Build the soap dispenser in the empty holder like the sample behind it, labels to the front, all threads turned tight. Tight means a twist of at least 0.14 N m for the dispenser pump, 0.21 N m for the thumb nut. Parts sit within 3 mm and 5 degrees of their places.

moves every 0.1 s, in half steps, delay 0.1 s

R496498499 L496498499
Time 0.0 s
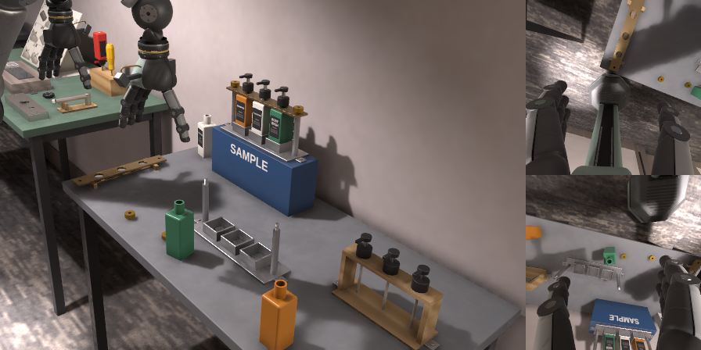C526 R450603512499600500415500553126t500425645i523574647m500574647r477574647e414521446 L375604600499600500585501448126t500576645i523426647m500426647r477426647e299522596

R496494499 L496496499
R496486499e503488503 L498486499e504490499
R498474499e503476503 L498474499e504476501
R498464499e503464503 L496464499e502464501
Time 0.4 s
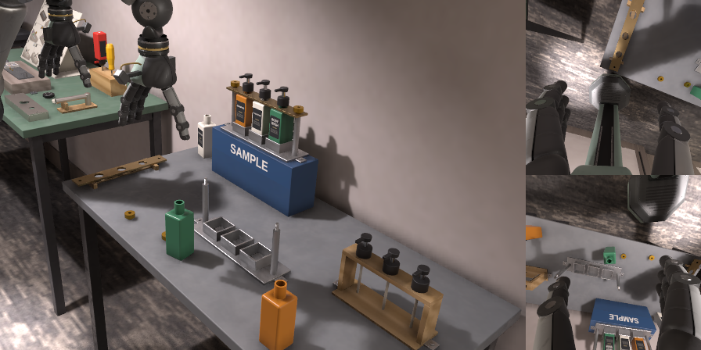C526 R450601512499600500415500553126t500425645i523574647m500574647r477574647e414520446 L375602600499600500585501448126t500576645i523426647m500426647r477426647e299521595

R496454499e501458504 L496456499e502460499
R496446499e497454505 L496446499e503456495
R496448499e497454505 L496448499e503456495
R496454499e501456504 L496454499e502458499
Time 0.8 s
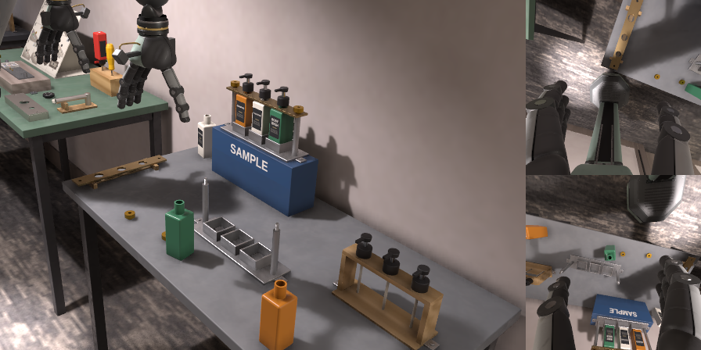C526 R450590512499600500415500553126t500425645i523574647m500574647r477574647e413511446 L375592599499600500585501448126t500576645i523426647m500426647r477426647e299513595

R496460499e503460503 L496460499e504462501
R498458499e503460503 L498460499e504460499
R498460499e503460503 L498462499e504462501
R496460499e503460503 L496460499e502462501
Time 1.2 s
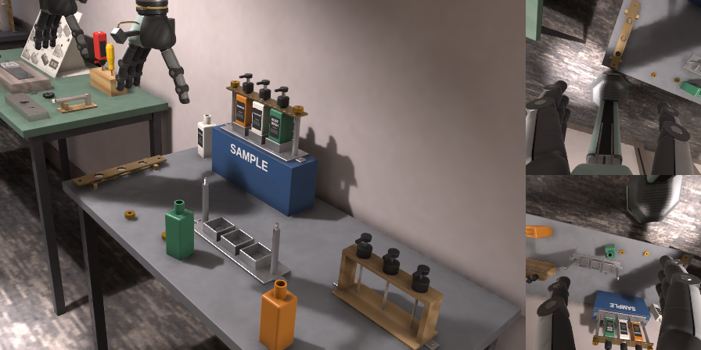C526 R450581512499600500415500553126t500425645i523574647m500574647r477574647e413502446 L375583600499600500585501448126t500576645i523426647m500426647r477426647e299503595

R496458499e503460503 L496458499e502460501
R496456499e503460503 L496458499e502460501
R496454499e501458504 L496456499e502460499
R496458499e501458504 L496458499e502462499
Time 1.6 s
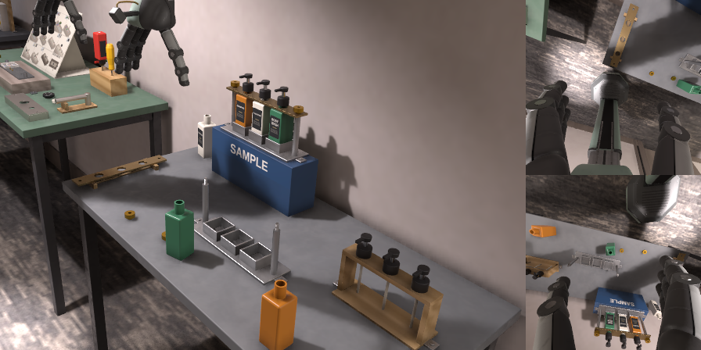C526 R450572512499600500415500553126t500425645i523574647m500574647r477574647e413493446 L375574599499600500585501448126t500576645i523426647m500426647r477426647e299494595

R498462499e503462503 L496462499e504462501
R498460499e503460503 L496460499e504462501
R496458499e503460503 L496458499e504460501
R496460499e503460503 L496460499e504462501
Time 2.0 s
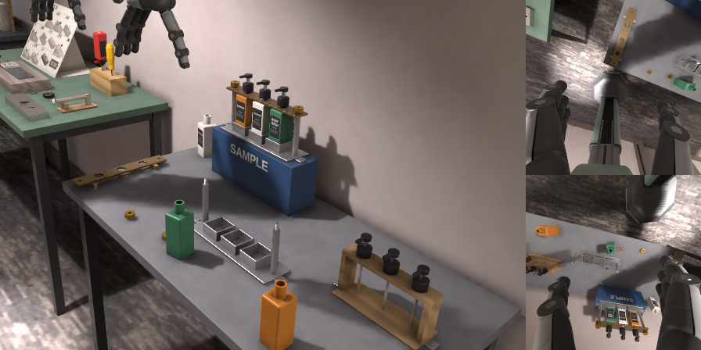C526 R451563512499600500415500553126t500425645i523574647m500574647r477574647e413484446 L375565600499600500585501448126t500576645i523426647m500426647r477426647e299485595

R496468499e506464502 L496468499e503466505
R496478499e508474502 L496478499e505474505
R496490499
hold
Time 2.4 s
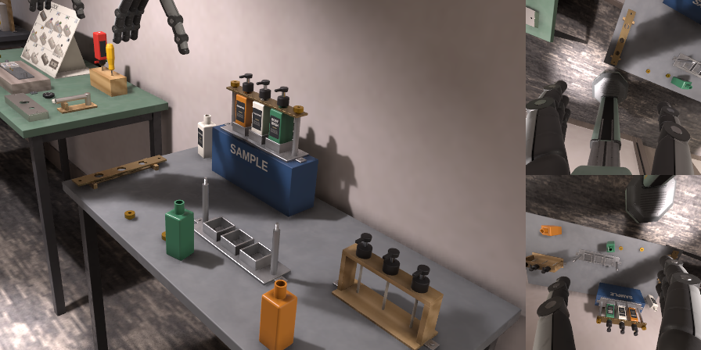C526 R450558512499600500415500553126t500425645i523574647m500574647r477574647e414476446 L375560599499600500585501448126t500576645i523426647m500426647r477426647e299478596

hold
hold
hold
B502498498
B507492494
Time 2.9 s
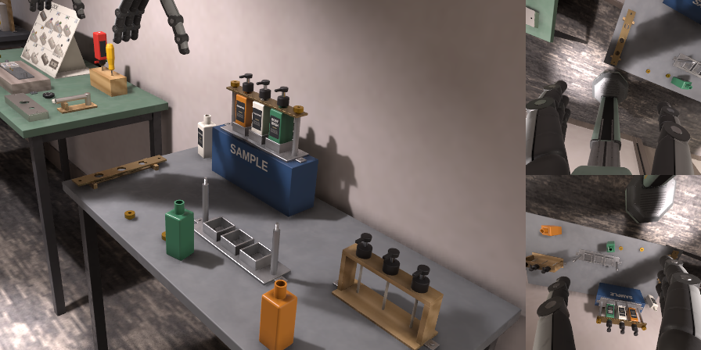C526 R450558512499600500415500553126t500425645i523574647m500574647r477574647e414476446 L375560599499600500585501448126t500576645i523426647m500426647r477426647e299478596

L500498500 B515483488
B523474481
B530466475
B536459470
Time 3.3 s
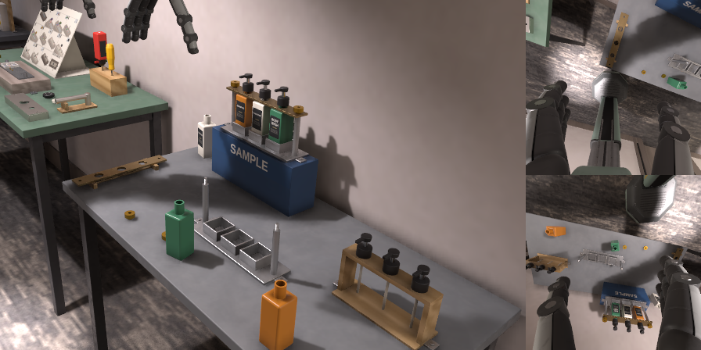C526 R458557509500600500417500556126t500425645i523574647m500574647r477574647e421476444 L386559599500600500583500445126t500576645i523426647m500426647r477426647e312478597

B539454467
B540453465
B541452464
B541452465
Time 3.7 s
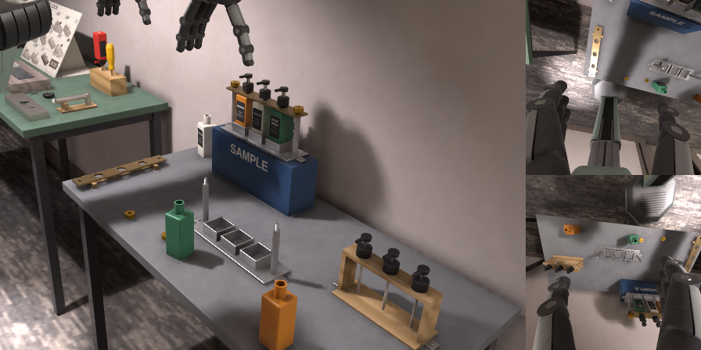C526 R486558498499600500423499564126t500425645i523574647m500574647r477574647e440476436 L423560594499600500577501437126t500576645i523426647m500426647r477426647e347478600

B539454467
B535459470
B530466474
B524473480
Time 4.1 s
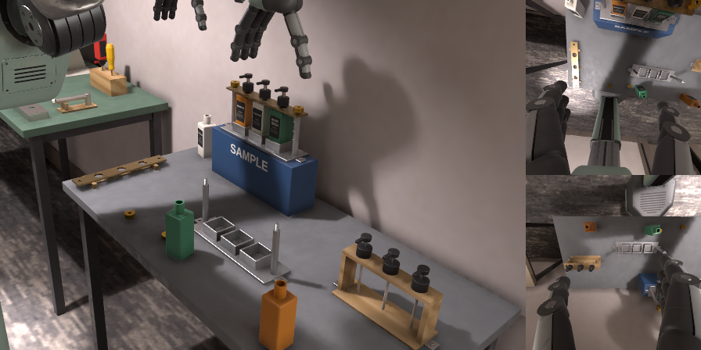C526 R511558483499600500430499571126t500425645i523574647m500574647r477574647e459476426 L458560585499600500571501429126t500576645i523426647m500426647r477426647e383477599

B517481486
B508491493
hold
hold
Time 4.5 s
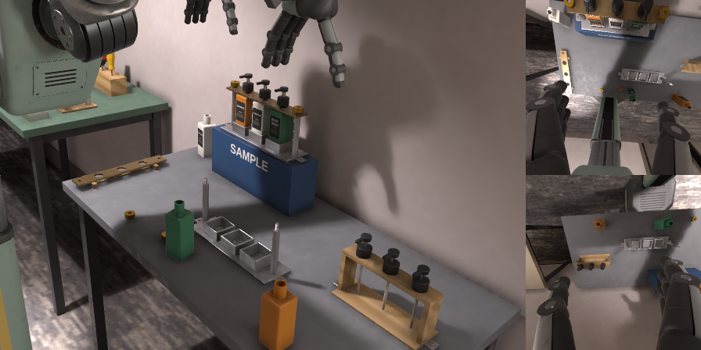C526 R522558475499600500433499575126t500425645i523574647m500574647r477574647e467476421 L474560580499600500567501426126t500576645i523426647m500426647r477426647e398477598

hold
hold
hold
hold
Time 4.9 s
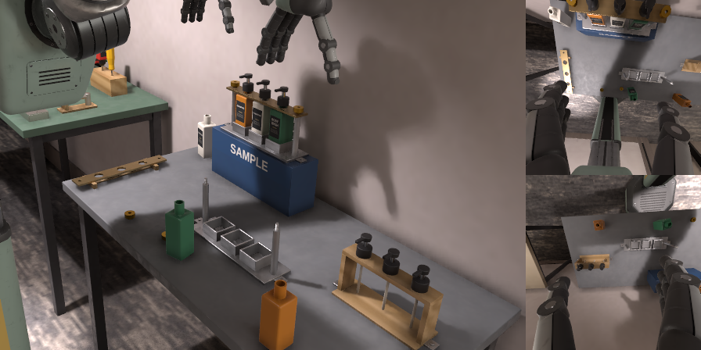C526 R520557476499600500433500574126t500425645i523574647m500574647r477574647e467476422 L472559580499600500567500426126t500576645i523426647m500426647r477426647e399477597

hold
hold
hold
hold
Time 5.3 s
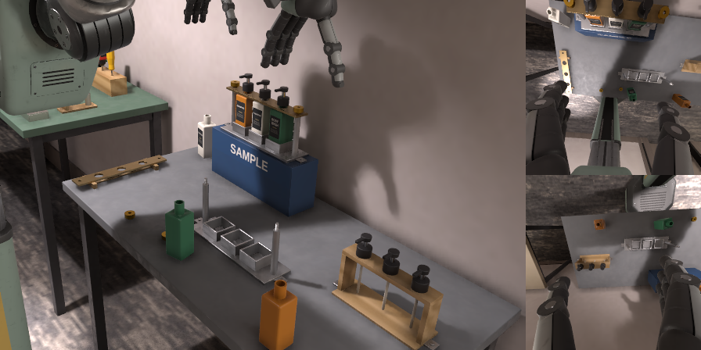C526 R521558475499600500433499575126t500425645i523574647m500574647r477574647e467476421 L473560580499600500567501426126t500576645i523426647m500426647r477426647e399477597

L495514526500490500500t500496500i500504500m500504500r500504500
L491530556500480500500t500493500i500507500m500507500r500507500
L486542582500468500500t500490500i500510500m500510500r500510500
L483550600500460498500t500490500i500510500m500510500r500510500
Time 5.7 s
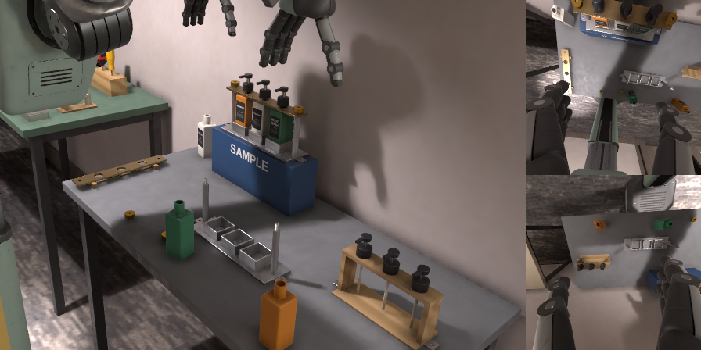C526 R521558475499600500433499575126t500425645i523574647m500574647r477574647e467476422 L472563586499600500573501431124t500572645i523430647m500430647r477430647e398480601

L481554609500452498500t500491500i500510500m500510500r500510500
L481554607500448498500t500492500i500510500m500510500r500510500
L481554607500446500500t500494500i500511500m500511500r500511500
L483554604500446500500t500494500i500511500m500511500r500511500
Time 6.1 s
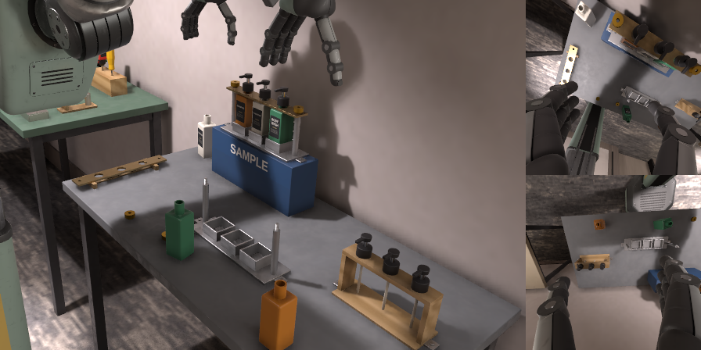C526 R521558476499600500433500575126t500425645i523574647m500574647r477574647e467476422 L469575609500600499592500461101t500561646i523443647m500443647r477443647e394488614

L485556604502444498500t500493500i500511500m500511500r500511500
L483558604502444498500t500492500i500510500m500510500r500510500
L483562602500448500500t500492499i500504500m500504500r500504500
L483568596500452500500t500491499i500504500m500504500r500504500
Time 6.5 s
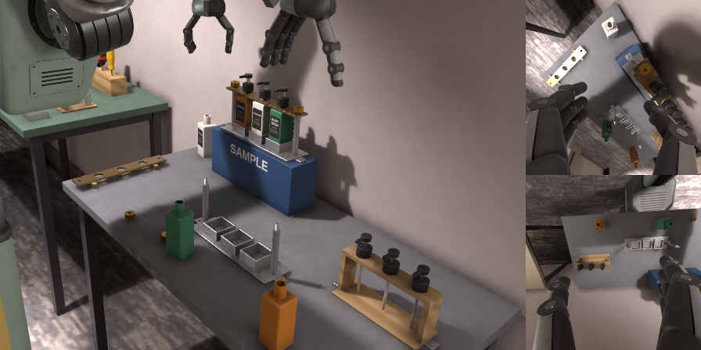C526 R521558475499600500433499575126t500425645i523574647m500574647r477574647e467476421 L466587632500600499600500502081t500554646i523455647m500455647r477455647e392499623

L484572586502456498500t500490500
L486574578502462498500t500494500i500506499m500506499r500506499
L488576568502474500500t500501500i500501500m500501500r500501500
L490580560502486500500t500500499
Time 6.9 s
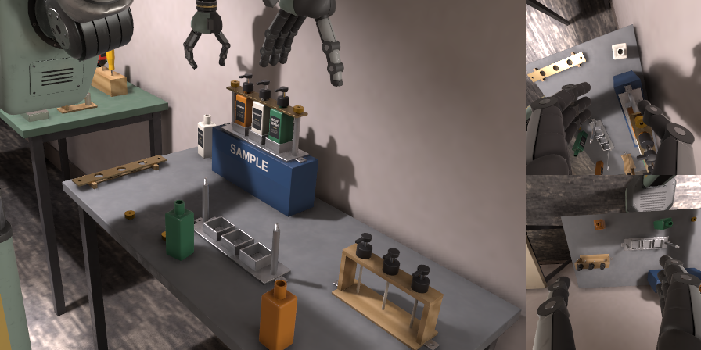C526 R521558476499600500433500575126t500425645i523574647m500574647r477574647e467476421 L463603651500600499594500534068t500545645i523459647m500459647r477459647e393511629

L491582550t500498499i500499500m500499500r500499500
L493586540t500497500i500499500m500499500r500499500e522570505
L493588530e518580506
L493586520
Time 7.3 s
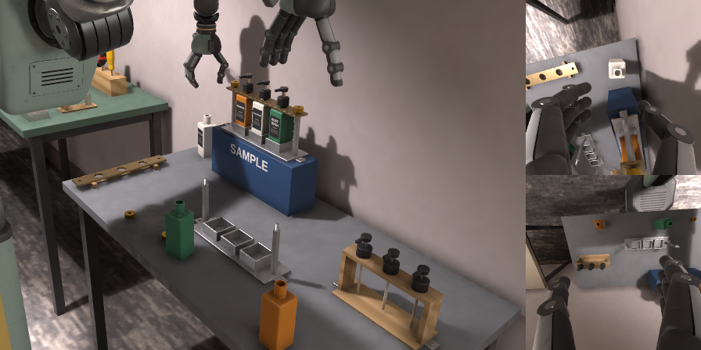C526 R521558475499600500433500575126t500425645i523574647m500574647r477574647e467476421 L461622663500600500592500540067t500544645i523460647m500460647r477460647e398524631

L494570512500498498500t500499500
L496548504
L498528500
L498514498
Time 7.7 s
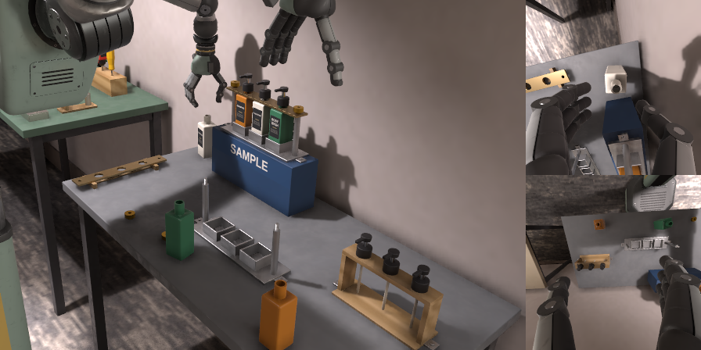C526 R521558476499600500433500575126t500425645i523574647m500574647r477574647e467476421 L461638666500600499591500541066t500543645i523459647m500459647r477459647e400536631

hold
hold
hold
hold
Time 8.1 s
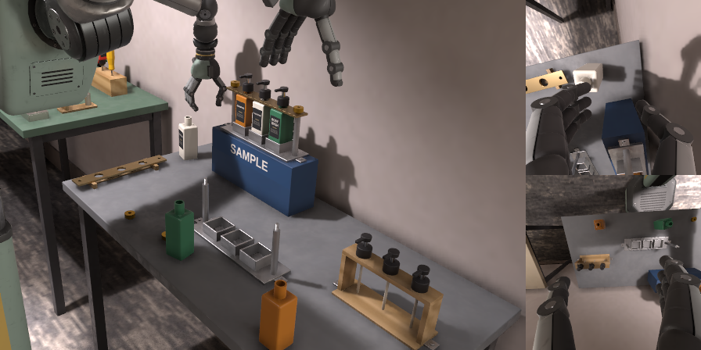C526 R521558475499600500433500575126t500425645i523574647m500574647r477574647e467476421 L461640666500600500591500541066t500543645i523459647m500459647r477459647e400538631

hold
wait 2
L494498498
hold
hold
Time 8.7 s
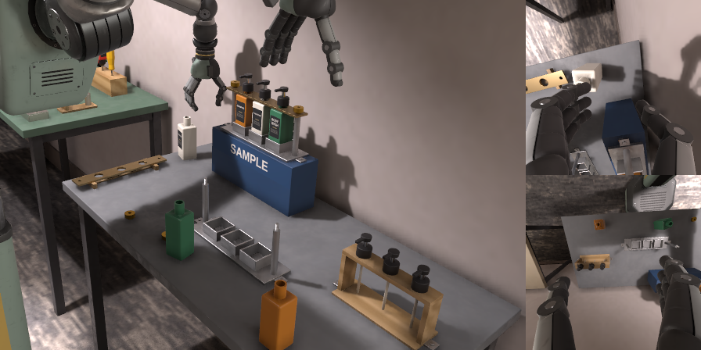C526 R521558475499600500433500575126t500425645i523574647m500574647r477574647e467476421 L461640666500600500591500541066t500543645i523459647m500459647r477459647e400537631

hold
L468498485500494500500
L441498472500488500500
L437498472500486500500
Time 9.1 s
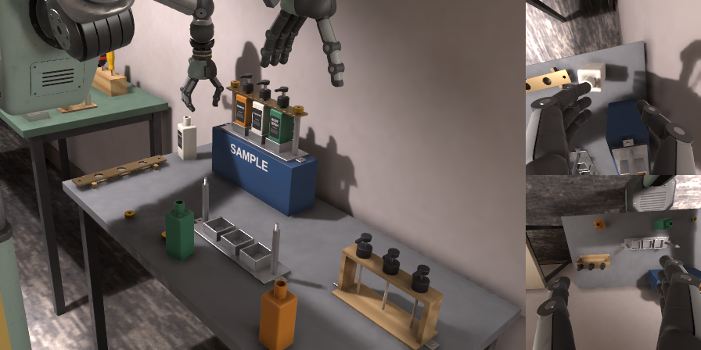C526 R521558475499600500433499575126t500425645i523574647m500574647r477574647e467476421 L456640664500600500590500544066t500543645i523459647m500459647r477459647e397536633

L451498477500488500500
L468498485
L484500490500496500500
L494500494
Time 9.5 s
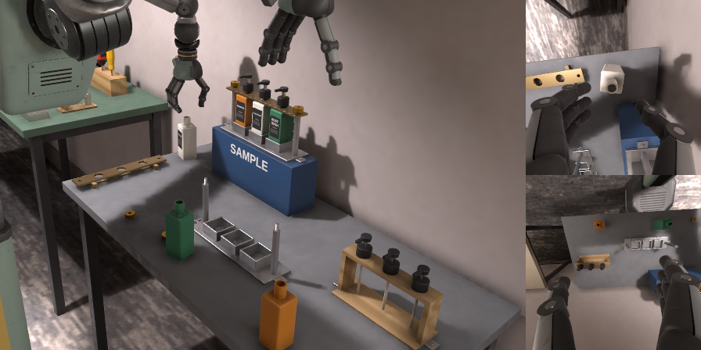C526 R520557476499600500433500575126t500425645i523574647m500574647r477574647e467476421 L447639660500600500587500550066t500543645i523459647m500459647r477459647e384534638

L496500498
L496498500
hold
hold
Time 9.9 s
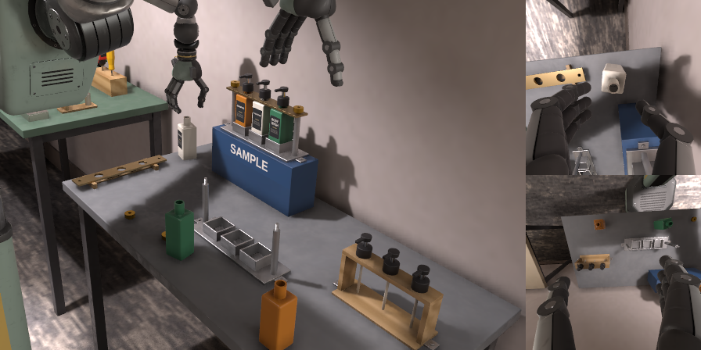C526 R521558476499600500433500575126t500425645i523574647m500574647r477574647e467476421 L447640659500600500586500551066t500543645i523459647m500459647r477459647e383534639

hold
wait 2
L492524506500502500500
L486550514500504500500
L486566512
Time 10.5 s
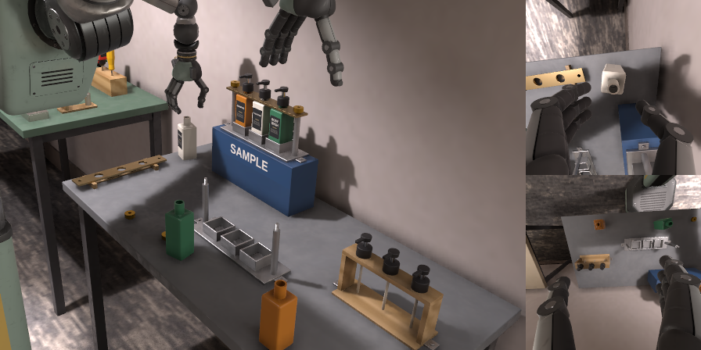C526 R521558475499600500433500575126t500425645i523574647m500574647r477574647e467476421 L447642660500600500587500550066t500543645i523459647m500459647r477459647e383535639

L492568506500502500500
L498560502
L498548500
L498526498
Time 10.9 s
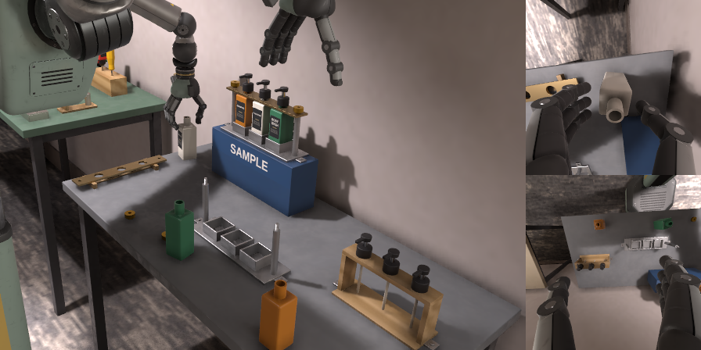C526 R521558476499600500433500575126t500425645i523574647m500574647r477574647e467476421 L445656662500600500588501548066t500543645i523459647m500459647r477459647e386544638

L498506498
hold
hold
Lt500498500i500502500m500502500r500502500
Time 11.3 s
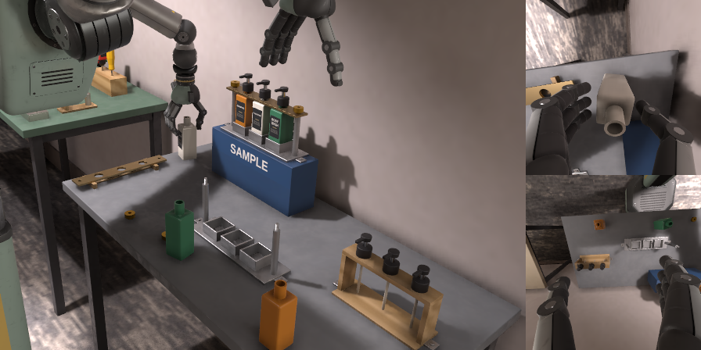C526 R521558475499600500433500575126t500425645i523574647m500574647r477574647e467476421 L445660662500600500588500548066t500543645i523459647m500459647r477459647e387547637

Lt500495500i500505500m500505500r500505500
Lt500491500i500509500m500509500r500509500
Lt500489500i500511500m500511500r500511500
Lt500488500i500510500m500510500r500510500
Lt500496500i500502500m500502500r500502500
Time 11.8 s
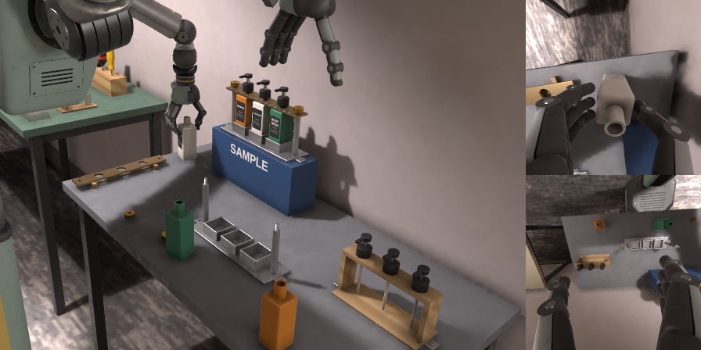C526 R521558476499600500433500575126t500425645i523574647m500574647r477574647e467476421 L445660662500600500588500548051t500536645i523467647m500467647r477467647e387547637

Lt500492498i500503499m500503499r500503499
Lt500486496i500506498m500506498r500506498
Lt500485496m500507498r500508498
Lt500484496i500509498m500509498r500509498
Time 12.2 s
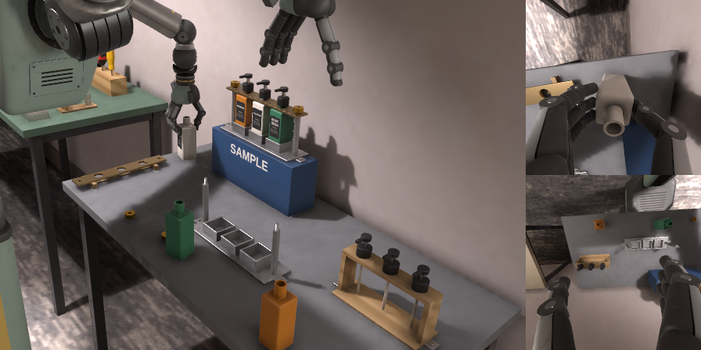C526 R521558476499600500433500575126t500425645i523574647m500574647r477574647e467476421 L445660662500600500588500548046t500533645i523470647m500469647r477469647e387547637

hold
hold
L498470498
L498444498
L498438500
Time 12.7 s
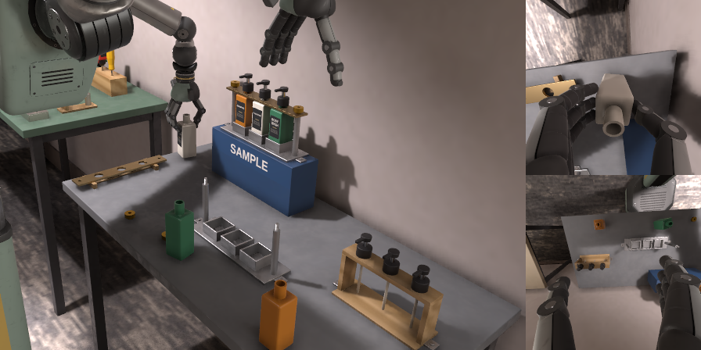C526 R521558476499600500433500575126t500425645i523574647m500574647r477574647e467476421 L445656662500600500588500548045t500532645i523470646m500470646r477469646e386545638

L496448498
L498470498
hold
L498498500
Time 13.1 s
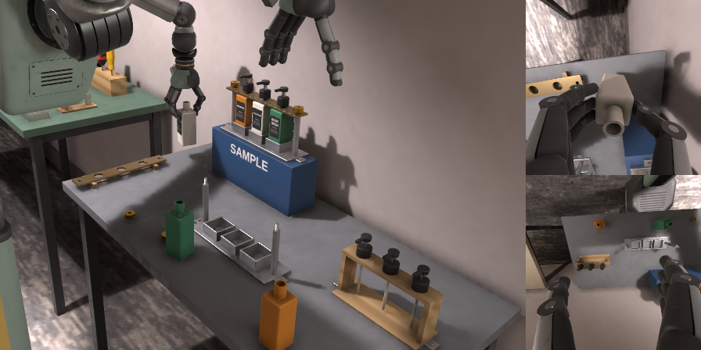C526 R520558475499600500433500575126t500425645i523574647m500574647r477574647e467476421 L445647662500600500587500548045t500532645i523470646m500470646r477469646e383539639

hold
hold
hold
B498497500
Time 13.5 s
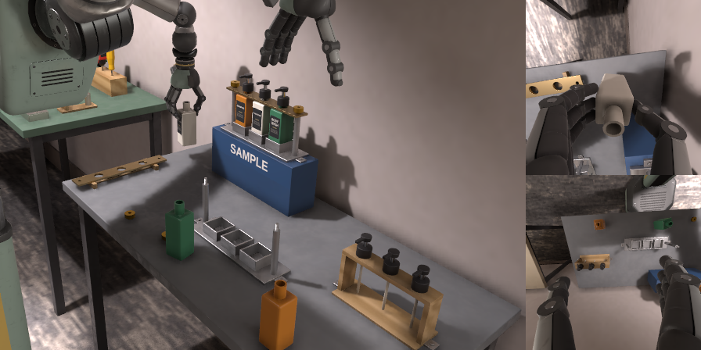C526 R521558476499600500433500575126t500425645i523574647m500574647r477574647e467476421 L445647662500600500587500548045t500532645i523470646m500470646r477469646e383539639

B492489500
B484478501
B477468501
B471459501
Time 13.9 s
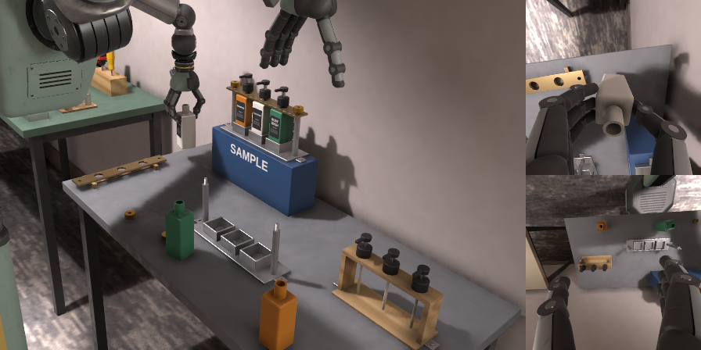C526 R521557470499600499433500574126t500425645i523574647m500574647r477574647e467476416 L445648655500600499587500549045t500532645i523470646m500470646r477469646e384539633

B467454501
B465452501
L498502502 B465453501
B468456502
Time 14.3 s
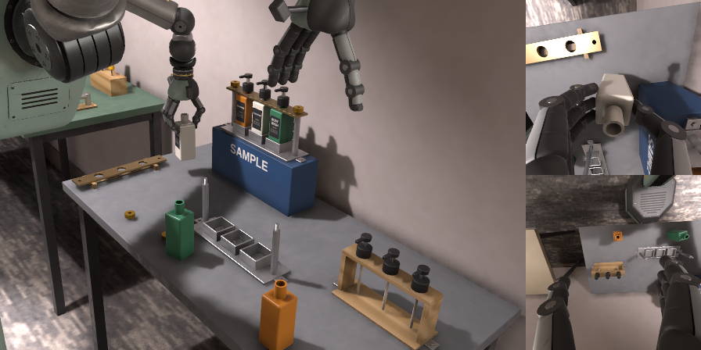C526 R524558442499600500433499574126t500425645i523574647m500574647r477574647e470476392 L448647628500600500587500549045t500532645i523470646m500470646r477469646e386539609

B472461501
B479471501
B486481500
B494492500
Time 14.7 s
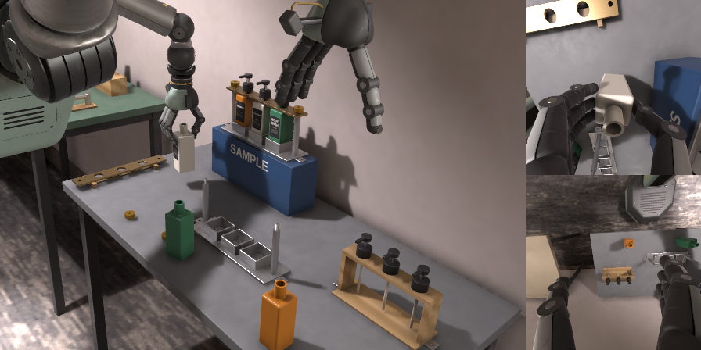C526 R527558424499600500433499574126t500425645i523574647m500574647r477574647e473476372 L449647610500600500587500549045t500532645i523470646m500470646r477469646e388539588

hold
hold
hold
hold
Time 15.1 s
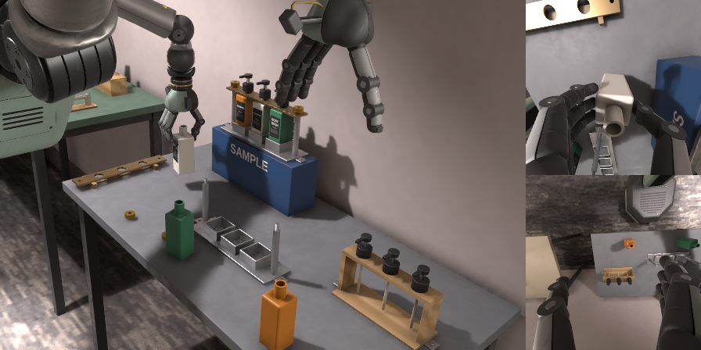C526 R527557425499600499433500574126t500425645i523574647m500574647r477574647e474476370 L449648610500600500587500549045t500532645i523470646m500470646r477469646e388539586

hold
hold
hold
hold
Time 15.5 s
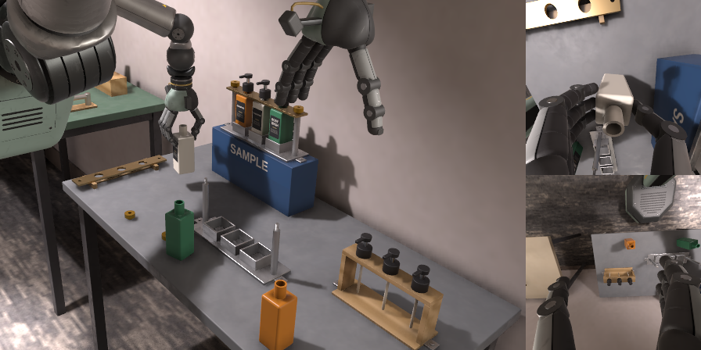C526 R527558423499600500433499574126t500425645i523574647m500574647r477574647e473476369 L450647609500600500587500549045t500532645i523470646m500470646r477469646e388539586

hold
L496486476
L493472448500498500500
L490474418500494500500
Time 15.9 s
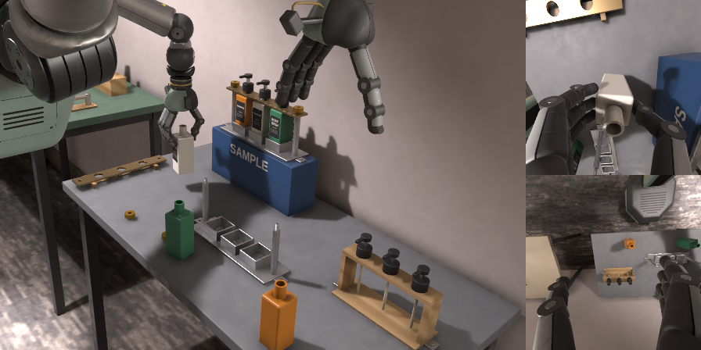C526 R527558424499600500433500574126t500425645i523574647m500574647r477574647e473476369 L449646606500600500587500549045t500532645i523470646m500470646r477469646e387538586

L490484394500494500500
L490492380500494500500
L492496380498492500500
L494500380498492500500
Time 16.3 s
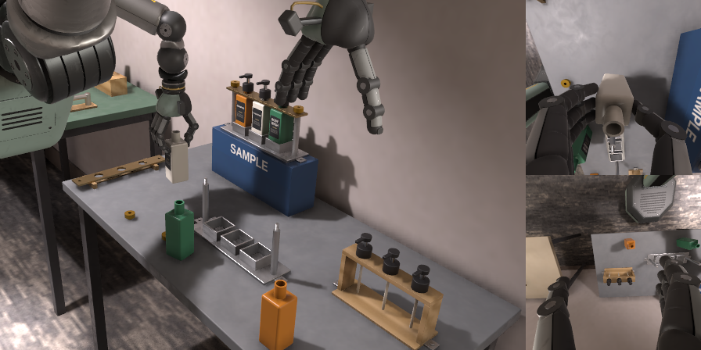C526 R526558423499600500433500574126t500425645i523574647m500574647r477574647e473476369 L448643583500600501585500553045t500532645i523470646m500470646r477469646e383536588

L500502380498492500500e528504493
L510502388498492500500e544504487
L520502400500492500500e556508481
L532502407500494500500
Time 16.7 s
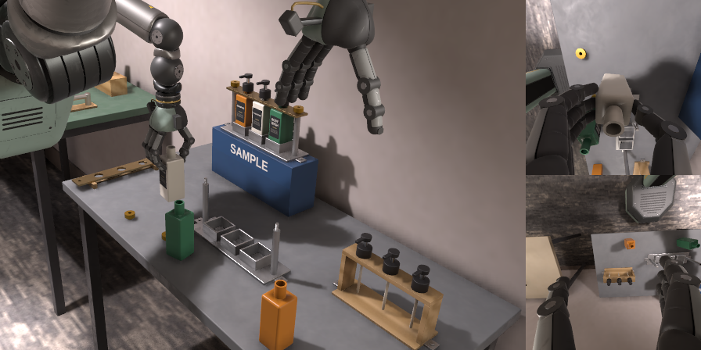C526 R527558424499600500433500574126t500425645i523574647m500574647r477574647e473476369 L449643558500600500581500559045t500532645i523470646m500470646r477469646e388537586

L544500419498494500500
L555500433498494500500
L563502443498494500500
L579502453500494500500
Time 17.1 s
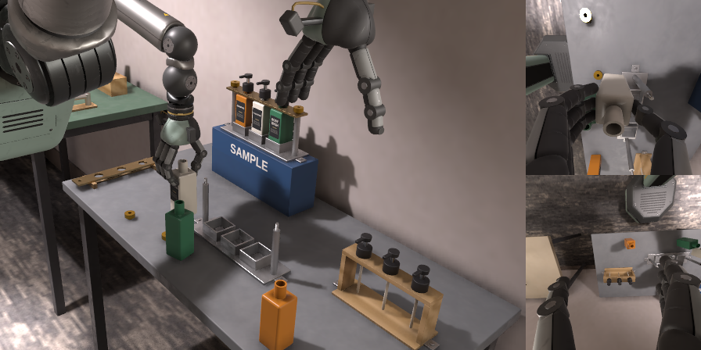C526 R527558424499600500433500574126t500425645i523574647m500574647r477574647e473477370 L460644541500600500578500562045t500532645i523470646m500470646r477469646e403540579

L595502456500494500500
L601500458500494498500
L595500462500494498500e577502427
L572500473e557504439
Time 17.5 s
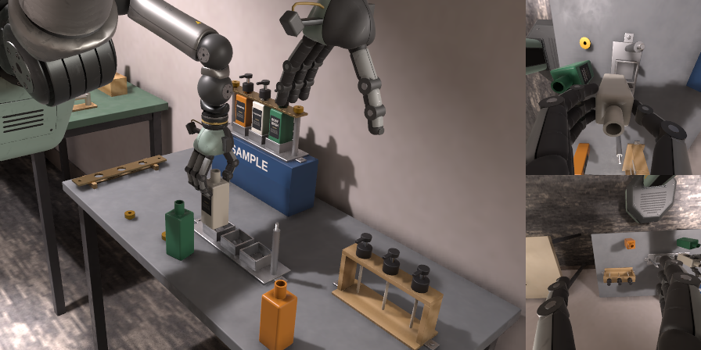C526 R527558423499600500433500574126t500425645i523574647m500574647r477574647e473477369 L481645532499600500575501566045t500532645i523470646m500470646r477469646e420543566

L546498483500498498500e535508459
L522500492e522504476
L510498498e512500486
L502498498
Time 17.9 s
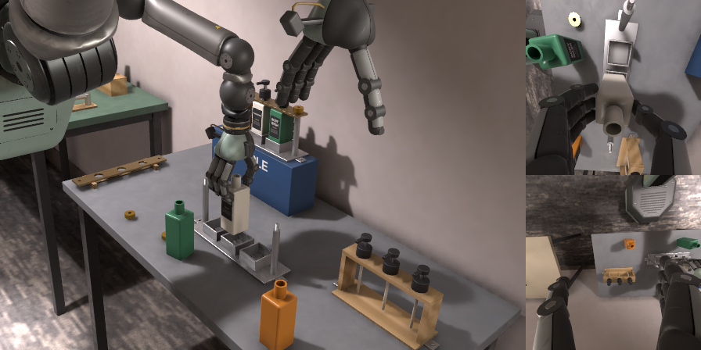C526 R527557423499600500433500574126t500425645i523574647m500574647r477574647e473476369 L491645528499600500574500567045t500532645i523470646m500470646r477469646e429543556

hold
hold
L498498500
hold
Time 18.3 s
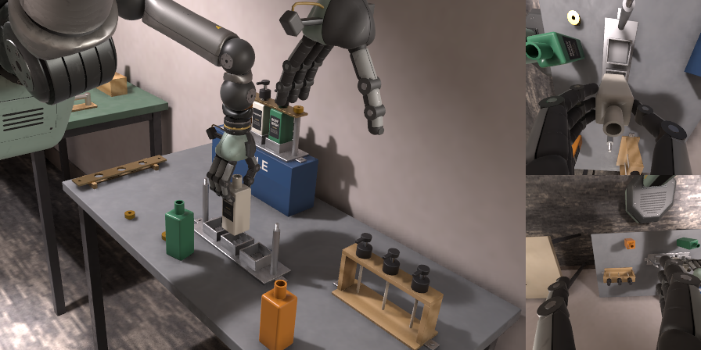C526 R527558423499600500433500574126t500425645i523574647m500574647r477574647e473476369 L492645528500600500574500567045t500532645i523470646m500470646r477469646e430543555

hold
hold
hold
L502514500502500500500
L504528500504500498500
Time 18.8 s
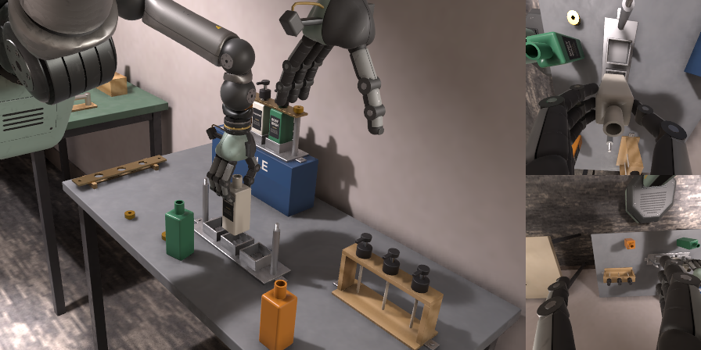C526 R527558424499600500433500574126t500425645i523574647m500574647r477574647e473476369 L492645528500600500574500567045t500532645i523470646m500470646r477469646e430543555

L502526500
L500518502
L498514500
L496514500
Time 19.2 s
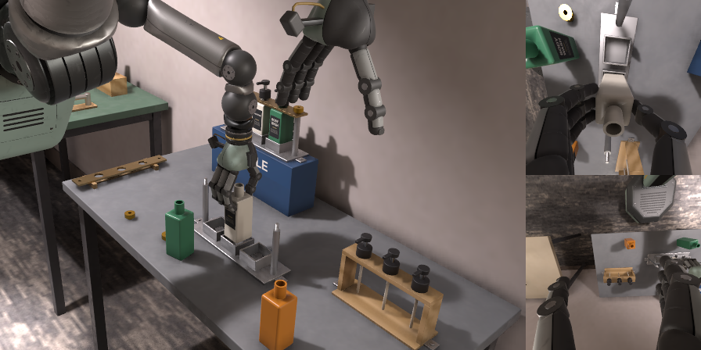C526 R527558423499600500433500574126t500425645i523574647m500574647r477574647e473476369 L493651528501600502574499567045t500532645i523470646m500470646r477469646e431547553

L496516500
L498518500
L498520500
L498518500
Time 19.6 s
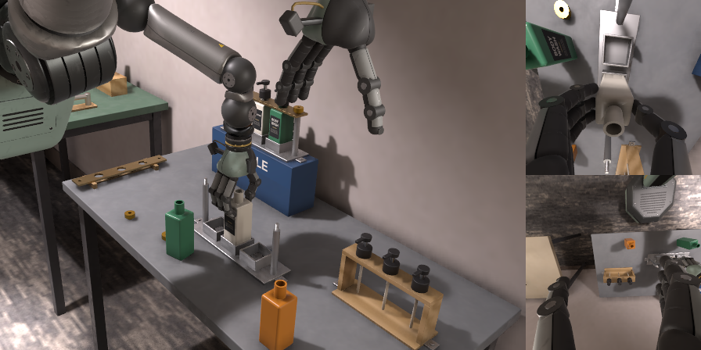C526 R527558423499600500433500574126t500425645i523574647m500574647r477574647e473476369 L493655528501600502574499567045t500532645i523470646m500470646r477469646e431549552

L498514502
L496510502
L496504500
hold
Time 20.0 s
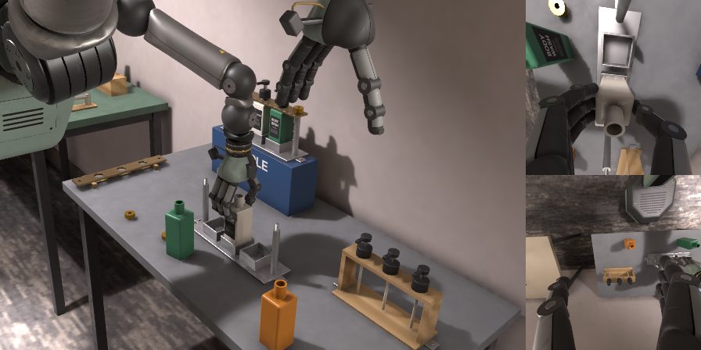C526 R527558423499600500433500574126t500425645i523574647m500574647r477574647e473476369 L493658528501600501574499567045t500532645i523470646m500470646r477470646e431551552

hold
hold
R498500498500502500500
R498502494502504500500
R500504488504510500500 L496502500502500500500
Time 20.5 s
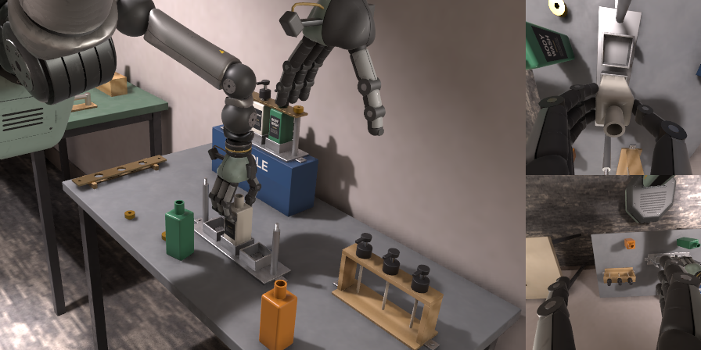C526 R527558423499600500434499575126t500425645i523574647m500574647r477574647e473476369 L493658528501600501574499567045t500532645i523470646m500470646r477470646e431552551

R502510482504516500500
R502516476506520500500
R502522474508524502500
R503526472508528504500
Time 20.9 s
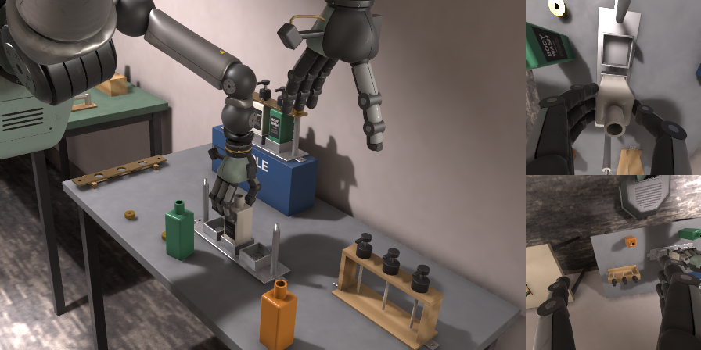C526 R528561419499600504443496582126t500425645i523574647m500574647r477574647e473480364 L493658528501600502574498567045t500532645i523470646m500470646r477470646e432552551

R503534470508532504500
R499542472510534504500
R498550476510538508500
R494558482510540510500
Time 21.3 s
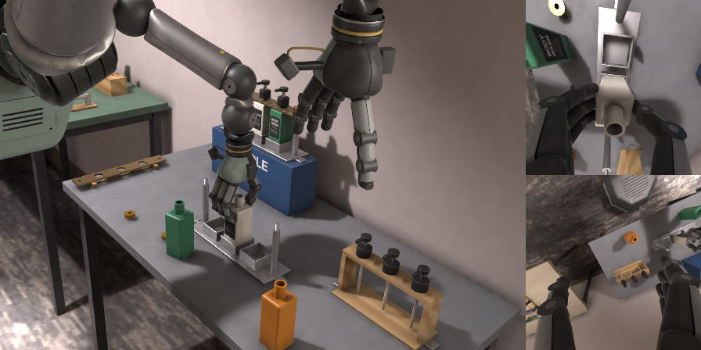C526 R529570413497599512466487593126t500425645i523574647m500574647r477574647e473489355 L493658528501600502574498567045t500532645i523470646m500470646r477470646e432552551

R492564488510538512500e513566462
R490570498510538514500e519576464
R488574508510538516500e525578472
R482578520508536516500e530580479
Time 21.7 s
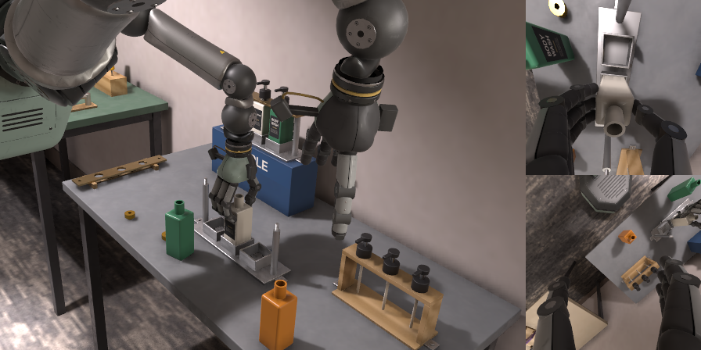C526 R527585411492597522497478597126t500425645i523574647m500574647r477574647e476504347 L493658528501600502574498567045t500532645i523470646m500470646r477470646e432552551

R479576532506534518500e534580489
R475576542504532518500e538582497
R473572551500528518500e544578505
R471568559498526518500e550572517
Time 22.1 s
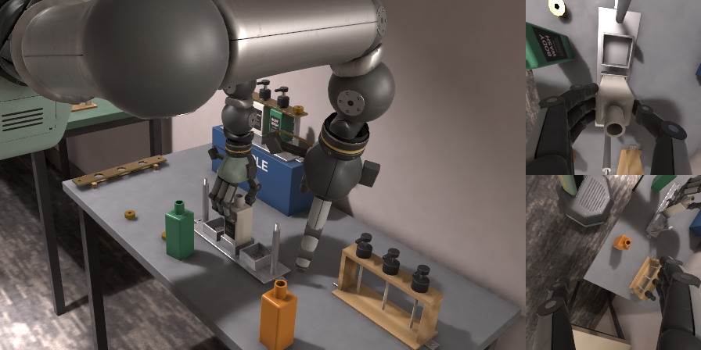C526 R523602419485595529525475594126t500425645i523574647m500574647r477574647e482521344 L493658528501600502574498567045t500532645i523470646m500470646r477470646e432552551

R469562565496524516500e553568527
R469554565494520514500e553556533
R469548563492518512500e555548539
R471540559488516508500e551534547
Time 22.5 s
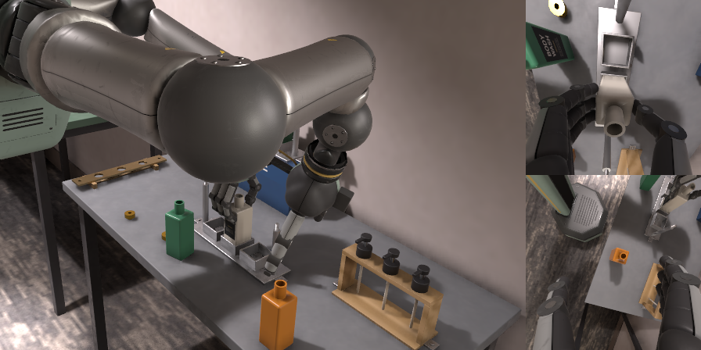C526 R516616433478593528543483589126t500425645i523574647m500574647r477574647e493536349 L493658528501600502574498567045t500532645i523470646m500470646r477470646e432551551

R473534557488514504500
R475530548486514502500
R481524542486514498500e545510551 Le502504498
R485520536484512494500e543498553
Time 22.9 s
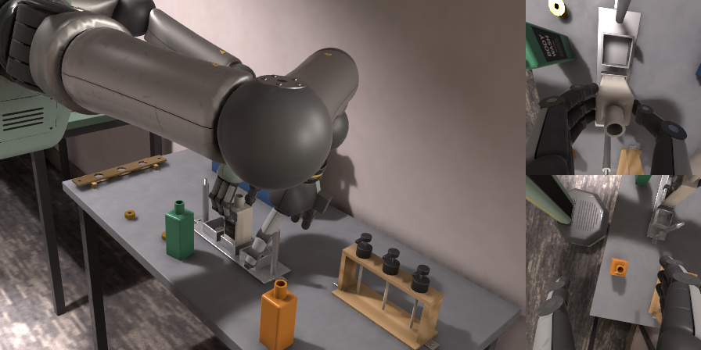C526 R511623445478595521553494584126t500425645i523574647m500574647r477574647e504542359 L493658528501600502574498567045t500532645i523470646m500470646r477470646e432551551

R491516530484512492500e541488555 Le502502496
R494512522484512490500e535482549
R500508516486510488500e529482545
R502504510488510488500e523482540
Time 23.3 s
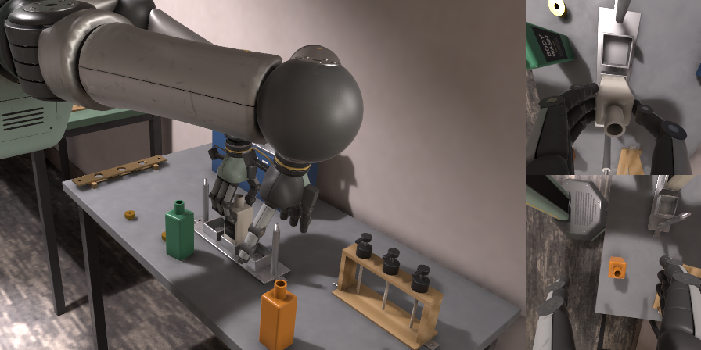C526 R510627450486598511560500580126t500425645i523574647m500574647r477574647e513540370 L493658528501600502574498567045t500532645i523470646m500470646r477470646e432551551

R504502504490510490500e517478534
R508500502490508490500
R508498502490508488500e517478530
R508498500492506490500e511476528
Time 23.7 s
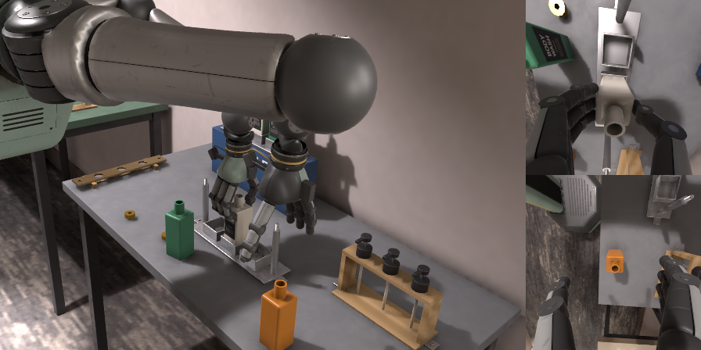C526 R513628451494600504566501575126t500425645i523574647m500574647r477574647e517536378 L493658528501600502574498567045t500532645i523470646m500470646r477470646e432551551

R506498500496504492500e506480518
R504496498496504494500
hold
hold
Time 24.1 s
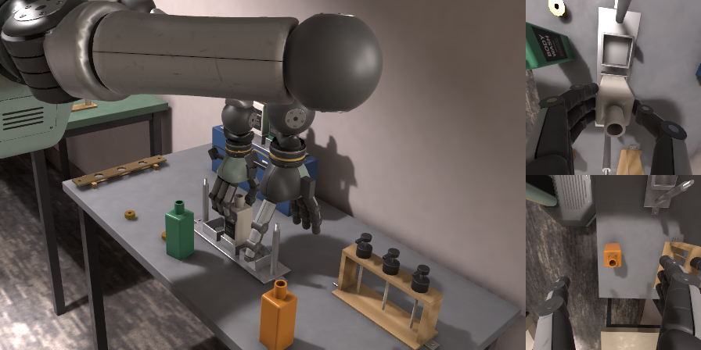C526 R514627451500600500568500573126t500425645i523574647m500574647r477574647e518532382 L493658528501600502574498567045t500532645i523470646m500470646r477470646e432551551

R498498500
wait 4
R496498500
R494496500
hold
hold
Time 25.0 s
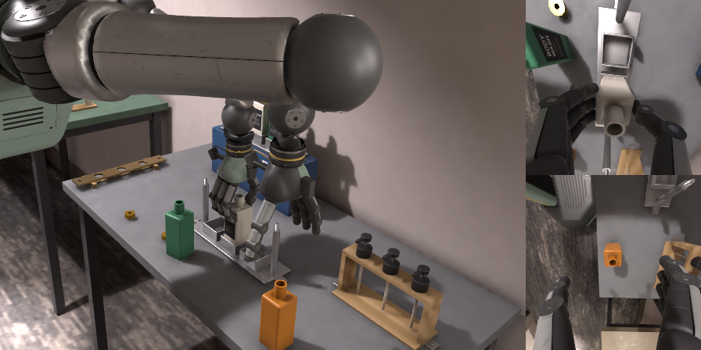C526 R514627450499600500568500573126t500425645i523574647m500574647r477574647e518532382 L493658528501600502574498567045t500532645i523470646m500470646r477470646e432551551

hold
R500530496500502498500t500502500i500498500m500498500r500498500 L496502500500500500500t500490498i500505500m500505500r500505500
R502560492t500506500i500494500m500494500r500494500 Lt500498500i500501500m500501500r500501500
R502562492500502498500t500509500i500491500m500491500r500491500 Lt500501500i500499500m500499500r500499500
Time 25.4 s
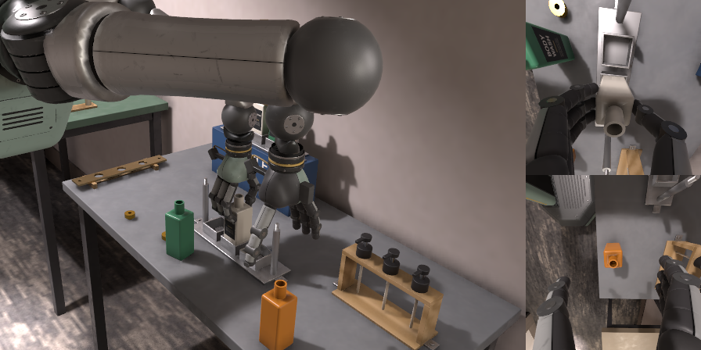C526 R514632450500600500569500572126t500426645i523572647m500572647r477572647e519533382 L493658528500600502574498567045t500533645i523470646m500470646r477469646e432551551

R502548494t500511500i500490500m500490500r500490500 L496500500
R498530496t500510500i500490500m500490500r500490500 Lt500501500i500499500m500499500r500499500
R496514498t500508500i500489500m500489500r500489500 L494492500i500499500m500499500r500499500
R496504500t500506499i500489499m500489499r500489499 L490468504t500504500i500496500m500496500r500496500
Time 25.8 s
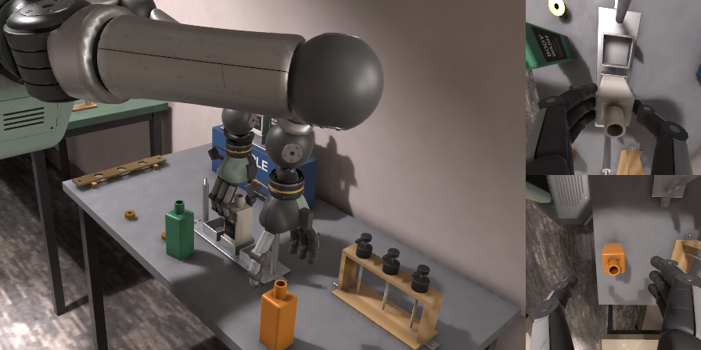C526 R515641449500600500569500572105t500438646i523560647m500560647r477560647e519537383 L493658528500600502574498567049t500535645i523469646m500468646r477468646e432551551

Rt500506499i500489499m500489499r500489499 L482444512t500508500i500492500m500492500r500492500
Rt500506500i500490500m500490500r500490500 L470436525
Rt500507499i500494500m500494500r500494500 L455438537t500504500
Rt500508499i500494500m500494500r500494500 L441444549
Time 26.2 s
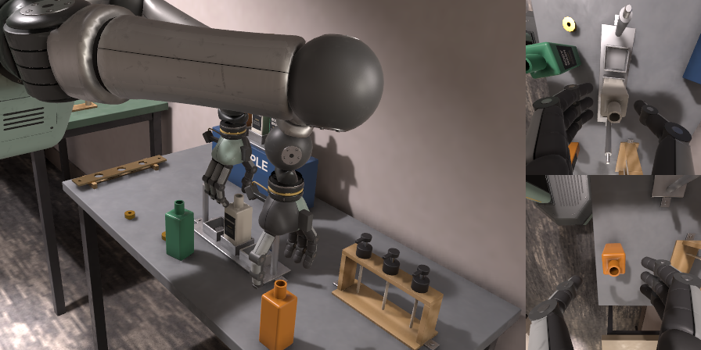C526 R515642449501600500569500572086t500444645i523547646m500547646r477547646e519537383 L488647532501600502574498567061t500541645i523462646m500462646r477461646e428545557

Rt500510500i500495500m500495500r500495500 L429450559
R498498500t500510500 L417456572
Ri500495500m500495500r500495500 L409462578e417454562
Rt500498500i500499500m500499500r500499500 L404468582498500500500e411446554
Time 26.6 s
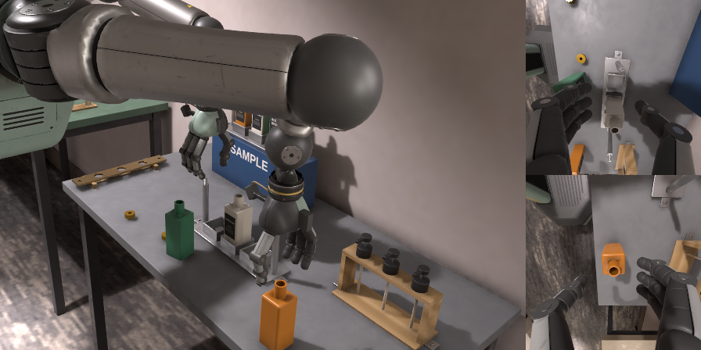C526 R515642449501600500569500572071t500454645i523542646m500542646r477542646e519537383 L472637546501600502574498567063t500541645i523461646m500461646r477460646e413537572

Rt500499500 L403474580e403462550
Rt500502500 L402478584e395480546
Rt500514499i500494500m500494500r500494500 L402480584e393484538
Rt500501500i500500501m500500501r500500501 L400484584
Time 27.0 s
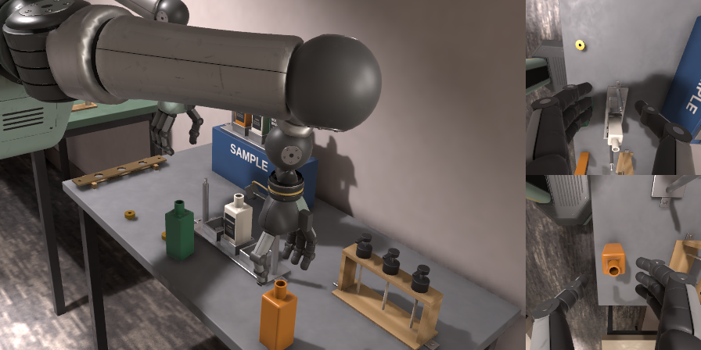C526 R515642449501600500569500572069t500455645i523541646m500541646r477541646e519537383 L451631564501600501574499567063t500541645i523461646m500461646r477460646e390528584

Rt500502500i500499500m500499500r500499500 L400484586500500502500
Rt500497500i500503500m500503500r500503500 L400484586
L402484584
L405484580e404500500
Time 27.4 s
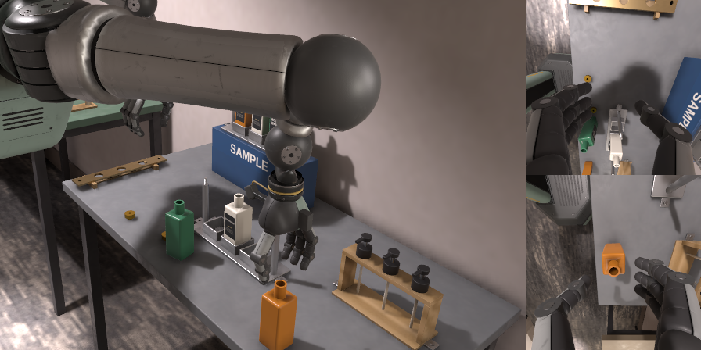C526 R515642449501600500569500572064t500458645i523540647m500540647r477540647e519537383 L430628583501600501574499567063t500541645i523461646m500461646r477460646e365527589

L411484576e418496494
L429486561
L449492543
L472494523
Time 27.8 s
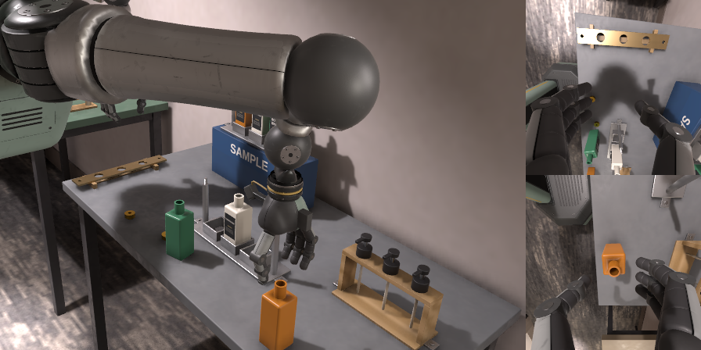C526 R515642449501600500569500572066t500458645i523541647m500541647r477541647e519537383 L412625598501600500574499567063t500541645i523461646m500461646r477460646e345527588

hold
hold
hold
hold
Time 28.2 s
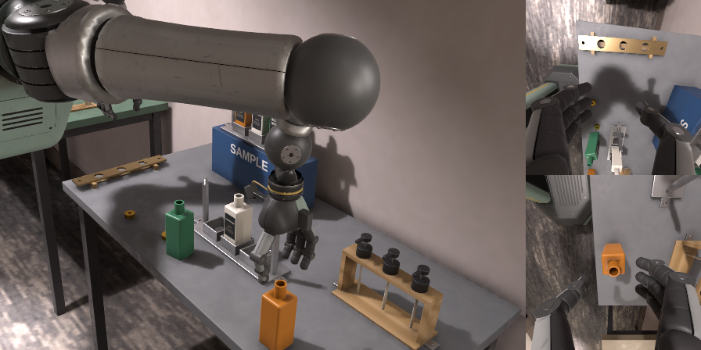C526 R515642449501600500569500572066t500458645i523541647m500541647r477541647e519537383 L410625599500600500574500567063t500541645i523461646m500461646r477460646e342527588

hold
R498498498
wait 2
R502524496500502500500
R502550496
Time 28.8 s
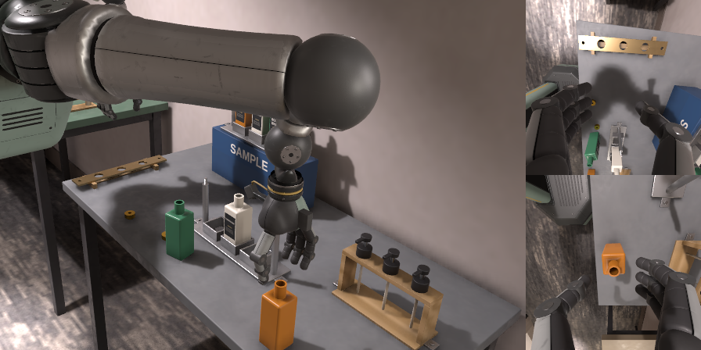C526 R515642449501600500570500572066t500458645i523541647m500541647r477541647e519537383 L410625599500600500574500567063t500541645i523461646m500461646r477460646e342527588

R502564498
R500564500
R500560498
R500546498
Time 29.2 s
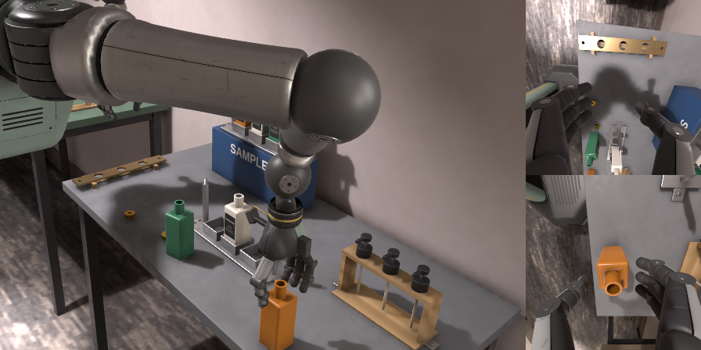C526 R516656448500600499570500571066t500458645i523541647m500541647r477541647e521542387 L410625599500600500574500567063t500541645i523461646m500461646r477460646e342527588

R498522498502500500500
hold
hold
hold
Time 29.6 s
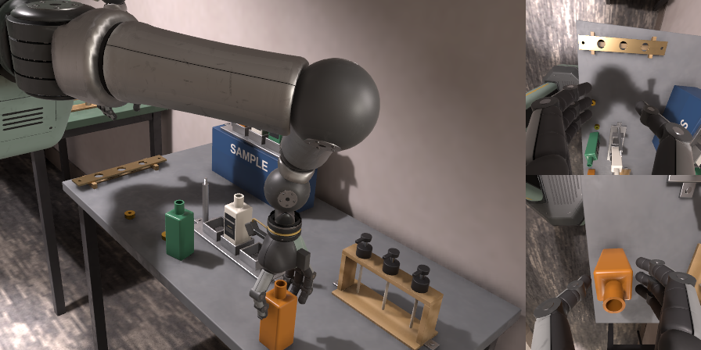C526 R516661448500600500570500571066t500458645i523541647m500541647r477541647e521545388 L410625599500600500574500567063t500541645i523461646m500461646r477460646e342527588

hold
hold
R500500500
hold
R500498500
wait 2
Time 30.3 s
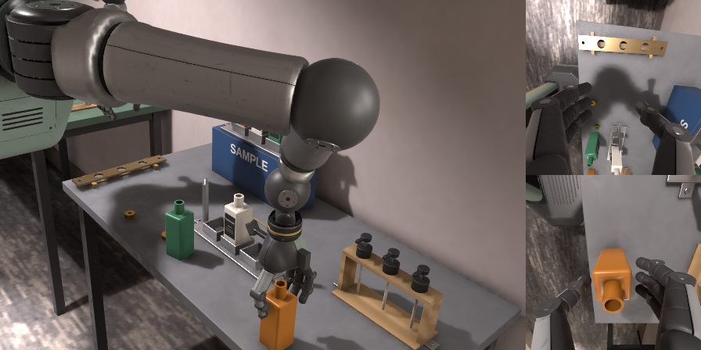C526 R516661449500600500570500571066t500458645i523541647m500541647r477541647e521545388 L410625599500600500574500567063t500541645i523461646m500461646r477460646e342527588

hold
Rt500504500i500497500m500497500r500497500
Rt500507500i500493500m500493500r500493500
Rt500510500i500490500m500490500r500490500
Rt500512500i500488500m500488500r500488500
Rt500503500i500499500m500499500r500499500
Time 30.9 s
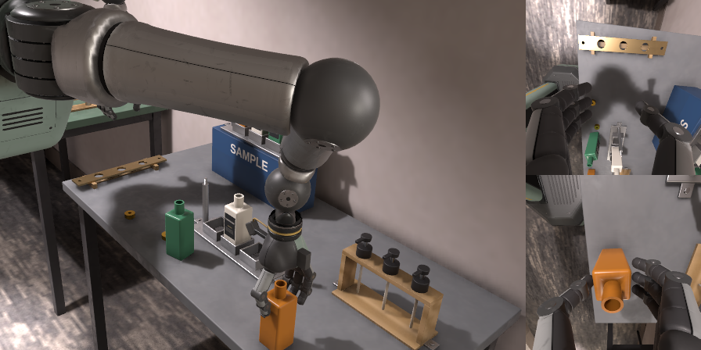C526 R516661449500600500570500571052t500464645i523534647m500534647r477534647e521545388 L410625599500600500574500567063t500541645i523461646m500461646r477460646e342527588

Rt500507498i500497499m500497499r500497499
Rt500512497i500495499m500495499r500496499
Rt500515496i500492498m500492498r500493498
Rr500493499
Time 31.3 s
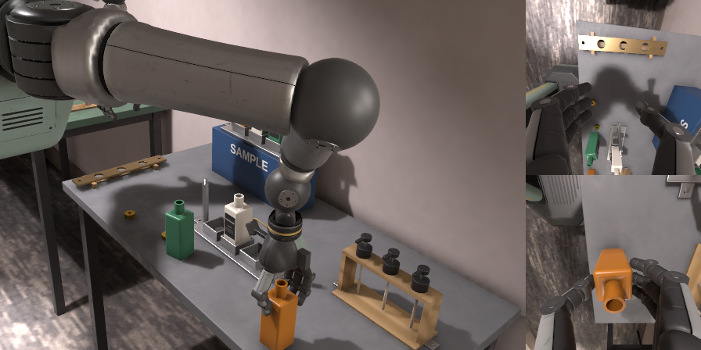C526 R516661449500600500570500571046t500468644i523532646m500532646r477531646e521545388 L410625599500600500574500567063t500541645i523461646m500461646r477460646e342527588

Rt500514497i500490499m500491499r500491499
Ri500491499
hold
hold
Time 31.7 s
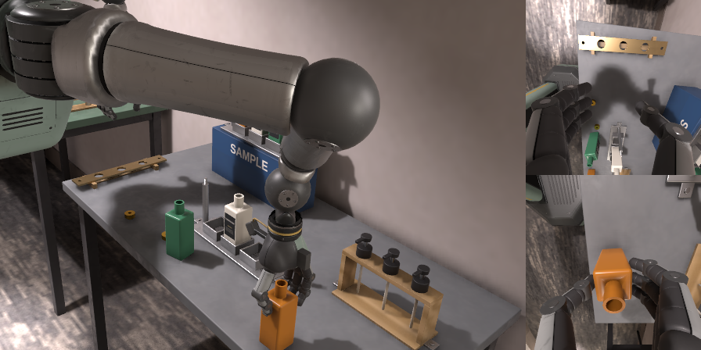C526 R516661449500600500570500571045t500468644i523531647m500531647r477530647e521545388 L410625599500600500574500567063t500541645i523461646m500461646r477460646e342527588

R496472506
R490442516500498500500
R483430536500478500500
R473432559500454500500
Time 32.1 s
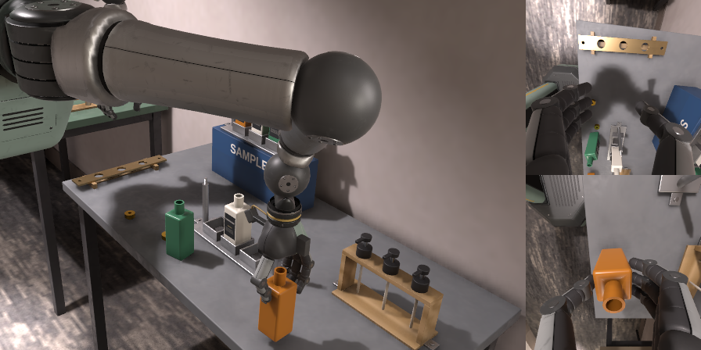C526 R515653451500600500568500573045t500468645i523531647m500531647r477530647e521543388 L411625599500600500574500567063t500541645i523461646m500461646r477460646e342527588

R469440573498432500500
R469450577498418498500e518468588
R469456575500412498500e512466588
R469460571500412500500e507468580 L498498498
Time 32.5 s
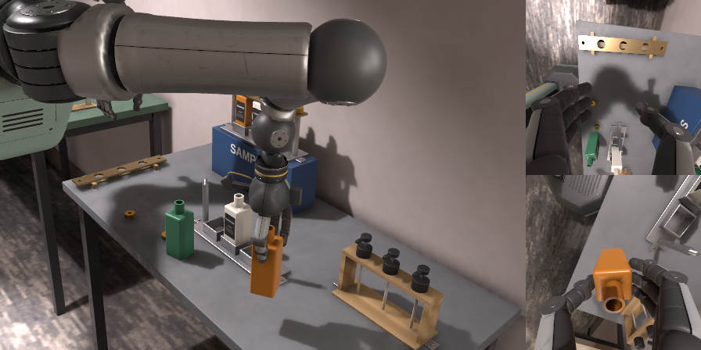C526 R509641467501600500520500598045t500468645i523531647m500531647r477530647e525537401 L410625600500600500574500567063t500541645i523461646m500461646r477460646e342528588

R469464567500412500500e503472578
R471466565500412500500e497474580
R473466565500412500500e493472576
R473466567500410500500e491470570
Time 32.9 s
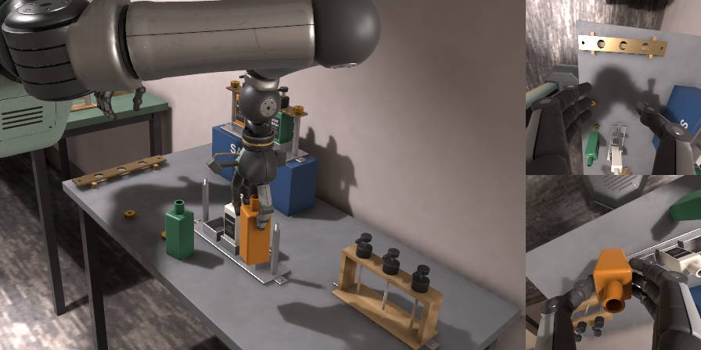C526 R502633482501600500455500589045t500468645i523531647m500531647r477530647e525530418 L410625599500600500574500567063t500541645i523461646m500461646r477460646e342527588

R473468563500412500500
R473466563500412500500
R473466563500412500500
R473464565500410500500e475466568
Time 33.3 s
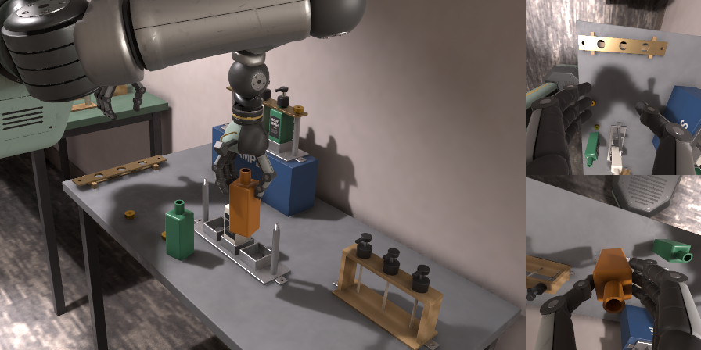C526 R497626497500600500409500541045t500468645i523531647m500531647r477530647e523524433 L410625600500600500574500567063t500541645i523461646m500461646r477460646e342527588

R471464567500410500500e469464571
R469464571500410500500e465468571
R467462575500410500500e459466571
R469462577502416500500
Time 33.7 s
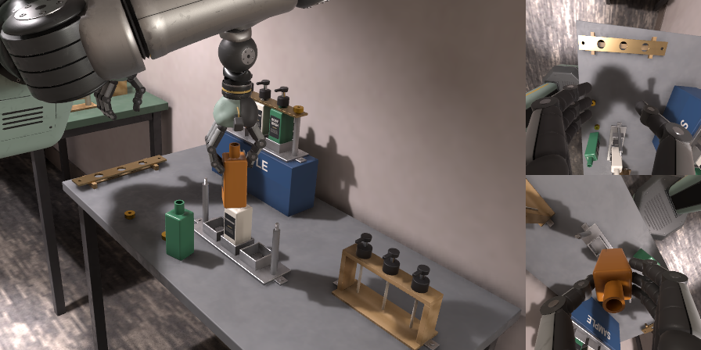C526 R490619513500600500403500475045t500468645i523531647m500531647r477530647e516516448 L410625600500600500574500567063t500541645i523461646m500461646r477460646e342527588

R467470577502432500500
R469484573500452500500
R473506567500474500500
R477526556502492500500
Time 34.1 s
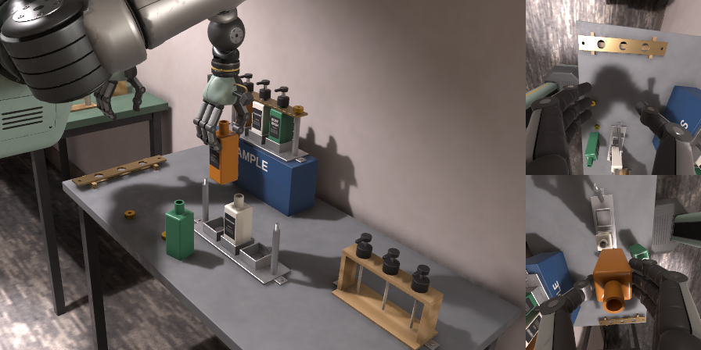C526 R484614530500600500425500434045t500468645i523531647m500531647r477530647e507511463 L410625600500600500574500567063t500541645i523461646m500461646r477460646e342527588

R481552544
R487572536
R488592526
R494596516e479560538
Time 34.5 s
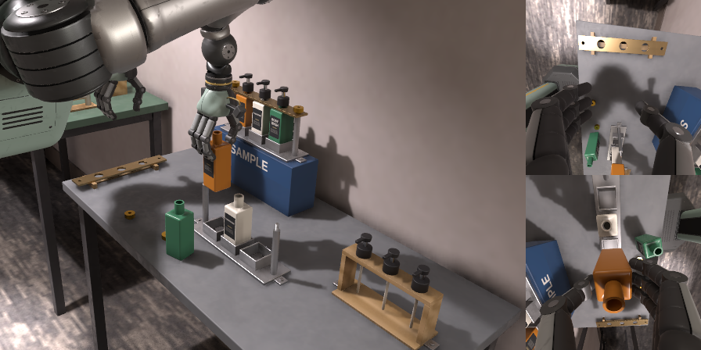C526 R480627540500600500425500433045t500468645i523531647m500531647r477530647e501520475 L410625600500600500574500567063t500541645i523461646m500461646r477460646e342527588

R496580506e484548526
R498554500e490538516
R498532496e496526508
R500514496e496516506
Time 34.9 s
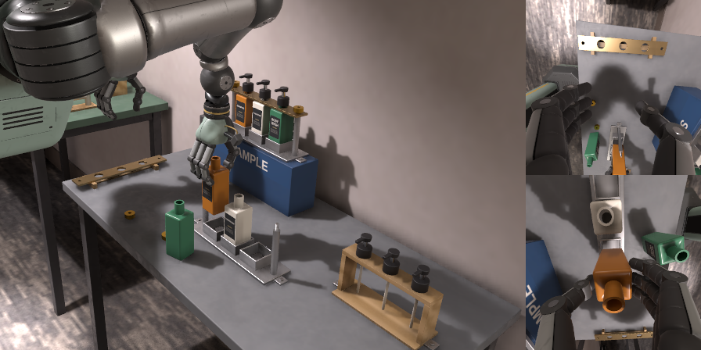C526 R479644542500600500425500433045t500468645i523531647m500531647r477530647e498530480 L410625600500600500574500567063t500541645i523461646m500461646r477460646e342527588

Re496510504
R500500496
hold
hold
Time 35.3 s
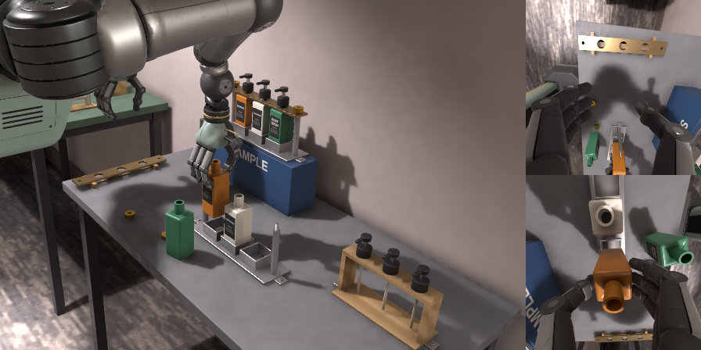C526 R479645542500600500425500433045t500468645i523531647m500531647r477530647e498532481 L410625600500600500574500567063t500541645i523461646m500461646r477460646e342527588

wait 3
R500496496
hold
R500498496
hold
hold
R510514492498500500500
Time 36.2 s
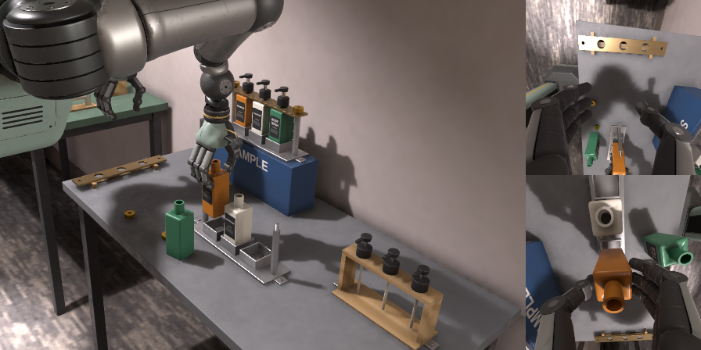C526 R479645542500600501425500433045t500468645i523531647m500531647r477530647e498532480 L410625600500600500574500567063t500541645i523461646m500461646r477460646e342527588

R520528490496500500500
R514524492
R504512496
R500510496
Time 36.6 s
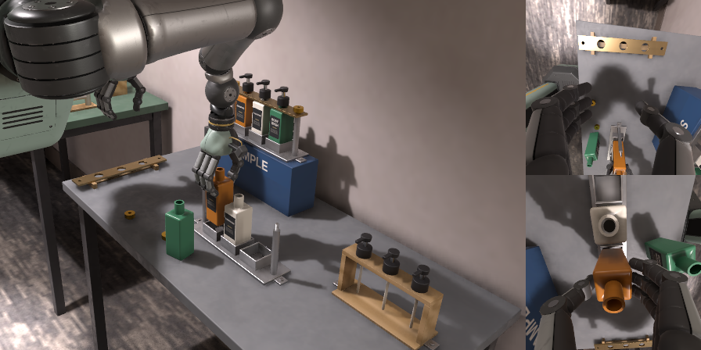C526 R482649541500600498425499433045t500468645i523531647m500531647r477530647e498535481 L410625600500600500574500567063t500541645i523461646m500461646r477460646e342527588

R500512496
R500512498
R500514498
R500518496
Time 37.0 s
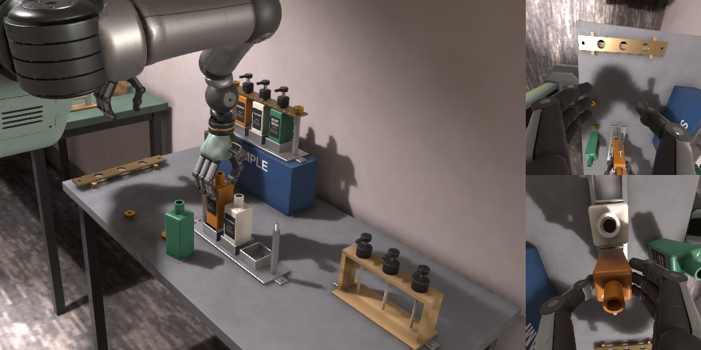C526 R482652541500600499425499433045t500468645i523531647m500531647r477530647e497537481 L410625600500600500574500567063t500541645i523461646m500461646r477460646e342527588

R500520496
R500518498
R500518498
R500514496
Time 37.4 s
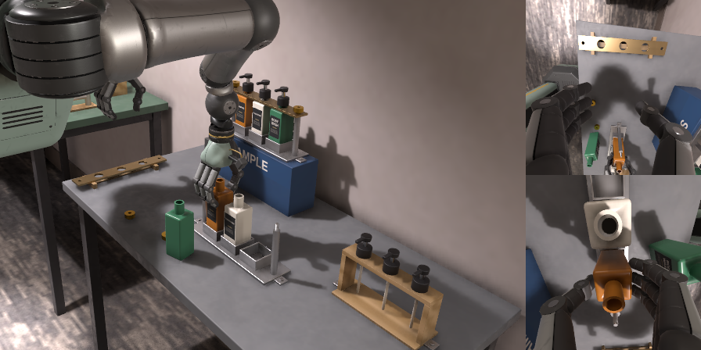C526 R482657541500600499425499433045t500468645i523531647m500531647r477530647e497540482 L410625600500600500574500567063t500541645i523461646m500461646r477460646e342527588

R500510496
hold
hold
hold
Rt500511498i500494499m500494499r500494499
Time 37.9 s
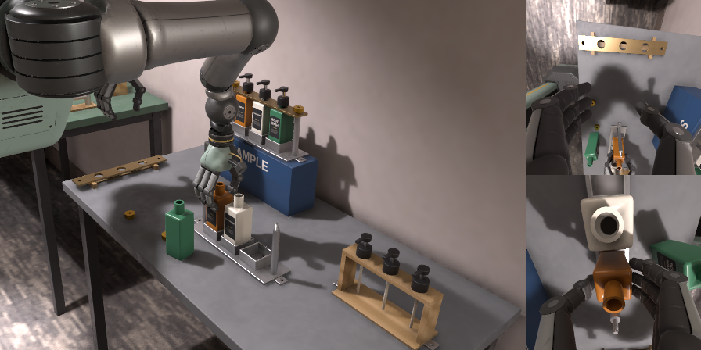C526 R482659541500600499425499433045t500468645i523531647m500531647r477530647e496542482 L410625600500600500574500567063t500541645i523461646m500461646r477460646e342527588

Rt500504500i500498500m500498500r500498500
Rt500499500i500501500m500501500r500501500
hold
Ri500501500m500501500r500501500
Rt500499500i500501500m500501500r500501500
Rt500497500i500503500m500503500r500503500
Rt500493500i500506500m500507500r500507500
Rt500491500i500508500m500508500r500509500
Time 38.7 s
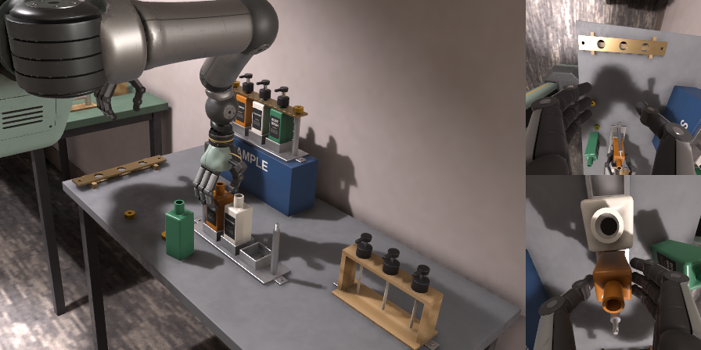C526 R482659541500600499425499433050t500465645i523533647m500533647r477532647e496542482 L410625600500600500574500567063t500541645i523461646m500461646r477460646e342527588

Rt500494500
hold
hold
hold
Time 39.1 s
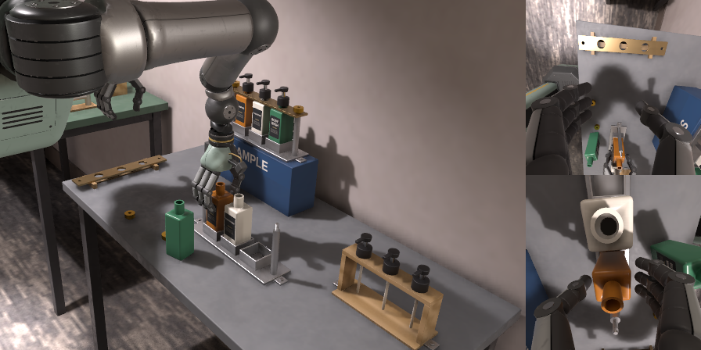C526 R482659541500600499425499433065t500458645i523541647m500540647r477541647e496542482 L410625600500600500574500567063t500541645i523461646m500461646r477460646e342527588

hold
R500496498
hold
R500490496
R498464494500494500500
R494436492500490500500
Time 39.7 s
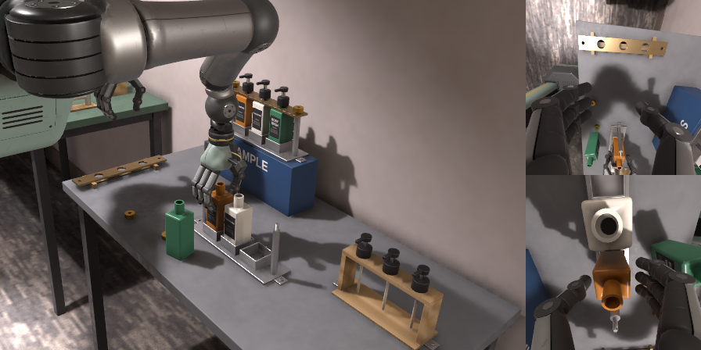C526 R482657540500600499426499433065t500458645i523541647m500540647r477541647e497542482 L410625600500600500574500567063t500541645i523461646m500461646r477460646e342527588

R482420484500486500500
R469420471500482500500
R455436461502480500500e508444482
R445454449502480500500
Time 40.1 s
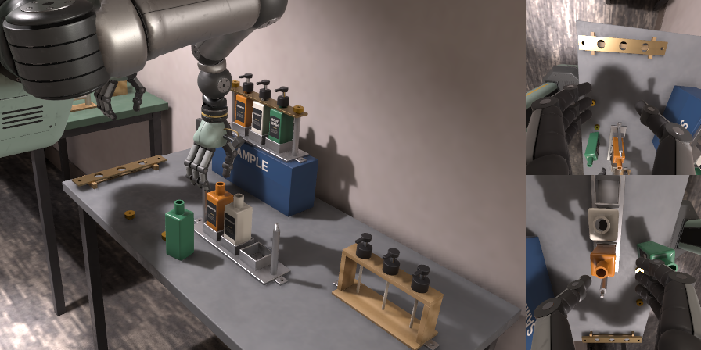C526 R477641537500600499434500425065t500458645i523541647m500540647r477541647e499530478 L410625600500600500574500567063t500541645i523461646m500461646r477460646e342527588

R431474439500478500500
R429490435500480500500
R443506449500484500500
R463516469500490500500
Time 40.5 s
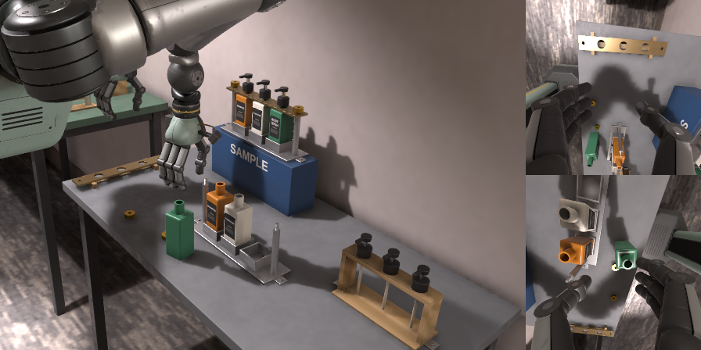C526 R463637524501600500447501415065t500458645i523541647m500540647r477541647e501523475 L410625600500600500574500567063t500541645i523461646m500461646r477460646e342527588

R480516482
R492510488500498502500
hold
hold
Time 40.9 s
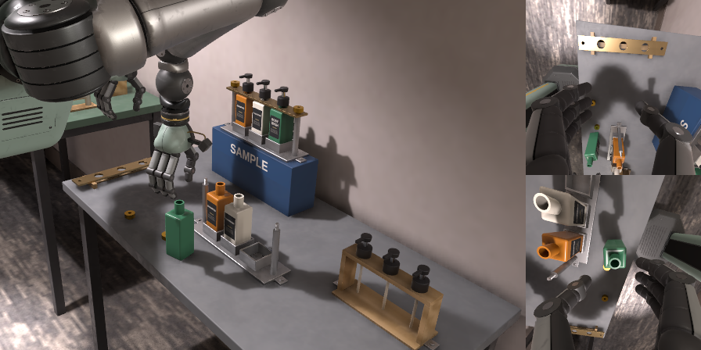C526 R459640521500600500450500414065t500458645i523541647m500540647r477541647e501525476 L410625600500600500574500567063t500541645i523461646m500461646r477460646e342527588

R498498496
hold
hold
R500500498
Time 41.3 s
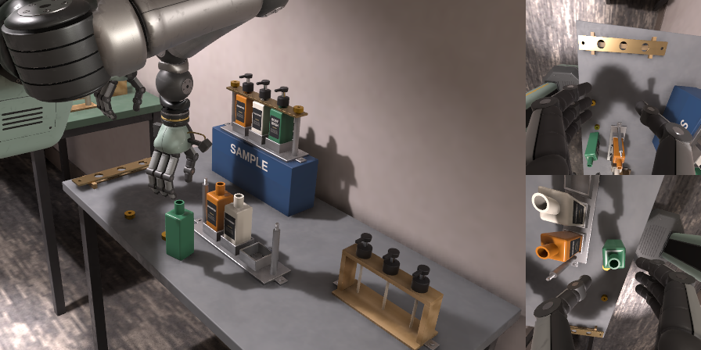C526 R459640521500600500450500414065t500458645i523541647m500540647r477541647e501525476 L410625600500600500574500567063t500541645i523461646m500461646r477460646e342527588

hold
hold
R504526492500504500500
R508554488500508500500
R508570490500508500500e496548512
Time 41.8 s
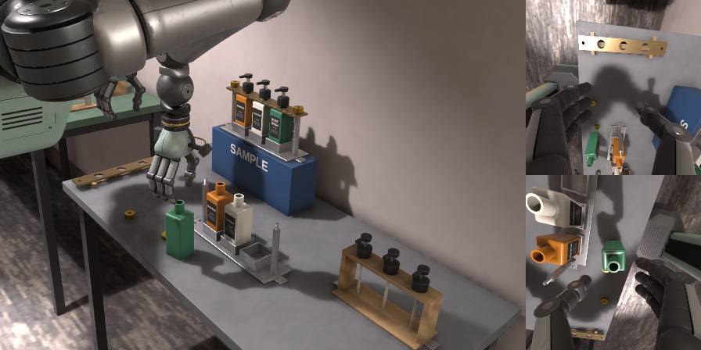C526 R459644520500600500448500415065t500458645i523541647m500540647r477541647e501527476 L410625600500600500574500567063t500541645i523461646m500461646r477460646e342527588

R506574494500508500500
R502566496
R500550496
R500526496
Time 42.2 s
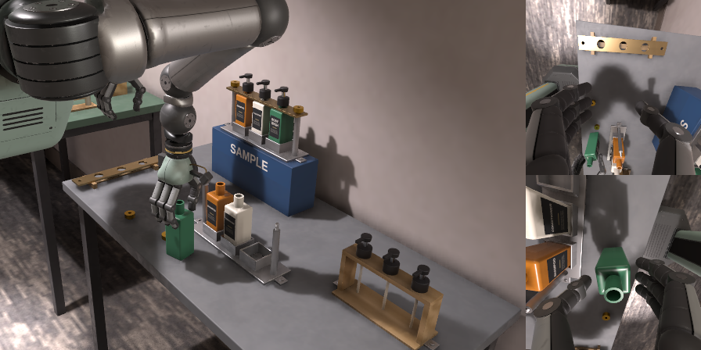C526 R460659519500600499444500417065t500458645i523541647m500540647r477541647e500537478 L410625600500600500574500567063t500541645i523461646m500461646r477460646e342528588

R500506496
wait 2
Rt500502500i500498500m500498500r500498500
Rt500505500i500495500m500495500r500495500
Rt500509500i500491500m500491500r500491500
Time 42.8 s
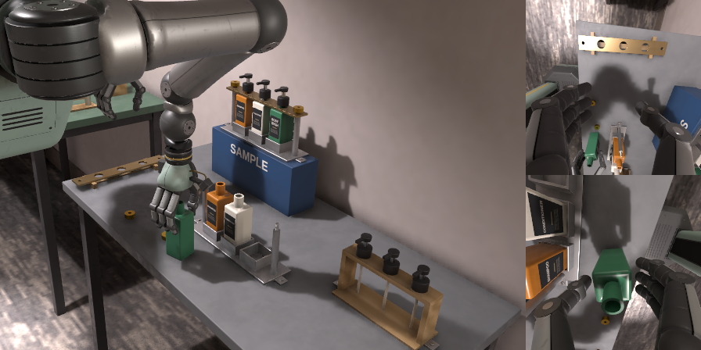C526 R460661519500600500444500417065t500458645i523541647m500540647r477541647e500540479 L410625600500600500574500567063t500541645i523461646m500461646r477460646e342528588

Rt500511500i500489500m500489500r500489500
Rt500508500i500493500m500494500r500493500
Rt500505499i500497499m500497499r500498499
Rt500509498i500496499m500496499r500496499
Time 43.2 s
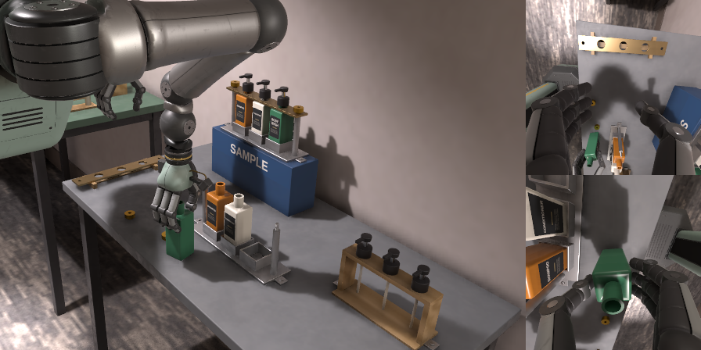C526 R460661519500600500444500417048t500466645i523531647m500531647r477531647e500540479 L410625600500600500574500567063t500541645i523461646m500461646r477460646e342528588

Rt500515496i500493498m500492498r500493498
hold
Rt500515496i500491498m500491498r500491498
Rr500492499
hold
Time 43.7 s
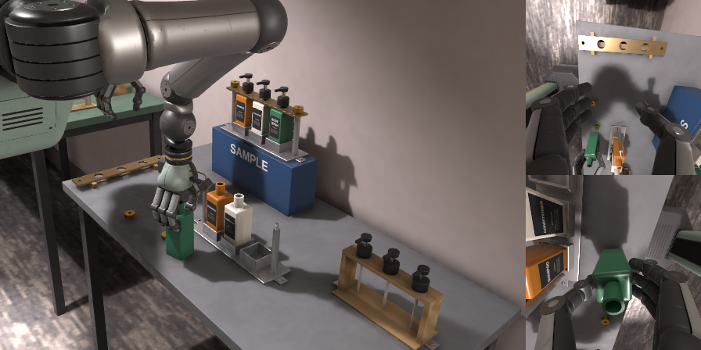C526 R460661519500600500444500417045t500468644i523531646m500531646r477531646e500540479 L410625600500600500574500567063t500541645i523461646m500461646r477460646e342528588

hold
R500474488500520500500
R498452476500542500500
R499456458500564500500
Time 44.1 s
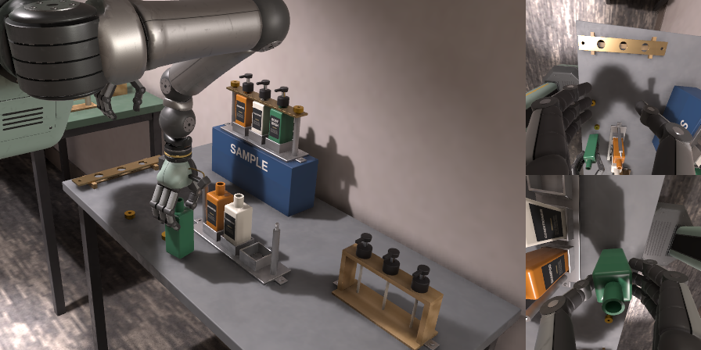C526 R460658518500600500436500423045t500468644i523531646m500531646r477531646e501539478 L410625600500600500574500567063t500541645i523461646m500461646r477460646e342528588

R501470442500580500500e533498461
R511480440500584500500e533502459 Le506502502
R521480448500588500500e535502453 Le506504502
R533482461500586500500e535504449
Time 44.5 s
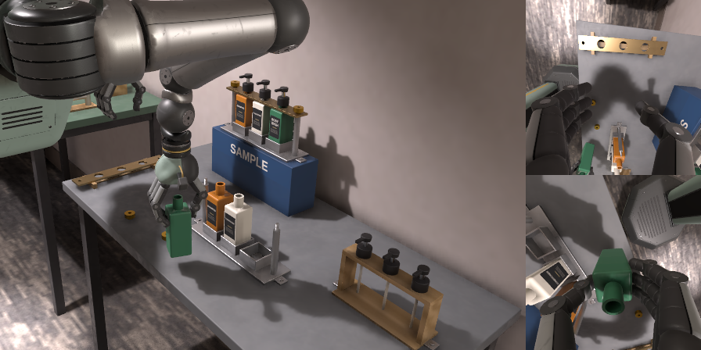C526 R461651506500600500404500473045t500468644i523531646m500531646r477531646e508538469 L410625599500600500574500567063t500541645i523461646m500461646r477460646e342528588

R544484473500586500500e531504449 Le504500500
R550486485500588500500e527504453
R552486493500588500500e523502458
R552486499500588500500e519504464 Le506500502
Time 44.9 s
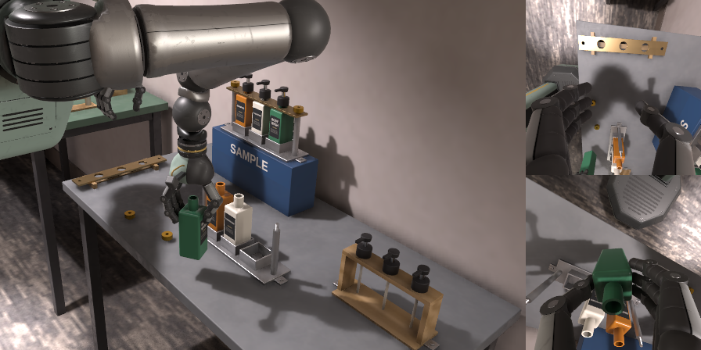C526 R471648502500600500407500537045t500468644i523531646m500531646r477531646e515539458 L410625600500600500574500567063t500541645i523461646m500461646r477460646e342528588

R550488503500588500500e515504468
R550490507500586500500e512506474
R550490511502584500500e512508476
R550490513502586500500e510508480
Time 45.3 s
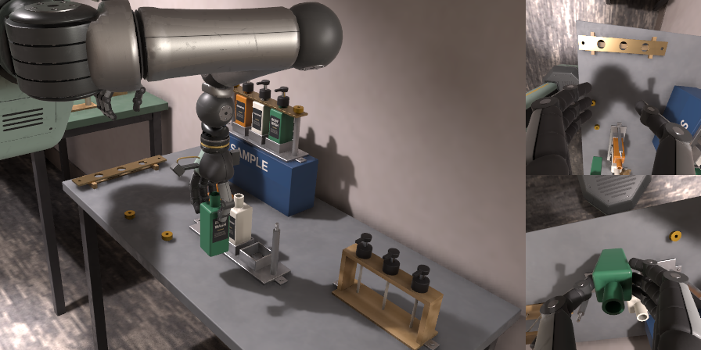C526 R483646504500600500450500587045t500468644i523531646m500531646r477531646e519539451 L410625600500600500574500567063t500541645i523461646m500461646r477460646e342528588

R552492513500586500500e506508486
R552492515500586500500e506512492
R552490519502586498500e504510494
R554494519502586500500e500512496 Le508492500
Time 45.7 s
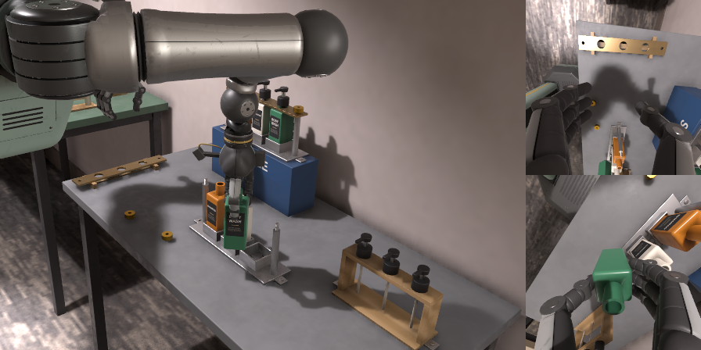C526 R494644508500600500514500599045t500468644i523531646m500531646r477531646e521541447 L410625600500600500574500567063t500541645i523461646m500461646r477460646e342528588

R556498519500584500500e500516502
R548508515500572500500e496516506
R530518509502552500500
R518516506502534498500
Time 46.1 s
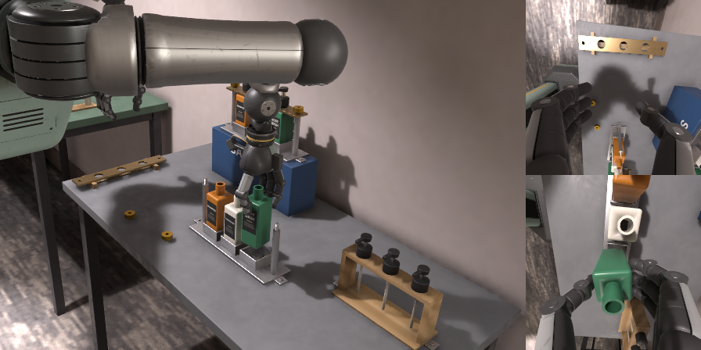C526 R505645512500600500566500575045t500468644i523531646m500531646r477531646e521544446 L410624600500600500574499567063t500541645i523461646m500461646r477460646e342527588

R508512500500518498500
R504500502502508500500
hold
R500498496500500500500
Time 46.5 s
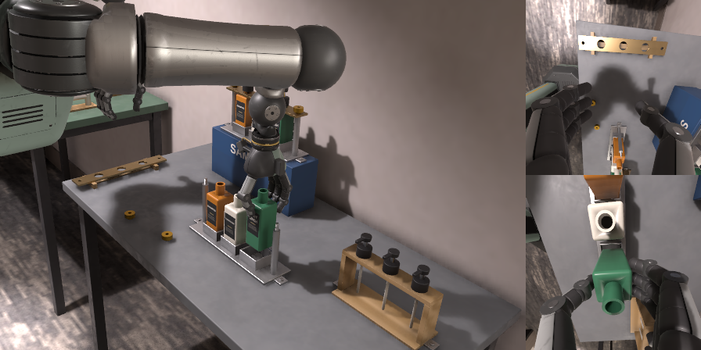C526 R507648513500600500575499566045t500468644i523531646m500531646r477531646e521547446 L410625600500600500574500567063t500541645i523461646m500461646r477460646e342526588

hold
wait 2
R494504498
R490508498498502500500
R492508498
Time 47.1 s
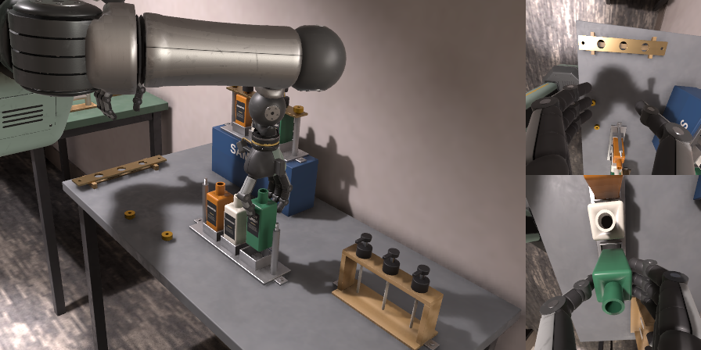C526 R507648513500600500575500566045t500468644i523531646m500531646r477531646e521547447 L410625600500600500574500567063t500541645i523461646m500461646r477460646e342526588

R496508498
R500510496
R500512496
R500514496
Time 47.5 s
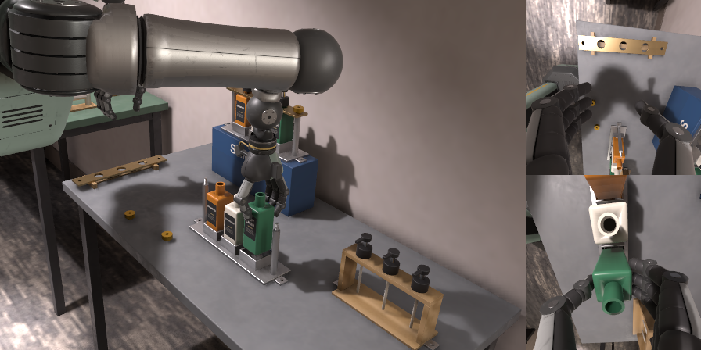C526 R506651513500600499576500565045t500468644i523531646m500531646r477531646e520548448 L410625600500600500574500567063t500541645i523461646m500461646r477460646e342526588

R500516498
R500516498
R500520498
R500520498
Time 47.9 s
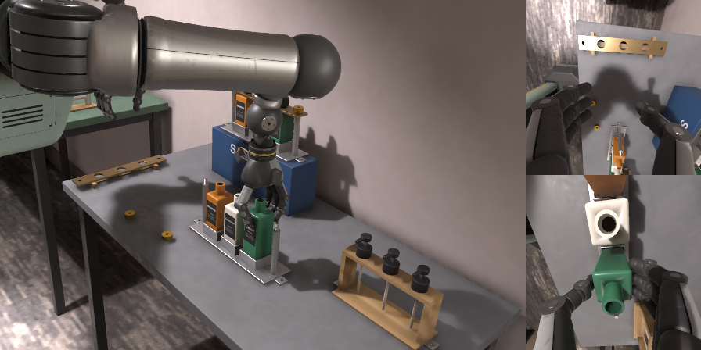C526 R506654513500600499576500565045t500468644i523531646m500531646r477531646e519551448 L410625600500600500574500567063t500541645i523461646m500461646r477460646e342526588

R498518496
R498514496
R500510496
R500504498
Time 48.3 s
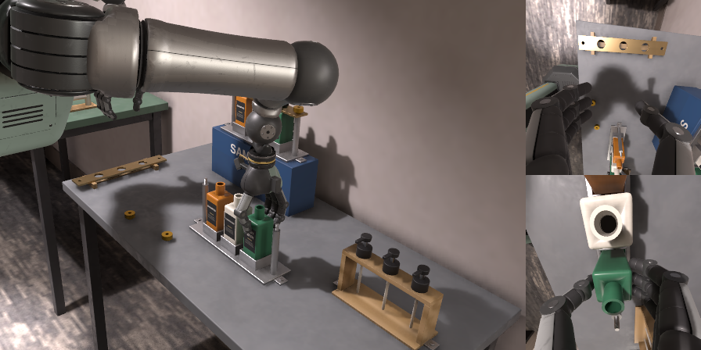C526 R506659513500600499576500565045t500468644i523531646m500531646r477531646e519553449 L410625600500600500574500567063t500541645i523461646m500461646r477460646e342526588

hold
hold
R500498496
Rt500511498i500494499m500493499r500494499 L498502500500496500500t500498500i500501500m500501500r500502500
Rt500504500i500498500m500498500r500498500 L494522510500476500500t500496500i500502500m500502500
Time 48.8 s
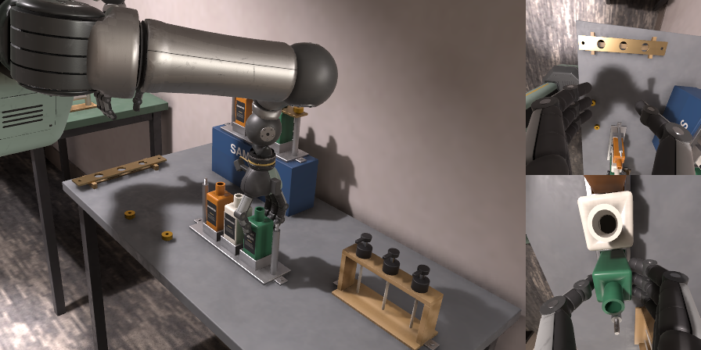C526 R506659513500600499576500565045t500468644i523531646m500531646r477531646e519554449 L410625600500600500574500567063t500541645i523461646m500461646r477460646e342526588

Rt500499500i500501500m500501500r500501500 L488544522498452500500t500499500i500501500m500501500r500501500
L485558530498434500500
R500498498t500499500i500501500m500501500r500501500 L483562534500426500500
R500496498i500501500m500501500r500501500 L483558532500424500500
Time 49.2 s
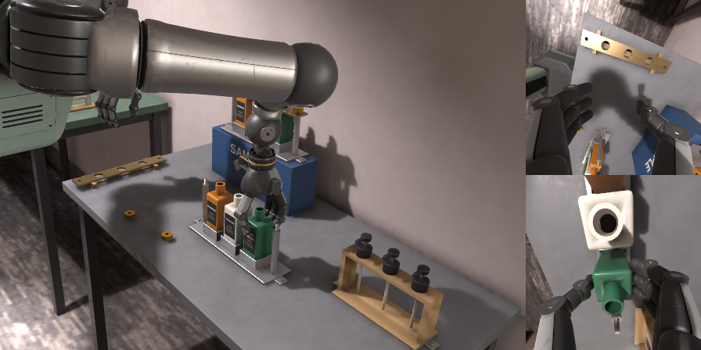C526 R506659513500600499576500565048t500466645i523532646m500532647r477532647e519554449 L408634604500600499549501587060t500539645i523462646m500462646r477462646e343531589

R500490496t500497500i500503500m500503500r500503500 L485556530500420498500
R500466494t500493500i500506500m500506500r500507500 L485556528502420498500
R504440490t500493500i500507500m500507500r500507500e510462488 L483556528502422500500
R510426480e514452478 L485558532500420500500e520534502
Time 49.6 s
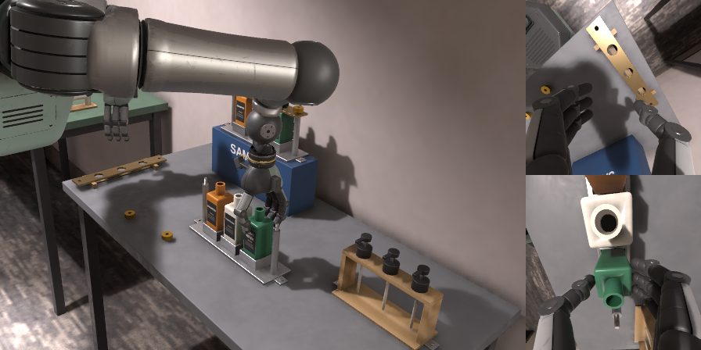C526 R506656513500600499576500565053t500464645i523535646m500535647r477535647e519552448 L405647612500600500491500600060t500540645i523462646m500461646r477462646e344538589

R515424470 L485560532500424500500e522534502
R521430460500494502500e515454460 L486548524500442500500e520526502
R527442451500484502500e513446454 L488534516500462500500
R529452449500458500500e509446456 L494520510502476498500
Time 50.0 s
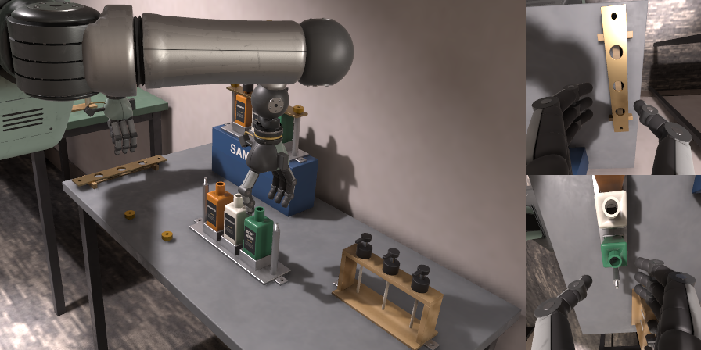C526 R509641507500600499575500567063t500459645i523540646m500539647r477539647e523542440 L401660619499600499441500581060t500540645i523462646m500461646r477462646e347545590

R527466451498432500500e505462464 L496512504502488498500
R527474455498418500500e505472462
R525480456500414500500e503476462 L500498498500498500500
R525486458500416500500e503480460
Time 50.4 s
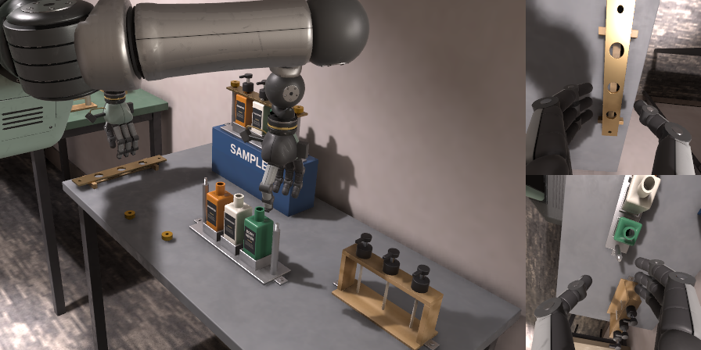C526 R515632497500600499538500592063t500459645i523540646m500540647r477540647e525532430 L400663621500600500432500573060t500540645i523462646m500461646r477462646e348547590

R523488460500418500500e501484466
R523490460500416500500e499484470
R521490460500416500500
R521490462500416500500
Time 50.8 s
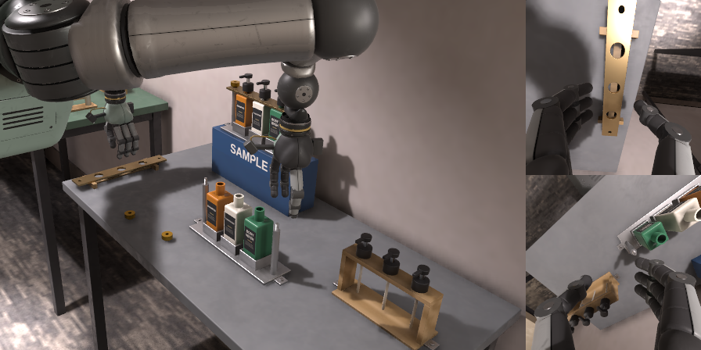C526 R521630488500600500475500597063t500459645i523540646m500540647r477540647e525528421 L400663621500600500432500573060t500540645i523462646m500461646r477462646e348547590

R521492462498418498500
R523494460498416498500
R521494462500416500500
R523492460500416500500
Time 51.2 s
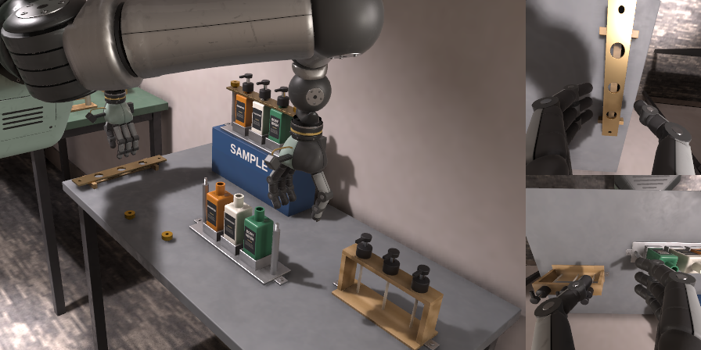C526 R526628480501600500423501564063t500459645i523540646m500540647r477540647e525526413 L400663621500600500432500573060t500540645i523462646m500461646r477462646e348547590

R523492460500416500500
R523492460500414500500
R523492460498416500500e494486474
R525490456498416498500
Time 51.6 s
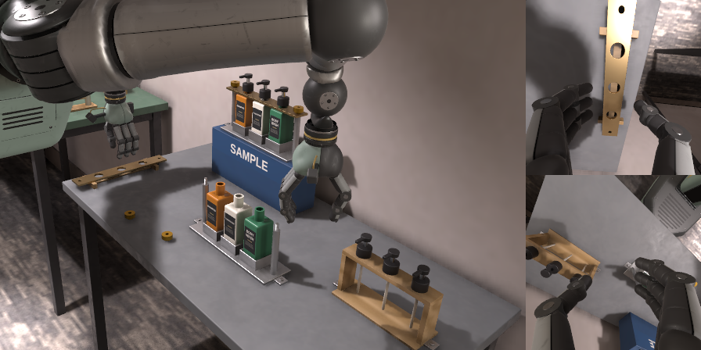C526 R531627472500600501400500505063t500459645i523540646m500540647r477540647e524525404 L400663621500600500432500573060t500540645i523462646m500461646r477462646e348547590

R525490454500418498500
R525492454500424500500
R523492458500434500500
R514494474500462500500
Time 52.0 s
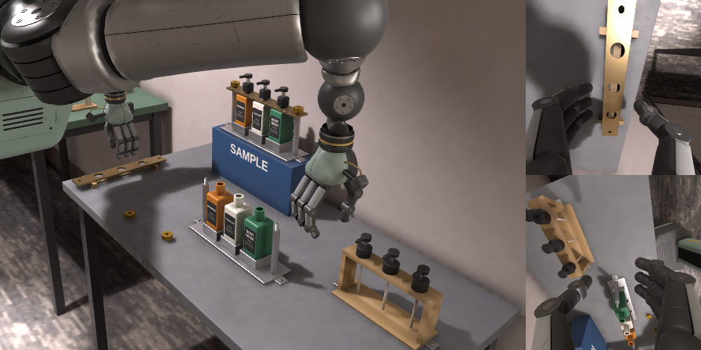C526 R537625462500600500416500446063t500459645i523540646m500540647r477540647e522523396 L400663621500600500432500573060t500540645i523462646m500461646r477462646e348547590

hold
L498500500
hold
hold
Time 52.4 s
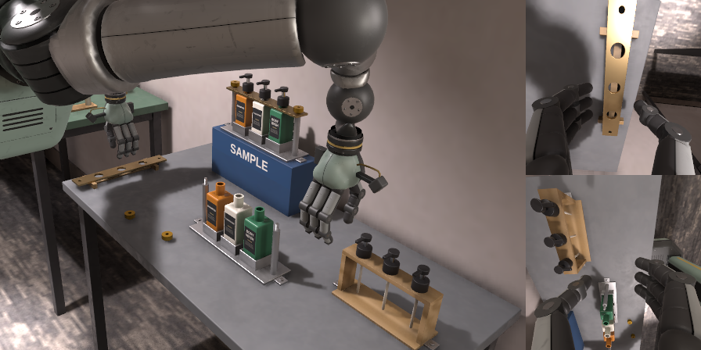C526 R539625459500600500426500433063t500459645i523540646m500540647r477540647e521523393 L400663621500600500432500573060t500540645i523462646m500461646r477462646e348547590

hold
R498500498
R498500498500498500500 L500498498
L500498498
hold
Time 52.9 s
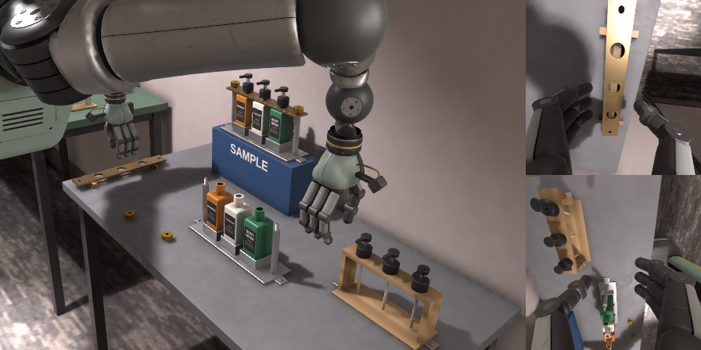C526 R539625459500600500426500433063t500459645i523540646m500540647r477540647e521523393 L400663621500600500432500573060t500540645i523462646m500461646r477462646e348547590

hold
L498524498
L496548500498500498500
L496556500
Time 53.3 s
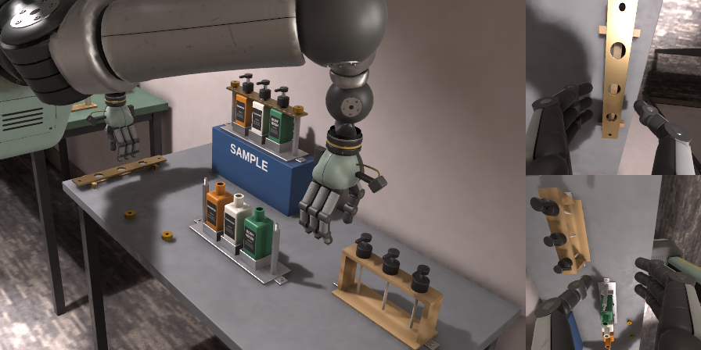C526 R539625459500600500426500432063t500459645i523540646m500540647r477540647e521523393 L400667621500600500432500573060t500540645i523462646m500461646r477462646e349548590

L498552500498500498500
L498546500
L498536498
R498498498 L498520498
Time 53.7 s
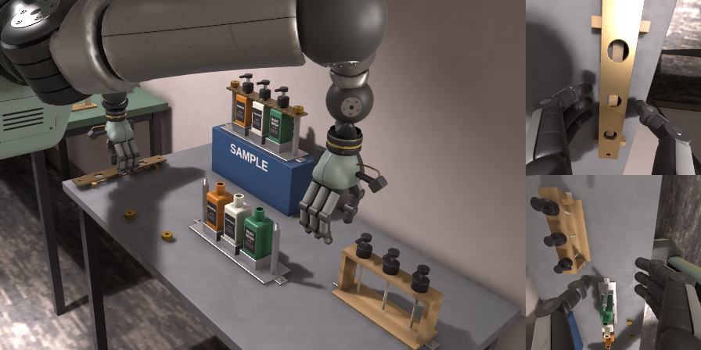C526 R539625459500600500426500432063t500459645i523540646m500540647r477540647e521523393 L400678621501600498432502573060t500540645i523462646m500461646r477462646e353555589

hold
hold
L500498498
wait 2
Lt500497500i500503500m500503500r500503500
Lt500493500i500507500m500507500r500507500
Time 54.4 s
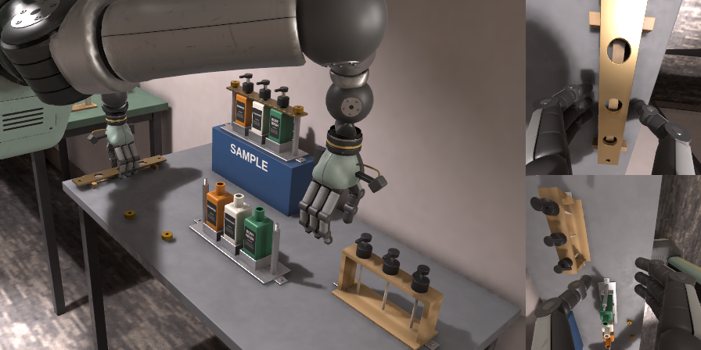C526 R539625459500600500426500432063t500459645i523540646m500540647r477540647e521523393 L400680621501600498432502573060t500540645i523462646m500462646r477462646e354557589

Lt500490500i500510500m500510500r500510500
Lt500488500i500512500m500512500r500512500
Lt500492500i500507500m500507500r500507500
Lt500494499i500502500m500502500r500502500
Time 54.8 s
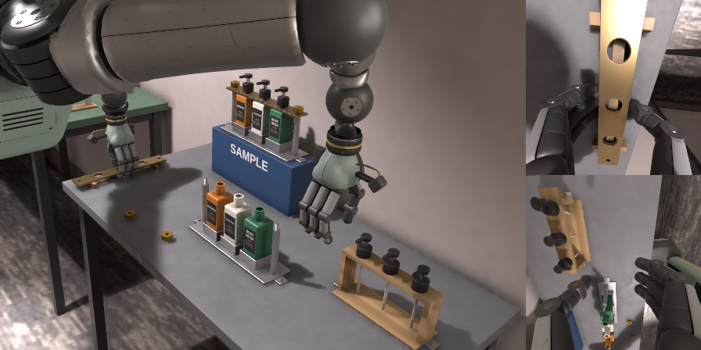C526 R539625459500600500426500432063t500459645i523540646m500540647r477540647e521523393 L400680621501600498432502573041t500531645i523472647m500472647r477472647e354557589

Lt500488497i500504499m500504499r500504499
Lt500481494i500508498m500508498r500508498
Lt500481494i500509498m500509498r500509498
Lt500480493i500512497m500511497r500512497
Lt500481494
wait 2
L500470496500504500500
L506444490502508500500
L518432476504512500500e490458506
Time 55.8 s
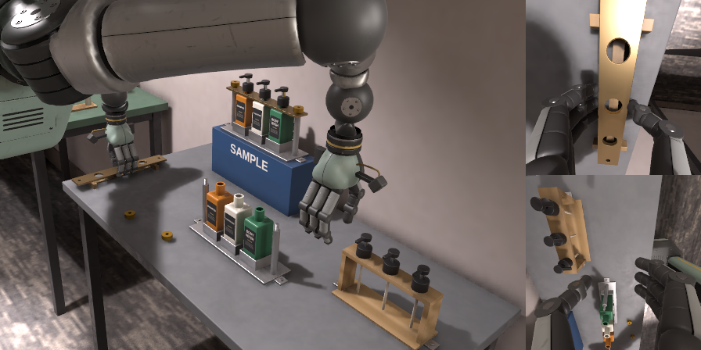C526 R539625459500600500426500432063t500459645i523540646m500540647r477540647e521523393 L400678621501600498433502574038t500529645i523472646m500472646r477472646e353556589

L531434457504518502500
L549436439504526504500
L561438423504532506500
L568442415506536506500
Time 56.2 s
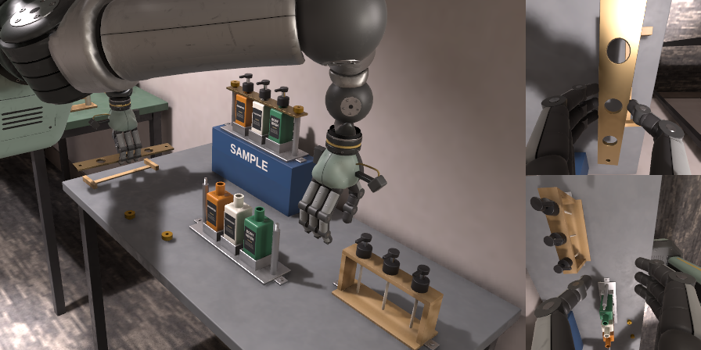C526 R539625459500600500426500432063t500459645i523540646m500540647r477540647e521523393 L407664612500600501444499583038t500529645i523472646m500472646r477472646e351547590

L572446409508538504500
L574448407508540502500e566472503
L574452405508542502500
L574454403510544504500
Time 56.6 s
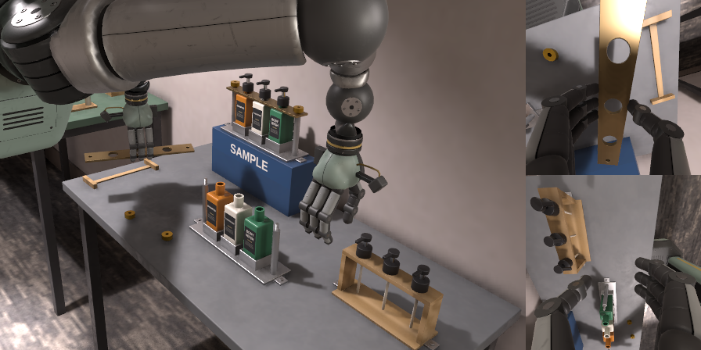C526 R539625459500600500426500432063t500459645i523540646m500540647r477540647e521523393 L423652593498600507470493595038t500529645i523472646m500472646r477472646e361541591

L576458401510544502500
L576458403508544500500e596478480
L576460403508546500500e599472472
Re500494508 L572462405510546498500
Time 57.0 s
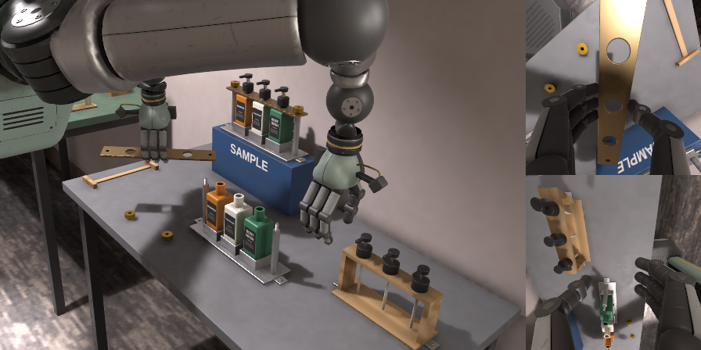C526 R539625459500600500426500432063t500459645i523540646m500540647r477540647e521523393 L440643573501599515503485599038t500528645i523472646m500472646r477472646e381537588

L572464403510544498500
L574466403508542498500e601466446
L574472403508542496500e599464436
L576476401508542494500e591474432
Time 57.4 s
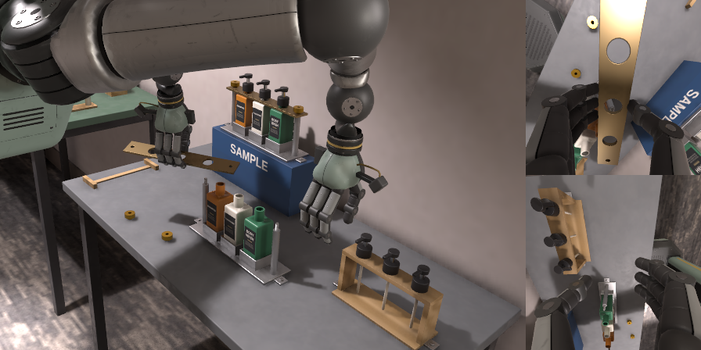C526 R539625459500600500426500432063t500459645i523540646m500540647r477540647e521522394 L457636552508598521535478591038t500528645i523472646m500472646r477472646e403530578

L574482401506540494500e583490430
L568492411506534496500
L559504425506528496500
L545516439502524496500
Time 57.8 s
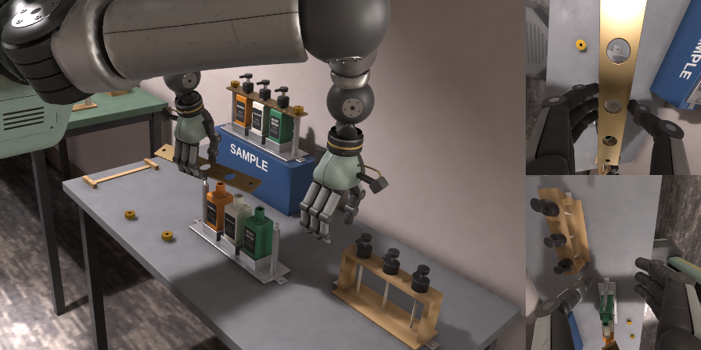C526 R539625459500600500426500433063t500459645i523540646m500540647r477540647e521522394 L474632531517596523559472575038t500528645i523472646m500472646r477472646e421527563

L531524455502518496500
L518530474502512496500
L508532486500510496500
L502524496500506498500e504530500
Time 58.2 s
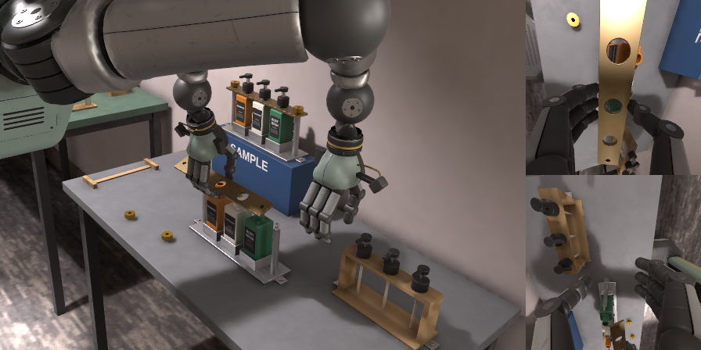C526 R539625459500600500426500432063t500459645i523540646m500540647r477540647e521522394 L483638520522595522569469565038t500528645i523472646m500472646r477472646e429531555

L498512498
L498504498500502498500
hold
hold
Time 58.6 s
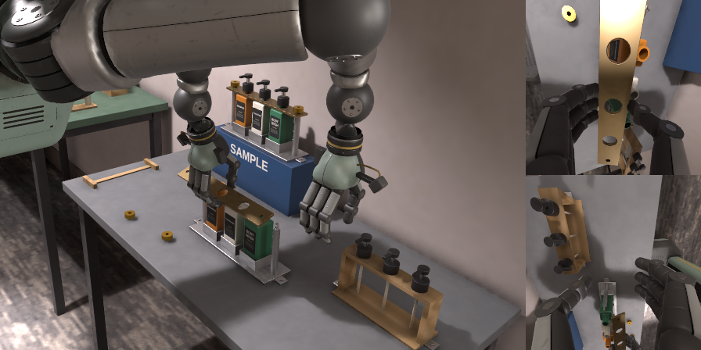C526 R539625459500600500426500432063t500459645i523540646m500540647r477540647e521522394 L483642520524595521571468563038t500528645i523472646m500472646r477472646e429535555

hold
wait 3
L496498502
hold
hold
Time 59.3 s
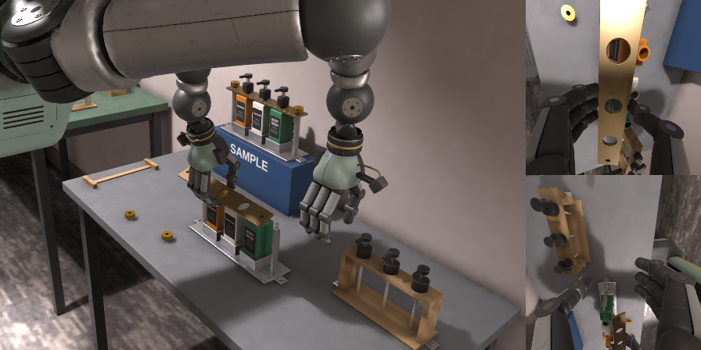C526 R539625459500600500426500432063t500459645i523540646m500540647r477540647e521522394 L483642520524595521571468563038t500528645i523472646m500472646r477472646e429535556

L496496500
hold
L498498502
L508502512500502500500
L520504522500506498500
L524504526
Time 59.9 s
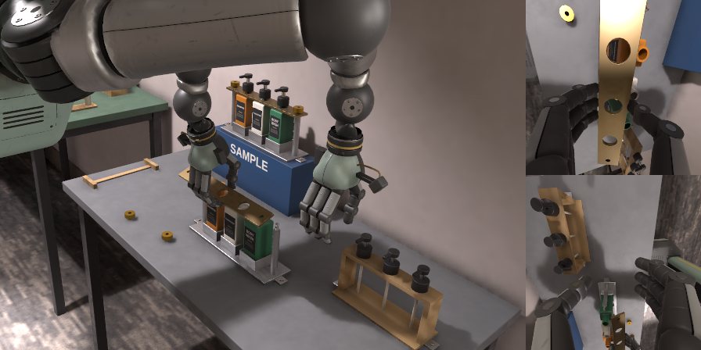C526 R539625459500600500426500432063t500459645i523540646m500540647r477540647e521522394 L484642521524595521571468562038t500528645i523472646m500472646r477472646e429536556

L524506524
L518506520
L514506514
L508508508
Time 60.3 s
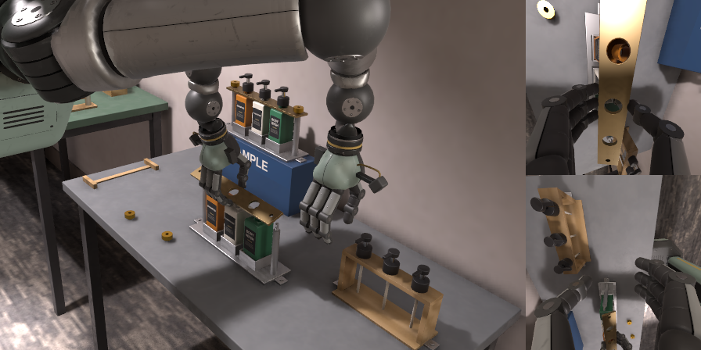C526 R539625459500600500426500432063t500459645i523540646m500540647r477540647e521522394 L490644526525595520572468561038t500528645i523472646m500472646r477472646e428537557

L502508504
L498506502
L500502502
L502500504
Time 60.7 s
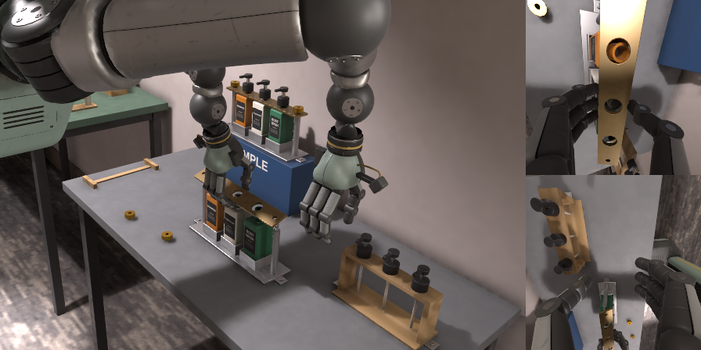C526 R539625459500600500426500432063t500459645i523540646m500540647r477540647e521522394 L491647527525595520572468561038t500528645i523472646m500472646r477472646e429539557

L504498504
L504498504
L502498504498500500500
L500500504496500504500
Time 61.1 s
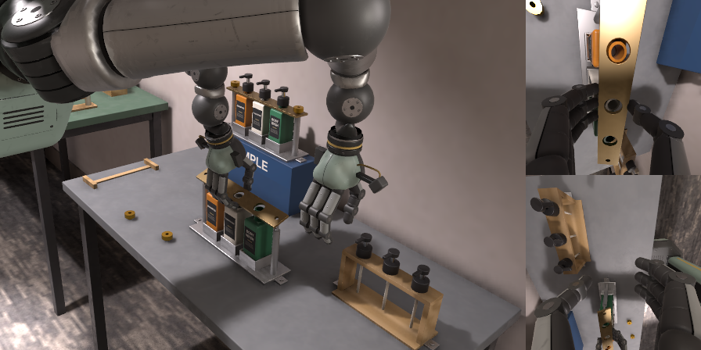C526 R539625459500600500426500432063t500459645i523540646m500540647r477540647e521522394 L493647528525595520572468561038t500528645i523472646m500472646r477472646e429539556

L500500504492500510500
L502500504486500518500
L502500504480500524500
L500500504476500526500
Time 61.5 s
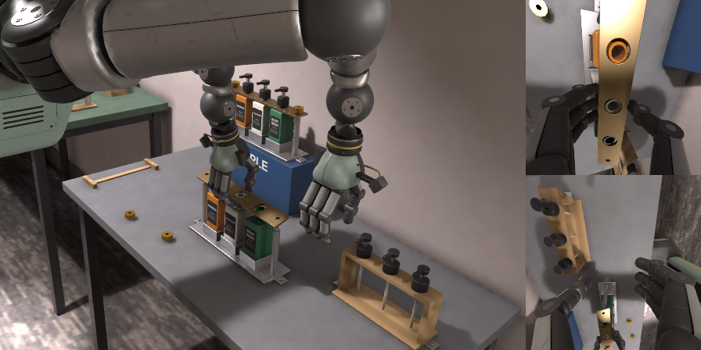C526 R539625459500600500426500432063t500459645i523540646m500540647r477540647e521522394 L493648529518597514575477563038t500528645i523472646m500472646r477472646e429540556

L498498502476500524500
L496496500484500516500
L494496498494500508500
hold
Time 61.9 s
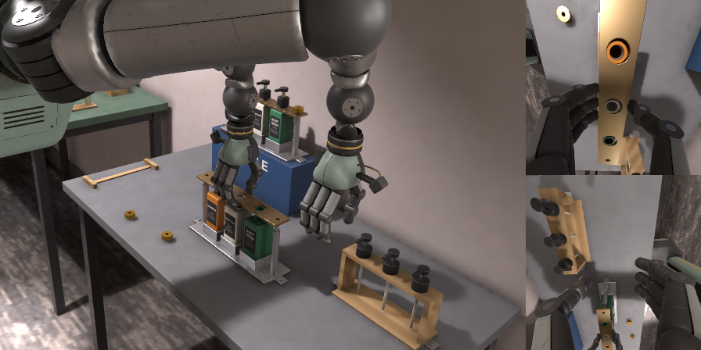C526 R539625459500600500426500432063t500459645i523540646m500540647r477540647e521522394 L494648529500600498576501565038t500528645i523472646m500472646r477472646e431542553

hold
hold
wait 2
L500498500
L500500500
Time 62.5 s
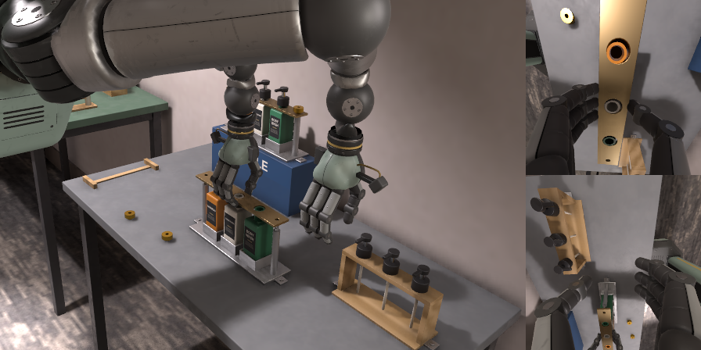C526 R539625459500600500426500432063t500459645i523540646m500540647r477540647e521522394 L493648529499600498576502565038t500529645i523472646m500472646r477472646e431542553

L496500502
L492500502500498500500
L492498500
L492498496
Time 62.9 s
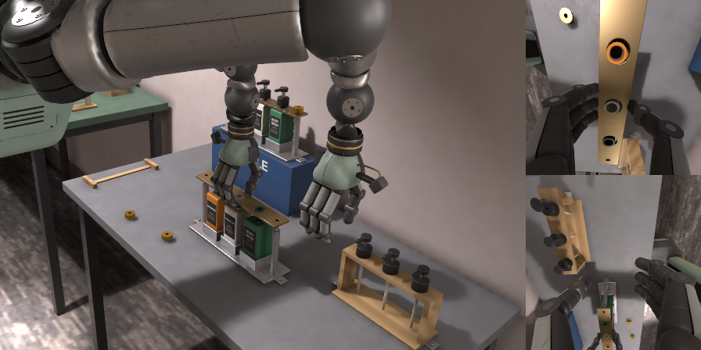C526 R539625459500600500426500432063t500459645i523540646m500540647r477540647e521522394 L493649529499600498576502565038t500529645i523472646m500472646r477472646e431542553

L494500494
L496500494
L500500496
L502500498
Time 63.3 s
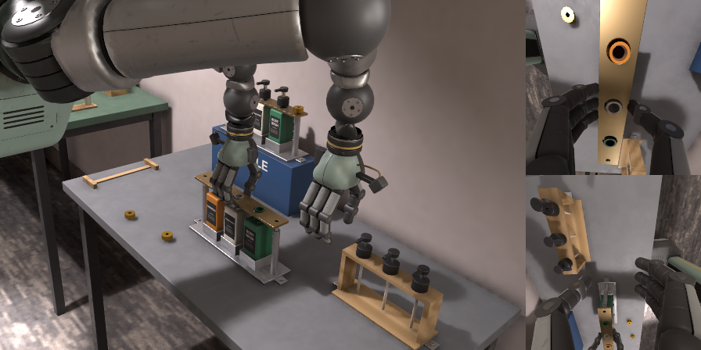C526 R539625459500600500426500432063t500459645i523540646m500540647r477540647e521522394 L493649528499600498576502565038t500529645i523473646m500472646r477472646e431543553

L502500502
L500498506
L496498506
L494498506
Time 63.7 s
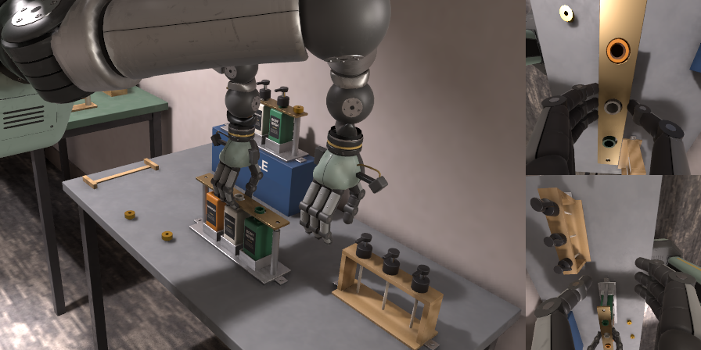C526 R539625459500600500426500432063t500459645i523540646m500540647r477540647e521522394 L494649528499600498576502565038t500528645i523472646m500472646r477472646e432543552

L492498502
L494500498
hold
L498500498
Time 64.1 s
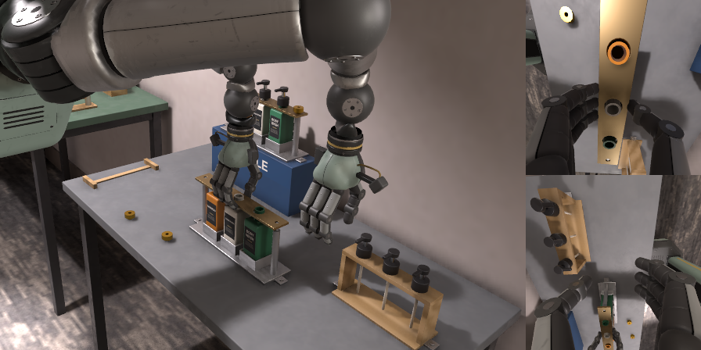C526 R539625459500600500426500433063t500459645i523540646m500540647r477540647e521522394 L493650529499600498576502565038t500529645i523473646m500472646r477472646e431543553

L498502500
L498506500
L498508500
L498506498
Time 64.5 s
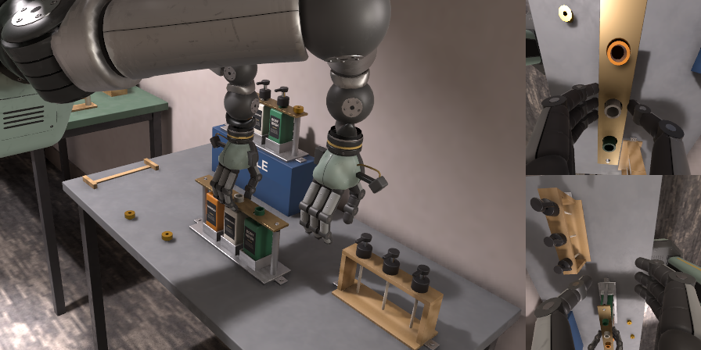C526 R539625459500600500426500432063t500459645i523540646m500540647r477540647e521522394 L493651529499600498576502565038t500529645i523472646m500472646r477472646e432544552

L496502500
L496500500
hold
hold
hold
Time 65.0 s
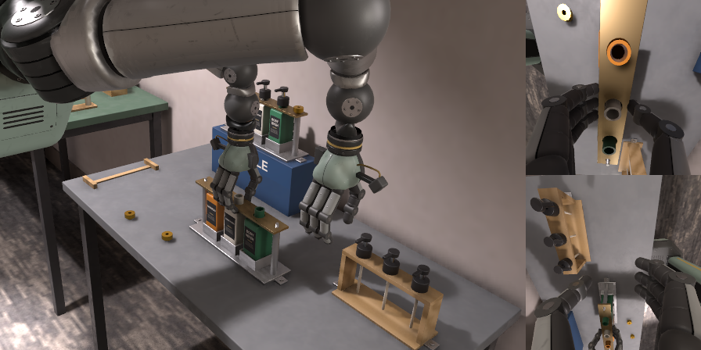C526 R539625459500600500426500432063t500459645i523540646m500540647r477540647e521522394 L493652528499600498576502565038t500529645i523473646m500472646r477472646e432545552

R472504521t500504500i500497500m500497500r500496500e506512518 Lt500491498i500506499m500506499r500506499
R447510543t500505500i500495500m500495500r500495500e511518534 Lt500499500i500500501m500501500r500501500
R425514561t500505500r500495500e515514558 Lt500501500i500499500m500499500r500499500e504494498
R411518574t500505500i500495500m500495500r500495500 Lr500499500
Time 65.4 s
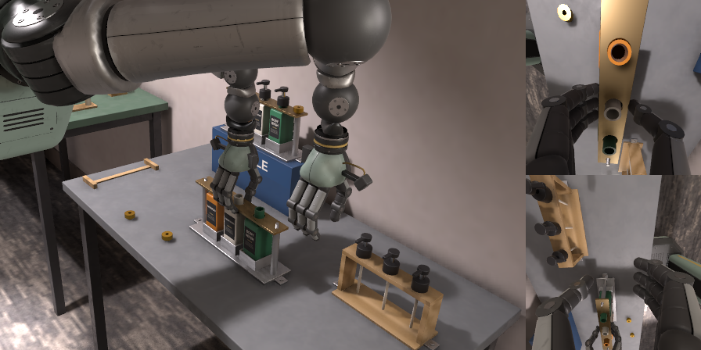C526 R532627465500600500426500433058t500462645i523537646m500537647r477536647e522524397 L493652528499600498576502565041t500530645i523473646m500472646r477472647e432545552

R403520580t500505500i500495500m500495500r500495500 Li500498500m500498500r500499500
R403520580t500505500i500495500m500495500r500495500 L496492500t500500499r500498500
R403520580t500503500i500499500m500499500r500498500e500506608 L488470506t500505500i500495500m500495500r500495500
R401520580t500508498i500496499m500496499r500496499 L478450516t500509500i500492500m500493500r500492500
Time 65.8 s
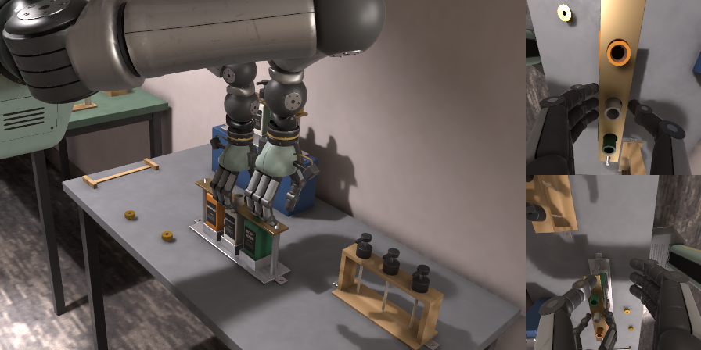C526 R511631483500600500426500433048t500467645i523532646m500532647r477531647e525525415 L493651529499600498576502565043t500531645i523470646m500470646r477470647e432544552

R401520580t500501500i500499500m500499500r500499500 L461444533t500507500i500493500r500494500
R403520578t500506499i500497500m500496500r500496500 L445448545
R403522580t500498501i500500501m500500501r500501501e466520619 L429454557m500498500
R405524580r500501500 L419462566r500499500
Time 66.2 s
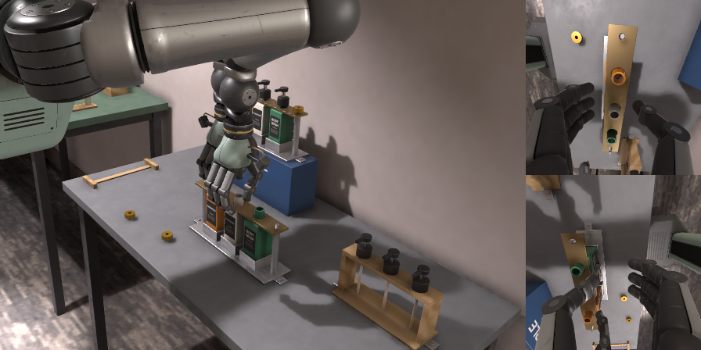C526 R490636500500600500426500433041t500471644i523530646m500529646r477529647e522528440 L484640537500600498576501565056t500538645i523464646m500464646r477464647e424536562

R403528578500500500500m500501500 L411466574500498500500
R405532578 L407472578
R409536576 L407476578502500500500
R411542572 L407480578e405478546
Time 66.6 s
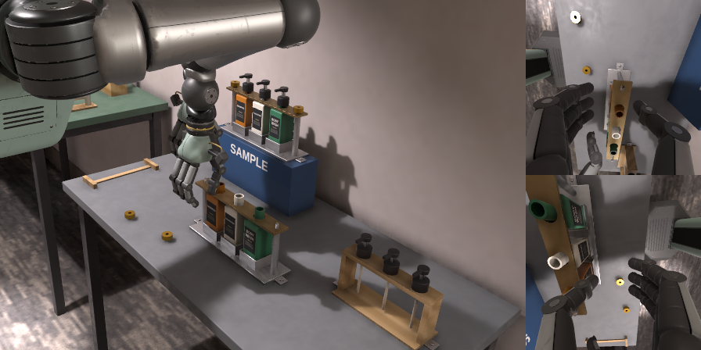C526 R470643518500600499426499433044t500469645i523530647m500530647r477530647e511534465 L464633553500600498575501566057t500538645i523463646m500464646r477463647e405529577

R419548564 L407482578e405482538
R431552555 L405482578500498502500e397484534
R447554543 L405484578502498502500
R461556531 L407484578
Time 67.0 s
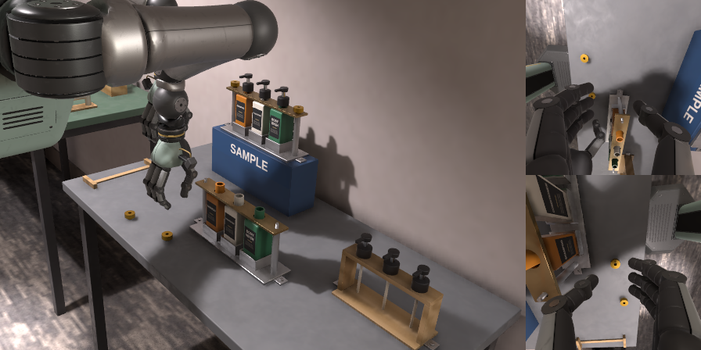C526 R453655532500600499426500433044t500469645i523530647m500530647r477530647e496544482 L444629571500600499575501566057t500538645i523463646m500463646r477463647e382525586

R478548516 L409484576502498500500
R490540506 L407484578
R498526500 L411484574e406502500
R498514498 L417486568e424496493
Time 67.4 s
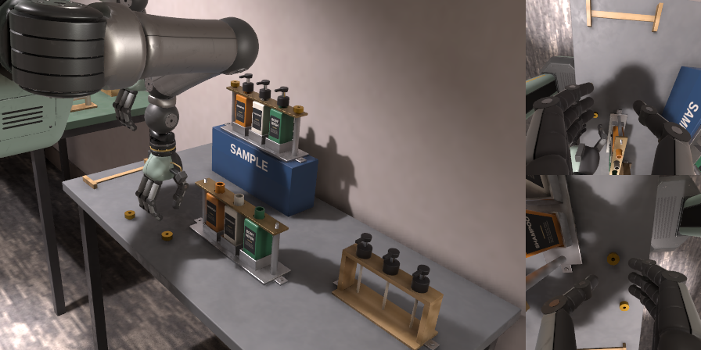C526 R448665536500600499426500433044t500469645i523530647m500530647r477530647e489553487 L423626588501600499574500567057t500538645i523463646m500463646r477463647e358525589

L433488555e442502493
L455490537e462504495
R502498498 L476494518e484504498
hold
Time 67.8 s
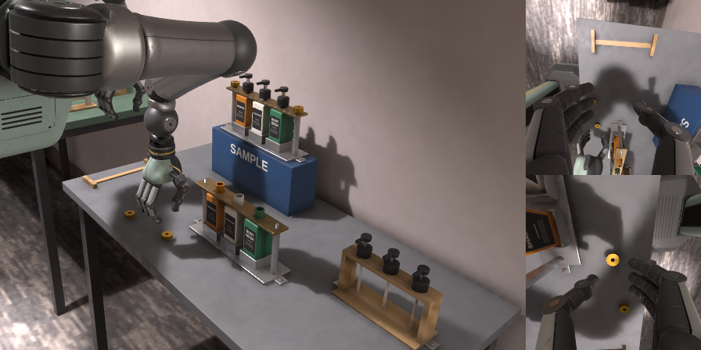C526 R448666536500600500426500432044t500469645i523530647m500530647r477530647e488554487 L410624599500600499574500567057t500538645i523463646m500463646r477463647e343525588

R500500496
hold
L500498496502500500500
hold
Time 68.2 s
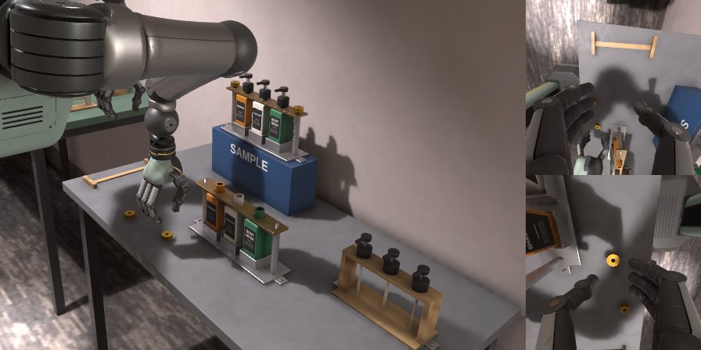C526 R448666536500600500426500432044t500469645i523530647m500530647r477530647e488554487 L410625600500600500574500567057t500538645i523463646m500463646r477463647e343525588

hold
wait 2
R502498498 L502496496
L504496494
hold
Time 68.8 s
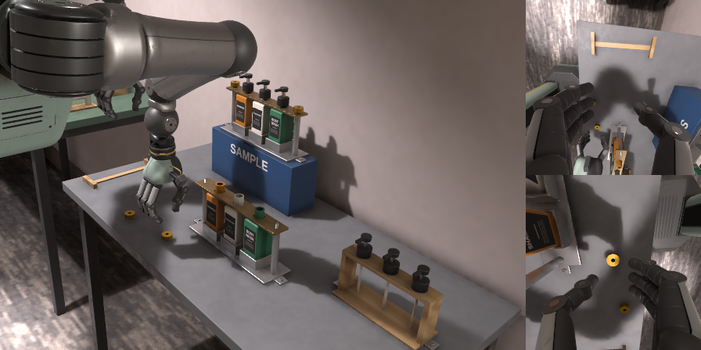C526 R448666536500600500426500432044t500469645i523530647m500530647r477530647e488554487 L410624599500600500574500567057t500538645i523463646m500463646r477463647e343525588

hold
hold
R504522492
R508546490
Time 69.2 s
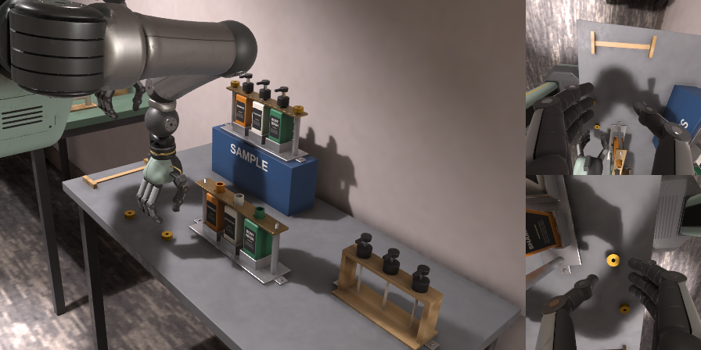C526 R449667536500600500426500432044t500469645i523530647m500530647r477530647e488554487 L411624599500600500574500567057t500538645i523463646m500463646r477463647e343525588

R508556490
R504550494
R502544496e488542496
R500534496e490540494
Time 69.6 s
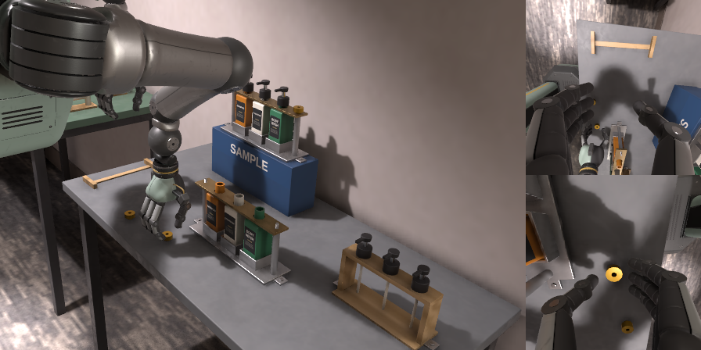C526 R450679535500600500426500432044t500469645i523530647m500530647r477530647e487561487 L411624599500600500574500567057t500538645i523463646m500463646r477463647e343525588

R500518496e494518498
Re496504502
hold
hold
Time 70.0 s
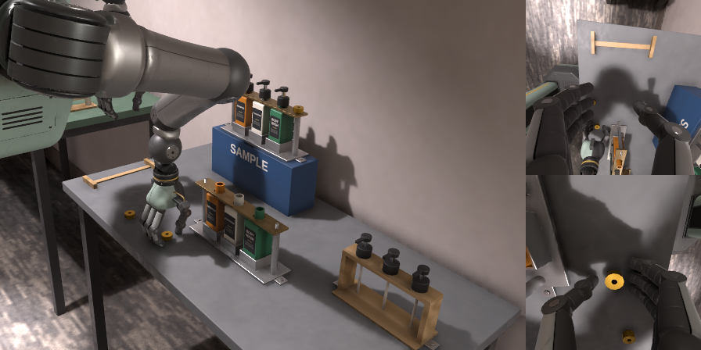C526 R450682535500600500426500432044t500469645i523530647m500530647r477530647e486566486 L411624599500600500574500567057t500538645i523463646m500463646r477463647e343525588

Rt500502500i500498500m500498500r500498500
Rt500506500i500494500m500495500r500495500
Rt500509500i500491500m500491500r500491500
Rt500511500i500489500m500489500r500489500
Rt500502500i500499500m500499500r500499500
Rt500506498i500496499m500497499r500497499
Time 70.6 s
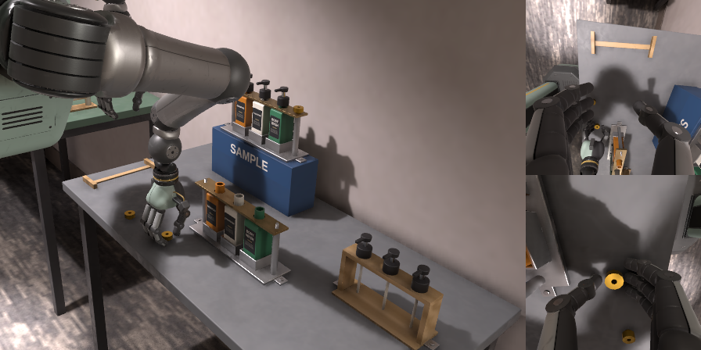C526 R450682534500600500426500432029t500476645i523522647m500522647r477523647e486566486 L411624599500600500574500567057t500538645i523463646m500463646r477463647e343525588

Rt500510496i500495498m500495498r500496498
Rt500510497
Rt500506499i500497499m500495499r500497500
Rm500494499
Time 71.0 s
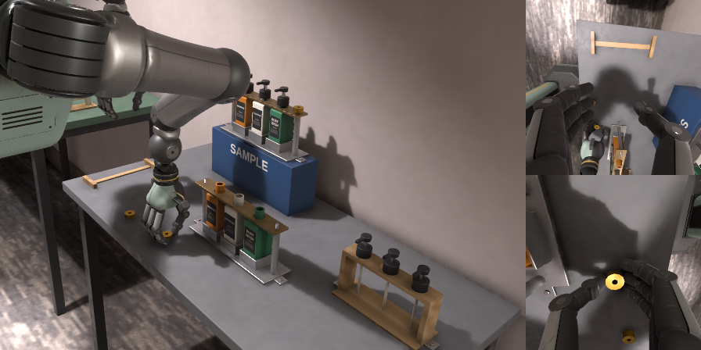C526 R450682534500600500426500432024t500481644i523517645m500522646r477518645e486566486 L411624599500600500574500567057t500538645i523463646m500463646r477463647e343525588

Rt500503499i500499500m500493498
Rt500504499m500492498r500499500
hold
R500494498
R502474496500494500500
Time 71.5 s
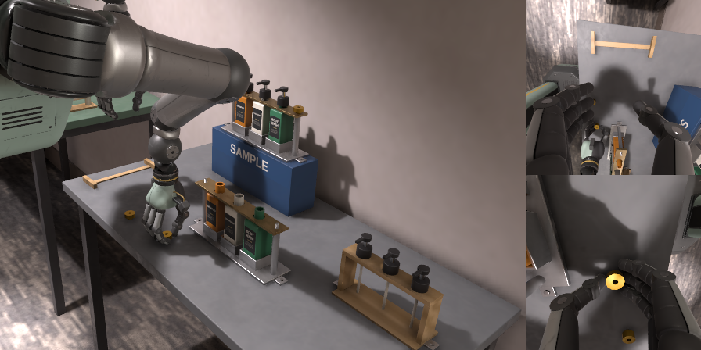C526 R450682534500600500426500432024t500481644i523516645m500522647r477517646e486566486 L411624599500600500574500567057t500538645i523463646m500463646r477463647e343525588

R506450494500484500500
R516430490500470500500
R528420483500458500500t500506498i500499500m500492498
R542422475500448500500t500507498i500498500m500491498r500498500
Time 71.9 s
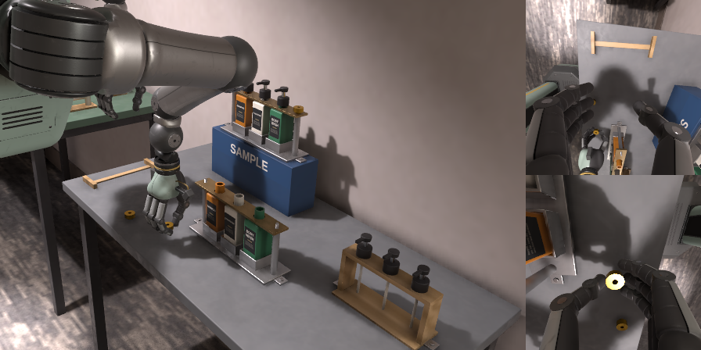C526 R452673534500600500435500424024t500481644i523516645m500522647r477517646e490559485 L411624599500600500574500567057t500538645i523463646m500463646r477463647e343525588

R553426469500440500500t500508498
R569426463500430500500t500509497i500498499m500490497r500497499
R581426456500422500500t500509497m500488497e545414453
R583434454498418500500t500509497i500497499m500487496r500497499e543416447
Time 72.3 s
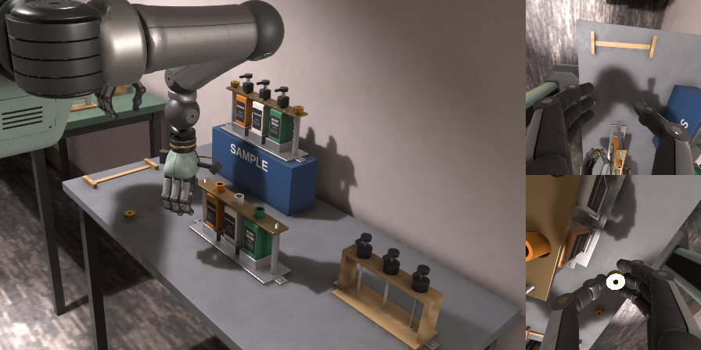C526 R464656528500600500476501403023t500482644i523514645m500522647r477515646e501541478 L411624599500600500574500567057t500538645i523463646m500463646r477463647e343525588

R587438452498416500500i500498500e537422443
R589444450500416500500e533428437
R591448450500416500500t500509497i500499500m500486496e531438431
R593450450500418500500r500499500e533462427
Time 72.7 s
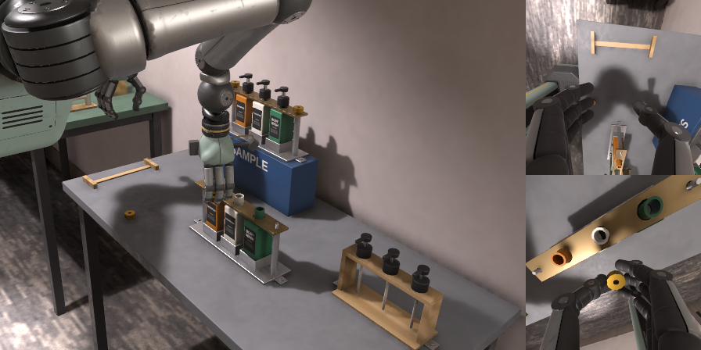C526 R483643518500600500538500407022t500483644i523512644m500523647r477513645e510524465 L411624599500600500574500567057t500538645i523463646m500463646r477463647e343525588

R597454446498418500500e538484417
R593466448498426500500e536502419
R589476452500434500500e529506429
R571494461500450498500e523518448
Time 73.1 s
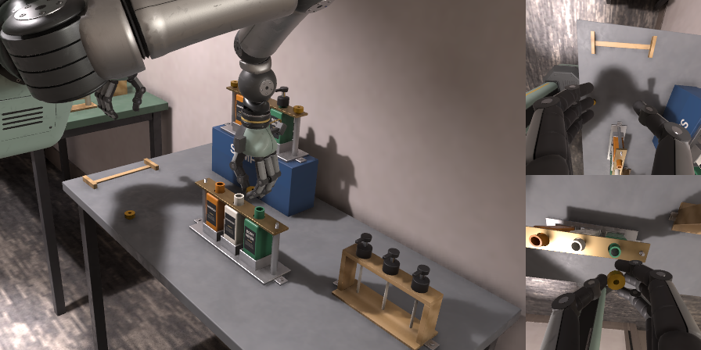C526 R504633507500600500583500445022t500483644i523511644m500523647r477512645e518518446 L411624599500600500574500567057t500538645i523463646m500463646r477463647e343526588

R553510469500462498500e517524464
R534522479500472500500
R516526490500480500500t500507498r500501500
R508522494500488498500t500503500i500502501m500488497r500503501
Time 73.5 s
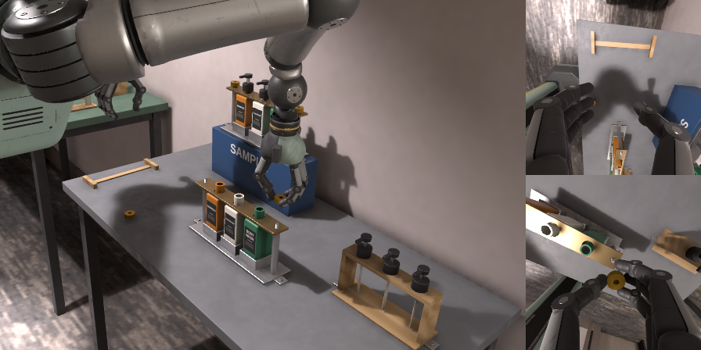C526 R516635500500600500596500473022t500483644i523511644m500523647r477512645e522522437 L411624599500600500574500567057t500538645i523463646m500463646r477463647e343525588

R504514496500492498500t500502500i500503501m500489497
hold
hold
Rm500491497
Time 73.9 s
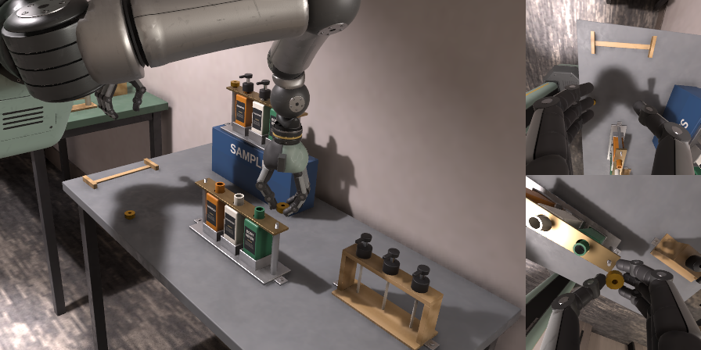C526 R518638500500600500598500480023t500481645i523513645m500521647r477514645e522523438 L411624599500600500574500567057t500538645i523463646m500463646r477463647e343525588

hold
hold
hold
hold
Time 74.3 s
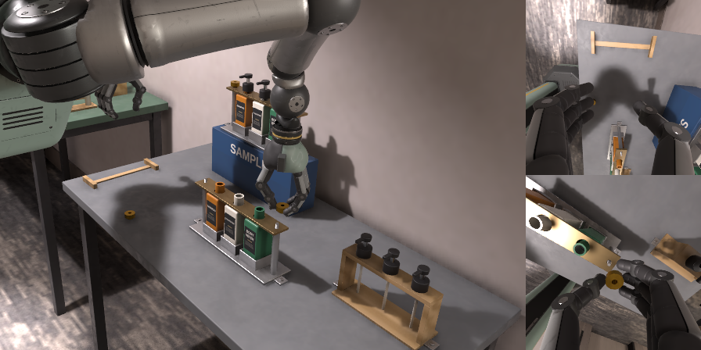C526 R518638500500600500598500480023t500480645i523514645m500521647r477514645e522523438 L411624599500600500574500567057t500538645i523463646m500463646r477463647e343525588

R498500498
hold
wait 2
R496512508500500502500
R492526518498500502500
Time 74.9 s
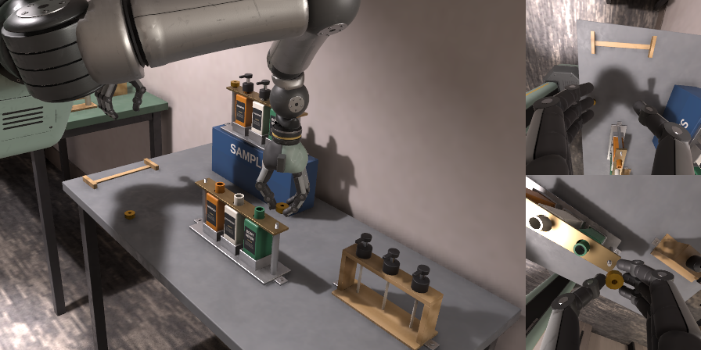C526 R517639500500600500598500480023t500480645i523514645m500521647r477514645e522524438 L411624599500600500574500567057t500538645i523463646m500463646r477463647e343525588

R490528514
R490524504
R494516494
R498510490
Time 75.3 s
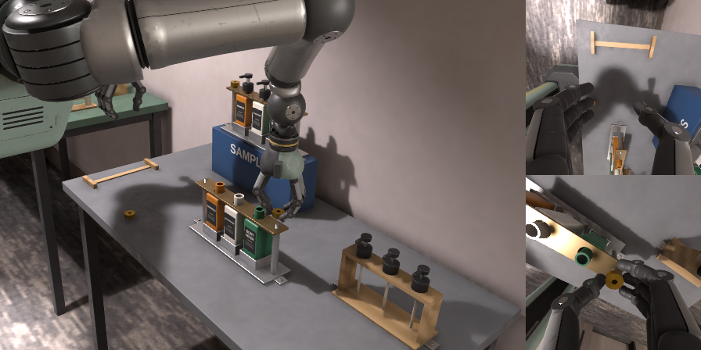C526 R516644503499600499598500480023t500480645i523514645m500521647r477514645e521528443 L411624599500600500574500567057t500538645i523463646m500463646r477463647e343525588

R498508492
R498506494
R500504496
R500504496
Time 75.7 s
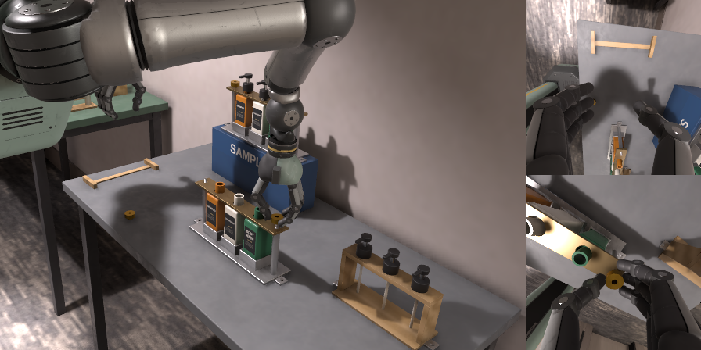C526 R515647502499600499598500480023t500480645i523514645m500521647r477514645e521529443 L411624599500600500574500567057t500538645i523463646m500463646r477463647e343525588

R500506496t500506498m500492498
R498504498502500500500
R498504498
R498506496502506500500
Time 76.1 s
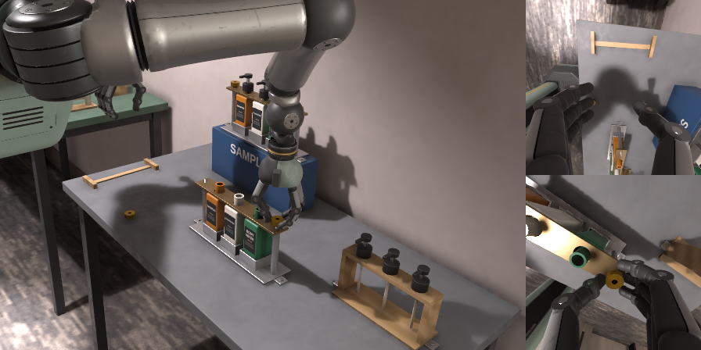C526 R515648502500600500598500479023t500481645i523514645m500521647r477514645e521530443 L411624599500600500574500567057t500538645i523463646m500463646r477463647e343525588

R500504496500542500500
R500502496500582500500
R500502496500598500500t500507497i500499500m500490497
R500502496500604502500t500508497i500498500m500489497r500499500
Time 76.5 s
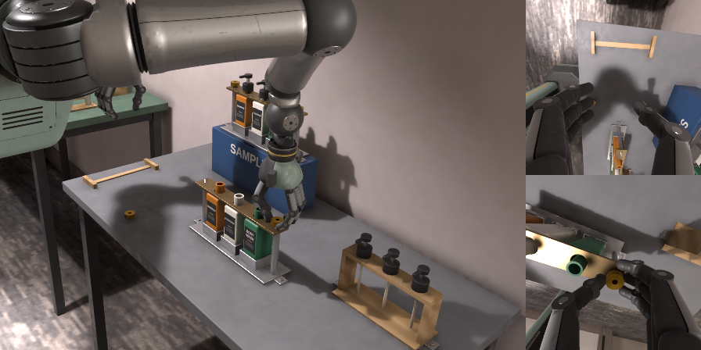C526 R516649502500600500587500451023t500481645i523514645m500522647r477514645e522533441 L411624599500600500574500567057t500538645i523463646m500463646r477463647e343525588

R500502494500604502500t500509497r500498500e504522492
R500502494500604500500t500510496i500498499m500488496r500498499
R498502494500598500500t500511496i500498499m500487496r500497499
R498502494500586500500r500498499
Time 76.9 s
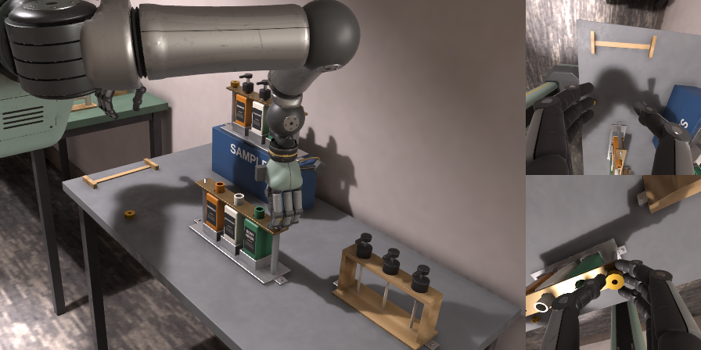C526 R516649502500600500529500404022t500482645i523512645m500521647r477513645e523537439 L411624599500600500574500567057t500538645i523463646m500463646r477463647e343525588

R498502494500558500500i500498500
R496502494500530500500t500511496
hold
hold
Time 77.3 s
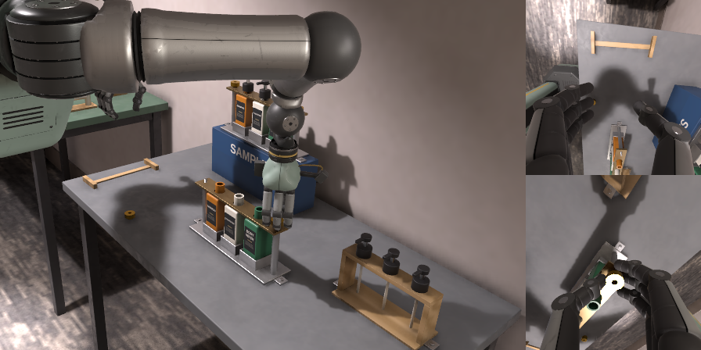C526 R516649502501600500484500401022t500482645i523510645m500521647r477511644e524540437 L411624599500600500574500567057t500538645i523463646m500463646r477463647e343525588

R496500496500502502500
hold
hold
L504522474500488500500t500497500i500503500m500503500r500504500
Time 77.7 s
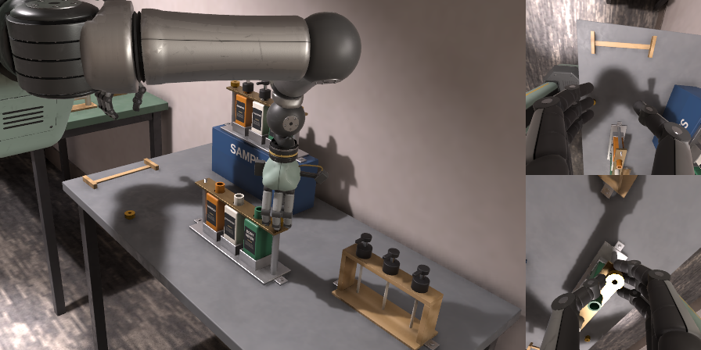C526 R516649502500600500483500402022t500482645i523510645m500521647r477511644e524541437 L411624599500600500574500567057t500538645i523463646m500463646r477463647e343525588

L511550448500476500500t500495500i500505500m500505500r500505500
Rt500510496i500501500m500488497 L517572428500462500500r500505500
L520584414500452500500t500495500i500505500m500505500r500504500e542550513
L522590406500446498500t500497500i500501500m500501500r500502500
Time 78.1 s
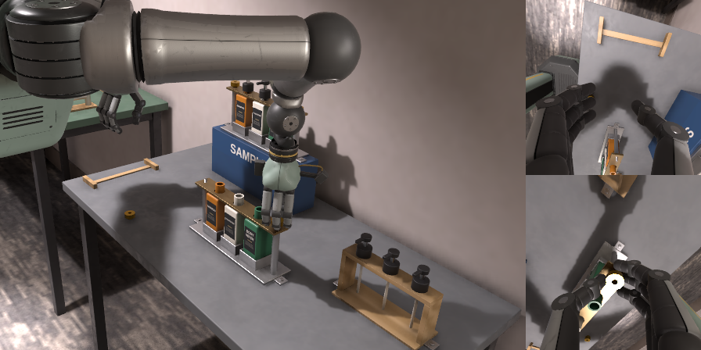C526 R516649502500600500483500402022t500482645i523510645m500521647r477511644e524541437 L413634590500600500562500579050t500535645i523467646m500467646r477467647e347529589

L522590406500442498500t500491498i500504499m500505499r500505499
L520588408498444498500t500499500i500500501m500501500r500501500
L518582414498452498500t500493499i500504500m500504500r500504500
L515564434500464498500t500502501i500500501m500499501r500499501
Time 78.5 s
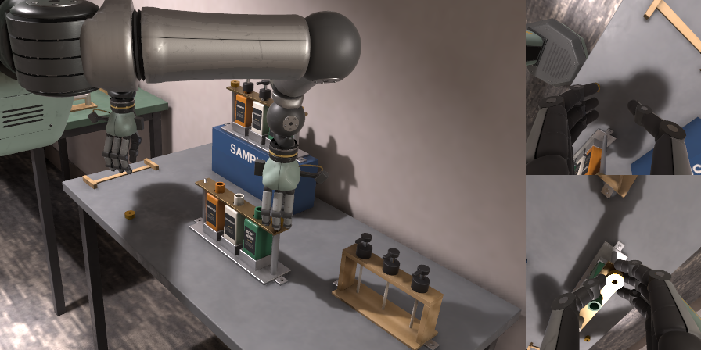C526 R516649502500600500483500402022t500482645i523510645m500521647r477511644e524540437 L418654570500600500525500597041t500530644i523470646m500471646r477471646e360542591

L509542456500478500500r500499500
L504522476500488500500i500499500
L502510486
hold
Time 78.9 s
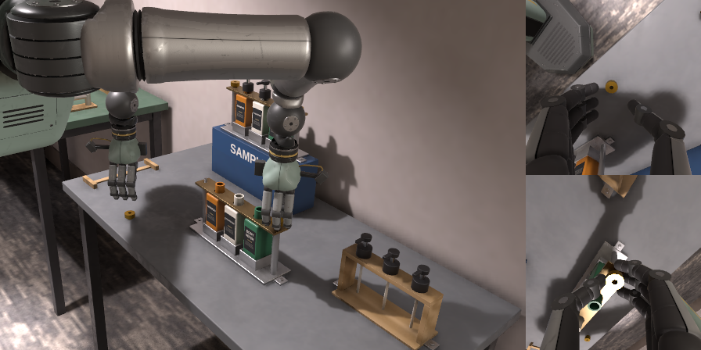C526 R516649502500600500483500402022t500482645i523510645m500521647r477511644e524540437 L421665559499600501505499600042t500531645i523470647m500470647r477470647e368551590

hold
hold
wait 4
L496500500
hold
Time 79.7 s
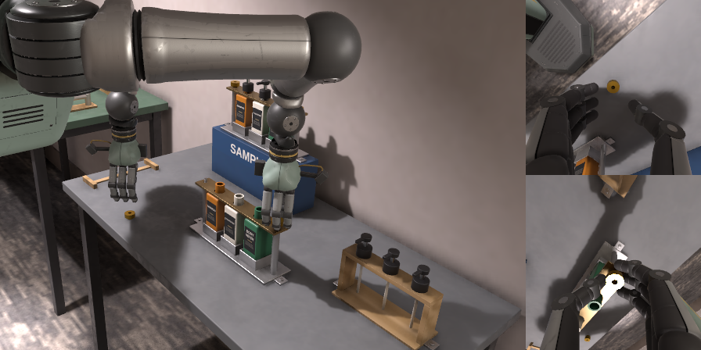C526 R516649502500600500483500402022t500482645i523510645m500521647r477511644e524540437 L421666559500600500505500600043t500531645i523470647m500470647r477470647e368551590

hold
hold
L496524498e508510500
L494548498e514524496
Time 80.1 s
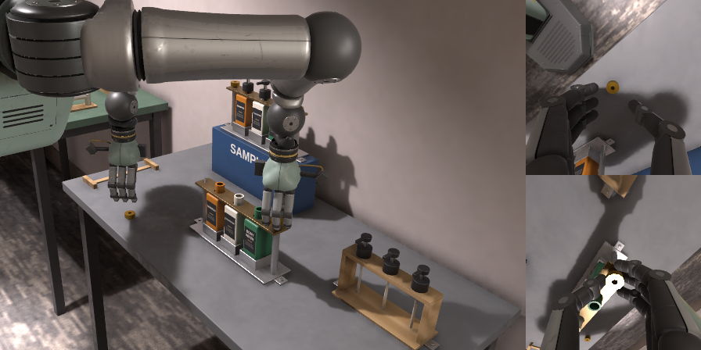C526 R516649502500600500483500402022t500482645i523510645m500521647r477511644e524540437 L421666559500600500505500600043t500531645i523470647m500470647r477470647e368551590

L494558500e514532494
L498554500e510532494
L496546498e510528494
L498534498e510522494
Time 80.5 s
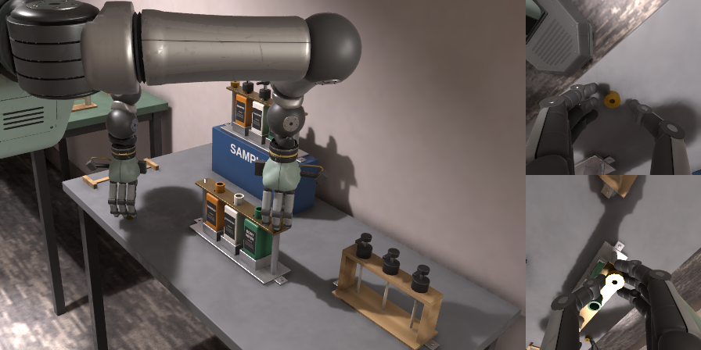C526 R516649502500600500483500402022t500482645i523510645m500521647r477511644e524541437 L420679559500600500505500600043t500531645i523470647m500470647r477470647e371558588

Rt500511496i500499500m500487496 L500518498e508508498
Le506504498
L500500500500498498500
Lm500499500
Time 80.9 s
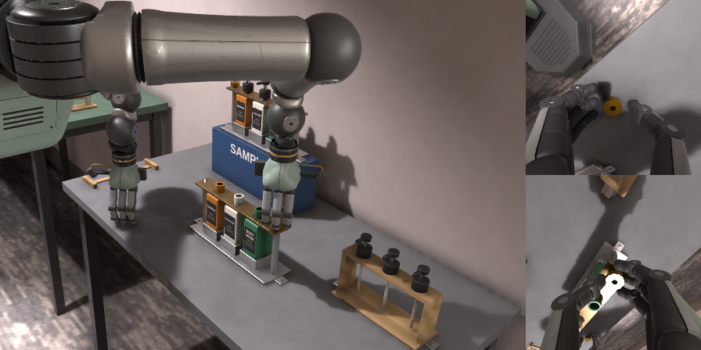C526 R516649502500600500483500402022t500482645i523510645m500521647r477511644e524541437 L420682559500600500505500600043t500531645i523470646m500471647r477470647e372560588

hold
L500500500500500500500t500498500i500501500m500502500r500502500
Lt500495500i500505500m500505500r500505500
Lt500491500i500508500m500509500r500508500
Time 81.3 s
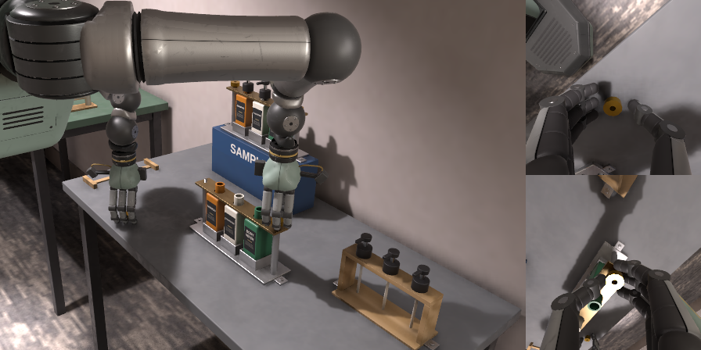C526 R516649502500600500483500402022t500482645i523510645m500521647r477511644e524541437 L420682559500600499505501600042t500531645i523470646m500471647r477471647e371560588

Lt500489500i500511500m500511500r500511500
Lt500498500i500501500m500501500r500501500
L498500498t500493498i500503499m500503499r500504499
Lt500488496i500505498m500506498r500506498
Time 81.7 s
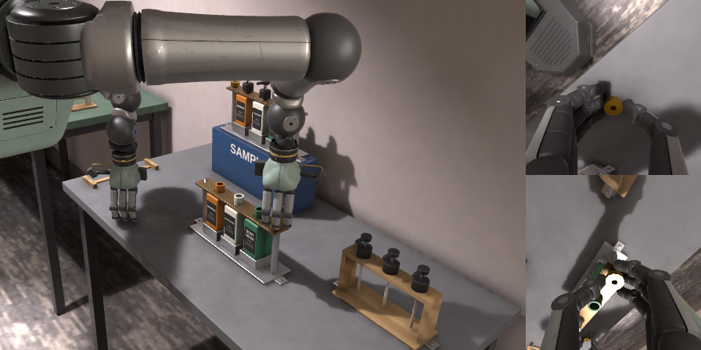C526 R516649502500600500483500402022t500482645i523510645m500521647r477511644e524541437 L420682559500600500505500600027t500523645i523478646m500478647r477478647e372560588

Lt500486495i500507498m500508498r500508498
Lt500489497i500506499
Lt500496499i500501500m500507499r500501500
Lt500495499i500500501
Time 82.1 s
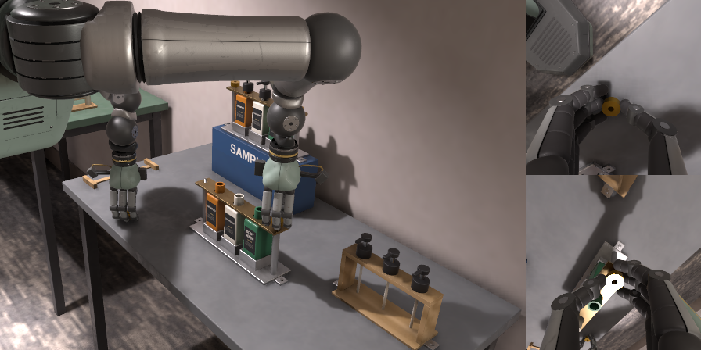C526 R516649502500600500483500402022t500482645i523510645m500521647r477511644e524541437 L420682559500600500505500600021t500517643i523484644m500478646r477485645e372560588

Lt500494498i500501500m500509498r500501500
Lt500492497
L498496498t500494498i500501500m500508498r500501500
L502472498500496500500t500497500i500499501r500499501
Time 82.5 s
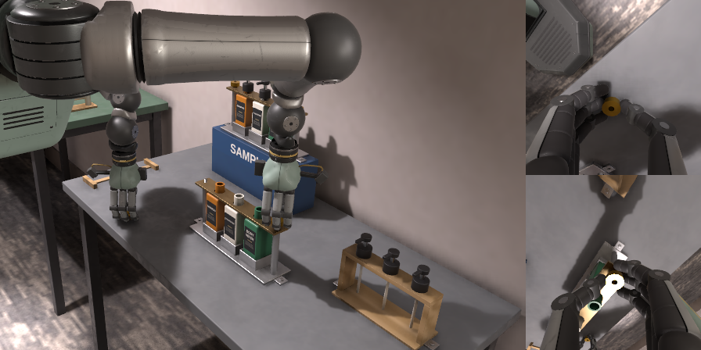C526 R516649502500600500483500402022t500482645i523510645m500521647r477511644e524541437 L420682559500600500505500600021t500518644i523485645m500479647r477486645e371560588

L508444498500490500500t500499500i500498501m500507498r500498501
L524422496500480500500
L546410493500470500500t500496499i500500501m500507498e526456504
L568408491500462500500t500494498i500501500m500508498r500501500e550458497
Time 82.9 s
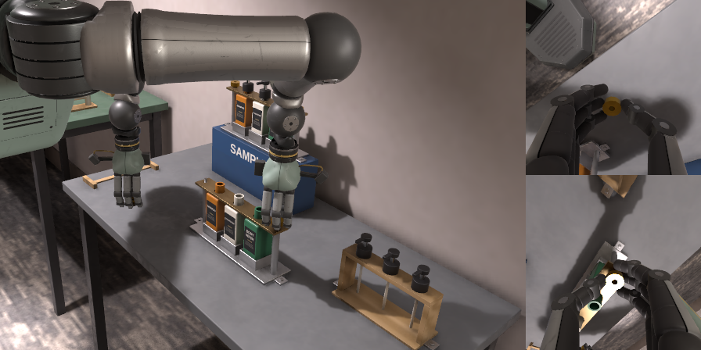C526 R516649502500600500483500402022t500482645i523510645m500521647r477511644e524541437 L424669559500600500493500600022t500519644i523483646m500479647r477484646e371555589

L584410488500456500500t500493497i500502499e566462491
L594414486500452500500t500492497i500502499m500509498r500502499
L602416486500450500500t500491497i500503499m500510497r500503499
L604424484498452502500t500490497m500511497
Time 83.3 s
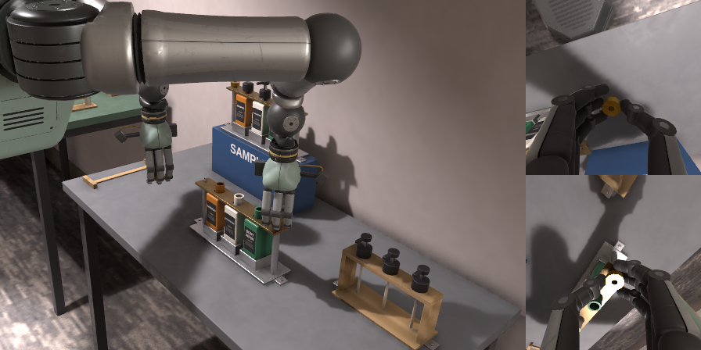C526 R516649502500600500483500402022t500482645i523510645m500521647r477511644e524541437 L443650556500600500460500592021t500518644i523485645m500479647r477486645e383546587

Re502504504 L608430484498452500500t500491497e593454462
L602444486500458500500m500513496e591440456
L588462488500468500500i500502500r500502500e581456452
L560488491500478500500m500514496
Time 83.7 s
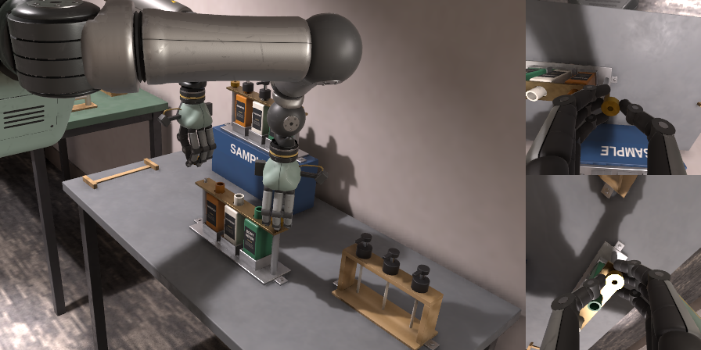C526 R516649502500600500483500402022t500482645i523510645m500521647r477511644e524541437 L466637554499600500432500573021t500517644i523487645m500478647r477487645e401536580

L530508495500488498500
L512514500500494498500
L504510500500496498500
L502504498
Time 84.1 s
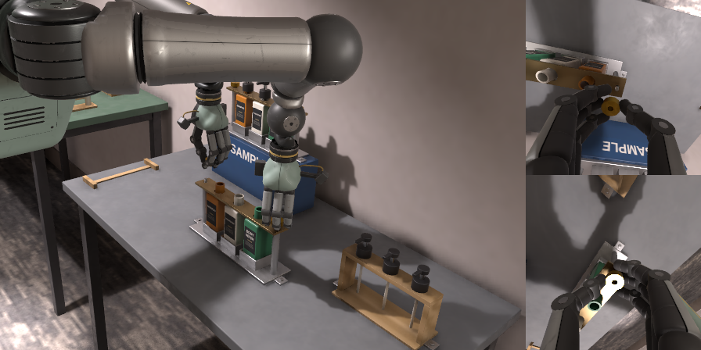C526 R516649502500600500483500402022t500482645i523510645m500521647r477511644e524541437 L473638553500600500426500567021t500517644i523488645m500478647r477489645e409536575

hold
hold
L496498500
hold
hold
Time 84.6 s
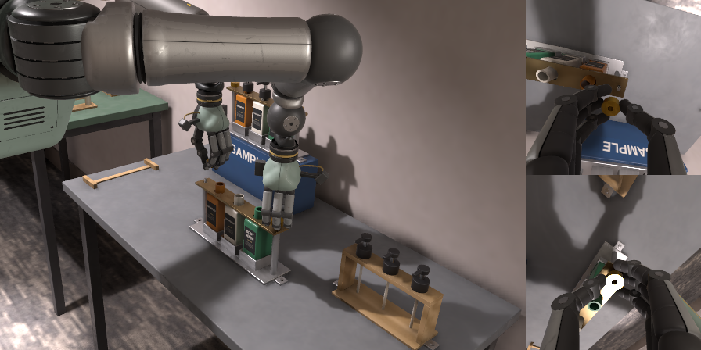C526 R516649502500600500483500402022t500482645i523510645m500521647r477511644e524541437 L474639553500600500425500567021t500517644i523488645m500478647r477489645e410537575

hold
L480510494498500494500
L466522491496500488500
L470526497t500491498m500515495
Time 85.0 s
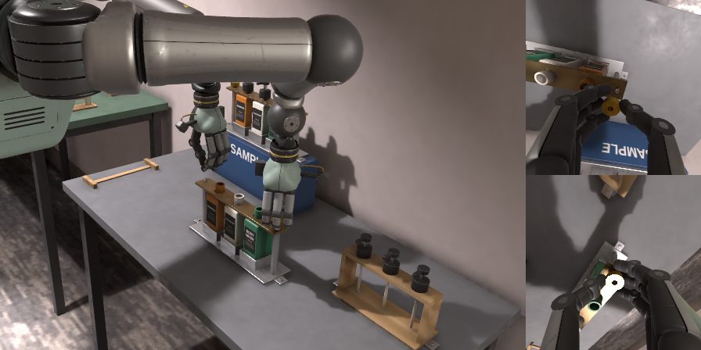C526 R516649502500600500483500402022t500482645i523510645m500521647r477511644e524541437 L472640552503600499425503567021t500517644i523488645m500478647r477489645e408537576

L486522502500500496500
L496516502
L500512504
L502508504t500493497m500513496
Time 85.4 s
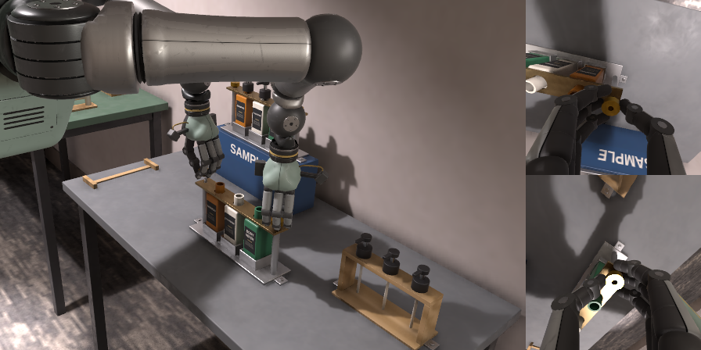C526 R516649502500600500483500402022t500482645i523510645m500521647r477511644e524541437 L469645552506600498426506567020t500517645i523488645m500478647r477489645e403541579

L500504502t500495498i500499500m500512496r500499500
L498504500t500497499i500498501m500511497r500499501
L498504500m500510497r500498501
L498504500m500512497
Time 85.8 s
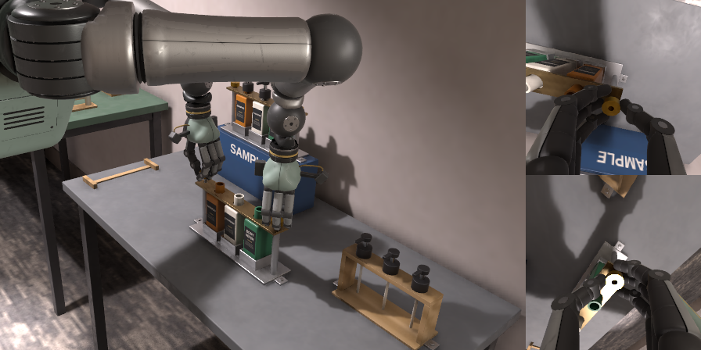C526 R516649502500600500483500402022t500482645i523510645m500521647r477511644e524541437 L470647553506600498426506567021t500518645i523487645m500479647r477488645e404542579

L498504498498500500500m500510497
L498506498496500502500m500509498
L496508500498506504500i500499500
L498508502500546502500m500509498e518490492
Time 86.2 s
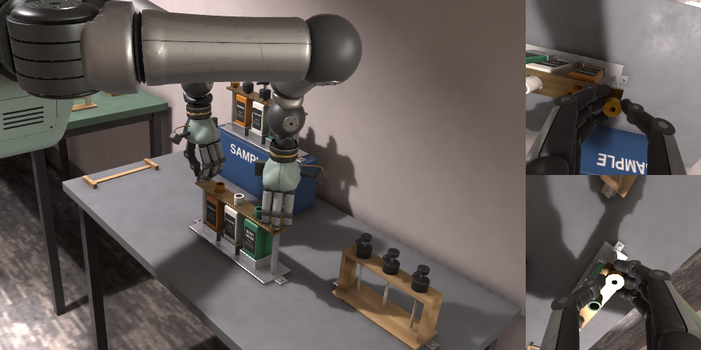C526 R516649502500600500483500402022t500482645i523510645m500521647r477511644e524541437 L470648553505600496426506567021t500519645i523487646m500480647r477487646e404543579

L498504502500588500500e518478490
L498500504502608500500
L498498502502612500500
L500498502502610500500e532470477
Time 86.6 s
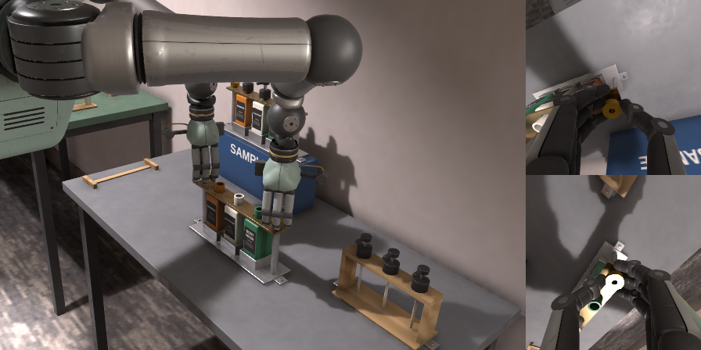C526 R516649502500600500483500402022t500482645i523510645m500521647r477511644e524541437 L470649554501600494482506598020t500518645i523486646m500481647r477487646e407539577

L502498502500608500500t500496499m500507498
L502498500500608500500i500499500
L502498498502610500500t500497499m500506498r500499500e526490478
Re498500506 L502498496502606500500e520504484
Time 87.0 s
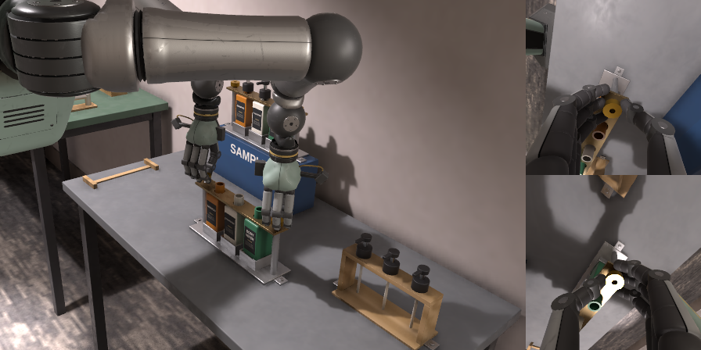C526 R516649502500600500483500402022t500482645i523510645m500521647r477511644e524541437 L470649555496600495560506580020t500519645i523486646m500481647r477487646e413532572

L502498496500594500500
L500498494500562500500t500495498e514502490
L498498494500528500500t500493498i500501500m500506498r500501500
L498498494500510500500t500492497m500507498e500514502
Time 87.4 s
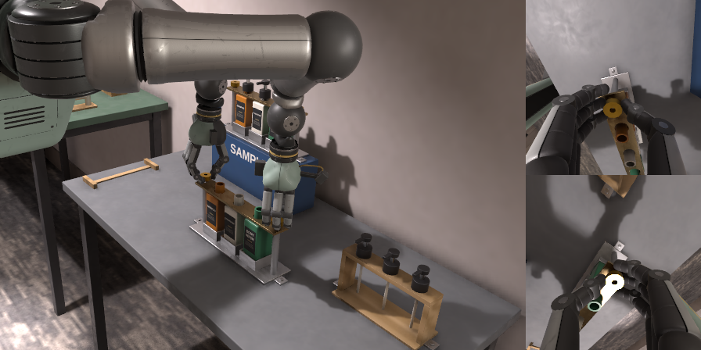C526 R516649502500600500483500402022t500482645i523510645m500521647r477511644e524540437 L471649555494600498594506534020t500519645i523485646m500482647r477486646e416532569

Lt500491497i500502500r500502500e498518504
hold
Lt500493498r500501500
Lt500494498i500499500m500506498r500499500
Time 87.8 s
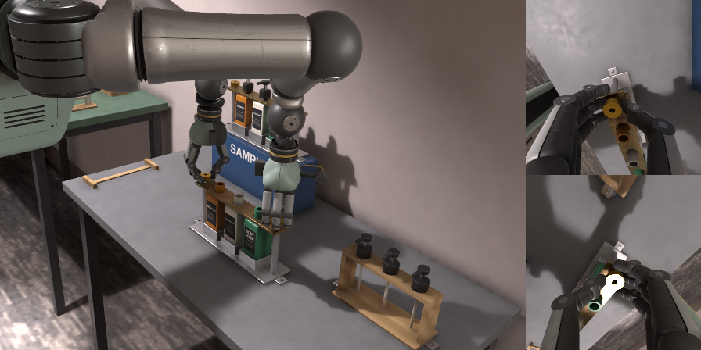C526 R516649502500600500483500402022t500482645i523510645m500521647r477511644e524540437 L471649555494600499595506532019t500519645i523487646m500481647r477487646e415534570

Lt500495498
Lt500496499i500498500m500505498
Lt500497499m500505499r500499500
Rt500508497m500490497 Lm500504499
Rt500503499m500497499 Lt500499500i500501500m500501500
Rt500499500m500501500 Lt500500499i500501500m500499500
Ri500501500r500501500 L498498494498500500500t500501500i500499500
Rt500499500i500502500m500501500r500502500 L498498494m500499500r500499500
Rm500501500 Lt500501500i500498500m500499500r500498500
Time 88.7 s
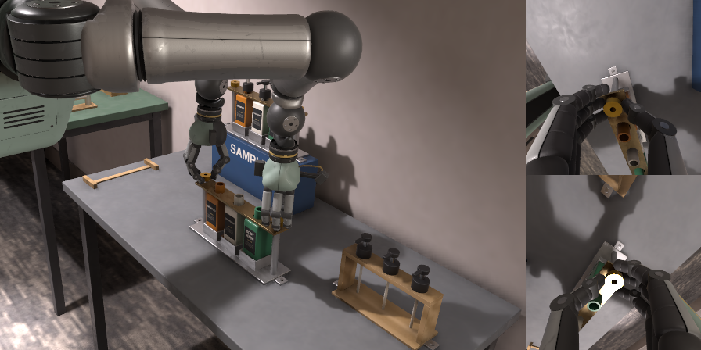C526 R516649502500600500483500402026t500479645i523510645m500522647r477512644e524540437 L471649555494600498595506531023t500521645i523485646m500480647r477486646e415534570

Rt500498500i500504500m500503500r500504500 Lt500502500i500497500m500497500r500496500
Rt500494500i500510501m500506500r500509501 Lt500506499i500493500m500493499r500492500
Rt500490500i500515502m500508500r500513502 Lt500510499i500489500m500491499r500489500
Rt500490500m500505500r500511502 Li500490501m500494500
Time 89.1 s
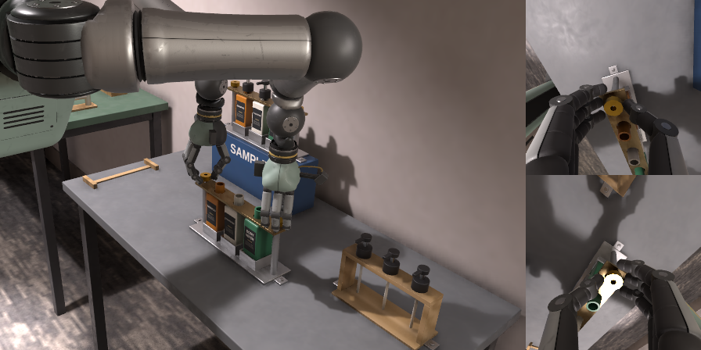C526 R516649501500600500483500402033t500476645i523516645m500526647r477518645e524540437 L471649554494600498595507531031t500524645i523481646m500476647r477480646e415534570

Rt500495500i500509501m500502500r500508501 Lt500504500r500494501
Rt500499500m500499500
Rm500498500 Lr500498500
Lm500501500
R498496498 L496496500
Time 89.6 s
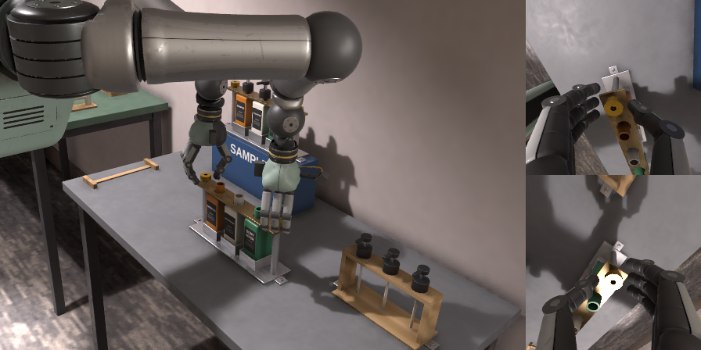C526 R516649501500600500483500402042t500469645i523527647m500529647r477528646e524540437 L471649554494600498595507532041t500530645i523472647m500471647r477472647e415534570

hold
R502496498 L500494494502500498500
R528496493 L509494466504500492500
R550496493 L519494444504500488500
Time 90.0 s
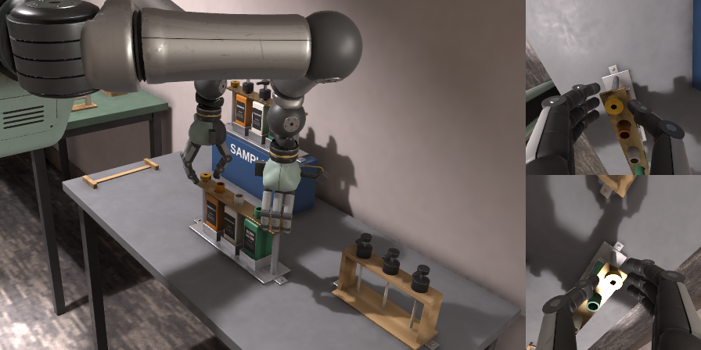C526 R517649501500600500483500402041t500470645i523528647m500528647r477528646e524540437 L472648553495600499595505532040t500530645i523472647m500472647r477472646e415534570

R530498513 L528496473
R493500536 L530498519
R461500537 L511500552
R440498527 L489500566i500506499
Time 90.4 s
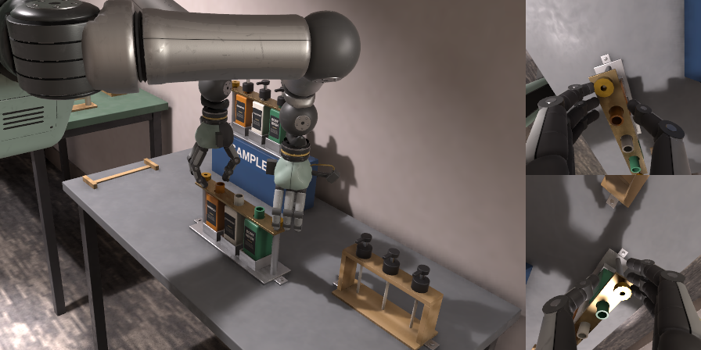C526 R521649504500600500483500402041t500470645i523528647m500528647r477534647e523540439 L477647550499600500595501532040t500530645i523464648m500472647r477472646e418534568

R434498517r500493499 L479498566i500510498m500502499
R438498505m500492499 L473498559m500510498
R453500469m500492498r500499500 L449500529502500498500i500501500m500511498
R475500436500500500500i500493499m500498499 L430500491m500504500r500508500e455486531
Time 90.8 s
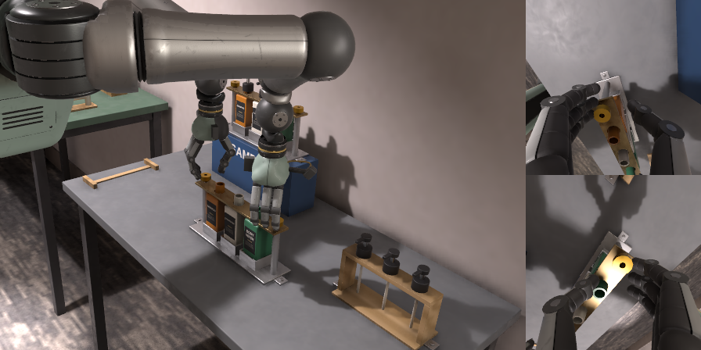C526 R509649505500600500483500401042t500470645i523533647m500529647r477527646e522541442 L472648561499600500595501532041t500530645i523473646m500471646r477466647e413534572

R507498438 L449498461m500500501r500504500
R535496461i500499500 L487494446m500498500
R554500479 L513498440
R570502487 L525502434
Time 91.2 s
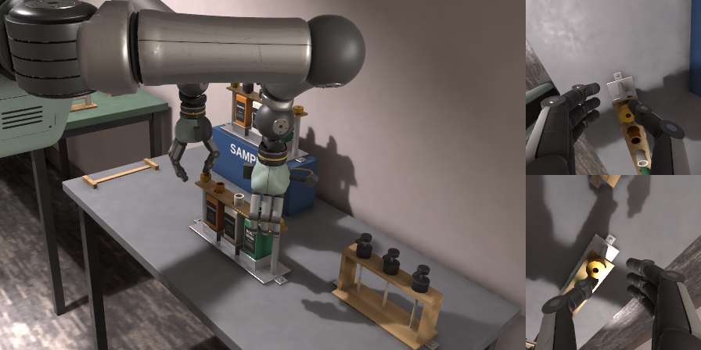C526 R511648497499600501484501401044t500466646i523527646m500527646r477528646e525541433 L464647555500600502594499533043t500533646i523472646m500472647r477472647e407532576

R568502501t500508498 L539502437t500492499
R544500525t500509498 L549500463t500487498
R511496548t500504499e489498558 L548496503t500493499
R483496554t500501500 L533500537t500498500
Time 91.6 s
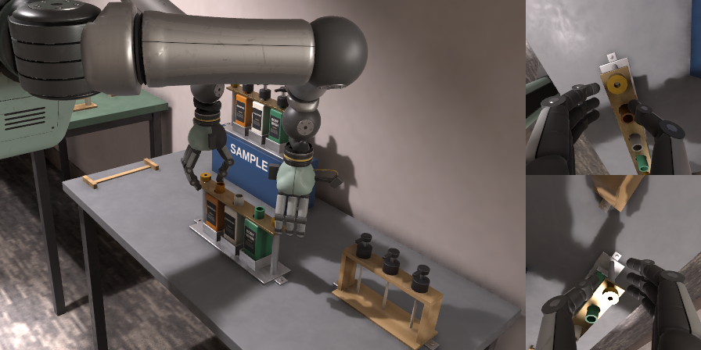C526 R524649499500600500483500401039t500471644i523528647m500527646r477528646e524541433 L475648545500600500595500532040t500530645i523472646m500472646r477472647e416534570

R457496543 L507500558
R440498525 L489498568t500501500
R438498515r500494499 L481498564i500510499m500502500e480492516
R440498505m500492499 L475500557i500504499m500510499
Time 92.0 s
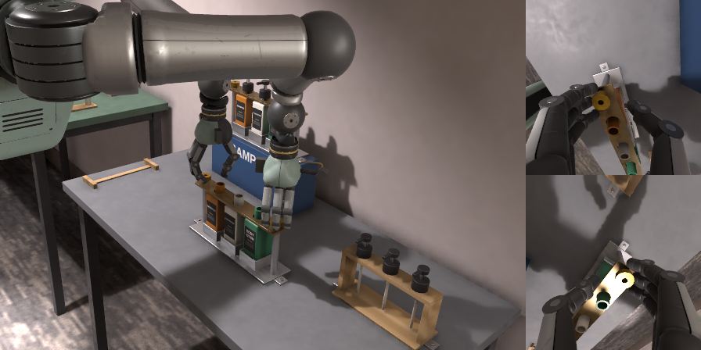C526 R515649506500600499483499401047t500471645i523528647m500535647r477529647e522541442 L475648556499600500595501532049t500529645i523470647m500463647r477472647e416535570

R455500469m500492499r500499500 L449500527i500501500m500510499
R475500434i500493499m500498500 L430500493m500504500r500509499
R507498440i500497499 L451498463m500501500r500504499
R535498463i500499500 L487496446m500499500r500501500
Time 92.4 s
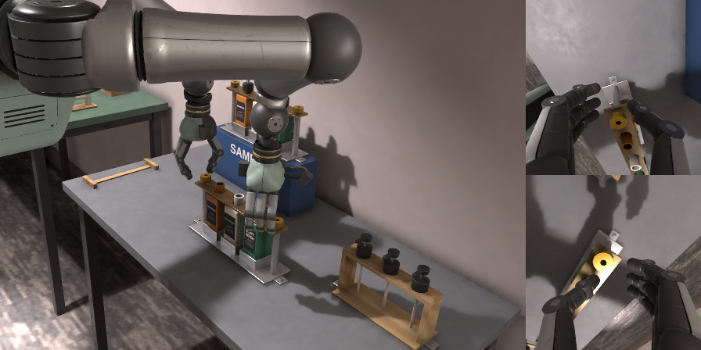C526 R508649498500600500483500401039t500471645i523528647m500527646r477528646e524541437 L465648560500600500595500532038t500530645i523473647m500473646r477472647e407532576

R556500479 L511498438
R570502487t500501500 L525500434m500499500r500499500
R568502501t500507499 L541502435t500493499
R544500523t500508499 L549502459t500488499
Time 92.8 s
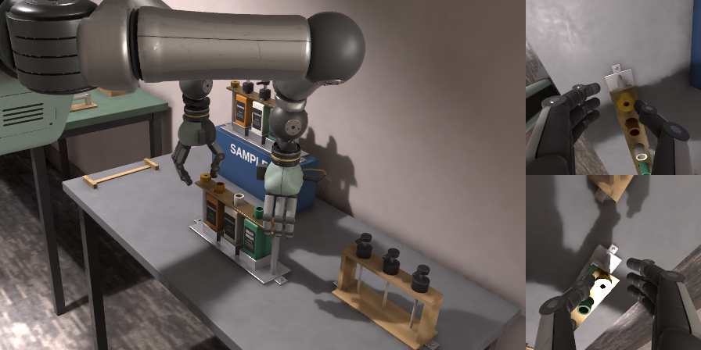C526 R519649497500600499484499401044t500466645i523528647m500527646r477528646e525540432 L468648549500600500594500533047t500538646i523472647m500473646r477472647e410533574

R513496546t500504499 L548496503
R483496554t500501500 L533498537t500498500
R455498543 L507500558
R439498527 L489500570e484494512
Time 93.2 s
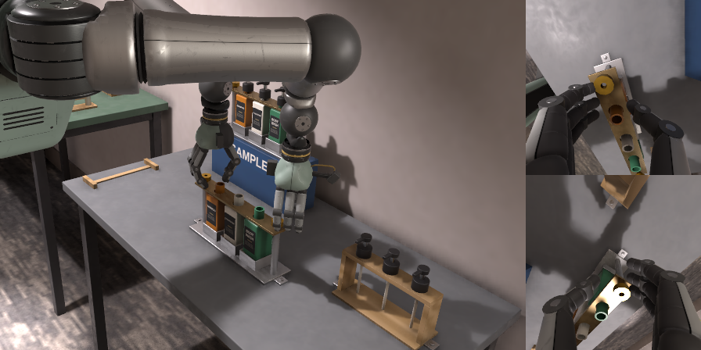C526 R521649504500600500483500401039t500471645i523528647m500527646r477533647e523541439 L477648549499600500595501532039t500529645i523464648m500472646r477472647e418535568

R438498515r500494499e494500520 L481500564i500510499
R442498503m500492499 L475498555i500504499m500510499
R455498469m500493499r500499500 L451498527i500501500m500509499
R475500436i500493499m500498500 L430500493m500503500r500509499
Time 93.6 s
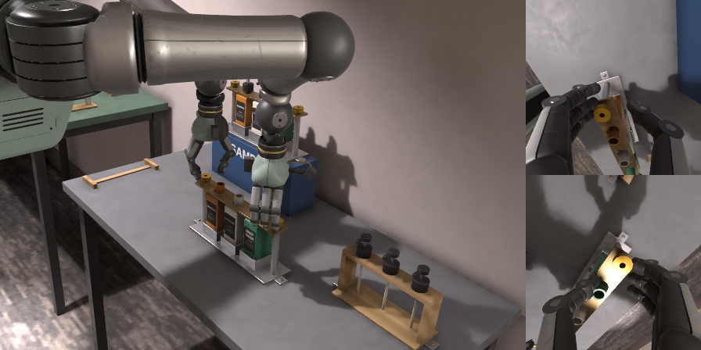C526 R509649505500600500483500401041t500471645i523532647m500529647r477528646e522541443 L472648561499600500595501532040t500529645i523473646m500471647r477466647e413533572

R507498440i500497499 L451498461i500499500r500504499
R537498463i500499500m500501500 L487496446m500499500r500501500
R556498479 L511498440
R570500487 L525502434
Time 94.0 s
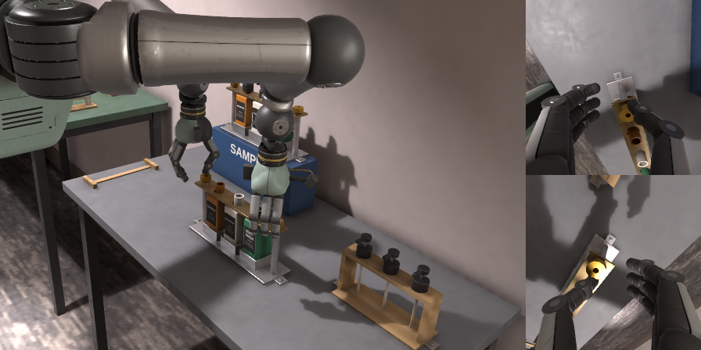C526 R511649497499600501484501401043t500467645i523527647m500528647r477528647e525541433 L464648556500600502594499533041t500532645i523472647m500473647r477472646e407532576

R570502501t500507499 L543504433
R544500523t500509499 L549502459t500489499
R513496546t500504499 L548496503t500493499
R483496556t500501500 L533498537t500498499
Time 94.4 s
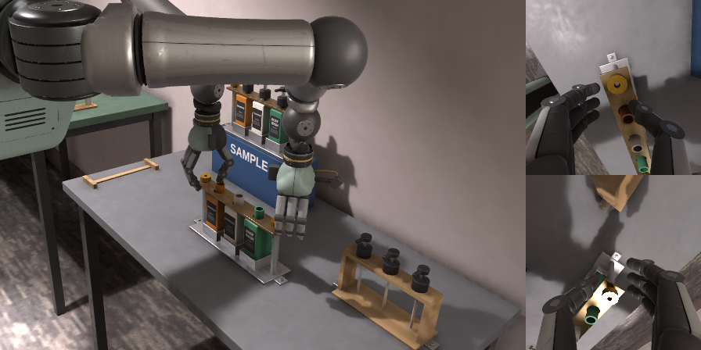C526 R524649499500600500483500401040t500471645i523528647m500528646r477528647e524541433 L475648546500600500595500532041t500531645i523472647m500472647r477472647e416534570

R455498545 L507500558
R439498525t500499500 L489500568t500501500
R436498513r500493499 L481500564i500510499e480492516
R442500503m500492499r500497500 L475498557i500504499m500510499
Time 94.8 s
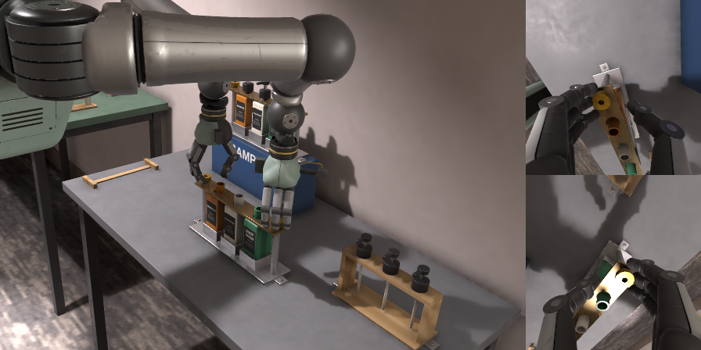C526 R515649506500600499483499401047t500471645i523528647m500535647r477529647e522542441 L475648556499600500595501532048t500529645i523470647m500463647r477472647e416535570

R455500469i500497499m500492499r500499500 L451498527i500501500m500509499
R475500436i500494499m500497500 L430500493m500503500r500509499
R507498440m500499500 L449498463r500504499
R535496463i500499500m500501500r500501500 L487496446m500499500r500501500
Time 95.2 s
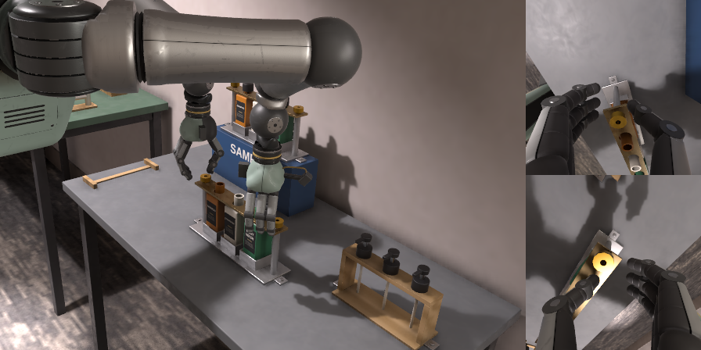C526 R508649498500600500483500401039t500470645i523528647m500527646r477527647e524542437 L465648559500600500595500532039t500530645i523472646m500473647r477472647e408532576

R556498481 L511498440
R570500487e504494490 L525500434t500499500
R570502501t500507499e498494512 L541504435t500493499
R544500523t500509499e495500538 L549504461t500489499
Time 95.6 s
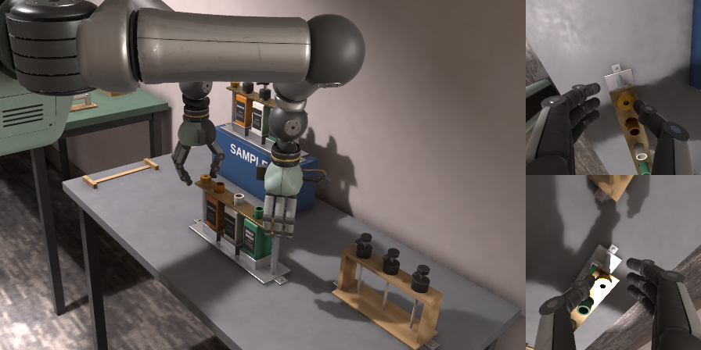C526 R519649497500600499484499401044t500466645i523528647m500528646r477528647e525541431 L468648549501600500594499533047t500537646i523472647m500472647r477472647e410533574

R513496548t500504500 L550496503
R483498554t500501500 L535498537t500498500
R455498543 L507502558
R438498525t500499500r500497499 L487500568t500501500
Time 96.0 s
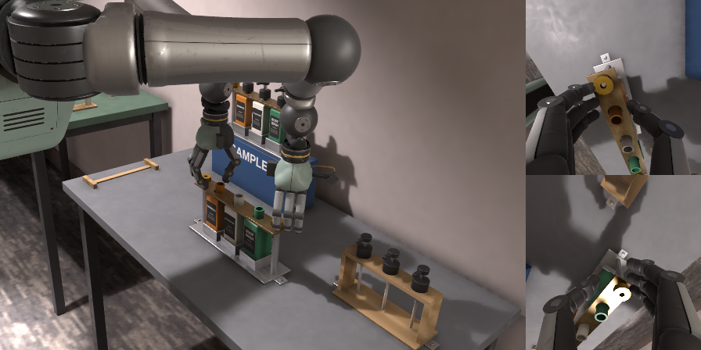C526 R521649504500600500483500401039t500471645i523528647m500528646r477533647e523541439 L478648550499600500595501532039t500529645i523463648m500472647r477472647e418535568

R436498513r500493499 L481498564i500510499
R442498503m500492499 L475498557m500510499e478490516
R455500469m500492499r500499500 L451498527i500501500m500510499
R473500439i500494499m500498500 L428498499m500503500r500509499
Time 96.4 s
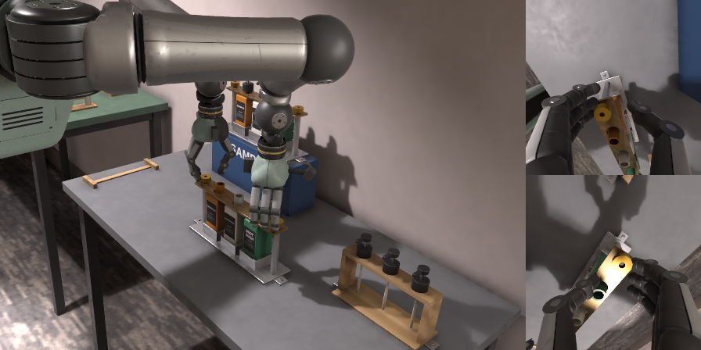C526 R509649505500600500483500401041t500471645i523532647m500529647r477527647e522542442 L472648561499600500595501532041t500530645i523473647m500471647r477467648e413534572

R485498448 L446498485r500504499
R494496478i500499500 L480496490m500499500r500501500
R500498494m500501500 Lm500499500
Lm500499500
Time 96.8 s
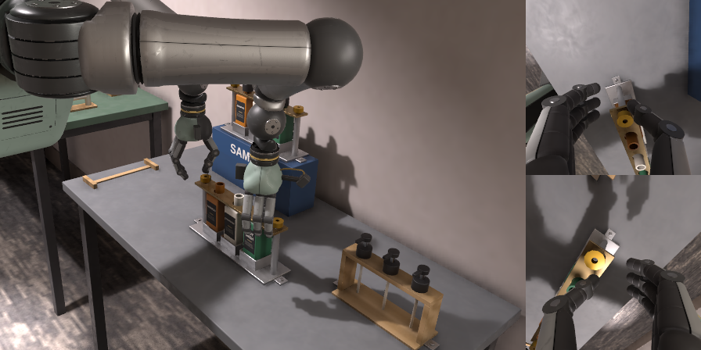C526 R507649497500600500483500401040t500470645i523528647m500527647r477527647e524542435 L463648559500600500595500532039t500530645i523473647m500473647r477472647e406532577

hold
hold
hold
R496496500
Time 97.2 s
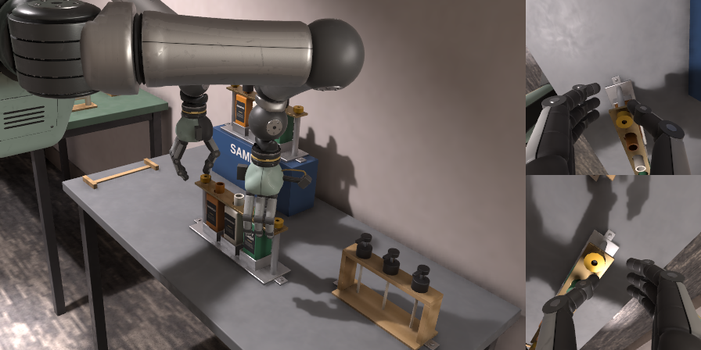C526 R507649497500600500483500401040t500470645i523528647m500528647r477527647e524542435 L464648559500600500595500532039t500530645i523473647m500472647r477472647e406532577

L498498498
hold
hold
R520500492 L502498478
R542500485 L505498454
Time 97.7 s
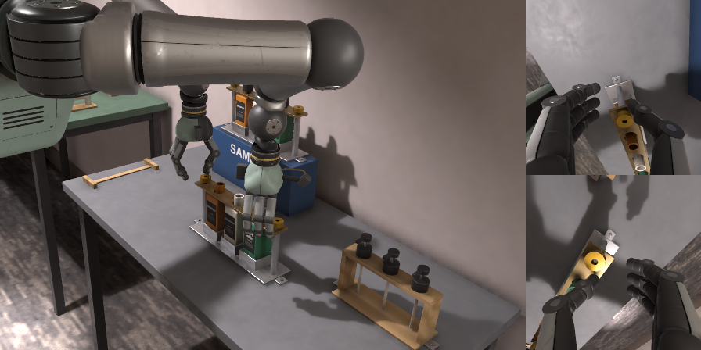C526 R507649497500600500483500401040t500470645i523528647m500528647r477527647e524542435 L464648559500600500595500532039t500530645i523473647m500472647r477472647e406532577

R556498483 L513500440
R568498485 L523500432
R566500501t500507499 L543500431t500495500
R544500523t500508499 L553502449t500489499
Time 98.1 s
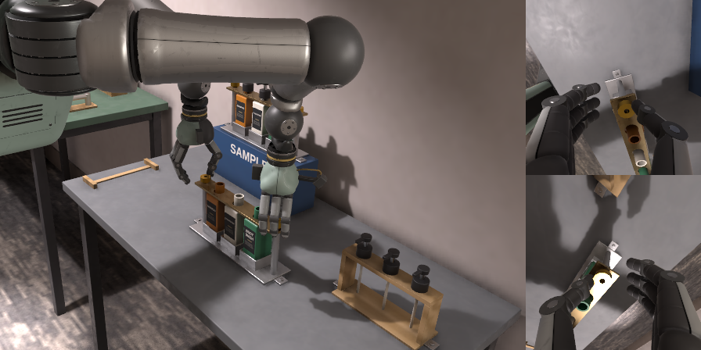C526 R517649497500600500484500401046t500464646i523528647m500528647r477527647e525541431 L466648553501600501594499534048t500539646i523473647m500472647r477472647e410532574

R513498542t500503500e489498556 L552498501
R483498552t500501500 L535498537t500498500
R455498543 L505500558
R439496527 L485498572t500501500
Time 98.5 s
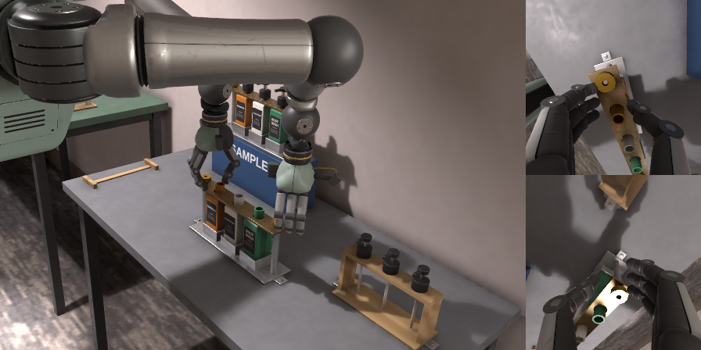C526 R523650503500600500483500401040t500471645i523528647m500528647r477530647e523541439 L478648548499600500595501532039t500529645i523467647m500472647r477472647e418535568

R436498515r500494499 L479498566i500511498e476490520
R442500503m500492499 L471498569i500510498
R455500471m500492499r500499500 L449500531i500503500m500510499
R475500436i500494499m500498500 L428498497i500499500m500505499r500508498
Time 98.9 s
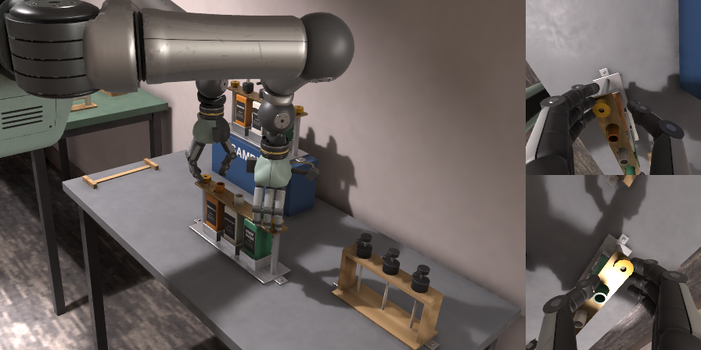C526 R511649506500600500483500401042t500471645i523533648m500530647r477528647e522541443 L474648559499600499595501532043t500530645i523473646m500468647r477465648e413534572

R507498440 L451498463m500501500r500504499
R535496461i500499500 L487496446i500499500r500501500
R556498479 L511498438
R564500487500494500500 L521500438498500500500
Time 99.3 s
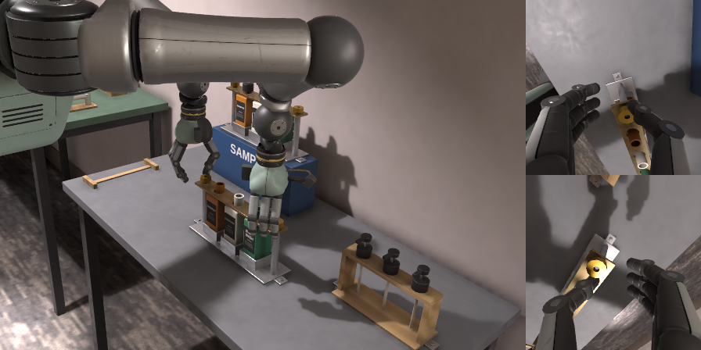C526 R510649497500600500484500401041t500469645i523528647m500527647r477528647e525541433 L464648556500600501595500532040t500531645i523472646m500473647r477472646e408532576

R540502493498466498500 L527500454494492498500
R494502504500434500500t500508499 L532496472494484498500t500496500
R474498512500424500500t500507499 L528494488496482500500t500497500
R472496514500428500500 L516496506498482502500
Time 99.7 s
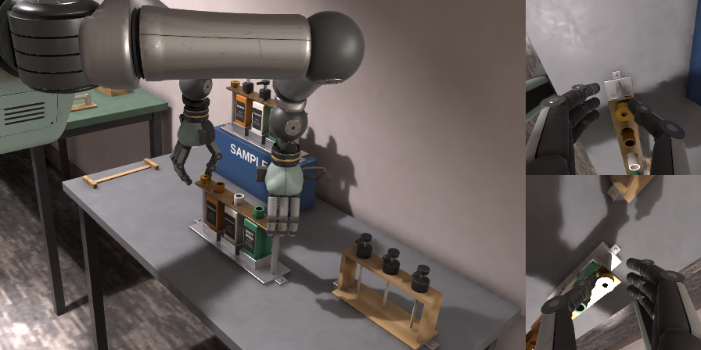C526 R517650498500600500510500400043t500467646i523528647m500527647r477528647e525540433 L467649554501600500590499543042t500532645i523472646m500472647r477472647e410534574

R478498514500450500500t500507498 L506498520500486500500t500497499
R486498512500474498500 L500500520500490498500t500499500
R492498508t500500499 L500500512t500501500
R496498502500498500500t500498501 L500500504t500501500
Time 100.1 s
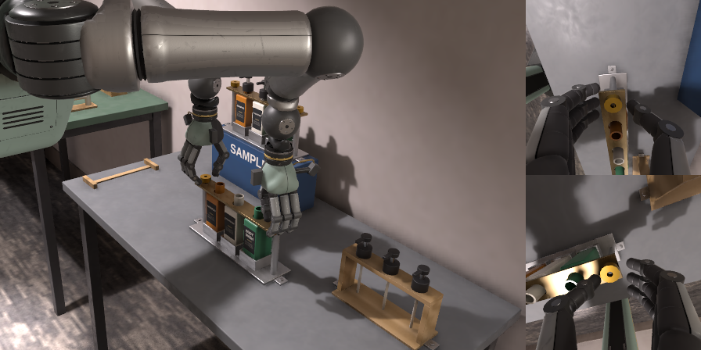C526 R513649500500600500546500411037t500473644i523528647m500527647r477528647e524538437 L471648555500600500585500553039t500529645i523472646m500472647r477472647e411535574

Rt500497501
hold
R498498498500500500500
hold
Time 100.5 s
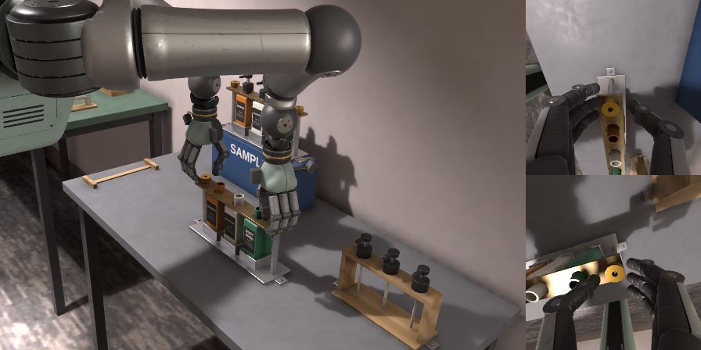C526 R513649501500600500547500412039t500471645i523528647m500527647r477528647e523538438 L471648556500600500585500553039t500530645i523472646m500472647r477472647e411535574

hold
hold
hold
R498496500 L496498500
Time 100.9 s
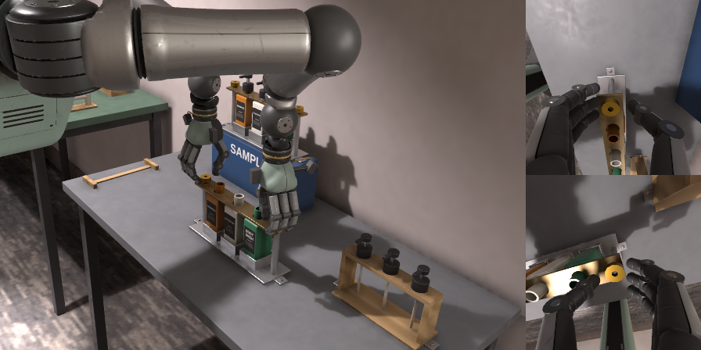C526 R513649501500600500547500412039t500471645i523528647m500527647r477528647e523538438 L471648556500600500585500553039t500530645i523472646m500472647r477472647e411535574

R498496502 L494498502
R498496502
hold
hold
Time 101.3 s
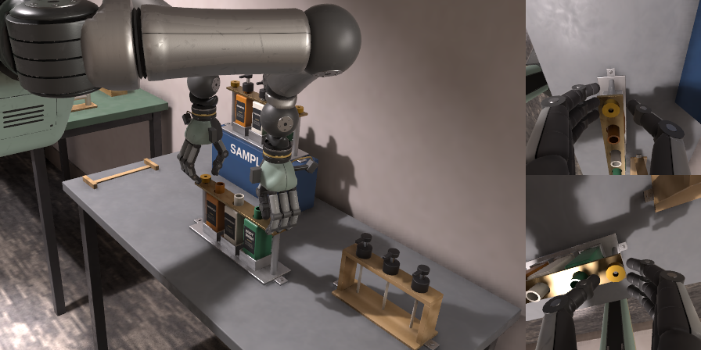C526 R513649501500600500547500412039t500471645i523528647m500527647r477528647e523538438 L470648556500600500585500553039t500530645i523472646m500472647r477472647e410535574

L498498498
Rt500509500i500490500m500490500
Rt500523497i500483496m500483496
Rt500527493i500481494m500481494
Rt500526491i500481493m500481493
Rt500527487i500482492m500482492
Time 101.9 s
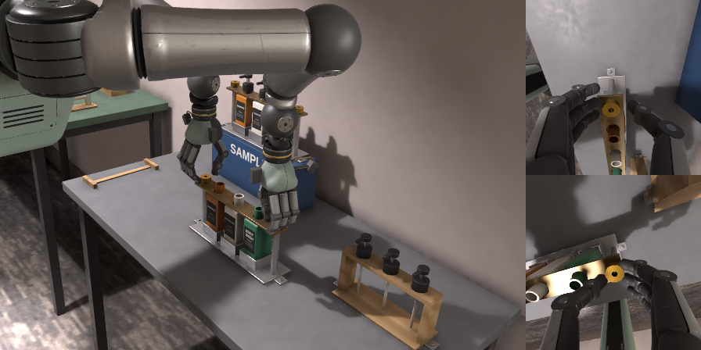C526 R513649501500600500547500412017t500485644i523517645m500519646r477528647e523538438 L470648556500600500585500553039t500530645i523472646m500472647r477472647e410535574

Rt500527486
Rm500481492
Ri500481492
Rt500524487
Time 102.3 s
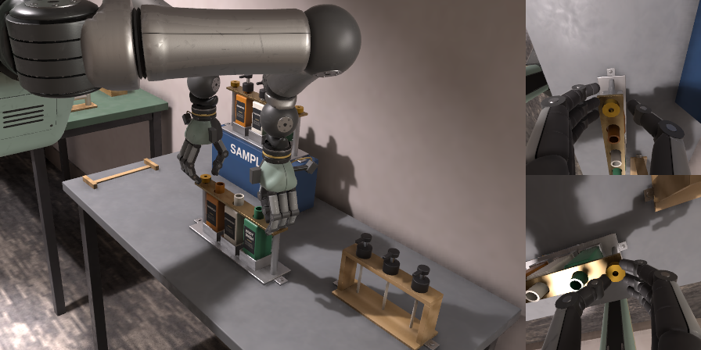C526 R513649501500600500547500412013t500488643i523517645m500519645r477528647e523538439 L470648556500600500585500553039t500530645i523472646m500472647r477472647e410535574

Rm500482493
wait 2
Lt500481500m500510501r500510501
Lt500473493m500519494r500519494
Lt500473492m500519494r500519494
Lt500475490m500519493r500519493
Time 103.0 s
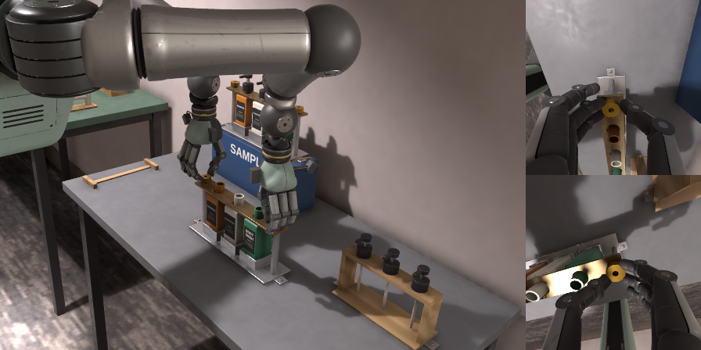C526 R513649501500600500547500412013t500488643i523517645m500519645r477528647e523538439 L470648556500600500585500553015t500515644i523472646m500482645r477481646e410535574

Lt500473486m500518492r500518492
hold
Lt500475487r500519492
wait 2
R500496502500524500500 L500498494
R502496504500550500500 L502498490498504502500
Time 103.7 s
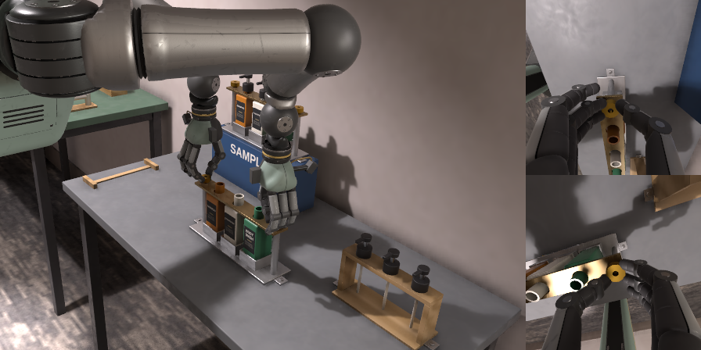C526 R513649501500600500547500412013t500488643i523517645m500519645r477528647e523538439 L470648556500600501585499553012t500512643i523472646m500483645r477481646e410535574

R502496504502560500500e500508504 L502498490498526502500e514488488
R502496504502564500500 L502498490500548500500
R502496502500564500500 L502498490500560500500
R502496502500562500500 L500500490500562500500
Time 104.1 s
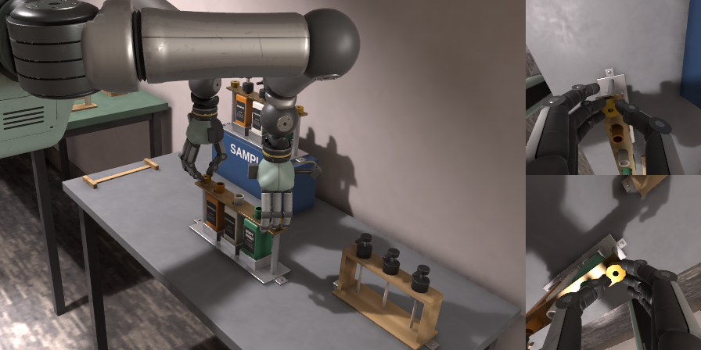C526 R513649502500600500508500400013t500489643i523517645m500519645r477528647e523540438 L471648556500600501593500537011t500511643i523472646m500482645r477482645e412533573

R502496502500562500500 L500506490498564500500
R502496500500562500500 L500506488498564502500e510498492
R502496500500562498500 L498506488500564502500e510510494
R502496500500560498500 L496506486500566500500e506504496
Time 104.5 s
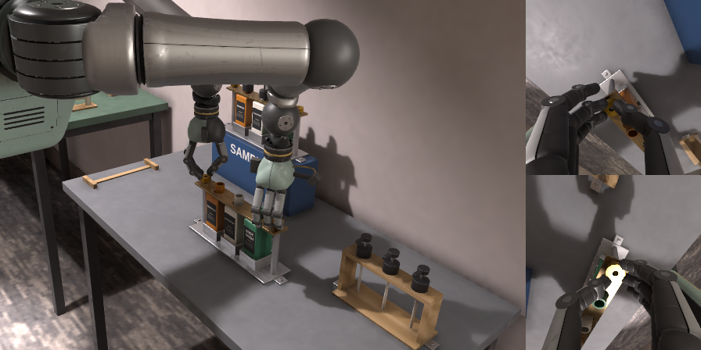C526 R513649503499600500461500408013t500488643i523517645m500519645r477528647e523543438 L472647556500600500600500493006t500508642i523472646m500485644r477485644e414530571

R502496498500560500500 L496506484500568500500m500513494e504508498
R500496498500556500500 L494506484500566502500m500511495r500517493e508512496
R498496496500536500500 L492506482498566502500m500513494r500516493e508502494
L490506480498564502500e504508498
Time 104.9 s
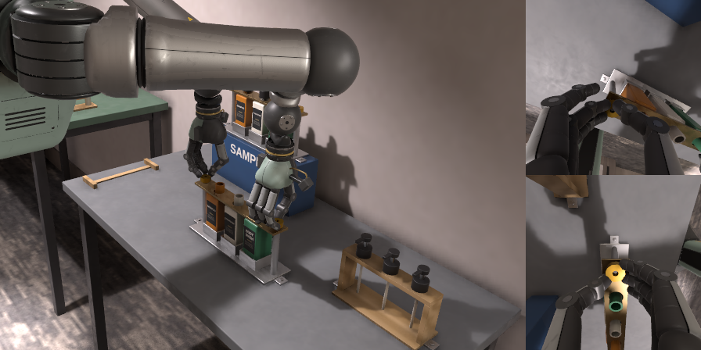C526 R514649504500600500425500434013t500488643i523517645m500519645r477528647e523546438 L473647557500600501586500450001t500508642i523472646m500489642r477485643e414530571

L486506480498542502500m500511495e500516502
R496496494 Le500512502
hold
hold
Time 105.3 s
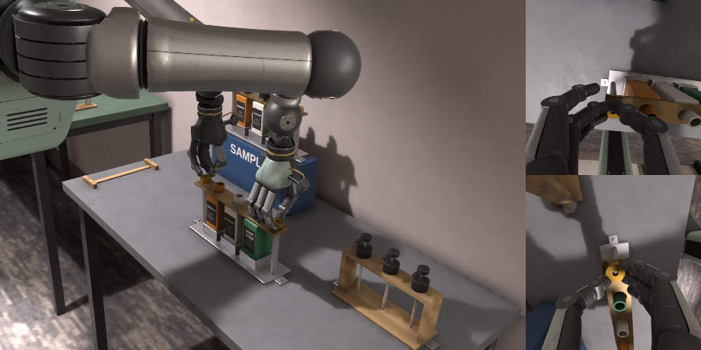C526 R515649504500600500421500438013t500488643i523517645m500519645r477528647e524546437 L474648557501600501569500428000t500506642i523472646m500493641r477485643e414530571

Rt500519491i500485494m500486495
Rt500506498i500495499m500495499
Rt500499500i500501500m500501500
Rr500501500
R496496496t500500499i500501500r500502500
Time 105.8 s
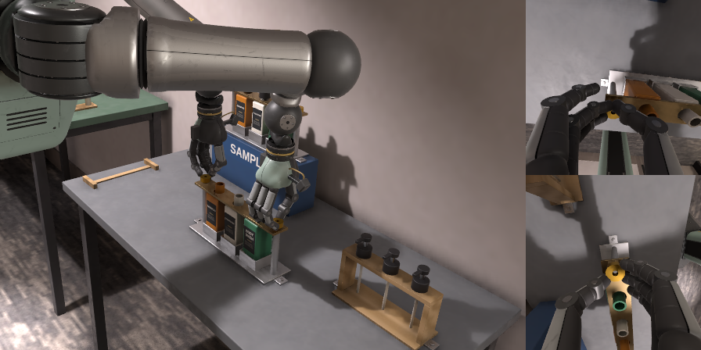C526 R515649504500600500422500438016t500487644i523518646m500520646r477528647e524546437 L474648557501600501569500428000t500506642i523472646m500493641r477485643e414530571

Rt500500499i500501500m500501500
R496496496t500498499i500503500m500503500r500504500
Rt500491500i500508500m500508500r500507500
Rt500484500i500510500m500510500r500507500
R500496496500494500500t500484501i500507501m500506501
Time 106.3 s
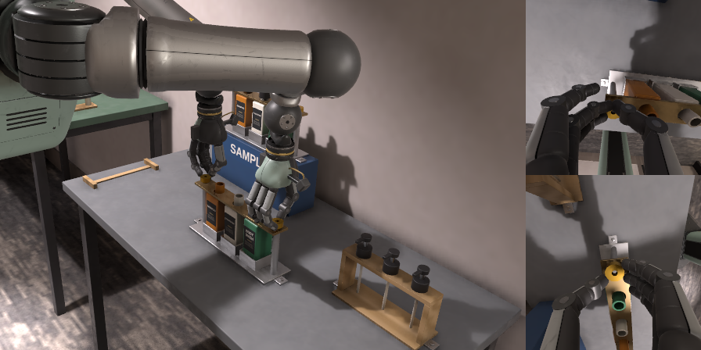C526 R514649504500600500422500438023t500483644i523522646m500523646r477532647e523546437 L474648557501600501569500428000t500506642i523472646m500493641r477485643e414530571

R516496490500460500500t500491501i500503501r500501500
R532498485502424500500i500500501m500499501r500499500
R538498483502406500500t500500501m500498500r500498500e502478498
R536498487500410498500t500501500r500497500
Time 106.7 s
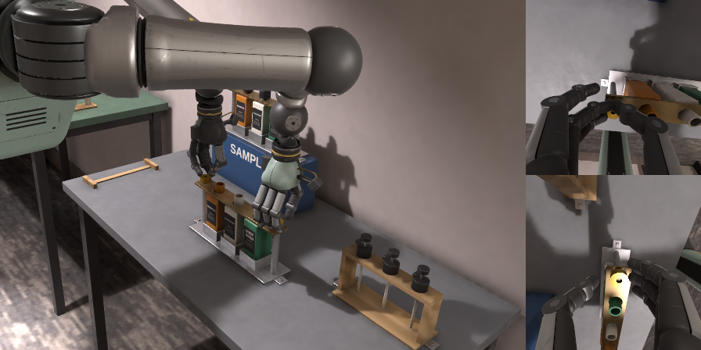C526 R519649502499600500443500418043t500470645i523529647m500530647r477536647e524544436 L474648557501600501569500428000t500506642i523472646m500493641r477485643e414530571

R512496512500444498500r500497500
R483496534r500497500
R457496533500496500500r500497500
R440496521r500493500
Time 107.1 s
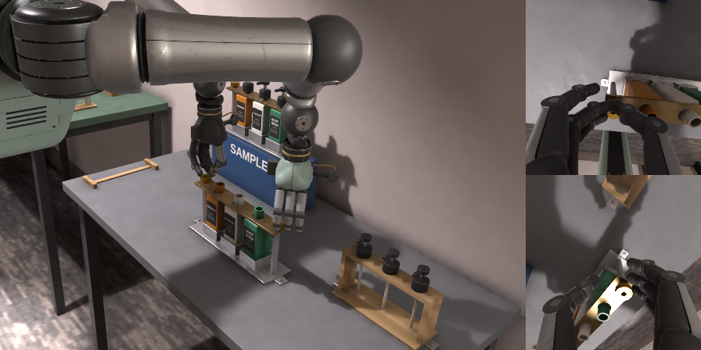C526 R522649505500600499483499401040t500470645i523528647m500528647r477536647e523541439 L474648557501600502569500428000t500506642i523472646m500493641r477485643e414530571

R432496513r500490499
R434496505m500489499
R449496469502502500500m500488499r500498500
R471498437i500491499m500496499r500499500
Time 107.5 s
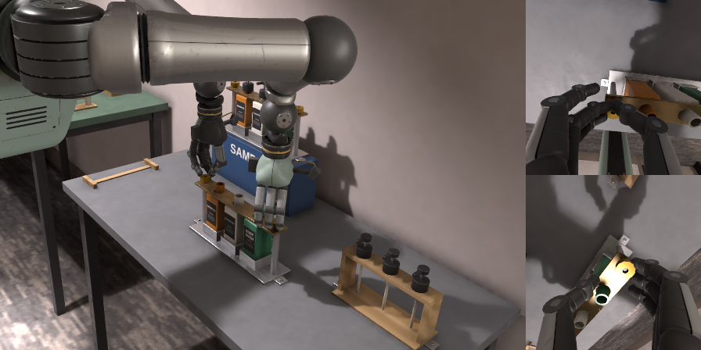C526 R511649506500600499484499401043t500470645i523535648m500531647r477529647e522542442 L474648557501600502569501428000t500506642i523472646m500493641r477485643e414530571

R507498438i500495499m500500499
R535498463i500499500m500502500
R552496481
R560498485498496498500e502492494
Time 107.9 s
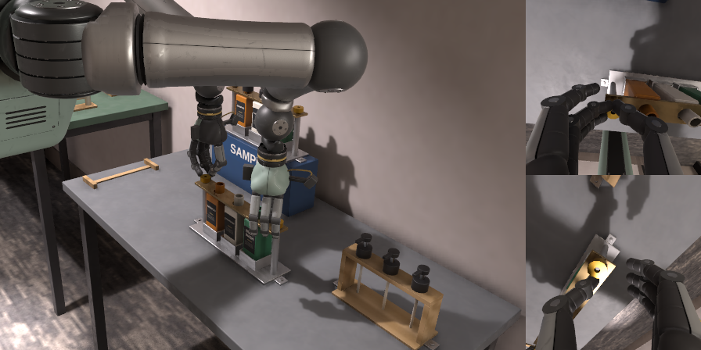C526 R511649497499600501484500401041t500468645i523527647m500527646r477528647e525542432 L474648557501600502569500428000t500506642i523472646m500493641r477485643e414530571

R532500493498466498500t500508499e500488512
R488498510500432500500t500509499e497486530 L480504482498504504500
R466494521500422500500t500509499
R462496521500428500500t500509498
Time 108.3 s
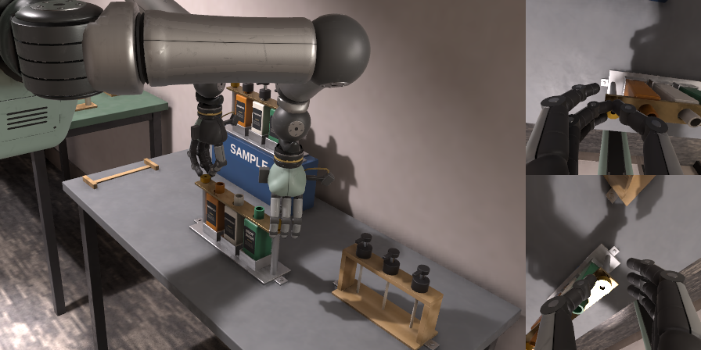C526 R518649498500600500510500400045t500466646i523528647m500528647r477528647e525539433 L474648557501600502569501427000t500506642i523472646m500493641r477485643e414530571

R474496512500450498500t500508498
R486496506500474498500t500501500
R494496500500490500500t500497501 L482506480
hold
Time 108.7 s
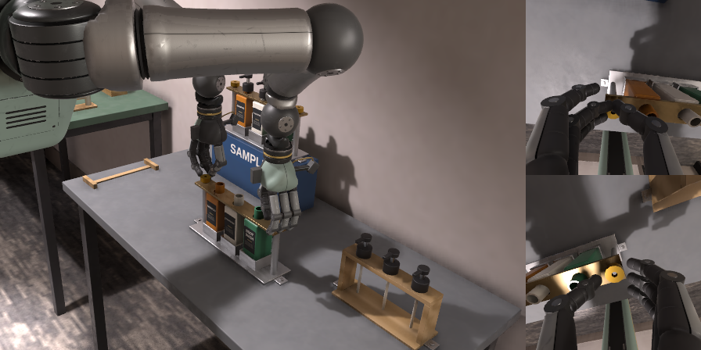C526 R513649501500600500546500411037t500474644i523528647m500528647r477528647e523537438 L474647557501600502569500427000t500506642i523472646m500493641r477485643e414530571

hold
hold
Rt500499500
R496498498
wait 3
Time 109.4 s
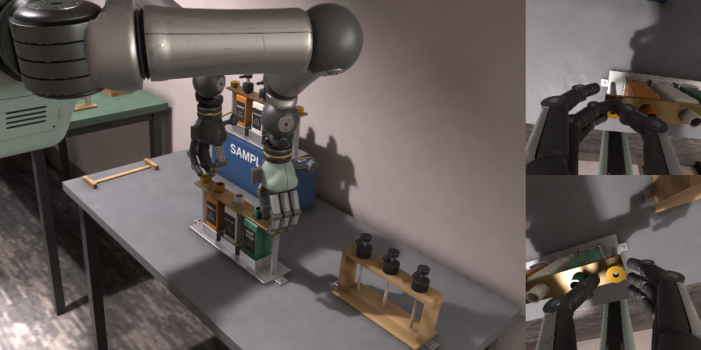C526 R513649501500600500547500412040t500470645i523528647m500528647r477528647e523537438 L474648557501600502569500427000t500506642i523472646m500493641r477485643e414530571

hold
R494496496
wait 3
Rt500519500i500489501m500490502
Rt500527493i500481494m500481494
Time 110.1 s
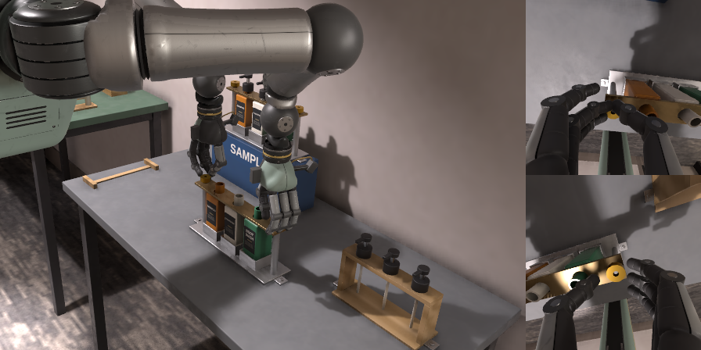C526 R513649501500600500547500412040t500470645i523528647m500528647r477528647e523537438 L474648557501600502569500427000t500506642i523472646m500493641r477485643e414530571

Rt500528492i500481494m500481494
R496496498t500525490i500481493m500481493
Rt500528485i500482492m500482492
hold
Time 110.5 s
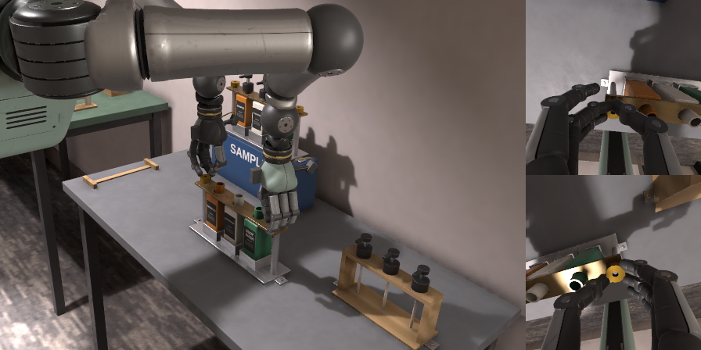C526 R513649501500600500547500412016t500486644i523518645m500519646r477528647e523538438 L474648557501600502569500427000t500506642i523472646m500493641r477485643e414530571

Rm500481492
Rm500480492
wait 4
R496492496
hold
hold
R498492496500526500500
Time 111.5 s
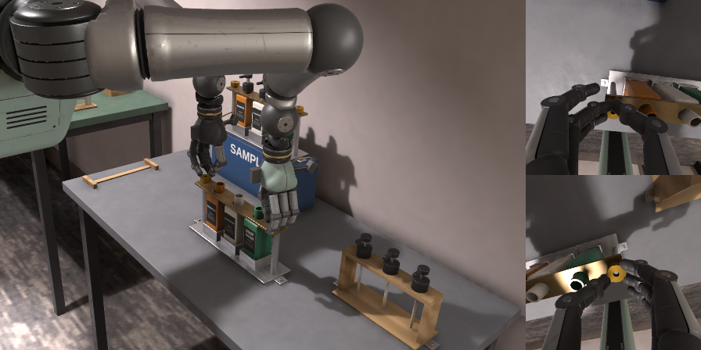C526 R513649501500600500547500412015t500488644i523518645m500520646r477528647e523537438 L474648557501600502569500427000t500506642i523472646m500493641r477485643e414530571

R498490498500552500500
R498490498500562500500
R498490496500562498500
R498490496500562498500
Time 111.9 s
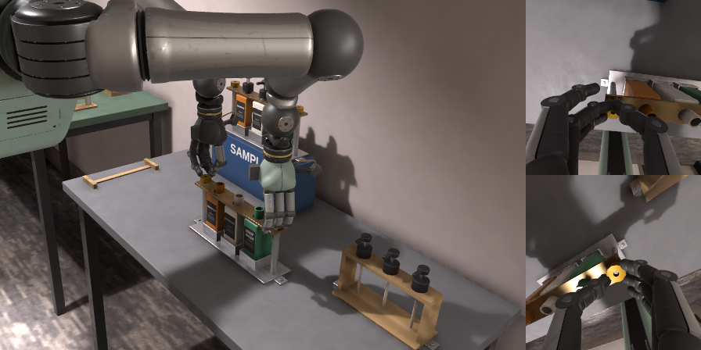C526 R513649502499600500519500402015t500488644i523518645m500520646r477528647e524540438 L474648557501600501569500427000t500506642i523472646m500493641r477485643e414530571

R498490496500562500500
R498490496500564500500
R498490496500564498500e498506504
R498490496500564498500
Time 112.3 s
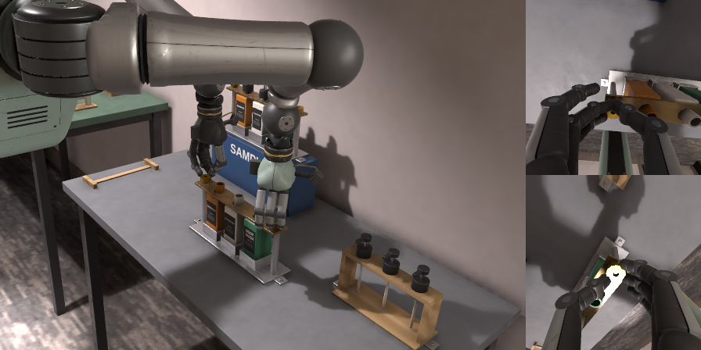C526 R514649503499600500473500404015t500487644i523518645m500520646r477528647e524543437 L474648557501600501569500427000t500506642i523472646m500493641r477485643e414530571

R496490494498564500500
R496490494498562500500
R496490494500558500500
R494490494500538500500
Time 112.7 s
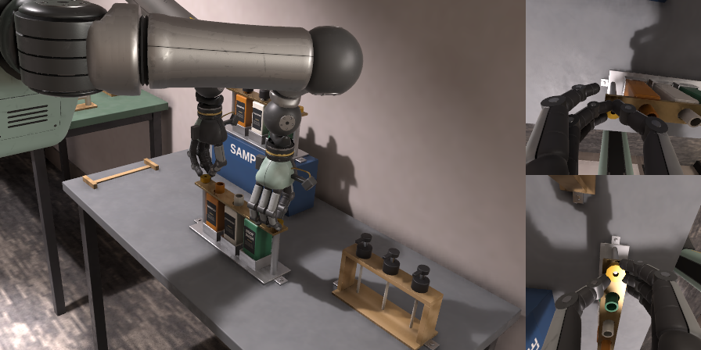C526 R515649504500600500433500426015t500487644i523517645m500520646r477528647e524545437 L474648557501600501569500427000t500506642i523472646m500493641r477485643e414530571

hold
R492490492
hold
Rt500520490i500487495m500485495
Rt500507497i500495498m500495498
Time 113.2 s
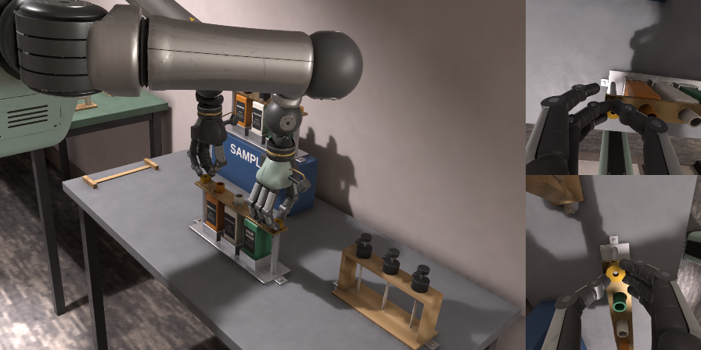C526 R515649504500600501422500438015t500487644i523517645m500520646r477528647e524546436 L474648557501600501569500427000t500506642i523472646m500493641r477485643e414530571

Rt500499500i500501500m500501500
Rr500501500
Rt500501499i500501500r500502500
Rt500502499i500501500m500502500
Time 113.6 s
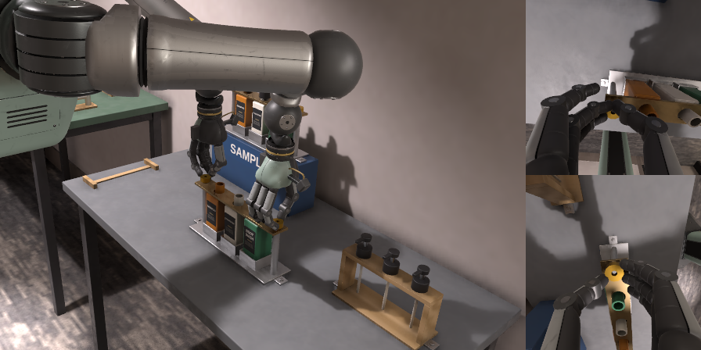C526 R514649504500600500422500438020t500483645i523518645m500520646r477528647e524546436 L474648557501600502569500427000t500506642i523472646m500493641r477485643e414530571

Rt500500499i500503500m500504500r500504500
R494496496t500493499i500507500m500507500r500507500
Rt500487499i500509501m500508501r500507500
R496496496t500485499i500507501r500504500
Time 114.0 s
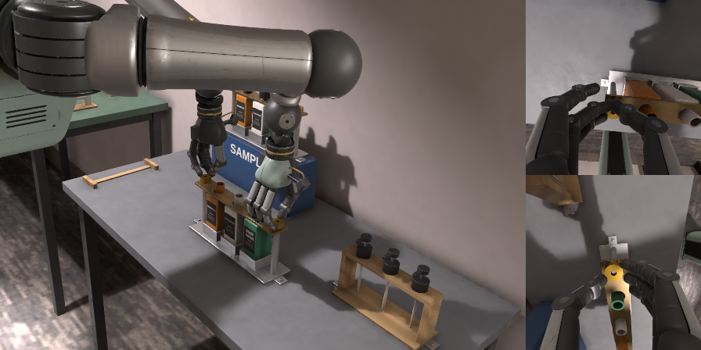C526 R514648503500600500422500438025t500481645i523521645m500524646r477532647e524546436 L474648557501600502569500427000t500506642i523472646m500493641r477485643e414530571

R500496496500494500500t500492500m500502501r500501500
R516498492500460500500r500499500
R532500485500424500500t500501501m500499500r500498500
R540498481500406500500r500497500e502478500
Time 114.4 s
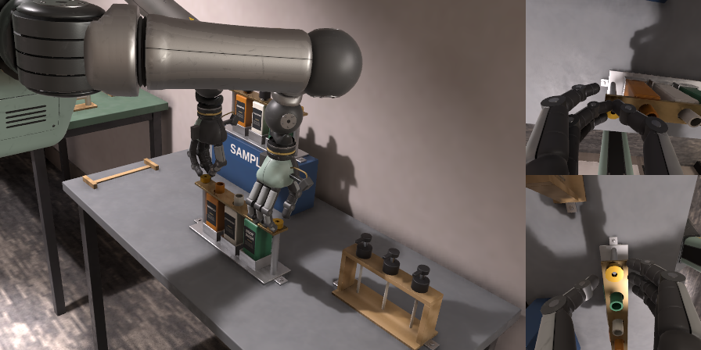C526 R516648503500600500430500428042t500469644i523528646m500529647r477536647e524545436 L474648557501600502569500427000t500506642i523472646m500493641r477485643e414530571

R536496485500410498500r500497500e500478504
R514496512502444498500r500497500e496486524
R485496536502480500500r500497500e489500542
R457496533r500497500
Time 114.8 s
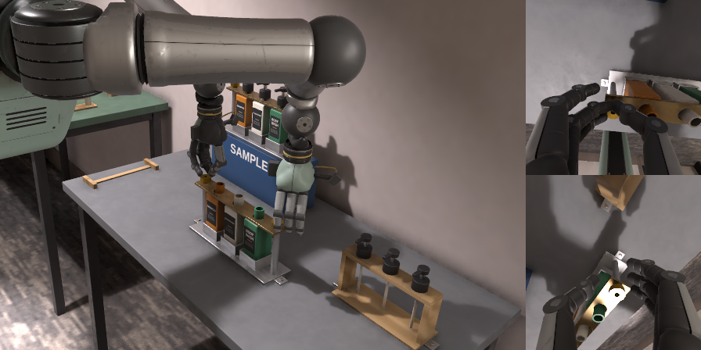C526 R523649502500600500481500402040t500470645i523528646m500528647r477533647e524540436 L474648557501600502569500427000t500506642i523472646m500493641r477485643e414530571

R438496519r500494500
R432496511r500491499
R436498503m500490499
R449498467m500491499r500498500
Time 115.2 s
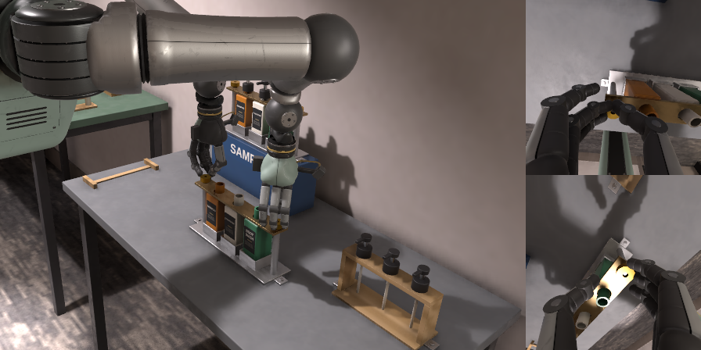C526 R514648506500600500483500401047t500471645i523531647m500535648r477530647e523541441 L474648557501600502569501427000t500506642i523472646m500493641r477485643e414530571

R469498435i500492499m500497499
R507498440i500496500
R535498463i500499500m500501500
R552496481
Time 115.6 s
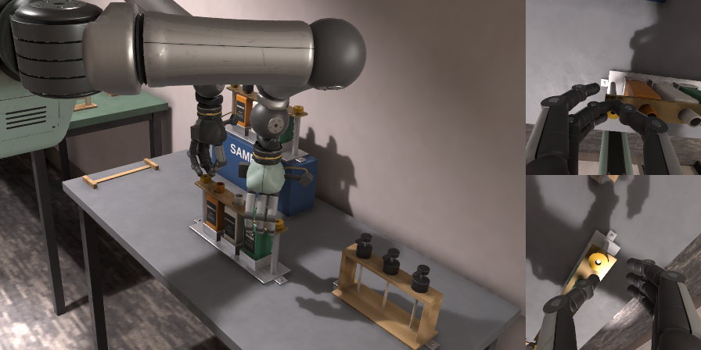C526 R509649497500600501483500401039t500470645i523528646m500527646r477528647e525542433 L474648557502600502569500427000t500506642i523472646m500493641r477485643e414530571

R566496487
R574502501t500504499
R546510527
R513500550
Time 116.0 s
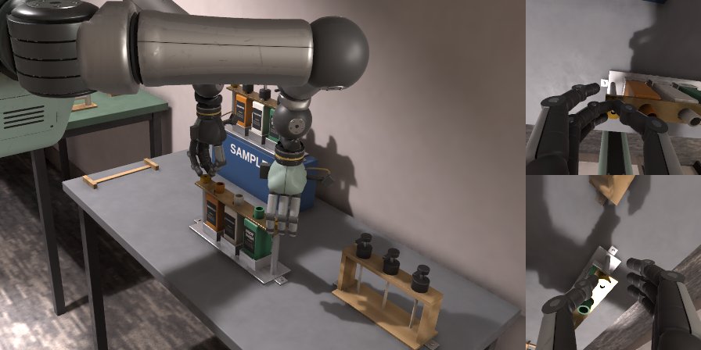C526 R521648496500600501484501401041t500469645i523528647m500527647r477528647e525541430 L474647557502600502569500427000t500506642i523472646m500493641r477486643e414530571

R481494552
R455494535t500499500e487500548 Le506510496
R436494521t500499500
R432496511r500491498
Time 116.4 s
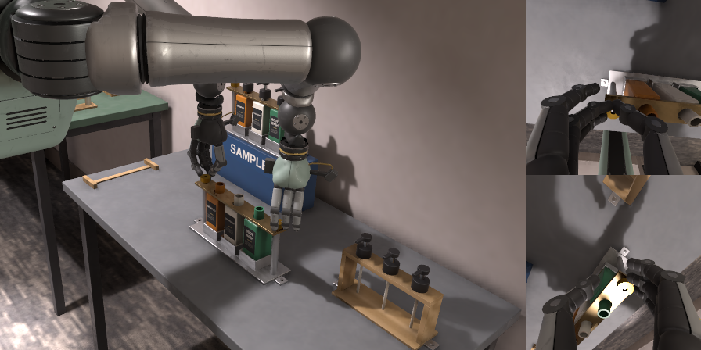C526 R520649505500600500483500401041t500471645i523528647m500529647r477535648e523541439 L474648557501600502569500427000t500506642i523472646m500493641r477485643e414530571

R424496506m500493499r500494499
R449494469m500491499r500498500
R471496435i500494499m500497499
R507498436t500501500r500501500
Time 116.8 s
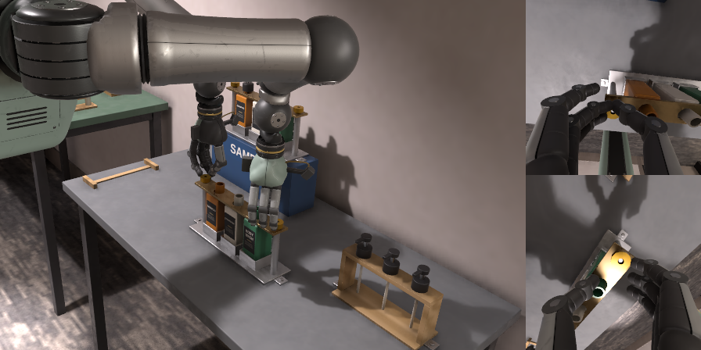C526 R508649504500600500483500401041t500470645i523531647m500528647r477527646e523542439 L474648557501600502569500427000t500506642i523472646m500493641r477485643e414530571

R535498463500500500500m500501500
R552498481
R560498485498496498500
R536504489496466498500t500505500
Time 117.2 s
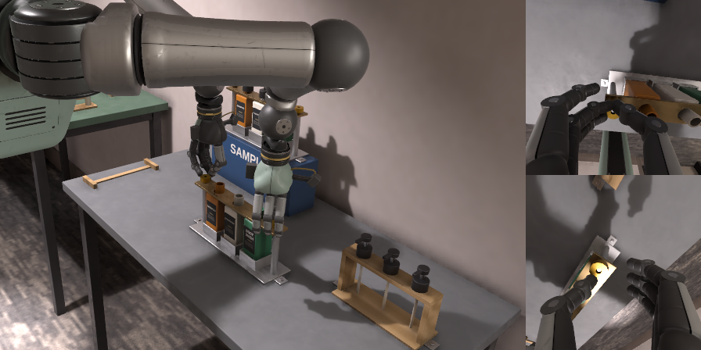C526 R513648497499600502485502401044t500466645i523528646m500528646r477528647e525541431 L474647557502600502569500427000t500506642i523472646m500493641r477485643e414530571

R494508508498434498500t500505500
R470504519498424498500t500505500e491490546
R460504519496426500500e489490550
R470504513496448500500e491494540
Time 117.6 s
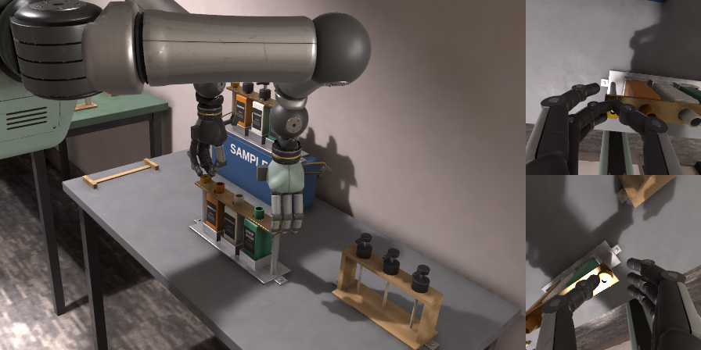C526 R517648498500600502523502403039t500472644i523528646m500528646r477528647e525539433 L474648557501600502569501427000t500506642i523472646m500493641r477485643e414530571

R486498506498474500500t500500501
R494496500500490500500t500498500
hold
hold
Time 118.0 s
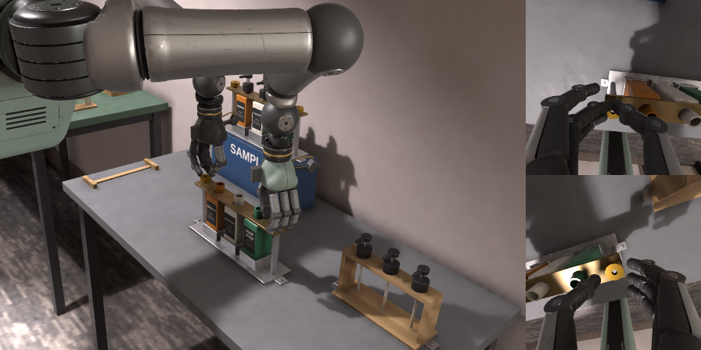C526 R513648501500600500547500412038t500472645i523528646m500528646r477528647e524537437 L474648557501600502569500427000t500506642i523472646m500493641r477485643e414530571

hold
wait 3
R494498498
hold
R496498498
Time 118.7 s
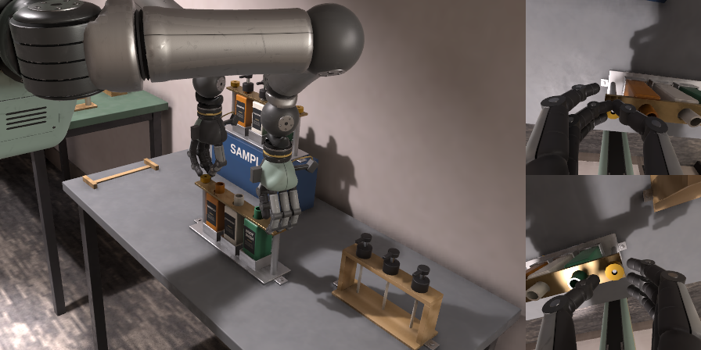C526 R513649501500600500547500412040t500470645i523528646m500528646r477528647e523537438 L474648557501600502569500427000t500506642i523472646m500493641r477485643e414530571

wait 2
R496498498
R496498500
R498498500
hold
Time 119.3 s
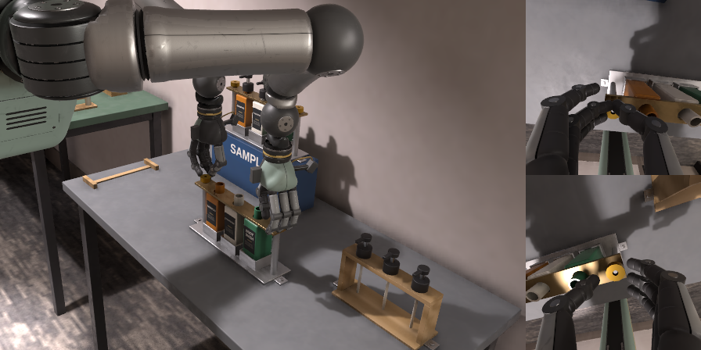C526 R513649501500600500547500412040t500470645i523528646m500528646r477528647e523538438 L474648557501600502569500427000t500506642i523472646m500493641r477485643e414530571

hold
hold
Rt500518501i500490502m500491502
Rt500526494i500481494m500481494
Rt500527492i500481494m500481494
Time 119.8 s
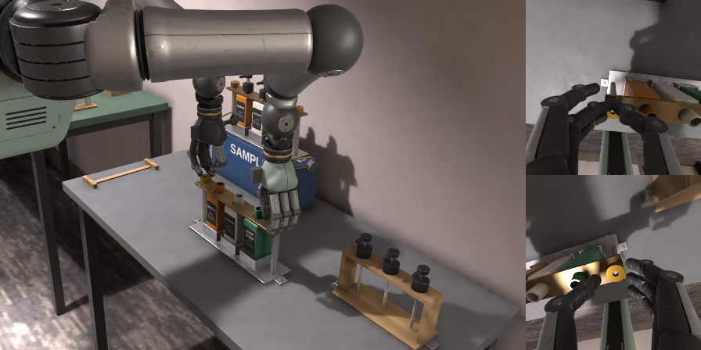C526 R513649501500600500547500412030t500477645i523524647m500524648r477528647e523538438 L474648557501600502569500427000t500506642i523472646m500493641r477485643e414530571

Rt500525490i500481493m500481493
Rt500528486i500482492m500482493
hold
Rm500481492
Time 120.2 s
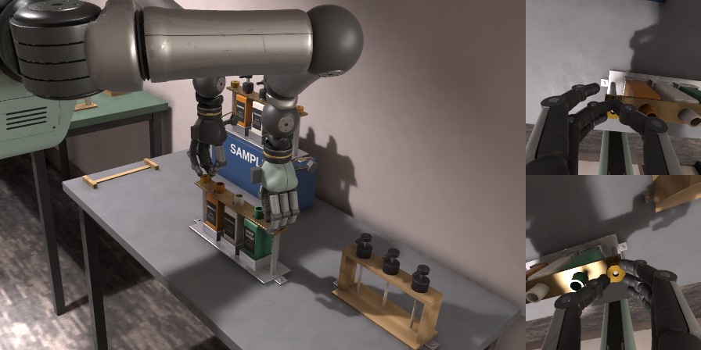C526 R513649501500600500547500412015t500487644i523517645m500520646r477528647e523538438 L474648557501600502569500427000t500506642i523472646m500493641r477485643e414530571

Rm500480492
R496496496
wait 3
R496496498500524500500
R496496500500550500500
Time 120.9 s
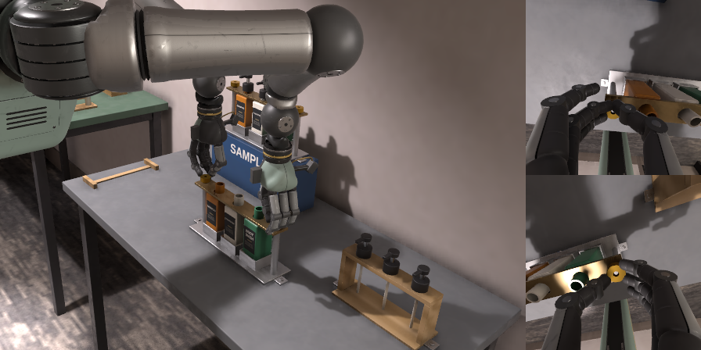C526 R513649501500600500545500411015t500487644i523517645m500520646r477528647e523538438 L474648557501600502569500427000t500506642i523472646m500493641r477485643e414530571

R496496500500562500500
R496496498500564500500
R494494498500564500500
R494494496500564500500i500484493
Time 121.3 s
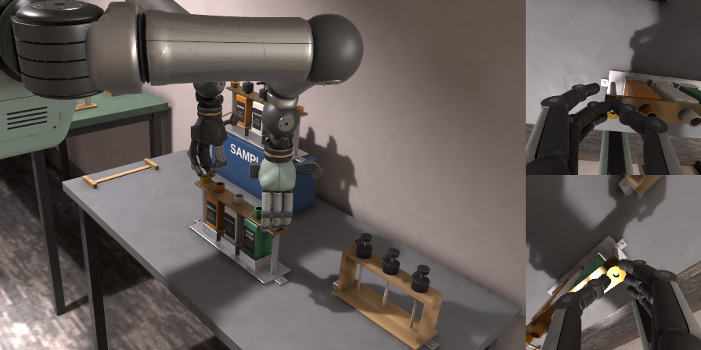C526 R514649503500600500502500400016t500488644i523516645m500521646r477528646e524541438 L474648557501600502569500427000t500506642i523472646m500493641r477485643e414530571

R492494496500564500500m500478491
R492494498500564500500i500486493
R492494498500566502500
R490494498500568502500e498512510
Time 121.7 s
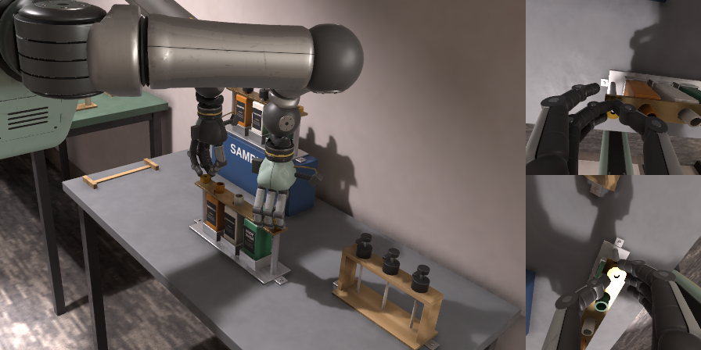C526 R515649503501600500459500409018t500487644i523515644m500522646r477528647e524544437 L474648557501600502569500427000t500506642i523472646m500493641r477485643e414530571

R490494498500566502500e498510510
R488494500500562502500e498512508
R486494500500540500500
R484494500500516500500i500490495
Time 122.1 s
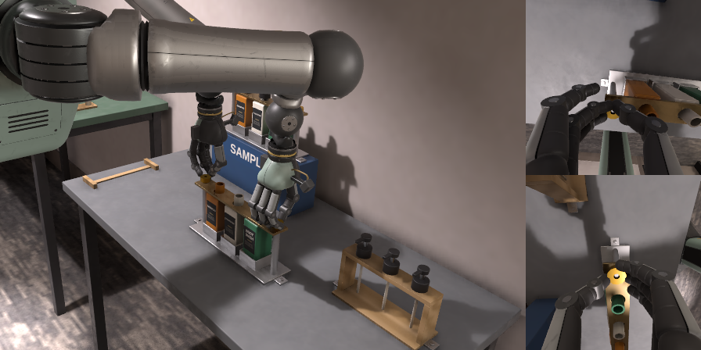C526 R516649503500600500424500436019t500487644i523512643m500523646r477528647e524546436 L474648557501600502569501427000t500506642i523472646m500493641r477485643e414530571

Ri500492496
hold
Rt500521490i500494497m500482494 Lt500486492m500507497r500512496
Rt500507497i500498499m500494498 L486504484t500496498m500502499r500504499
Rt500499500i500501500m500501500 L488504488t500501500m500499500r500499500
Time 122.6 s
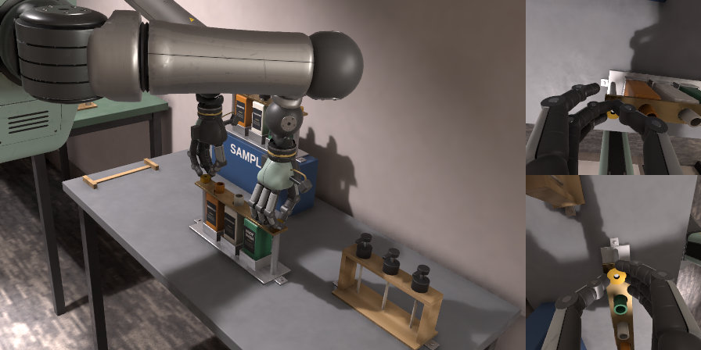C526 R516649503501600500422501438019t500487644i523511643m500523646r477528647e524546437 L474648557501600502569501427000t500506642i523472646m500493641r477485643e414530571

Rr500501500 Lt500502500i500499500m500498500
Rt500501499i500501500m500502500r500502500 L488504490t500503500i500498500r500499500
R490496502t500502499i500501500m500502500 Lt500503500m500499500r500498501
Rt500501499i500504500m500504500r500504500 L488502488t500505501i500496500m500497500r500496501
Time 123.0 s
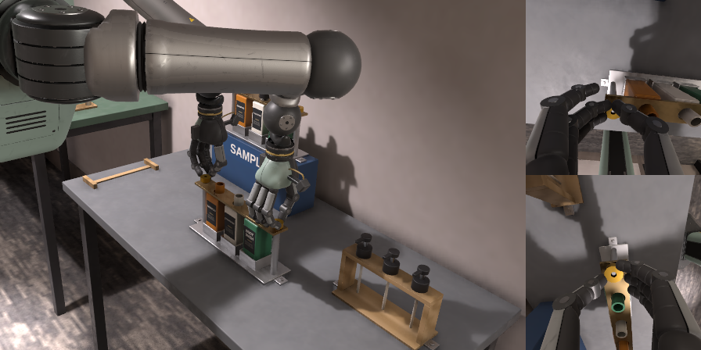C526 R515649503501600500421500438025t500482646i523512643m500524646r477529647e524546437 L474648557501600501568500427000t500507641i523471646m500490641r477484643e414531571

R492496502t500494499i500510502m500507501r500507500 Lt500514502i500493500m500491502r500489502
Rt500488499i500516503m500508501r500507500 L488498488t500526503i500490500m500485504r500482503
R494496500t500486498i500517503m500505500r500504500 L490494490t500531503i500491500m500484504r500485502
R496498498500494500500t500492500i500509502m500502500r500501500 L494488496t500529502i500495500r500492501
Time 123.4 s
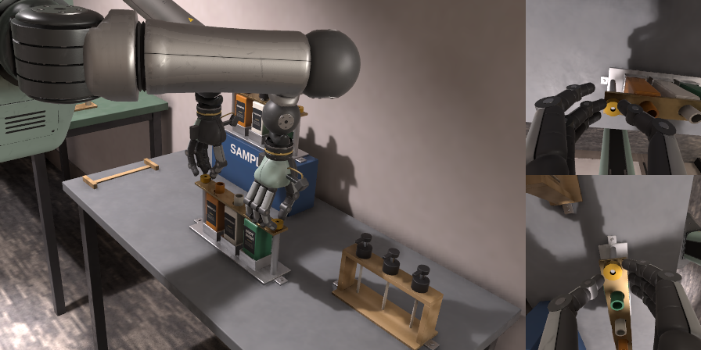C526 R514649504500600500422500438038t500475645i523524645m500531647r477535647e524546437 L473647555500600500568500426023t500520643i523463646m500480644r477472646e414531571

R498500498500462500500t500497500i500502501m500499500r500499500 L500478502t500510501i500499500m500493501
R498500496500426500500m500498500r500498500 L496472504500498500500t500499501i500501500m500497501r500501501
R496498494500410500500i500498500m500497500r500497500 L474474516500486500500t500494501i500502501m500498501r500502501
R496498492500410500500m500497500r500497500 L449478535500472500500t500495500i500503500
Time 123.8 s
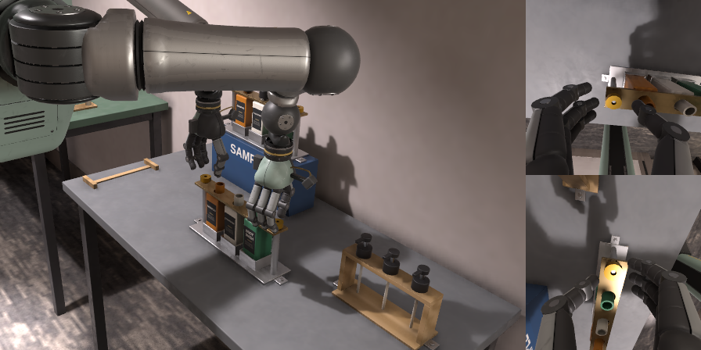C526 R514649503500600500450500413043t500470644i523529647m500530646r477535647e523545437 L472643556500600500569500428047t500536645i523461646m500471646r477467646e413528571

R494498494500410500500r500497500e500478508 L425478551500456500500i500503500r500502500
R494498496500410498500r500497500 L409474562498442500500i500503500
R494498494500412498500r500497500 L401470568498430500500i500503500
R494500494500424500500r500497500 L401470570500424500500i500503500
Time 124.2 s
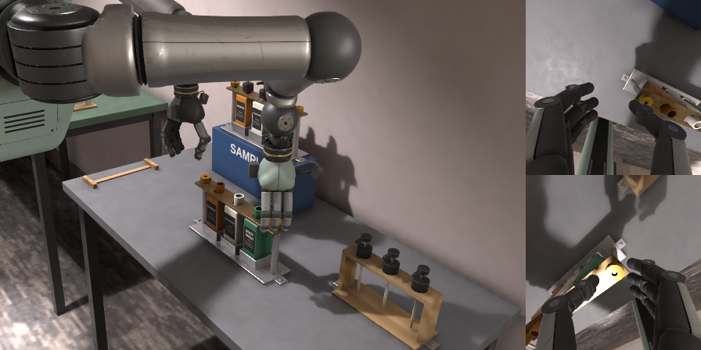C526 R513649502500600500516500401041t500470644i523528647m500528646r477531647e523540438 L456638568500600500591500458044t500532645i523464647m500470647r477469647e397526580

R498500496500450500500r500497500 L403470566500424500500i500503500e395494530
R500498496500474500500 L403470568500422500500i500503500e394494522
R498498496500492500500 L403472566500424502500i500503500e400498514
R498498498500498500500 L403472566500426502500i500503500e400502508
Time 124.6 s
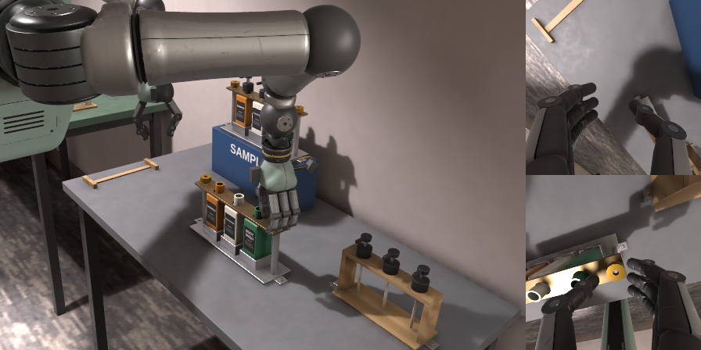C526 R513649501500600500547500412041t500470644i523528647m500528646r477528647e523538438 L434631583501600500599499516044t500532645i523467647m500470647r477469647e372524588

L407472562500432500500e402508502
L415474558500440500500e416504496
L433480545500458502500
L451484533500472502500
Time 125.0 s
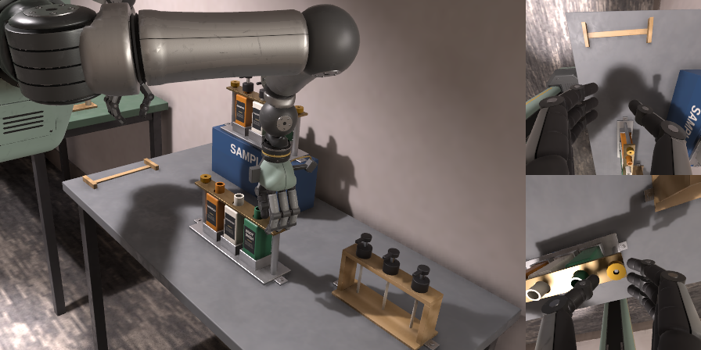C526 R512649501500600500547500412041t500470644i523528647m500528646r477528647e523538438 L415626596500600500580500561044t500532645i523469647m500470647r477469647e349525588

L474490516500486500500
hold
hold
hold
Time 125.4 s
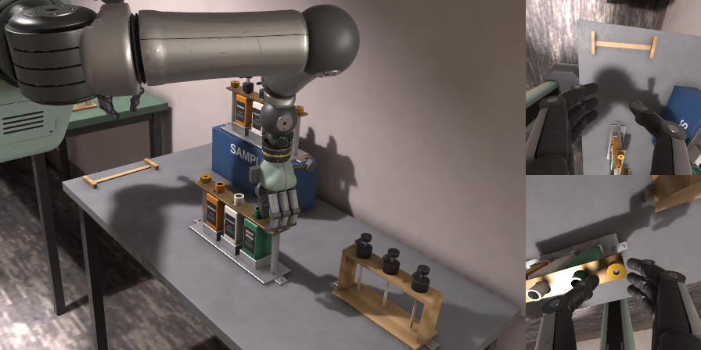C526 R513649501500600500547500412041t500470644i523528647m500528646r477528647e523538438 L410625599500600500574500568044t500532645i523469647m500470647r477469647e342526587

hold
hold
R500500498 L500498496
R502500498
hold
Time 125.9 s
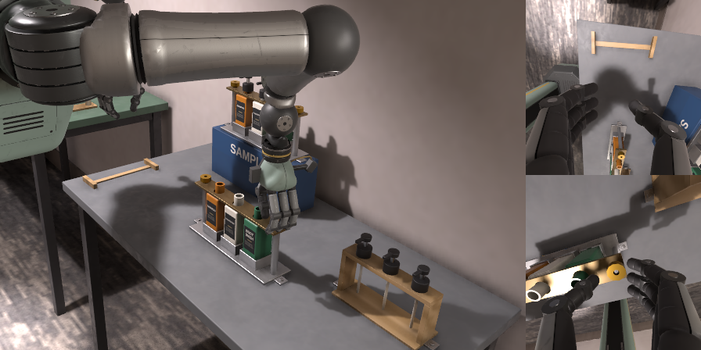C526 R513649501500600500547500412041t500470644i523528647m500528646r477528647e523538438 L410625599500600500574500567044t500532645i523469647m500470647r477469647e342526587

hold
hold
R502500496
hold
R502500496
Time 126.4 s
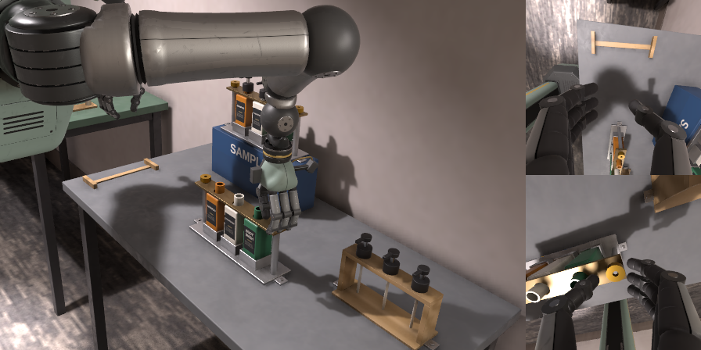C526 R513649501500600500547500412041t500470644i523528647m500528646r477528647e523538438 L410625599500600500574500567044t500532645i523469647m500470647r477469647e343526587

hold
hold
hold
Rt500518501i500490502m500490502
Rt500526494i500481494m500481494
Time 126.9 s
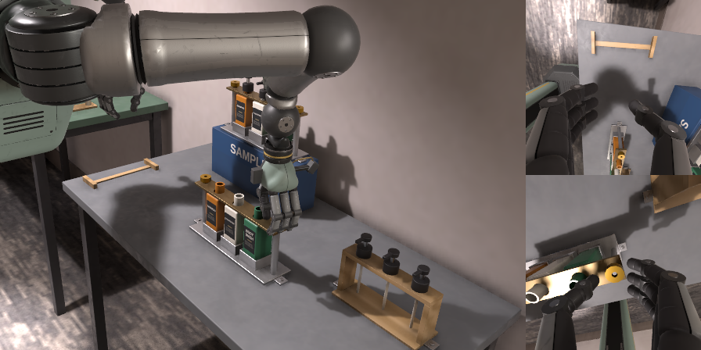C526 R513649501500600500547500412040t500470645i523528647m500528646r477528647e523539438 L410625599500600500574500567044t500532645i523469647m500470647r477469647e343526587

Rt500527493i500481494m500481494
Rt500526490i500481493m500481493
Rt500527487i500482492m500482493
Rt500527486
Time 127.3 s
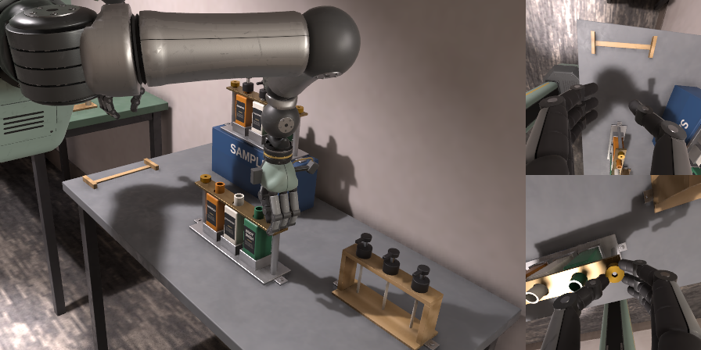C526 R513649501500600500547500412016t500486644i523516645m500519646r477528647e523539438 L410625599500600500574500567044t500532645i523469647m500470647r477469647e343526587

Rm500481492
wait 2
R502496498502526500500
R502496500502550500500
R502496500500560500500
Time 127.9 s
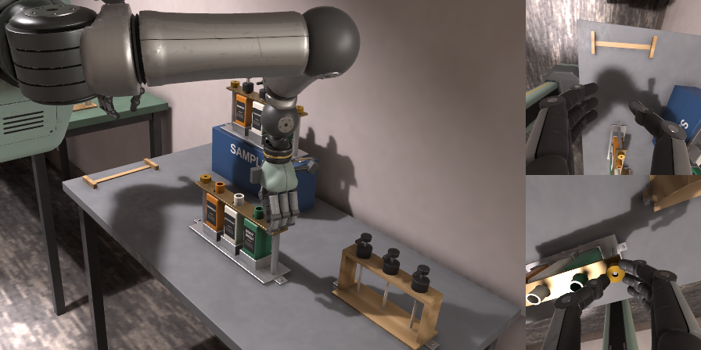C526 R513649501500600500540500408016t500487644i523516645m500520646r477528647e523539438 L410625599500600500574500567044t500532645i523469647m500470647r477469647e342526587

R504496502500564500500
R506496502500564500500m500483493e500506504
R508496502500564500500m500484494
R510496502500564498500m500486495
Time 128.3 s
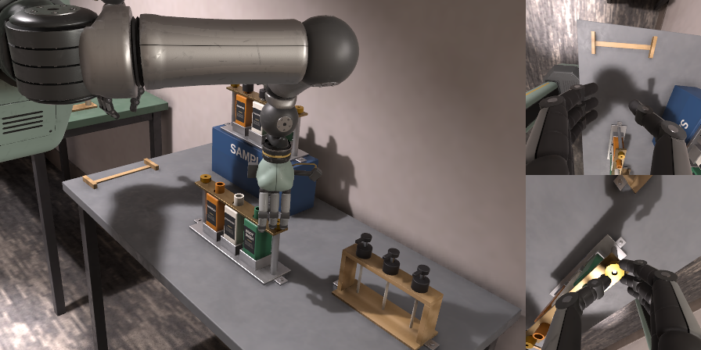C526 R513649502500600500497500400010t500488644i523517645m500516644r477528647e523542438 L410625599500600500574500567044t500532645i523469647m500470647r477469647e343526587

R516496502502564498500t500522488i500478491m501489496
R518496498502566498500t500519489m501494497
R518500496500566498500t500512493i501477490m502497499
R520500496498566498500
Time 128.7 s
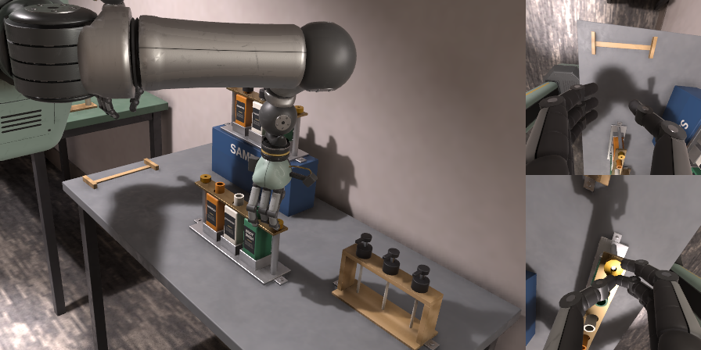C526 R512649504499600501453500412000t500496640i523519645m500509642r477528647e524545437 L410625599500600500574500567044t500532645i523469647m500470647r477469647e343526588

R520500494498560498500
R520500492500538498500
hold
R518498488
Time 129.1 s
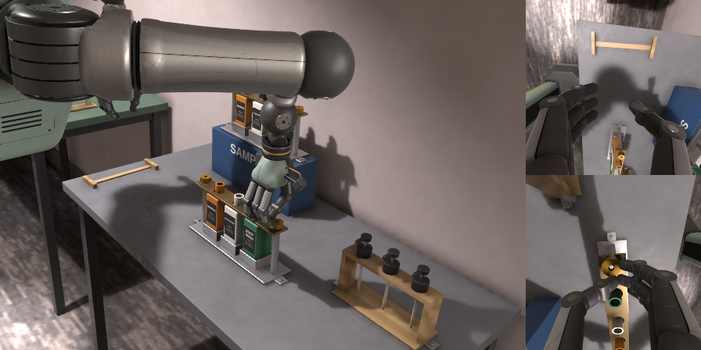C526 R512649505499600501423500437000t500499639i523516644m500512643r477528647e523547437 L410625600500600500574500567044t500532645i523469647m500470647r477469647e343526588

hold
Rt500507496i500484494m500496499
Rt500502499i500494498m500499500
R520498490t500499500i500501500m500501500
Rt500498500m500501500r500501500
Rt500497500m500501500r500502500
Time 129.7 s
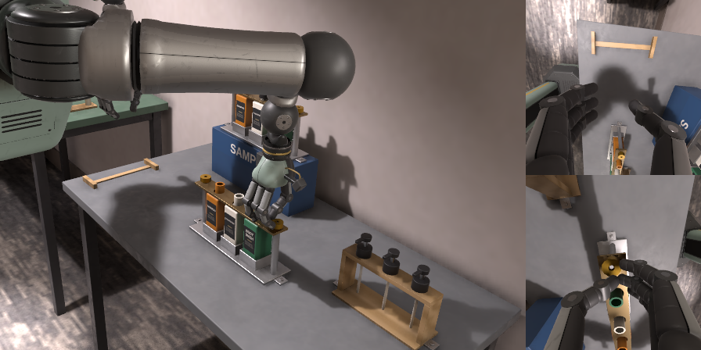C526 R513649505499600501422500438000t500500639i523518645m500513644r477528647e523547437 L410625599500600500574500567044t500532645i523469647m500470647r477469647e343526588

R518496488i500499500
Rt500494502i500501500m500502500r500504500
R516496486t500483504i500506500m500507500r500507500
R516494486t500469506i500512500m500512501r500510500
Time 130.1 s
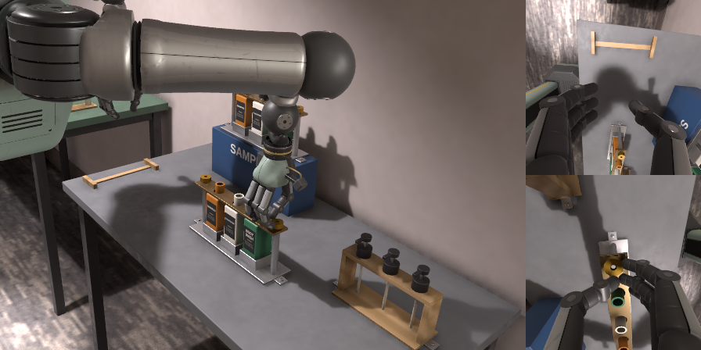C526 R513649505499600501422500438000t500500638i523521645m500516644r477531647e523547437 L410625600500600500574500567044t500532645i523469647m500470647r477469647e343526588

R516490486t500458506i500515501m500515502r500511500
R508486492t500455503i500514501m500515502r500512500
R498478498t500476501i500511501m500514501r500511500
R498468500t500494501m500509501r500507500e500476504
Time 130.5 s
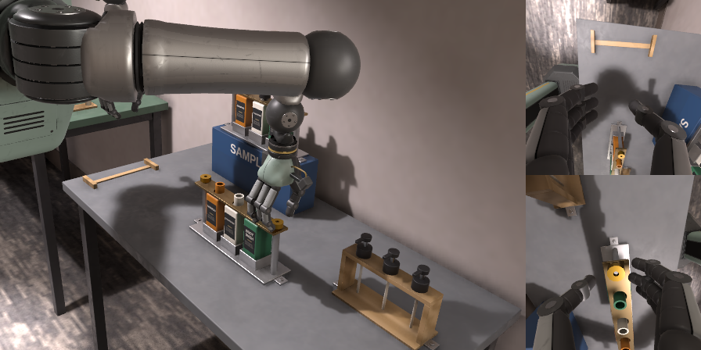C526 R516647503500600500421500438055t500460644i523536646m500532646r477544647e524546436 L411624599500600500574500567044t500532645i523469647m500470647r477469647e343526588

R514464494t500504501i500502500m500504500r500502500e502458498
R536462483r500499500e502458488
R565470471500498502500i500498500r500498500e504474476
R589476460i500498500r500497500
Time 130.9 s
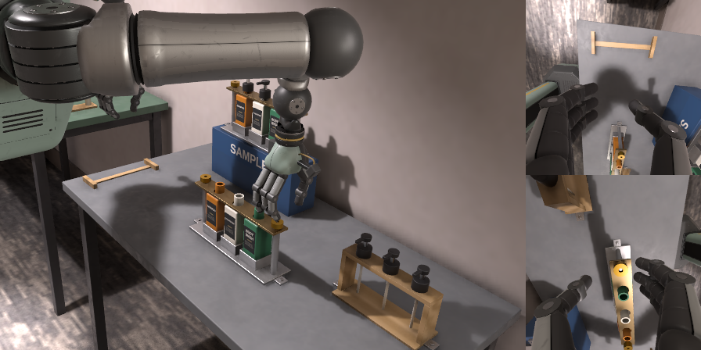C526 R521639502500600500422500438061t500459645i523540647m500538647r477548647e524539435 L410625599500600500574500567044t500532645i523469647m500470647r477469647e343526588

R603482456500496500500r500497500
R605488456r500497500
R601488458r500497500
R591488460500498500500r500497500
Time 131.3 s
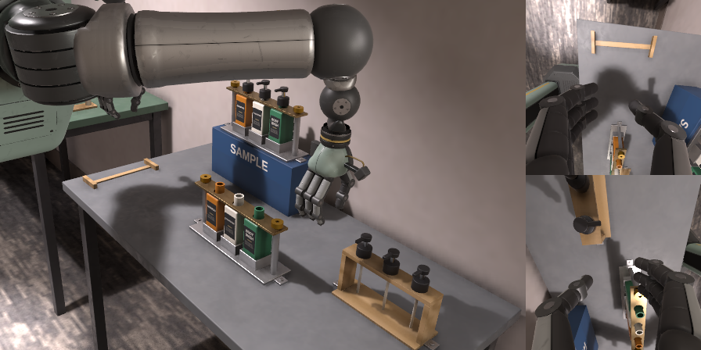C526 R544636493500600500423500436060t500460645i523539647m500538646r477545647e525536427 L411624599500600500574500567044t500532645i523469647m500470647r477469647e343526588

R563492471r500497500
R542494481500498498500r500497500
R524496490r500497500
R514496492r500496500
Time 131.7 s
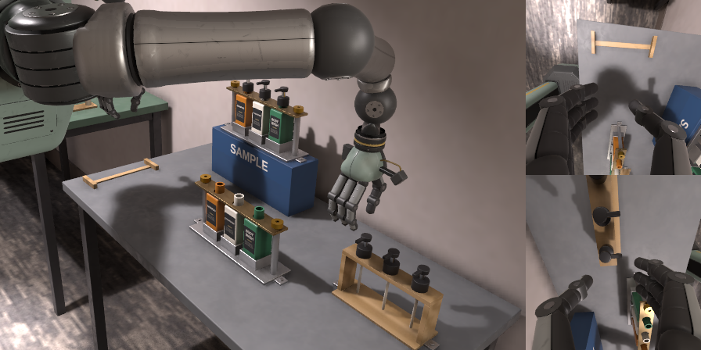C526 R557635488500600500424500435060t500460645i523539647m500538646r477541647e525536426 L411625599500600500574500567044t500532645i523469647m500470647r477469647e343526587

R504498496
hold
hold
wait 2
R506520492
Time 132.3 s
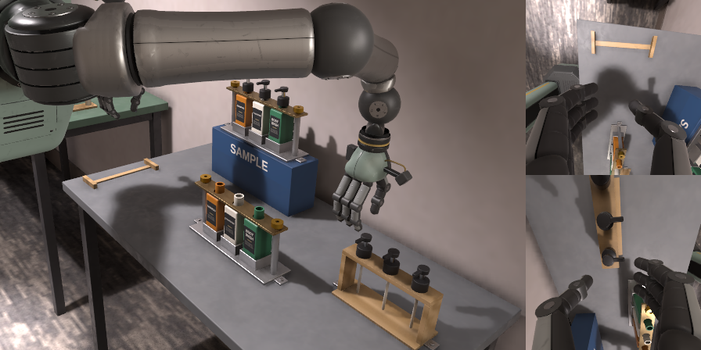C526 R558635487500600500424500435060t500460645i523539647m500538646r477538647e525536426 L410625599500600500574500567044t500532645i523469647m500470647r477469647e343526587

R512544486500502500500
R512556486 L500498498
R508558492
R508562500
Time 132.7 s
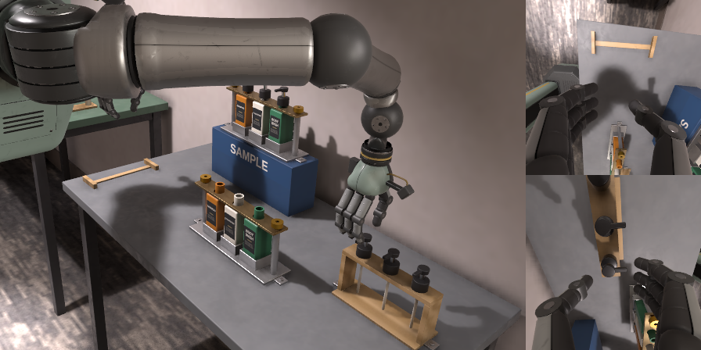C526 R560643485500600500424500436060t500460645i523539647m500538646r477538647e525540427 L411624599500600500574500567044t500532645i523469647m500470647r477469647e343526587

R508556504
R504534504
hold
hold
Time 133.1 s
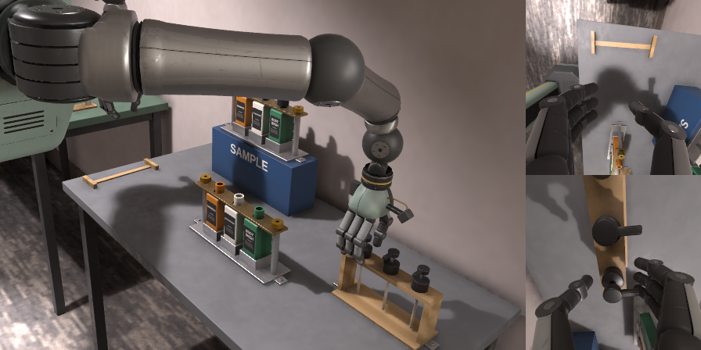C526 R562654486500600500424500436060t500460645i523539647m500538646r477538647e525547431 L411625599500600500574500567044t500532645i523469647m500470647r477469647e343526588

hold
hold
Rt500502500i500498500m500498500r500498500
Rt500505500i500495500m500495500r500495500
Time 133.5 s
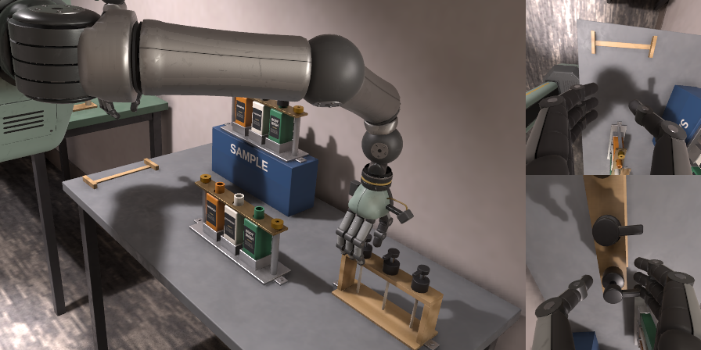C526 R562654486500600500424500436060t500460645i523538647m500538646r477538647e525547431 L411624599500600500574500567044t500532645i523469647m500470647r477469647e343526587

Rt500509500i500492500m500491500r500491500
Rt500511500i500489500m500489500r500489500
Rt500512500i500488500m500488500r500488500
Rt500512500i500488500m500488500r500488500
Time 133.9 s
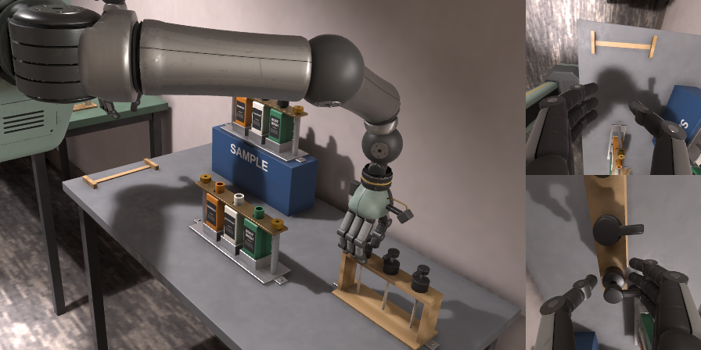C526 R562654486500600500424500436043t500468645i523530647m500529647r477529647e525547431 L411624599500600500574500567044t500532645i523469647m500470647r477469647e343526588

Rt500502500i500499500m500499500r500498500
Rt500508498i500496499m500496499r500496499
Rt500513496i500494498m500493498r500494498
Rt500517494i500491497m500491497r500491497
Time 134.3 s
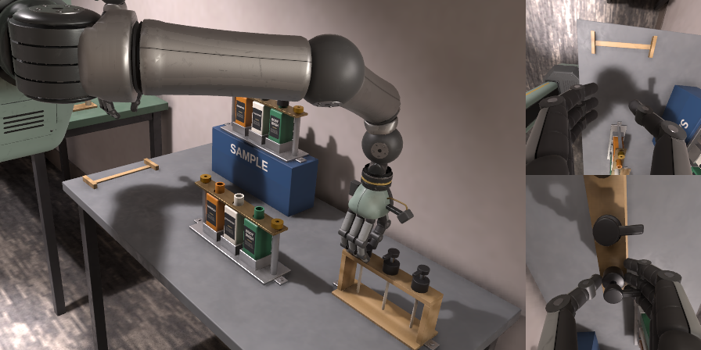C526 R562654486500600500424500436030t500476645i523523646m500523647r477522647e525547431 L411624599500600500574500567044t500532645i523469647m500470647r477469647e343526587

Rt500514495m500490497
Rt500514495i500495499m500486496r500494498
Rt500513496r500497500
Rm500484496r500497500
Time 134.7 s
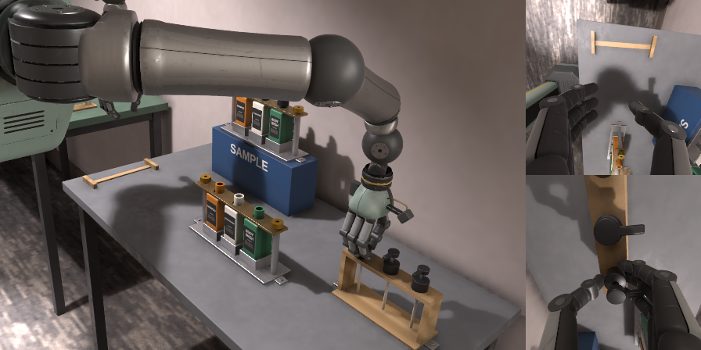C526 R562654486500600500424500436028t500480644i523514644m500524647r477514644e525547431 L411625599500600500574500567044t500532645i523469647m500470647r477469647e343526587

Ri500498500
R496492496t500514495m500484496e498492506
R498466496
R498434498
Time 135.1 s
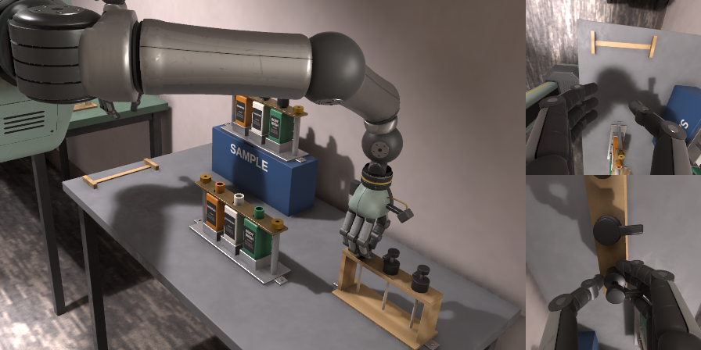C526 R562653486500600500424500436027t500479644i523512644m500524647r477512644e525546431 L411625599500600500574500567044t500532645i523469647m500470647r477469647e343526587

R496404498
R496390498
R494402500
R488422504
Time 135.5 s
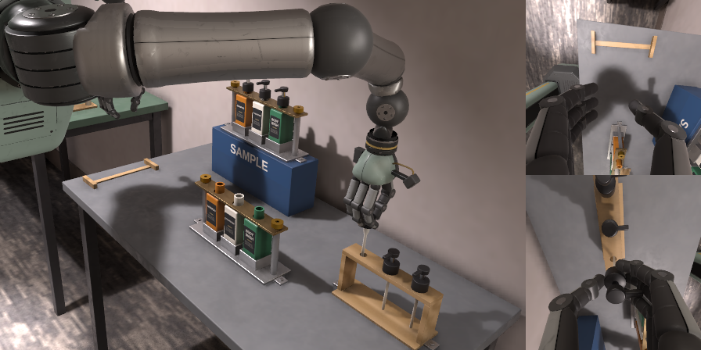C526 R562633486500600500424501436027t500480644i523512644m500524647r477513645e525536427 L410624599500600500574500567044t500532645i523469647m500470647r477469647e342526587

R468442521t500515495i500499500m500483495r500497499e494462508
R443454539e490456520
R419462554500502500500e491466528
R403470564e487466538
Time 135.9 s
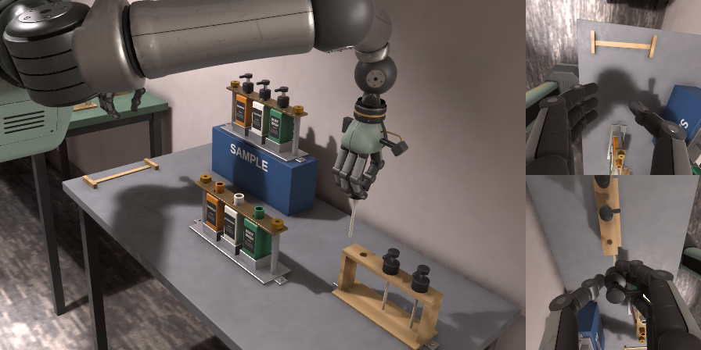C526 R553621492500600500423500436027t500480644i523512644m500524647r477512644e524527427 L411625599500600500574500567044t500532645i523469647m500470647r477469647e343526587

R395474570e485472550
R397480568e485486554
R397484570t500513495r500498499e481486560
R397488570502500502500e473476569
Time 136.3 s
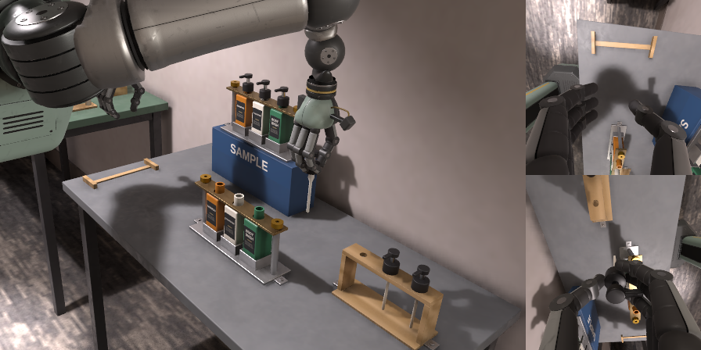C526 R531616508501600500423501436027t500480644i523511644m500524647r477512644e521521436 L410625599500600500574500567044t500532645i523469647m500470647r477469647e343526587

R393488570e469478573
R395490568
R395492568502500500500
R395494568
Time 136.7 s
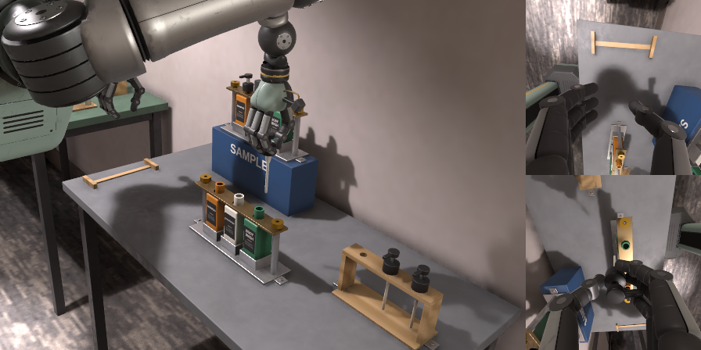C526 R507614524500600501423501437027t500480644i523511644m500524647r477512644e515517451 L410624599500600500574500567044t500532645i523469647m500470647r477469647e343526587

R399496566e450498581
R407500562e443490577
R431506545e453494559
R458510525
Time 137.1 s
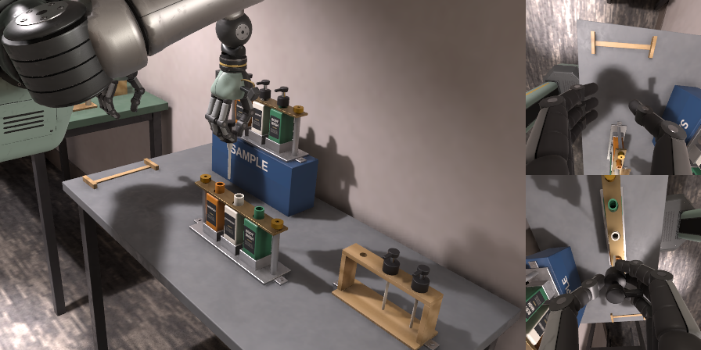C526 R486614538501600501423501436027t500480644i523511644m500524647r477512644e505516468 L410625599500600500574500567044t500532645i523469647m500470647r477469647e343526587

R478510510
R490506504
hold
hold
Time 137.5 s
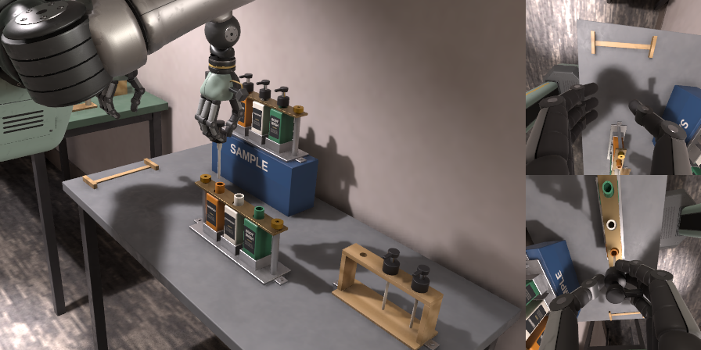C526 R482616541500600501423501437027t500480644i523511644m500524647r477512644e501517473 L411624599500600500574500567044t500532645i523469647m500470647r477469647e343526588

R498498498
hold
hold
R502498496500502500500
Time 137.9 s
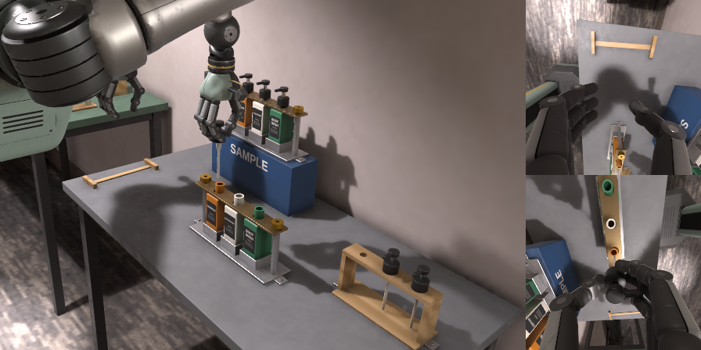C526 R482616542500600502423501437027t500480644i523511644m500524647r477512644e501517473 L410625599500600500574500567044t500532645i523469647m500470647r477469647e343526587

hold
hold
R502506496498496500500
R506514496496492500500
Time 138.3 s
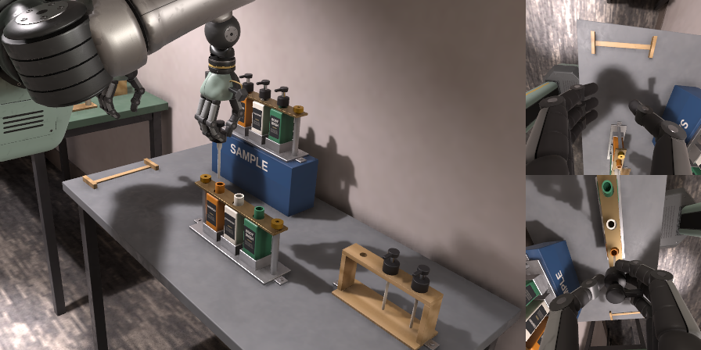C526 R482616541500600501422501437027t500480644i523511644m500524647r477512644e501517473 L410625599500600500574500567044t500532645i523469647m500470647r477469647e343526587

R504518496
R502520496
R500528496
R500538496
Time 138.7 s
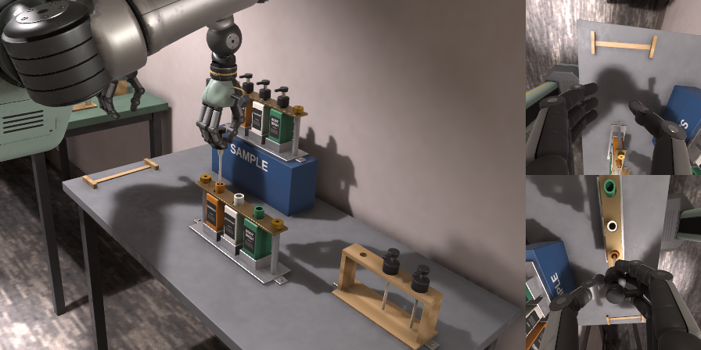C526 R483621541500600499424500435027t500480644i523511644m500524647r477512644e500519474 L410625599500600500574500567044t500532645i523469647m500470647r477469647e343526587

R500550496
R500560496
R500560498
R500554498
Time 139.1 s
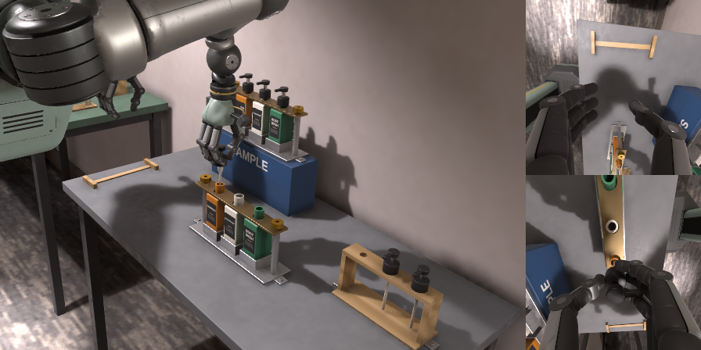C526 R483632541500600499424500434027t500480644i523511644m500524647r477512644e500526476 L410625599500600500574500567044t500532645i523469647m500470647r477469647e343526587

R500536496
R500516496
R500504496
hold
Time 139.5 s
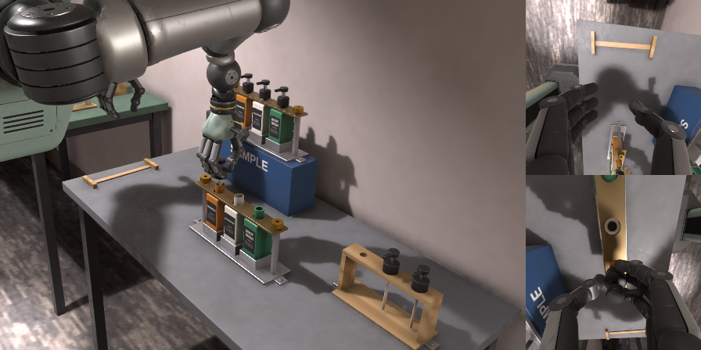C526 R483639541500600500424500434027t500480644i523511644m500524647r477512644e500532478 L410625599500600500574500567044t500532645i523469647m500470647r477469647e343526587

hold
R500498498
Rt500512496i500501500
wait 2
R496506496506502496500
R494512494510504492500
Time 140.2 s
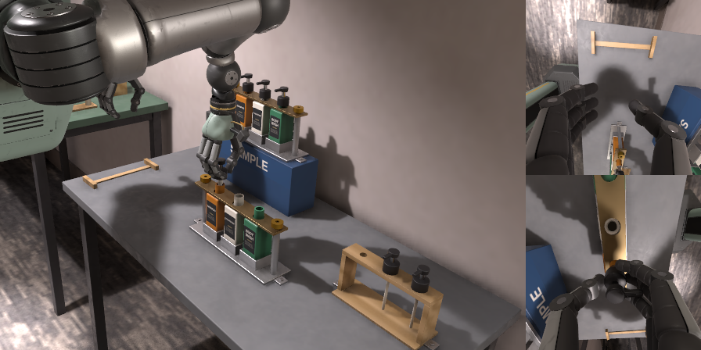C526 R483640541500600500424500434027t500479645i523512644m500524647r477512644e500532478 L410625599500600500574500567044t500532645i523469647m500470647r477469647e343526587

R494516492512504490500
R494514492512502490500
R496512494
R498508496502500498500
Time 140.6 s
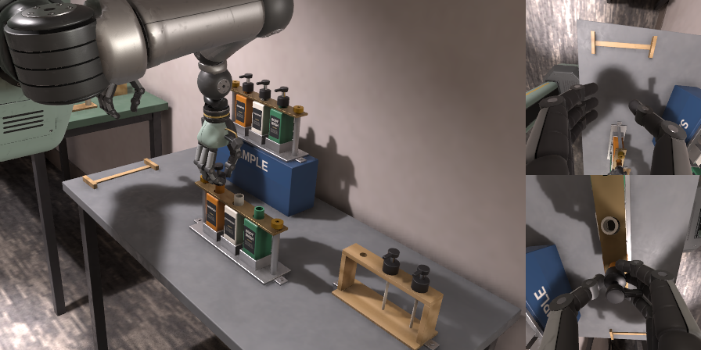C526 R482643541507599507423510437027t500479645i523512644m500524647r477512644e502533476 L410625599500600500574500567044t500532645i523469647m500470647r477469647e343526587

R502506498
R504504500
R506502502
R506502502498500504500
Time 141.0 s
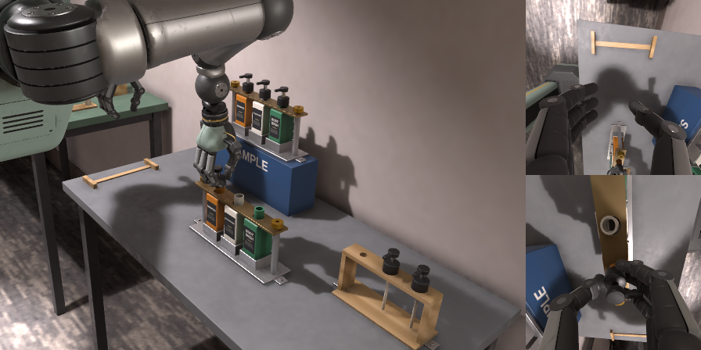C526 R482645541508599508423512437027t500479645i523512644m500524647r477512644e502534476 L410625599500600500574500567044t500532645i523469647m500470647r477469647e343526587

R506502502492500508500
R504502500490500510500
R500502500492500510500t500513496i500499500m500481495r500497499
R500502498494500508500
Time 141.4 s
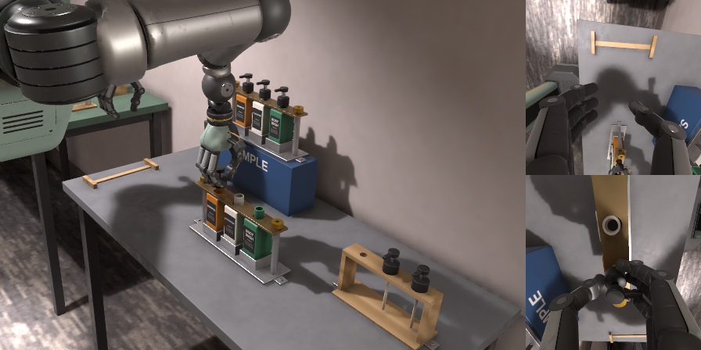C526 R483645541503600503423504436027t500480645i523512644m500524647r477512644e501536478 L410624599500600500574500567044t500532645i523469647m500470647r477469647e343526587

R500504496
R500506496t500511496m500484495r500498499e494502506
Rt500510497i500501501m500485496r500499500e494500506
Rt500509497m500486496
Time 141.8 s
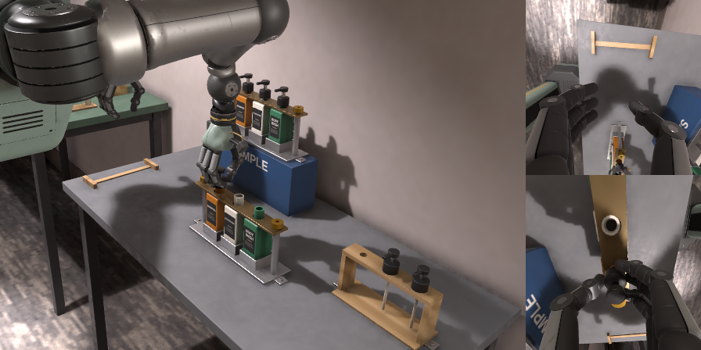C526 R483646541500600501423500436027t500480645i523511644m500524647r477512644e500536478 L410624599500600500574500567044t500532645i523469647m500470647r477469647e343526588

Rm500485496
Rt500508497i500501500m500486496r500499500
Rt500506498m500490497
Rt500502499m500496499r500499500
Rt500500501m500500501r500501500
Rt500499500m500501500
Ri500501500r500502500
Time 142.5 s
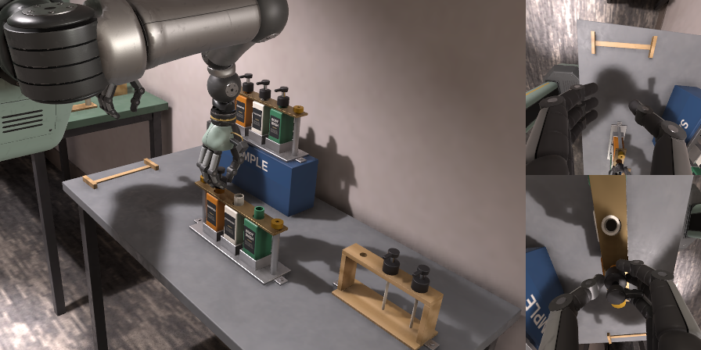C526 R483646541499600501423500436029t500479645i523513645m500526647r477512644e500536478 L410625599500600500574500567044t500532645i523469647m500470647r477469647e343525588

Rt500499499i500502500m500500499
R498498496500500500500t500497500i500504500m500502500r500504500
R498498496t500492500i500510501m500506500r500510501
Rt500490501i500514502m500509500r500514502
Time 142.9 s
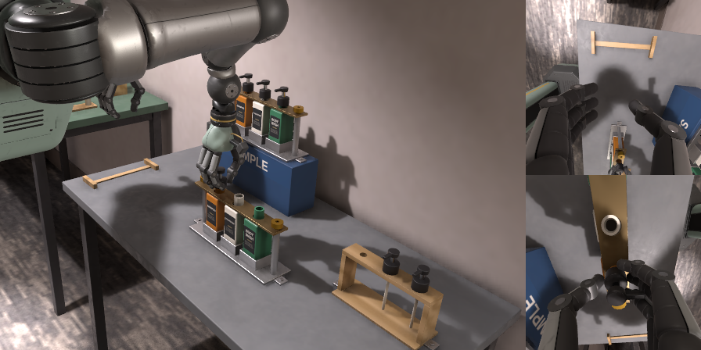C526 R483647541499600500423500436032t500477645i523515645m500527647r477514644e500536478 L410625599500600500574500567044t500532645i523469647m500470647r477469647e343525588

Rt500488500i500516502m500510500r500516502
Rt500488500i500515501m500510499r500516501
Rt500488500i500514501m500510500r500514501
Rt500489500i500512500m500509500r500512500
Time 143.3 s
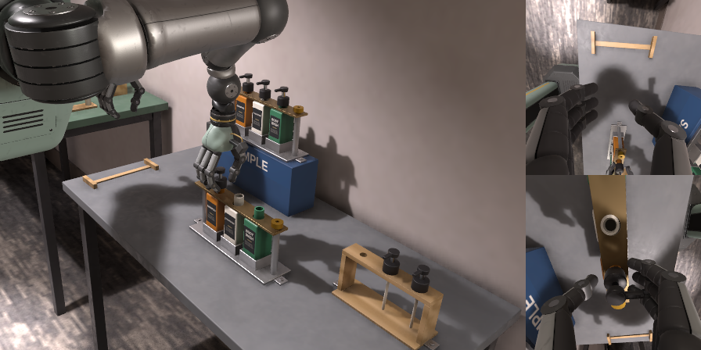C526 R483647541499600500423500436054t500466645i523531647m500537647r477531646e500536478 L410625599500600500574500567044t500532645i523469647m500470647r477469647e343525588

Rm500505500
hold
Rm500499500
Rm500498500
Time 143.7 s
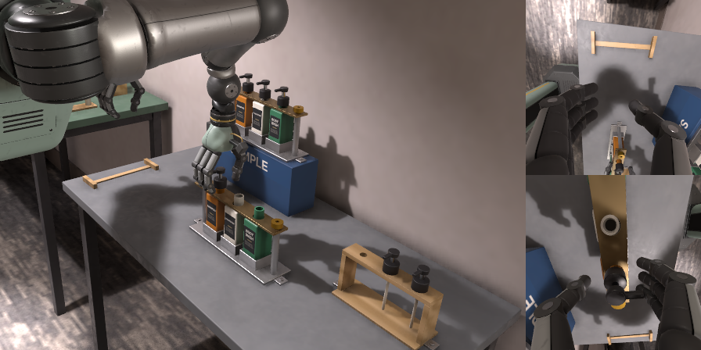C526 R483647541499600500423500436072t500456645i523543647m500545647r477542646e500536478 L410625599500600500574500567044t500532645i523469647m500470647r477469647e343525588

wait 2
R496490494500496500500
R492478490500490498500
R492464492
R496456492
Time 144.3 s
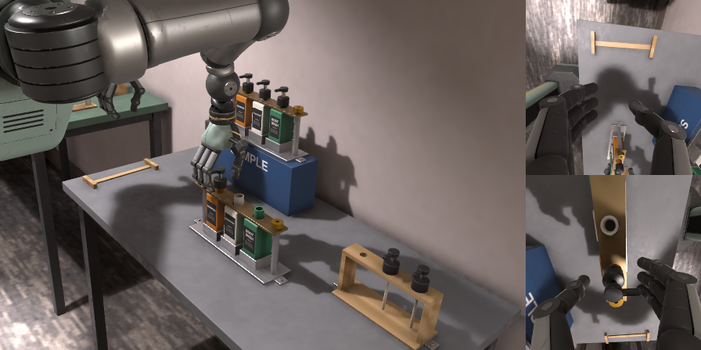C526 R482644541500600500425500434071t500455645i523543647m500543647r477543646e500534478 L411625599500600500574500567044t500532645i523469647m500470647r477469647e343525588

R496468474
R493488454
R493498450
R491498454
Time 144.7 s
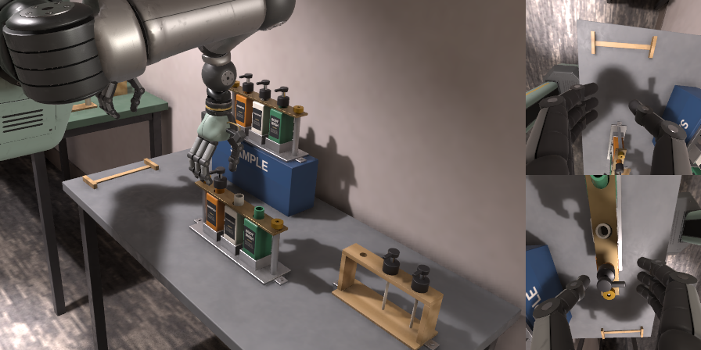C526 R480638536500600500426501433071t500455645i523543647m500543647r477543646e503530474 L410625599500600500574500567044t500532645i523469647m500470647r477469647e343525588

R483498462
R471500471
R464500481
R460498493
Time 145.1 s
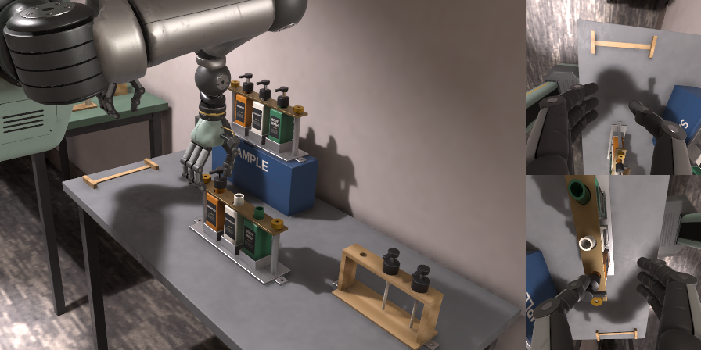C526 R477638528500600501426501433071t500455645i523543647m500543647r477543646e507529470 L411624599500600500574500567044t500532645i523469647m500470647r477469647e343525588

R462498509e478498524
R466500519
R477498528
R487498534
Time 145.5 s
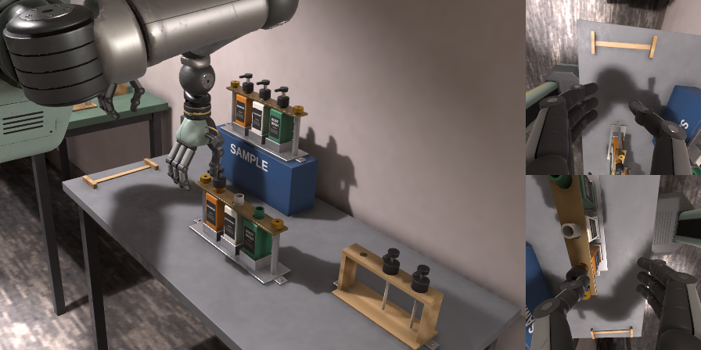C526 R469638529500600500426500433071t500455645i523543647m500543647r477543646e503529474 L410625599500600500574500567044t500532645i523469647m500470647r477469647e343526587

R503500536
R517500534
R528500525
R536500515
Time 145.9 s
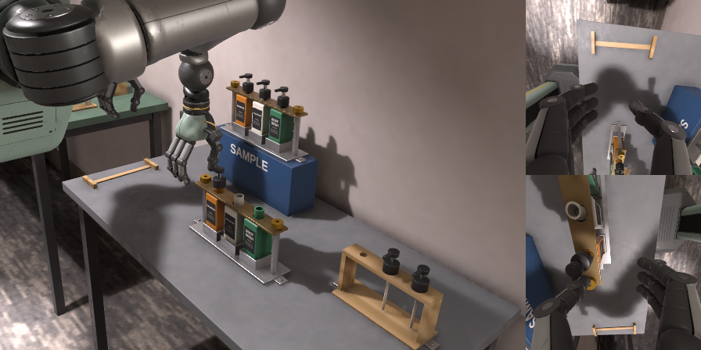C526 R469639538500600500426500433069t500457645i523543647m500543647r477543646e499531479 L410625599500600500574500567044t500532645i523469647m500470647r477469647e343526587

R540498501
R540498489500500500500t500498500
R536500475t500497500
R525500466
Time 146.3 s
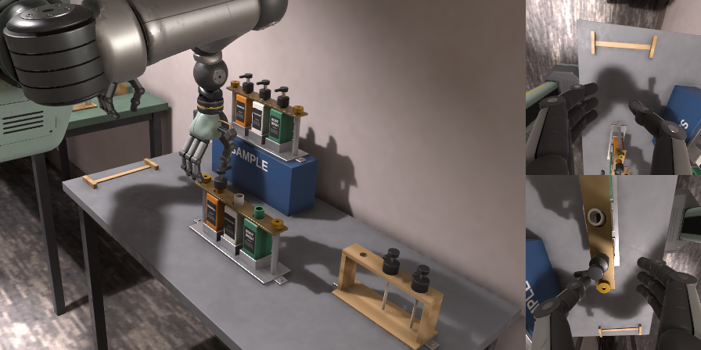C526 R477639539500600500426500433069t500457645i523543647m500543647r477543646e500531477 L410625599500600500574500567044t500532645i523469647m500470647r477469647e343526587

R513500458
R499500456
R483500460
R471498469
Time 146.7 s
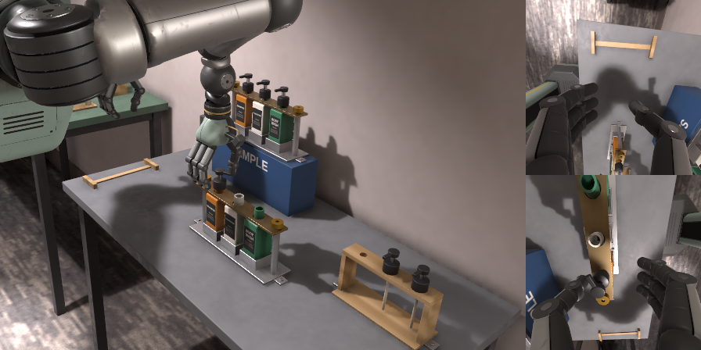C526 R480639531500600500426500433073t500453645i523543647m500543647r477543646e506530471 L411625599500600500574500567044t500532645i523469647m500470647r477469647e343526587

R464498479t500502500e496494504
R460500491
R460500505t500503500
R462500517t500504500
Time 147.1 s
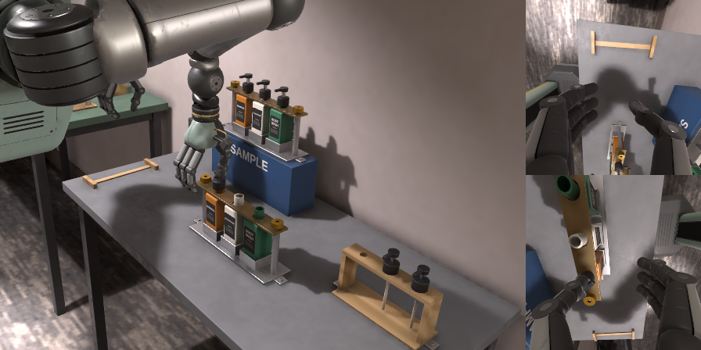C526 R473639527500600500426500433073t500453645i523543647m500543647r477543646e505529472 L411624599500600500574500567044t500532645i523469647m500470647r477469647e343526587

R473500529
R485500536t500503500
R501498538
R515498536
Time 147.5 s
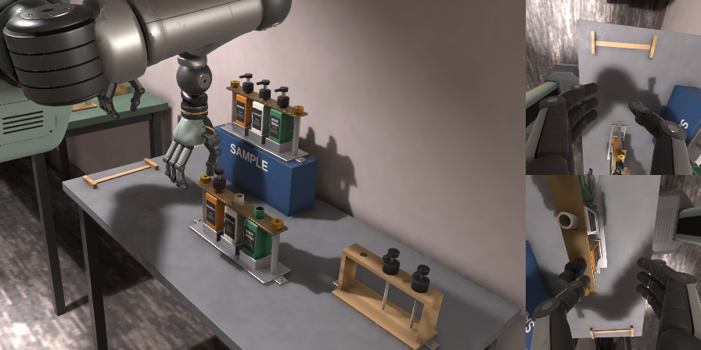C526 R467640533500600500426500433069t500457645i523543647m500543647r477543646e500531477 L410625599500600500574500567044t500532645i523469647m500470647r477469647e343526587

R527498528
R536500517t500498500
R540500503t500497500
R540500489t500496500
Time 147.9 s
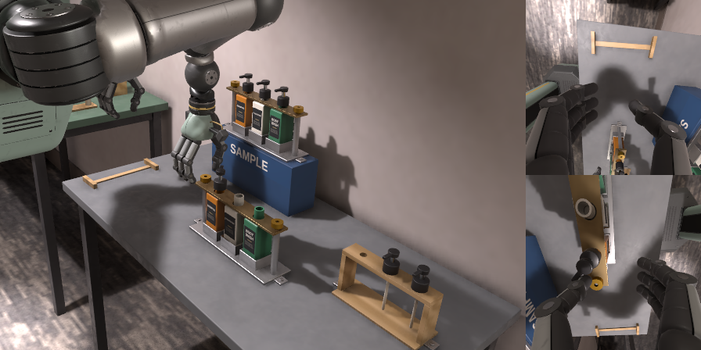C526 R472640540500600500426500433068t500458645i523543647m500543647r477543646e498531480 L410625599500600500574500567044t500532645i523469647m500470647r477469647e343526587

R536500475
R527498465t500496500
R515498460
R501500458
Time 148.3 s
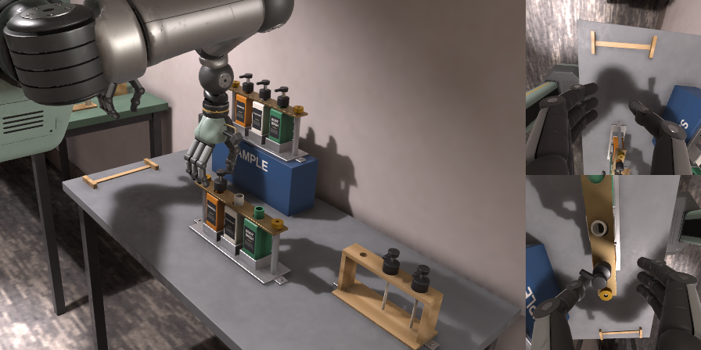C526 R480640536500600500426500433071t500455645i523543647m500543647r477543646e503531475 L410625599500600500574500567044t500532645i523469647m500470647r477469647e343526587

R485500460
R473498464
R466500477e496496504
R462500489t500502500
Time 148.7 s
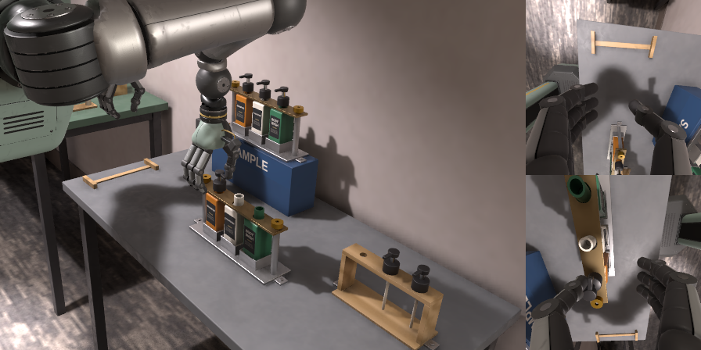C526 R477640528500600500426500433073t500452645i523543647m500543647r477543646e506530470 L411625599500600500574500567044t500532645i523469647m500470647r477469647e343526587

R468500499t500503500
R476500502
R480498506t500504500
R480498508t500505500
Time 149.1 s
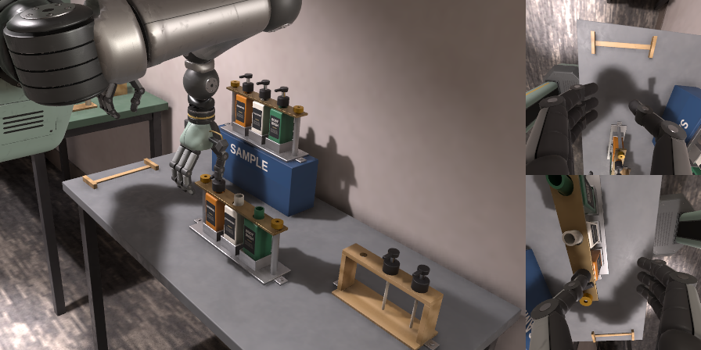C526 R472640527501600500425500434074t500452645i523543647m500543647r477543646e505530473 L411625599500600500574500567044t500532645i523469647m500470647r477469647e343526587

R480498510t500506500
R482498510t500507500
R482498508t500508500
Rt500508500
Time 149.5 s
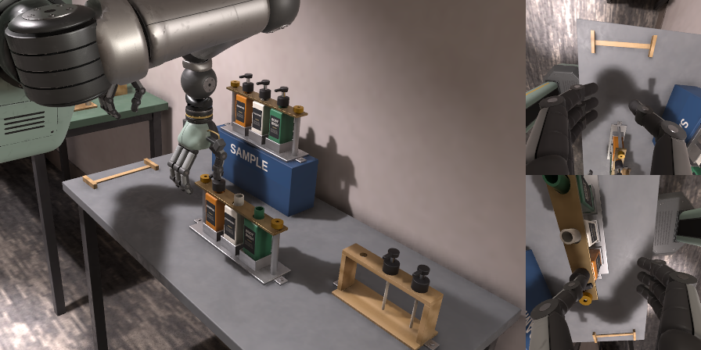C526 R471640528501600499424500435074t500452645i523543647m500543647r477543646e503530474 L411624599500600500574500567044t500532645i523469647m500470647r477469647e343526587

Rt500509500
R486498506
Rt500509500
Rt500509499
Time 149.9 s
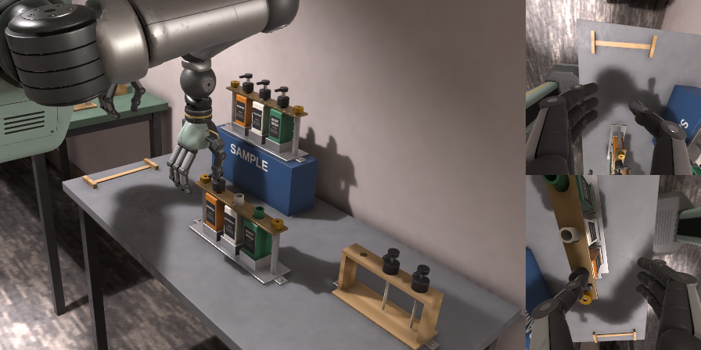C526 R471640528501600499424500435073t500453645i523543647m500543647r477543646e503531474 L411624599500600500574500567044t500532645i523469647m500470647r477469647e343526587

Rt500510499
hold
R486498502t500506500i500498500m500498500r500498500
R496496494t500506500i500495500m500495500r500495500
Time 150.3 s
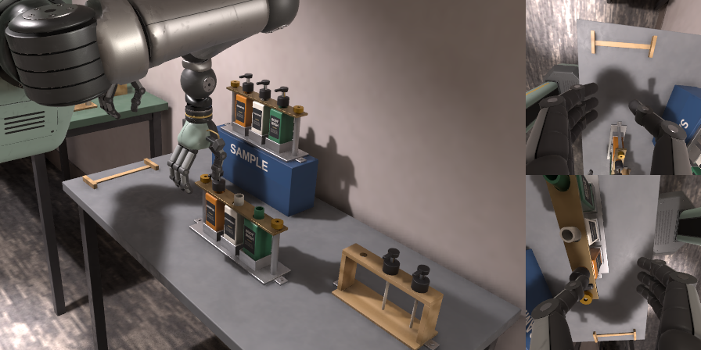C526 R471640529501600500424500435072t500454645i523543647m500543647r477543646e503531474 L411624599500600500574500567044t500532645i523469647m500470647r477469647e343526587

R510492484
R532482473r500497500
R553476465t500504500i500498500m500498500r500498500
R579480455t500510499i500494499m500494499r500494499
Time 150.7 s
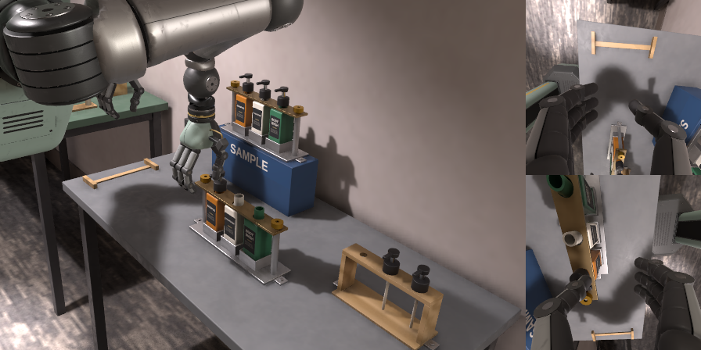C526 R473639526500600500426500433063t500459645i523539647m500539647r477538646e506529470 L410625600500600500574500567044t500532645i523469647m500470647r477469647e342526587

R603486442t500501500i500499500m500499500r500499500e543480427
R611490438i500501500r500501500
R613492436500502500500
R611494436
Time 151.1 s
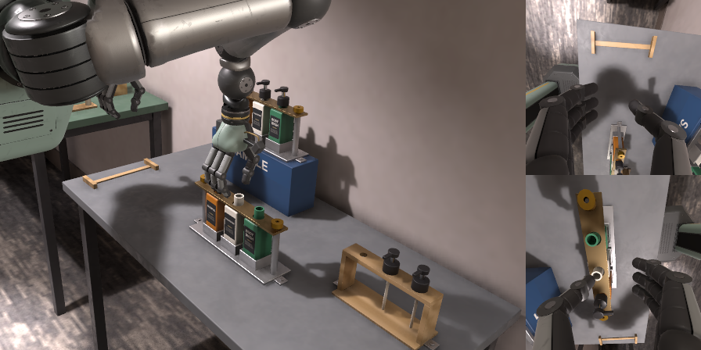C526 R494635515500600500426500433057t500463644i523536647m500537647r477536646e516525454 L411624599500600500574500567044t500532645i523469647m500470647r477469647e343525588

R611496436
R611498436
R611498436500502500500
R615498436e515516440
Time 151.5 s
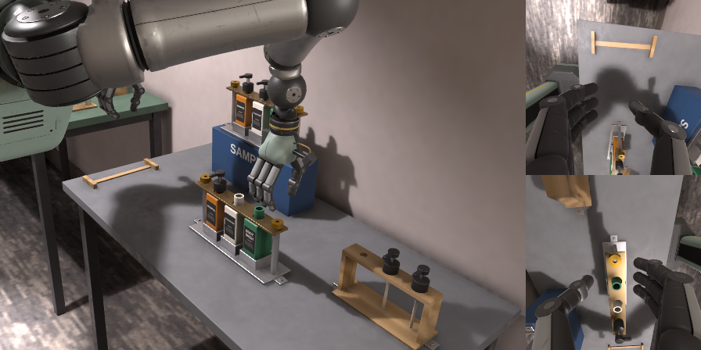C526 R518635501500600500425500434059t500461645i523538647m500537647r477538646e522524437 L410625599500600500574500567044t500532645i523469647m500470647r477469647e343526587

R613498438e513528448
R613500434e509524456
R609500436500502498500e505518468
R605498440e506526478
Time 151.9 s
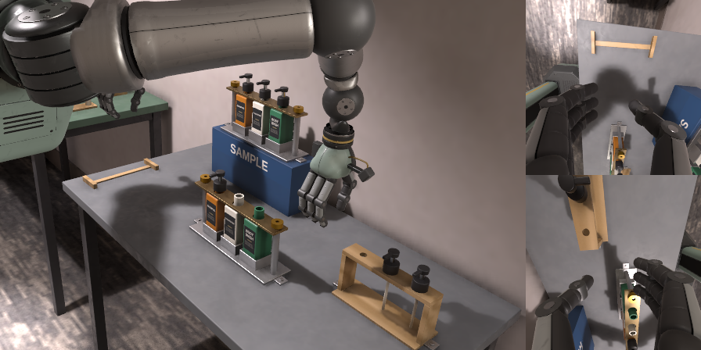C526 R544635487499600500425499434059t500461645i523538647m500537647r477538646e525528424 L411625599500600500574500567044t500532645i523469647m500470647r477469647e343526587

R599498444e504524492
R575500455e500510506
R549498471
R528496483
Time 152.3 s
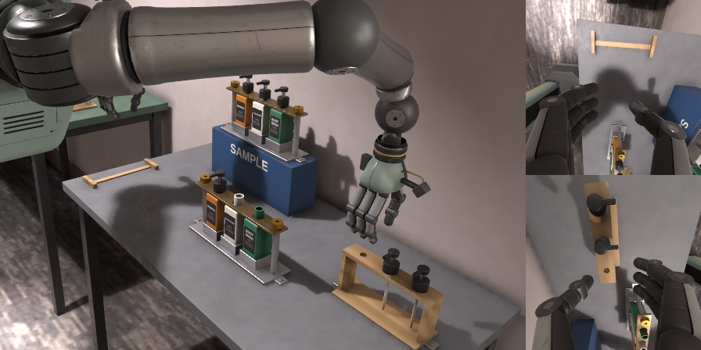C526 R565635476499600500424500435059t500461645i523538647m500537647r477538646e525532420 L411625599500600500574500567044t500532645i523469647m500470647r477469647e343526587

R512496490
R502498496
hold
hold
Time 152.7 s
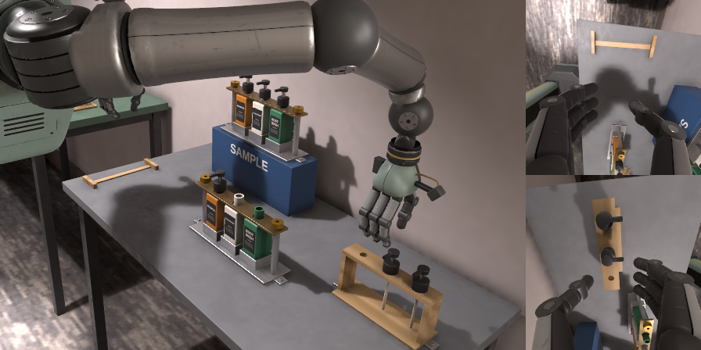C526 R569635474500600500424500435059t500461645i523538647m500537647r477538646e525532420 L411624599500600500574500567044t500532645i523469647m500470647r477469647e342526587

R498500498
hold
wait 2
R508522492500502500500
R516546484e504542512
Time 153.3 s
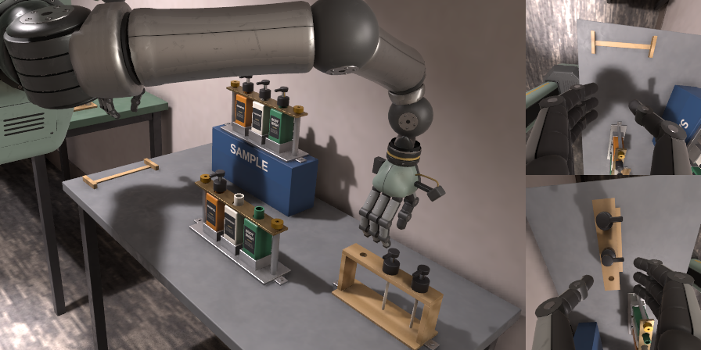C526 R569635474500600500424500435059t500461645i523538647m500537647r477538646e525532420 L411624599500600500574500567044t500532645i523469647m500470647r477469647e342526587

R514560486e504552514
R508564492
R506560502
R506546506
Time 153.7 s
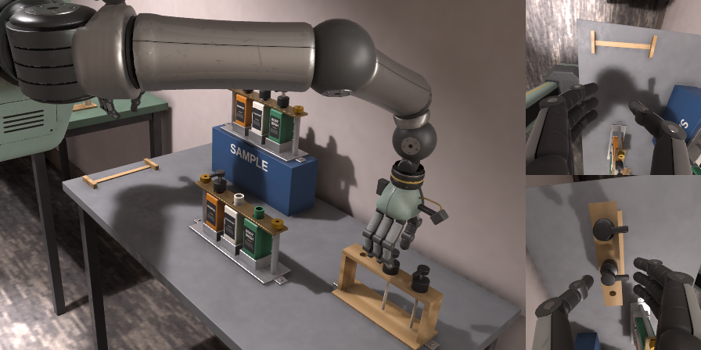C526 R572647471500600500424500435059t500461645i523538647m500537647r477538646e526541423 L411625599500600500574500567044t500532645i523469647m500470647r477469647e343526588

R504526504
hold
R498498498
hold
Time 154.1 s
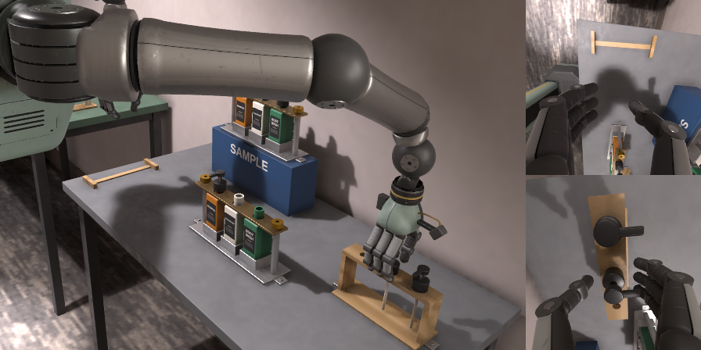C526 R574654473500600500424500435059t500461645i523538647m500537647r477538646e525546427 L411625599500600500574500567044t500532645i523469647m500470647r477469647e343525588

Rt500502500i500498500m500498500r500499500
Rt500505500i500495500m500495500r500495500
Rt500508500i500491500m500491500r500492500
Rt500511500i500489500m500489500r500489500
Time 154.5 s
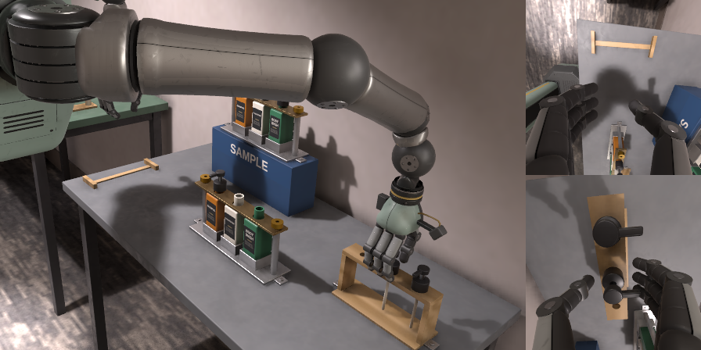C526 R573654472500600500424500435054t500463645i523535647m500535647r477535646e525546426 L411624599500600500574500567044t500532645i523469647m500470647r477469647e343525588

Rt500512500i500488500m500488500r500488500
Rt500512500i500488500m500488500r500489500
Rt500510500i500495500m500494500r500494500
Rt500504500i500495500m500495499r500496500
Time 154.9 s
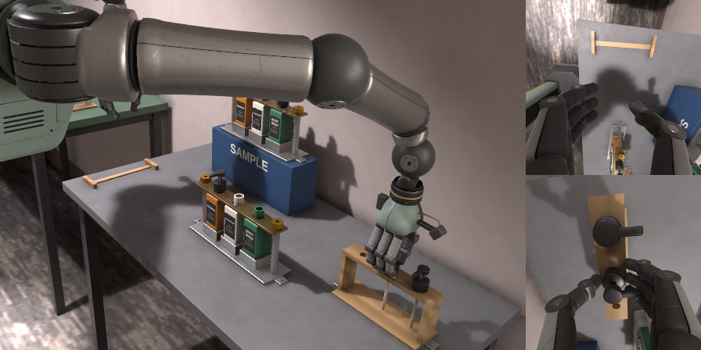C526 R573654473500600500424500435030t500475645i523522647m500522647r477522646e525546426 L411624599500600500574500567044t500532645i523469647m500470647r477469647e343525588

Ri500499500m500496499r500499500
Rt500508497i500496498m500492497r500497499
Rt500514494i500493497m500489496r500494498
Rt500517494i500493498m500488497r500493498
Ri500494498m500487496
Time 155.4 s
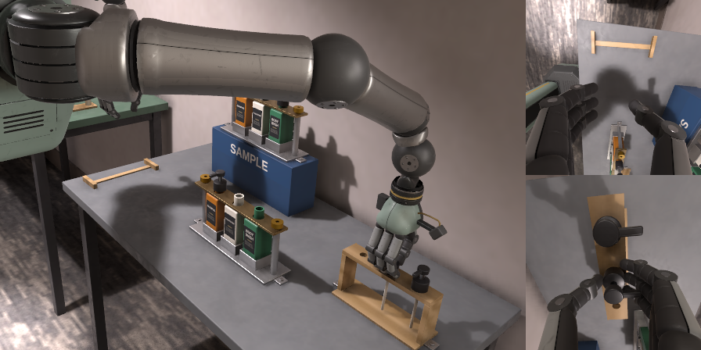C526 R573654472500600500424500435028t500478644i523517645m500523647r477519645e525546426 L411624599500600500574500567044t500532645i523469647m500470647r477469647e343525588

Rt500514495i500496499m500485496
Rt500514495m500484495r500497499
Ri500499500
hold
R496492498
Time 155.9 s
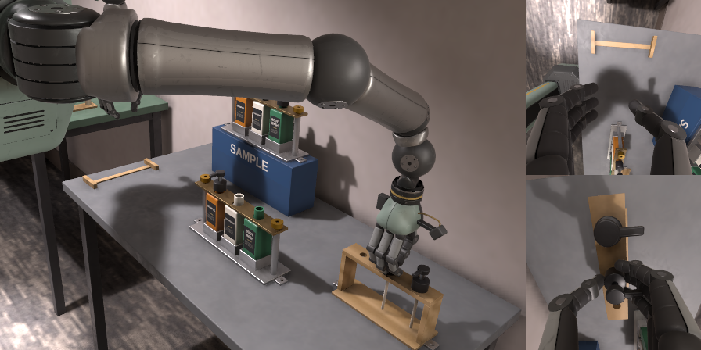C526 R574654473500600500424500435027t500479644i523511643m500523647r477514644e525546426 L411624599500600500574500567044t500532645i523469647m500470647r477469647e343525588

R496466498
R496432498
R498400496
R498386498
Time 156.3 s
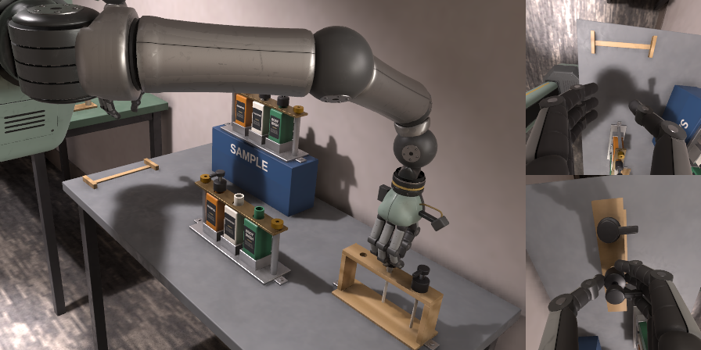C526 R573647473500600500424500435027t500479644i523511644m500523647r477514644e526541424 L411625599500600500574500567044t500532645i523469647m500470647r477469647e343525588

R494394500
R486412506
R470434519500502502500
R451448531e494468504
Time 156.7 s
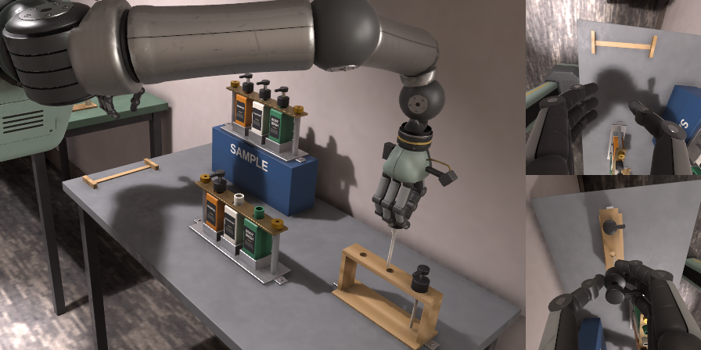C526 R572625473500600500424500435027t500479644i523511644m500523647r477514644e525530419 L411624599500600500574500567044t500532645i523469647m500470647r477469647e343525588

R429458545500500500500e494468512
R413464558e492466518
R399472566e493472528
R395480570500502500500e491474540
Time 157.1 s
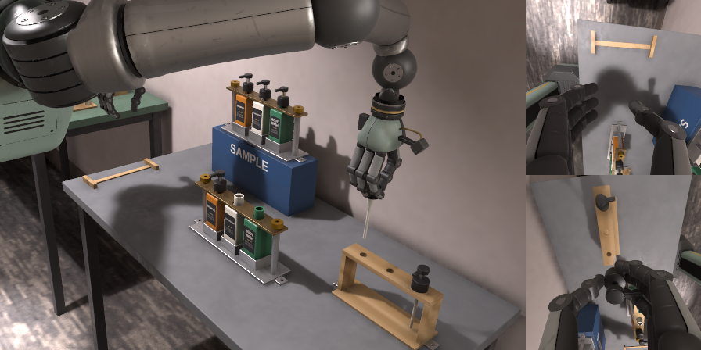C526 R558615483500600500423501436027t500479644i523511644m500523647r477514644e524523420 L411624599500600500574500567044t500532645i523469647m500470647r477469647e343526587

R393488572e489476550
R393492572e487480558
R393494572
R391494570502502500500
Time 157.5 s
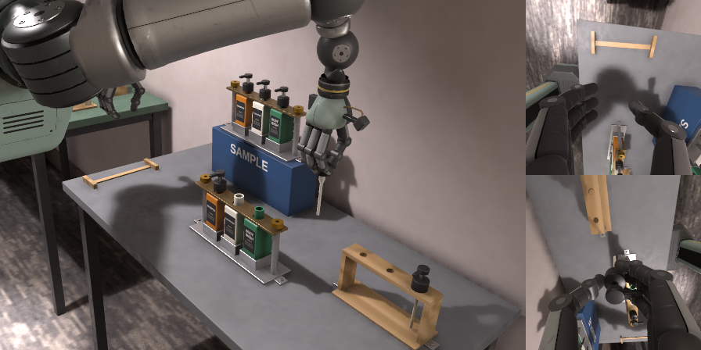C526 R535612499501600500423501437027t500479644i523511644m500523647r477514644e522517429 L411625599500600500574500567044t500532645i523469647m500470647r477469647e343526588

R391498570e475486576
R395500568e468480583
R397502568e468492583
R405506562
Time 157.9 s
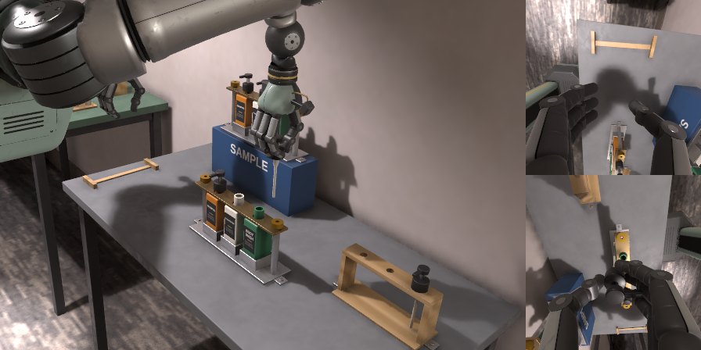C526 R512612515501600501422501437027t500479644i523511644m500523647r477514644e516514445 L411624599500600500574500567044t500532645i523469647m500470647r477469647e343526587

R429512545
R456516527
R478510512
R490506502
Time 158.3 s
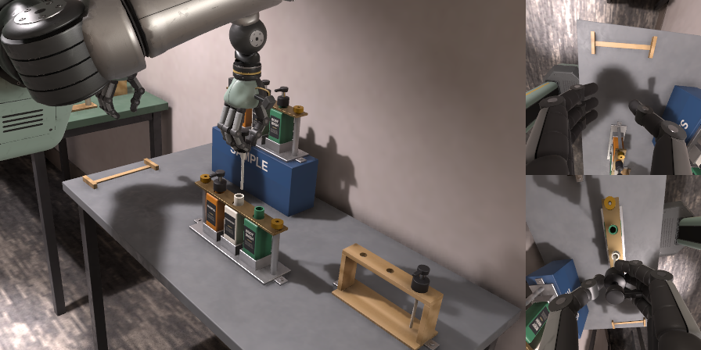C526 R496615526501600501422501437027t500479644i523511644m500523647r477514644e511516457 L410625600500600500574500567044t500532645i523469647m500470647r477469647e343525588

R496502498
hold
hold
R500498498
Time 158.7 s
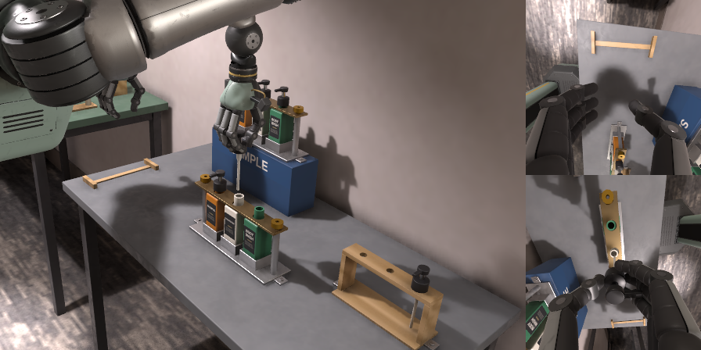C526 R494616527501600501422501437027t500479644i523511644m500523647r477514644e511517459 L411624599500600500574500567044t500532645i523469647m500470647r477469647e343525588

Ri500499500m500483495
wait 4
R500498496
hold
hold
R502506496498500498500
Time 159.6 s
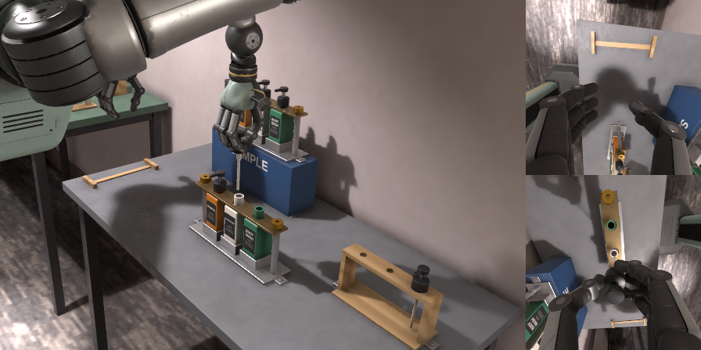C526 R494616527501600501422501437027t500479644i523510644m500523647r477514644e511517459 L410625599500600500574500567044t500532645i523469647m500470647r477469647e343525588

R504514496498498498500
R502520496
R500520496
R500528496
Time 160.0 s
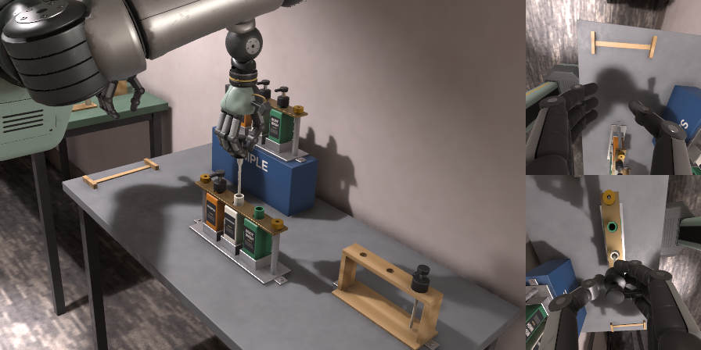C526 R495619527502600500423501437027t500479644i523510644m500523647r477514644e511518460 L410625599500600500574500567044t500532645i523469647m500470647r477469647e343525588

R500538496
R500550496
R500560496
R502560498
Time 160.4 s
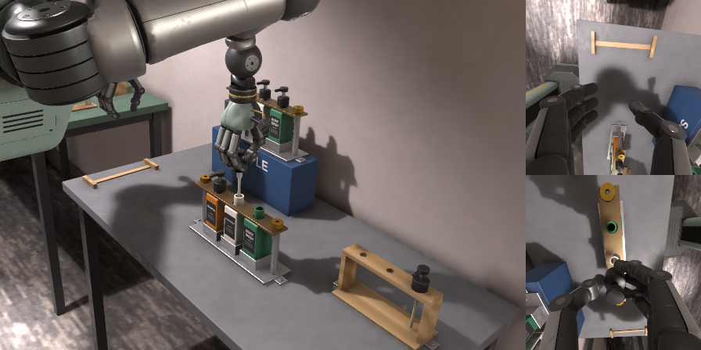C526 R495629526502600500423501437027t500479644i523510644m500523647r477514644e511523461 L410625599500600500574500567044t500532645i523469647m500470647r477469647e343525588

R500554498e494532518
R500536496
R498516496
R500504496500500500500
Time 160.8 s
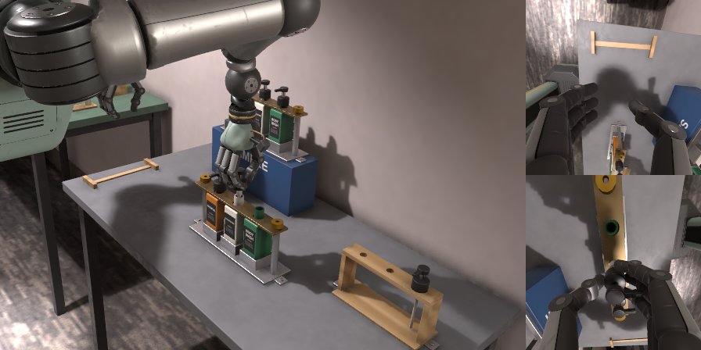C526 R495639527502600500423501437027t500479644i523510644m500523647r477514644e511530464 L410625599500600500574500567044t500532645i523469647m500470647r477469647e343526588

hold
hold
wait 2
R496506494508502496500
R492516492516502494500
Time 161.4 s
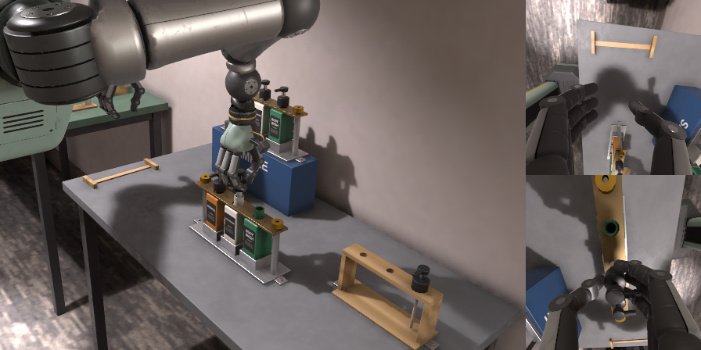C526 R495639527502600500423501437027t500479644i523510644m500523647r477514644e511530464 L410625599500600500574500567044t500532645i523469647m500470647r477469647e343526587

R492518490518502492500
R494516490514502490500
R496512494
R498510498502500498500
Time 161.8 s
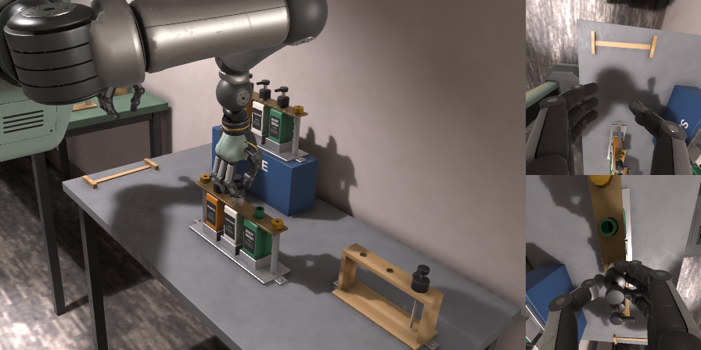C526 R494643525508599511422513439027t500479644i523510644m500523647r477514644e514532460 L411624599500600500574500567044t500532645i523469647m500470647r477469647e343526588

R502506500
R504504500
R504504500498500502500
R506504502496500504500
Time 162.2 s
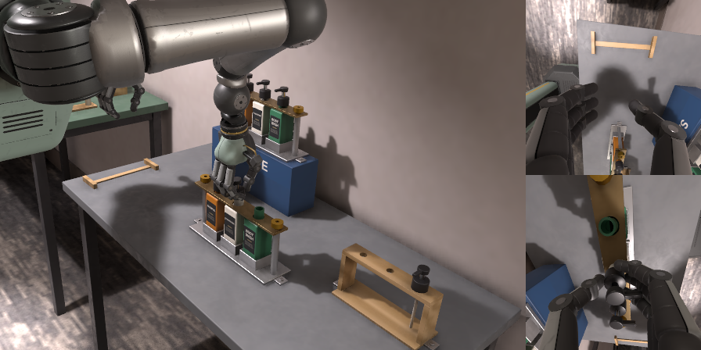C526 R494645526509599512422514439027t500479644i523510644m500523647r477514644e514533460 L410625599500600500574500567044t500532645i523469647m500470647r477469647e343526588

R506504502494500508500
R504504500490498512500
R502502498490500510500
R498504496494500508500
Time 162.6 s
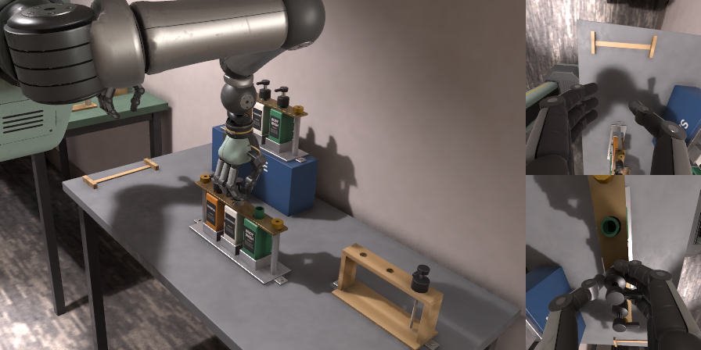C526 R495646527503600506422507438026t500480644i523510644m500523647r477514644e513535462 L410625599500600500574500567044t500532645i523469647m500470647r477469647e343526588

R498504496
R500506496
hold
hold
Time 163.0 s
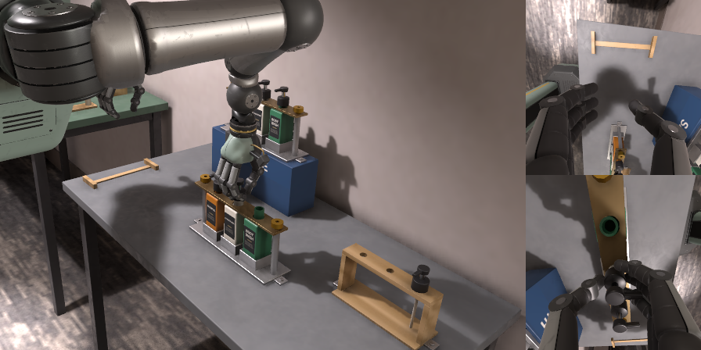C526 R495646527500600504422502438026t500479644i523510644m500523647r477514644e513535462 L410624599500600500574500567044t500532645i523469647m500470647r477469647e343526588

R498506496t500510497m500487496
Rt500503499m500495499r500499500
Rt500499500m500500501r500501500
Ri500501500m500501500
Rt500499500i500502500r500502500
Rm500501500
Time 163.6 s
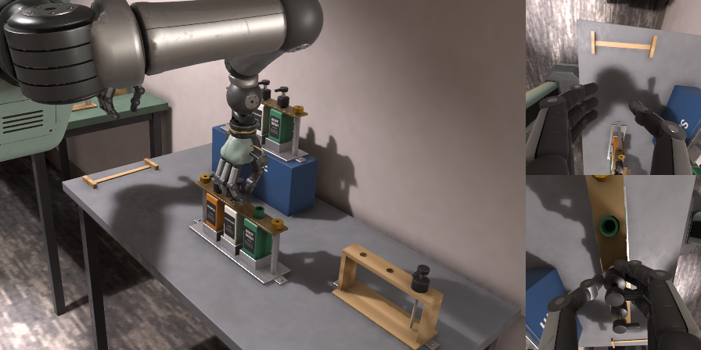C526 R495646527500600504422502438030t500478644i523510644m500525648r477514644e513536462 L410625599500600500574500567044t500532645i523469647m500470647r477469647e343526588

Rt500497500i500504500m500503500r500504500
Rt500493500i500511501m500507499r500509501
R500498496t500488500i500517502m500508499r500513502
Rt500487500i500519502m500510499r500515502
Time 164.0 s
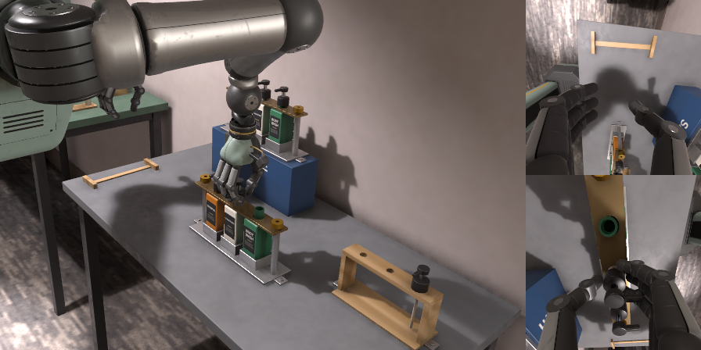C526 R494647527500600504422502438035t500475644i523515644m500528647r477518644e513536462 L410625599500600500574500567044t500532645i523469647m500470647r477469647e343526587

Rt500487500i500518502m500510500r500515501
Rt500487500i500516501m500511500r500515500
Rr500511500
Ri500507500m500504500
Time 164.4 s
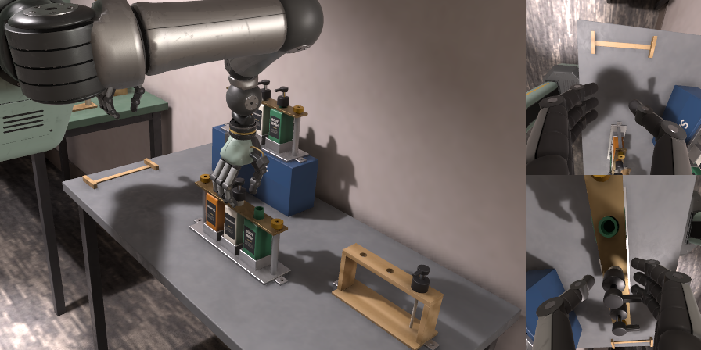C526 R494647527500600504422502438061t500461644i523536646m500539647r477536646e513536462 L410625599500600500574500567044t500532645i523469647m500470647r477469647e343526587

hold
hold
hold
hold
R494490496496494500500
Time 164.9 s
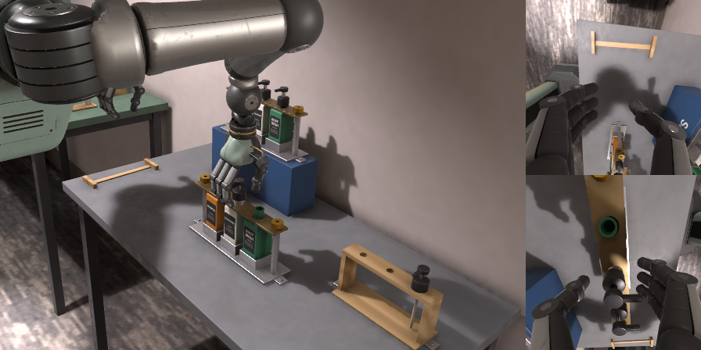C526 R495647527500600504422502438070t500455644i523543646m500543647r477542646e513536462 L410625599500600500574500567044t500532645i523469647m500470647r477469647e343526588

R488480496492488498500
R490466498494490498500
R496458494
R497470472
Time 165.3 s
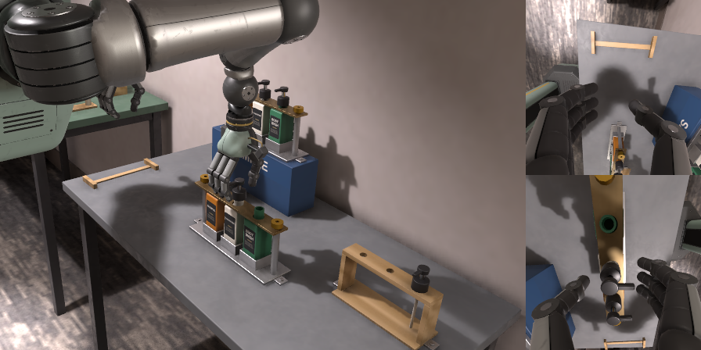C526 R493642527500600500426500433070t500455644i523543646m500543647r477542646e511533465 L410625599500600500574500567044t500532645i523469647m500470647r477469647e343526587

R493488454e515486472
R491496450e514490474
R491498454
R483500462
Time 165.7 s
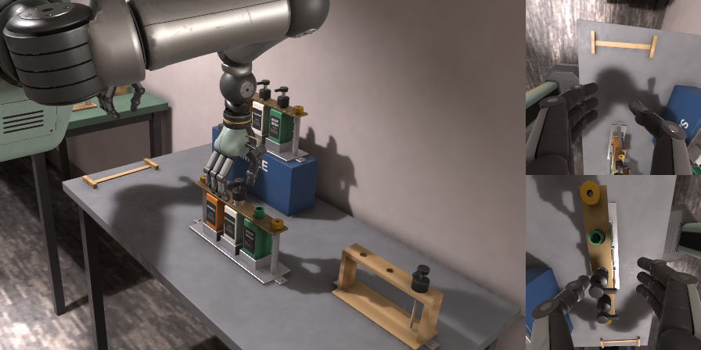C526 R492639518500600500426500433070t500455644i523543646m500543647r477542646e514529459 L411624599500600500574500567044t500532645i523469647m500470647r477469647e343526588

R471500471
R464500483
R460500493
R460498507
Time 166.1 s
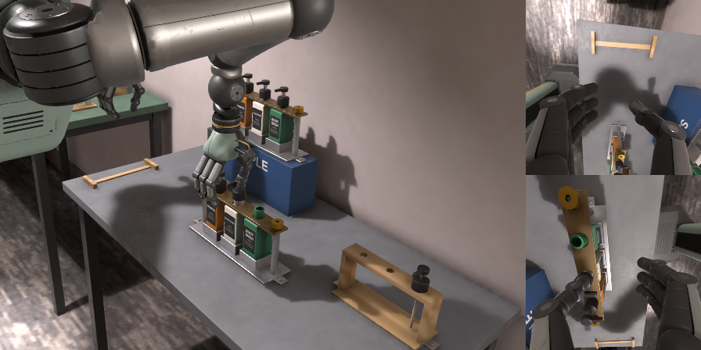C526 R485639513500600500426500433070t500455644i523543646m500543647r477542646e515529456 L410625599500600500574500567044t500532645i523469647m500470647r477469647e343526587

R466498521
R479500530
R489500534
R503498536
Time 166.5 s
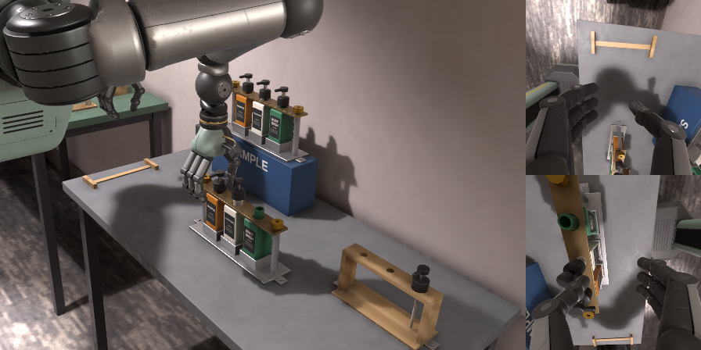C526 R479639518500600500425500433070t500455644i523543646m500543647r477542646e512530462 L410625599500600500574500567044t500532645i523469647m500470647r477469647e343526588

R515498534t500500501
R528500525
R536500515
R540500501
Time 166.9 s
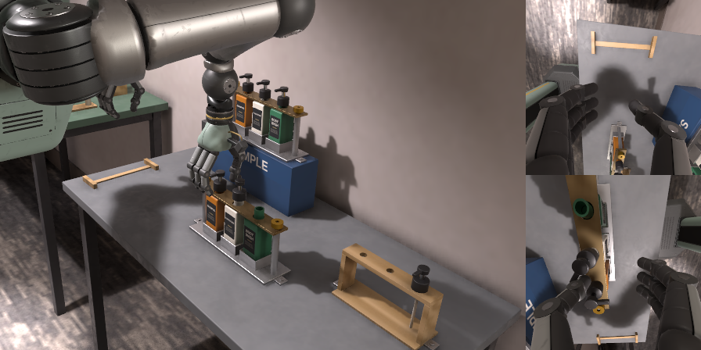C526 R483639525500600500426500433069t500457645i523543646m500543647r477542646e510531466 L410625599500600500574500567044t500532645i523469647m500470647r477469647e343526588

R540500487t500498500e510492484
R534500473
R525498464t500497500
R511500458
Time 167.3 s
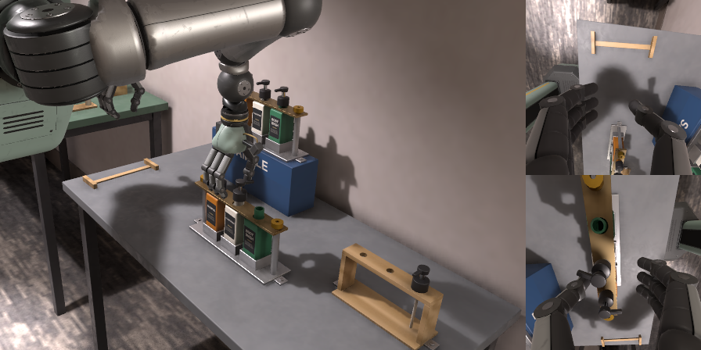C526 R491639523500600500426500433070t500456645i523543646m500543647r477542646e512530463 L410625599500600500574500567044t500532645i523469647m500470647r477469647e343526587

R499500456
R485500460
R471500469t500501500
R464500479
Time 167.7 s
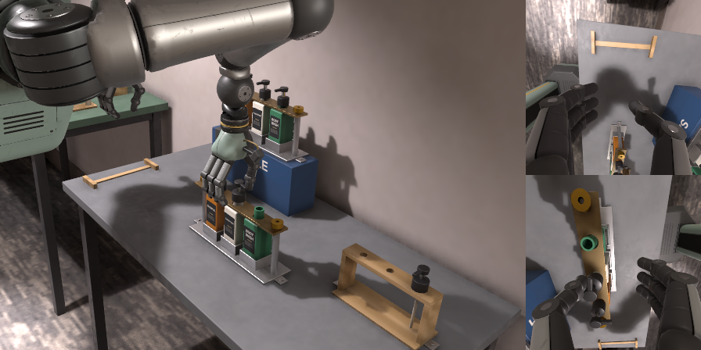C526 R490640515500600500426500433073t500453645i523543646m500543647r477542646e515529456 L411624599500600500574500567044t500532645i523469647m500470647r477469647e343526587

R460500491t500503499
R460500507
R462500519t500504499
R475498530
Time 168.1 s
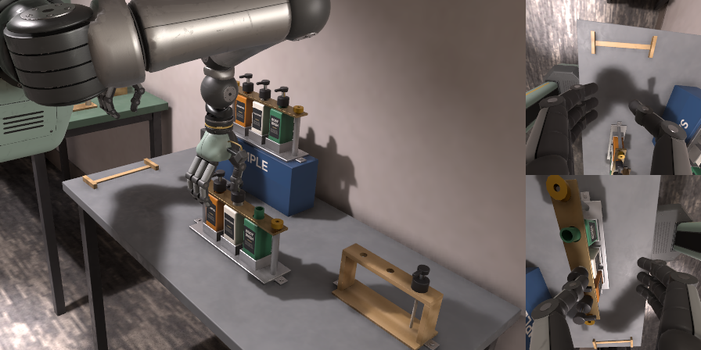C526 R482640514500600500425500433071t500454645i523543646m500543647r477542646e514530458 L410624599500600500574500567044t500532645i523469647m500470647r477469647e343526587

R487498536t500503500
R501500538
R515500534t500500501
R528498525e490494512
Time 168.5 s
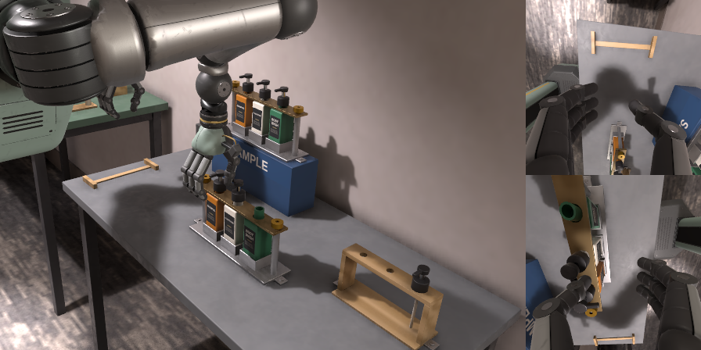C526 R480640522500600500426500433067t500458644i523543646m500543647r477542646e511531465 L410625599500600500574500567044t500532645i523469647m500470647r477469647e343526587

R534500515t500498501e496494504
R540500503t500497500
R540500489t500497500
R536498475t500496500
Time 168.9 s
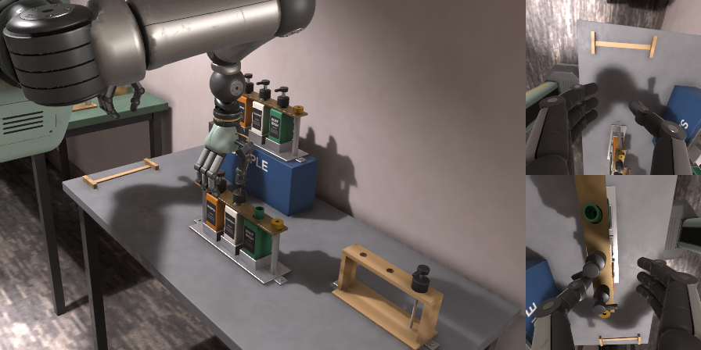C526 R487640526500600500426500433068t500458645i523543646m500543647r477542646e510530466 L410625599500600500574500567044t500532645i523469647m500470647r477469647e343526587

R525498466
R513500458t500497500
R501500456500500500500t500498500
R485500460
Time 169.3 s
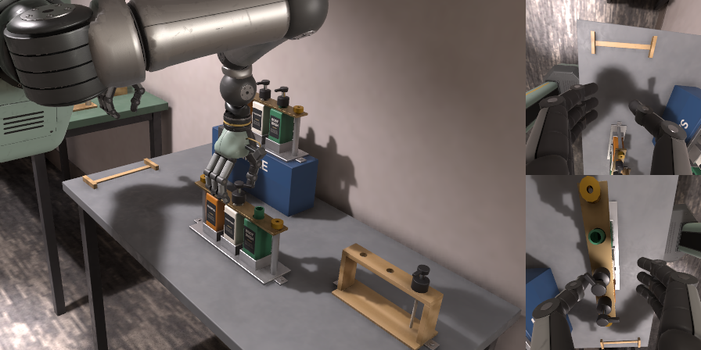C526 R492641519500600500426500433072t500454645i523543646m500543647r477542646e514530459 L411625599500600500574500567044t500532645i523469647m500470647r477469647e343526587

R473500466
R464500477t500502500
R460500489
R466500499t500504500
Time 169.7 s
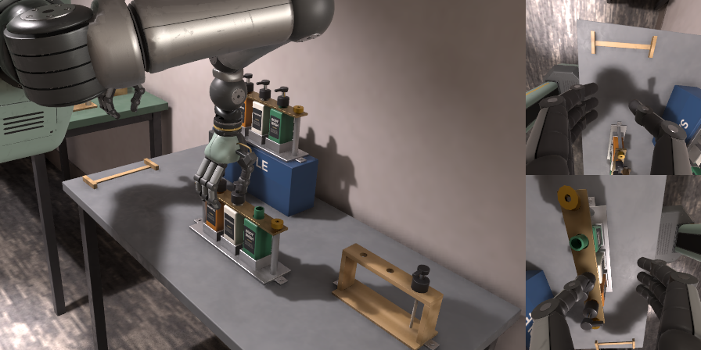C526 R486641513500600500426500433074t500452645i523543646m500543647r477542646e516530456 L411624599500600500574500567044t500532645i523469647m500470647r477469647e343526587

R476500504
R478500508t500505500
R480498510t500506500
R480498512t500507500
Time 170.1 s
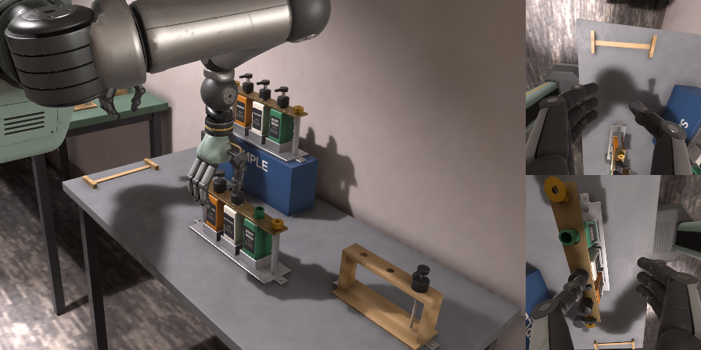C526 R483641513501600500425500434074t500451645i523543646m500543647r477542646e514531459 L411624599500600500574500567044t500532645i523469647m500470647r477469647e343526587

R482498512t500508500
Rt500509500
R484498508t500509500
Rt500509500
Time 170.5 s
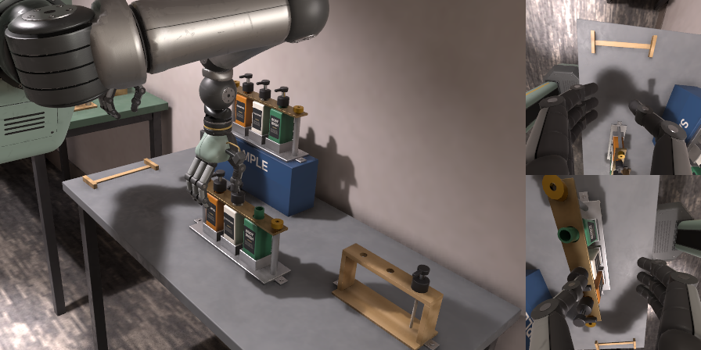C526 R482641514501600500424501435073t500452645i523543646m500543647r477542646e514531460 L411624599500600500574500567044t500532645i523469647m500470647r477469647e343526587

Rt500510500
hold
hold
Rt500510499
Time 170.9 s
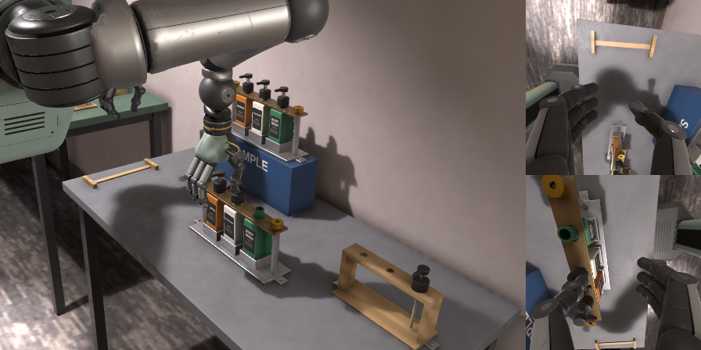C526 R482641514501600500424501435072t500453645i523543646m500543647r477542646e514531460 L411624599500600500574500567044t500532645i523469647m500470647r477469647e343526587

Rt500510499
R488498504t500506500i500498500m500498500r500498500
R498494494t500506500i500495500m500495500r500496500
R512488484
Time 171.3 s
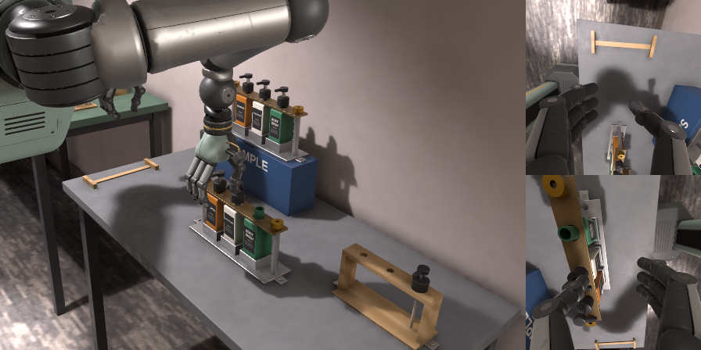C526 R482641514501600500424500435070t500455645i523542646m500542647r477542646e514531460 L411624599500600500574500567044t500532645i523469647m500470647r477469647e342526587

R534480475t500501500i500499500m500499500r500499500e515478466
R553476467t500505500i500497500m500497500r500497500
R579478455t500511499i500494500m500494500r500493500
R599486444t500502500i500499500m500499500r500499500
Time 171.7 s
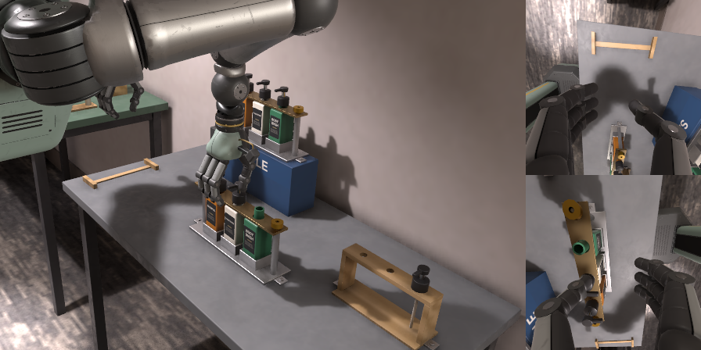C526 R490637509500600500426500433061t500460645i523538646m500539647r477538646e517527453 L410625600500600500574500567044t500532645i523469647m500470647r477469647e342526587

R611488438
R613492436500502500500e519492424
R611494438e513492432
R611496438e513510432
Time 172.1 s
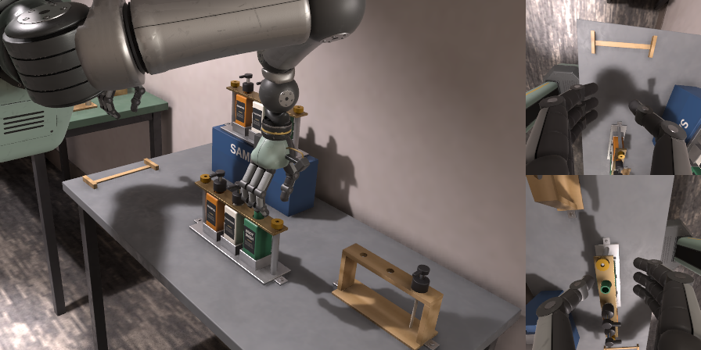C526 R515635496500600500425500434059t500462645i523537646m500538647r477537646e523525434 L411624599500600500574500567044t500532645i523469647m500470647r477469647e343526587

R613496436t500499500e513524432
R613498434500502500500e507516446
R611500436e503512460
R611498438500502498500e503522468
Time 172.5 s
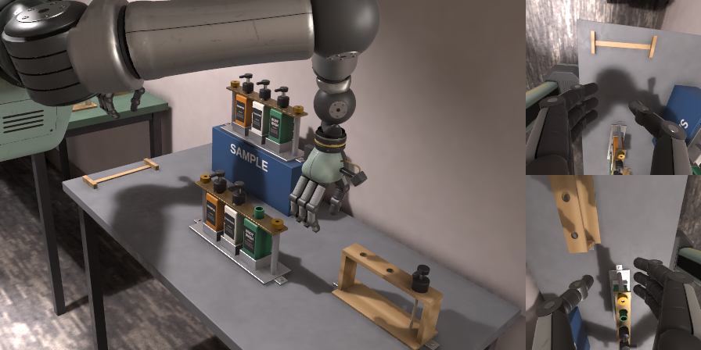C526 R539635483499600500425499434060t500461645i523538646m500538647r477538646e525527419 L411624599500600500574500567044t500532645i523469647m500470647r477469647e343525588

R611498438
R609498438
R607498440e502520502
R597498444
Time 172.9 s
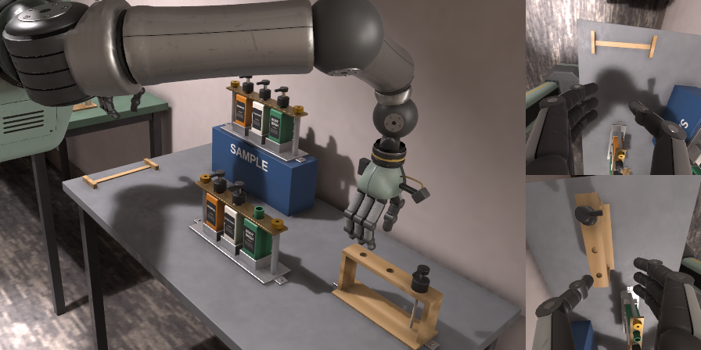C526 R564635469500600500424500435060t500461645i523538646m500538647r477538646e525531413 L411624599500600500574500567044t500532645i523469647m500470647r477469647e343526588

R575498457500502500500
R548496473
R524498484
R512498492
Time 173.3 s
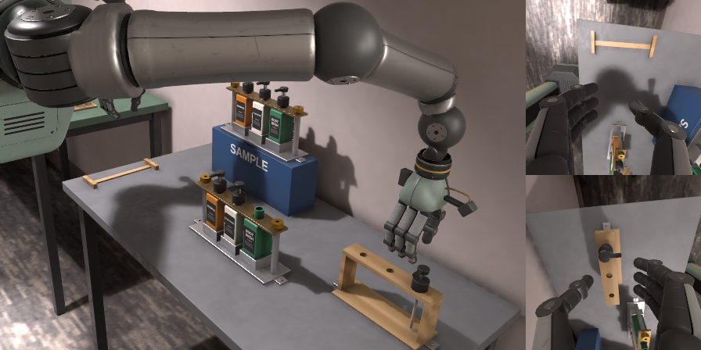C526 R579635461499600500424499435060t500461645i523538646m500538647r477538646e526534416 L411624599500600500574500567044t500532645i523469647m500470647r477469647e343526587

R502498496500500498500
R500498498
hold
hold
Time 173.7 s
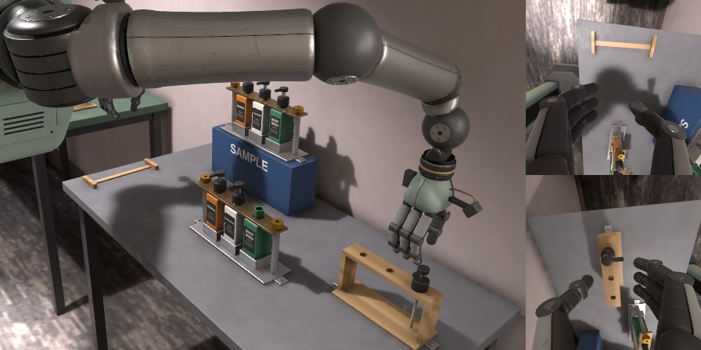C526 R581635460500600500424500435060t500461645i523538646m500538647r477538646e526534417 L411624599500600500574500567044t500532645i523469647m500470647r477469647e343526587

hold
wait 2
R494498500
hold
hold
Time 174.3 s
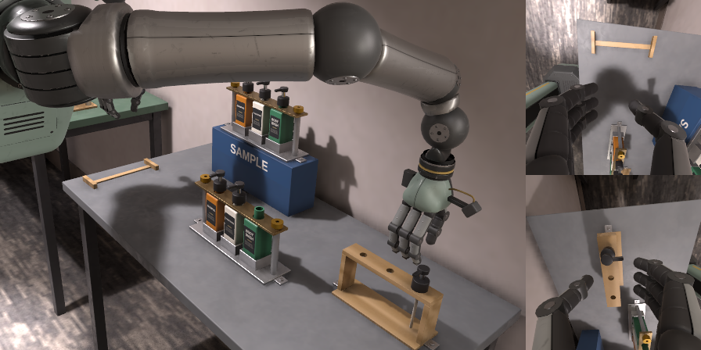C526 R580635461500600500424500435060t500461645i523538646m500538647r477538646e526534416 L411624599500600500574500567044t500532645i523469647m500470647r477469647e343526587

hold
R506522492
R514548486e502546520
R512564488
R508566494500502500500
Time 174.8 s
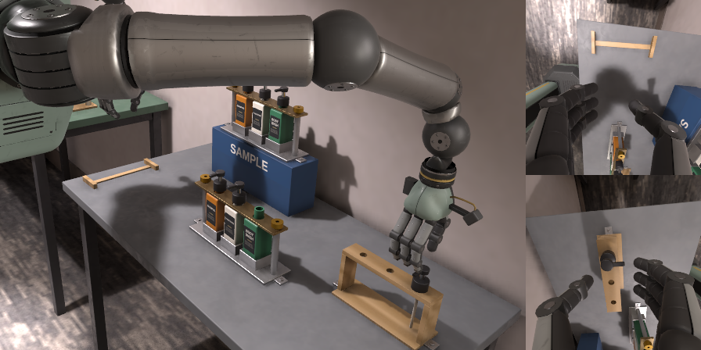C526 R582640459500600500424500435060t500461645i523538646m500538647r477538646e526539418 L410624599500600500574500567044t500532645i523469647m500470647r477469647e343526587

R506558500
R506548506
R502526504
R500508500
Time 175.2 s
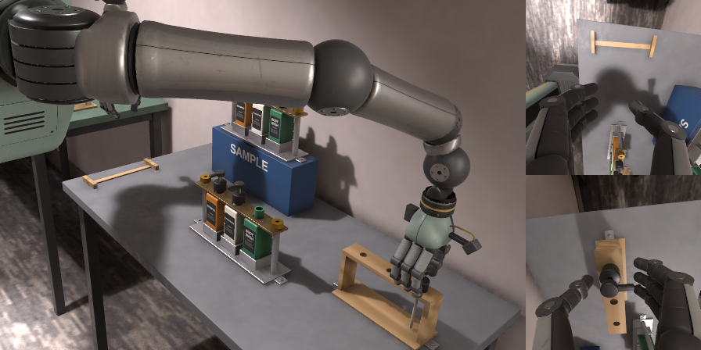C526 R584653459499600500423500436060t500461645i523538646m500538647r477538646e526548424 L411624599500600500574500567044t500532645i523469647m500470647r477469647e343526587

R498498498
hold
Rt500502500i500498500m500498500r500499500
Rt500505500i500495500m500495500r500495500
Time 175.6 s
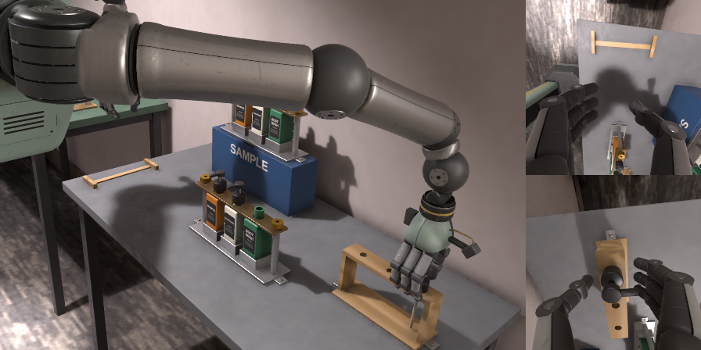C526 R584654460500600500423500436060t500461645i523538646m500538647r477538646e525549425 L411624599500600500574500567044t500532645i523469647m500470647r477469647e343526587

Rt500509500i500492500m500491500r500492500
Rt500511500i500489500m500489500r500489500
Rt500512500i500488500m500488500r500488500
Rt500512500i500488500m500488500r500489500
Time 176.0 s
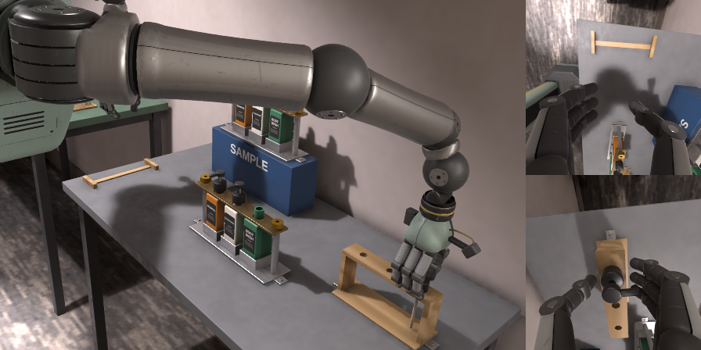C526 R584654460500600500423500436046t500467645i523531646m500530647r477531646e525549425 L411624599500600500574500567044t500532645i523469647m500470647r477469647e343526587

Rt500502500i500499500m500499500r500499500
Rt500507498i500497499m500496499r500497499
Rt500513496i500495499m500493498r500495499
Rt500517494i500492498m500491497r500492498
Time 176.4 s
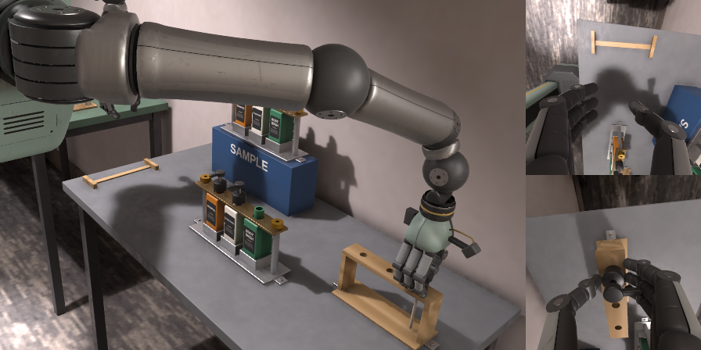C526 R584654460500600500423500436031t500475645i523523646m500524647r477523646e525549425 L411624599500600500574500567044t500532645i523469647m500470647r477469647e343526587

Rm500490497
Rt500515495i500494499m500487497r500494499
hold
hold
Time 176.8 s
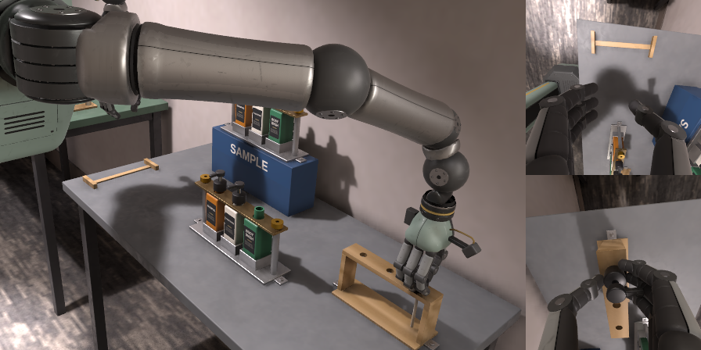C526 R584654460500600500423500436028t500479644i523515645m500524647r477516644e526549425 L411625599500600500574500567044t500532645i523469647m500470647r477469647e343526587

Rm500486496
R496494496
R496466496
R494434496
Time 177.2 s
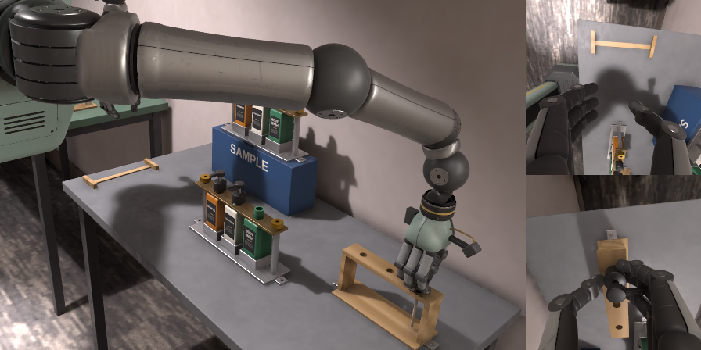C526 R584653460500600500423500436028t500479644i523513644m500524647r477513644e526549425 L411624599500600500574500567044t500532645i523469647m500470647r477469647e342526587

R494404496t500515495i500499500m500484496r500499500
R496392498
R494400500
R488422506
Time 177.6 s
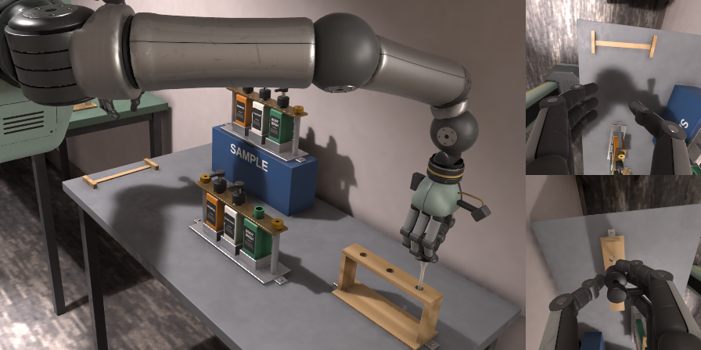C526 R584633459500600500423500436028t500480644i523512645m500525647r477512644e526538419 L411624599500600500574500567044t500532645i523469647m500470647r477469647e343526587

R470440519
R447454533
R423462549
R405468562e494466496
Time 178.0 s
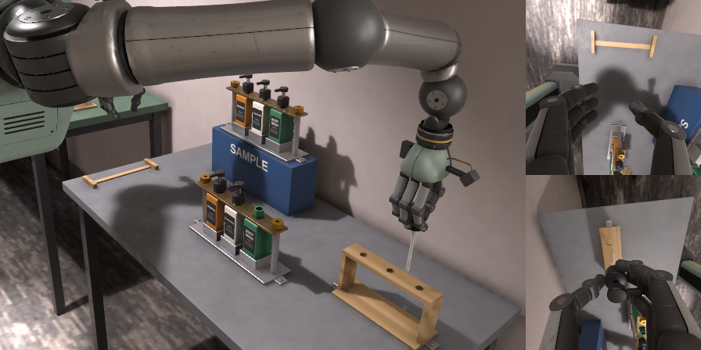C526 R576621465500600500423500436028t500480644i523512645m500525647r477512644e525530415 L411624599500600500574500567044t500532645i523469647m500470647r477469647e343526587

R397474568500502500500e494466508
R393480570e496478518
R397484570e495476530
R395486570e493472540
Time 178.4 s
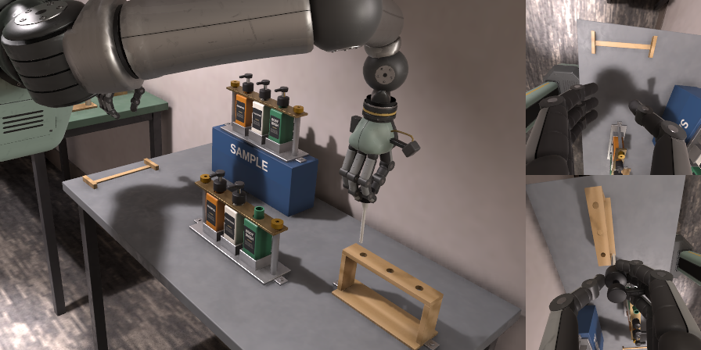C526 R554616480501600500423501437028t500480644i523512645m500525647r477512644e524524415 L410624599500600500574500567044t500532645i523469647m500470647r477469647e343526587

R397488568502502502500t500513495m500482495e495484542
R397490568e495492550
R395490568e487478566
R397494568e483474570
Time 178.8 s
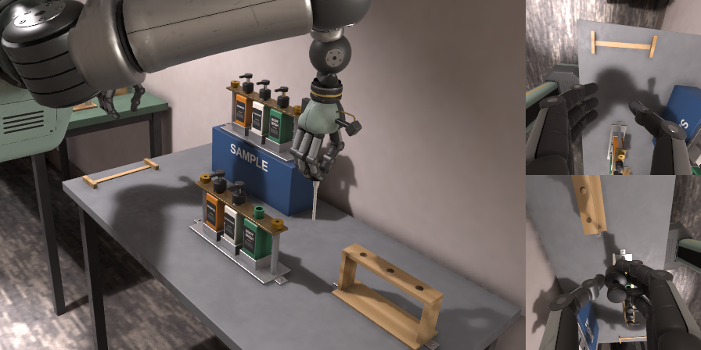C526 R531614496500600501422501437028t500480644i523512645m500525647r477512644e523519423 L411624599500600500574500567044t500532645i523469647m500470647r477469647e343526588

R401496566e483488572
R407502560e483500570
R433508541502502500500
R460512525
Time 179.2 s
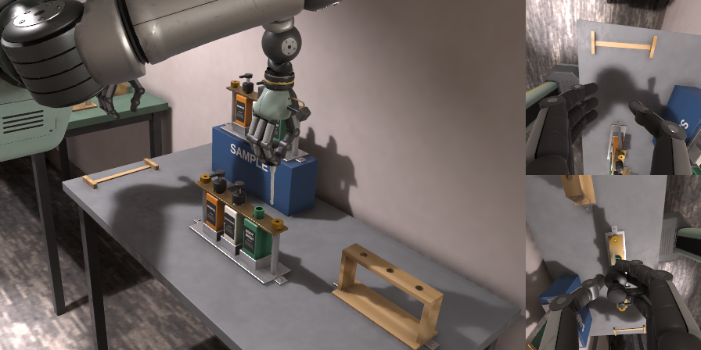C526 R510614510500600501422501437028t500480644i523512645m500525647r477512644e519516439 L410625599500600500574500567044t500532645i523469647m500470647r477469647e343526588

R478510512
R488504504500500502500
hold
R498500498
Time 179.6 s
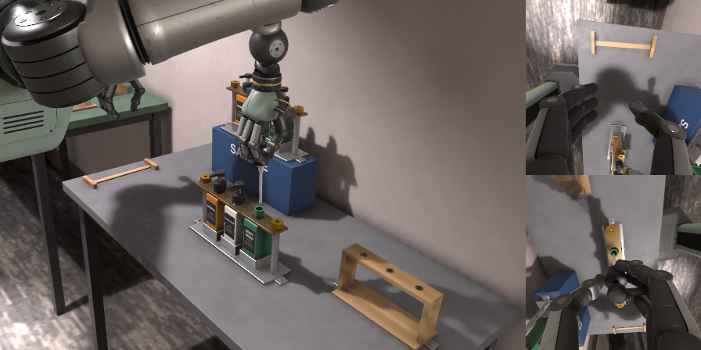C526 R506616513500600501421501438028t500480644i523512645m500525647r477512644e518517444 L411624599500600500574500567044t500532645i523469647m500470647r477469647e343526587

hold
hold
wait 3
R502498494
hold
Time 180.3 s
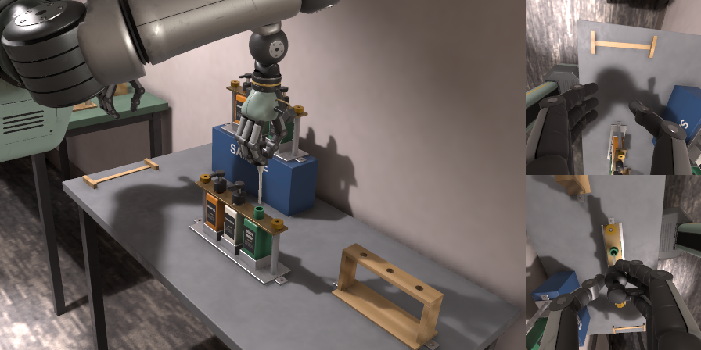C526 R506616513500600501422500438028t500480644i523512645m500525647r477512644e518517444 L410625599500600500574500567044t500532645i523469647m500470647r477469647e343526587

hold
hold
R504504498500498502500
R506512498500496504500
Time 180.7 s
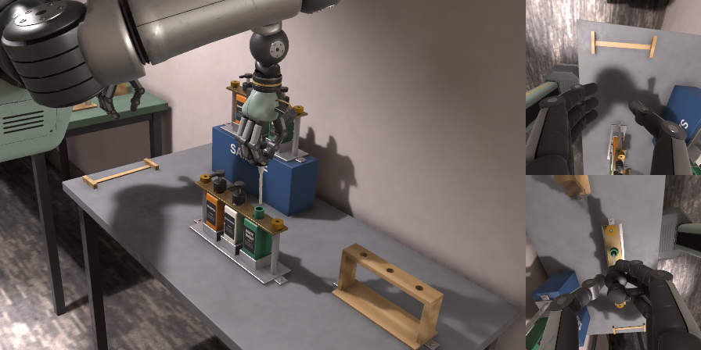C526 R506616513500600501422500438028t500480644i523512645m500525647r477512644e518517443 L410625599500600500574500567044t500532645i523469647m500470647r477469647e343526587

R504516496500496504500
R500520496
R500528496
R500536498
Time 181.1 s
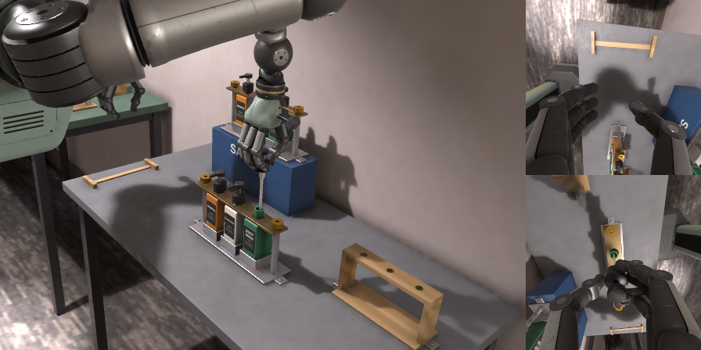C526 R507620513497600501423498436028t500480644i523512645m500525647r477512644e519520444 L411625599500600500574500567044t500532645i523469647m500470647r477469647e343526587

R498550498
R498560498
R500562496
R500554498
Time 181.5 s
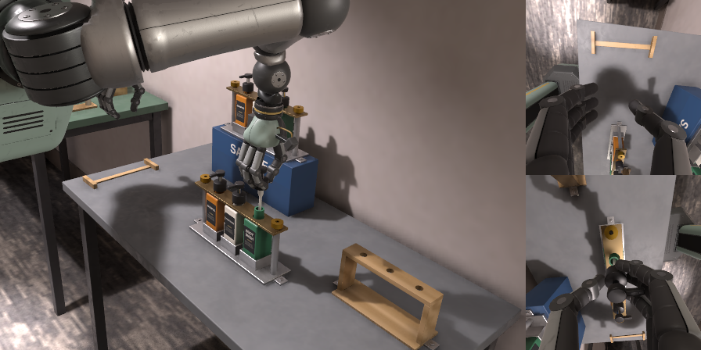C526 R507632513497600501423498436028t500480644i523512645m500525647r477512644e519526446 L410625599500600500574500567044t500532645i523469647m500470647r477469647e343526587

R500534498
R500516496
R500506496
hold
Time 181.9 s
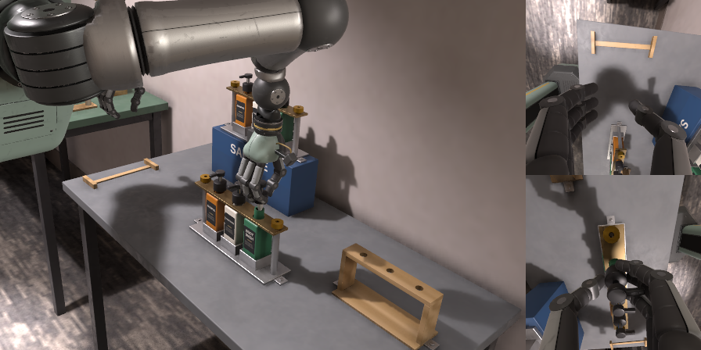C526 R507639513497600501423498436028t500480644i523512645m500525647r477512644e520531447 L410625599500600500574500567044t500532645i523469647m500470647r477469647e343526587

hold
Rt500512496m500481494
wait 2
R496508496508502496500e504500490
R492518494516504492500
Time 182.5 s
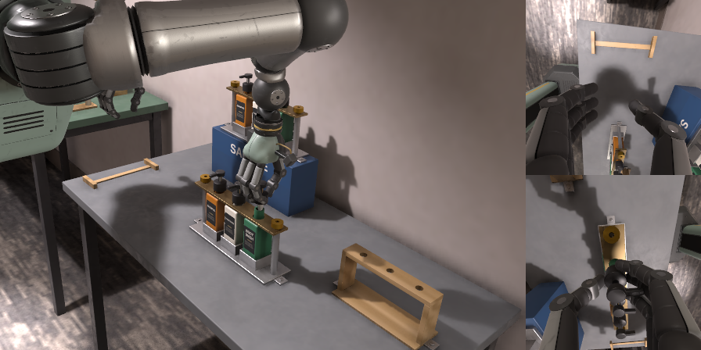C526 R507639513497600501423499436028t500480644i523512644m500525647r477512644e520532447 L410625599500600500574500567044t500532645i523469647m500470647r477469647e343526588

R492520492518502490500
R494516492514500490500
R496512494508500492500
R498510498
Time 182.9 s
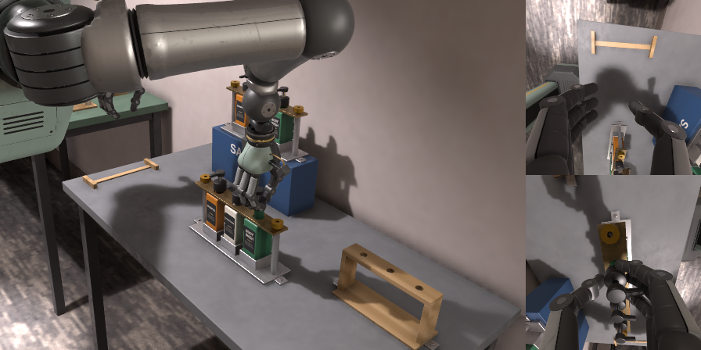C526 R506643512504599512422511438028t500480644i523512644m500525647r477512644e522533443 L410624599500600500574500567044t500532645i523469647m500470647r477469647e343526587

R500506500
R502504500
R504502502498500502500
R506504502496500504500
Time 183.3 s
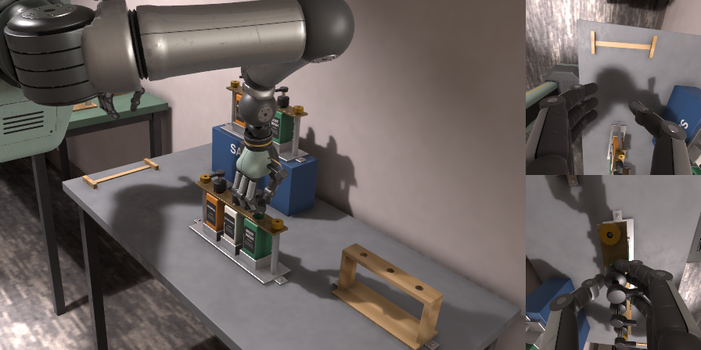C526 R506645513506599513423513438028t500480644i523512644m500525647r477512644e522534443 L410625599500600500574500567044t500532645i523469647m500470647r477469647e343526587

R506504502492500508500
R504502502490500512500
R500502500492500510500
R500504498494500508500
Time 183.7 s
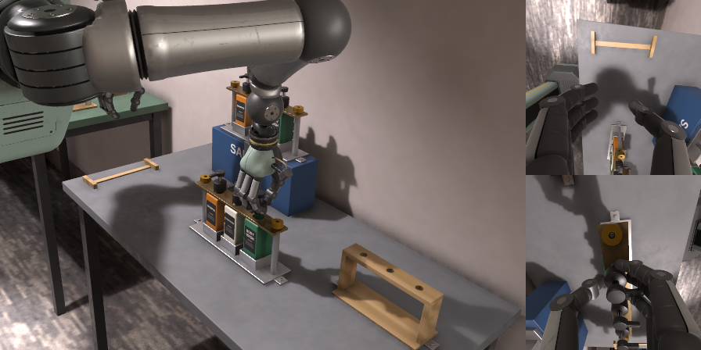C526 R507646513500600508422505438028t500480645i523512644m500525647r477512644e521535445 L411625599500600500574500567044t500532645i523469647m500470647r477469647e343526587

R498504496
R498506496
hold
hold
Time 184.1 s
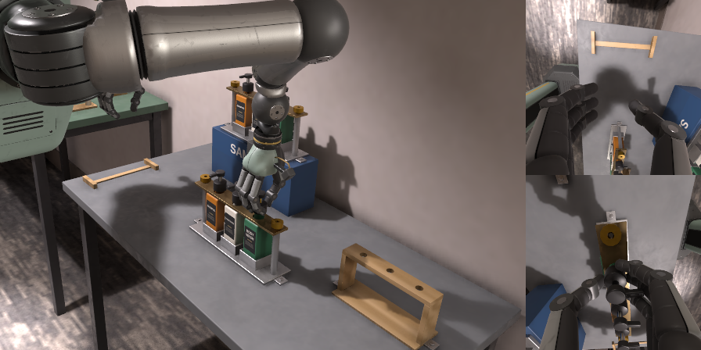C526 R507646513497600505422500438027t500480645i523512644m500524646r477512644e521536447 L410624599500600500574500567044t500532645i523469647m500470647r477469647e343526587

Rt500509497m500486497
Rt500503499m500495499
Rt500499500m500500501
Ri500501500m500501500r500501500
Rt500499500i500502500r500502500
Rt500499500m500501499
Rt500497500i500504500m500503500r500504500
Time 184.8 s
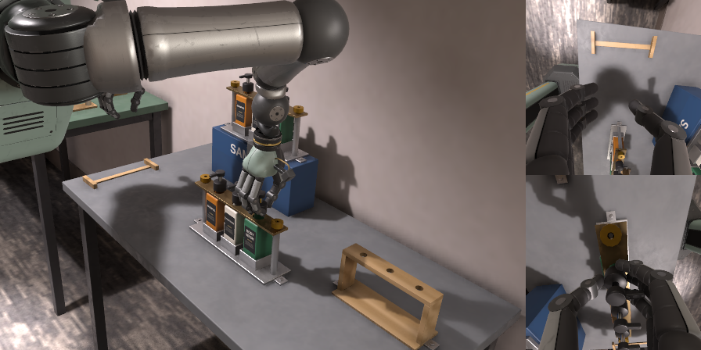C526 R507647513497600505422500438031t500478645i523512644m500526647r477513644e521536447 L411625599500600500574500567044t500532645i523469647m500470647r477469647e343526587

Rt500493500i500510501m500507500r500510501
Rt500489500i500515502m500509500r500515502
Rt500488500i500517502m500510500r500517502
Rt500488500i500517501m500511500r500516501
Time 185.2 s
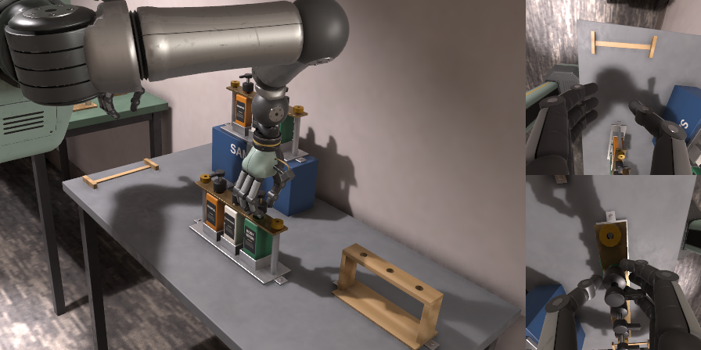C526 R506647513497600505422500437042t500472645i523521645m500532647r477522645e521536447 L410624599500600500574500567044t500532645i523469647m500470647r477469647e343526587

Rt500488500i500515500m500512500r500514500
Rt500490500i500512500r500511500
Rm500505500
Rt500496500m500501500
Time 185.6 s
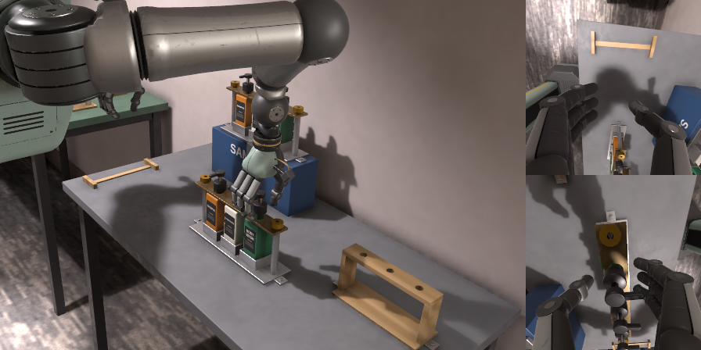C526 R506647513497600505422500437068t500460645i523539646m500545647r477539646e521536447 L410625599500600500574500567044t500532645i523469647m500470647r477469647e343526587

Rm500499500
Rm500498500
Rm500497500
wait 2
R498488492494494496500
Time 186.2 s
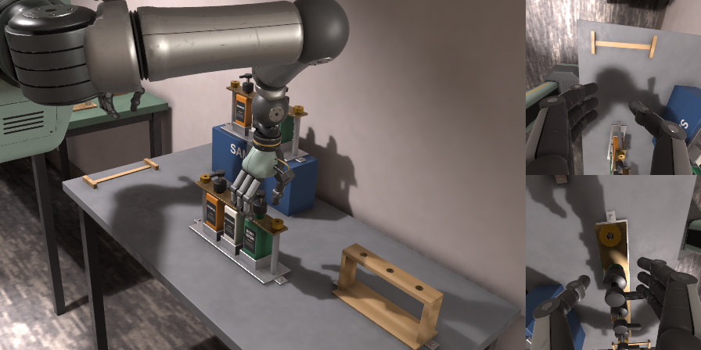C526 R506647513497600505422500438070t500456645i523543647m500543647r477542646e521536447 L410625599500600500574500567044t500532645i523469647m500470647r477469647e343526587

R494476490490488492500
R494464492494490494500
R496458492
R496468474
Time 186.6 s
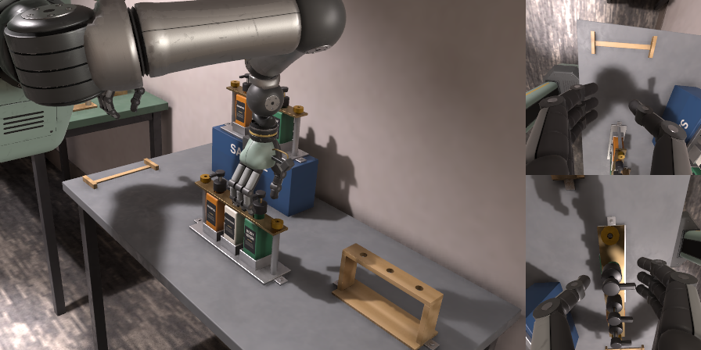C526 R506641512500600500426500433070t500456645i523543647m500543647r477542646e519532449 L410625599500600500574500567044t500532645i523469647m500470647r477469647e343526587

R493486456
R493498448e509490468
R491500454e508494474
R481498462
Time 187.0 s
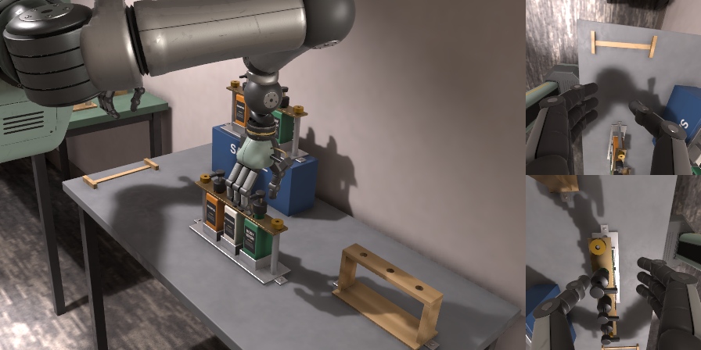C526 R504638504500600500426500433070t500456645i523543647m500543647r477542646e521529442 L411624599500600500574500567044t500532645i523469647m500470647r477469647e343526587

R471500471
R466500483
R460500493
R462498507
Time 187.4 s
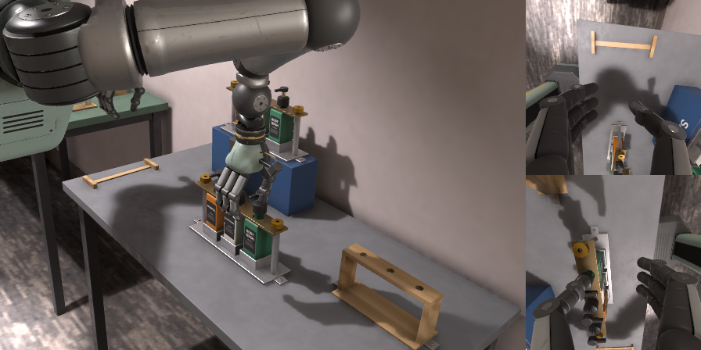C526 R498639499500600500426500433070t500456645i523543647m500543647r477542646e522529439 L410625599500600500574500567044t500532645i523469647m500470647r477469647e343526588

R466498521
R477500530
R487500536
R501498538
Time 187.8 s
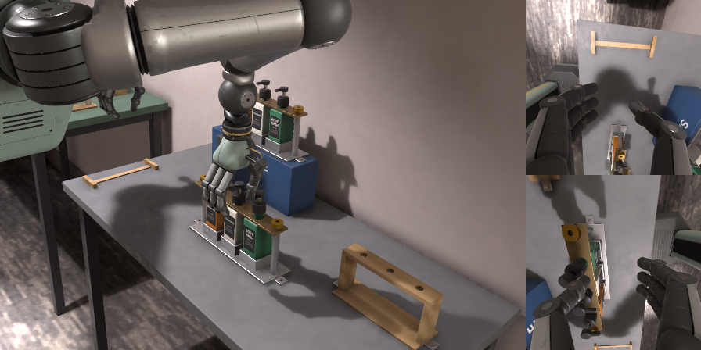C526 R492639504500600500426500433070t500456645i523543647m500543647r477542646e520530445 L411624599500600500574500567044t500532645i523469647m500470647r477469647e343526588

R513498536t500499500
R526500526t500498500
R536500515
R540500501t500497500e502494494
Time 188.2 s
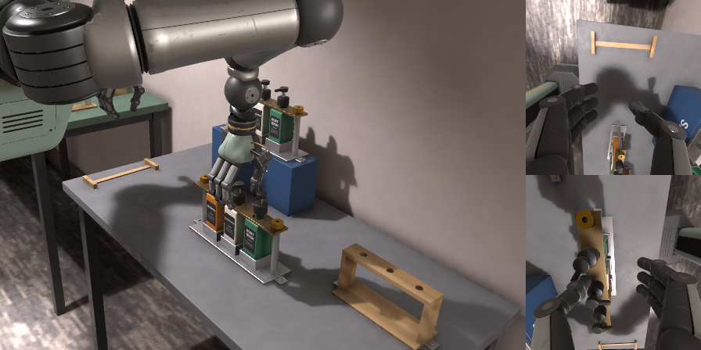C526 R496639511500600500426500433069t500457645i523543647m500543647r477542646e519531450 L410625599500600500574500567044t500532645i523469647m500470647r477469647e343526588

R540500487
R536500475t500497500
R525500466t500497500
R511500458
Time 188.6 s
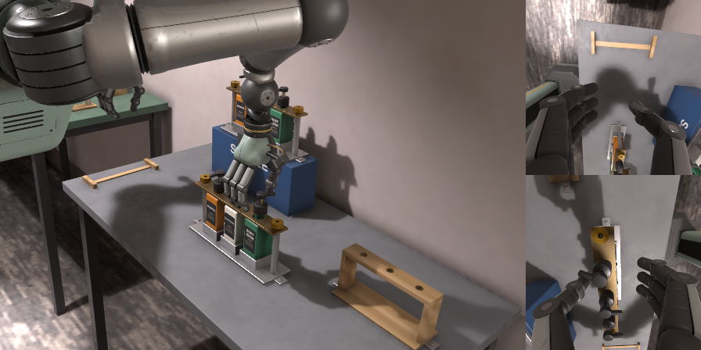C526 R503639509500600500426500433071t500455645i523543647m500543647r477542646e520530447 L410625599500600500574500567044t500532645i523469647m500470647r477469647e343526588

R499500456
R485500460
R473500466t500501500
R466500479t500502500
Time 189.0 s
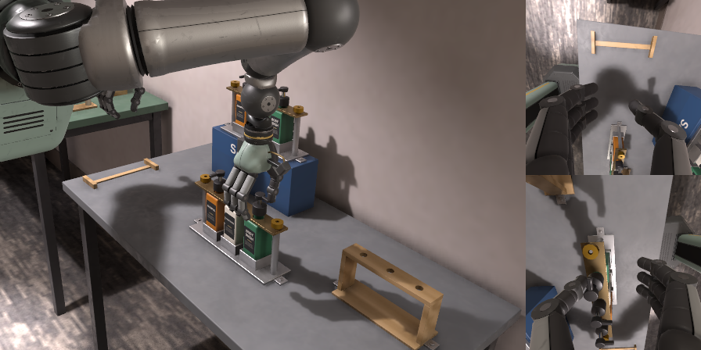C526 R502639500500600500426500433074t500452645i523543647m500543647r477542646e522530440 L411624599500600500574500567044t500532645i523469647m500470647r477469647e343526588

R460500491t500503500
R458500507t500504500
R464498519
R473498529t500504500
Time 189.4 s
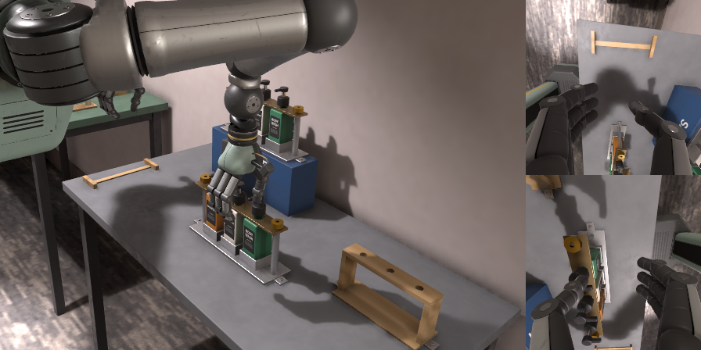C526 R494640500500600500426500433072t500453645i523543647m500543647r477542646e522530441 L411624599500600500574500567044t500532645i523469647m500470647r477469647e343526588

R485500536t500503500e485498542
R499500538
R513498536
R525500528
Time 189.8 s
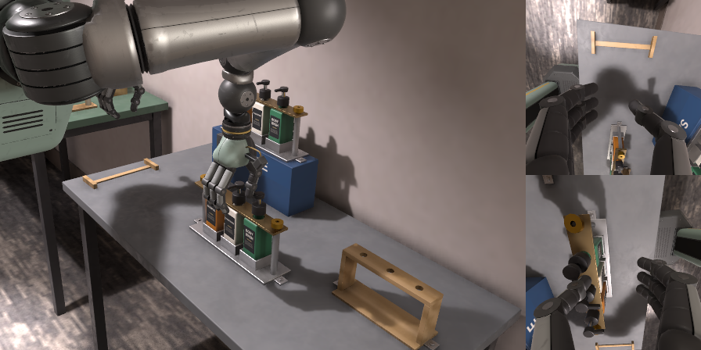C526 R492640508500600500426500433068t500458645i523543647m500543647r477542646e519530449 L410625599500600500574500567044t500532645i523469647m500470647r477469647e343525588

R536500517t500498500
R540500503t500497500
R540500489
R536500477t500496500
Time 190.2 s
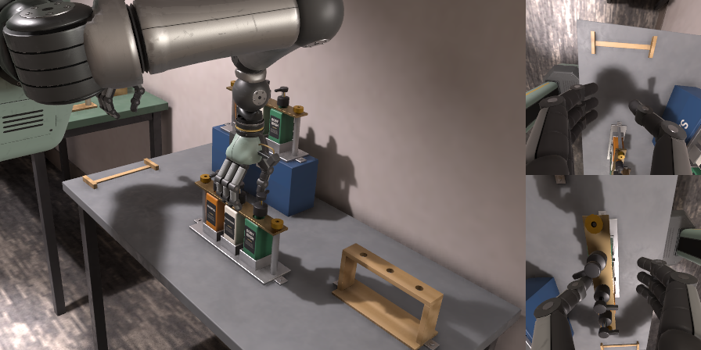C526 R499640511500600500426500433068t500458645i523543647m500543647r477542646e519531450 L410625599500600500574500567044t500532645i523469647m500470647r477469647e343525588

R527500467
R515500460t500496500
R501500456
R487500458
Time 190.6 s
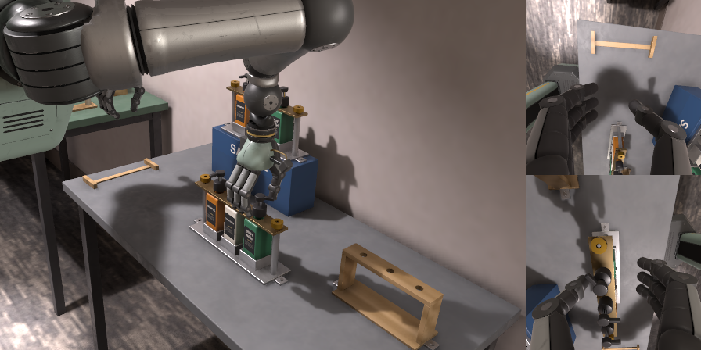C526 R504640505500600500426500433072t500454645i523543647m500543647r477542646e521530443 L410625599500600500574500567044t500532645i523469647m500470647r477469647e343525588

R475500466
R466500479t500502501
R462500487e494496514
R466498497t500504500e492496520
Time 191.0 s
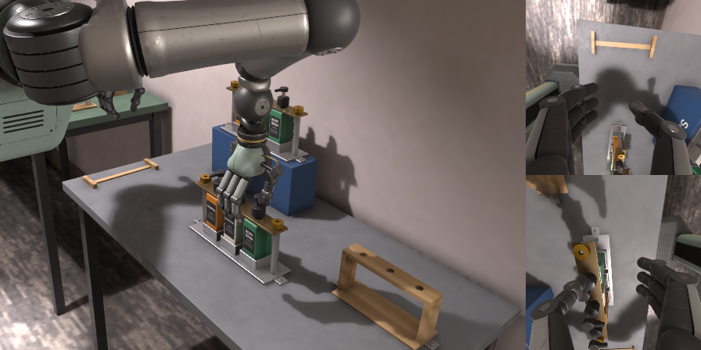C526 R499640499500600500426500433074t500452645i523543647m500543647r477542646e522531439 L411624599500600500574500567044t500532645i523469647m500470647r477469647e343526588

R474498504
R480498508t500505500
R482498508t500506500
R482498510t500507500
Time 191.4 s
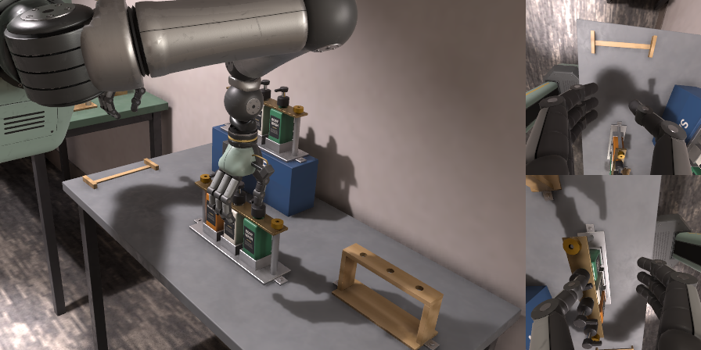C526 R495641499501600500425500434074t500451645i523543647m500543647r477542646e522530442 L411624599500600500574500567044t500532645i523469647m500470647r477469647e343526587

R482498510t500508500
Rt500509500
hold
R486498508t500510500
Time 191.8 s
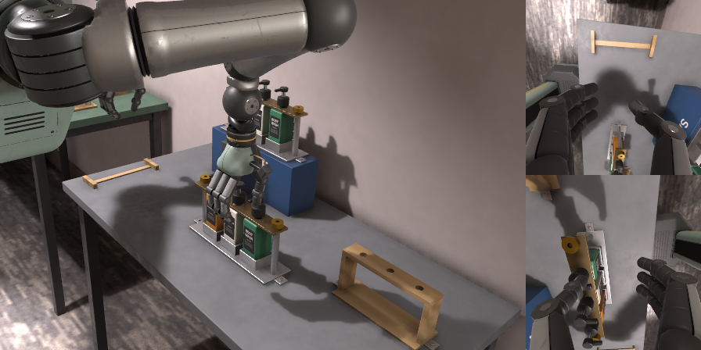C526 R495641500501600500424500435074t500452645i523543647m500543647r477542646e521530443 L411624599500600500574500567044t500532645i523469647m500470647r477469647e343526587

hold
Rt500510499
hold
Rt500510499
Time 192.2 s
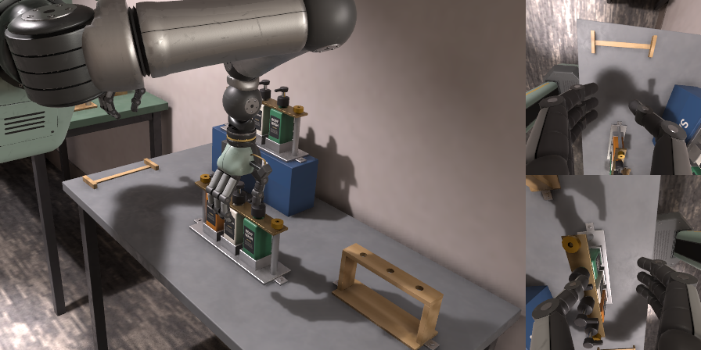C526 R495641500501600500424501435072t500454645i523543647m500543647r477542646e521530443 L411624599500600500574500567044t500532645i523469647m500470647r477469647e343526587

hold
hold
Rt500510500
R490496500
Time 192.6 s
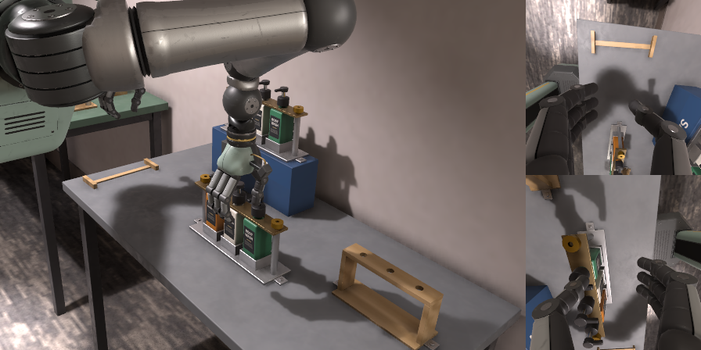C526 R495641500501600500424501435071t500455645i523543647m500543647r477542646e521530443 L411624599500600500574500567044t500532645i523469647m500470647r477469647e342526587

R500492492
R516488480
R531484465
R545482449t500497500
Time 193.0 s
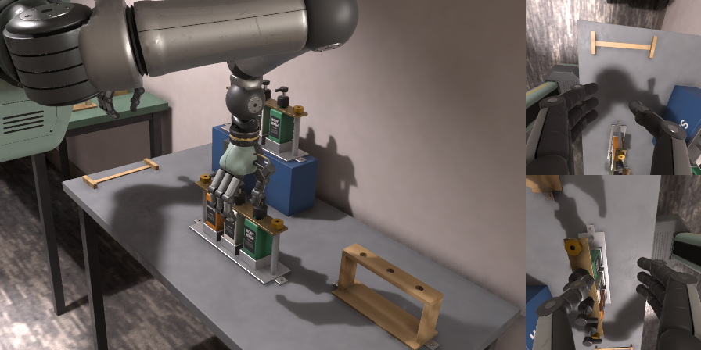C526 R497639498500600500426500433063t500463645i523543647m500543647r477542646e522529440 L410625599500600500574500567044t500532645i523469647m500470647r477469647e342526587

R559478431t500493500
R569474421e508482408
R571472419t500495500e502482406
R572470417t500497500e496486404
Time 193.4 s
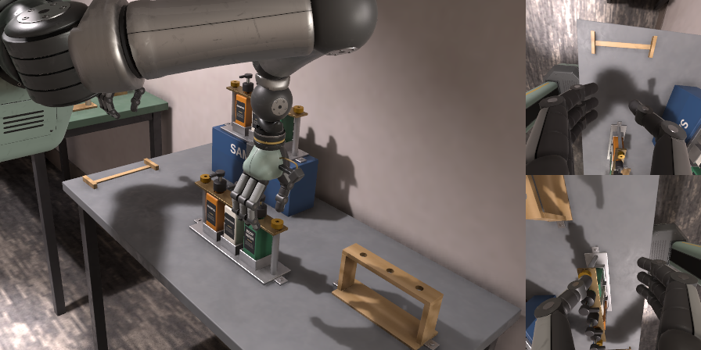C526 R510634483500600500426500433068t500458645i523543647m500543647r477542646e524526422 L411624599500600500574500567044t500532645i523469647m500470647r477469647e343526588

R570472417
R570472419
R565474423
R559476431
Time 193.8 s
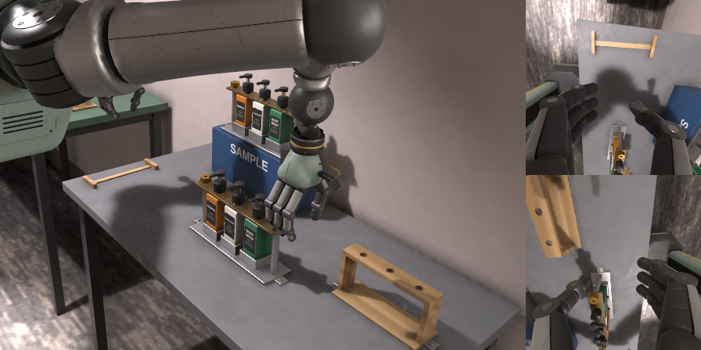C526 R526628465500600501426500433070t500456645i523543647m500543647r477542646e523525400 L411624599500600500574500567044t500532645i523469647m500470647r477469647e343526587

R543482447
R529486465
R512492486
hold
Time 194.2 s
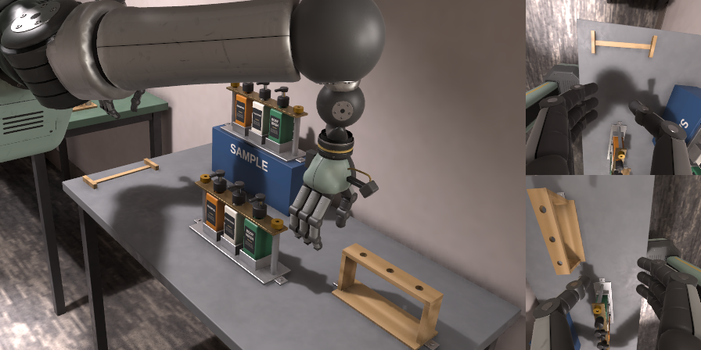C526 R535625455500600501426500433070t500456645i523543647m500543647r477542646e520526388 L411624599500600500574500567044t500532645i523469647m500470647r477469647e343526588

R498498500
hold
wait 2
R496498500
hold
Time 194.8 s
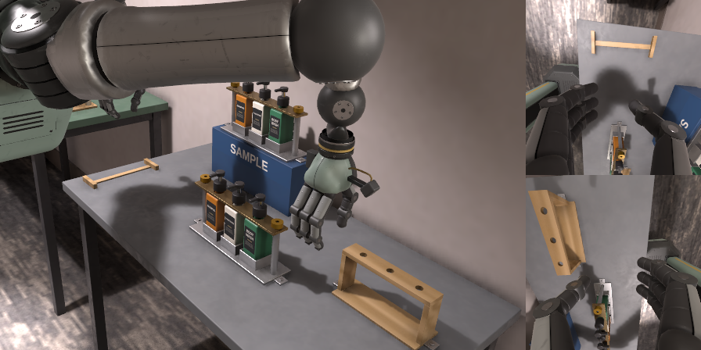C526 R535625455500600500426500433070t500456645i523543647m500543647r477542646e520526388 L411624599500600500574500567044t500532645i523469647m500470647r477469647e343526588

hold
hold
hold
hold
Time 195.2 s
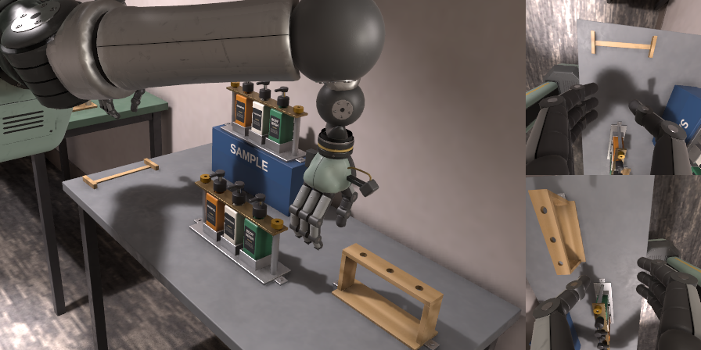C526 R535625455500600500426500433070t500456645i523543647m500543647r477542646e520526388 L411624599500600500574500567044t500532645i523469647m500470647r477469647e343526588

hold
hold
hold
hold
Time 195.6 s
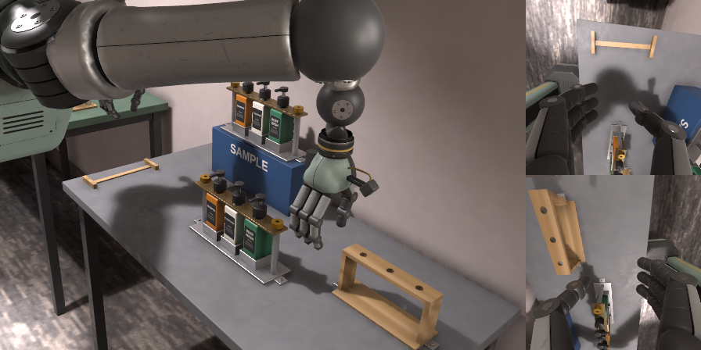C526 R535625455500600500426500433070t500456645i523543647m500543647r477542646e520526388 L411624599500600500574500567044t500532645i523469647m500470647r477469647e343526588

hold
hold
hold
hold
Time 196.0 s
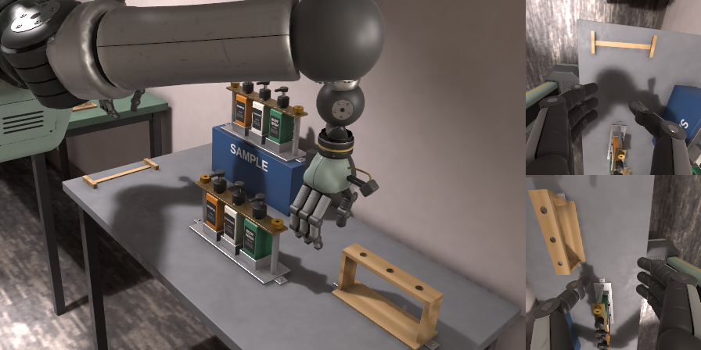C526 R535625455500600500426500433070t500456645i523543647m500543647r477542646e520526388 L411624599500600500574500567044t500532645i523469647m500470647r477469647e343526588

done
